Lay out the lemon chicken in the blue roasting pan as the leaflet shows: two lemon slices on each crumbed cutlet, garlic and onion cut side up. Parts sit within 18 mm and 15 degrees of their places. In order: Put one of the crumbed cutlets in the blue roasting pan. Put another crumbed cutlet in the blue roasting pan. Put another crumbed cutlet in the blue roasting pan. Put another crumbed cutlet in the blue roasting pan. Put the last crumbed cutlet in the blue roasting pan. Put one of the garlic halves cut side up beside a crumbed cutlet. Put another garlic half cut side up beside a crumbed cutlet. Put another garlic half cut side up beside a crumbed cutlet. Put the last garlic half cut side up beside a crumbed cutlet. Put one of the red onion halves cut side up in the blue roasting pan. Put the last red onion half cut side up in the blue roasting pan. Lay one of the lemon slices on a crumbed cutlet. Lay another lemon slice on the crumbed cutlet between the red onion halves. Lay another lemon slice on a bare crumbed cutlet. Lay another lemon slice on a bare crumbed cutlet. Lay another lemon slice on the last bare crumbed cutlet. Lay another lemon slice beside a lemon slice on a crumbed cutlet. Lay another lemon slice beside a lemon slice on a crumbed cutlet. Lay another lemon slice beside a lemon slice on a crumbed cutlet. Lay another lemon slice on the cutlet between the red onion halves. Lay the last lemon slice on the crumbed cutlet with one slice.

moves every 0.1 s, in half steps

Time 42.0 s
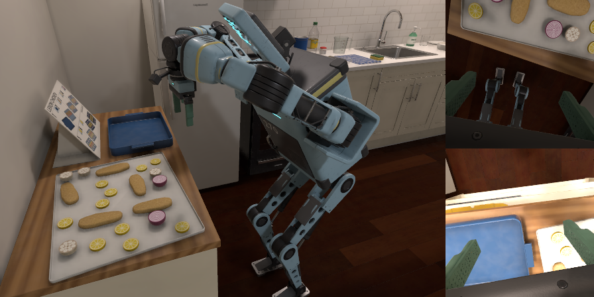C530 R455609560501600500543500410110e496551625 L472592469500600499456500590110e531553422

hold
B500500495
B500500482
B500500465
B500500450
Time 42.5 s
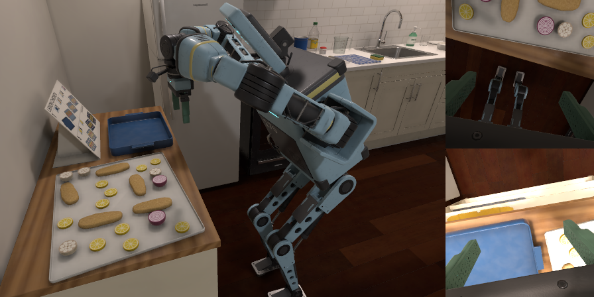C530 R458609569501600501537500407110e501551630 L469592477500600500463500593110e526553424

B500500439
B500500434
B500500433
B500500439
B500500449
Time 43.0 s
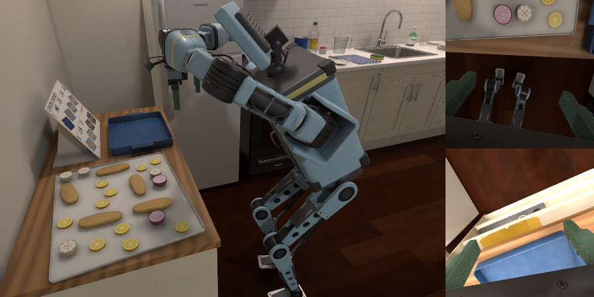C530 R473609597501600500514500401110e529552646 L462592505500600499486501599110e505553440

B500500464
B500500481
hold
hold
hold
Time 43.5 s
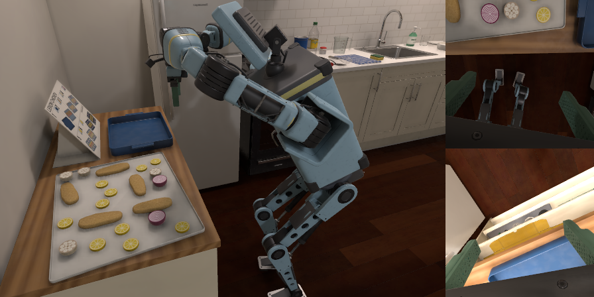C530 R477609603501600500509500400110e538552649 L461592511500600500491500600110e500553446

hold
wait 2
R500504500
R498508500498498500500
R498512500496496501500e498520513
R498518502494494499500e495530517
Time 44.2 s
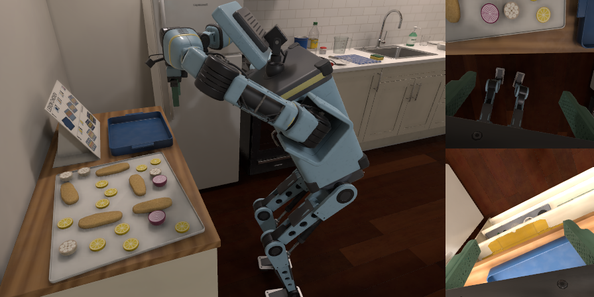C530 R477611603501600499511499401110e538553650 L461592511500600500491500600110e500553446

R496524503492494500500e496536519
R496528503490492502500e498542521
R498532502490492502500e499550525
R499536504488492502500e501556524
R497542505486492503500e503564526
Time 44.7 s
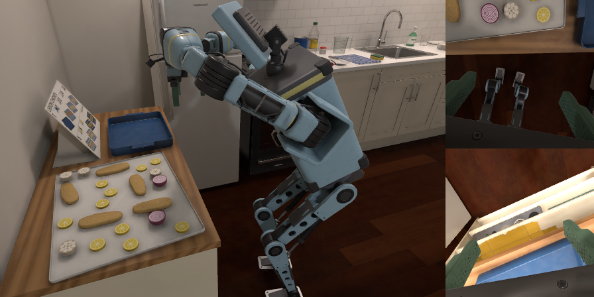C530 R476618604500599490517490402110e537565656 L461592511500600500491500600110e500553446

R497546507486492503500e507572527
R500548508487492505500e511576524
R503550507485494505500e519580523
R504552509485496505500e522584520
R507556513485496507500
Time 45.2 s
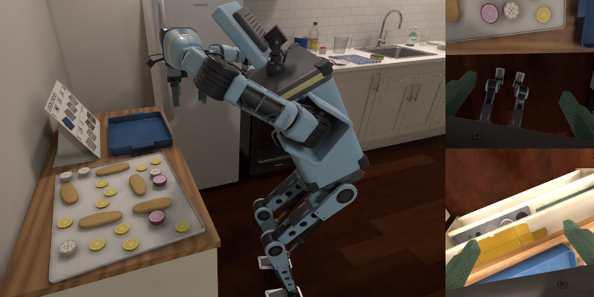C530 R476632606497597476524477406110e541586663 L461592511500600500491500600110e500553446

R509558515485498507500
R511558516485502509500
R516560519487504509500e555590501
R521562522487506509500e564584496
R525562526489508508500e567576489
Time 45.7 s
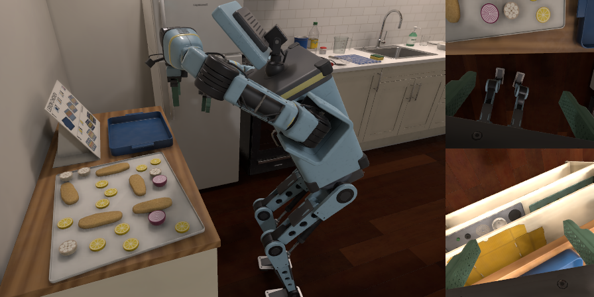C530 R480648611489593464525467409110e554610664 L461592511500600500491500600110e500553446

R532570528490512502500
R549598529485524487500
R578644525477540464500
R609672515471552447500
R635676504472556438500e594544457
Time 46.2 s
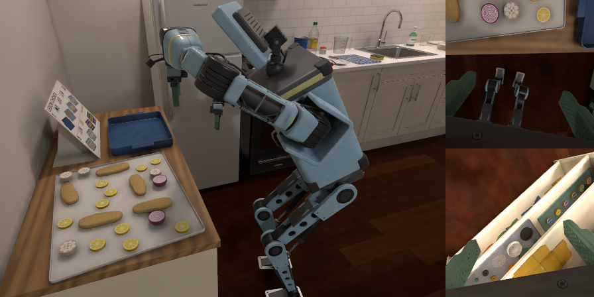C530 R498679617496587450489450414110e576630656 L461592511500600500491500600110e500553446

R655666490476556438500
R667646478480552439500
R675626466484548440500
R681606456487544441500
R678586449488540447500
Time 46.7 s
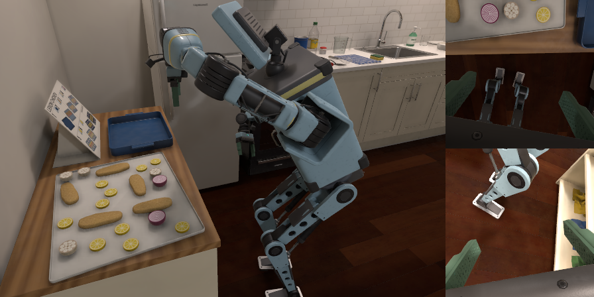C530 R544717610513573432427461444110e601636642 L461592511500600500491500600110e500553446

R669566447490536451500
R656550443493532453500
R644534443494526456500
R626522445495522464500
R610514450496520468500
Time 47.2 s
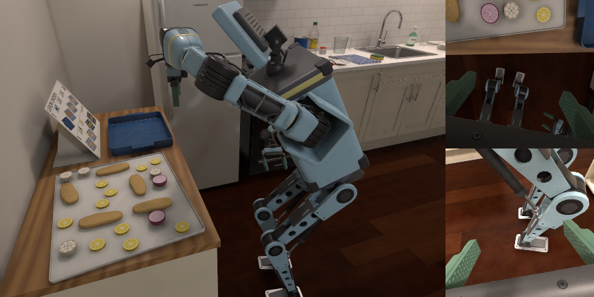C530 R584729594520560422405493471110e617634628 L461592511500600500491500600110e500553446

R589506456497516474500
R567502467496512480500
R544500477497508486500
R526500487
R509500494
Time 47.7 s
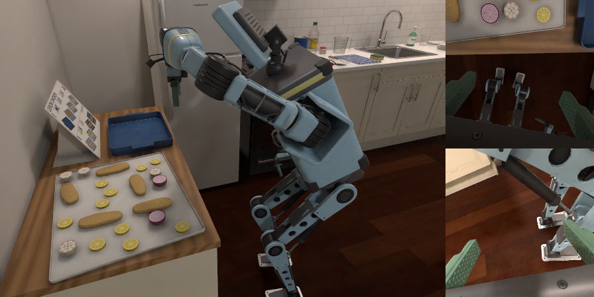C530 R600729586521555419402508481110e623631623 L461592511500600500491500600110e500553446

hold
hold
hold
B502499498
B508494493
B517488485
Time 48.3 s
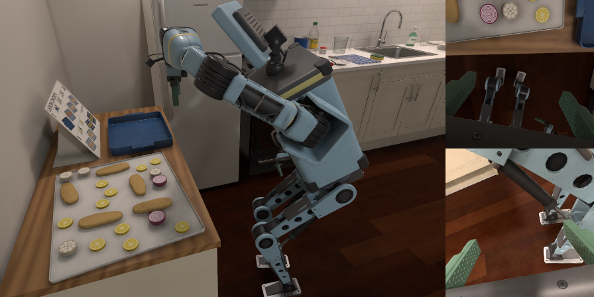C530 R600729586520555419402508481110e622631623 L461592512499600500491500600110e498553447

R496500503500500498500 B526481476
B534476468
B540471463
B545467458
B548464455
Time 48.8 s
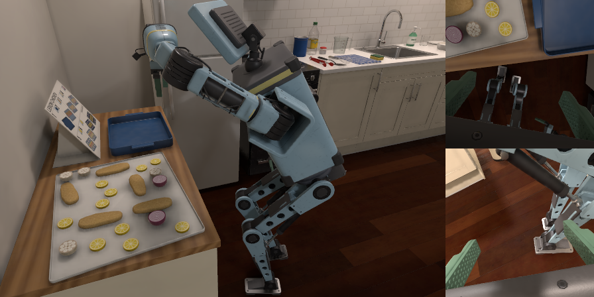C530 R588729596511555417401509493110e615631630 L441592540499600500503500600110e471553470

B550462452
B551461452
B549463454
B546466456
B541469460
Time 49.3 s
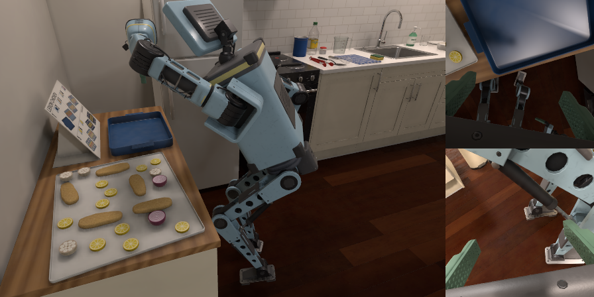C530 R574729613496554416401509510110e606631641 L418592583500600500521501598110e436553509

B536473466
B529478472
B521485479
B513491488
R502500496
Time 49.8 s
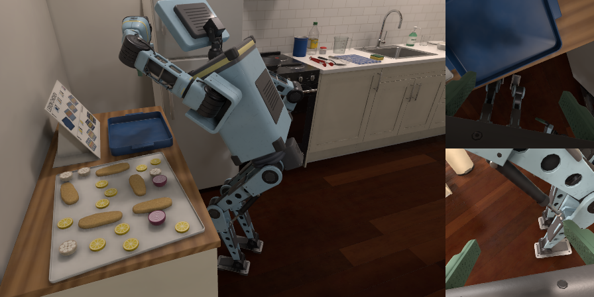C530 R568729623488554417402509520110e602631648 L410592608500600499530501595110e421553533

hold
hold
hold
hold
hold
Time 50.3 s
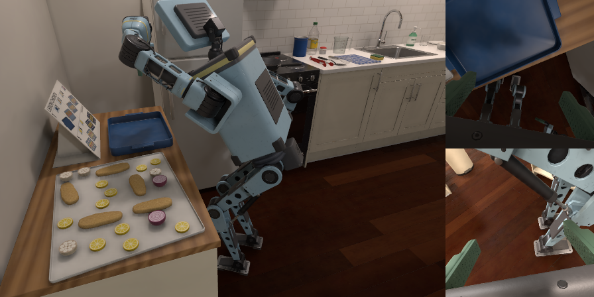C530 R568729623488555417402509520110e602631648 L410592608499600500530500595110e421553532

hold
L501516487
L498536472
L497554456501496497500
L498564446501492497460
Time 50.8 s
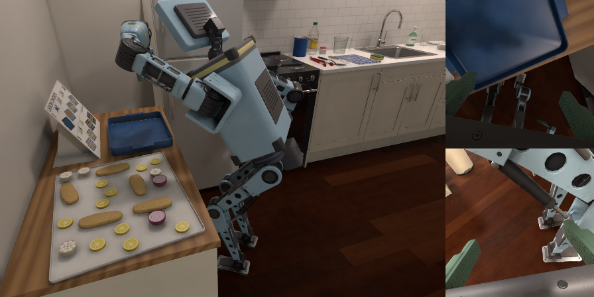C530 R568729623488555417402509520110e602631648 L410598603500600500529500596110e418556526

L496574437500490500460
L496578433500490500460e484528426
L496580426500490500471e488530424
L495578421500488500500e491532422
L494574420500490500500e496532423
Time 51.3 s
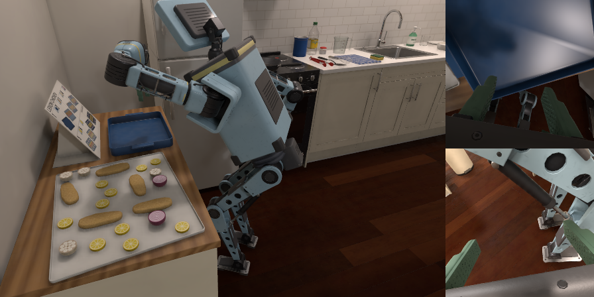C530 R568729623488555417402509520110e602631648 L408619584500600500519500598060e413564506

L494572420499490498500
L494570415499490498500
L494564412500490500500
L494562408500490500500
L494556405500490500500e529530413
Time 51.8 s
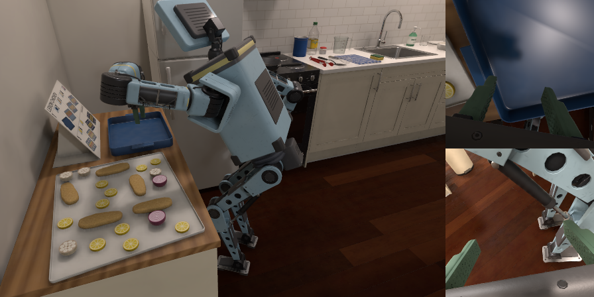C530 R568729623488555417402509520110e602631648 L406637561500600500510500599060e415575484

L495550402500490500500
L497540398498490501500
L499536395498490501500
L501528393500488500500
L504518391499488498500e571530416
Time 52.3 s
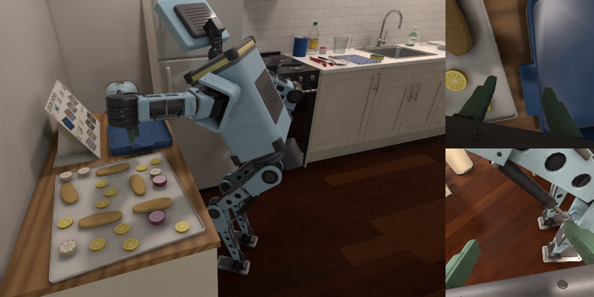C530 R568729623488555417402509520110e602631648 L405648533500600501500499600060e428584460

L509510391497490499500e581524419
L512504393498490501500
L517500392500490500500
L522498393500490500500
L528500395499490498500
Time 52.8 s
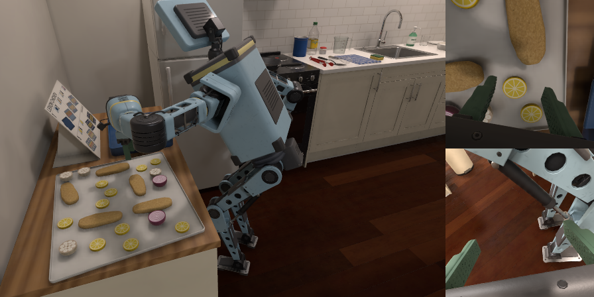C530 R568729623488555417402509520110e602631648 L409649504500600501491499600060e453593440

L534500396497490499500
L539500397497490499500
L547500401497490499500e610550477
L552500405500490500500e610550489
L559500408500490500500e615534495
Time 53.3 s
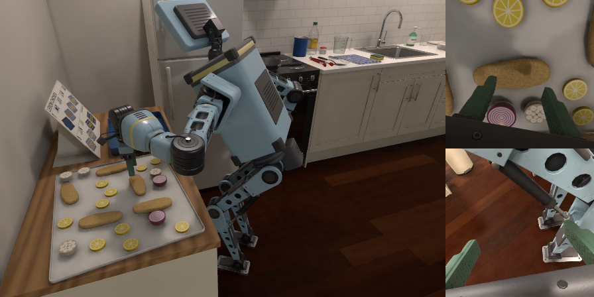C530 R568729623488555417402509520110e602631648 L420650477500600501482499598060e482606432

L564500409497488499500e614508501
L570500414497488499500e611484507
L572500420499490498500e610480513
L570508429499490498500
L563518443498490501500e586490524
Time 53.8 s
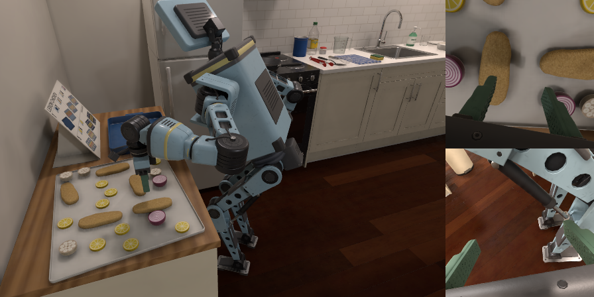C530 R568729623488555417402509520110e602631648 L438651455500600501472500596060e512605435

L546524462498490501500e564478520
L529524478500490500500
L512516489
hold
hold
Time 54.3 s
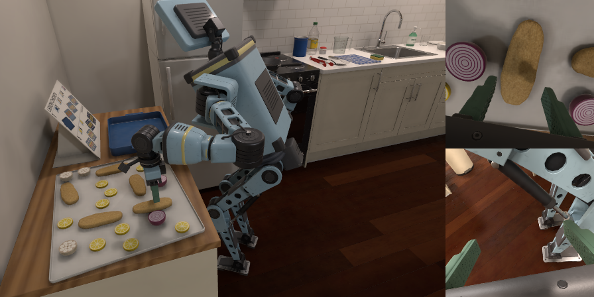C530 R568729623488555417402509520110e602631648 L445655449500600500466500594060e522602438

L500500500
E502500
E517501
E546504
E581507
E611510
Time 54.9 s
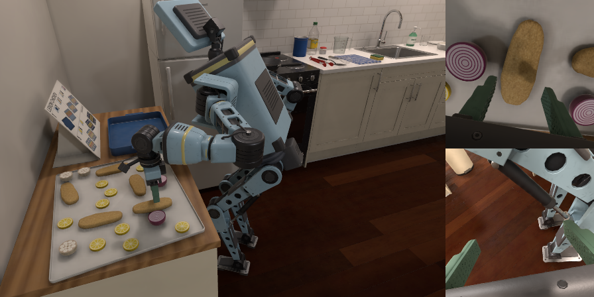C530 R568729623488555417402509520110e602631648 L445655449500600500466500594060e522602438

E630511
E633511
E620510
E593508
E557505
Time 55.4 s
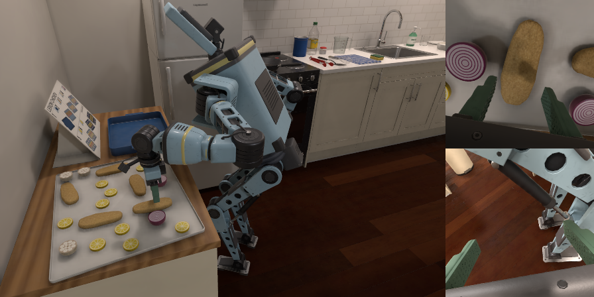C530 R568729623488555417402509520110e602631648 L445655449500600500466500594060e522602438

hold
hold
hold
hold
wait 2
L480522491
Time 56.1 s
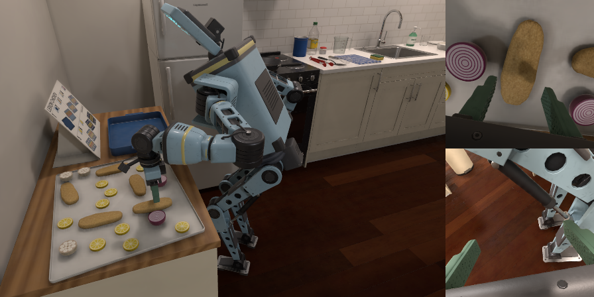C530 R568729623488555417402509520110e602631648 L445655449500600500466500594060e522602438

L461544485
L464546486
L480536491498502499500
L492522498e491506495
L498514499
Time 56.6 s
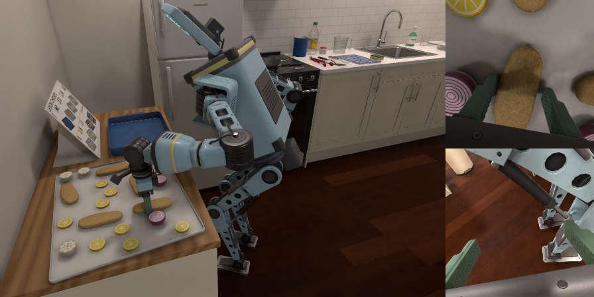C530 R568729623488555417402509520110e602631648 L438665446501600500467500594060e515603435

hold
hold
L500500500500500500480
hold
hold
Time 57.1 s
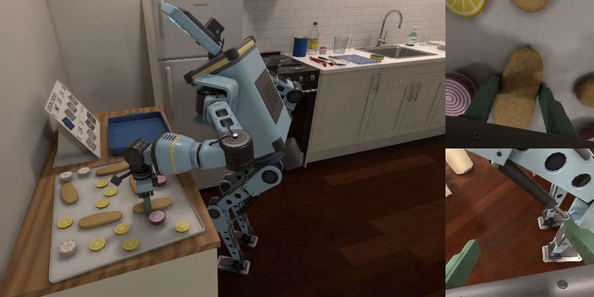C530 R568729623488555417402509520110e602631648 L438666446500600500467501594049e515603435

hold
hold
hold
L500478500502500501493
L497456503502496501504
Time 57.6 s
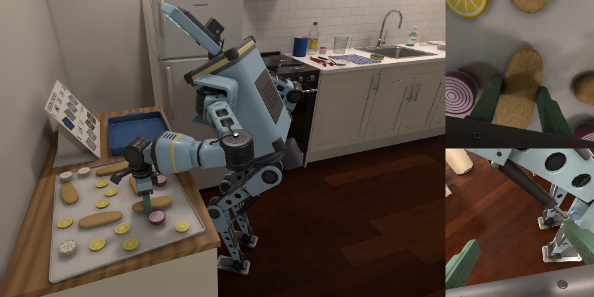C530 R568729623488555417402509520110e602631648 L438663446500600500466500594045e515603435

L492442512500484500500e490498499
L482438524498470499500e477500495
L471446537500462500500e460500487
L464462547500460500500
L459478556500462500500
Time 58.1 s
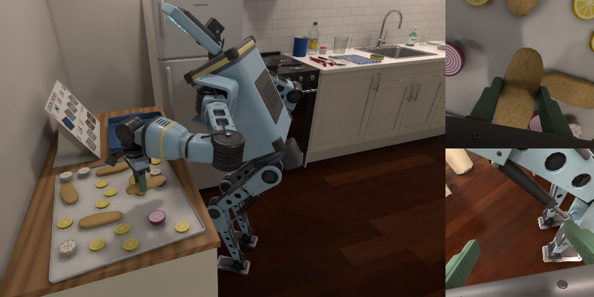C530 R568729623488555417402509520110e602631648 L432649455500600500440500580045e507602433

L458490560500462500500
L461496563500460500500
L462500566500460500500e431496493
L462500566502462501500e430498501
L464500566502462501500e428494502
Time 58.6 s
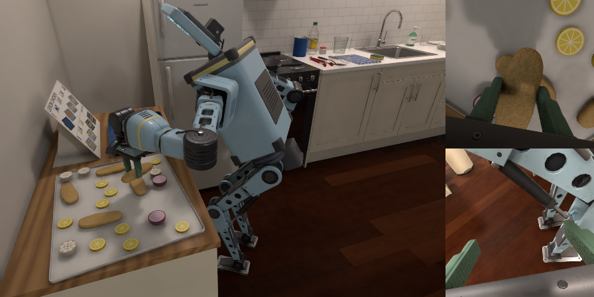C530 R568729623488555417402509520110e602631648 L421649472500600500416500554045e489600431

L465498569500460500500e425490505
L467500569500460500500
L469500570500460500500
L472500569502460501500
L473500571501462503500
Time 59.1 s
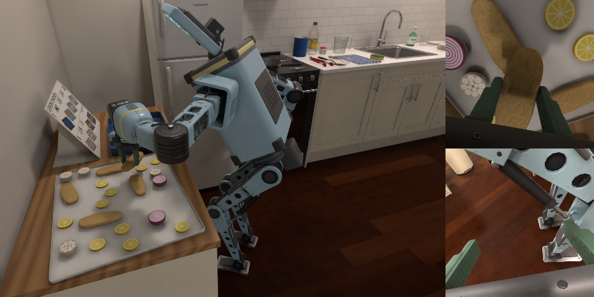C530 R568729623488555417402509520110e602631648 L413649491500600500402500520045e468597434

L473500571500462500500
L475500572500462500500
L477498572500460500500
L479498571500460500500
L479500571502460501500
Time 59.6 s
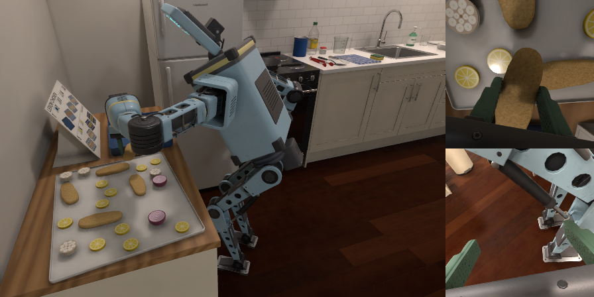C530 R568729623488555417402509520110e602631648 L407649511501600500401501484045e448594443

L481500574501460503500e433486544
L481500574499460502500
L482498574500462500500
L484500575500462500500
L484500575500460500500
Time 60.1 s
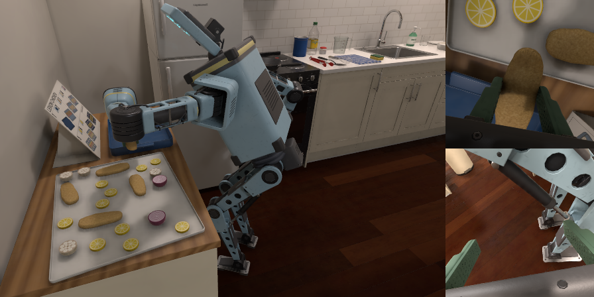C530 R568729623488555417402509520110e602631648 L402649531500600499414500449045e430591456

L485500573502460501500
L487498574502462501500
L487500574500462500500e454492563
L486500575500462500500e460490567
L487498574500460500500e463490570
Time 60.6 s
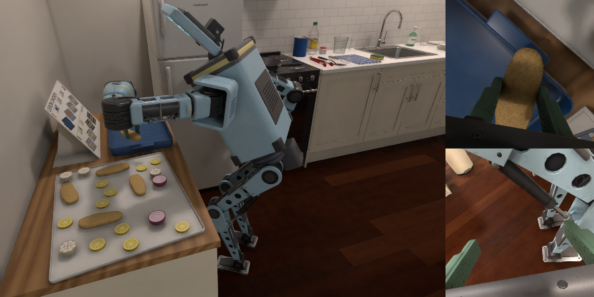C530 R568729623488555417402509520110e602631648 L399648551500600500437500422045e418590474

L487498574501460503500
L489504574500462500500
L490498577500462500500
L491498575500462500500
L489500574499460502500
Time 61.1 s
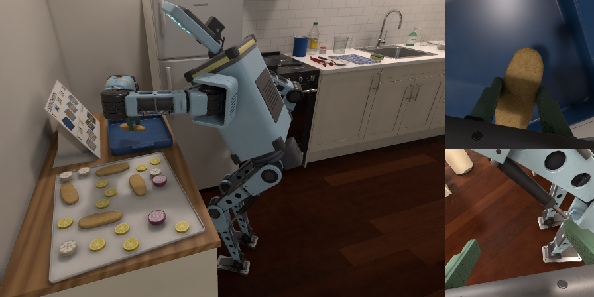C530 R568729623488555417402509520110e602631648 L396649571501600500469500405045e410589493

L489500574499460502500
L491500575502462501500e487494574
L491500575502462501500
L489500574500460500500
L488500576499460502500
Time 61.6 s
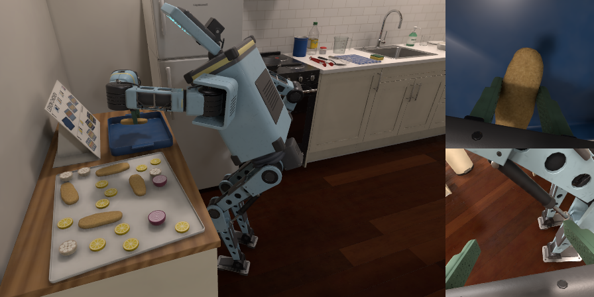C530 R568729623488555417402509520110e602631648 L394649591501600500506500400045e407589513

L489510574499462502500
L490516570502464501500
L492524552502468501500
L493524534500474500500
L497516516499486502500
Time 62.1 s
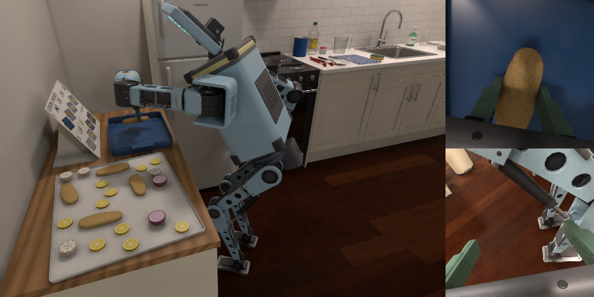C530 R568729623488555417402509520110e602631648 L392654605501600500535500406045e408592529

hold
hold
hold
hold
hold
L501520503
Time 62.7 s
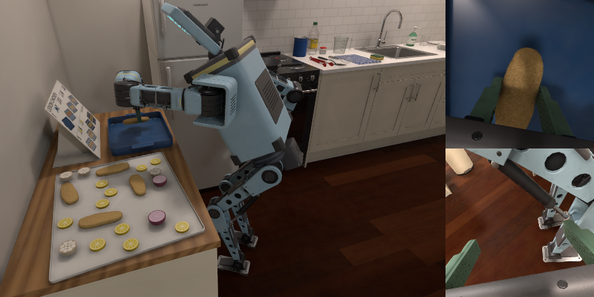C530 R568729623488555417402509520110e602631648 L392654605500600500535500406045e408592530

L503542503500502500500
L503548503
L499536502
L499526502
L500518500
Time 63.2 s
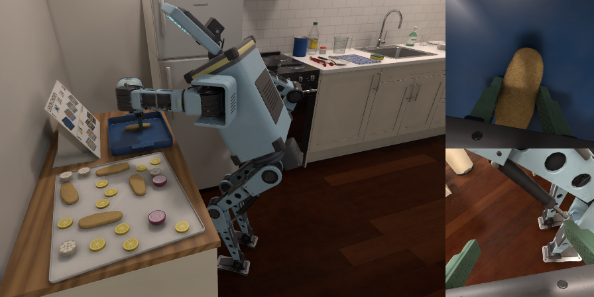C530 R568729623488555417402509520110e602631648 L392665606500600500534500406045e408598531

hold
L501506498500500500510
L500506500501500498507
L500504500
hold
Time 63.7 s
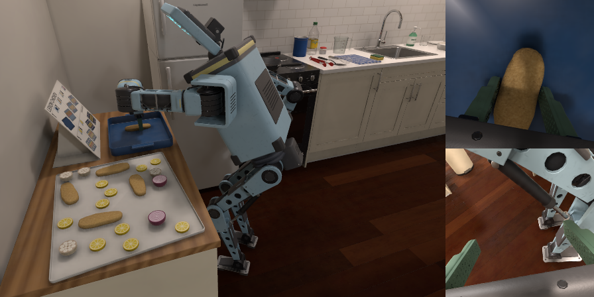C530 R568729623488555417402509520110e602631648 L392666606500600501534500406052e408599531

hold
hold
L500478500
L501456496500502500500
L502438480499510502500
L505436458500518500508
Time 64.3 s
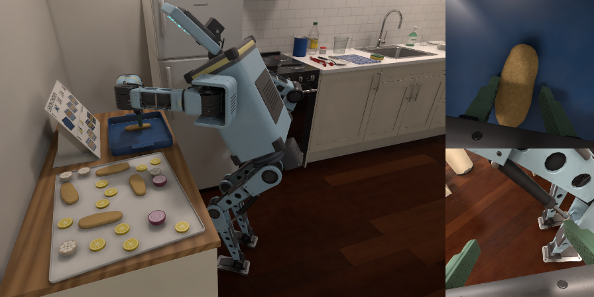C530 R568729623488555417402509520110e602631648 L392658604500600500531500405052e408594528

L509448432500520500500
L516468411498522499500e497472411
L522484400498522499500
L527494397501522498500
L529502396501522498500
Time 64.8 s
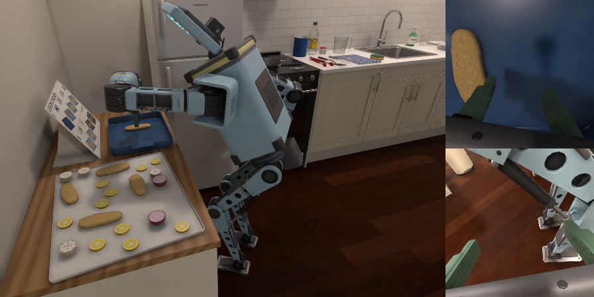C530 R568729623488555417402509520110e602631648 L397649581500600500511500401060e408589504

L529500396498522499500
L529500396498522499500
L529500398499522497500
L529502398501520498500
L529502396500520500500e553500401
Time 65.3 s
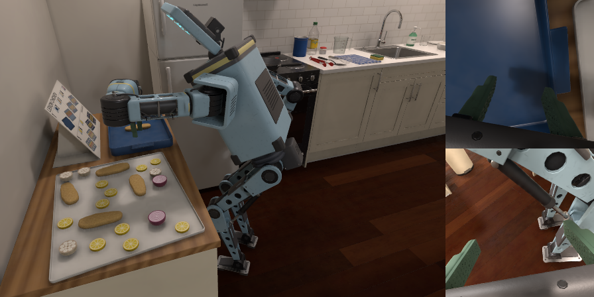C530 R568729623488555417402509520110e602631648 L403649556500600500493500400060e416590476

L525500395498522499500e560500406
L521498395498522499500e567506410
L515500395500522500500e577510411
L511502394499522497500e581514417
L503500392498522499500e584512428
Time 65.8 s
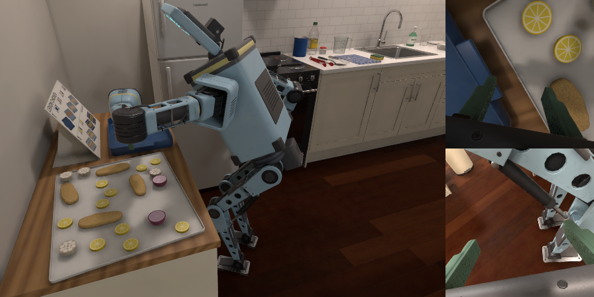C530 R568729623488555417402509520110e602631648 L409650525500600500471500404060e435592452

L494500395498520499500
L483500396500520500500
L472500398500522500500
L460500401498522499500
L448500408498522499500
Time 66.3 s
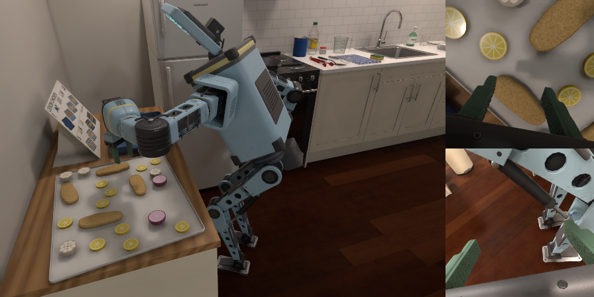C530 R568729623488555417402509520110e602631648 L403649497500600500453500412060e454595439

L437502415500522500500
L428502422500522500500
L420500428499522502500
L415500437497522501500
L409502443497522501500
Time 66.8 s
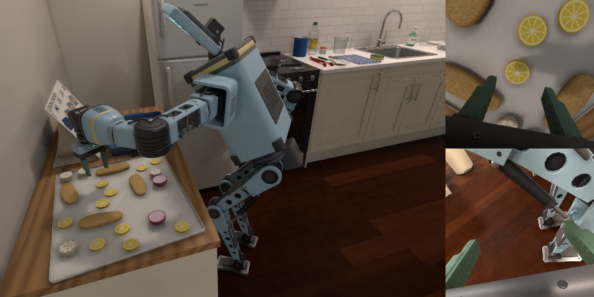C530 R568729623488555417402509520110e602631648 L383650477501600500436501423060e452595440

L407504451499522502500e442490532
L410510459499522502500e438486537
L419516465499522502500e443494540
L442524477499522502500
L464526488499520502500
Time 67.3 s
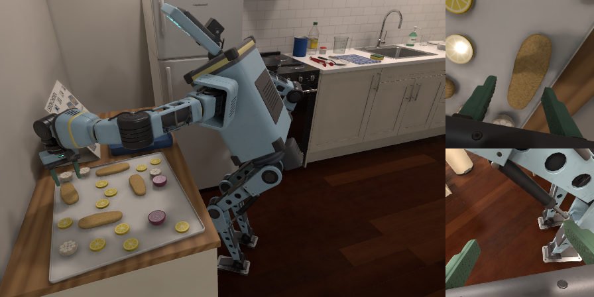C530 R568729623488555417402509520110e602631648 L362653466501600501422501437060e438594450

L482518496497514501500
hold
hold
hold
L512522483
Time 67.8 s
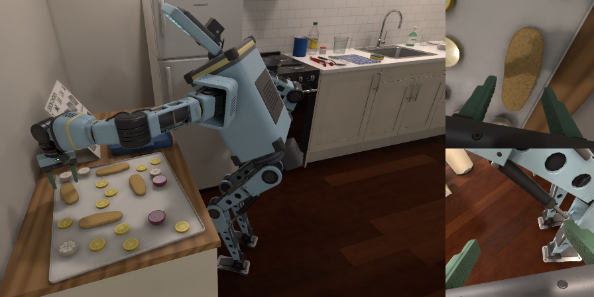C530 R568729623488555417402509520110e602631648 L360655466500600500418500442060e436594451

L522544469
L522548469
L512536483
L504522495
L501514498
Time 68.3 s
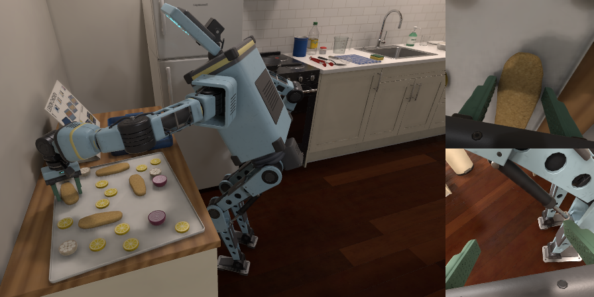C530 R568729623488555417402509520110e602631648 L364665460500600500418500442060e439597448

hold
hold
L500500500500500500484
hold
L500500500
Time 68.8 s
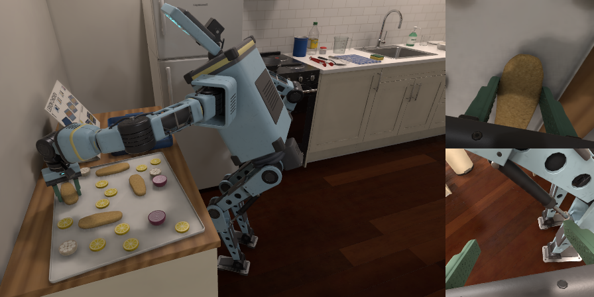C530 R568729623488555417402509520110e602631648 L364666460500600500418500442051e439597449

hold
hold
L500500500500500500493
L500500500500500500504
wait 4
L499478502
L503456503500504500500
L513436513500516500500
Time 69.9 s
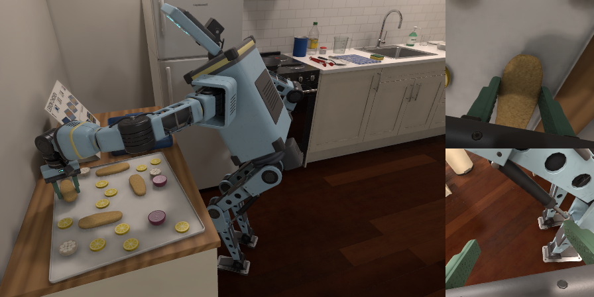C530 R568729623488555417402509520110e602631648 L364661461500600500418500443049e440596448

L529432526500530500500
L550442548503538499500
L565462565501538498500
L571480580501538498500
L569494587501540498500
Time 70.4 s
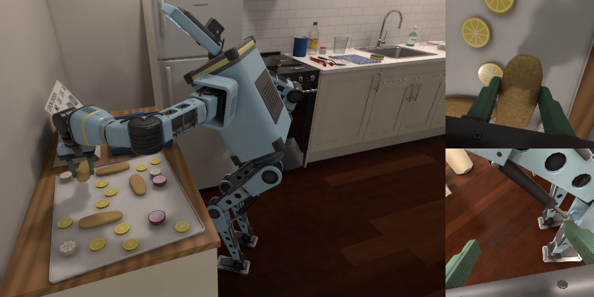C530 R568729623488555417402509520110e602631648 L378649474500600499404499472049e449594442

L564500594503540499500
L556500600503538499500
L547500603503538499500e477492512
L538500609501540498500e459488523
L528500610501540498500e447488533
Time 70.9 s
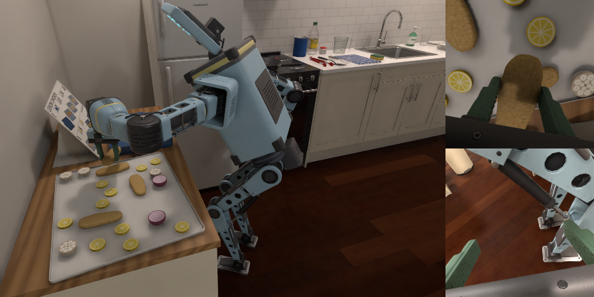C530 R568729623488555417402509520110e602631648 L392649500500600500400500508049e446593444

L521502610501538498500e440490542
L514500612502538501500e435488551
L508500614502538501500
L502500612503538499500
L495500612503538499500
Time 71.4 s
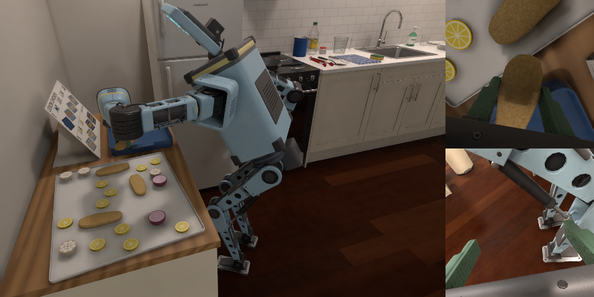C530 R568729623488555417402509520110e602631648 L395649530500600500410500543049e428591460

L492500611500540500500
L487498613500540500500e438492594
L485500613502538501500e447488599
L483500610502538501500
L482498610502538501500
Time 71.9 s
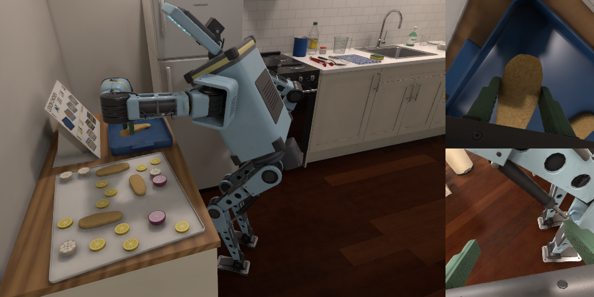C530 R568729623488555417402509520110e602631648 L393649557500600500428500570049e412589485

L483508606500538500500
L483508598501538503500
L485516586502538501500
L489524561502532501500
L493526535502524501500
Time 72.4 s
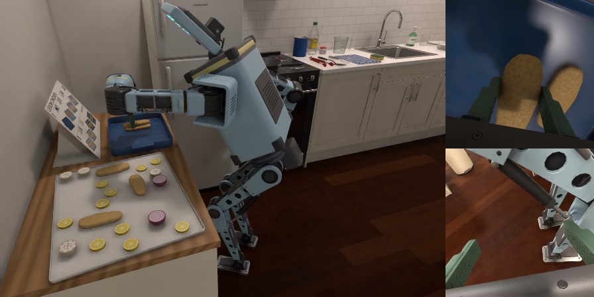C530 R568729623488555417402509520110e602631648 L389652584500600500459500591049e407592509

L498516514500514500500
hold
L500498500
hold
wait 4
L501500498
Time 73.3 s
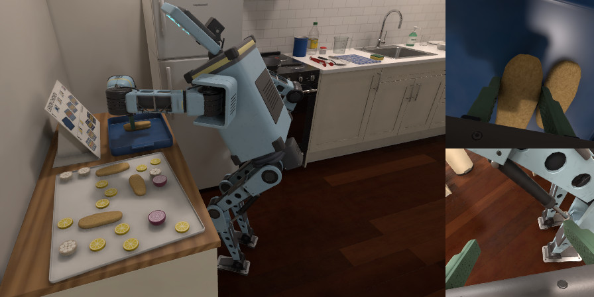C530 R568729623488555417402509520110e602631648 L388654586500600500465500594049e407593511

hold
hold
hold
L501520503
L501542503
L502548501
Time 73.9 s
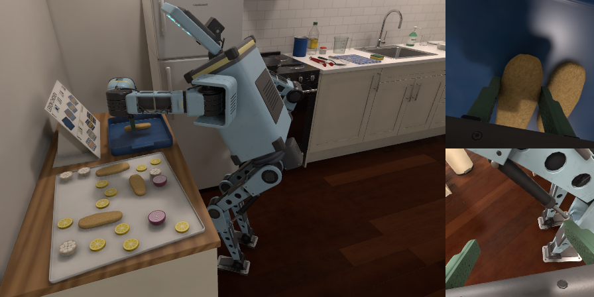C530 R568729623488555417402509520110e602631648 L389659586501600500465501594049e407596511

L500538500
L502526501
L500516500
L500508500
L500504500500502500510
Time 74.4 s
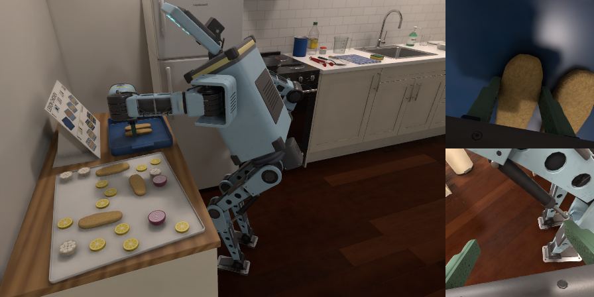C530 R568729623488555417402509520110e602631648 L389665586500600500465500594049e407599512

L500502500500502500507
hold
hold
hold
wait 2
L500478500e499482497
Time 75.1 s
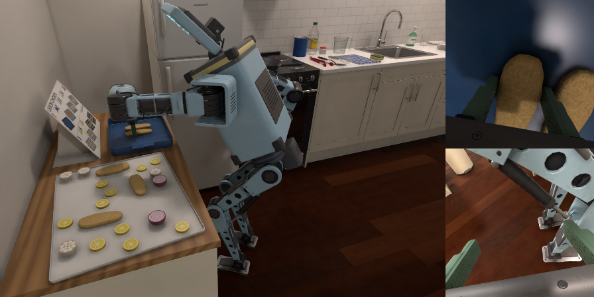C530 R568729623488555417402509520110e602631648 L389666586501600500466500594056e407599512

L501456496500496500500
L504438480500484500500
L510434461500470500513
L518446438500462500500
L521468421500462500500
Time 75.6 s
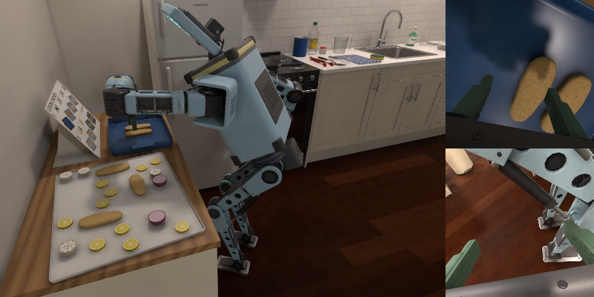C530 R568729623488555417402509520110e602631648 L391651576500600500445500584069e408591503

L522484411500462500500
L523494409500462500500e526490412
L523500409498462499500
L522500406499460497500
L522500406501462498500
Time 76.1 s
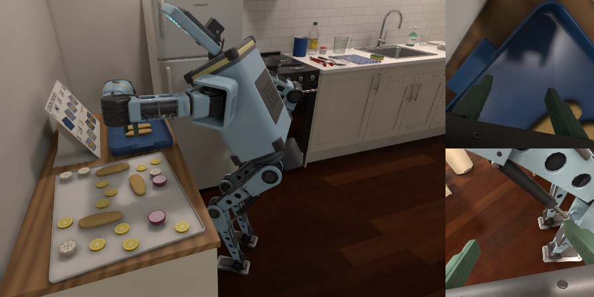C530 R568729623488555417402509520110e602631648 L397650551500600500419500559069e415590478

L522500406500462500500
L523500409498462499500
L524500407498462499500
L523500409498462499500
L524500407500460500500
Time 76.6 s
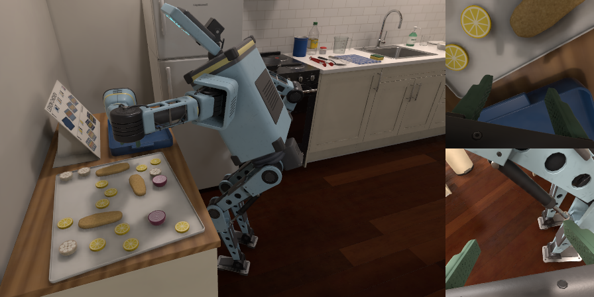C530 R568729623488555417402509520110e602631648 L403650526500600500404500527069e431592456

L526500407500462500500
L527500408498462499500
L529500409499462497500
L531500409501462498500
L533500410500462500500
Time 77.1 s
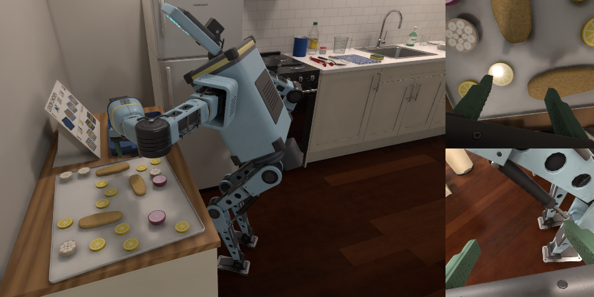C530 R568729623488555417402509520110e602631648 L410650501500600501400500491069e454595439

L534502412498462499500
Re500500500 L537510417498462499500e593516471
L535518425498462499500e586520479
L526524445500468500500
L517526468500476500500
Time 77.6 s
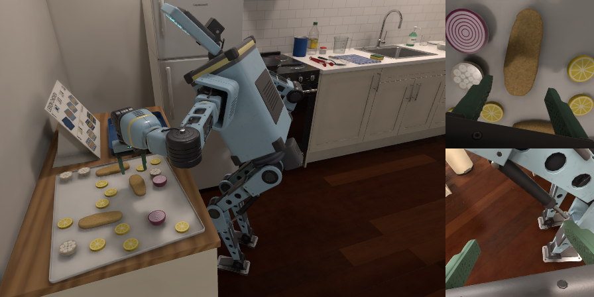C530 R568729623488555417402509520110e602631648 L419654483500600501409500459069e477599432

L509518486498486499500
hold
L500500500
hold
L501504498
L504522489
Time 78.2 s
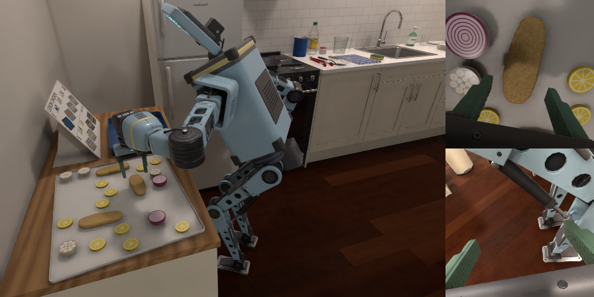C530 R568729623488555417402509520110e602631648 L419656481500600500410500456069e479599432

L506542481500498500500
L508544482
L506536489
L501524496
L500514500
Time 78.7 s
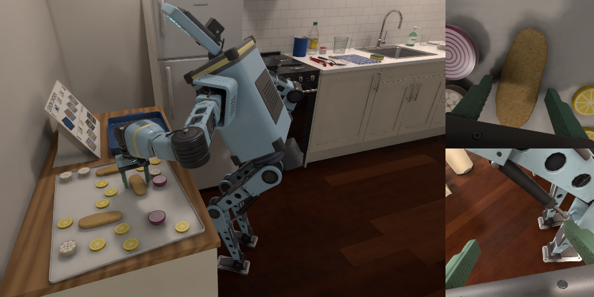C530 R568729623488555417402509520110e602631648 L421665478500600500411500455069e482599432

L500506500
hold
hold
L500500500500500500474
hold
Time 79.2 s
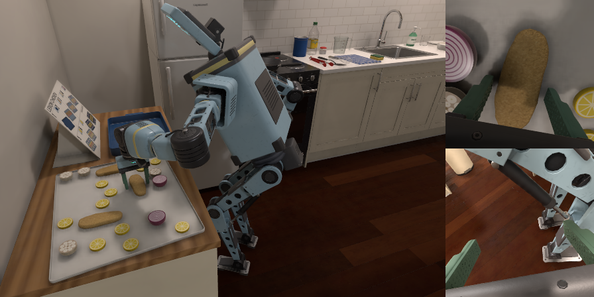C530 R568729623488555417402509520110e602631648 L421666478500600500411500455061e481598432

hold
hold
hold
hold
L499478502500500500494
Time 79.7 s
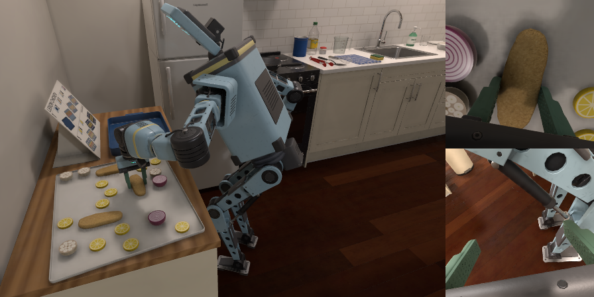C530 R568729623488555417402509520110e602631648 L421666478500600500411500455048e481598432

L497456503500498500500
L489438513500484500500e489502501
L478432529500470500500e465502504
L464442552500464500500
L455460568500464500500
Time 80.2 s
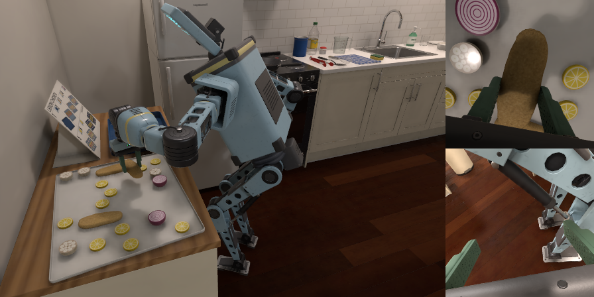C530 R568729623488555417402509520110e602631648 L415650486500600500423500437048e474598433

L453480580500464500500
L456494585500464500500
L461500588500464500500
L465500590500462500500
L469500591500462500500e413482548
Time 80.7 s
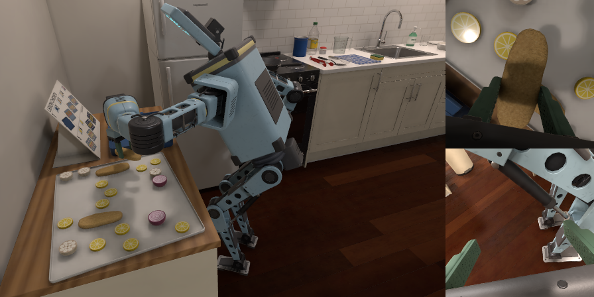C530 R568729623488555417402509520110e602631648 L405649507501600500445500416048e448594442

L473500592502464501500
L479500592501464503500
L485500594500464500500
L486500594500464500500
L488500597500462500500e433486577
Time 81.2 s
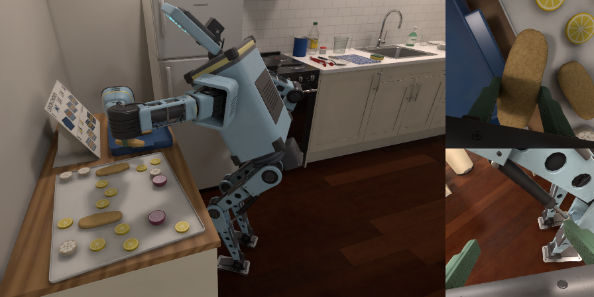C530 R568729623488555417402509520110e602631648 L400649535500600500480500402048e428591460

L490500596500462500500
L493498594500464500500
L495498595502464501500
L497502596502464501500
L498510592500464500500
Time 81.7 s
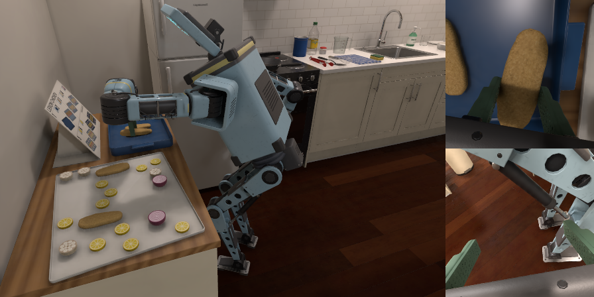C530 R568729623488555417402509520110e602631648 L399649560501600500514500401048e414589482

L498518584499464502500e471500583
L499524561499468502500
L499526537502474501500
L500520515
L499504504500496500500
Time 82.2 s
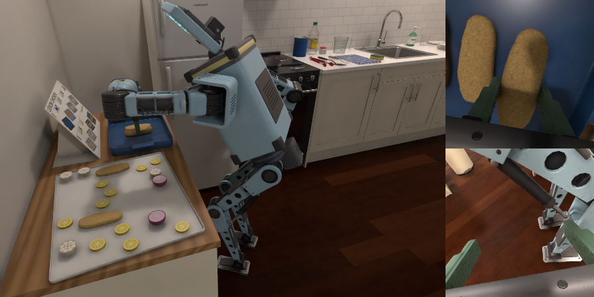C530 R568729623488555417402509520110e602631648 L398655572500600500535500406048e409591495

L500498500
hold
L501502498
L503520499
L503540499500502500500
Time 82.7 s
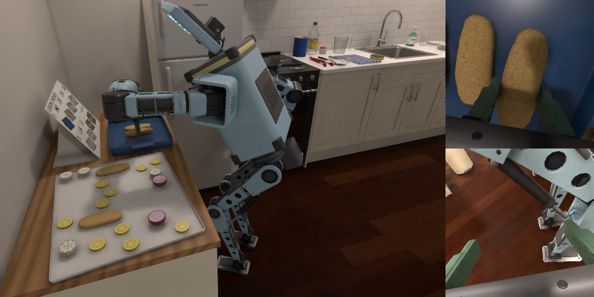C530 R568729623488555417402509520110e602631648 L399658572500600500535500406048e409592496

L503546499
L502538501
L502526501
L500516500
L500508500
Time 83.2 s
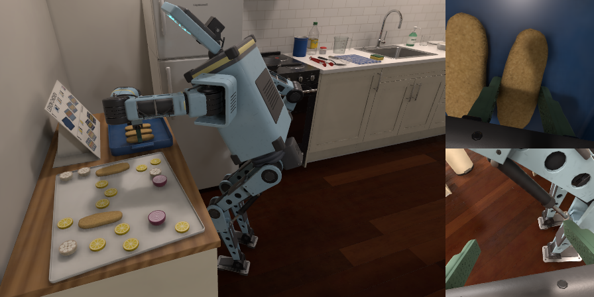C530 R568729623488555417402509520110e602631648 L399665572500600500534500406048e409596496

L500506500500500500510
L501504498500500500507
hold
L500500500
hold
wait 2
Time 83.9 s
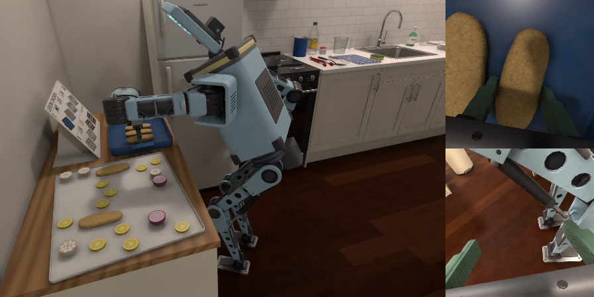C530 R568729623488555417402509520110e602631648 L399666572500600500535500406055e409597496

L500478500
L499456496
L500438481
L500436460500500500514
L501448431e523468436
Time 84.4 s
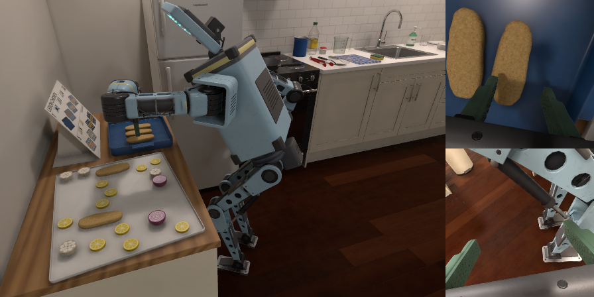C530 R568729623488555417402509520110e602631648 L399653566500600500534500406065e410591491

L500466410
L499484399
L503496394
L501498391
L501500393
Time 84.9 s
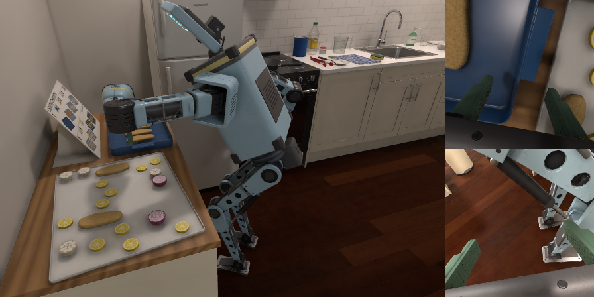C530 R568729623488555417402509520110e602631648 L399650538500600500534500406069e422590467

L500502395
L500500395
L501500391498502499500
L503500394
L502500396
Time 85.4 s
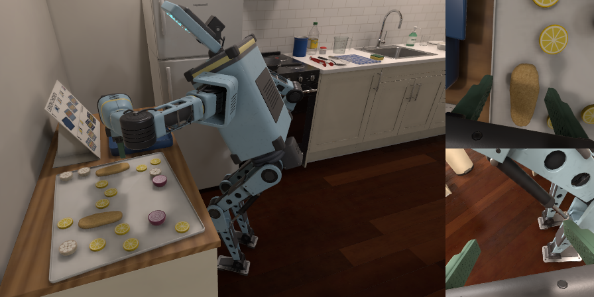C530 R568729623488555417402509520110e602631648 L399650509500600500533500406069e441592447

L500500395
L501500393
L501500393
L501500393e566510471
L501500393e562512478
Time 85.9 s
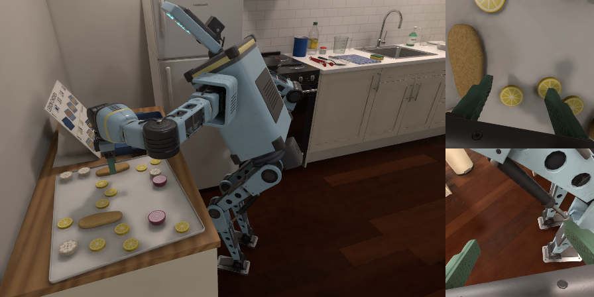C530 R568729623488555417402509520110e602631648 L399650481500600500533500406069e460594437

Re502498501 L501500393e556514482
L500498395
L498500394
L501502393
L503500394
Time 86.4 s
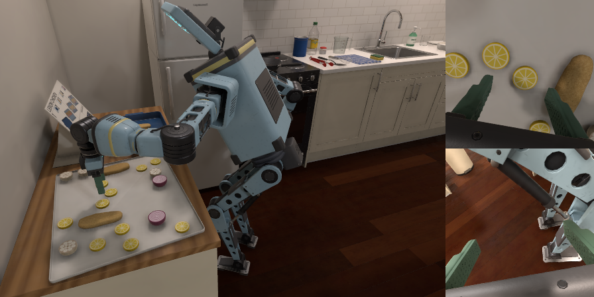C530 R568729623488555417402509520110e602631648 L398650452500600500533500406069e473596433

L502504396e521504499
L500510403e513506500
L500518414e506506502
L501524437
L500526462
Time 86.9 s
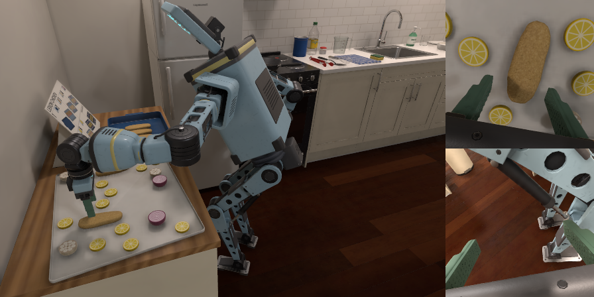C530 R568729623488555417402509520110e602631648 L399654430500600501533500406069e476597432

L499516483498502499500
hold
hold
hold
hold
L511524504
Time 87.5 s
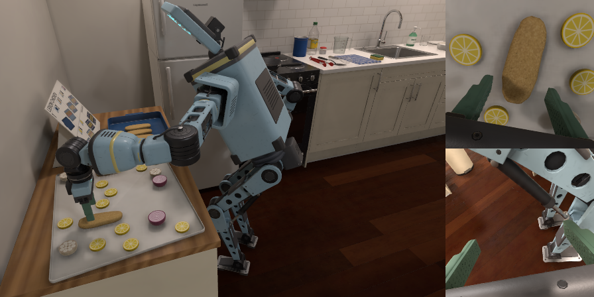C530 R568729623488555417402509520110e602631648 L398655429500600500533500405069e476597432

L521544507500502500500
L519546506
L510536503
L504524501
L500514500
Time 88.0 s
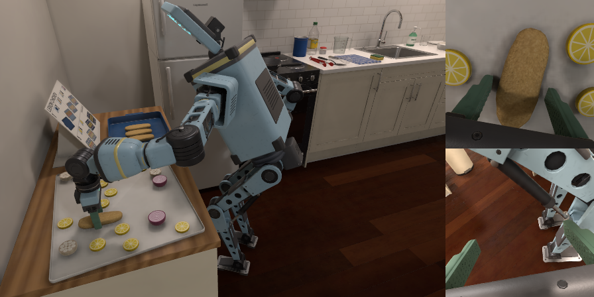C530 R568729623488555417402509520110e602631648 L402665430501600500532500405069e478597432

L500508500
hold
hold
L500498500500500500475
hold
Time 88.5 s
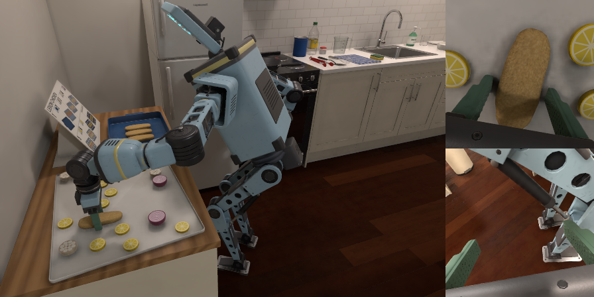C530 R568729623488555417402509520110e602631648 L402666430501600500532500405069e478597432

hold
hold
hold
hold
L500480500
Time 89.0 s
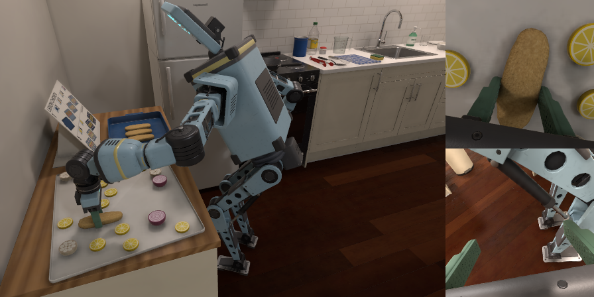C530 R568729623488555417402509520110e602631648 L402666430501600500532500405049e478597432

L499456504500500500494
L500438519e510506501
L500432538
L499442567
L501460595
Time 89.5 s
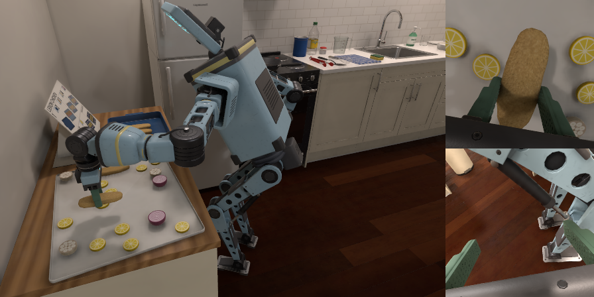C530 R568729623488555417402509520110e602631648 L402651441500600500532499405048e479597432

L500480611502498501500
L499494613
L501500616
L501500614
L501500614
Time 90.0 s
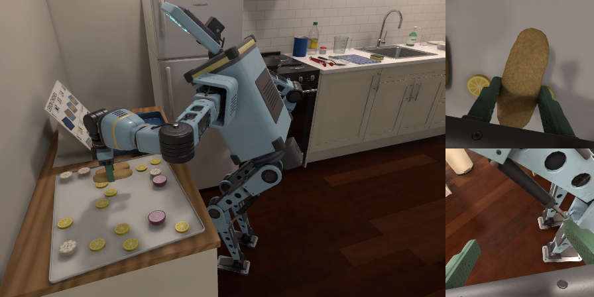C530 R568729623488555417402509520110e602631648 L403649471500600500533500406048e472595433

L501500616
L501500614500498500500
L501500614
L501500616
Re499500502 L501500614e418486541
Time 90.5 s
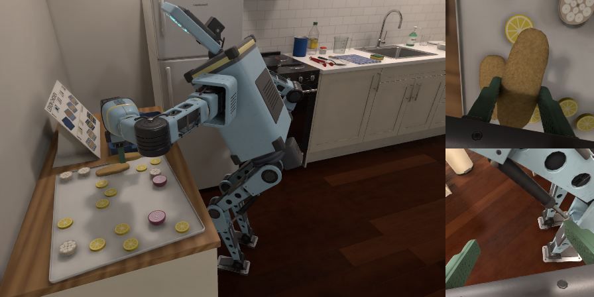C530 R568729623488555417402509520110e602631648 L403649502500600500534500406048e453594440

L501500614e415482550
L500496611502498501500e416482557
L503500614e415488567
L501500614e416488578
L499502613e420490586
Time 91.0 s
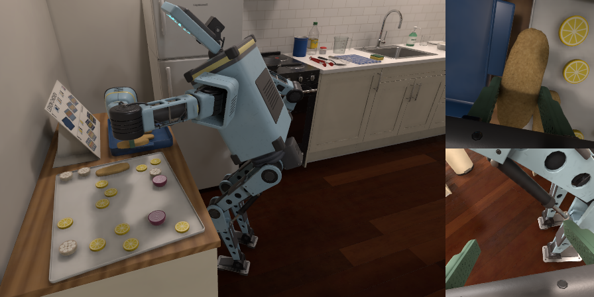C530 R568729623488555417402509520110e602631648 L404649533500600500535500406048e430590457

L500502611
L502508599
L502516587
L501524561500498500500
L501526536
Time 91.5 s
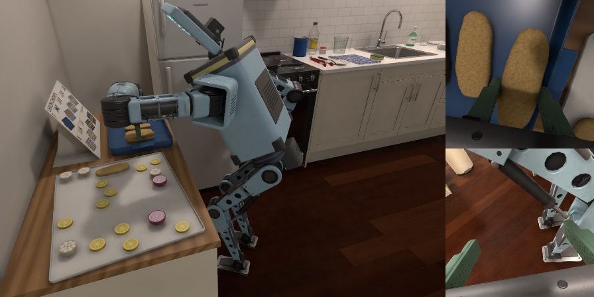C530 R568729623488555417402509520110e602631648 L404653555500600499535499406048e415590478

L501516515
hold
L500500500
hold
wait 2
L500520500
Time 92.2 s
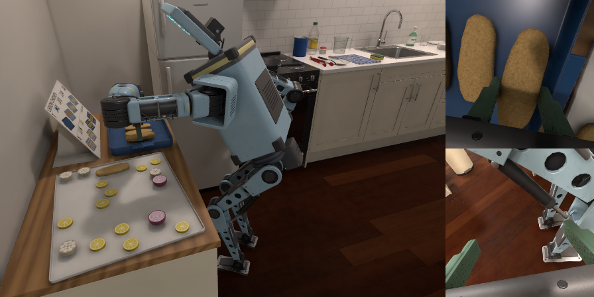C530 R568729623488555417402509520110e602631648 L405655556500600500535500406048e414592480

L499542502
L499546502e498518506
L499536502e499510504
L500526500
L501520498
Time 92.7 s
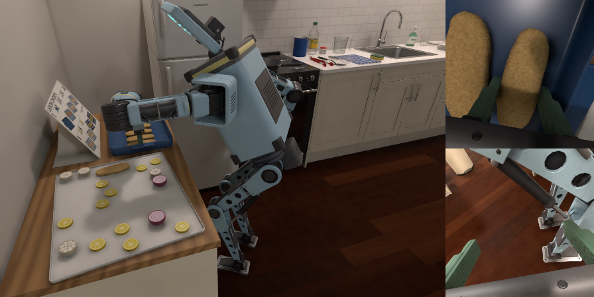C530 R568729623488555417402509520110e602631648 L404665556500600499535500406048e414596481

L500506500
L500504500500498500510
L500504500501500498506
L500502500
L500500500500500500500
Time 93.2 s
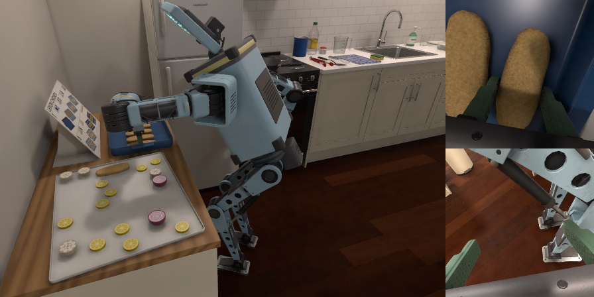C530 R568729623488555417402509520110e602631648 L404666556501600500535500406054e414596481

hold
hold
L500478500
L499454497
L495436488502498501500
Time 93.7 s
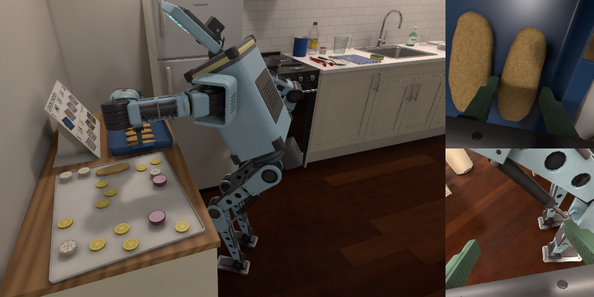C530 R568729623488555417402509520110e602631648 L404660556500600500536500407054e414594480

L492434474500496500515
L486446447500494500500
L481468421500494500500e541482431
L478486405500494500500
L477496400500494500500
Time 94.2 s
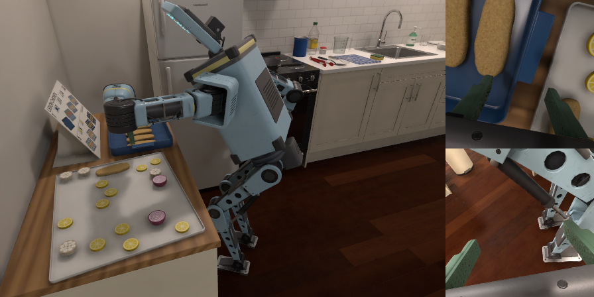C530 R568729623488555417402509520110e602631648 L400650538500600500541500409069e423589466

L479502401498494499500
L477500402498494499500
L472502405500494500500
L467504407500494500500
L461510414
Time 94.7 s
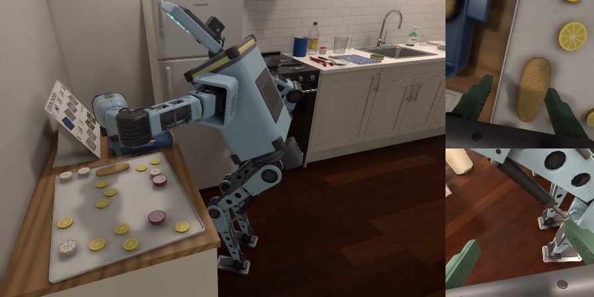C530 R568729623488555417402509520110e602631648 L392650512500600501545500411069e437592450

L461518426498496499500
L468526448498494499500
L478526470499494502500
L490516486499496502500
hold
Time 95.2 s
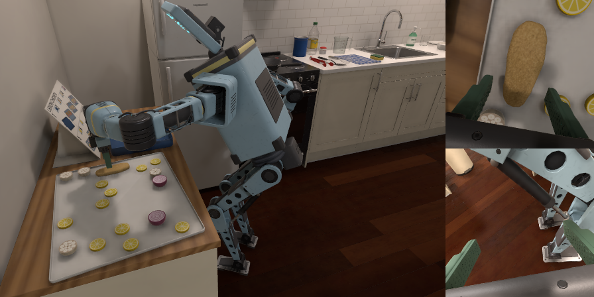C530 R568729623488555417402509520110e602631648 L385656502500600500549500413069e441594448

hold
hold
hold
L513522506500502500500e503516497
L522544511
L520546509
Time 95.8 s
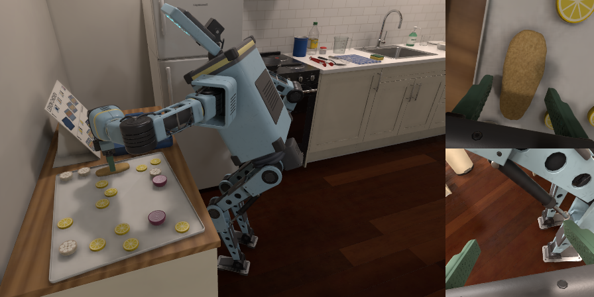C530 R568729623488555417402509520110e602631648 L388661504500600500548500412069e441596447

L511534506
L505524504
L501514503
L500506500
hold
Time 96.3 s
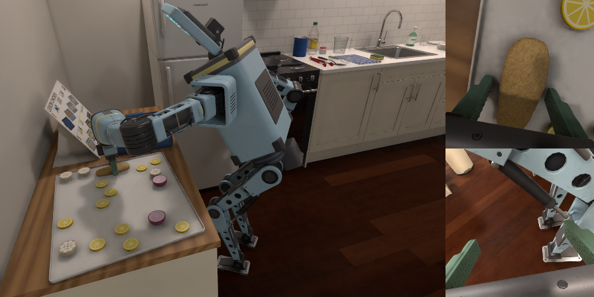C530 R568729623488555417402509520110e602631648 L389666504500600500548500412069e441598447

hold
L500500500500500500474
hold
hold
hold
hold
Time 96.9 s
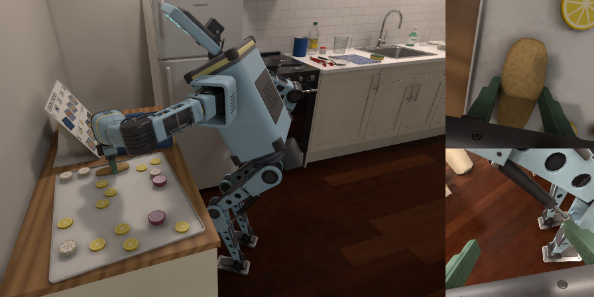C530 R568729623488555417402509520110e602631648 L389666504500600500548500412049e441598447

hold
L500478500500500500494
L500458500500504500500
L502448507500518500500
L508450513500530500500
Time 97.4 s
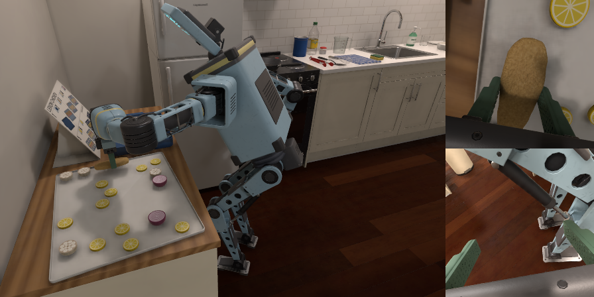C530 R568729623488555417402509520110e602631648 L390658505500600500540500408048e441596447

L514456523500536500500
L518464529500538500500
L519470538500540500500
L520478542501540498500
L521486545501538498500e477490518
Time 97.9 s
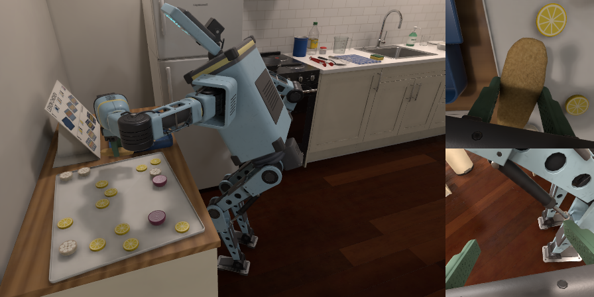C530 R568729623488555417402509520110e602631648 L395649514500600500505500400048e439595449

L521492547500538500500e477488518
L518496548500538500500
L516500549500538500500
L513500550502538501500
L513500550503538499500
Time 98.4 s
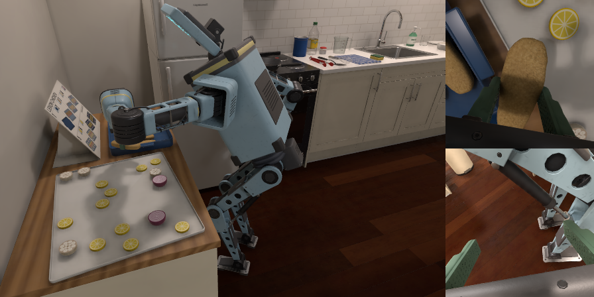C530 R568729623488555417402509520110e602631648 L399649527500600500470500405048e432593455

L511500552501538498500
L508500553500540500500
L504498552502538501500
L504498552502538501500
L502500551500538500500
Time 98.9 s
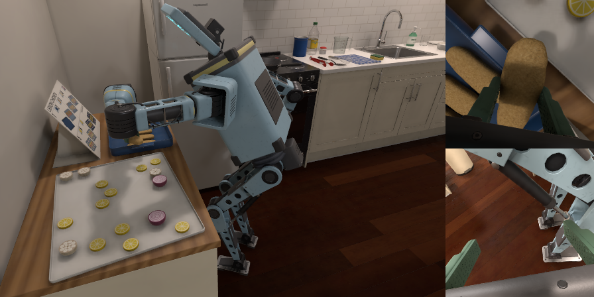C530 R568729623488555417402509520110e602631648 L401649541500600500438500422048e423593465

L500500552500538500500
L496500551500538500500e471494545
L494500551502540501500e474492548
L494498551502538501500
L492498552502538501500
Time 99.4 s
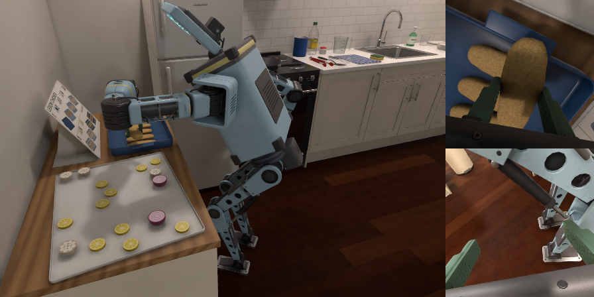C530 R568729623488555417402509520110e602631648 L400649555500600500414501449048e416592477

L492504552500538500500
L490500551500538500500
L488498549500538500500
L487498548502538501500
L486500550502540501500
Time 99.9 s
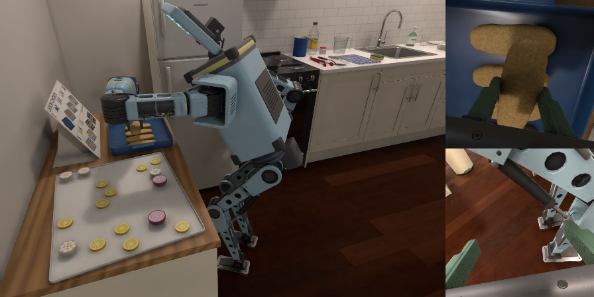C530 R568729623488555417402509520110e602631648 L397649569501600500402501482048e410593490

L486500550499538502500
L484498550499538502500
L484498550502538501500
L484500550502540501500
L482500549500540500500
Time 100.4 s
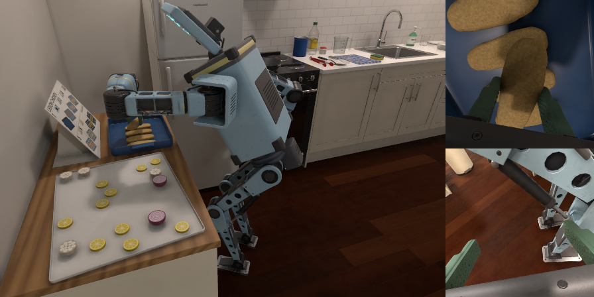C530 R568729623488555417402509520110e602631648 L393649582500600500402500519048e407593504

L482500549500538500500e494496551
L482500549500538500500e497496549
L482498549501538503500e498498552
L482498551501538503500e501500551
L482502549500538500500e502504551
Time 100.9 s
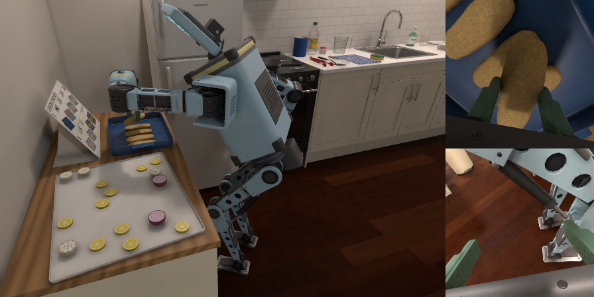C530 R568729623488555417402509520110e602631648 L389649595500600500415500552048e407593518

L482500549500538500500e505498556
L480498548500538500500e508500555
L480502548502540501500
L483506547502540501500
L484504550501538503500
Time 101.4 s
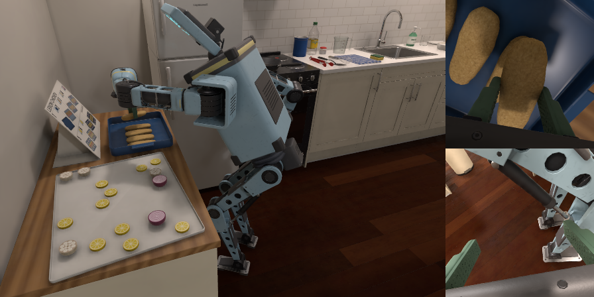C530 R568729623488555417402509520110e602631648 L384649608500600500439500579048e409594533

L485510548499538502500
L485514546500538500500
L488520538500532500500
L493524529500526500500
L495516515
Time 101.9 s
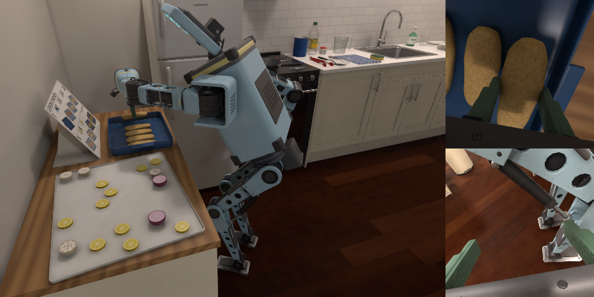C530 R568729623488555417402509520110e602631648 L381654619501600500464500593048e414597548

L499506504501504503500
L500500500
L500498500500500500500
L500498500
hold
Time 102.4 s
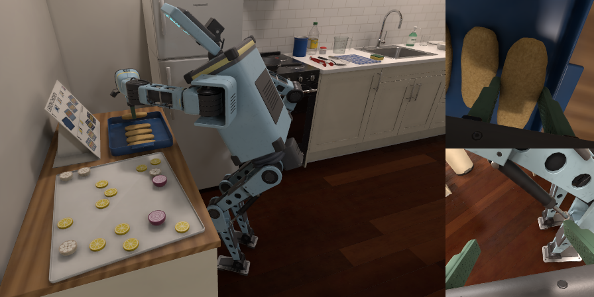C530 R568729623488555417402509520110e602631648 L381654619500600500465500594048e414597548

L500504500
L501522503
L503542505
L501546503
L500536500
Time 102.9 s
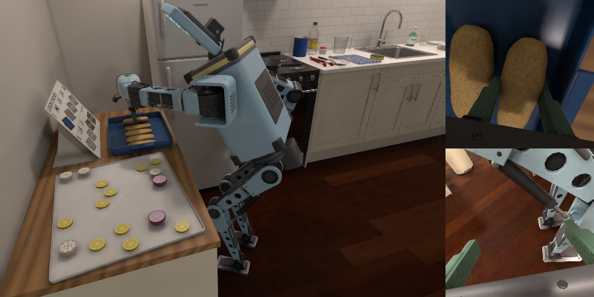C530 R568729623488555417402509520110e602631648 L381663619500600500465500594048e415601550

L500526500
L502516501
L500510500
L500504500500500500510
L500506500500500500507
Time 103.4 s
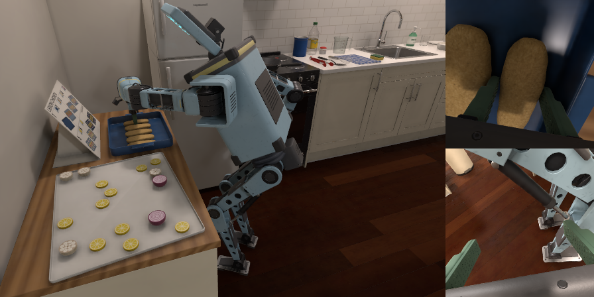C530 R568729623488555417402509520110e602631648 L381666619500600500465500594058e415603550

L500504500
hold
hold
hold
L500478500
L499456497500498500500
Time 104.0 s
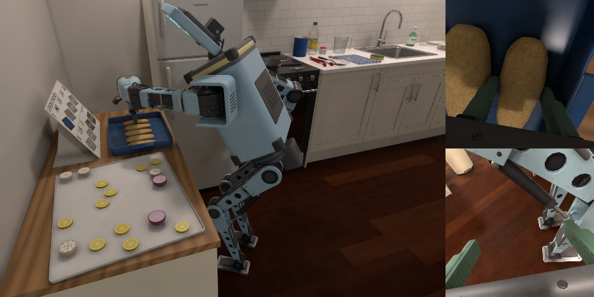C530 R568729623488555417402509520110e602631648 L381663619500600500465500594055e415603550

L502436488500494500500
L506432475500492500509
L516446444500490500500
L526468414501488498500
L532486395499488497500
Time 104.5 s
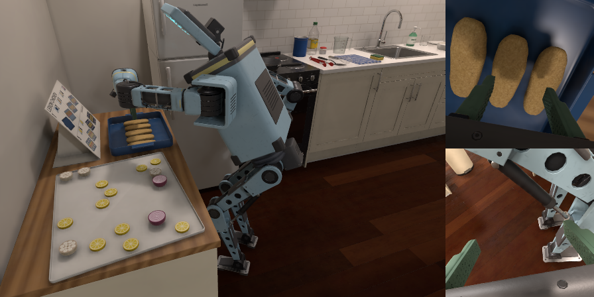C530 R568729623488555417402509520110e602631648 L385650605500600501456499590064e409595534

L534494393499488497500
L536500396498488499500
L536502394500488500500e501494385
L537502392501488498500e510496385
L534500393499488497500e517496394
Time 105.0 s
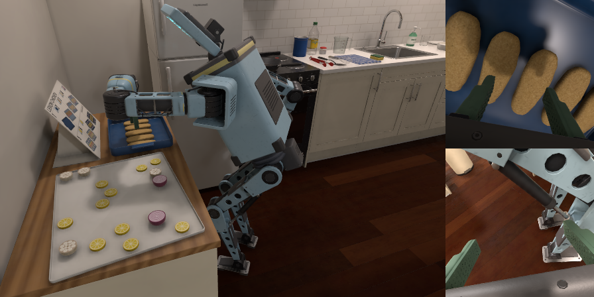C530 R568729623488555417402509520110e602631648 L394650577499600501447499585064e407594503

L532500395499488497500
L528502393499488497500
L523504390498488499500
L517500390498488499500
L508500389499490497500
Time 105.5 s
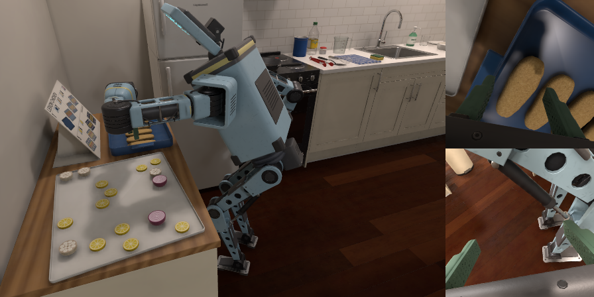C530 R568729623488555417402509520110e602631648 L400650548500600500438500578064e417594475

L499500391501490498500
L486502393500488500500e562498419
L473502395498488499500e557498434
L458500402498488499500e548500450
L444500406498488499500e536500465
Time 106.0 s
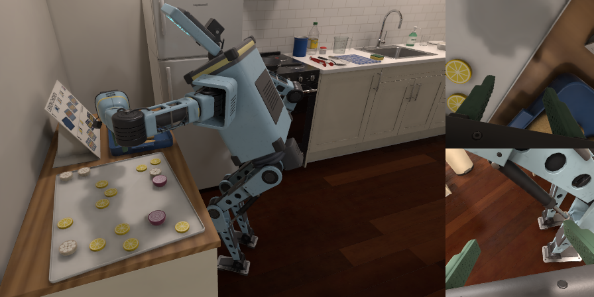C530 R568729623488555417402509520110e602631648 L393650520500600500430500571064e432594454

L433500415500488500500
L422502422500488500500
L415502433497490501500
L408500441497490501500
L401502449499488502500
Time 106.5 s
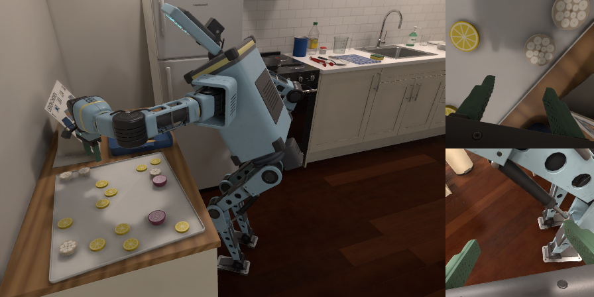C530 R568729623488555417402509520110e602631648 L370650501501600500423500564064e433595454

L403504456499488502500
L409510464497488501500
L419518472497488501500e456500551
L440526483499488502500
L463526490499490502500
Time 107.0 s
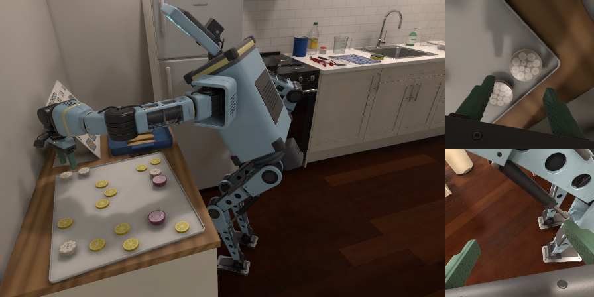C530 R568729623488555417402509520110e602631648 L351653494501600500417500555064e423596465

L482518496
hold
hold
hold
L494518492
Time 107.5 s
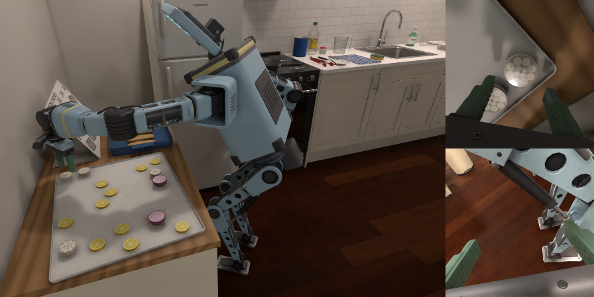C530 R568729623488555417402509520110e602631648 L348656493500600500416500554064e421597467

L491534482
L492538485
L494528492
L499518497
L500510500
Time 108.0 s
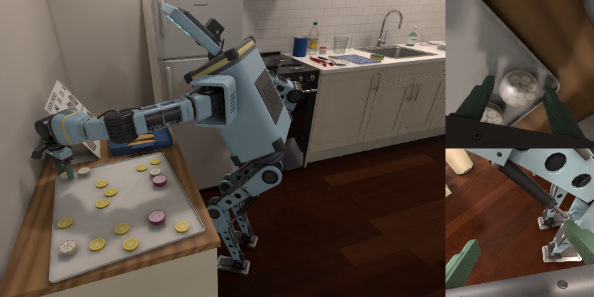C530 R568729623488555417402509520110e602631648 L347663490500600500415500553064e421600469

L500504500
L500502500
L500500500500498500476
hold
L500500500500500500500
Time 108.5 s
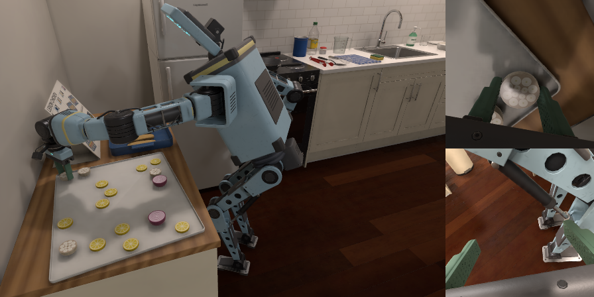C530 R568729623488555417402509520110e602631648 L347664490500600500415500553047e421600469

hold
hold
hold
L501480503500500500494
L503456505500502500500
L514438515500510500500
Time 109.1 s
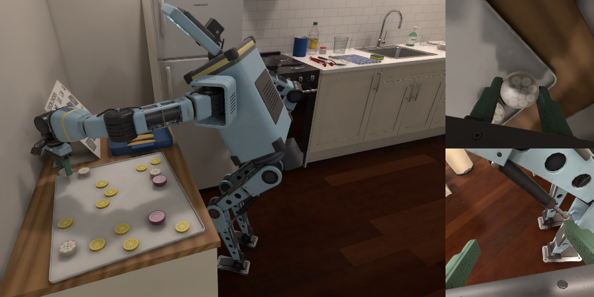C530 R568729623488555417402509520110e602631648 L347658491500600500416500554045e421598468

L529434528500516500500
L542444547500520500500
L549462564501522498500
L551480577501522498500
L549494583501522498500e499490502
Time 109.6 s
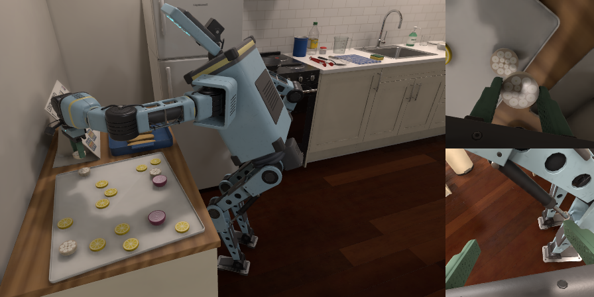C530 R568729623488555417402509520110e602631648 L359647506500600499428500569045e424594464

L545500584501522498500
L541500587503522499500
L539500588503522499500
L537500588500522500500
L537502588500522500500
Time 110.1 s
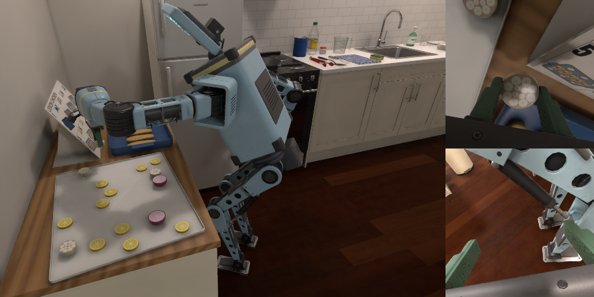C530 R568729623488555417402509520110e602631648 L370647529500600500444500583045e420593469

L537504588500522500500
L536510585501522498500e476498541
L534516576501522498500e480500538
L528520555502522501500e484506531
L518522535502520501500e493508517
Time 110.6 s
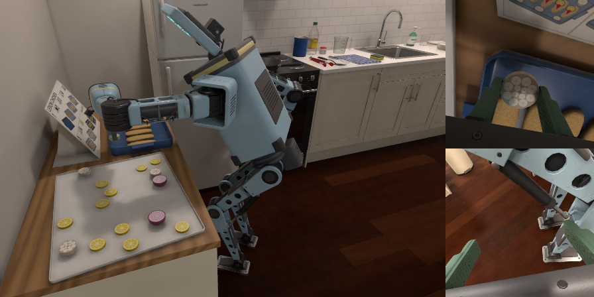C530 R568729623488555417402509520110e602631648 L379650548500600500460500592045e415594479

L508516515500512500500
hold
hold
hold
L502522501
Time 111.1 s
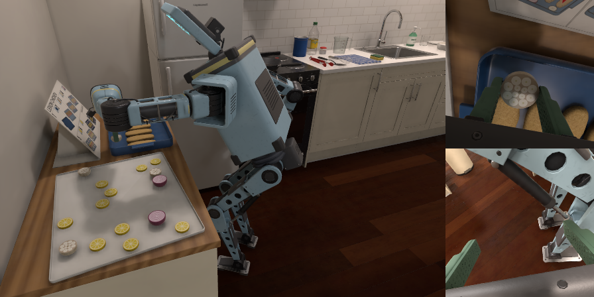C530 R568729623488555417402509520110e602631648 L380653550500600500465500594045e414595480

L503542499
L503548499
L500538500
L502526501
L500516500
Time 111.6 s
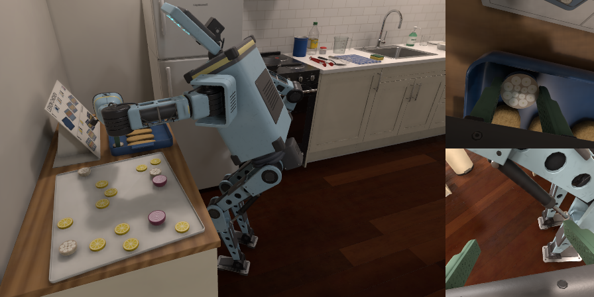C530 R568729623488555417402509520110e602631648 L380663550500600500465500594045e414599480

L500508500
L500504500500500500512
hold
hold
L500500500
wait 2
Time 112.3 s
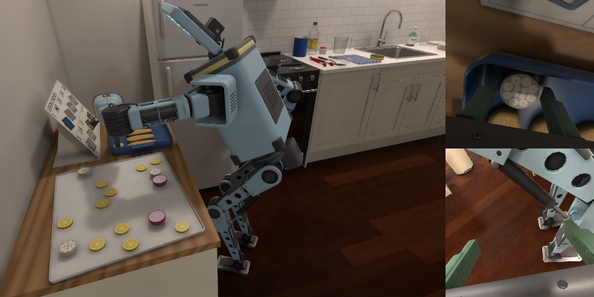C530 R568729623488555417402509520110e602631648 L380664550500600500465500594057e414600480

L500478500
L501456498
L502442482502494501500
L503444459500488500507
L504456428500484500500
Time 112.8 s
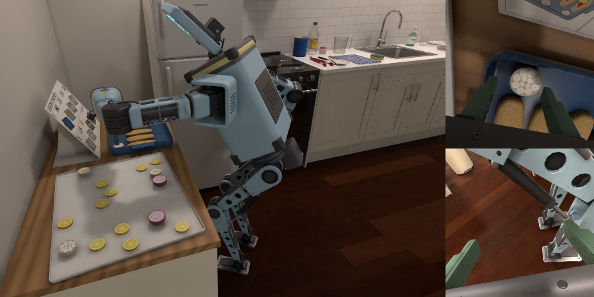C530 R568729623488555417402509520110e602631648 L381653545500600500461500592059e416595476

L508476404500484500500
L512490390501486498500
L512496390501486498500e557494428
L510500392498484499500
L510500392498484499500
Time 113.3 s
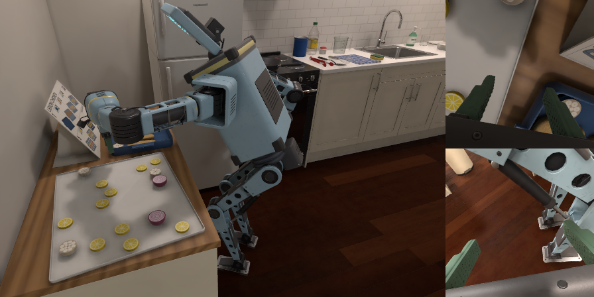C530 R568729623488555417402509520110e602631648 L383650518500600500448500585064e431594456

L510500392500486500500
L510500390500486500500
L510500390498484499500
L512500390498484499500
L512500390498486499500
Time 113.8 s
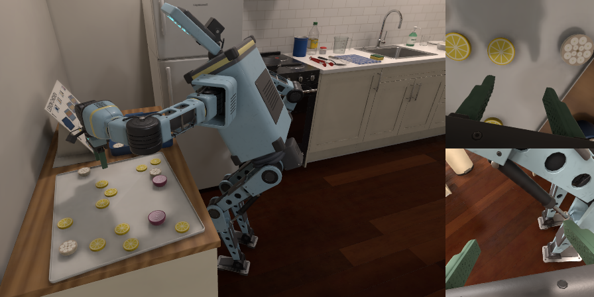C530 R568729623488555417402509520110e602631648 L385650488500600500437500577064e448595443

L510500390500486500500
L510500392500484500500
L510500392500484500500
L510500392498486499500
L510500390498486499500e536504486
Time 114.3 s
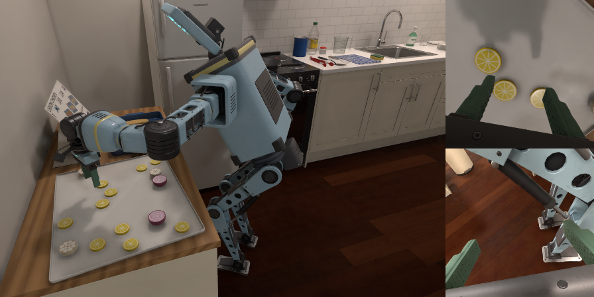C530 R568729623488555417402509520110e602631648 L388650459500600501427500568064e462595436

L510500390498484499500e531506489
L510500390499484502500e526504492
L510498392499486502500e519500493
L510500392498486499500e509500497
L510502392498484499500e499500497
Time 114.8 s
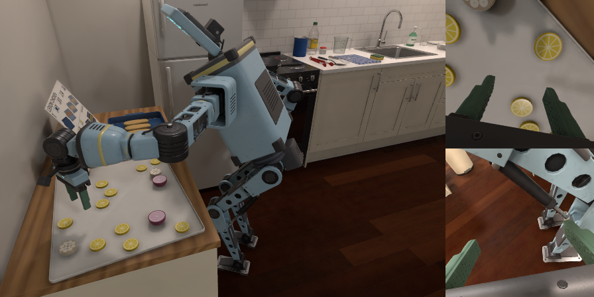C530 R568729623488555417402509520110e602631648 L390650432500600501419500558064e467596434

L509504394498484499500e491500501
L510512402498486499500e484500503
L509518415498486499500
L504526440498484499500
L502528463497486501500
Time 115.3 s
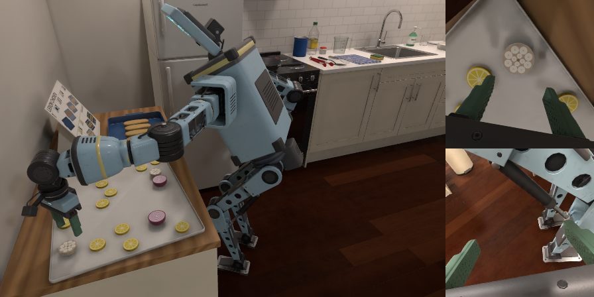C530 R568729623488555417402509520110e602631648 L392653407501600501411500546064e463596436

L499518483497492501500
hold
hold
L499500502500500500500
L500504500
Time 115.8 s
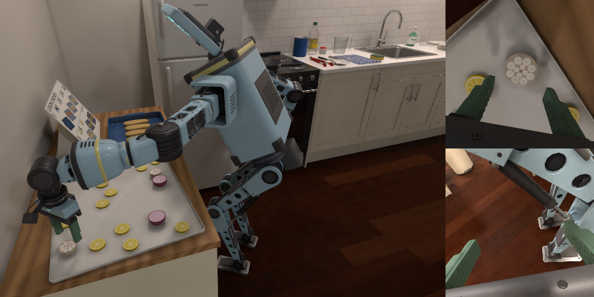C530 R568729623488555417402509520110e602631648 L392656403500600500409500542064e462596436

L497520491
L492536480
L491540482
L495532490
L499520496
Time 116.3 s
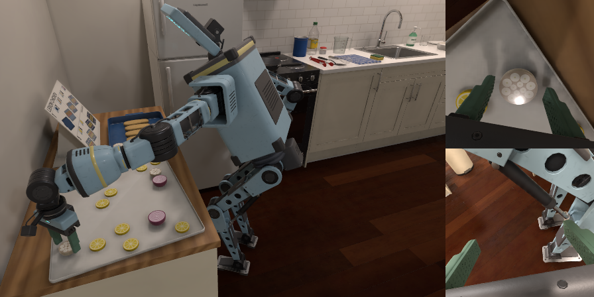C530 R568729623488555417402509520110e602631648 L391664400500600500409500542064e457598438

L501510498
L500506500
hold
hold
L500500500500500500476
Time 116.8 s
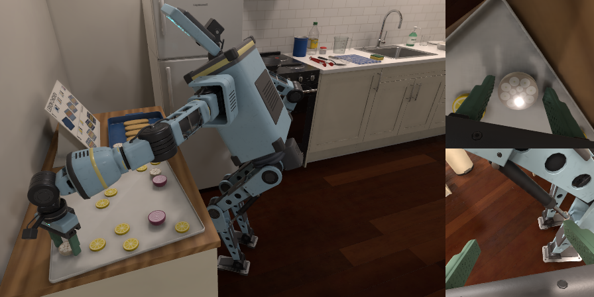C530 R568729623488555417402509520110e602631648 L390665400500600500409500542064e457598438

hold
hold
hold
hold
hold
L500478500500500500494
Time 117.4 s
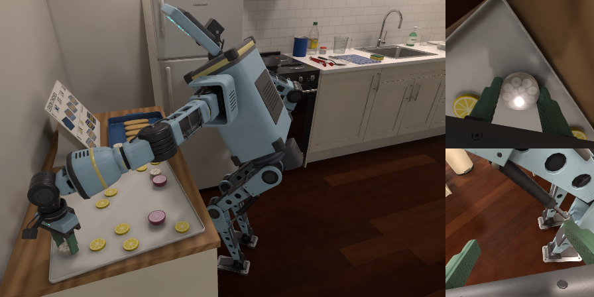C530 R568729623488555417402509520110e602631648 L390665400500600500409500541045e457598438

L501456504
L502438520500504500500
L502432540500510500500
L505442569500514500500
Re500498500 L506460592503514499500e542502486
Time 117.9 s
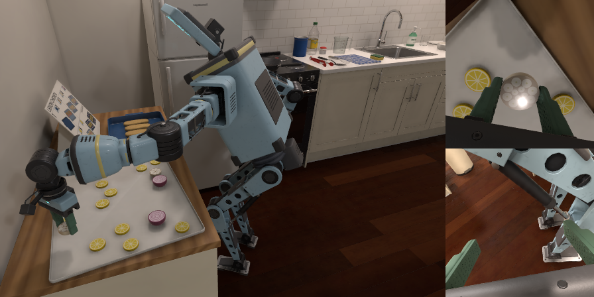C530 R568729623488555417402509520110e602631648 L391650409500600499412500547045e464595435

L507480607503514499500
L506496613502512501500
L507502616503512499500
L508502614503514499500
L507502616503514499500
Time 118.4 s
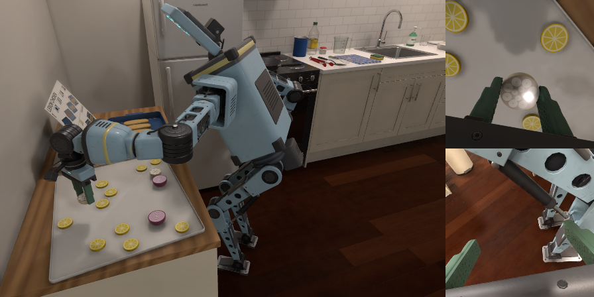C530 R568729623488555417402509520110e602631648 L394648438500600499418500558045e471596433

L507502616502514501500
L509502616503514499500
L509500616503512499500
L509500614501512498500
L512502613500514500500
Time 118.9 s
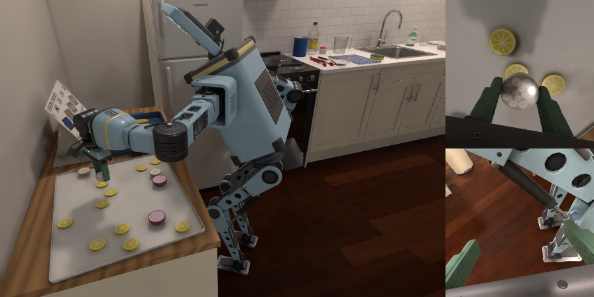C530 R568729623488555417402509520110e602631649 L396648468500600499426500567045e466595435

L514502614502514501500
L516500614503512499500
L516500612503512499500
L518500613500514500500e437496526
L523500612500514500500e433492533
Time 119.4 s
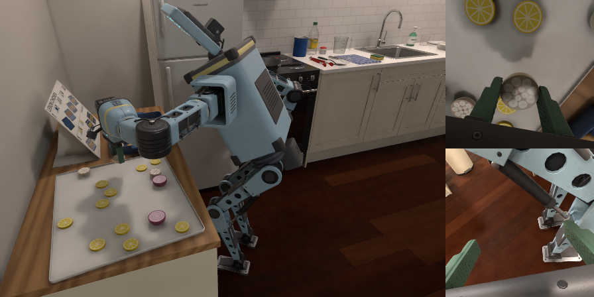C530 R568729623488555417402509520110e602631649 L401648499500600500435500576045e452595440

L523500610502514501500e430490541
L528500610503514499500e428490548
L530498608503512499500
L534500610500512500500
L537500606500514500500
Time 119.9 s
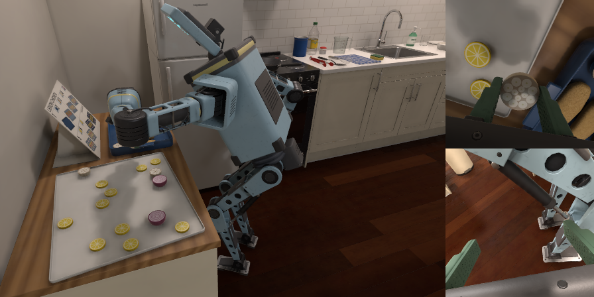C530 R568729623488555417402509520110e602631648 L409648528500600499444500583045e433593454

L540500605503514499500
L542500604503512499500e434490586
L547500601500512500500
L550502600500514500500
L549510589503514499500
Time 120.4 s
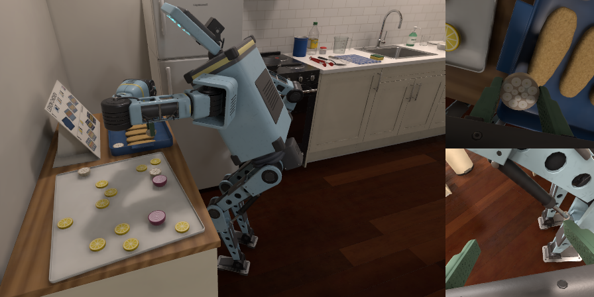C530 R568729623488555417402509520110e602631648 L421648556500600499455501589045e415592479

L543516575502514501500
L532524552502512501500
L521526532500512500500e486508537
L510516514
hold
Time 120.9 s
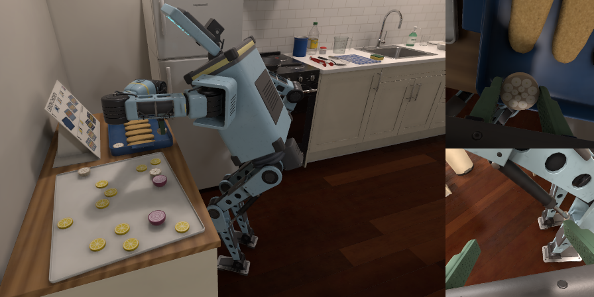C530 R568729623488555417402509520110e602631648 L429653568500600499465500594045e409594493

hold
hold
L500522500
L500542500
L500546500
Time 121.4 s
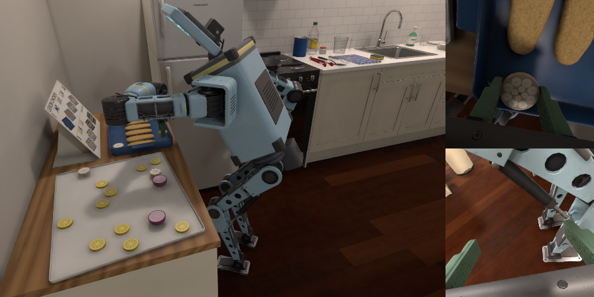C530 R568729623488555417402509520110e602631649 L429658568500600500464500593045e409597494

L500538500
L500528500
L501518498
L501510498
L500504500500500500512
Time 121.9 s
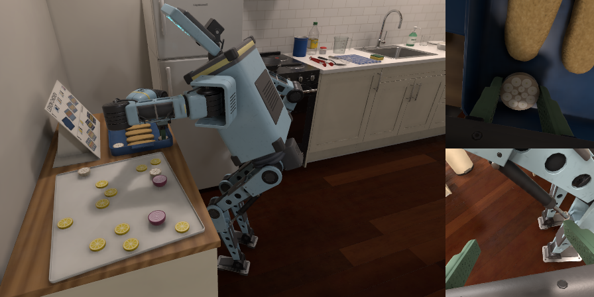C530 R568729623488555417402509520110e602631649 L429664568500600500464500593045e409601494

hold
hold
hold
hold
hold
hold
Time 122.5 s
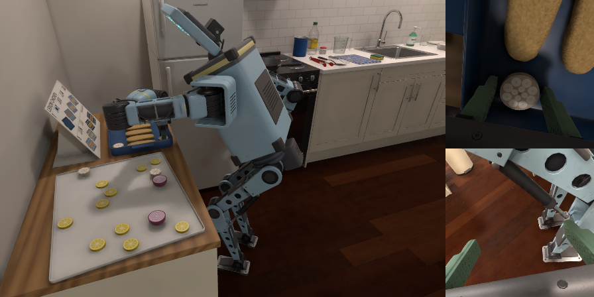C530 R568729623488555417402509520110e602631649 L429665568500600500465500593057e409601494

hold
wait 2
L500480500
L497456497
L489440488500492500500
L477438474500482500507e511460459
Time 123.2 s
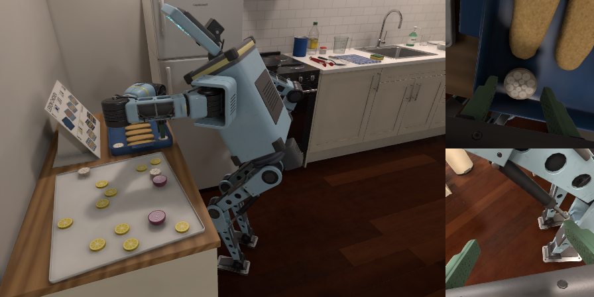C530 R568729623488555417402509520110e602631649 L428655566500600500461500592057e410597492

L459454445500478500500e525468430
L445474422500478500500e537486411
L444490406501478498500e548498402
L446496401500478500500
L454500395498478499500
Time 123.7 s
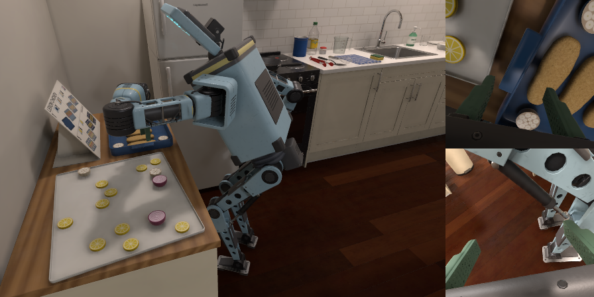C530 R568729623488555417402509520110e602631648 L414650544500600501442500582064e420593469

L465502394498478499500
L474500391499476502500
L484500388499476502500
L494500387498478499500
L503500387498478499500
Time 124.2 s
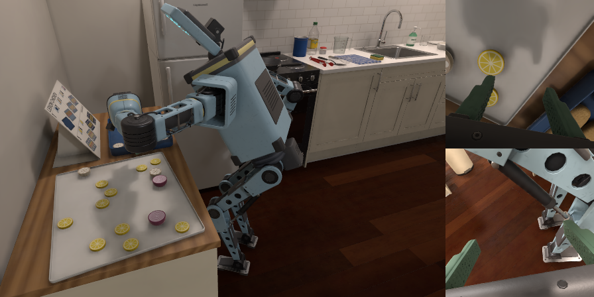C530 R568729623488555417402509520110e602631648 L408650517500600501428500569064e442595447

L513500389498478499500
L521500389498478499500
L529500392500478500500
L534500393499478502500e610508464
L542498396497478501500e612512473
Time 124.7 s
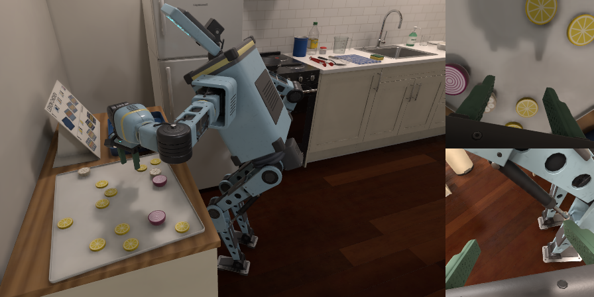C530 R568729623488555417402509520110e602631648 L415650485500600500414500551064e470596434

L545498399498476499500e609514482
L544500409500476500500e599510492
L542502421498478499500e585510498
L534500440498478499500e565504502
L524500457500480500500
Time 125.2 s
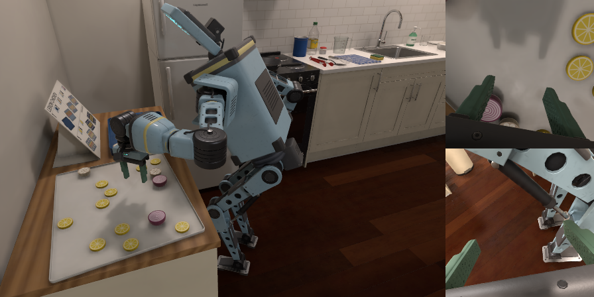C530 R568729623488555417402509520110e602631648 L425650465500600500406500534064e495599431

L513500479500486500500
hold
L500500500
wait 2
B500497500
B500491500
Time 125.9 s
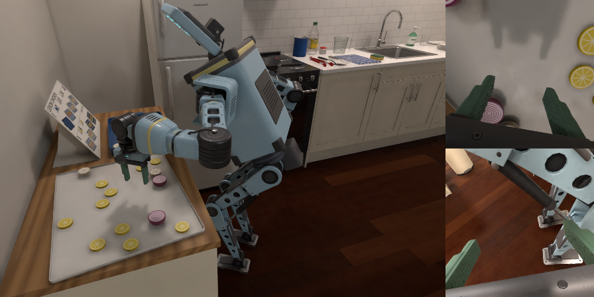C530 R568729623488555417402509520110e602631649 L427650462500600500404500528064e498599432

B501484500
B502477500
B502472499
B502469499
B502467499
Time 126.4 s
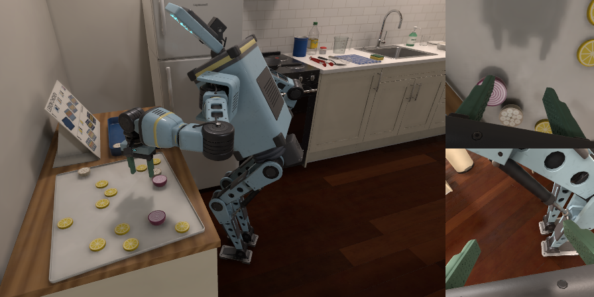C530 R571729635488555417402509520110e605631661 L429650475500600500404500528064e501599444

B503465500
B503466500
B502467499
B502470499
L501500498 B502475499
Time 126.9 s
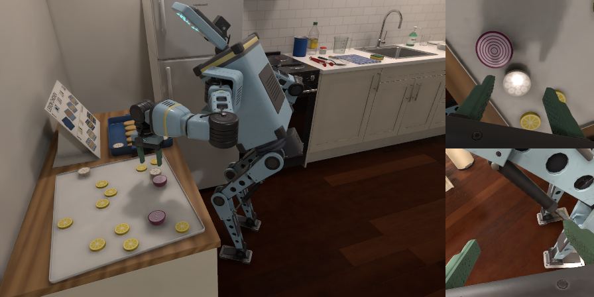C530 R575729652488555417402509520110e610631678 L434650493500600500404500529064e505599462

B501480500
B501486500
B500493500
hold
hold
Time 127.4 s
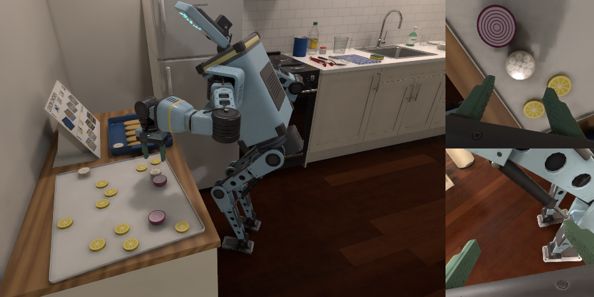C530 R577729659488554417402509520110e611631684 L435650499500600500404500529064e506599468

hold
hold
L500504500
L499524491
L497544484
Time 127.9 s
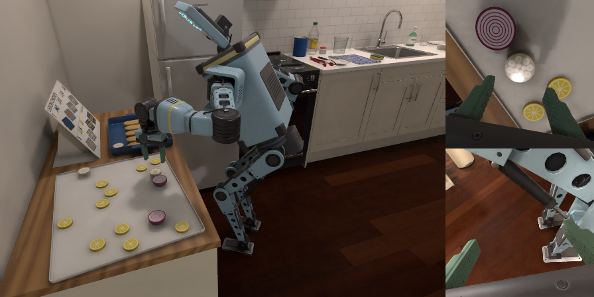C530 R577729658488555417402509520110e611631684 L435652498500600500404500529064e507598468

L498550487
L500546494
L501538498e496504501
L500530500e496506501
L500520500e500506500
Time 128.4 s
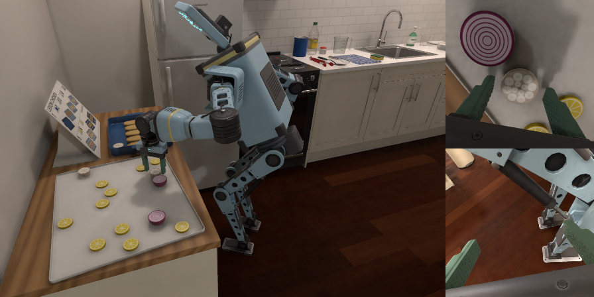C530 R577729658488555417402509520110e612631684 L434663496500600500404500529064e506598468

L500512500e496502501
L500504500
hold
hold
L500500500500500500476
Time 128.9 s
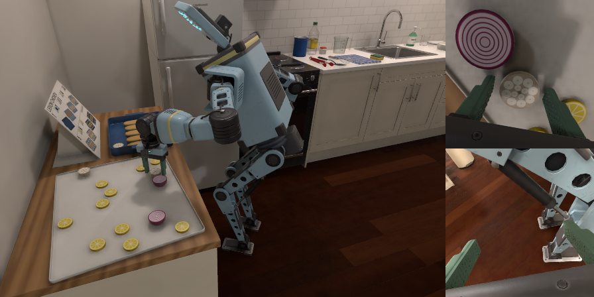C530 R577729658488555417402509520110e611631684 L434665496500600500404500529064e506599468

hold
hold
hold
hold
hold
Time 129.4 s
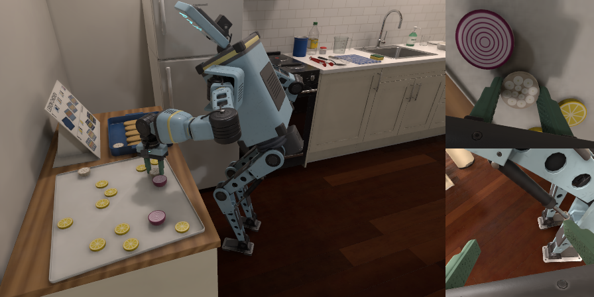C530 R577729658488555417402509520110e611631684 L434665496500600500404500529045e506599468

L499480502500500500494
L498456506500502500500
L494438519500508500500
L487432536500514500500e471502499
L474444563500518500500e442502498
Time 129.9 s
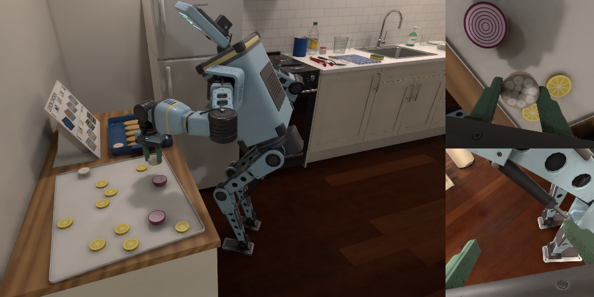C530 R577729658488555417402509520110e611631684 L432651502499600500406499535045e504598467

L467462586500520500500e416498501
L465482598501520498500e402492505
L463494604500518500500e393490512
L465500604500518500500e391490520
L467502605500520500500
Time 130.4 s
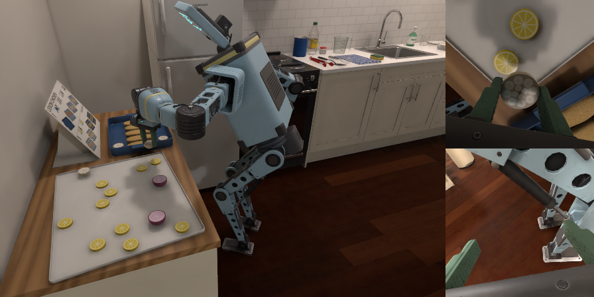C530 R577729658488555417402509520110e611631684 L423648528500600499414500552045e478596470

L469500605502520501500
L471500606502518501500
L473500605502518501500
L474500607500520500500
L474500607500520500500e401490574
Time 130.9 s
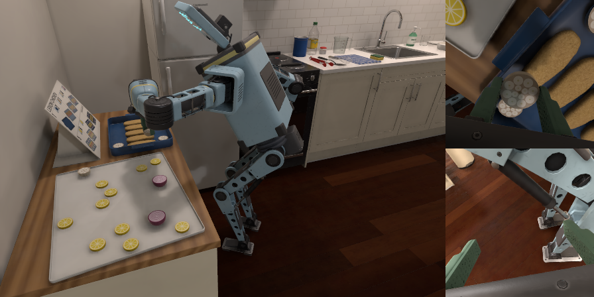C530 R577729658488555417402509520110e611631684 L416648557500600499425501566045e449594484

L476500608502518501500e413486577
L478500608502518501500
L478500608502518501500
L481502607500520500500
L483500608500520500500
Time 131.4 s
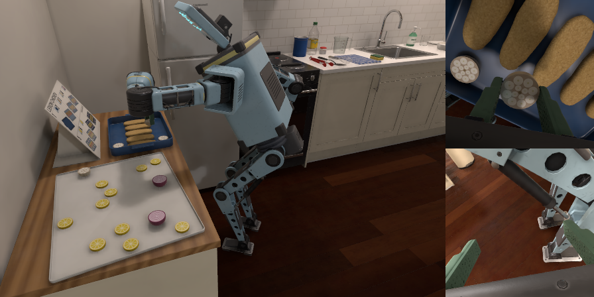C530 R577729658488555417402509520110e611631684 L411648583500600499436501577045e427593508

L486500609502518501500
L487500607502518501500e459492602
L487502607502518501500
L489504608502520501500
L492512598500520500500
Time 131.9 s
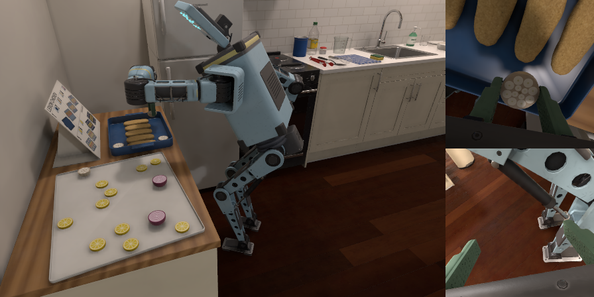C530 R577729658488555417402509520110e611631684 L408649615500600500452501588045e417592535

L494516586499518502500
L495522561501518503500
L497524537502518501500
L500518515
L501506504500504500500
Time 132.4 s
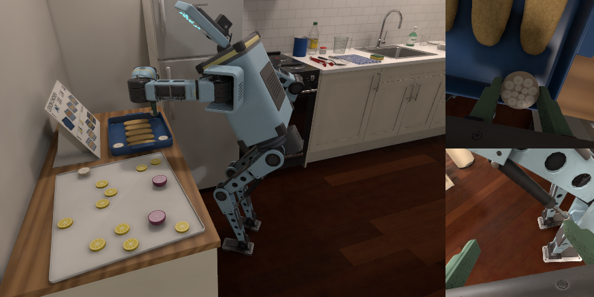C530 R577729658488555417402509520110e611631684 L407654627500600500464500593045e415595550

hold
hold
L499522497
L499542497
L501546498
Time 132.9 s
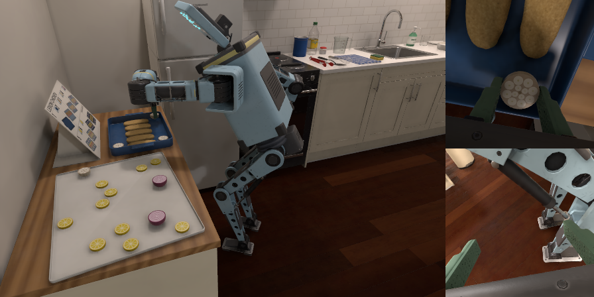C530 R577729658488555417402509520110e611631684 L407659627500600499465501594045e415598550

L501538498
L501526498
L501518498
L500508500
L500504500500500500512
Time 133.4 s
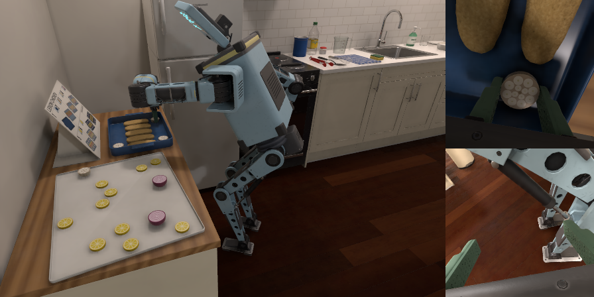C530 R577729658488555417402509520110e611631684 L407664627500600500465500594046e416601550

L500504500
hold
hold
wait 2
L500478500
L501456498500498500500
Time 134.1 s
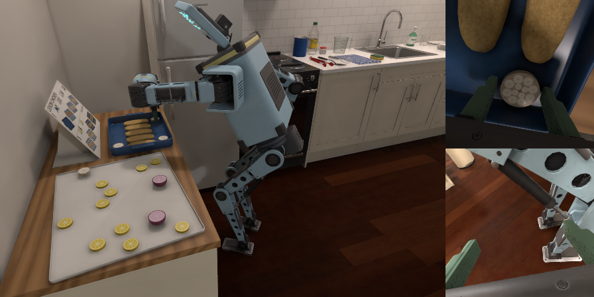C530 R577729658488555417402509520110e611631684 L407662627500600500465500594057e415601550

L501440484500490500500e498462479
L505440464500482500507
L510454430500478500500
L514472402500478500500
L517488388500478500500
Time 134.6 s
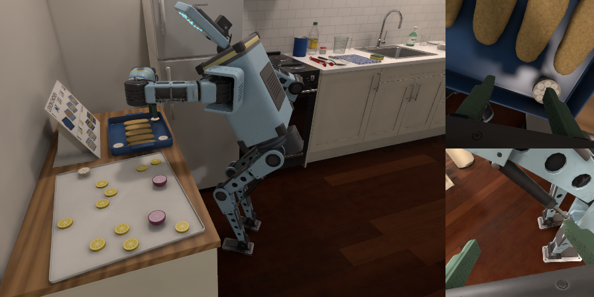C530 R577729658488555417402509520110e612631684 L410650610499600500449500586064e417593535

L519496388500478500500
L517500386501478498500
L517502386499478497500e548498394
L515500385498476499500e557496399
L511500386498476499500e567500400
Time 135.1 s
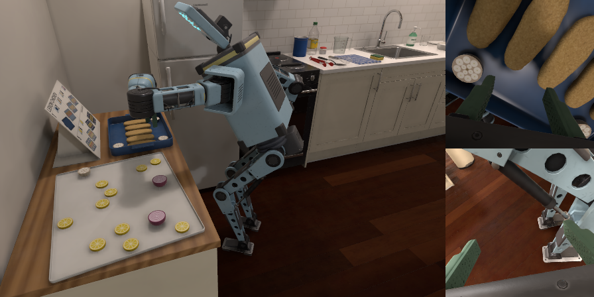C530 R577729658488555417402509520110e612631684 L414650579499600500432499573064e428593506

L505500384498478499500
L503502385498478499500
L496502387500478500500
L488498387500478500500
L479500386498478499500
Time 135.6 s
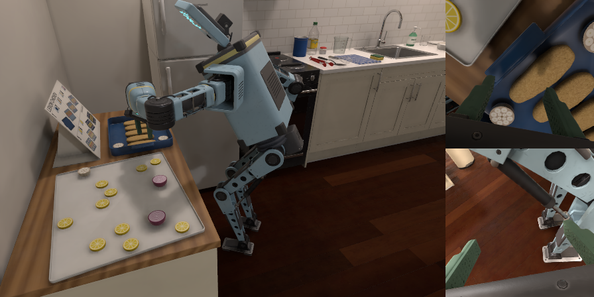C530 R577729658488555417402509520110e611631684 L412650549500600500418500558064e450594483

L470500390498478499500
L456500394500478500500
L446500399500478500500
L435500408498478499500
L424500415498476499500
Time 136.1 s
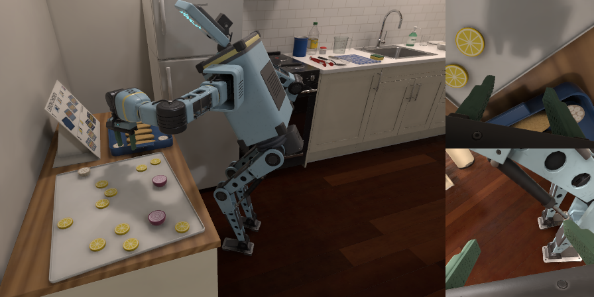C530 R577729658488555417402509520110e611631684 L398650522500600500408500540064e461595476

L415500425497476501500
L408500433499478502500
L401502441499478502500
L399504449497478501500e434498542
L404510459497478501500e432494550
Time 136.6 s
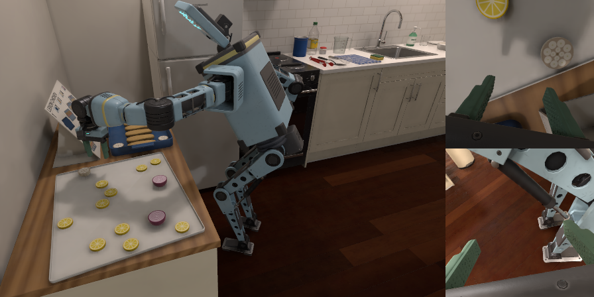C530 R577729658488555417402509520110e611631684 L373651505501600500402500519064e449595483

L415512469499478502500
L439520481499478502500
L461526492497478501500
L482518498497486501500
L494506500
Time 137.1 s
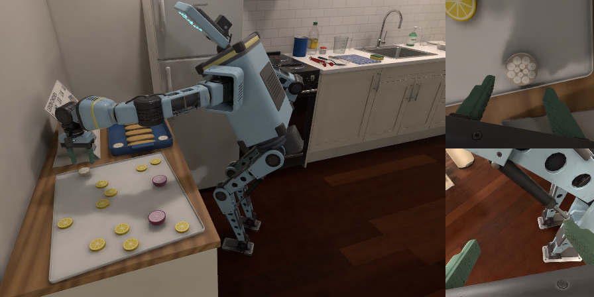C530 R577729658488555417402509520110e611631684 L361655501500600500400500503064e438596493

hold
hold
L499500502
hold
L499500502
hold
L499500502
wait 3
L500520487500492500500
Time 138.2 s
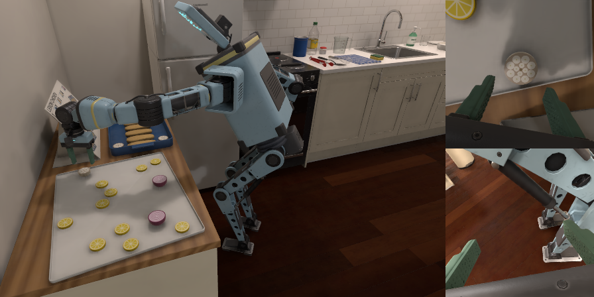C530 R577729658488555417402509520110e611631684 L361655502500600500400500503064e438596493

L501540477500486500500
L503542478500488500500
L502532488500492500500
L500520494
L501514498
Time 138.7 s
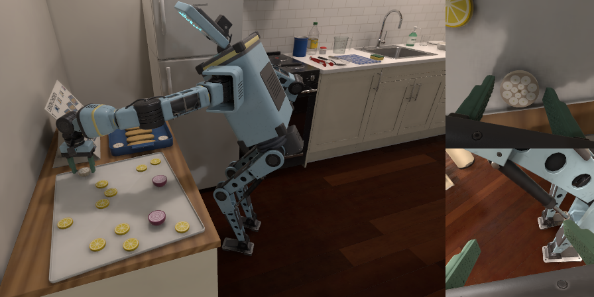C530 R577729658488555417402509520110e611631684 L361664498500600500400500494064e438599494

L500506500
hold
L500500500500500500476
hold
hold
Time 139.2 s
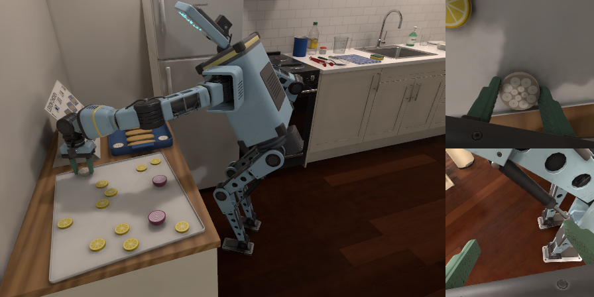C530 R577729658488555417402509520110e611631684 L361665498500600500400500494047e438599494

hold
hold
hold
L500478500500500500494
L503456503500502500500
L517438512500510500500
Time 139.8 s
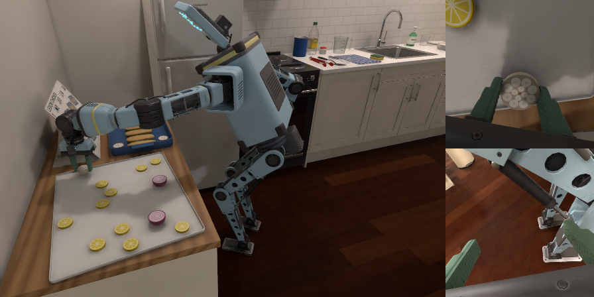C530 R577729658488555417402509520110e611631684 L361660498500600500400500495045e439598493

L535434522500518500500
L556444535500524500500
L575462547501524498500
L584480558503524499500
L584494565503524499500
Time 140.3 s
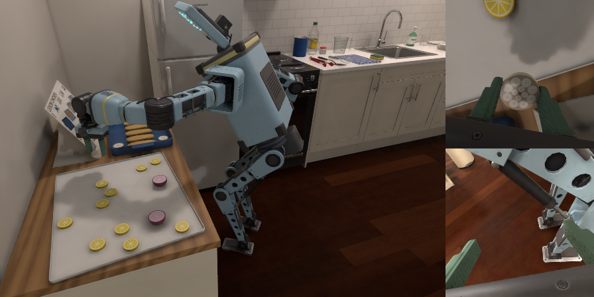C530 R577729658488555417402509520110e611631684 L377648508499600499401499515045e451595482

L581500570501524498500
L576502577501524498500
L570502585501524498500
L559502592501524498500
L542502599503526499500e470492516
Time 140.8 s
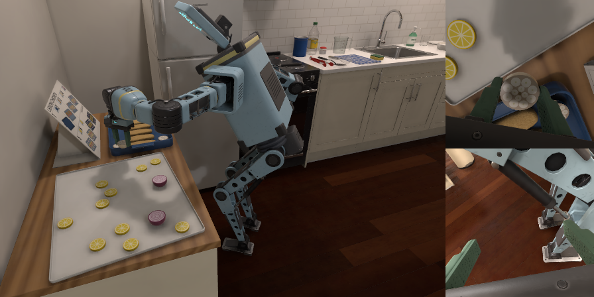C530 R577729658488555417402509520110e611631684 L397648529499600499407499537045e456595479

L526502603503526499500
L509500606501524498500
L491500606501524498500
L473500605501524498500
L460502599502524501500
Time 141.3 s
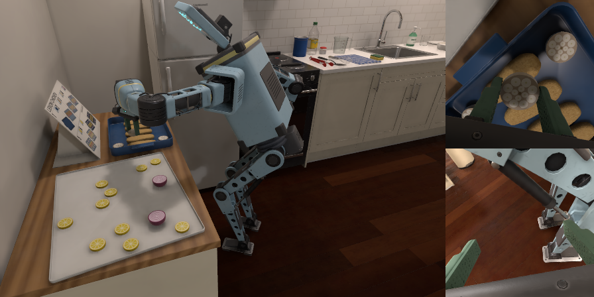C530 R577729658488555417402509520110e611631684 L398648556500600499418501557045e440594491

L449502595502524501500e431494579
L443500589500524500500e439490581
L437498587499524502500
L434500584501524503500
L432504581502524501500
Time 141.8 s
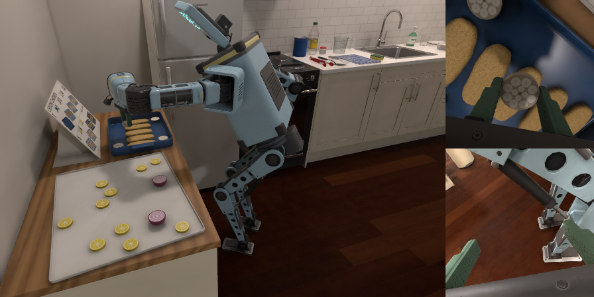C530 R577729658488555417402509520110e611631684 L383648581500600500433500574045e424593515

L428502580500524500500
L427502580499524502500
L427502578499524502500
L433508571501524503500
L441516561501524503500
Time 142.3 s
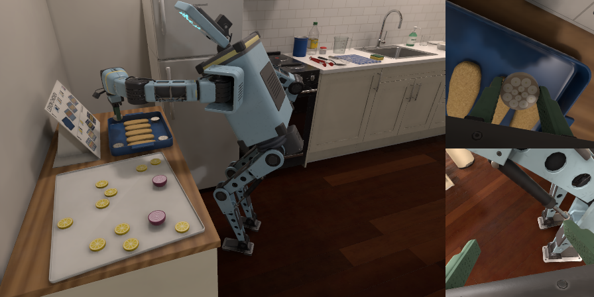C530 R577729658488555417402509520110e611631684 L366648600501600500449501586045e416594544

L457524543499524502500
L473526527499522502500
L486516510499514502500
L496506501500506500500
hold
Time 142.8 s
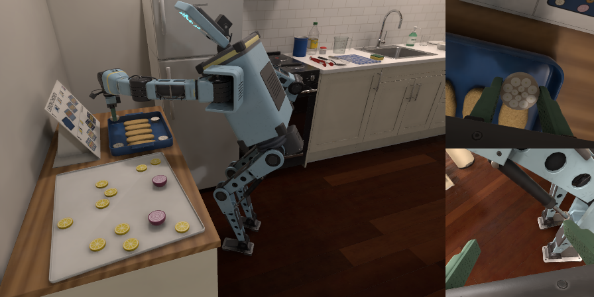C530 R577729658488555417402509520110e611631684 L358653609500600500465500594045e416597557

hold
L500522500
L499542497
L499548497
L500538500
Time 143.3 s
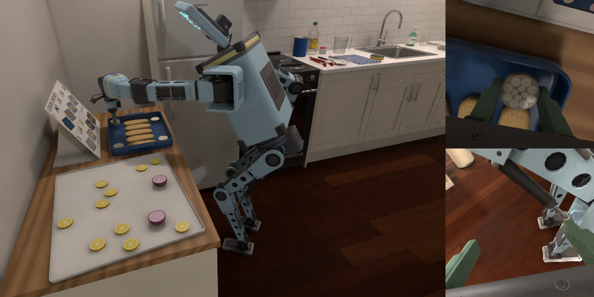C530 R577729658488555417402509520110e611631684 L358660608500600500465500594045e416600557

L502526501
L500516500
L500510500
L500506500500500500512
hold
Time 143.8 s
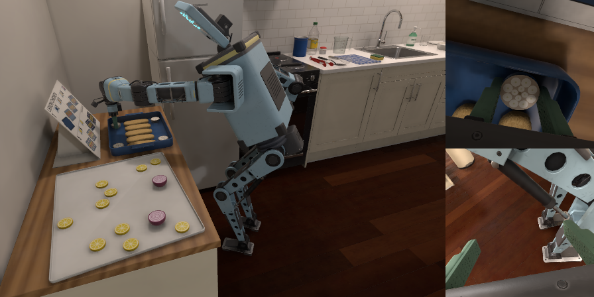C530 R577729658488555417402509520110e611631684 L358664609500600500465500594047e416602558

hold
hold
hold
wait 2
L500478500
L501456498
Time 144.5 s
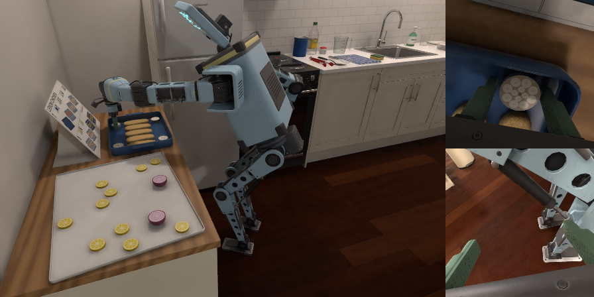C530 R577729658488555417402509520110e611631684 L358663609500600500465500594057e416602557

L507440485500494500500
L518438468500488500515
L533452437500486500500
L546472414500486500500e511478380
L554490402501486498500e521486374
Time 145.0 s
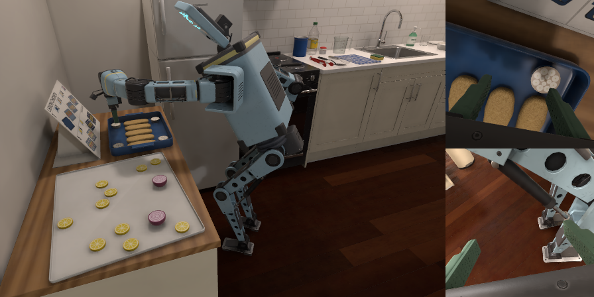C530 R577729658488555417402509520110e611631684 L364650596499600500456500590072e416594538

L557498400501486498500
L555500400501486498500
L554500402501486498500
L555500400501486498500
L555500400498488499500
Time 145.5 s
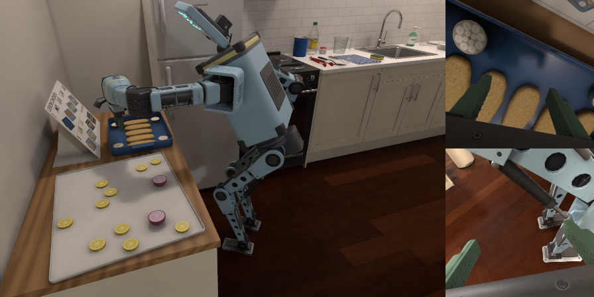C530 R577729658488555417402509520110e611631684 L377650573499600500446499584072e427594508

L555500400498488499500
L554500402501486498500
L554500402501486498500
L554500402501486498500
L554500402500486500500
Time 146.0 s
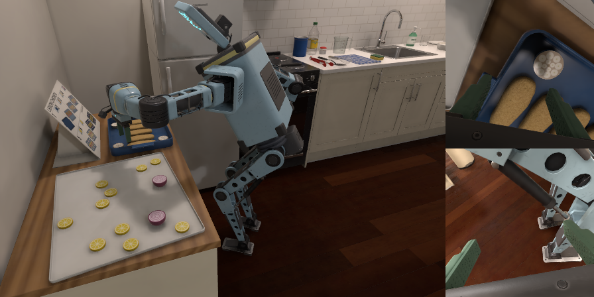C530 R577729658488555417402509520110e611631684 L393650543499600500435499576072e446595486

L555500400498486499500
L554500402499486497500
L552500401501486498500
L552500401500486500500
Re501500498 L554500402498486499500e596508468
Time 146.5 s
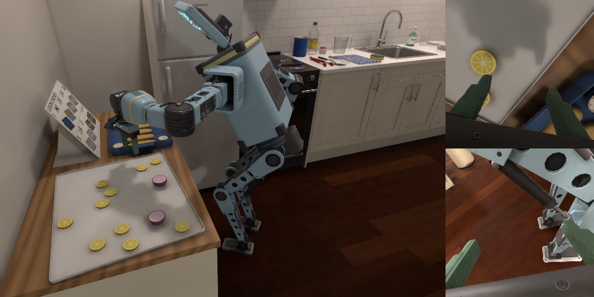C530 R577729658488555417402509520110e611631684 L405650519500600501427499568072e471595472

L554498402498488499500
L554498402500488500500
L555500400500486500500
L554500402498486499500e584508493
L552500401498486499500e576510499
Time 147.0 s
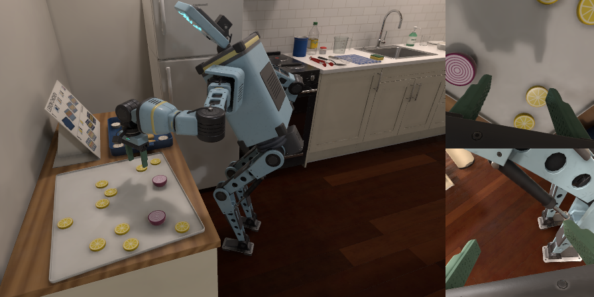C530 R577729658488555417402509520110e611631684 L420650492499600500419499558072e496598467

L552500401501486498500e573506502
L555500400501486498500e568502505
L554498402498486499500e561504507
L554498404498486499500e550502507
L554500402498486499500e544498508
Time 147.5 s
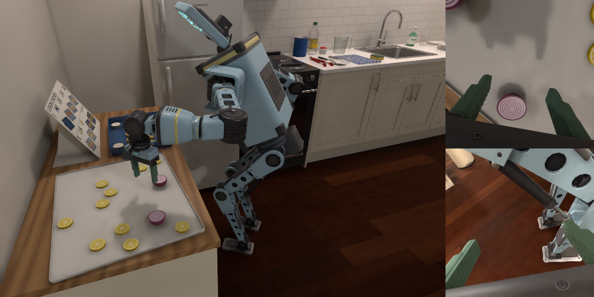C530 R577729658488555417402509520110e611631684 L435650463500600500411500546072e513599469

L554502402498486499500e537498508
L554504402500486500500e527504507
L547510412500488500500
L541516425498488499500
L530524446498486499500
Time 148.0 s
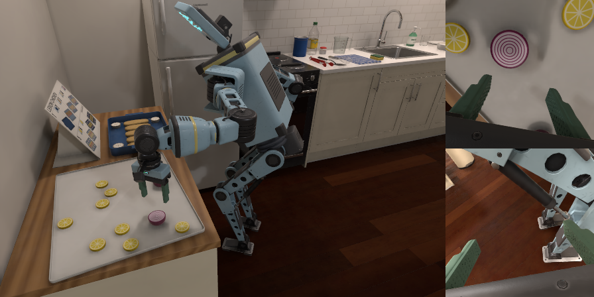C530 R577729658488555417402509520110e612631684 L448652439500600500406500535072e519599470

L518526468498486499500
L507518485
L501506496
hold
hold
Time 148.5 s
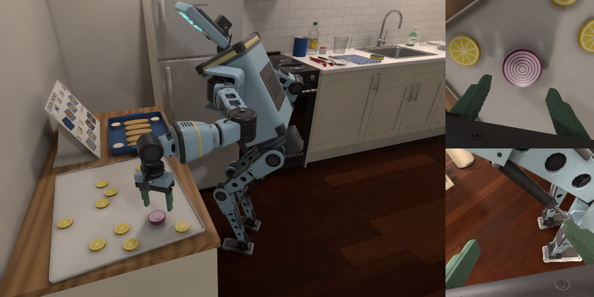C530 R577729658488555417402509520110e612631684 L451656434500600500404500529072e520599470

L496518486
Re499500502 L493536475e480514496
L492540479e482516496
L495530488e489514496
L499520496e494508498
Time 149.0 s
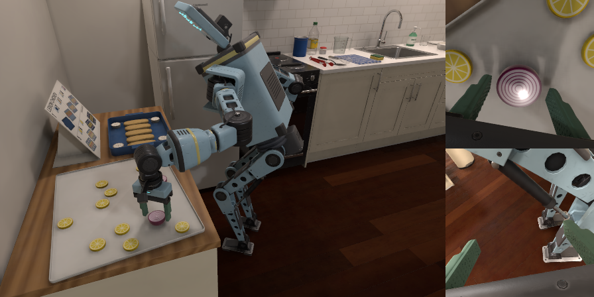C530 R577729658488555417402509520110e611631684 L449662430500600500404500529072e516602469

L501512498e498502499
hold
hold
hold
L500500500500500500476
hold
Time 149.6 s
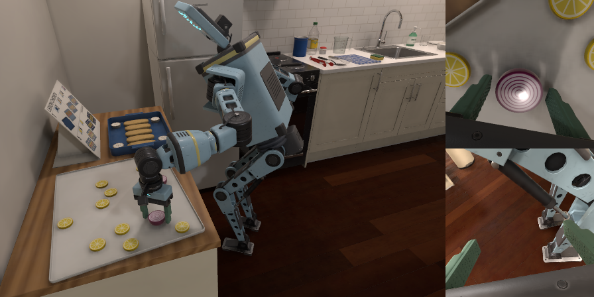C530 R577729658488555417402509520110e611631684 L449664430500600500404500529066e516602469

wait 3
L500500500500500500494
hold
hold
L499480502
L498456506
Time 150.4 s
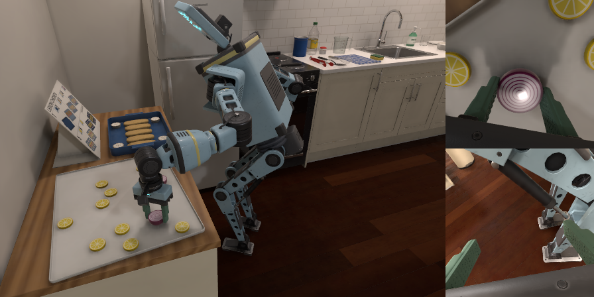C530 R577729658488555417402509520110e611631684 L449663430500600500404500529053e516602469

L494436519500506500500
L489432536500512500500e504486499
L478442562500514500500e508496502
L469458585502514501500e506498502
L466478600503516499500e498498499
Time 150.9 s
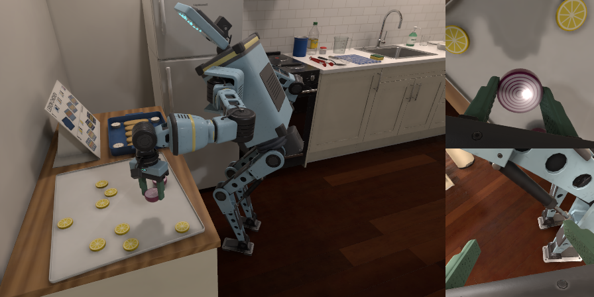C530 R577729658488555417402509520110e612631684 L445648443500600499408500538053e518599470

L464492606502516501500e492498498
L464502608500516500500e489498496
L464502608502516501500e478500495
L466502609503516499500e466502494
L467502609503516499500e458502493
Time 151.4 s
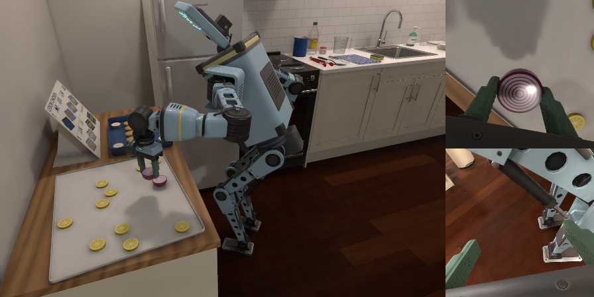C530 R577729658488555417402509520110e611631684 L436647471500600499414500552053e514598469

L466500607502514501500e452498493
L468502607502514501500e447500494
L470500608500516500500
L470500608500516500500
L472500609502516501500
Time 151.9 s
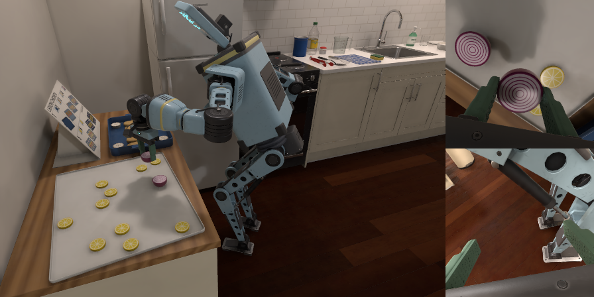C530 R577729658488555417402509520110e611631684 L428647500500600499422501563053e498597467

L474500609502516501500e417498505
L476500608502514501500
L476500610502514501500
L478500610500516500500
L480500611500516500500
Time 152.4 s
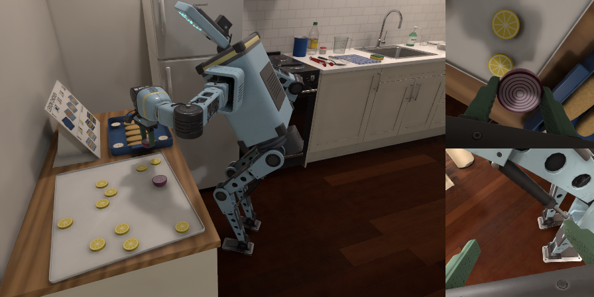C530 R577729658488555417402509520110e611631684 L422647530500600499432500573053e473596471

L482502610502516501500
L484500610502516501500
L486500609500514500500e396490564
L488500610501514498500
L490500612502516501500
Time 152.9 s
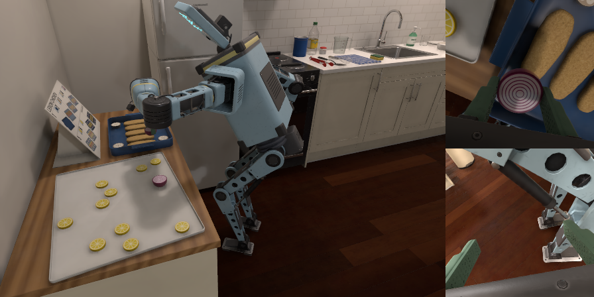C530 R577729658488555417402509520110e611631684 L418647559500600499443501582053e445594487

L494500611502516501500
L497500610502516501500
L497502610500516500500e430494595
L499510602500514500500e442496591
L502518587502514501500e458502581
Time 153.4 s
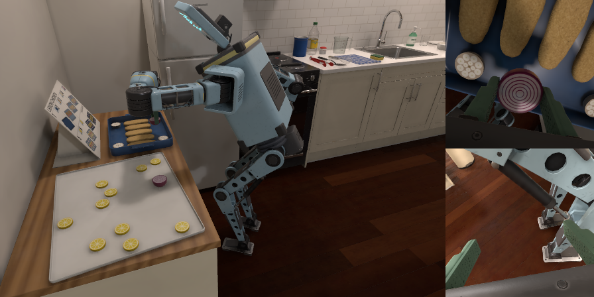C530 R577729658488555417402509520110e611631684 L417648586500600499455501589053e425593512

L504526560502516501500
L501524536502514501500
L501516515500508500500
L501506504500504500500
hold
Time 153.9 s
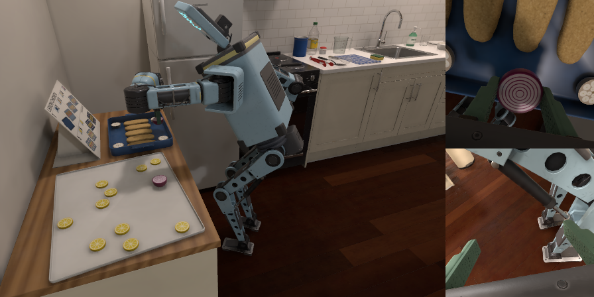C530 R577729658488555417402509520110e611631684 L418653598500600500465500594053e421595521

hold
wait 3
L499498497
hold
hold
hold
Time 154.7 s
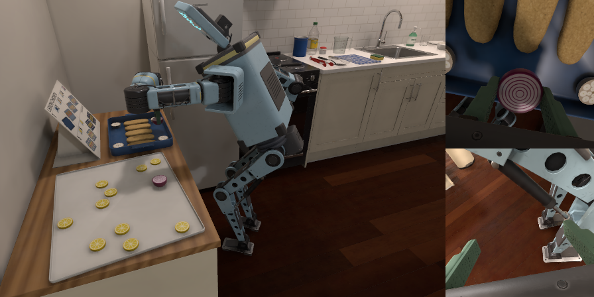C530 R577729658488555417402509520110e611631684 L418653598500600500465500594053e421595520

L502522501
L502542501
L502546501
L500538500
L500528500
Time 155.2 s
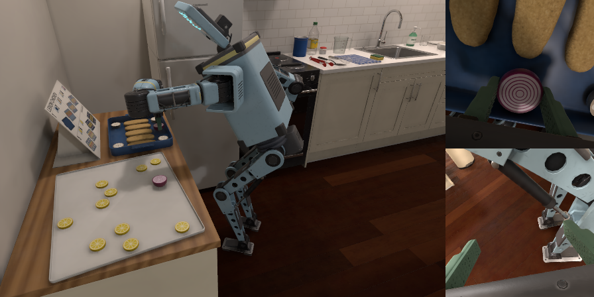C530 R577729658488555417402509520110e611631684 L418662598500600500465500594053e421600521

L503518499
L500508500
L500504500500500500512
hold
hold
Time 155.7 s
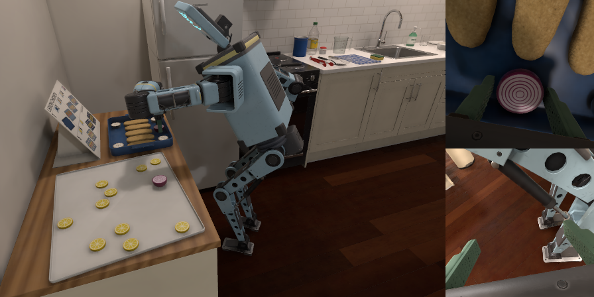C530 R577729658488555417402509520110e611631684 L418664598500600500465500594065e421601521

hold
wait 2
L500478500
L499456496
L498442480500498500500
L496444459500498500507
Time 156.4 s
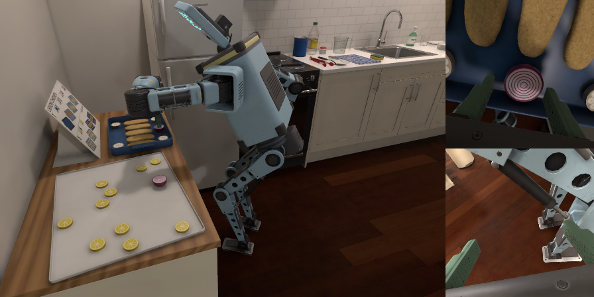C530 R577729658488555417402509520110e611631684 L418655595500600500464500593065e422598519

L493458429500498500500e533474435
L492476405500496500500e549484413
L496490394500496500500e561494406
L501498391e568502410
L502498394500498500500e578502413
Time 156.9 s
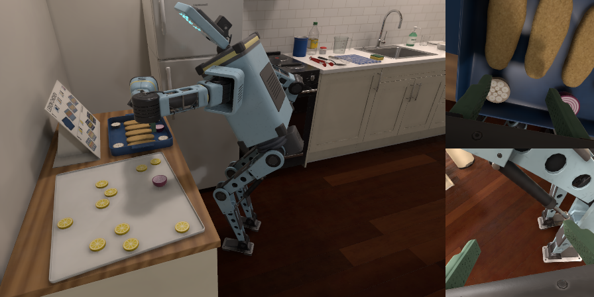C530 R577729658488555417402509520110e612631684 L417650569500600500462500592072e435594496

L506500395498496499500e582506419
L510500394498496499500e589504425
L514502395e589504436
L519498395500498500500
L523498394500496500500
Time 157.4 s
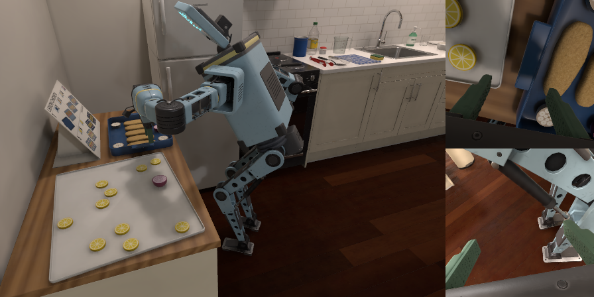C530 R577729658488555417402509520110e611631684 L420650541500600501459499591072e460595477

L527500395498496499500
L528500398498496499500
L532500399
L538500399498498499500e607510479
L542500402498496499500
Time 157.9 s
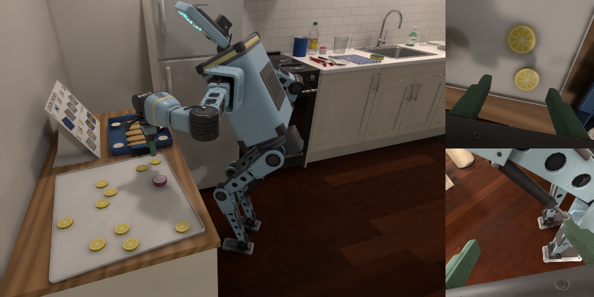C530 R577729658488555417402509520110e611631684 L429650513500600500457500590072e489596468

L543500404
L547500404
L550502407500496500500e591506510
L550510415e582510513
L544518426498496499500
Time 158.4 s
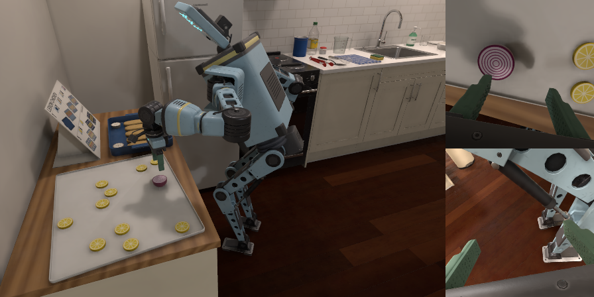C530 R577729658488555417402509520110e612631684 L441651489500600501454499589072e515598469

L531524447
L520526469498498499500
L511516487500498500500
L503506497
hold
hold
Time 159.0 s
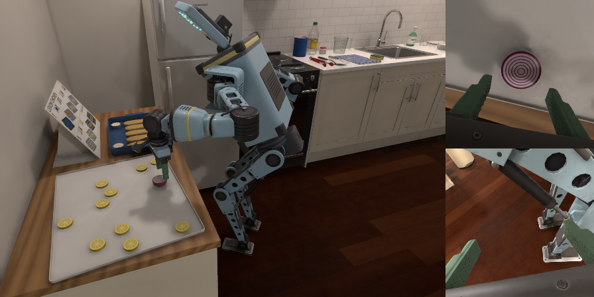C530 R577729658488555417402509520110e611631684 L445656483500600500453500588072e522598471

L489518494
L481536488
L483538488e485508495
L492528493e488510498
L496518499
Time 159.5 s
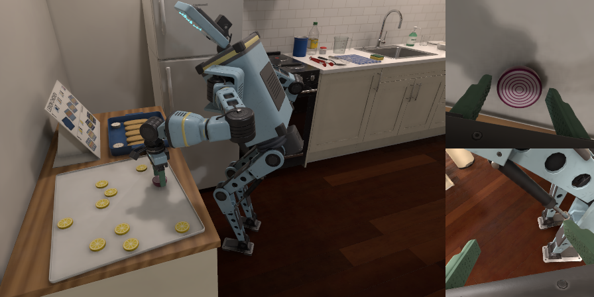C530 R577729658488555417402509520110e611631684 L442663481500600500453500588072e518599470

L500512500
hold
hold
hold
L500500500500500500476
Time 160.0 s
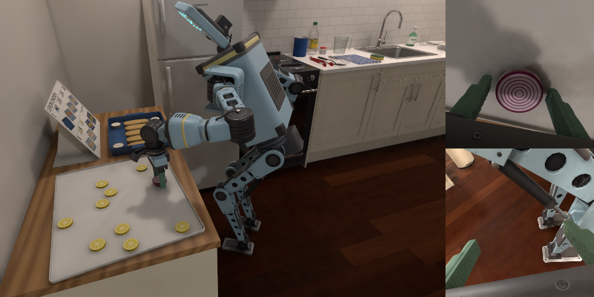C530 R577729658488555417402509520110e611631684 L442664481500600500453500588072e518599470

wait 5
L500500500500500500494
hold
hold
hold
hold
L499478502
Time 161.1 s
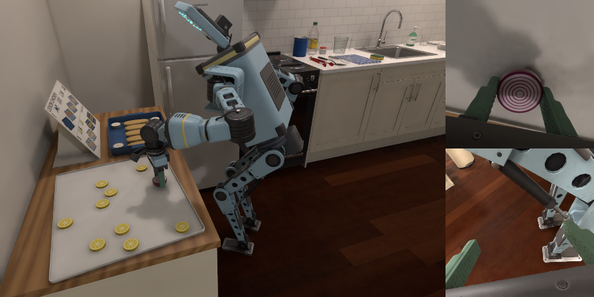C530 R577729658488555417402509520110e611631684 L442664481500600500453500588053e518599470

L496456505
L486440517e490500497
L475434532500502500500
L458442554500504500500
L444460572
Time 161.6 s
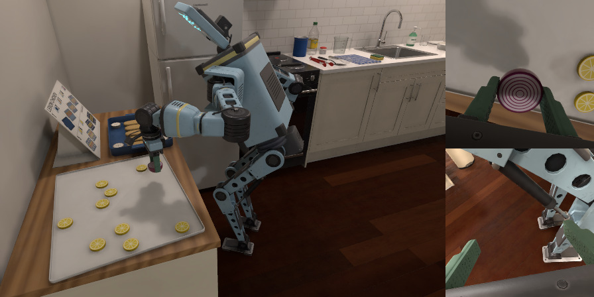C530 R577729658488555417402509520110e612631684 L437650488499600500454500589053e512598468

L435482584500504500500
L435496586e401500496
L433500586500502500500e392502504
L433500586500502500500
L434502588500504500500
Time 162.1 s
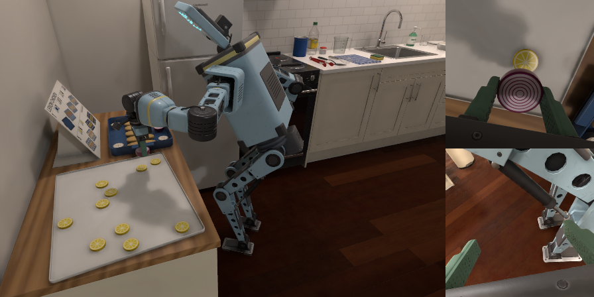C530 R577729658488555417402509520110e611631684 L420647511500600499456501590053e484596468

L432500588502504501500
L432500588
L433500586500502500500
L433500586499504502500
L435500586e410496553
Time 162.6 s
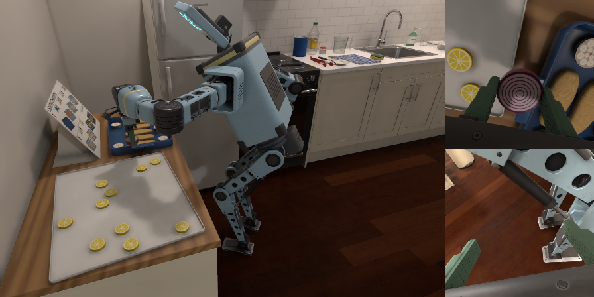C530 R577729658488555417402509520110e611631684 L402647534500600499459501591053e456595479

L435500586502502501500e411494564
L432500588500504500500e416492568
L432502588e423494572
L433500586499504502500e430496576
L435500586
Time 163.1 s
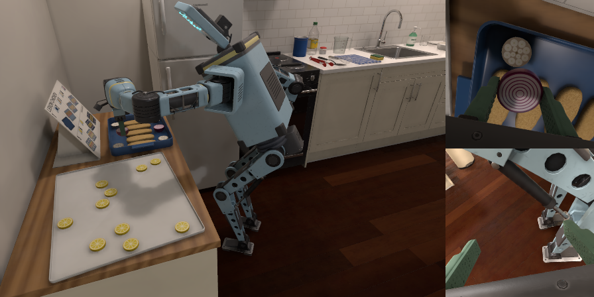C530 R577729658488555417402509520110e611631684 L384647558500600499461501592053e434594498

L436504584501502503500
L439510579501504503500
L447516569
L462522549500502500500
L476522528500502500500
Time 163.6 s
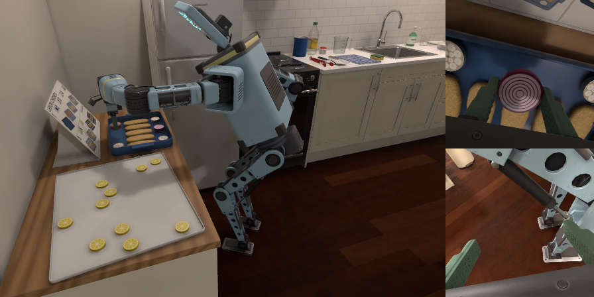C530 R577729658488555417402509520110e611631684 L370651578500600500464501593053e421595519

L490514512
L497506503
hold
hold
L500520500500502500500
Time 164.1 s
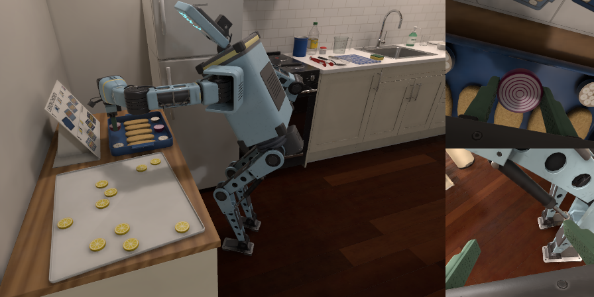C530 R577729658488555417402509520110e611631684 L369653579500600500464500593053e421596522

L501540498
L501546498500500500500
L500536500
L502526501
L500516500
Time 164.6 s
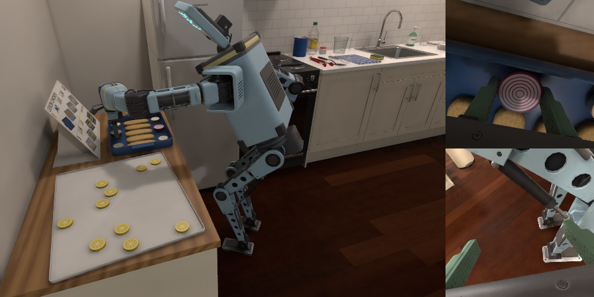C530 R577729658488555417402509520110e611631684 L369662579500600500465500594053e421601522

L500510500
L501506498500500500512
hold
hold
hold
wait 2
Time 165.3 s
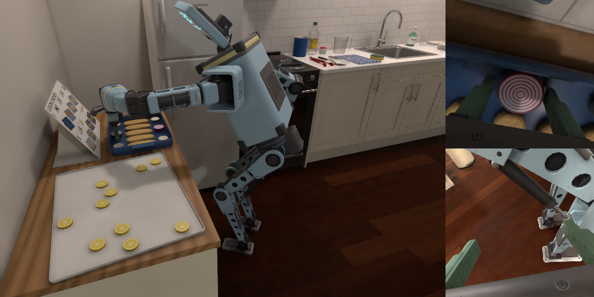C530 R577729658488555417402509520110e611631684 L369664579500600500465500594065e421601522

L499478502
L501456498
L506444481500496500500e507468479
L514444456500492500497
L522458425500490500500
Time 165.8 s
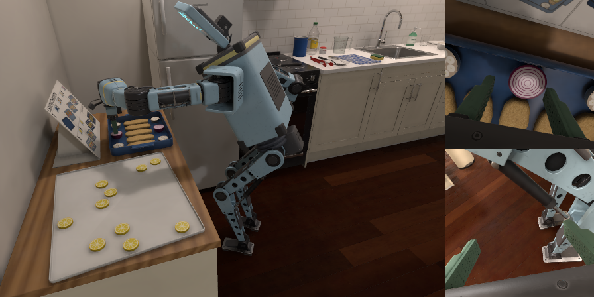C530 R577729658488555417402509520110e611631684 L370653575499600500462500593062e422596517

L528476404500490500500
L531492395501490498500
L534498393501492498500
L534500393500492500500
L534500393498490499500
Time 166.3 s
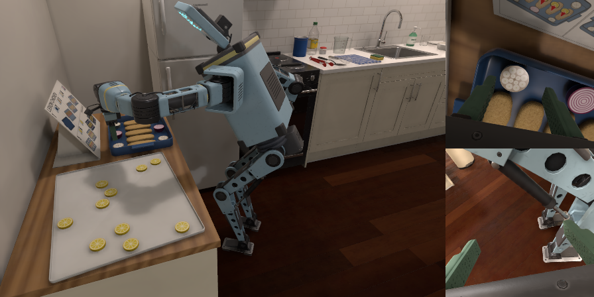C530 R577729658488555417402509520110e611631684 L378650547499600500454499589062e436595495

L532500393498490499500
L532500393500490500500
L532500393500490500500
L532500393501490498500
L534500393499490497500
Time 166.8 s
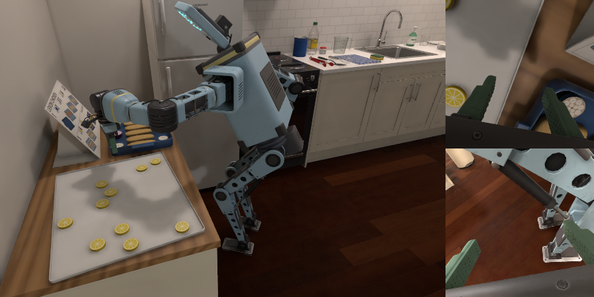C530 R577729658488555417402509520110e611631684 L386650518500600500446499584062e454596480

L534500391498490499500
L532498393500492500500
L532498393500492500500
L531500395498490499500
L531504395498490499500
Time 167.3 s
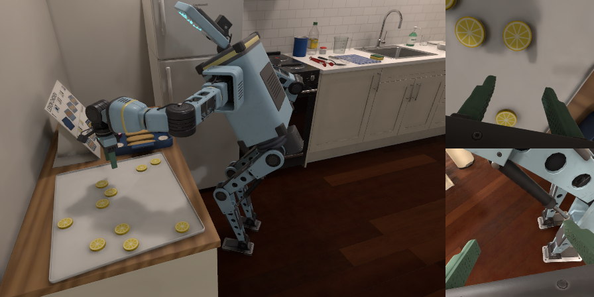C530 R577729658488555417402509520110e611631684 L395650489500600500439500579062e471595472

Re499500502 L530510405500490500500e542506488
L527518416500490500500
L517522440500490500500
L511526464498492499500
L505516485498494499500
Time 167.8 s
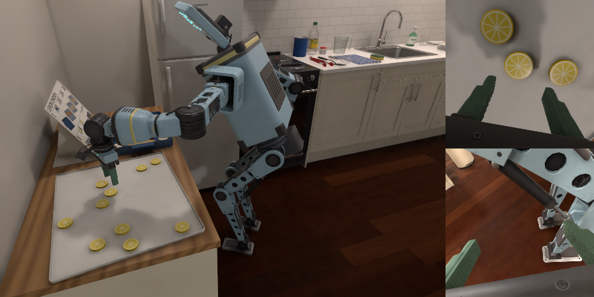C530 R577729658488555417402509520110e611631684 L400655470500600500432500574062e478596470

L502506494
hold
hold
L494522494
L487544489
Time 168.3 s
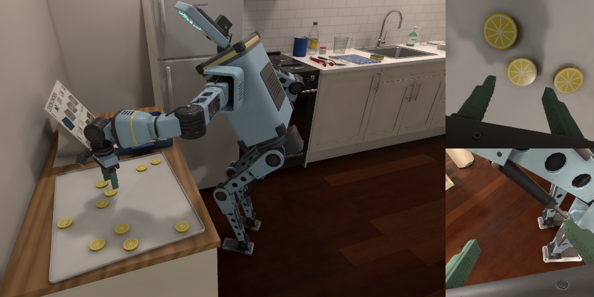C530 R577729658488555417402509520110e611631684 L400659468500600500431500573062e477596470

L488550490
L494540494
L497524497
L500514500
hold
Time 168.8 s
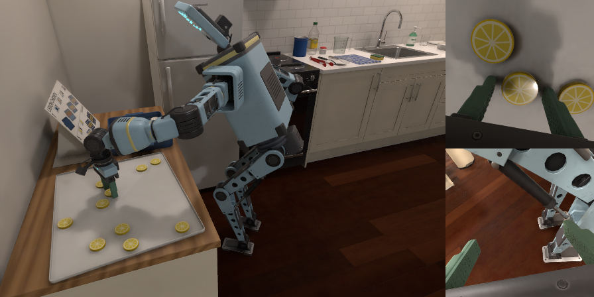C530 R577729658488555417402509520110e611631684 L398667467500600500431501573062e474597471

hold
hold
L498500499500500500477
hold
L499500502
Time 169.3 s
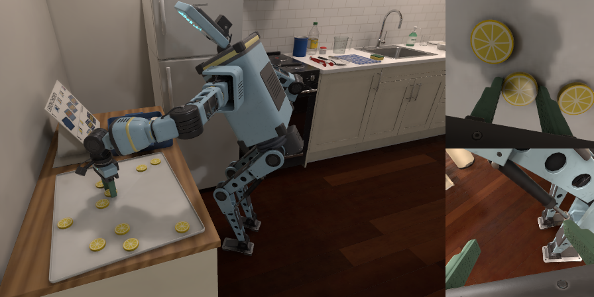C530 R577729658488555417402509520110e611631684 L398667467500600500431500573044e474597471

hold
L500500500
hold
L500500500500500500496
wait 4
L500478500
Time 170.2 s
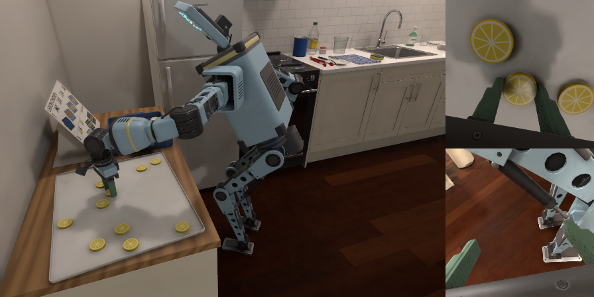C530 R577729658488555417402509520110e611631684 L398666467500600500431501573042e474597471

L499456502
L499438516500504500500
L497434537500506500500
L494444565500506500500
L493462590500506500500
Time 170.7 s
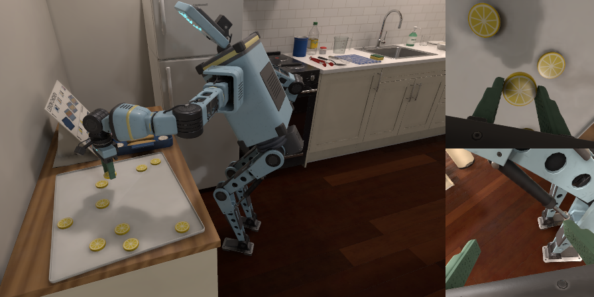C530 R577729658488555417402509520110e611631684 L398651478500600499434500575042e475595471

L491482602500508500500
L491494606503508499500
L491500608503508499500
L491502606500506500500
L491502606500506500500
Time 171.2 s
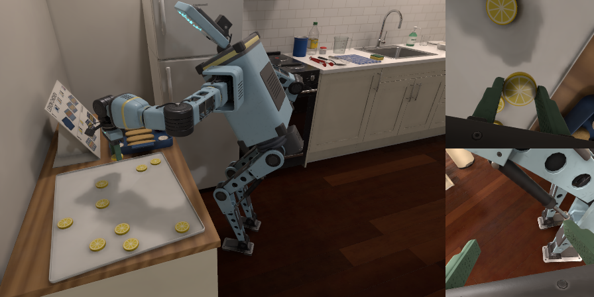C530 R577729658488555417402509520110e611631684 L396650506500600499439501580042e468595473

L491500608502508501500
L491500608502508501500e446498525
L491502608500506500500e440494529
L491500608500506500500
L491500608503508499500
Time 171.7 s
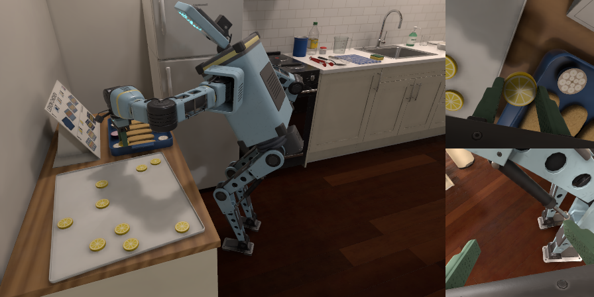C530 R577729658488555417402509520110e611631684 L394650535500600499445500583042e452595481

L491500606503508499500
L491500606500508500500
L493500607500506500500
L493500607502506501500e440494563
L491502606502508501500e443492568
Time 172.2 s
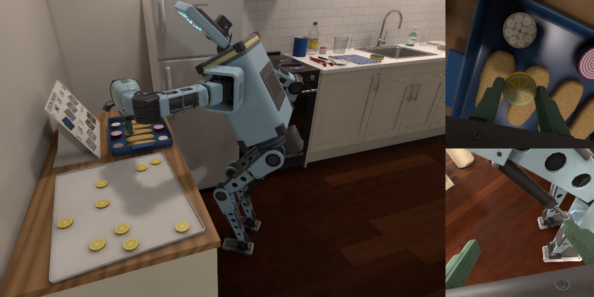C530 R577729658488555417402509520110e611631684 L392650564500600500450500587042e435595497

L489500608500508500500
L491502608500506500500
L491500606502506501500
L491500606502508501500
L492500606500508500500
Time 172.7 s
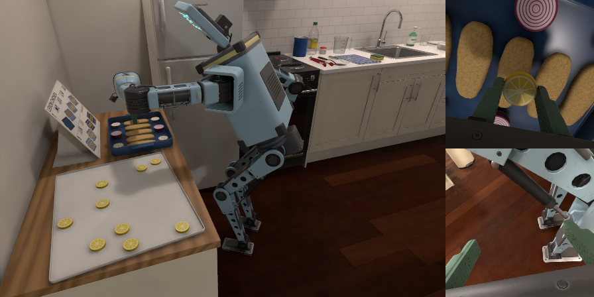C530 R577729658488555417402509520110e611631684 L390650593500600500456500590042e422595519

L491500608499508502500e467494599
L491502606499506502500e476494597
L493506596502506501500e482500591
L494512586502508501500
L495520563500508500500
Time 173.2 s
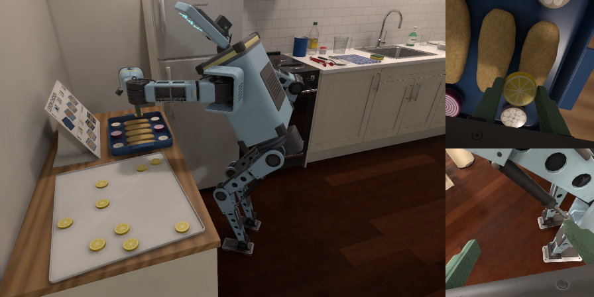C530 R577729658488555417402509520110e611631684 L388652617500600499462501592042e415595544

L496518541501506503500
L498516518
hold
hold
L502518501
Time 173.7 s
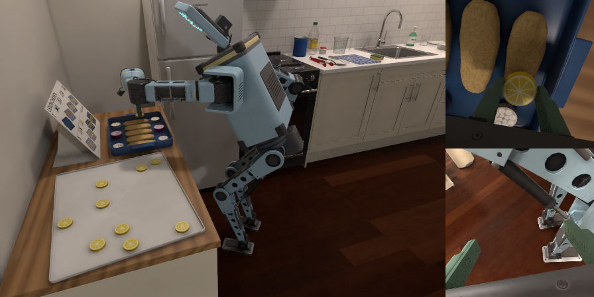C530 R577729658488555417402509520110e611631684 L388654622499600500464500593042e415597549

L502534501
L503538499
L501528498
L500516500
L500508500500500500512
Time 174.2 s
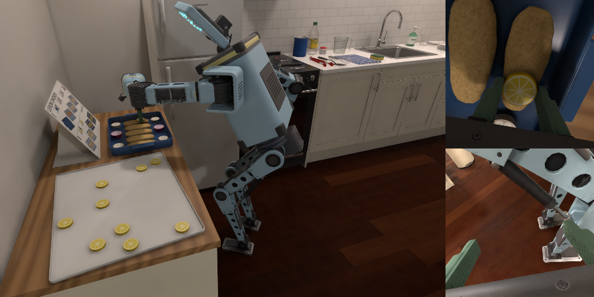C530 R577729658488555417402509520110e611631684 L388661622499600500464500593042e415600550

L500504500
hold
hold
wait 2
L500478500
L501458496
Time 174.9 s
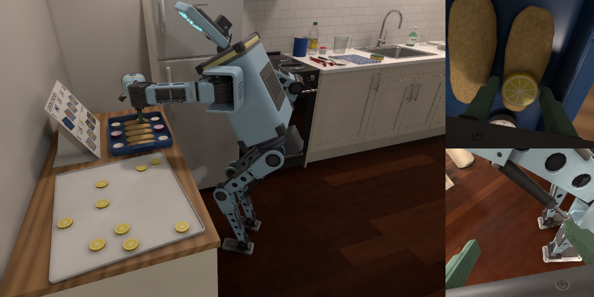C530 R577729658488555417402509520110e611631684 L388662622499600500464500593054e415600549

L508448473500494500500
L517452447501486498508
L526466418501484498500
L533484401500484500500
L535494396498484499500
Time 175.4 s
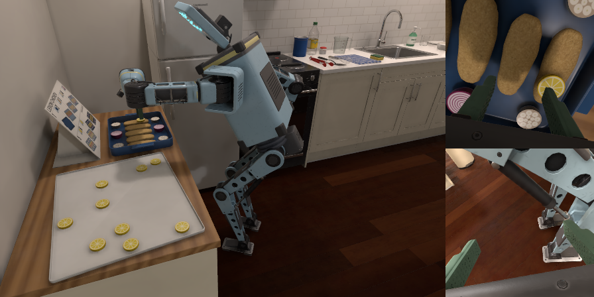C530 R577729658488555417402509520110e611631684 L393650606499600500455499589062e417595532

L535498396498482499500
L538500394501482498500e543494398
L540500393501484498500
L540500393500484500500
L540502395498484499500
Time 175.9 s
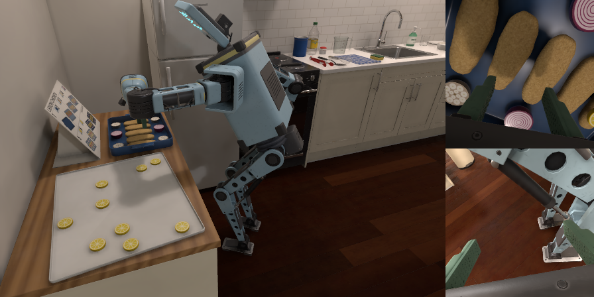C530 R577729658488554417402509520110e611631684 L403650577499600500441499581062e430595504

L539500397499484497500
L540500395499484497500
L540500395500484500500
L541500396500482500500
L543500396498482499500
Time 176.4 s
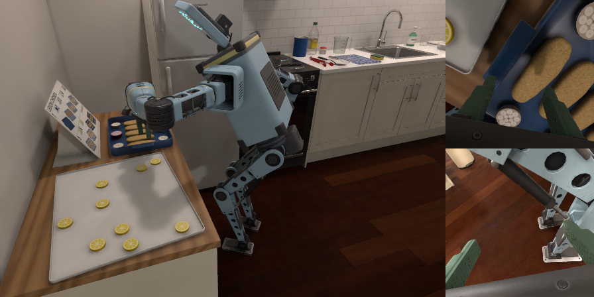C530 R577729658488555417402509520110e611631684 L413650549499600500429499571062e452595481

L543498398498484499500
L543498398500484500500e610504451
L543500396500484500500e611508460
L545500397498484499500e613508469
L545498399499484497500e612504479
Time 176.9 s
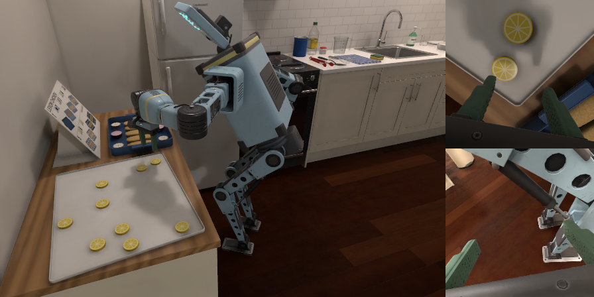C530 R577729658488555417402509520110e612631684 L425650522499600500419499559062e482596469

L545500397501484498500e611508487
L547500397500484500500
L547500399498482499500
L547500397498482499500
L547498397498484499500e586502513
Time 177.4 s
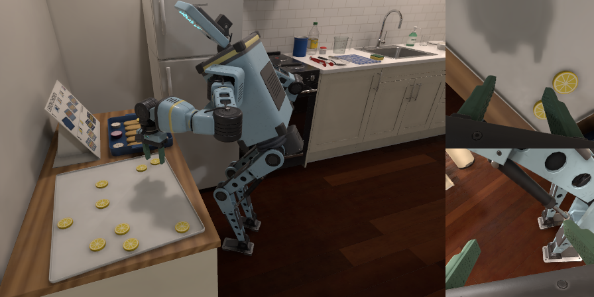C530 R577729658488555417402509520110e611631684 L437650494500600500411500546062e510597468

L551500399498484499500e577504516
L550500401498484499500e568506517
L548498400500482500500e560500517
L550500401500484500500e545502516
L551500399498484499500e541496515
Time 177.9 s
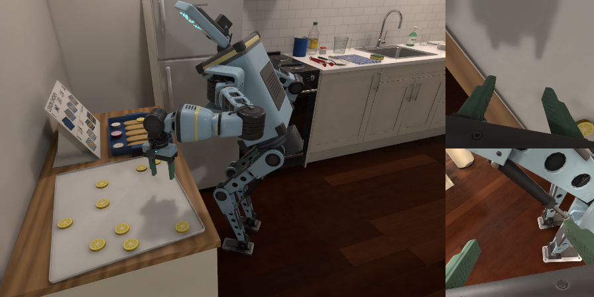C530 R577729658488555417402509520110e611631684 L450650467500600501405499532062e528598472

L552500401498484499500e532496512
L552498401498482499500e522496509
L554502402498482499500e515498507
L554504404500484500500e511500506
L549510413500484500500e500502500
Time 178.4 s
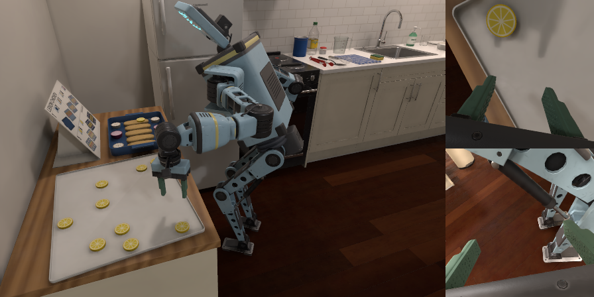C530 R577729658488555417402509520110e611631684 L464650440500600500401500517062e534597475

L541518425498484499500e498504499
L527524448498484499500e496510499
L516526469498484499500
L506518487498490499500
L501506496
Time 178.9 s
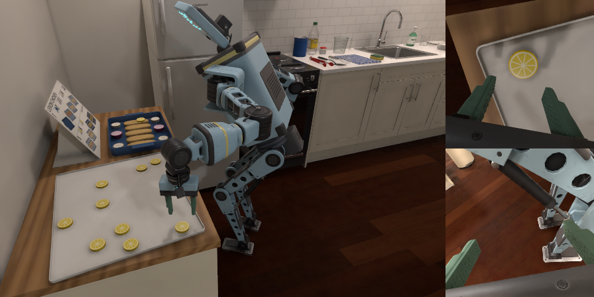C530 R577729658488555417402509520110e611631684 L471656427500600500400500503062e533599474

hold
hold
L498524487
L497546476
L497548478
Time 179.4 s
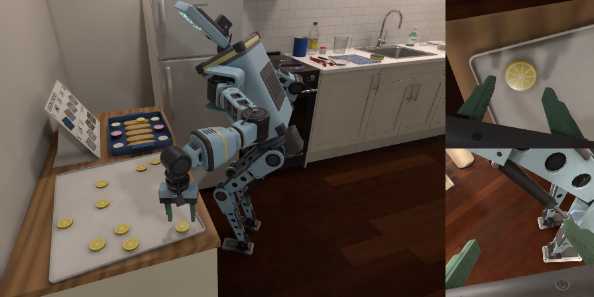C530 R577729658488555417402509520110e611631684 L470662424500600500400500503062e531601474

L498538487
L499524496e494516498
L502514501
L503506499
hold
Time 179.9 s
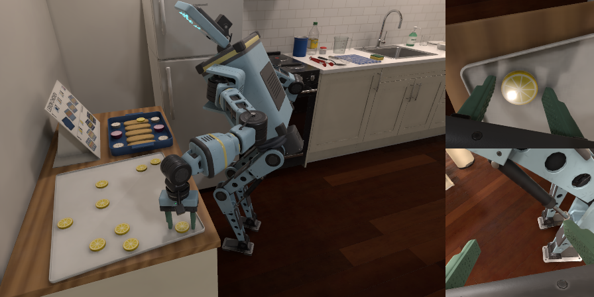C530 R577729658488555417402509520110e611631684 L470667423500600500400500503062e529603473

hold
L499500502500500500477
hold
L500500500
hold
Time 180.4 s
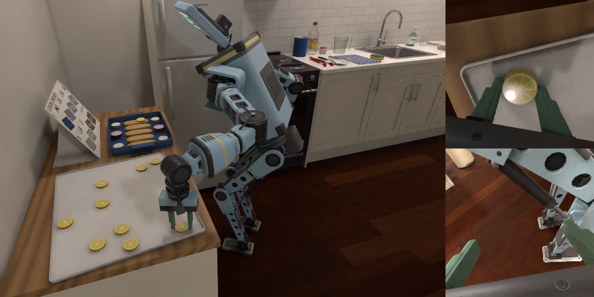C530 R577729658488555417402509520110e611631684 L470667423500600500400500503043e529603473

hold
hold
L500480500
L499456502
L493436515500508500500e510480503
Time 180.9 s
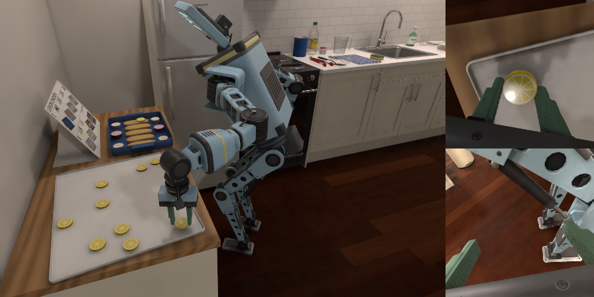C530 R577729658488555417402509520110e611631684 L470661424500600499400500504042e530601473

L485430533500516500500
L473442559500518500500
L461460582502518501500
L457480596503518499500e506496502
L453494601503518499500e500506500
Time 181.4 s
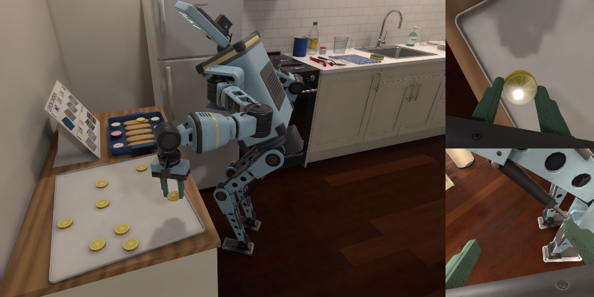C530 R577729658488555417402509520110e611631684 L463649440500600499402500519042e533597474

L452502600502518501500e492506498
L452502600502518501500e487502494
L451500602502520501500e476504490
L452502600500520500500
L452502600500518500500
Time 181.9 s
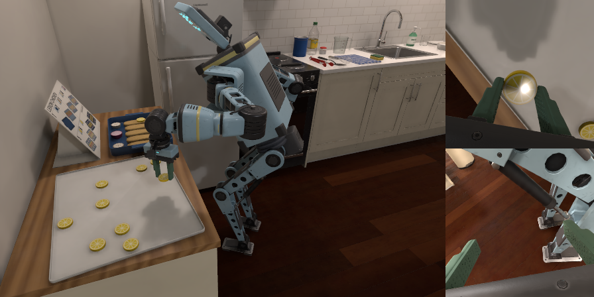C530 R577729658488555417402509520110e612631684 L450650468500600499407500536042e528597473

L452500600502518501500e453500483
L452502600502518501500e438504483
L450502599502518501500e430500482
L452500598502518501500e421498485
L452500598502520501500e416498488
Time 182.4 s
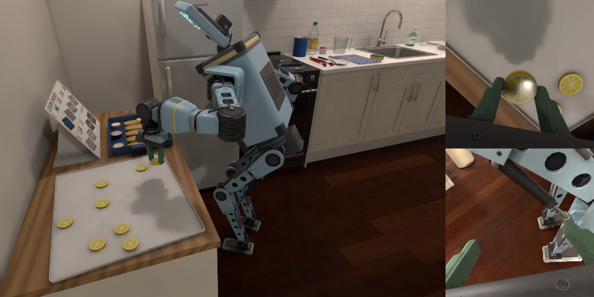C530 R577729658488555417402509520110e611631684 L436650497500600500415500552042e511597468

L453500601500520500500e406498491
L453500601500518500500e396498498
L454500599502518501500
L454502599502518501500
L455500601500518500500
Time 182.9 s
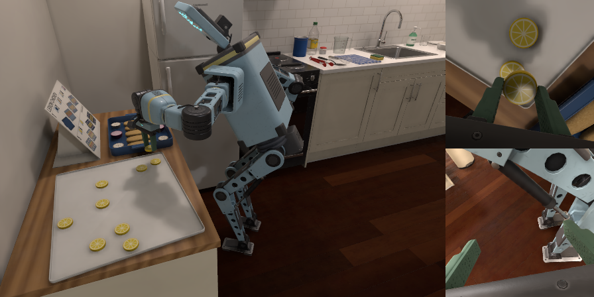C530 R577729658488555417402509520110e611631684 L424650524500600499425500566042e483596469

L455500603500518500500
L455502601502520501500
L458502600502520501500
L457500602502518501500
L457500602500518500500e399490567
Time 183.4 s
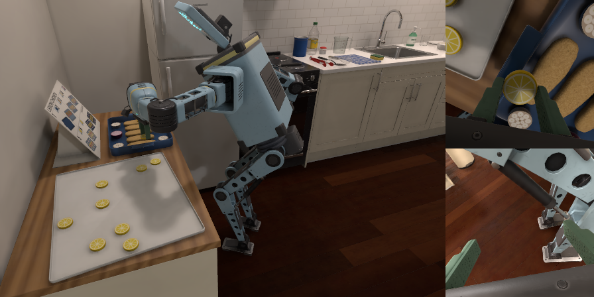C530 R577729658488555417402509520110e611631684 L413650552500600500438500578042e452596481

L459500602500518500500e408490572
L461498603502518501500e416494578
L464502602502518501500e423500585
L464504602500520500500
L470508595500520500500
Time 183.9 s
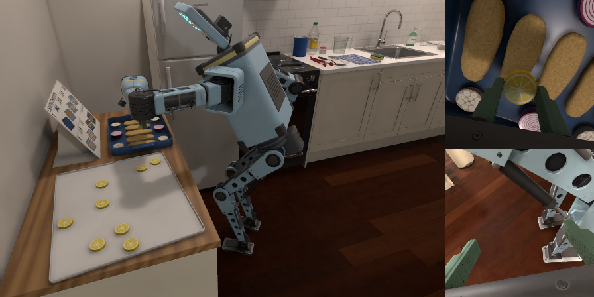C530 R577729658488555417402509520110e612631684 L403650579501600499453501588042e430595504

L473508584501518503500
L481518561501518503500
L487520540502516501500
L495514517500510500500
hold
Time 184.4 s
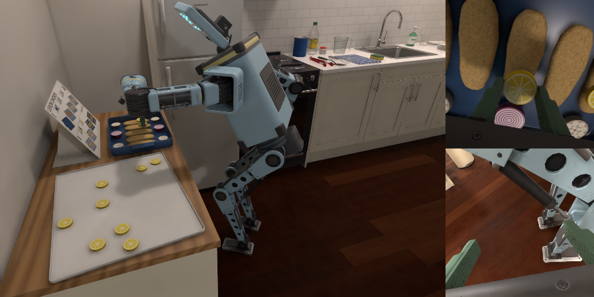C530 R577729658488555417402509520110e612631684 L400654591500600499464500593042e422597517

L500500500
hold
L500504500
L501518498
L503534499
L503536499
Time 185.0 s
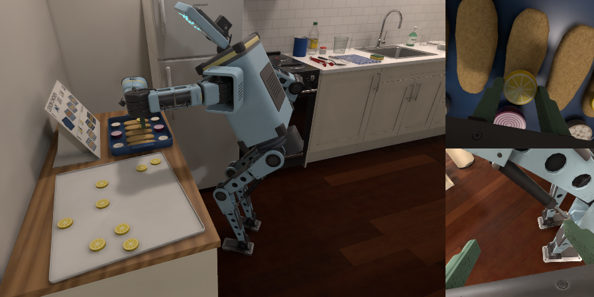C530 R577729658488555417402509520110e612631684 L400658591500600499464501593042e422598517

L502528501
L500516500
L500508500500500500512
hold
hold
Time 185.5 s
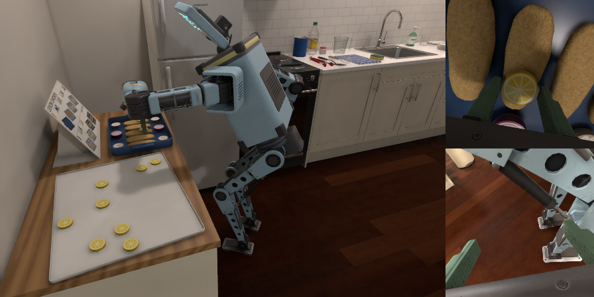C530 R577729658488555417402509520110e612631684 L400662591500600499464500593049e422600517

hold
hold
hold
L503480499
L505458491e506478487
L514448469e517470466
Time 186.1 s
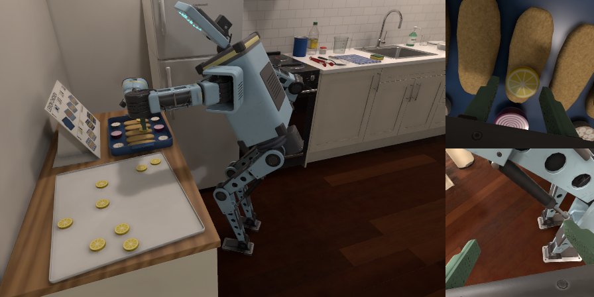C530 R577729658488555417402509520110e611631684 L401656590500600500464500593054e423598516

L525452447500500500508
L536470425
L542484413
L544492407
L544496407
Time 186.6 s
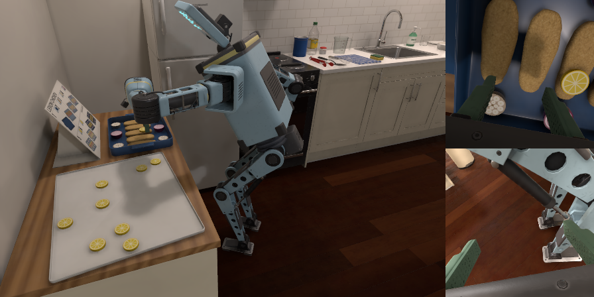C530 R577729658488555417402509520110e611631684 L411650568499600500464500593062e435595497

L544500409
L544500407
L547500406
L546500408
L544502407
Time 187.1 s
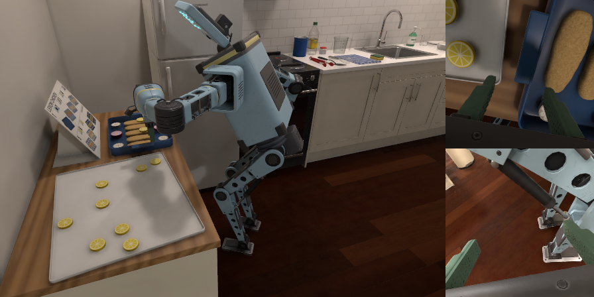C530 R577729658488555417402509520110e611631684 L423650543499600500464500593062e459595477

L544502409e611504453
L542510413e606508462
L537516424e594506475
L526522445e570504484
L515526467
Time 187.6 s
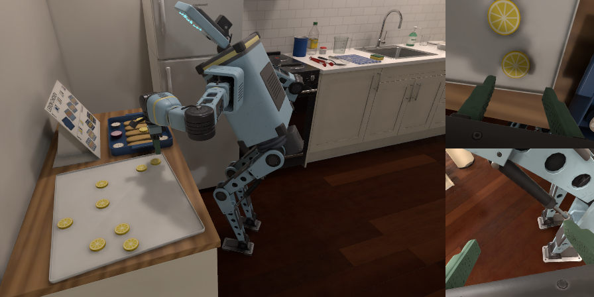C530 R577729658488555417402509520110e611631684 L432654523500600500464500593062e486596468

L507518485
hold
hold
hold
L489524494
L482546492
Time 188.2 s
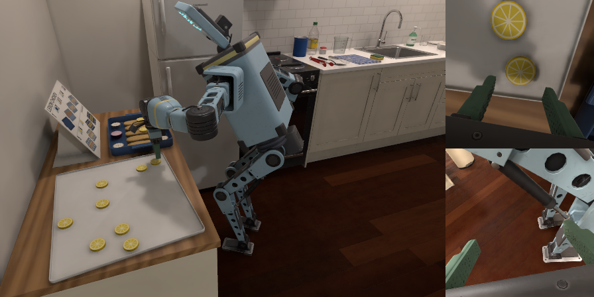C530 R577729658488555417402509520110e611631684 L431659522500600500464500593062e487596468

L483548493
L491536495
L497524497
L498514499
L500508500
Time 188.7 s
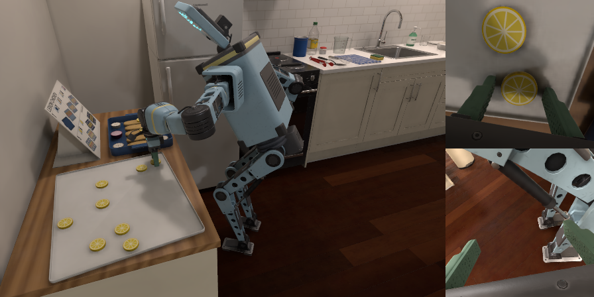C530 R577729658488555417402509520110e611631684 L429667521500600500464500593062e484596469

hold
hold
L500498500500500500477
hold
hold
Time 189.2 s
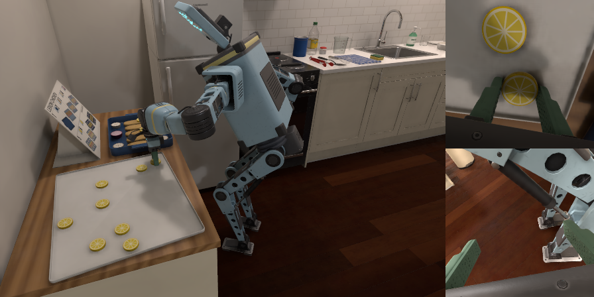C530 R577729658488555417402509520110e611631684 L429667521500600500464500593044e484596468

hold
hold
hold
L500480500500500500496
L499456504
L489438515
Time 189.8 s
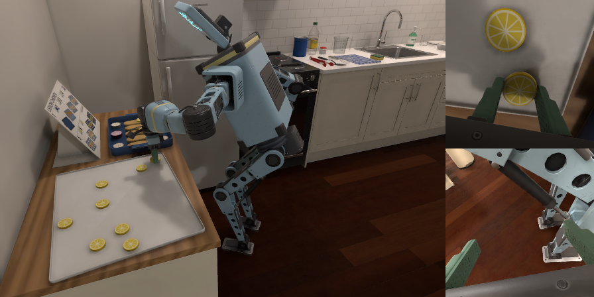C530 R577729658488555417402509520110e611631684 L429662521500600500464500593042e485596468

L476434528
L461446551
L453462569
L453482584
L457494589
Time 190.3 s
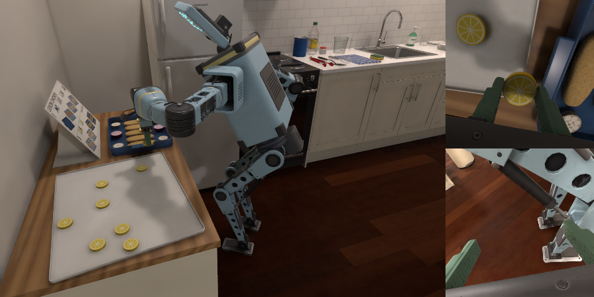C530 R577729658488555417402509520110e611631684 L419650536500600499464501593042e466596474

L462500595e400498550
L466500594e409494555
L470502595e413492563
L470504595
L472508590
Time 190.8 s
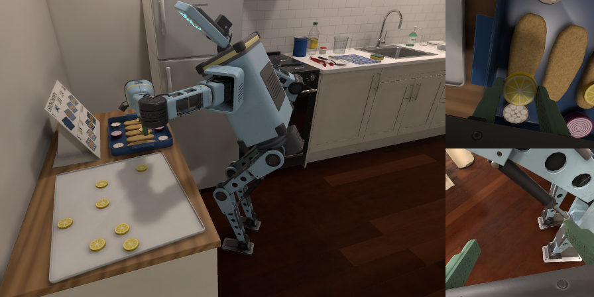C530 R577729658488555417402509520110e611631684 L411650559500600499464501593042e441595490

L472514581
L479518560
L486520538
L493514517
hold
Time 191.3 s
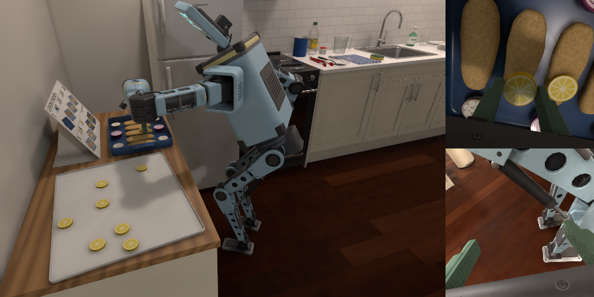C530 R577729658488555417402509520110e611631684 L406654575500600499464501593042e431597502

hold
hold
L501518498
L503534499
L503536499
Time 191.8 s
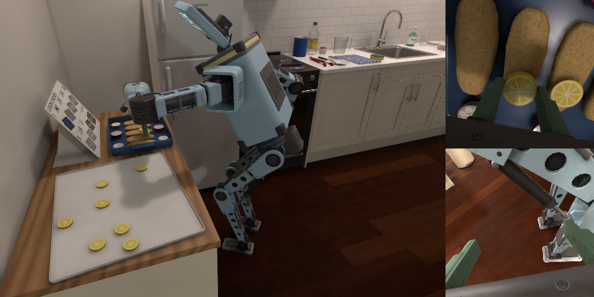C530 R577729658488555417402509520110e611631684 L406658575500600499464501593042e431598502

L501528498
L500518500e501502498
L500508500500500500512e501498498
Le501498498
hold
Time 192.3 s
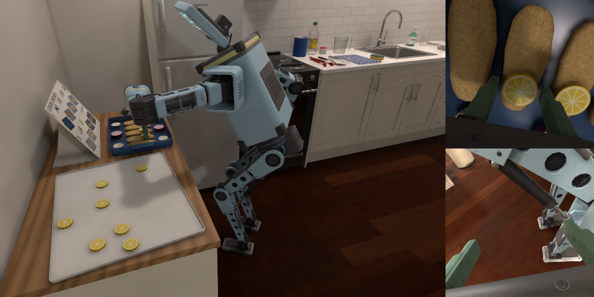C530 R577729658488555417402509520110e611631684 L406662575500600499464501593054e431599502

hold
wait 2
L501478498
L503458490
L508448469
L514454442500500500508
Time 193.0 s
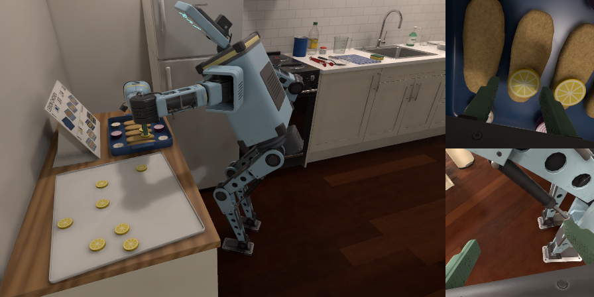C530 R577729658488555417402509520110e611631684 L407655572500600499465501593054e433597499

L518466417
L523484400
L523494394
L526498393
L525500395
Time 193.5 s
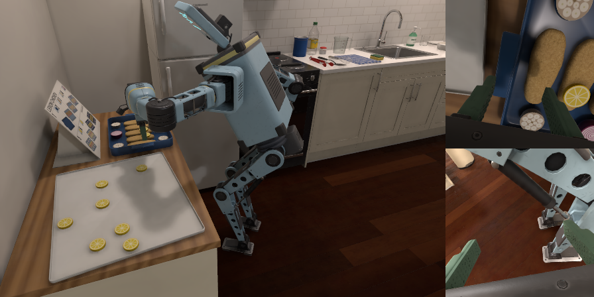C530 R577729658488555417402509520110e611631684 L412650546499600500464500593062e454596480

L525500395
L525500395
L524504397e591502466
L523510402e584506474
L518518416e571506481
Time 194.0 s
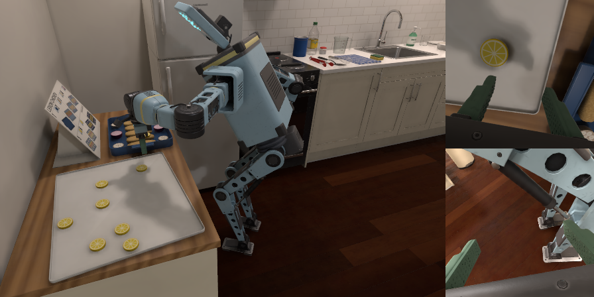C530 R577729658488555417402509520110e612631684 L419651519500600500465500593062e479596470

L512524441e547504490
L507526464
L504518482
hold
L500500500
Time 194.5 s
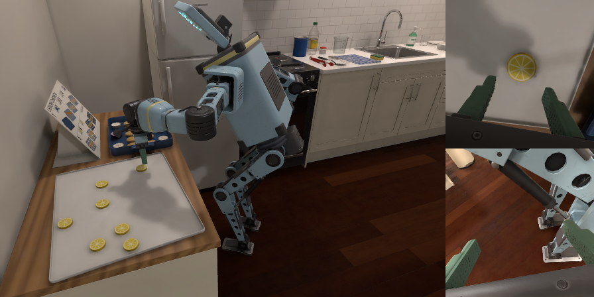C530 R577729658488555417402509520110e611631684 L420656509500600500464500593062e486596468

hold
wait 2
L489524496
L480544491
L483548493
L491536495
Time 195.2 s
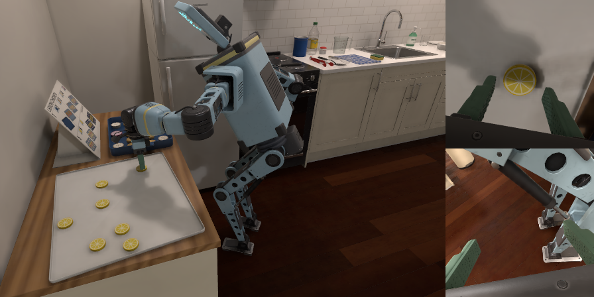C530 R577729658488555417402509520110e611631684 L417663508500600500464500593062e483596469

L496524499
L498514499
hold
L500502500
L500500500500500500478
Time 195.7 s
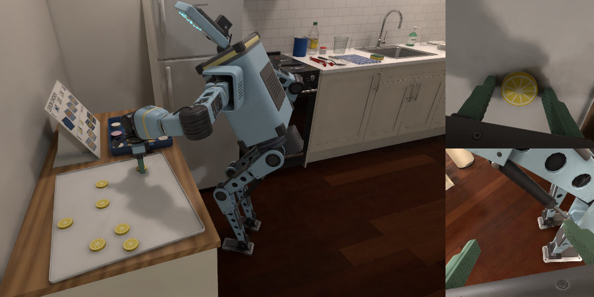C530 R577729658488555417402509520110e611631684 L417667508500600500464500593062e482596469

hold
hold
hold
hold
hold
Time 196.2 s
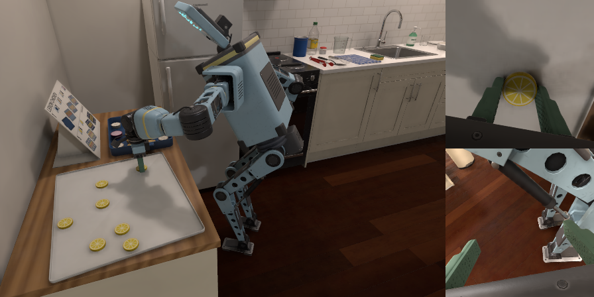C530 R577729658488555417402509520110e611631684 L417667508500600500464500593042e482596469

L500480500
L499456504500500500496
L496438518
L492434537
L483444566
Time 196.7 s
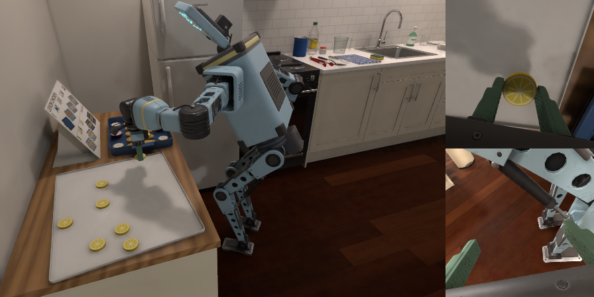C530 R577729658488555417402509520110e611631684 L416653514499600500464500593042e481596469

L475462591
L473482605
L474494609
L474500609
L474502609e406494552
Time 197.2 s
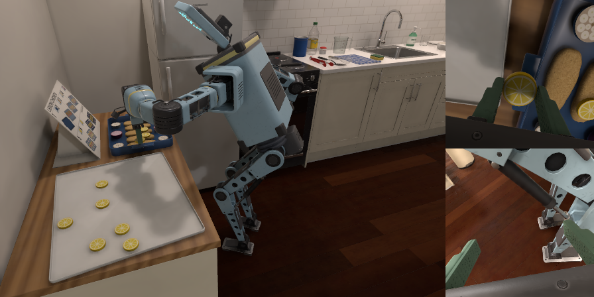C530 R577729658488555417402509520110e611631684 L409650542500600499464501593042e457596478

L472502609e410488560
L472498609
L474500609
L474500609
L474502607
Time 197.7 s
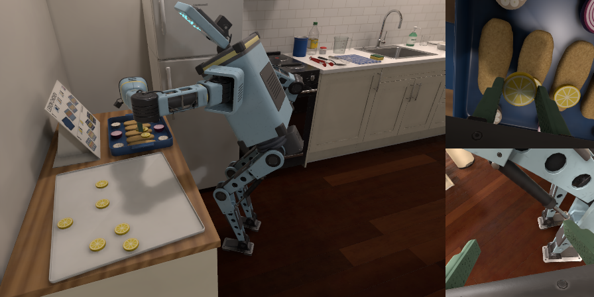C530 R577729658488555417402509520110e612631684 L402650571500600499464501593042e434594498

L474502609
L472502609
L472502609e450498598
L475506599e461498590
L479512586e473502579
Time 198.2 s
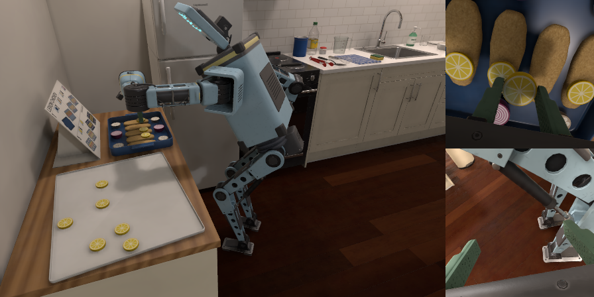C530 R577729658488555417402509520110e612631684 L396651599500600499464501593042e420595523

L485518562
L490520539
L497516516
L498504506
hold
hold
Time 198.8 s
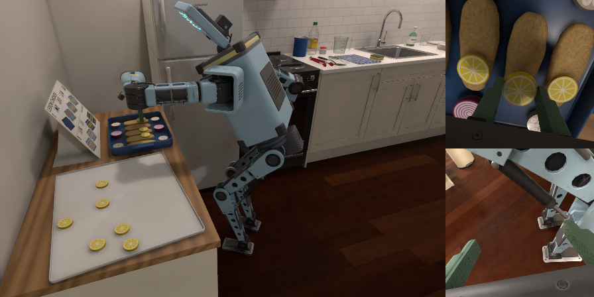C530 R577729658488555417402509520110e611631684 L394654607500600499464500593042e417596533

L501518498
L503534499
L503536499
L502528501
L500518500
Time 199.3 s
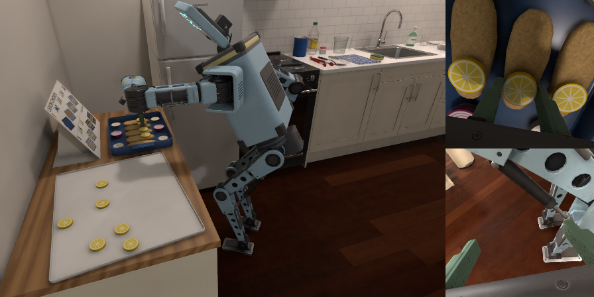C530 R577729658488555417402509520110e611631684 L394661607500600500464500593042e417600533

L500508500500500500512
hold
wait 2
L500500500
hold
hold
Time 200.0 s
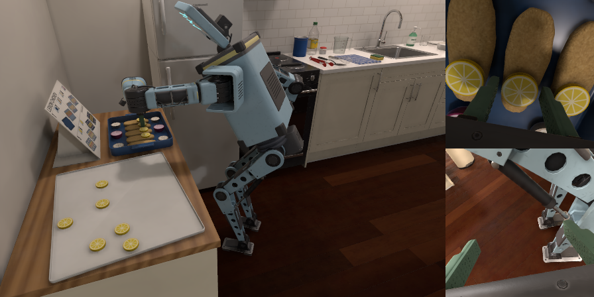C530 R577729658488555417402509520110e611631684 L394662607500600500464500593054e417600533

L501480496
L503458490
L508448469502496501500
L516452442500492500508
L524466417500488500500
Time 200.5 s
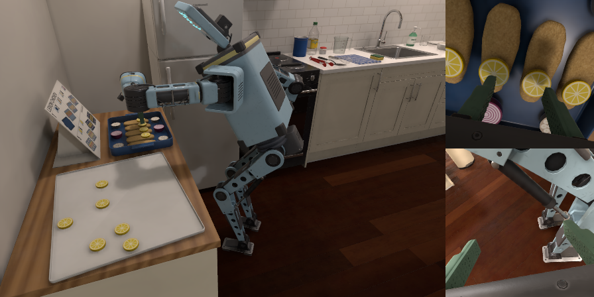C530 R577729658488555417402509520110e611631684 L397651598499600500461500592062e419596525

L529482402500488500500
L531494396500488500500e548492402
L529498396501488498500e555492404
L531500396499488497500
L531500395498488499500
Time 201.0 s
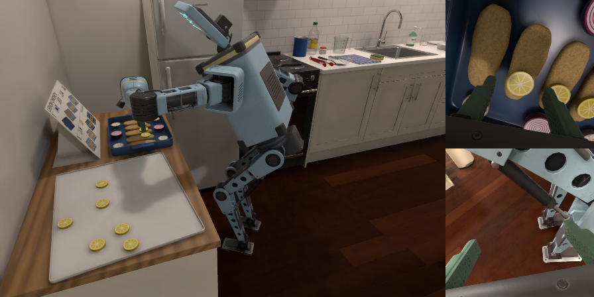C530 R577729658488555417402509520110e611631684 L404650570500600500450500587062e432594500

L531500395498488499500
L529500396500488500500
L529500394500490500500
L531500395498490499500
L531500396499488497500
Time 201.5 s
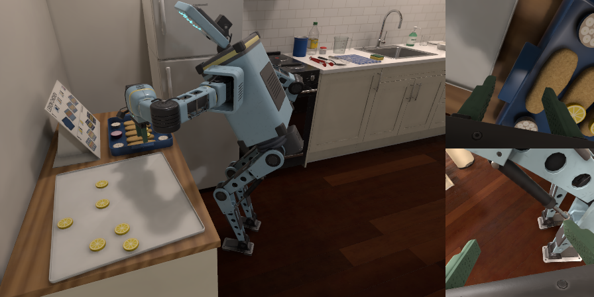C530 R577729658488555417402509520110e611631684 L412650541499600500442500581062e455595479

L529500394499488497500
L529498394500488500500
L531498395500488500500e597504466
L531500396498488499500e593508473
L529500396498488499500e590508482
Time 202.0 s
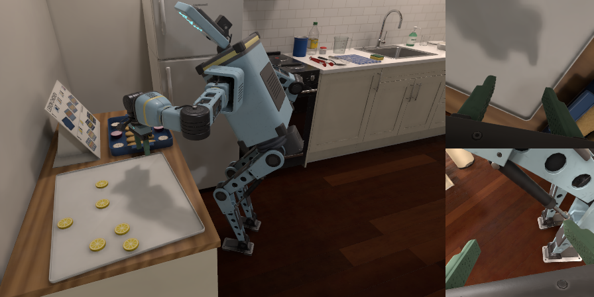C530 R577729658488555417402509520110e612631684 L420650513500600500433500574062e482596469

L529500394500488500500e588502488
L531500395500488500500e580504494
L531498395498488499500e572504498
L529500396498488499500e561506500
L529500394498488499500
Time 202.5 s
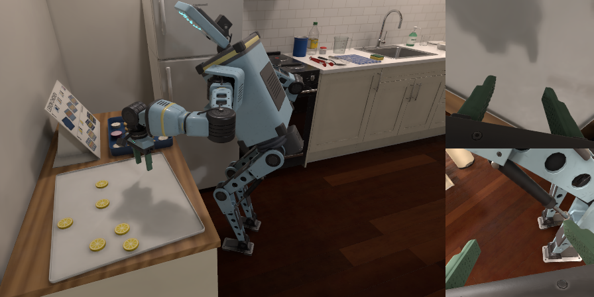C530 R577729658488555417402509520110e611631684 L428650484500600500425500566062e502598467

L531500396498488499500
L531500395498488499500
L531498396500488500500e534502505
L528500404500488500500e524504503
L523500413498488499500e516502503
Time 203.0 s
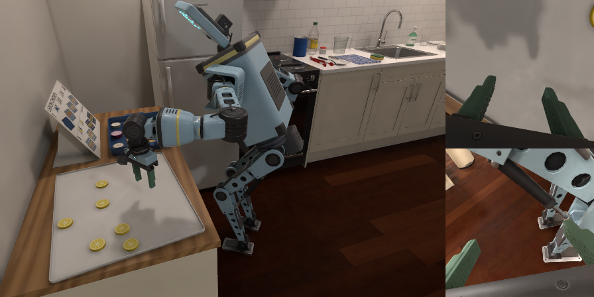C530 R577729658488555417402509520110e611631684 L435650457500600501418500557062e512597468

L519500433498488499500e504502501
L514500454498490499500
L507498477
hold
hold
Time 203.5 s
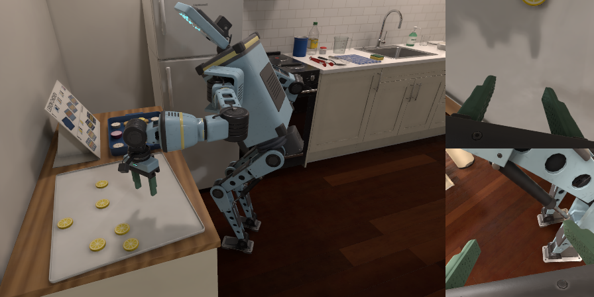C530 R577729658488555417402509520110e612631684 L438650449500600500415500553062e513597469

hold
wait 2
B501505500
B502512500
B503519500
L497504495502498501500 B504525500
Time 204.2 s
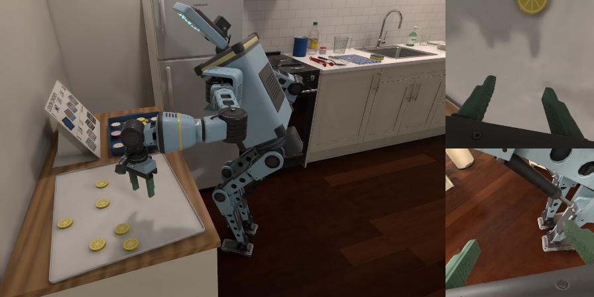C530 R575729655488554417402509520110e610631680 L436650445500600499415500553062e511597465

B504530500
L498500499500500500500 B505532500
B505532500
L500500500 B505530500
B504526500
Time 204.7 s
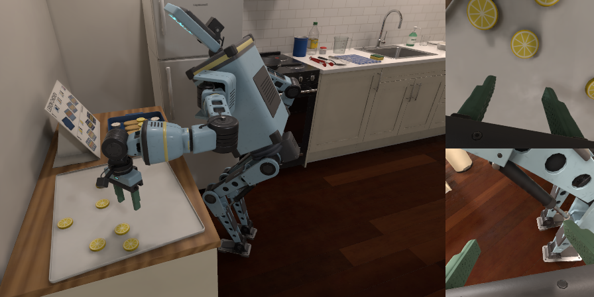C530 R568729641488555417402509520110e602631665 L429650431500600500415500552062e503597450

B503521500
B502513500
hold
hold
hold
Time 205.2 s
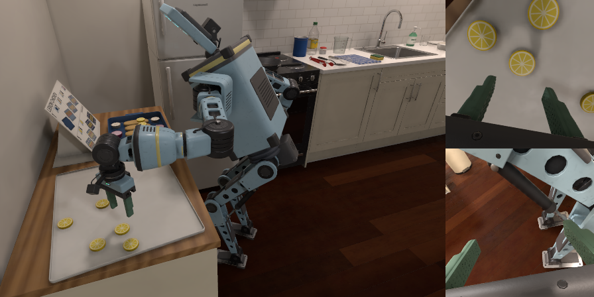C530 R565729634488555417402509520110e599631660 L425650424500600500415500552062e501597444

hold
hold
hold
hold
L491530489
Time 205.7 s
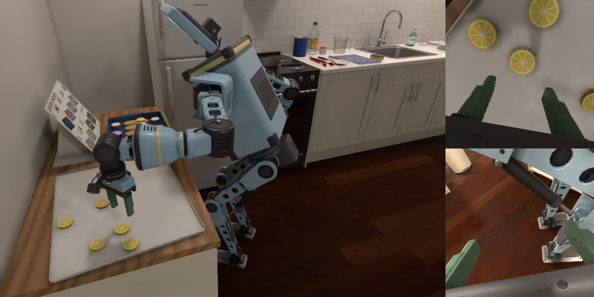C530 R565729634488555417402509520110e599631660 L425650424500600500415500552062e501597444

L484558478
L487562481
L494550492e490512499
L501538498
L502530501
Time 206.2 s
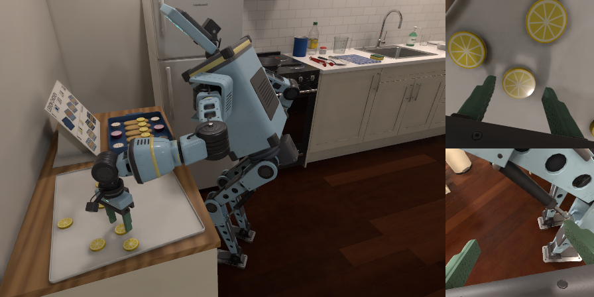C530 R565729634488555417402509520110e600631660 L423664421500600500415500553062e497599444

L500520500
L500512500
L500506500
hold
hold
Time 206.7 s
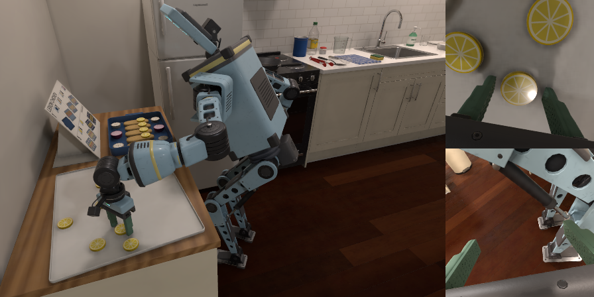C530 R565729634488555417402509520110e600631660 L423667421500600500415500552062e496599444

L500500500500500500478
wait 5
L500500500500500500497
hold
hold
hold
hold
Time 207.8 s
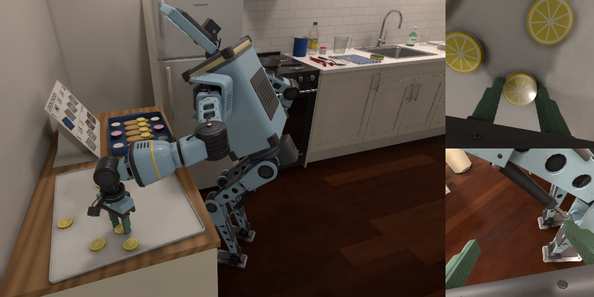C530 R565729634488555417402509520110e600631660 L423667421500600500415500552042e496599444

L501478503
L501456504
L495438517500506500500e508494501
L489432534500510500500e500498500
L481444561500512500500e500494500
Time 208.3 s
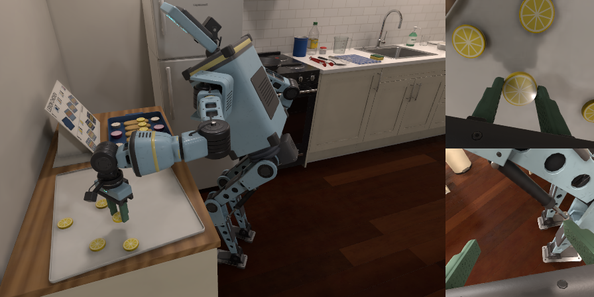C530 R565729634488555417402509520110e599631660 L422655425499600500417500555042e498598444

L479462586501512498500e490496499
L474480597500512500500e488496498
L474496601500514500500e480500498
L476500602502514501500e471500497
L476500603503512499500e463500497
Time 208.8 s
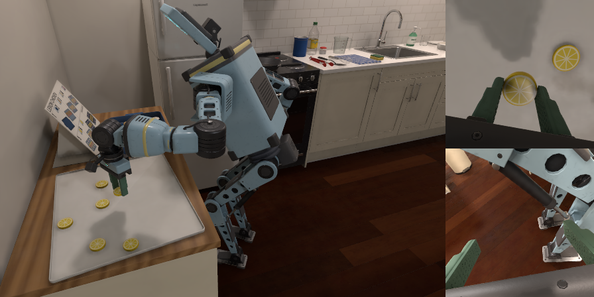C530 R565729634488555417402509520110e599631660 L416650450500600499424500565042e494597443

L476502602501512498500e457502497
L478502602500512500500
L478500604502512501500
L479502605502512501500
L483500601502512501500
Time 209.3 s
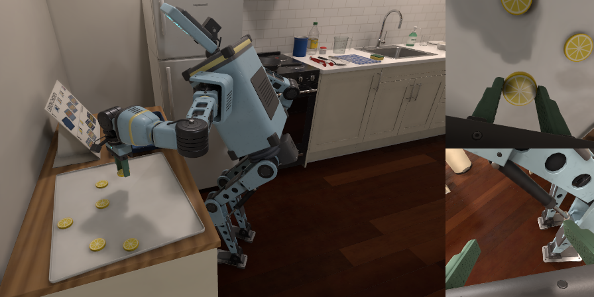C530 R565729634488555417402509520110e599631660 L411650478500600499432501573042e480596443

L484500602502514501500
L486500605502514501500
L488502605500512500500
L490500606501512498500
L492500604503512499500
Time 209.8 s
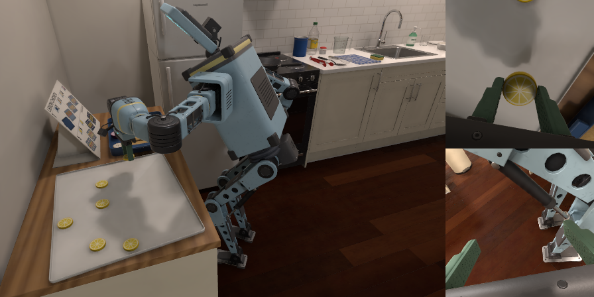C530 R565729634488555417402509520110e599631660 L407650506500600499441501581042e458596448

L497500604502512501500
L498500604500512500500
L500500605500514500500e407498555
L504502606502514501500e411492564
L507500605502512501500e416494568
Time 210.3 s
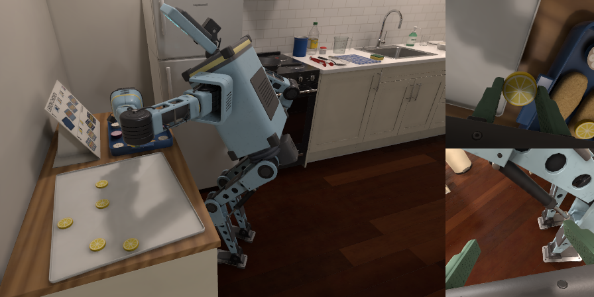C530 R565729634488555417402509520110e600631660 L407650534500600499451500587042e434595461

L510502602500512500500
L512506596500512500500
L513512586502512501500
L512518562502512501500
L509520538501512498500
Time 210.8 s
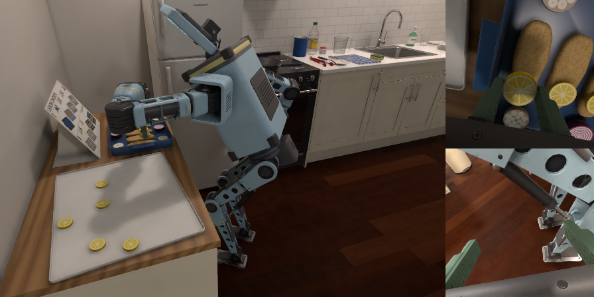C530 R565729634488555417402509520110e600631660 L411652556500600499460500592042e417596480

L505514518501508498500
hold
hold
L500500500502500501500
hold
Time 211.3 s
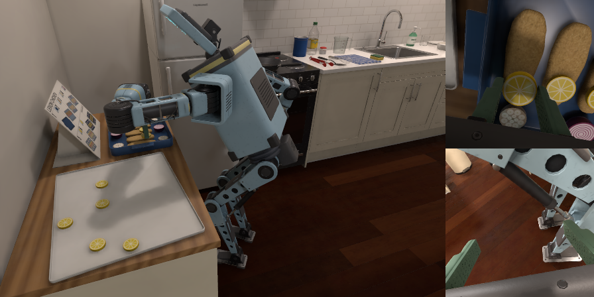C530 R565729634488555417402509520110e600631660 L411654560500600500464501593042e415597482

hold
L501518498e502500501
L503534497
L503536499
L503530499
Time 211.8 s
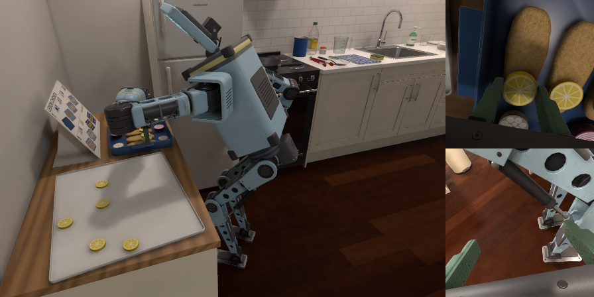C530 R565729634488555417402509520110e599631660 L412660560500600500464500593042e416599482

L502516501
L500506500499500502512
L500502500
hold
hold
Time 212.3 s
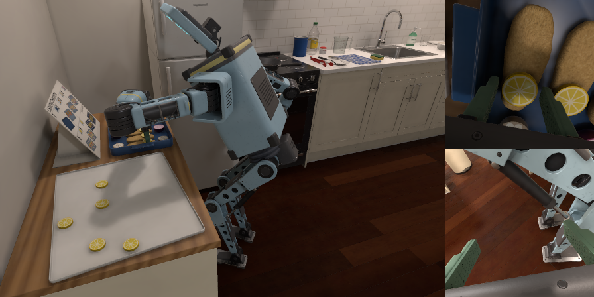C530 R565729634488555417402509520110e599631660 L412662560500600500464500593054e416600482

hold
hold
L500478500
L497458495
L492448472500492500500
L486454445501486498508
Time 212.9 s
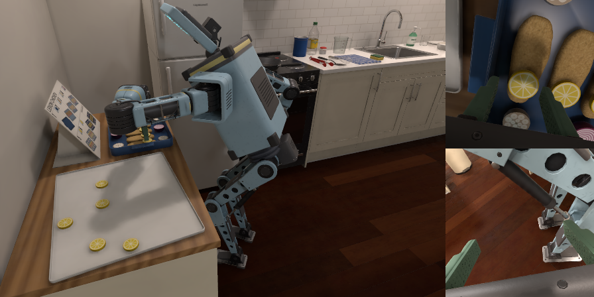C530 R565729634488554417402509520110e599631660 L411654556500600500461500592055e417597480

L480468418500482500500
L478484399498482499500
L477494392500482500500e579490424
L481498389500482500500
L485500388500484500500
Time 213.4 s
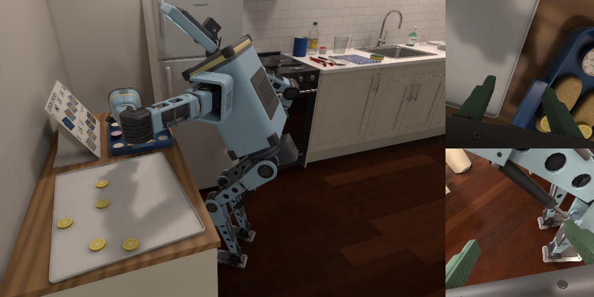C530 R565729634488555417402509520110e599631660 L405650528500600500446500584062e436595460

L489500388498484499500
L491500388498482499500
L493500389498482499500
L495500389498482499500
L498500388499482502500
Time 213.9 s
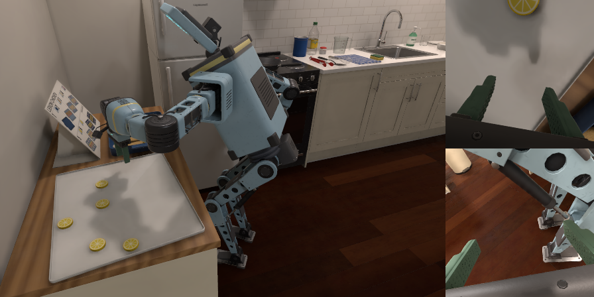C530 R565729634488555417402509520110e599631660 L403650498500600500433500575062e459596448

L502500387499482502500
L504498388498482499500e564504483
L504498388498484499500e558506489
L506500389500484500500e553506492
L508500387498482499500
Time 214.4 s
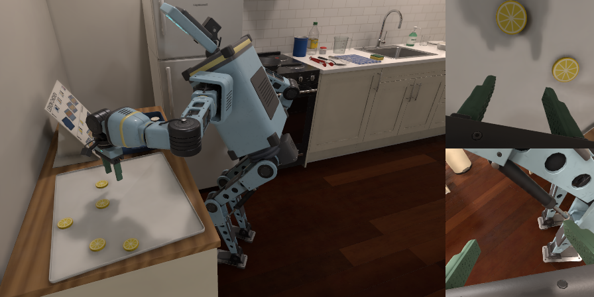C530 R565729634488555417402509520110e599631660 L404650468500600501422500563062e476596444

L510500390498482499500
L512500390497482501500
L512498388499482502500e528506498
L514500389500482500500
L514500389498482499500
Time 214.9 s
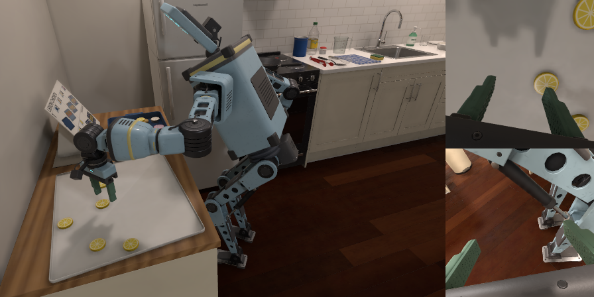C530 R565729634488555417402509520110e599631660 L406650441500600501414500551062e484597443

L516500390498484499500
L516502390497484501500e496502499
L515512400497482501500e487506500
L510520415498482499500
L508524442498482499500
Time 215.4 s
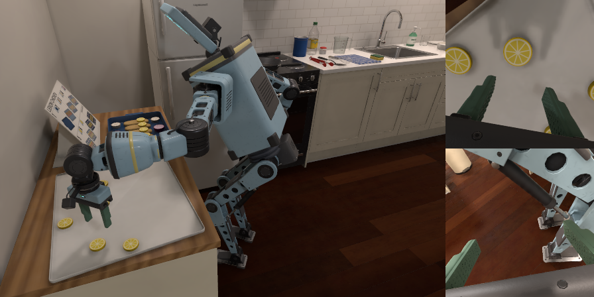C530 R565729634488555417402509520110e599631660 L410653412500600500406500534062e482597443

L503524465497484501500
L501518484498490499500
L501506496500496500500
L500500500
hold
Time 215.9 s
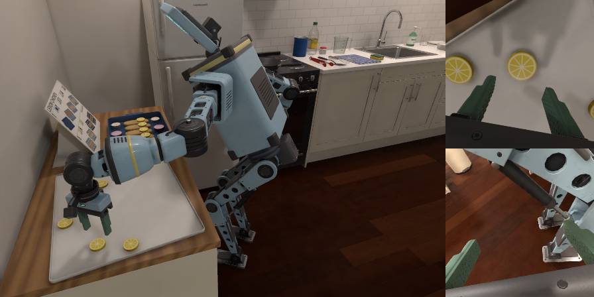C530 R565729634488555417402509520110e599631660 L411656409500600500404500528062e480597443

L498504499
L495524488
L494544479
L495546482
L497536489
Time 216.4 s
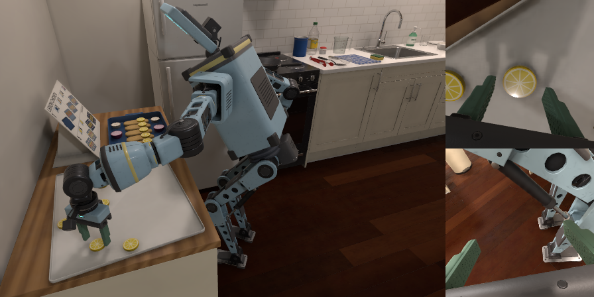C530 R565729634488555417402509520110e599631660 L409664406500600500404500528062e477597443

L499524496
L501514498
L500506500
hold
hold
L500500500500500500477
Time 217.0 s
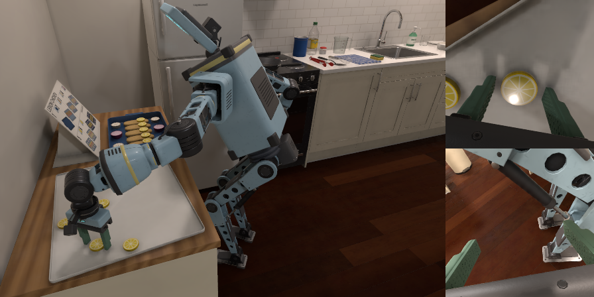C530 R565729634488555417402509520110e599631660 L409667405500600500404500528062e475597444

hold
hold
hold
hold
hold
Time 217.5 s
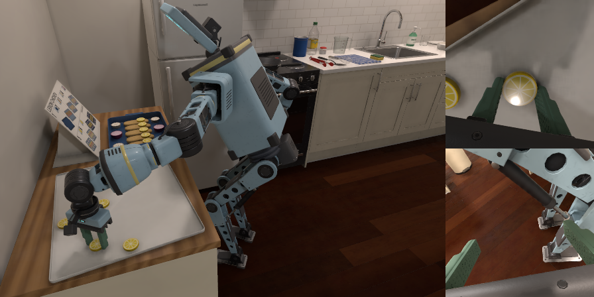C530 R565729634488555417402509520110e599631660 L409667405500600500404500528042e475597444

L500478500
L499456502500502500500e509504497
L497438516500506500500
L492432537500510500500
L489444568501514498500
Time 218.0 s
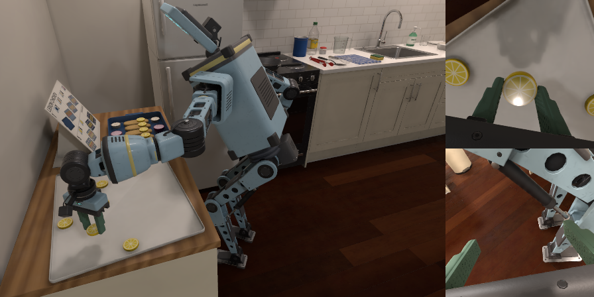C530 R565729634488555417402509520110e599631660 L408653411500600500406500534042e479597443

L486462592500514500500
L483482606500514500500e521502498
L484494610501514498500e506508500
L481502614503514499500
L481504614502512501500
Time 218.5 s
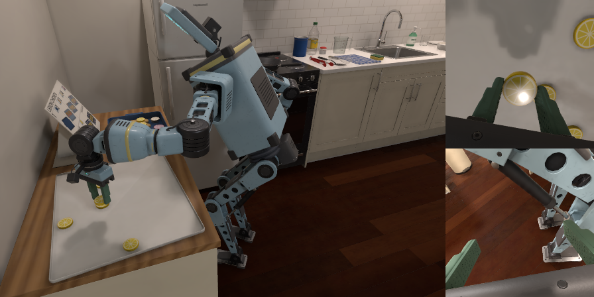C530 R565729634488555417402509520110e599631660 L405650439500600499411500546042e482597443

L481500614502512501500
L481500614503514499500
L481502612503514499500e466504502
L481502612502514501500
L481500612500514500500
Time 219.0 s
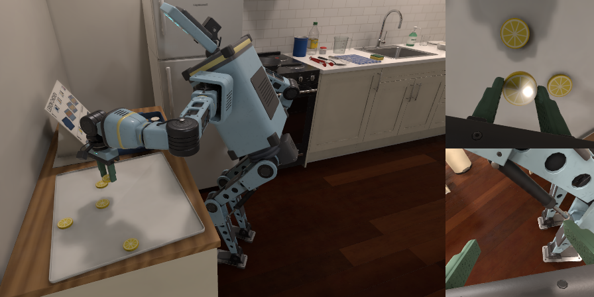C530 R565729634488555417402509520110e599631660 L400650469500600500417500556042e475596444

L483502612500514500500
L481502612502514501500
L481500612502514501500
L483500612501514498500
L481500612501512498500
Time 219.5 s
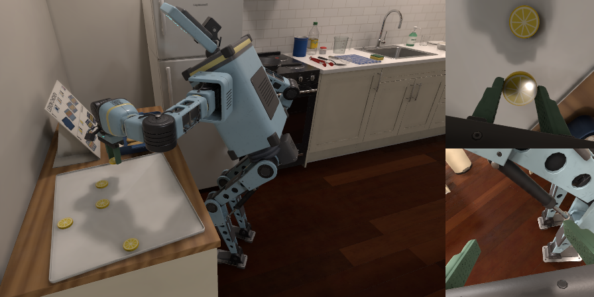C530 R565729634488555417402509520110e599631660 L396650499500600499425501566042e457595448

L481502612502512501500
L483502612502514501500
L483500612502514501500e414492553
L481500612500514500500
L481498612500514500500
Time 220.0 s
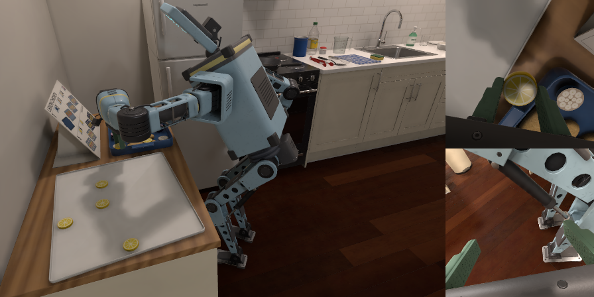C530 R565729634488555417402509520110e599631660 L392650527500600499433500574042e434595462

L484502610502514501500
L481500612502514501500
L481500612500514500500
L482500610500514500500e437496591
L482502610502512501500e445496596
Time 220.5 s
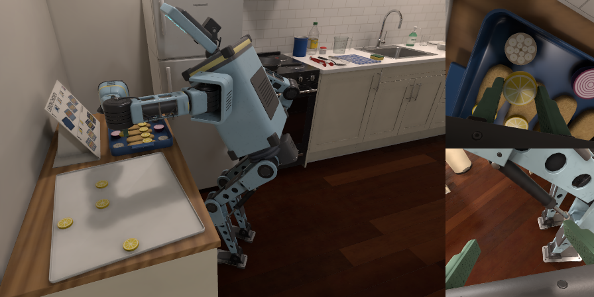C530 R565729634488555417402509520110e599631660 L387650560500600499444501583042e414595484

L482500610502512501500e452498598
L483500612502514501500e460498601
L483500614502514501500
L483504608500514500500
L483508600499514502500
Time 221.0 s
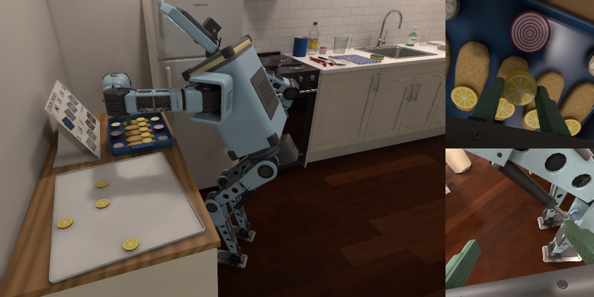C530 R565729634488555417402509520110e599631660 L383651589501600499455501589042e404595512

L485512588501514503500
L490518564502514501500
L494522538502512501500
L497516516
L499504504500502500500
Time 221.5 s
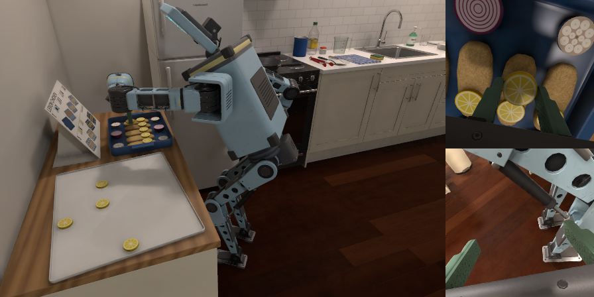C530 R565729634488555417402509520110e599631660 L381655602500600500464500593042e403597527

hold
hold
L500518500
L502534501
L502538501
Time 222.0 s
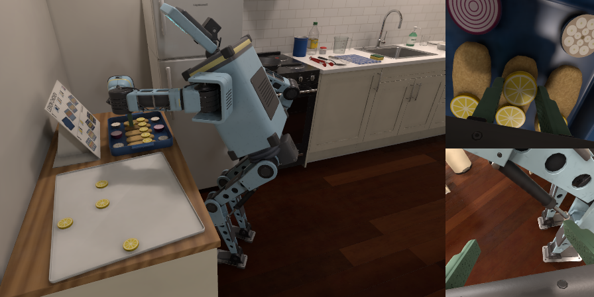C530 R565729634488555417402509520110e599631660 L381659602501600500464500593042e403599528

L502528501
L502516501
L500508500500500500512
hold
hold
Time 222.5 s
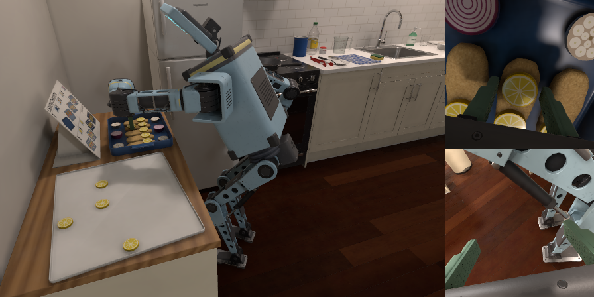C530 R565729634488555417402509520110e599631660 L381662602501600500464501593054e403601528

hold
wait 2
L501478498
L503458490
L510448468499492502500
L517454440500484500508
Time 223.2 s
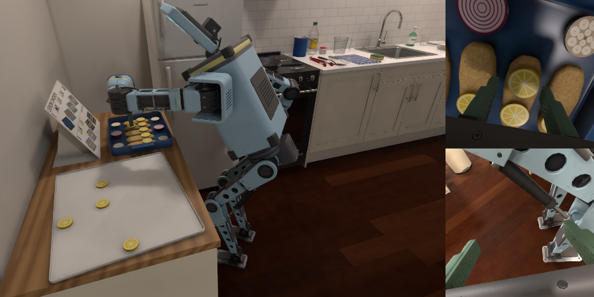C530 R565729634488555417402509520110e599631660 L382655599500600500462500592054e403598524

L522466417500482500500
L527482402500480500500e517484400
L531494396500480500500
L532498393501480498500
L533502391499480497500
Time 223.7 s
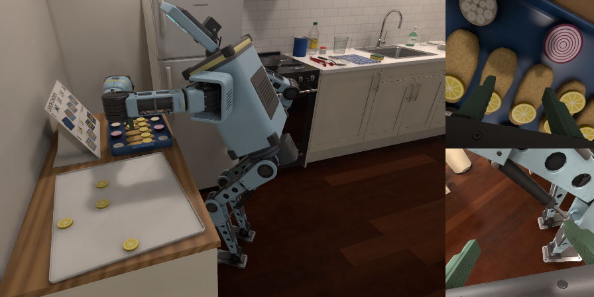C530 R565729634488554417402509520110e599631660 L389650573499600500446499584062e408595498

L532500391499480497500
L532500393498482499500
L529500394500482500500
L529500394500480500500
L531500395499480497500
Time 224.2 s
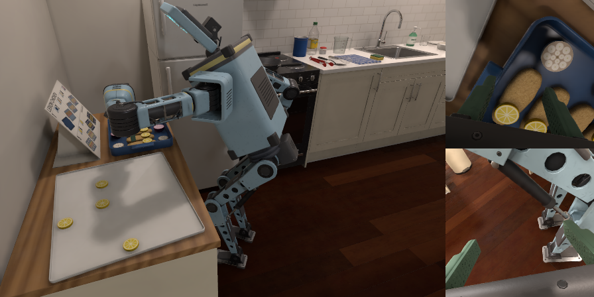C530 R565729634488555417402509520110e599631660 L397650544499600500432499573062e424596471

L531500395499480497500
L532500393498480499500
L532500393500482500500
L530500392500482500500
L529500394498480499500
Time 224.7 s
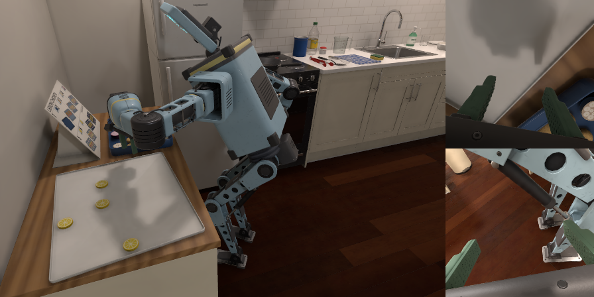C530 R565729634488555417402509520110e599631660 L405650515500600501420499560062e450595451

L529500394498480499500e601502459
L531498395498482499500e603506467
L532498393500480500500e605508474
L531498395500480500500e597506485
L529500394498480499500
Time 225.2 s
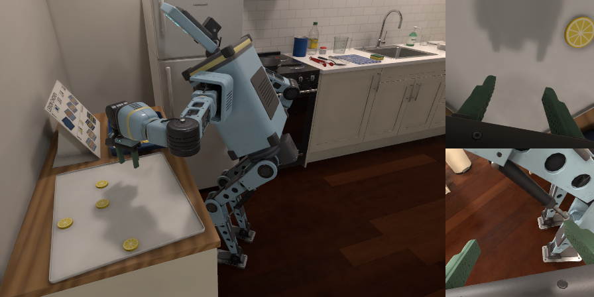C530 R565729634488555417402509520110e599631660 L413650487500600500410499544062e478597443

L529502394498482499500
L530500392500480500500
L532498393500480500500e568504505
L531498395498480499500e559508506
L529500394498480499500e546506506
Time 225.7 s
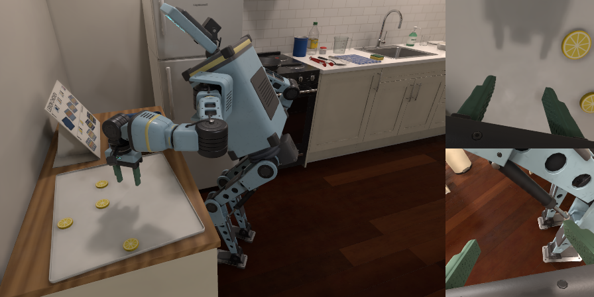C530 R565729634488555417402509520110e599631660 L420650461500600500404500529062e497597444

L529500394498482499500e538498506
L532500393498482499500e532498506
L532500393498480499500e522502505
L532500393500480500500e518498504
L531502396500480500500e508498502
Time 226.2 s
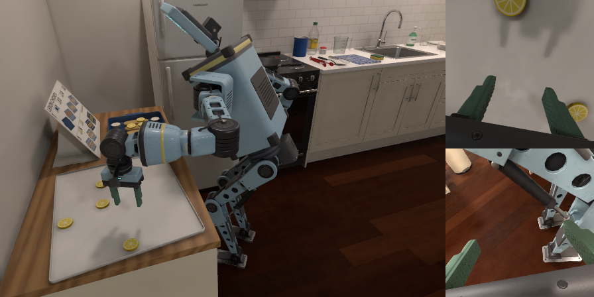C530 R565729634488555417402509520110e599631660 L429650429500600501400500509062e505597445

L528510404498480499500
L524518417498482499500
L515524440497482501500
L509528465497482501500e496512499
L502518486498488499500
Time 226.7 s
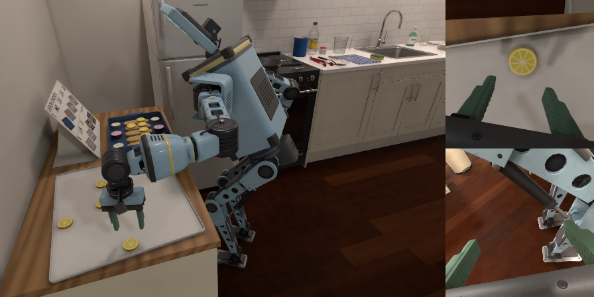C530 R565729634488555417402509520110e599631660 L434655410500600500400500492062e504598445

hold
hold
hold
L502522486
L504544474
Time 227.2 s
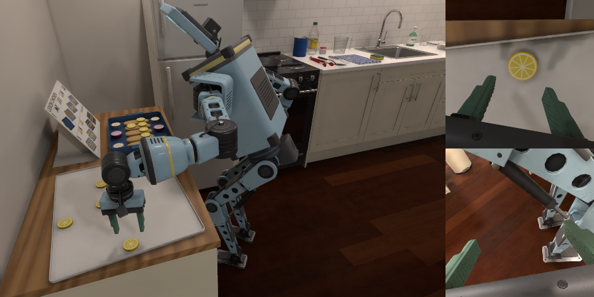C530 R565729634488555417402509520110e599631660 L434658409500600500401500490062e503599445

L501548477
L500538487
L499524496
L500514500
hold
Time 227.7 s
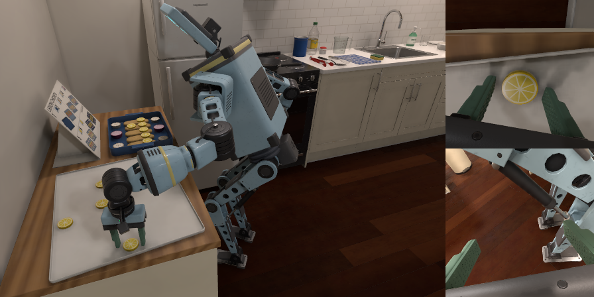C530 R565729634488555417402509520110e599631660 L434667405500600500401500490062e501600444

hold
hold
L500500500500500500477
hold
hold
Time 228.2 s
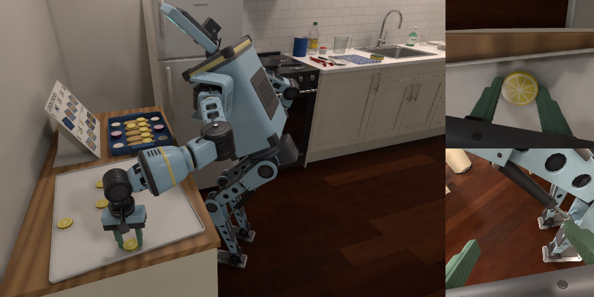C530 R565729634488555417402509520110e599631660 L434667405500600500401500490044e501600444

hold
hold
hold
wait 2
L500478500e506502502
L499456502500502500500e510496503
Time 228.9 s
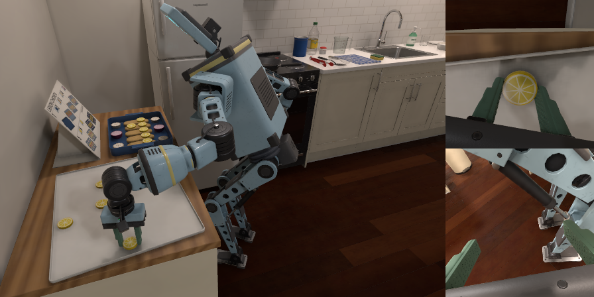C530 R565729634488555417402509520110e599631660 L434664405500600500401500490042e501600444

L496438518500510500500e510488501
L491432535500518500500e514486502
L483444562500522500500
L477464585500522500500
L476482597501522498500e506496502
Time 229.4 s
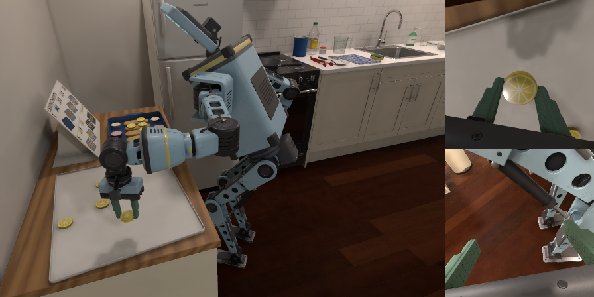C530 R565729634488555417402509520110e599631660 L431650421500600499400500507042e505597445

L474494603503524499500e500502500
L473502605502524501500e496504499
L474502603502522501500e490498497
L475502605503524499500e480502496
L473500605502524501500e470502495
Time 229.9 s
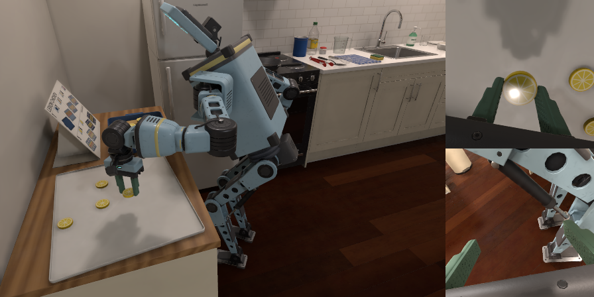C530 R565729634488555417402509520110e599631660 L424650449500600499404500529042e503597444

L473502605502524501500e462502494
L471500604502522501500e456498492
L473502605501522498500e441500494
L473500605500524500500e434498496
L476502603502524501500e427498500
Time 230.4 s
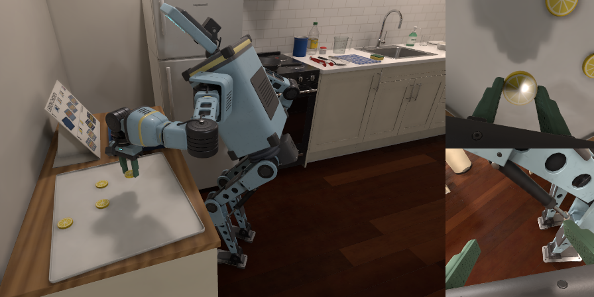C530 R565729634488555417402509520110e599631660 L417650477500600499413500549042e489597443

L474498603502524501500e422496502
L472500602502524501500e412494508
L473502605503522499500e403498513
L473500605502522501500
L474500603500524500500
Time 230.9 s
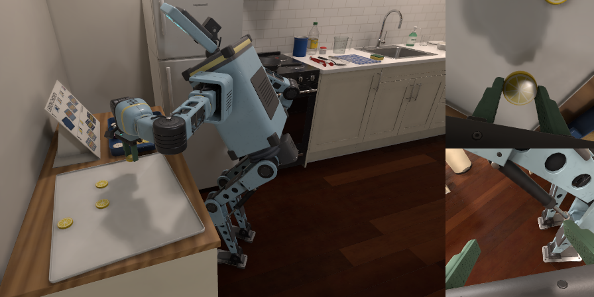C530 R565729634488555417402509520110e599631660 L411650504500600500425500567042e465596446

L474500603500524500500
L474500603502524501500
L474502603502524501500
L474500603500522500500e401496561
L473500605500522500500e405494568
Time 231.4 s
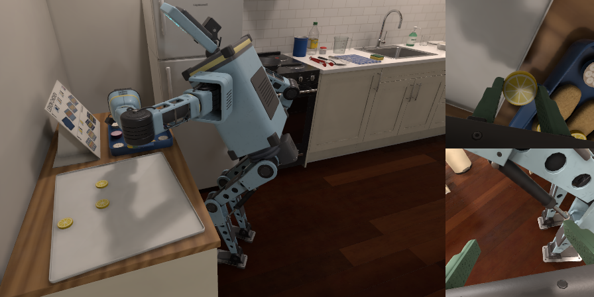C530 R565729634488555417402509520110e599631660 L404650532500600499441501581042e437596459

L474502603502524501500e413492577
L476508595502524501500
L480512584500524500500
L485518562500522500500
L490520539502522501500
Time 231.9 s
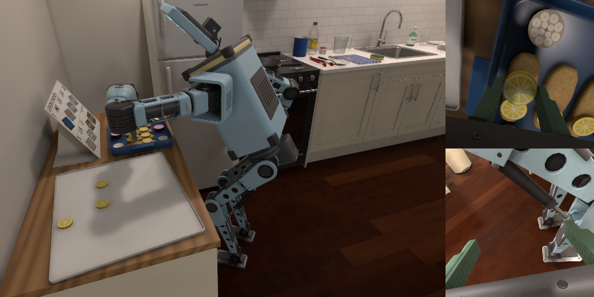C530 R565729634488555417402509520110e599631660 L399653554500600499460501592042e418596478

L495514517502514501500
hold
L500500500
hold
L500502500
L503518499
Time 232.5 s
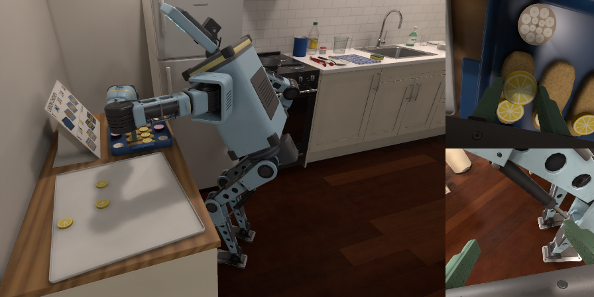C530 R565729634488555417402509520110e599631660 L398655555500600500464500593042e417596480

L505532497
L505534497
L503528499
L500516500
L500508500500500500512
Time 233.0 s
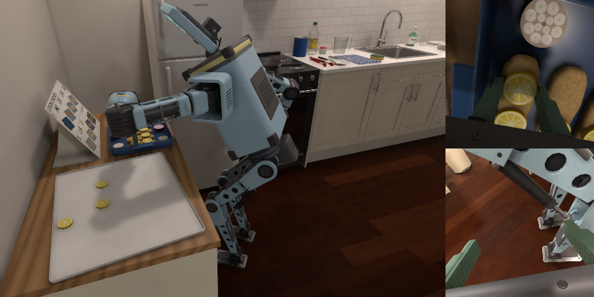C530 R565729634488555417402509520110e599631660 L399662555500600500464500593042e417600480

hold
hold
hold
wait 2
L500478500
L499458496
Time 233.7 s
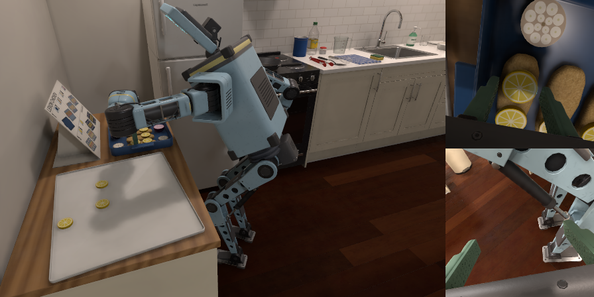C530 R565729634488555417402509520110e599631660 L399659555500600500464500593054e417599480

L496448473
L492454445500500500508
L489468421e547482444
L488484406e561488433
L488494400
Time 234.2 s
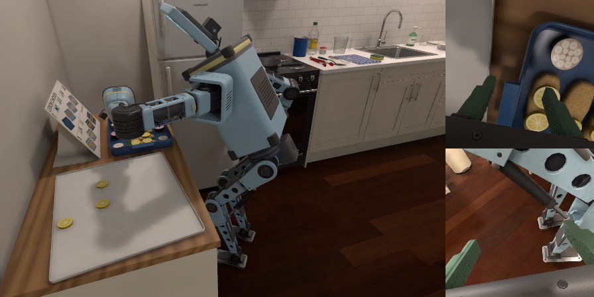C530 R565729634488555417402509520110e599631660 L397650537500600500464500593062e427595468

L486500397
L486502399
L486500399
L488500400
L488500400498500499500
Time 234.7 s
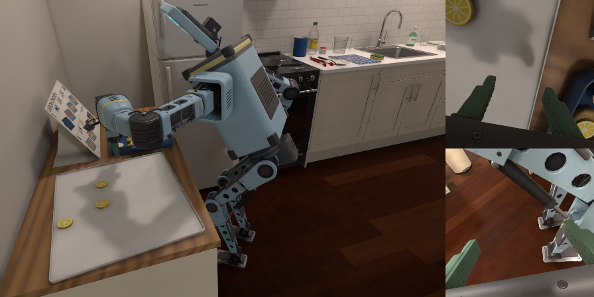C530 R565729634488555417402509520110e599631660 L393650509500600501464499593062e445596454

L488500400
L487502402
L488510406
L489518415
L492524439
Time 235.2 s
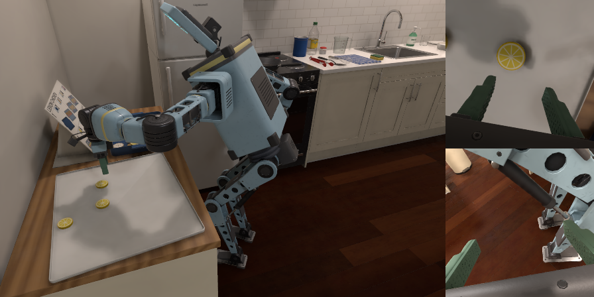C530 R565729634488555417402509520110e599631660 L389653487500600500464500593062e457595448

L495524463
L497518482
hold
hold
hold
hold
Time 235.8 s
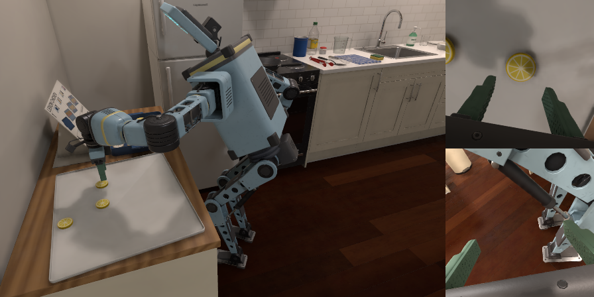C530 R565729634488555417402509520110e599631660 L389656482500600500464500593062e458595448

L489522496
L482542492
L484546491
L491536495
L496524499
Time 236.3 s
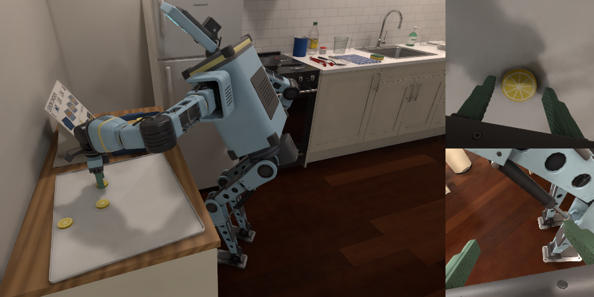C530 R565729634488555417402509520110e599631660 L385665480500600500464500593062e455596449

L498514499
hold
hold
L500500500500500500477
hold
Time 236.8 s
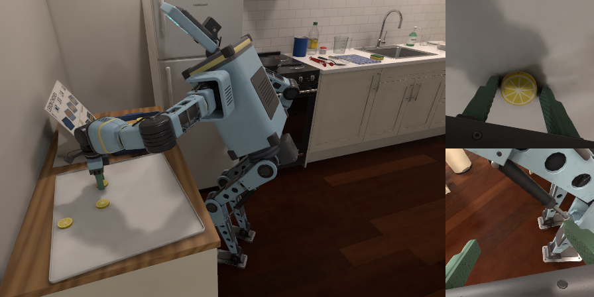C530 R565729634488555417402509520110e599631660 L385666480500600500464500593048e455597449

hold
hold
hold
hold
L502480501500500500496
L501458504
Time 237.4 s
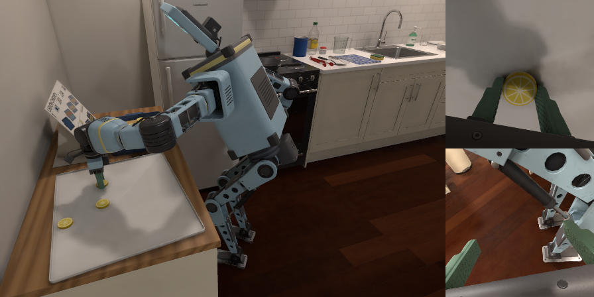C530 R565729634488555417402509520110e599631660 L385665480500600500464500593042e455597449

L500438519
L502432539
L503446570
L505464596
L507482611
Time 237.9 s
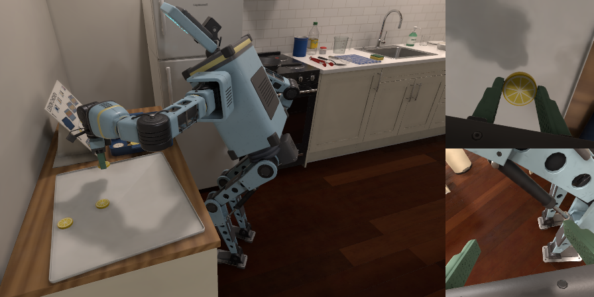C530 R565729634488555417402509520110e599631660 L386651491500600500464500593042e451596451

Re500502500 L507494616e442494530
L507500616
L507498616
L509502616
L508502614
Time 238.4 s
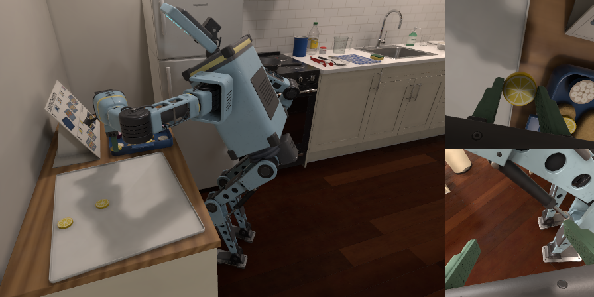C530 R565729634488555417402509520110e599631660 L389650525500600499464501593042e434595462

L507502616
L507500616e430494574
L507500616e436492576
L507502611e440496584
L507508603e449502580
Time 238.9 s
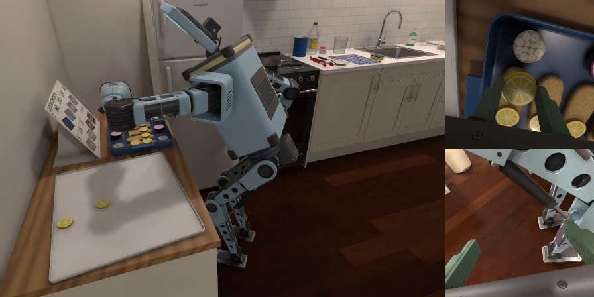C530 R565729634488555417402509520110e599631660 L391650556500600499464501593042e416594482

L506512588e461506571
L503516564e474506555
L504522541
L502514520
hold
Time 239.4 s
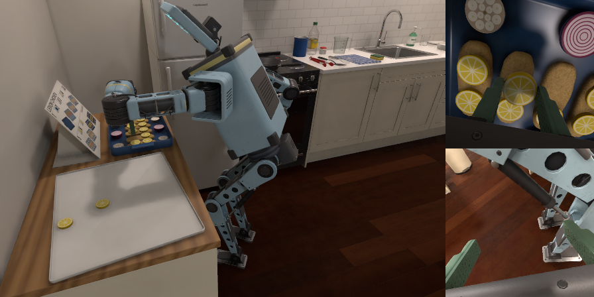C530 R565729634488555417402509520110e599631660 L393654571500600499464501593042e409596495

hold
hold
hold
L501518498
L501536496
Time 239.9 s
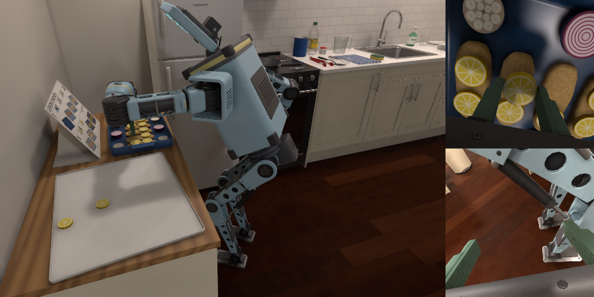C530 R565729634488555417402509520110e599631660 L393655571500600500464500593042e409597495

L501538496
L501526498
L503516499
L500508500500500500512
hold
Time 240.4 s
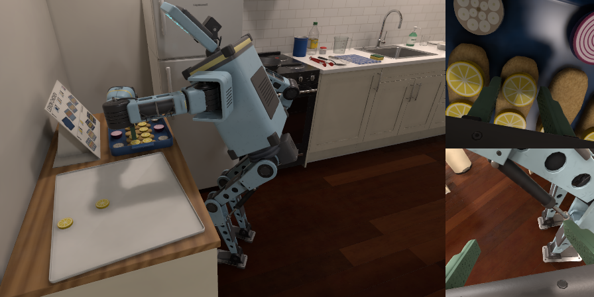C530 R565729634488555417402509520110e599631660 L393662570500600500464500593054e409600495

L500502500
hold
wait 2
L499480496
L499458489
L496448467500496500500
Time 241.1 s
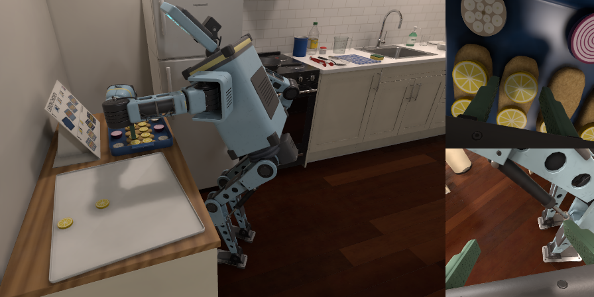C530 R565729634488555417402509520110e599631660 L393658569500600500464500593054e410598494

L494454439500490500508
L490468413500488500500
L491484396500490500500
L489494389500490500500
L489498388500490500500e563494421
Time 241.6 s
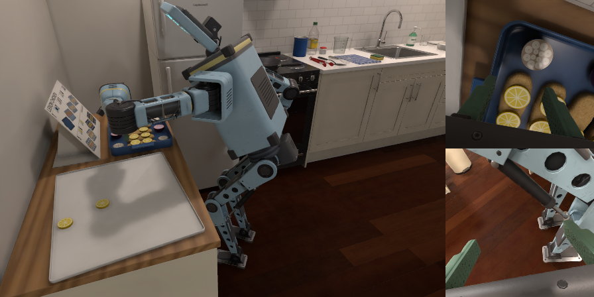C530 R565729634488555417402509520110e599631660 L390650546500600500456500590062e421595475

L489500389500488500500e564494430
L491500390500488500500
L489500389498490499500
L489502389498490499500
L489500389498490499500
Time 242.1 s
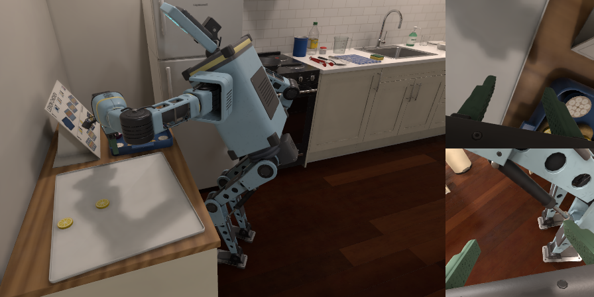C530 R565729634488555417402509520110e599631660 L387651517500600500447500585062e438595458

L489498388500488500500
L489498388500488500500
L491500390498490499500
L489500389498490499500
L489500389497488501500
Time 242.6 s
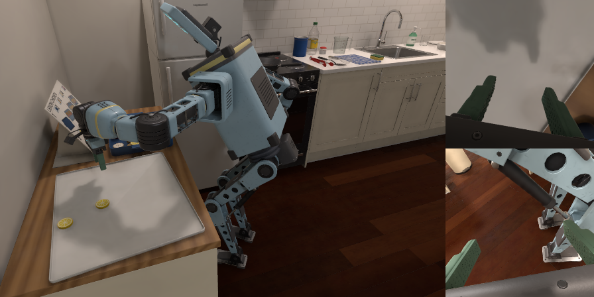C530 R565729634488555417402509520110e599631660 L384650487501600500439500579062e452595450

L489500389499488502500
L489500389500490500500
L489500389498490499500
L489500389498490499500
L491500390499490502500
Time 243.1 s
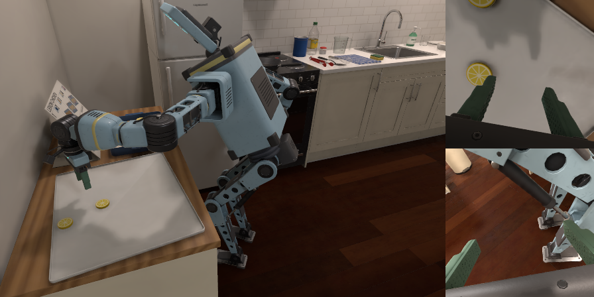C530 R565729634488555417402509520110e599631660 L380650457501600500431500573062e457595448

L491502390499488502500
L490510400498488499500
L489518415498490499500
L492524439497490501500
L496526465497490501500
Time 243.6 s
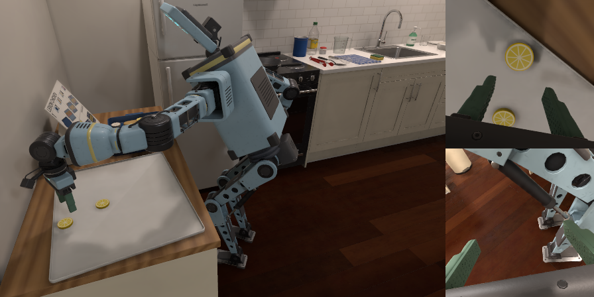C530 R565729634488555417402509520110e599631660 L378654432500600501424500565062e454596450

L499518485
hold
hold
hold
L490522491500506500500
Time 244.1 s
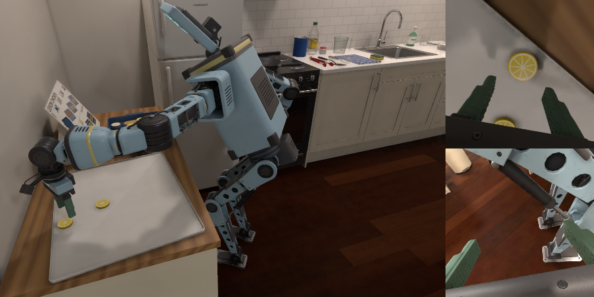C530 R565729634488555417402509520110e599631660 L378656430500600500423500563062e453596450

L482544484500514500500
L483548486500514500500
L492536491
L499524496500502500500
L501514498
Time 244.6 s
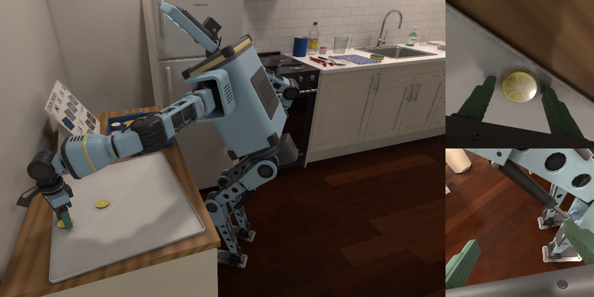C530 R565729634488555417402509520110e599631660 L375666428500600500428500569062e447599453

L498506499
hold
hold
L500500500500500500478
hold
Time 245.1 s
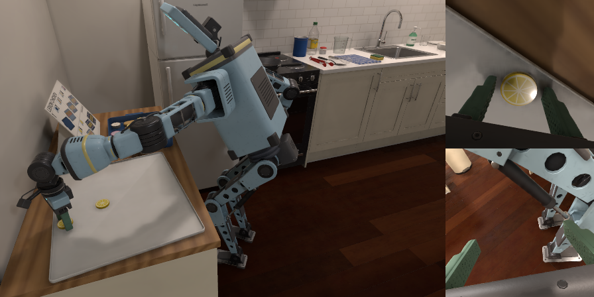C530 R565729634488555417402509520110e599631660 L375667428500600500428500569054e447599453

hold
hold
hold
hold
L500478500500500500496
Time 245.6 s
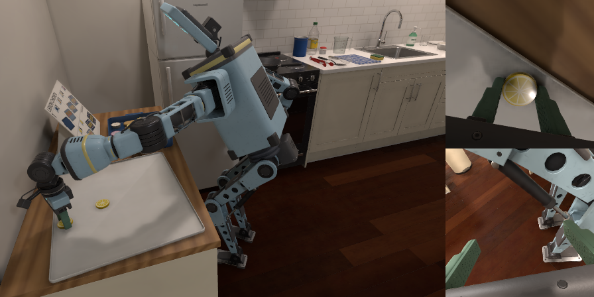C530 R565729634488555417402509520110e599631660 L375666428500600500428500569042e447599453

L501456504
L505440518500504500500
L507434538500506500500
L512444567500508500500
L517462591500508500500
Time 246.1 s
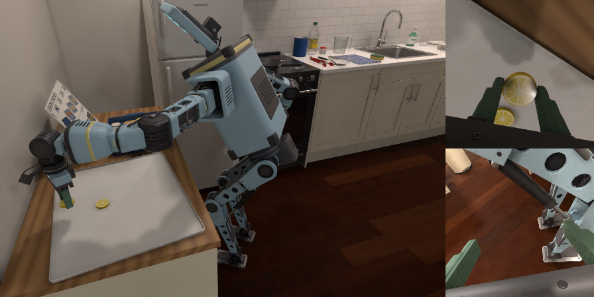C530 R565729634488555417402509520110e599631660 L377651438499600499431500573042e453596450

L519482605501508498500
L518496609503508499500
L517502610503508499500
L517502612503508499500
L515502612503508499500
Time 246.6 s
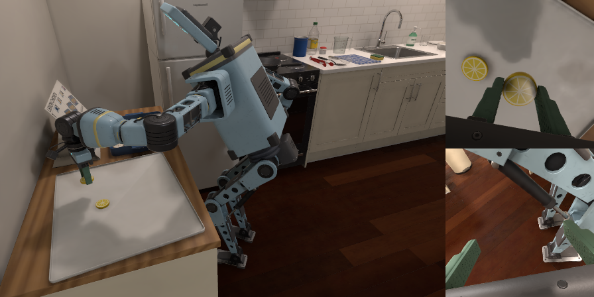C530 R565729634488555417402509520110e599631660 L382650467500600499437500578042e458595448

L513502611503508499500
L512502613500508500500
L512502613500508500500
L509502610503508499500
L509502610503508499500e451506522
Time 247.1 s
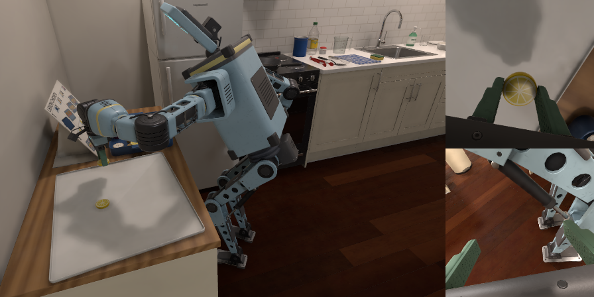C530 R565729634488555417402509520110e599631660 L385650494500600500442500582042e450596451

L507502609500506500500e445504529
L505498611500506500500e441502534
L505500611502508501500
L505500611502508501500
L505502611500508500500
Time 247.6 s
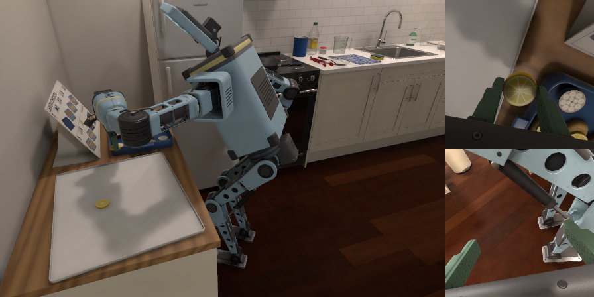C530 R565729634488555417402509520110e599631660 L387650527500600500448500586042e434598461

L503500610501508498500
L500500611501508498500
L499500611502508501500e435500578
L499502611502508501500
L497500610500508500500
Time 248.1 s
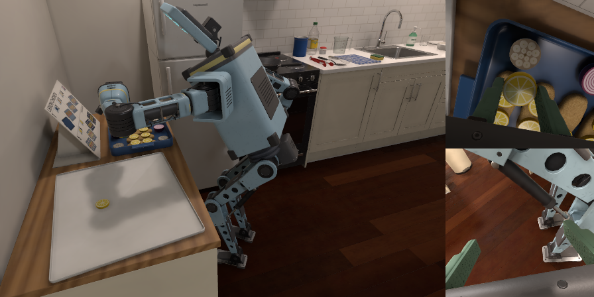C530 R565729634488555417402509520110e599631660 L388650556500600500455500589042e416599481

L497500610500508500500
L495502610502508501500
L496508599502508501500
L496512587501508503500
L497518564499508502500
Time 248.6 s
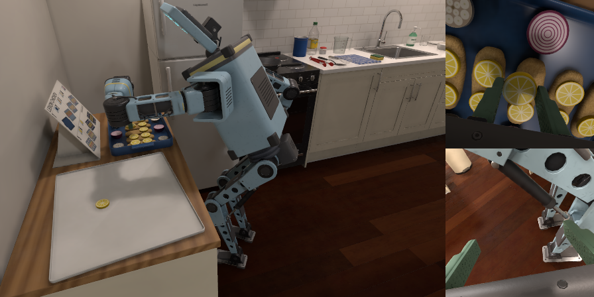C530 R565729634488555417402509520110e599631660 L387652581500600500461500592042e406602506

L497520541500508500500
L498514518
hold
hold
L500500500
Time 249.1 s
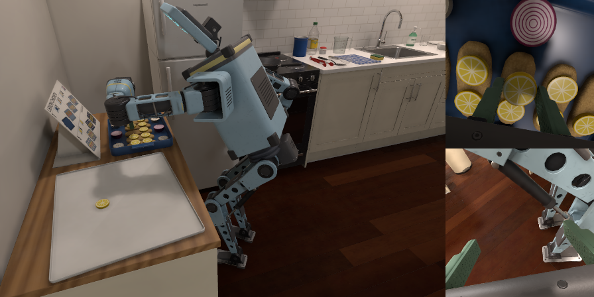C530 R565729634488555417402509520110e599631660 L387654586500600500464500593042e405603511

L500504500
L501518498
L501534496
L503536499
L500528500
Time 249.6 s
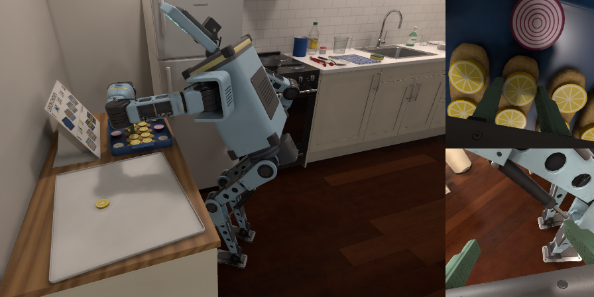C530 R565729634488555417402509520110e599631660 L387661586500600500464500593042e405606511

L500514500
L500506500500500500512
hold
L500502500
hold
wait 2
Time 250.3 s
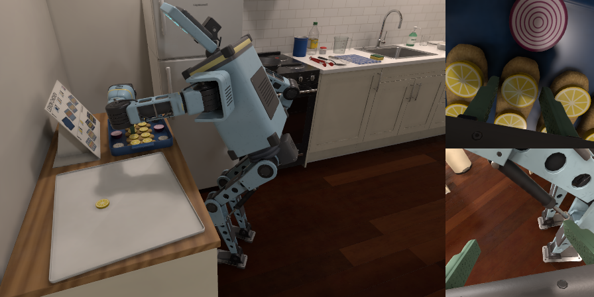C530 R565729634488555417402509520110e599631660 L387662586500600500464500593054e405607511

L501478496
L501458490e500472487
L502448467502498501500
L506454441500496500508
L509468417500494500500
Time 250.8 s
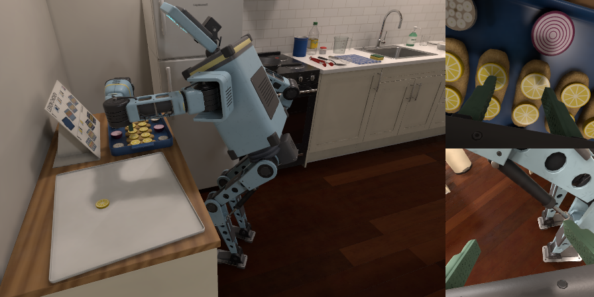C530 R565729634488555417402509520110e599631660 L388652577500600500462500593062e407601503

L509482404500494500500
L511494399500494500500
L512498395
L512500395499496497500
L512500397499494497500
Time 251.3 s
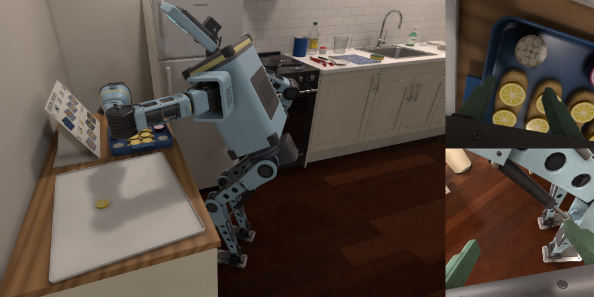C530 R565729634488555417402509520110e599631660 L391650549500600500458500591062e418600479

L511500399498494499500
L512500397500494500500
L510500396500494500500
L512500397498494499500
L512498397498494499500
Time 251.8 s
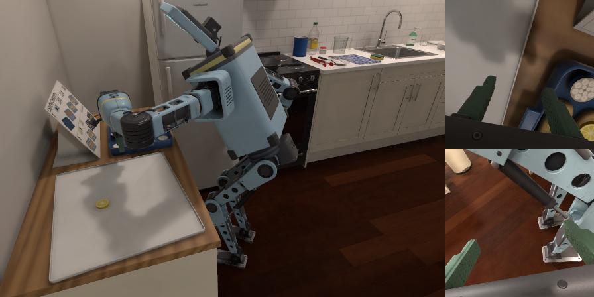C530 R565729634488555417402509520110e599631660 L393651521500600500453500588062e437598460

L511498399
L512500397500496500500
L510500396500494500500
L510500396498494499500
L512500397498494499500
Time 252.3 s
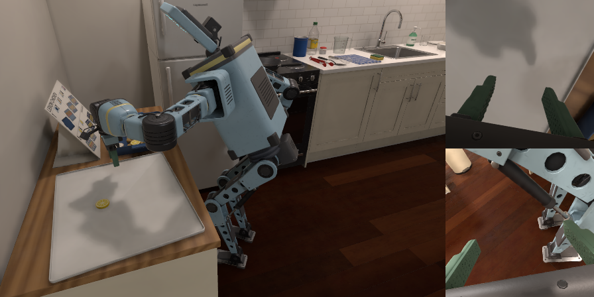C530 R565729634488555417402509520110e599631660 L396651493500600500449500586062e457595448

L512498397500494500500e564494478
L511498399500494500500e558500483
L512500397500494500500
L511504399498494499500
L511512405498496499500
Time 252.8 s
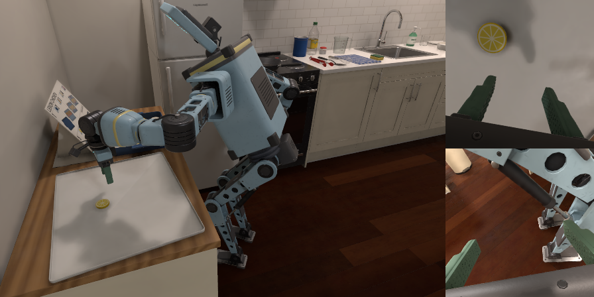C530 R565729634488555417402509520110e599631660 L399651466500600500444500583062e472593444

L508518414498496499500
L507524437500494500500
L503526463500494500500
L501516484
hold
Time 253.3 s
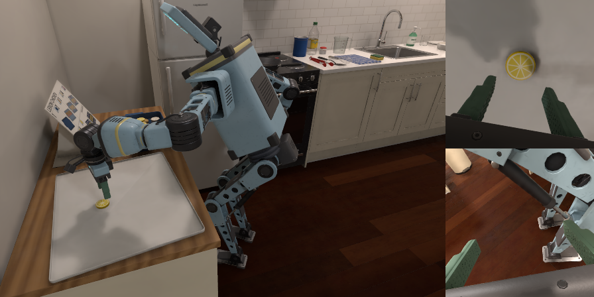C530 R565729634488555417402509520110e599631660 L400656454500600501441500581062e476592444

hold
hold
L492522491
L484544484
L483548486
L490538493
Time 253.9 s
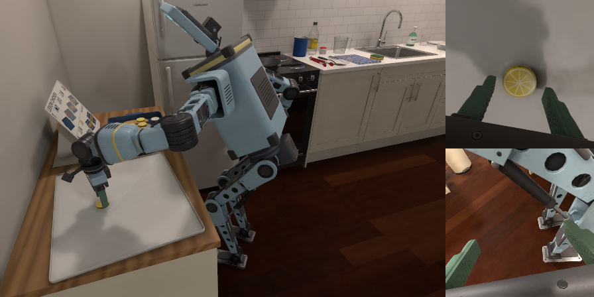C530 R565729634488555417402509520110e599631660 L397664452501600500441500581062e473593444

L497524497
L500514500
L500506500
hold
hold
L500500500499500502478
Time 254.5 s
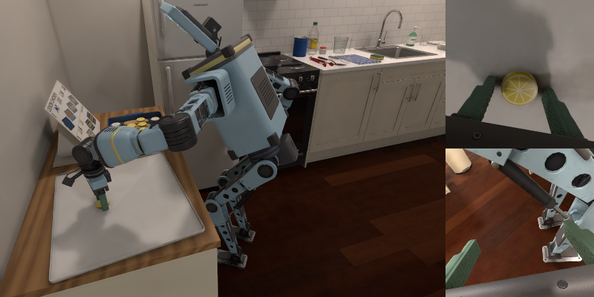C530 R565729634488555417402509520110e599631660 L397667451500600500441500581062e471593444

hold
hold
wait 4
L500500500500500500496
hold
hold
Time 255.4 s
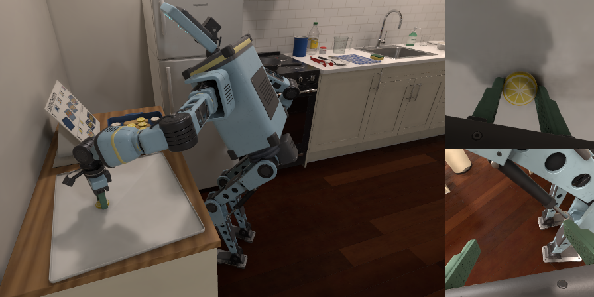C530 R565729634488555417402509520110e599631660 L397667451500600500441500581042e472593444

hold
hold
L500478500e503508499
L499456504
L498438520500502500500
L496434539
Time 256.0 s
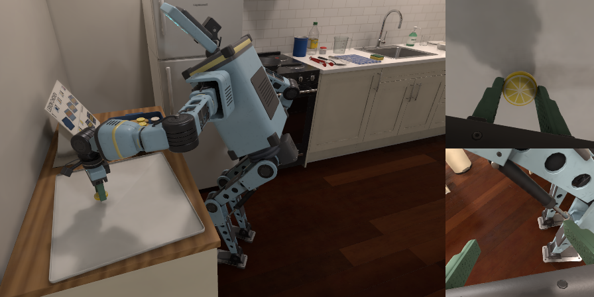C530 R565729634488555417402509520110e599631660 L396657454499600500442500582042e473593444

L489446568501504498500
L486466592501504498500
L484484604500504500500
L484496604500504500500
L485500606500506500500
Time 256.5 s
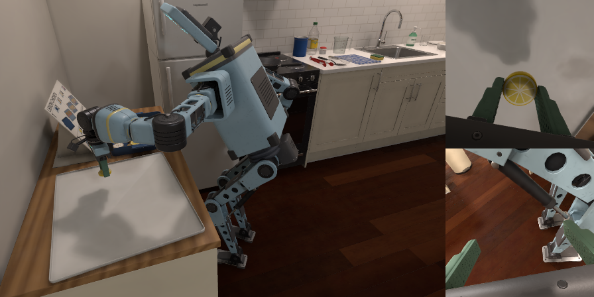C530 R565729634488555417402509520110e599631660 L393650479500600499445501584042e465594446

L485502608
L485500608502504501500
L485500606503506499500
L486500605
L483502606500504500500e427508538
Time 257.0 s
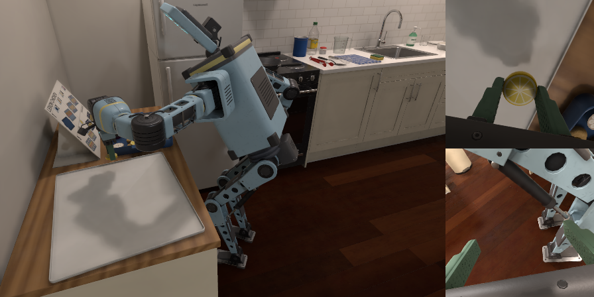C530 R565729634488555417402509520110e599631660 L389650508500600500448500586042e447597453

L483502606500504500500e425500545
L483500606502504501500e427506552
L485500606502504501500e426512561
L485502606500506500500e430510564
L483500606e432504569
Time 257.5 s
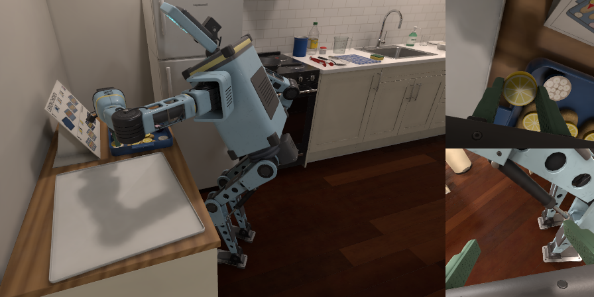C530 R565729634488555417402509520110e599631660 L385651537500600500452501588042e427599468

L483500606502504501500
L485500606502506501500
L485500606
L485500606500504500500
L485500606500504500500
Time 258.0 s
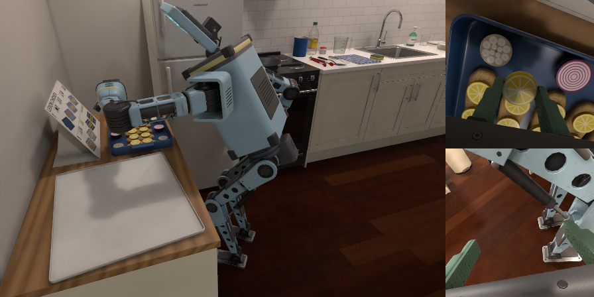C530 R565729634488555417402509520110e599631660 L382651565501600500456501590042e411601491

L484500604499504502500e464498594
L484500604501504503500e469494597
L483500606502506501500
L485502606
L485502606500504500500
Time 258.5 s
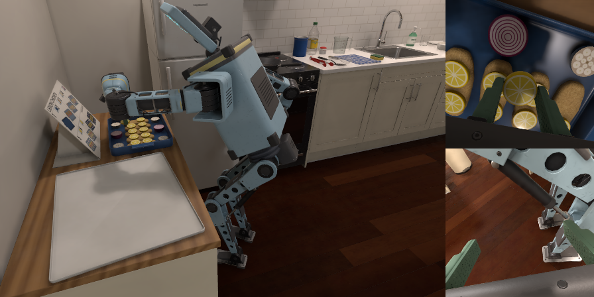C530 R565729634488555417402509520110e599631660 L378651594501600500459501591042e404600518

L486502605499504502500
L486506596501506503500
L487512586
L489520562502504501500
L492522539500504500500
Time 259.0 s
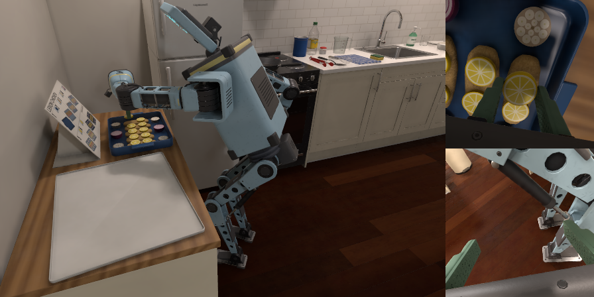C530 R565729634488555417402509520110e599631660 L375654616500600500463500593042e405601543

L496514518
hold
hold
hold
L501518498
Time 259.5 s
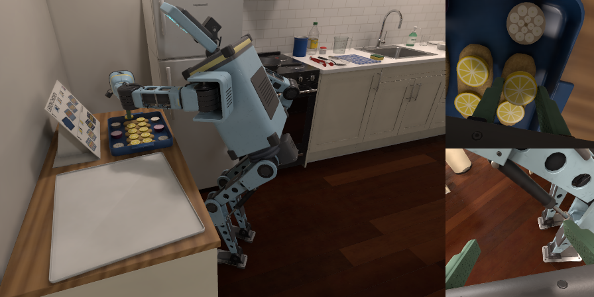C530 R565729634488555417402509520110e599631660 L375655617500600500464500593042e406601546

L503536499
L503538499
L500526500
L500516500
L500508500500502500512
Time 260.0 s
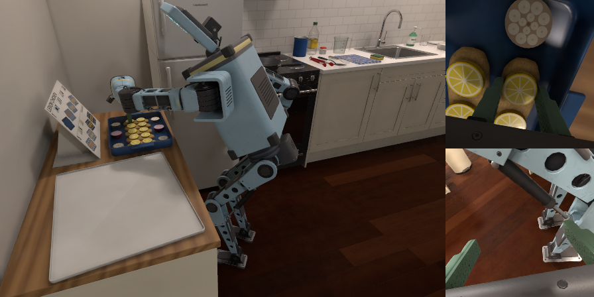C530 R565729634488555417402509520110e599631660 L375662617500600500464500593042e406605546

hold
L500506500500500500500
hold
hold
hold
L500478500
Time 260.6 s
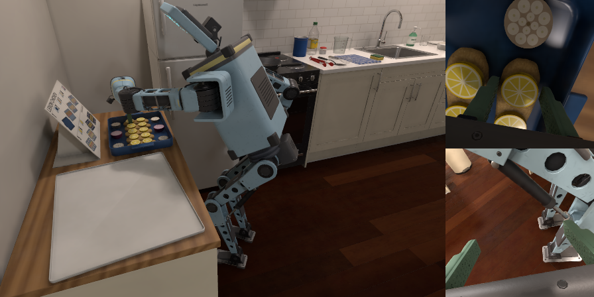C530 R565729634488555417402509520110e599631660 L375662617500600500464500593054e406605546

L501454498
L502432492
L505422483500500500540
L506414468500500500540
L511416453500500500540
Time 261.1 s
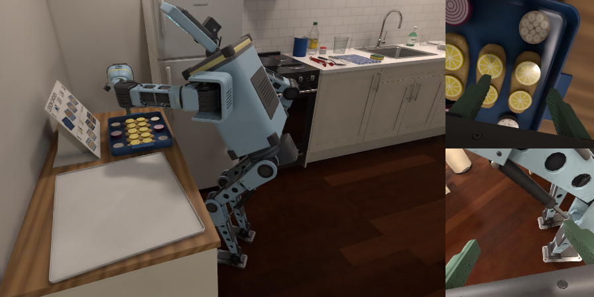C530 R565729634488555417402509520110e599631660 L376643612500600500464500593081e404597541

L517436432500500500536
L521460414
L522482404
L525494401
L526502399
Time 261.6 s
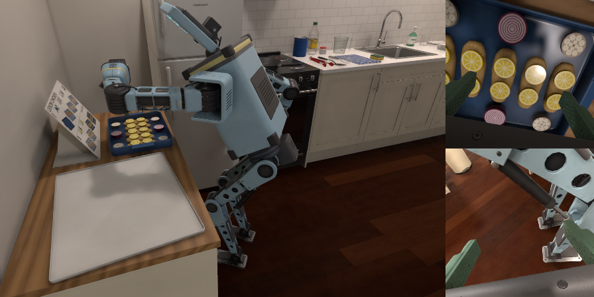C530 R565729634488555417402509520110e599631660 L382635588499600500464499593110e404593517

L526502397
L526502399
L526500399e533496401
L526500399
L526500399
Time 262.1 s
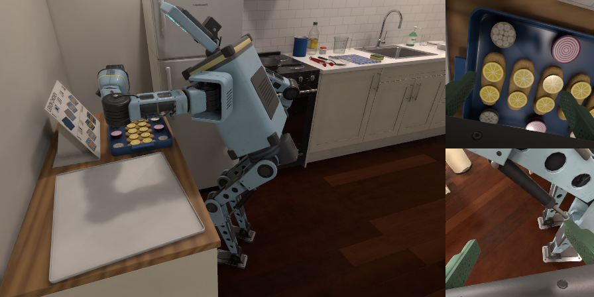C530 R565729634488555417402509520110e599631660 L388635561499600500464499593110e411594491

L526502399
L526500399
L525500401
L525500401
L523500407
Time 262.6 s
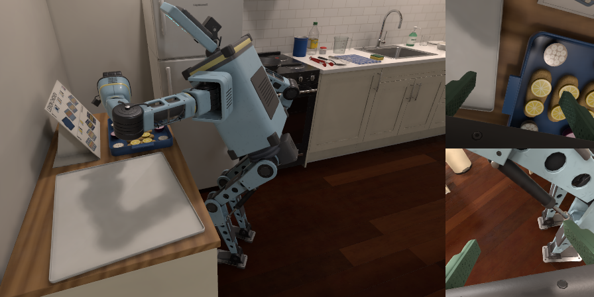C530 R565729634488555417402509520110e599631660 L395635534499600500464499593110e427595468

L521498414
L515500433
L511500453
L505500477
L502500492
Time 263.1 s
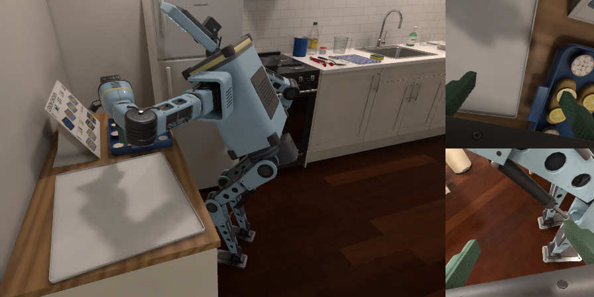C530 R565729634488555417402509520110e599631660 L398635521500600500464500593110e440595457

hold
hold
hold
hold
hold
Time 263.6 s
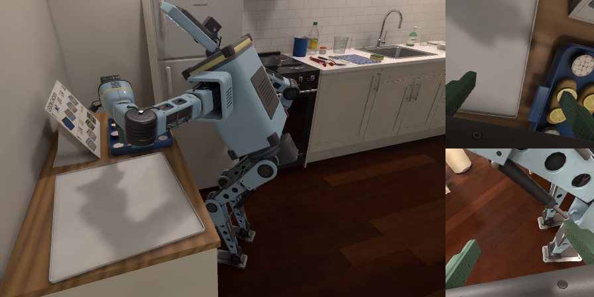C530 R565729634488555417402509520110e599631660 L398635521500600500464500593110e440595457

hold
hold
hold
hold
hold
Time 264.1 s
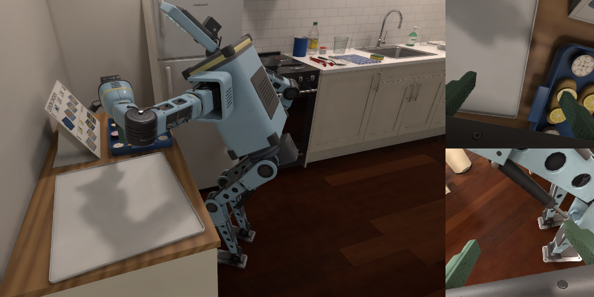C530 R565729634488555417402509520110e599631660 L398635521500600500464500593110e440595457

done
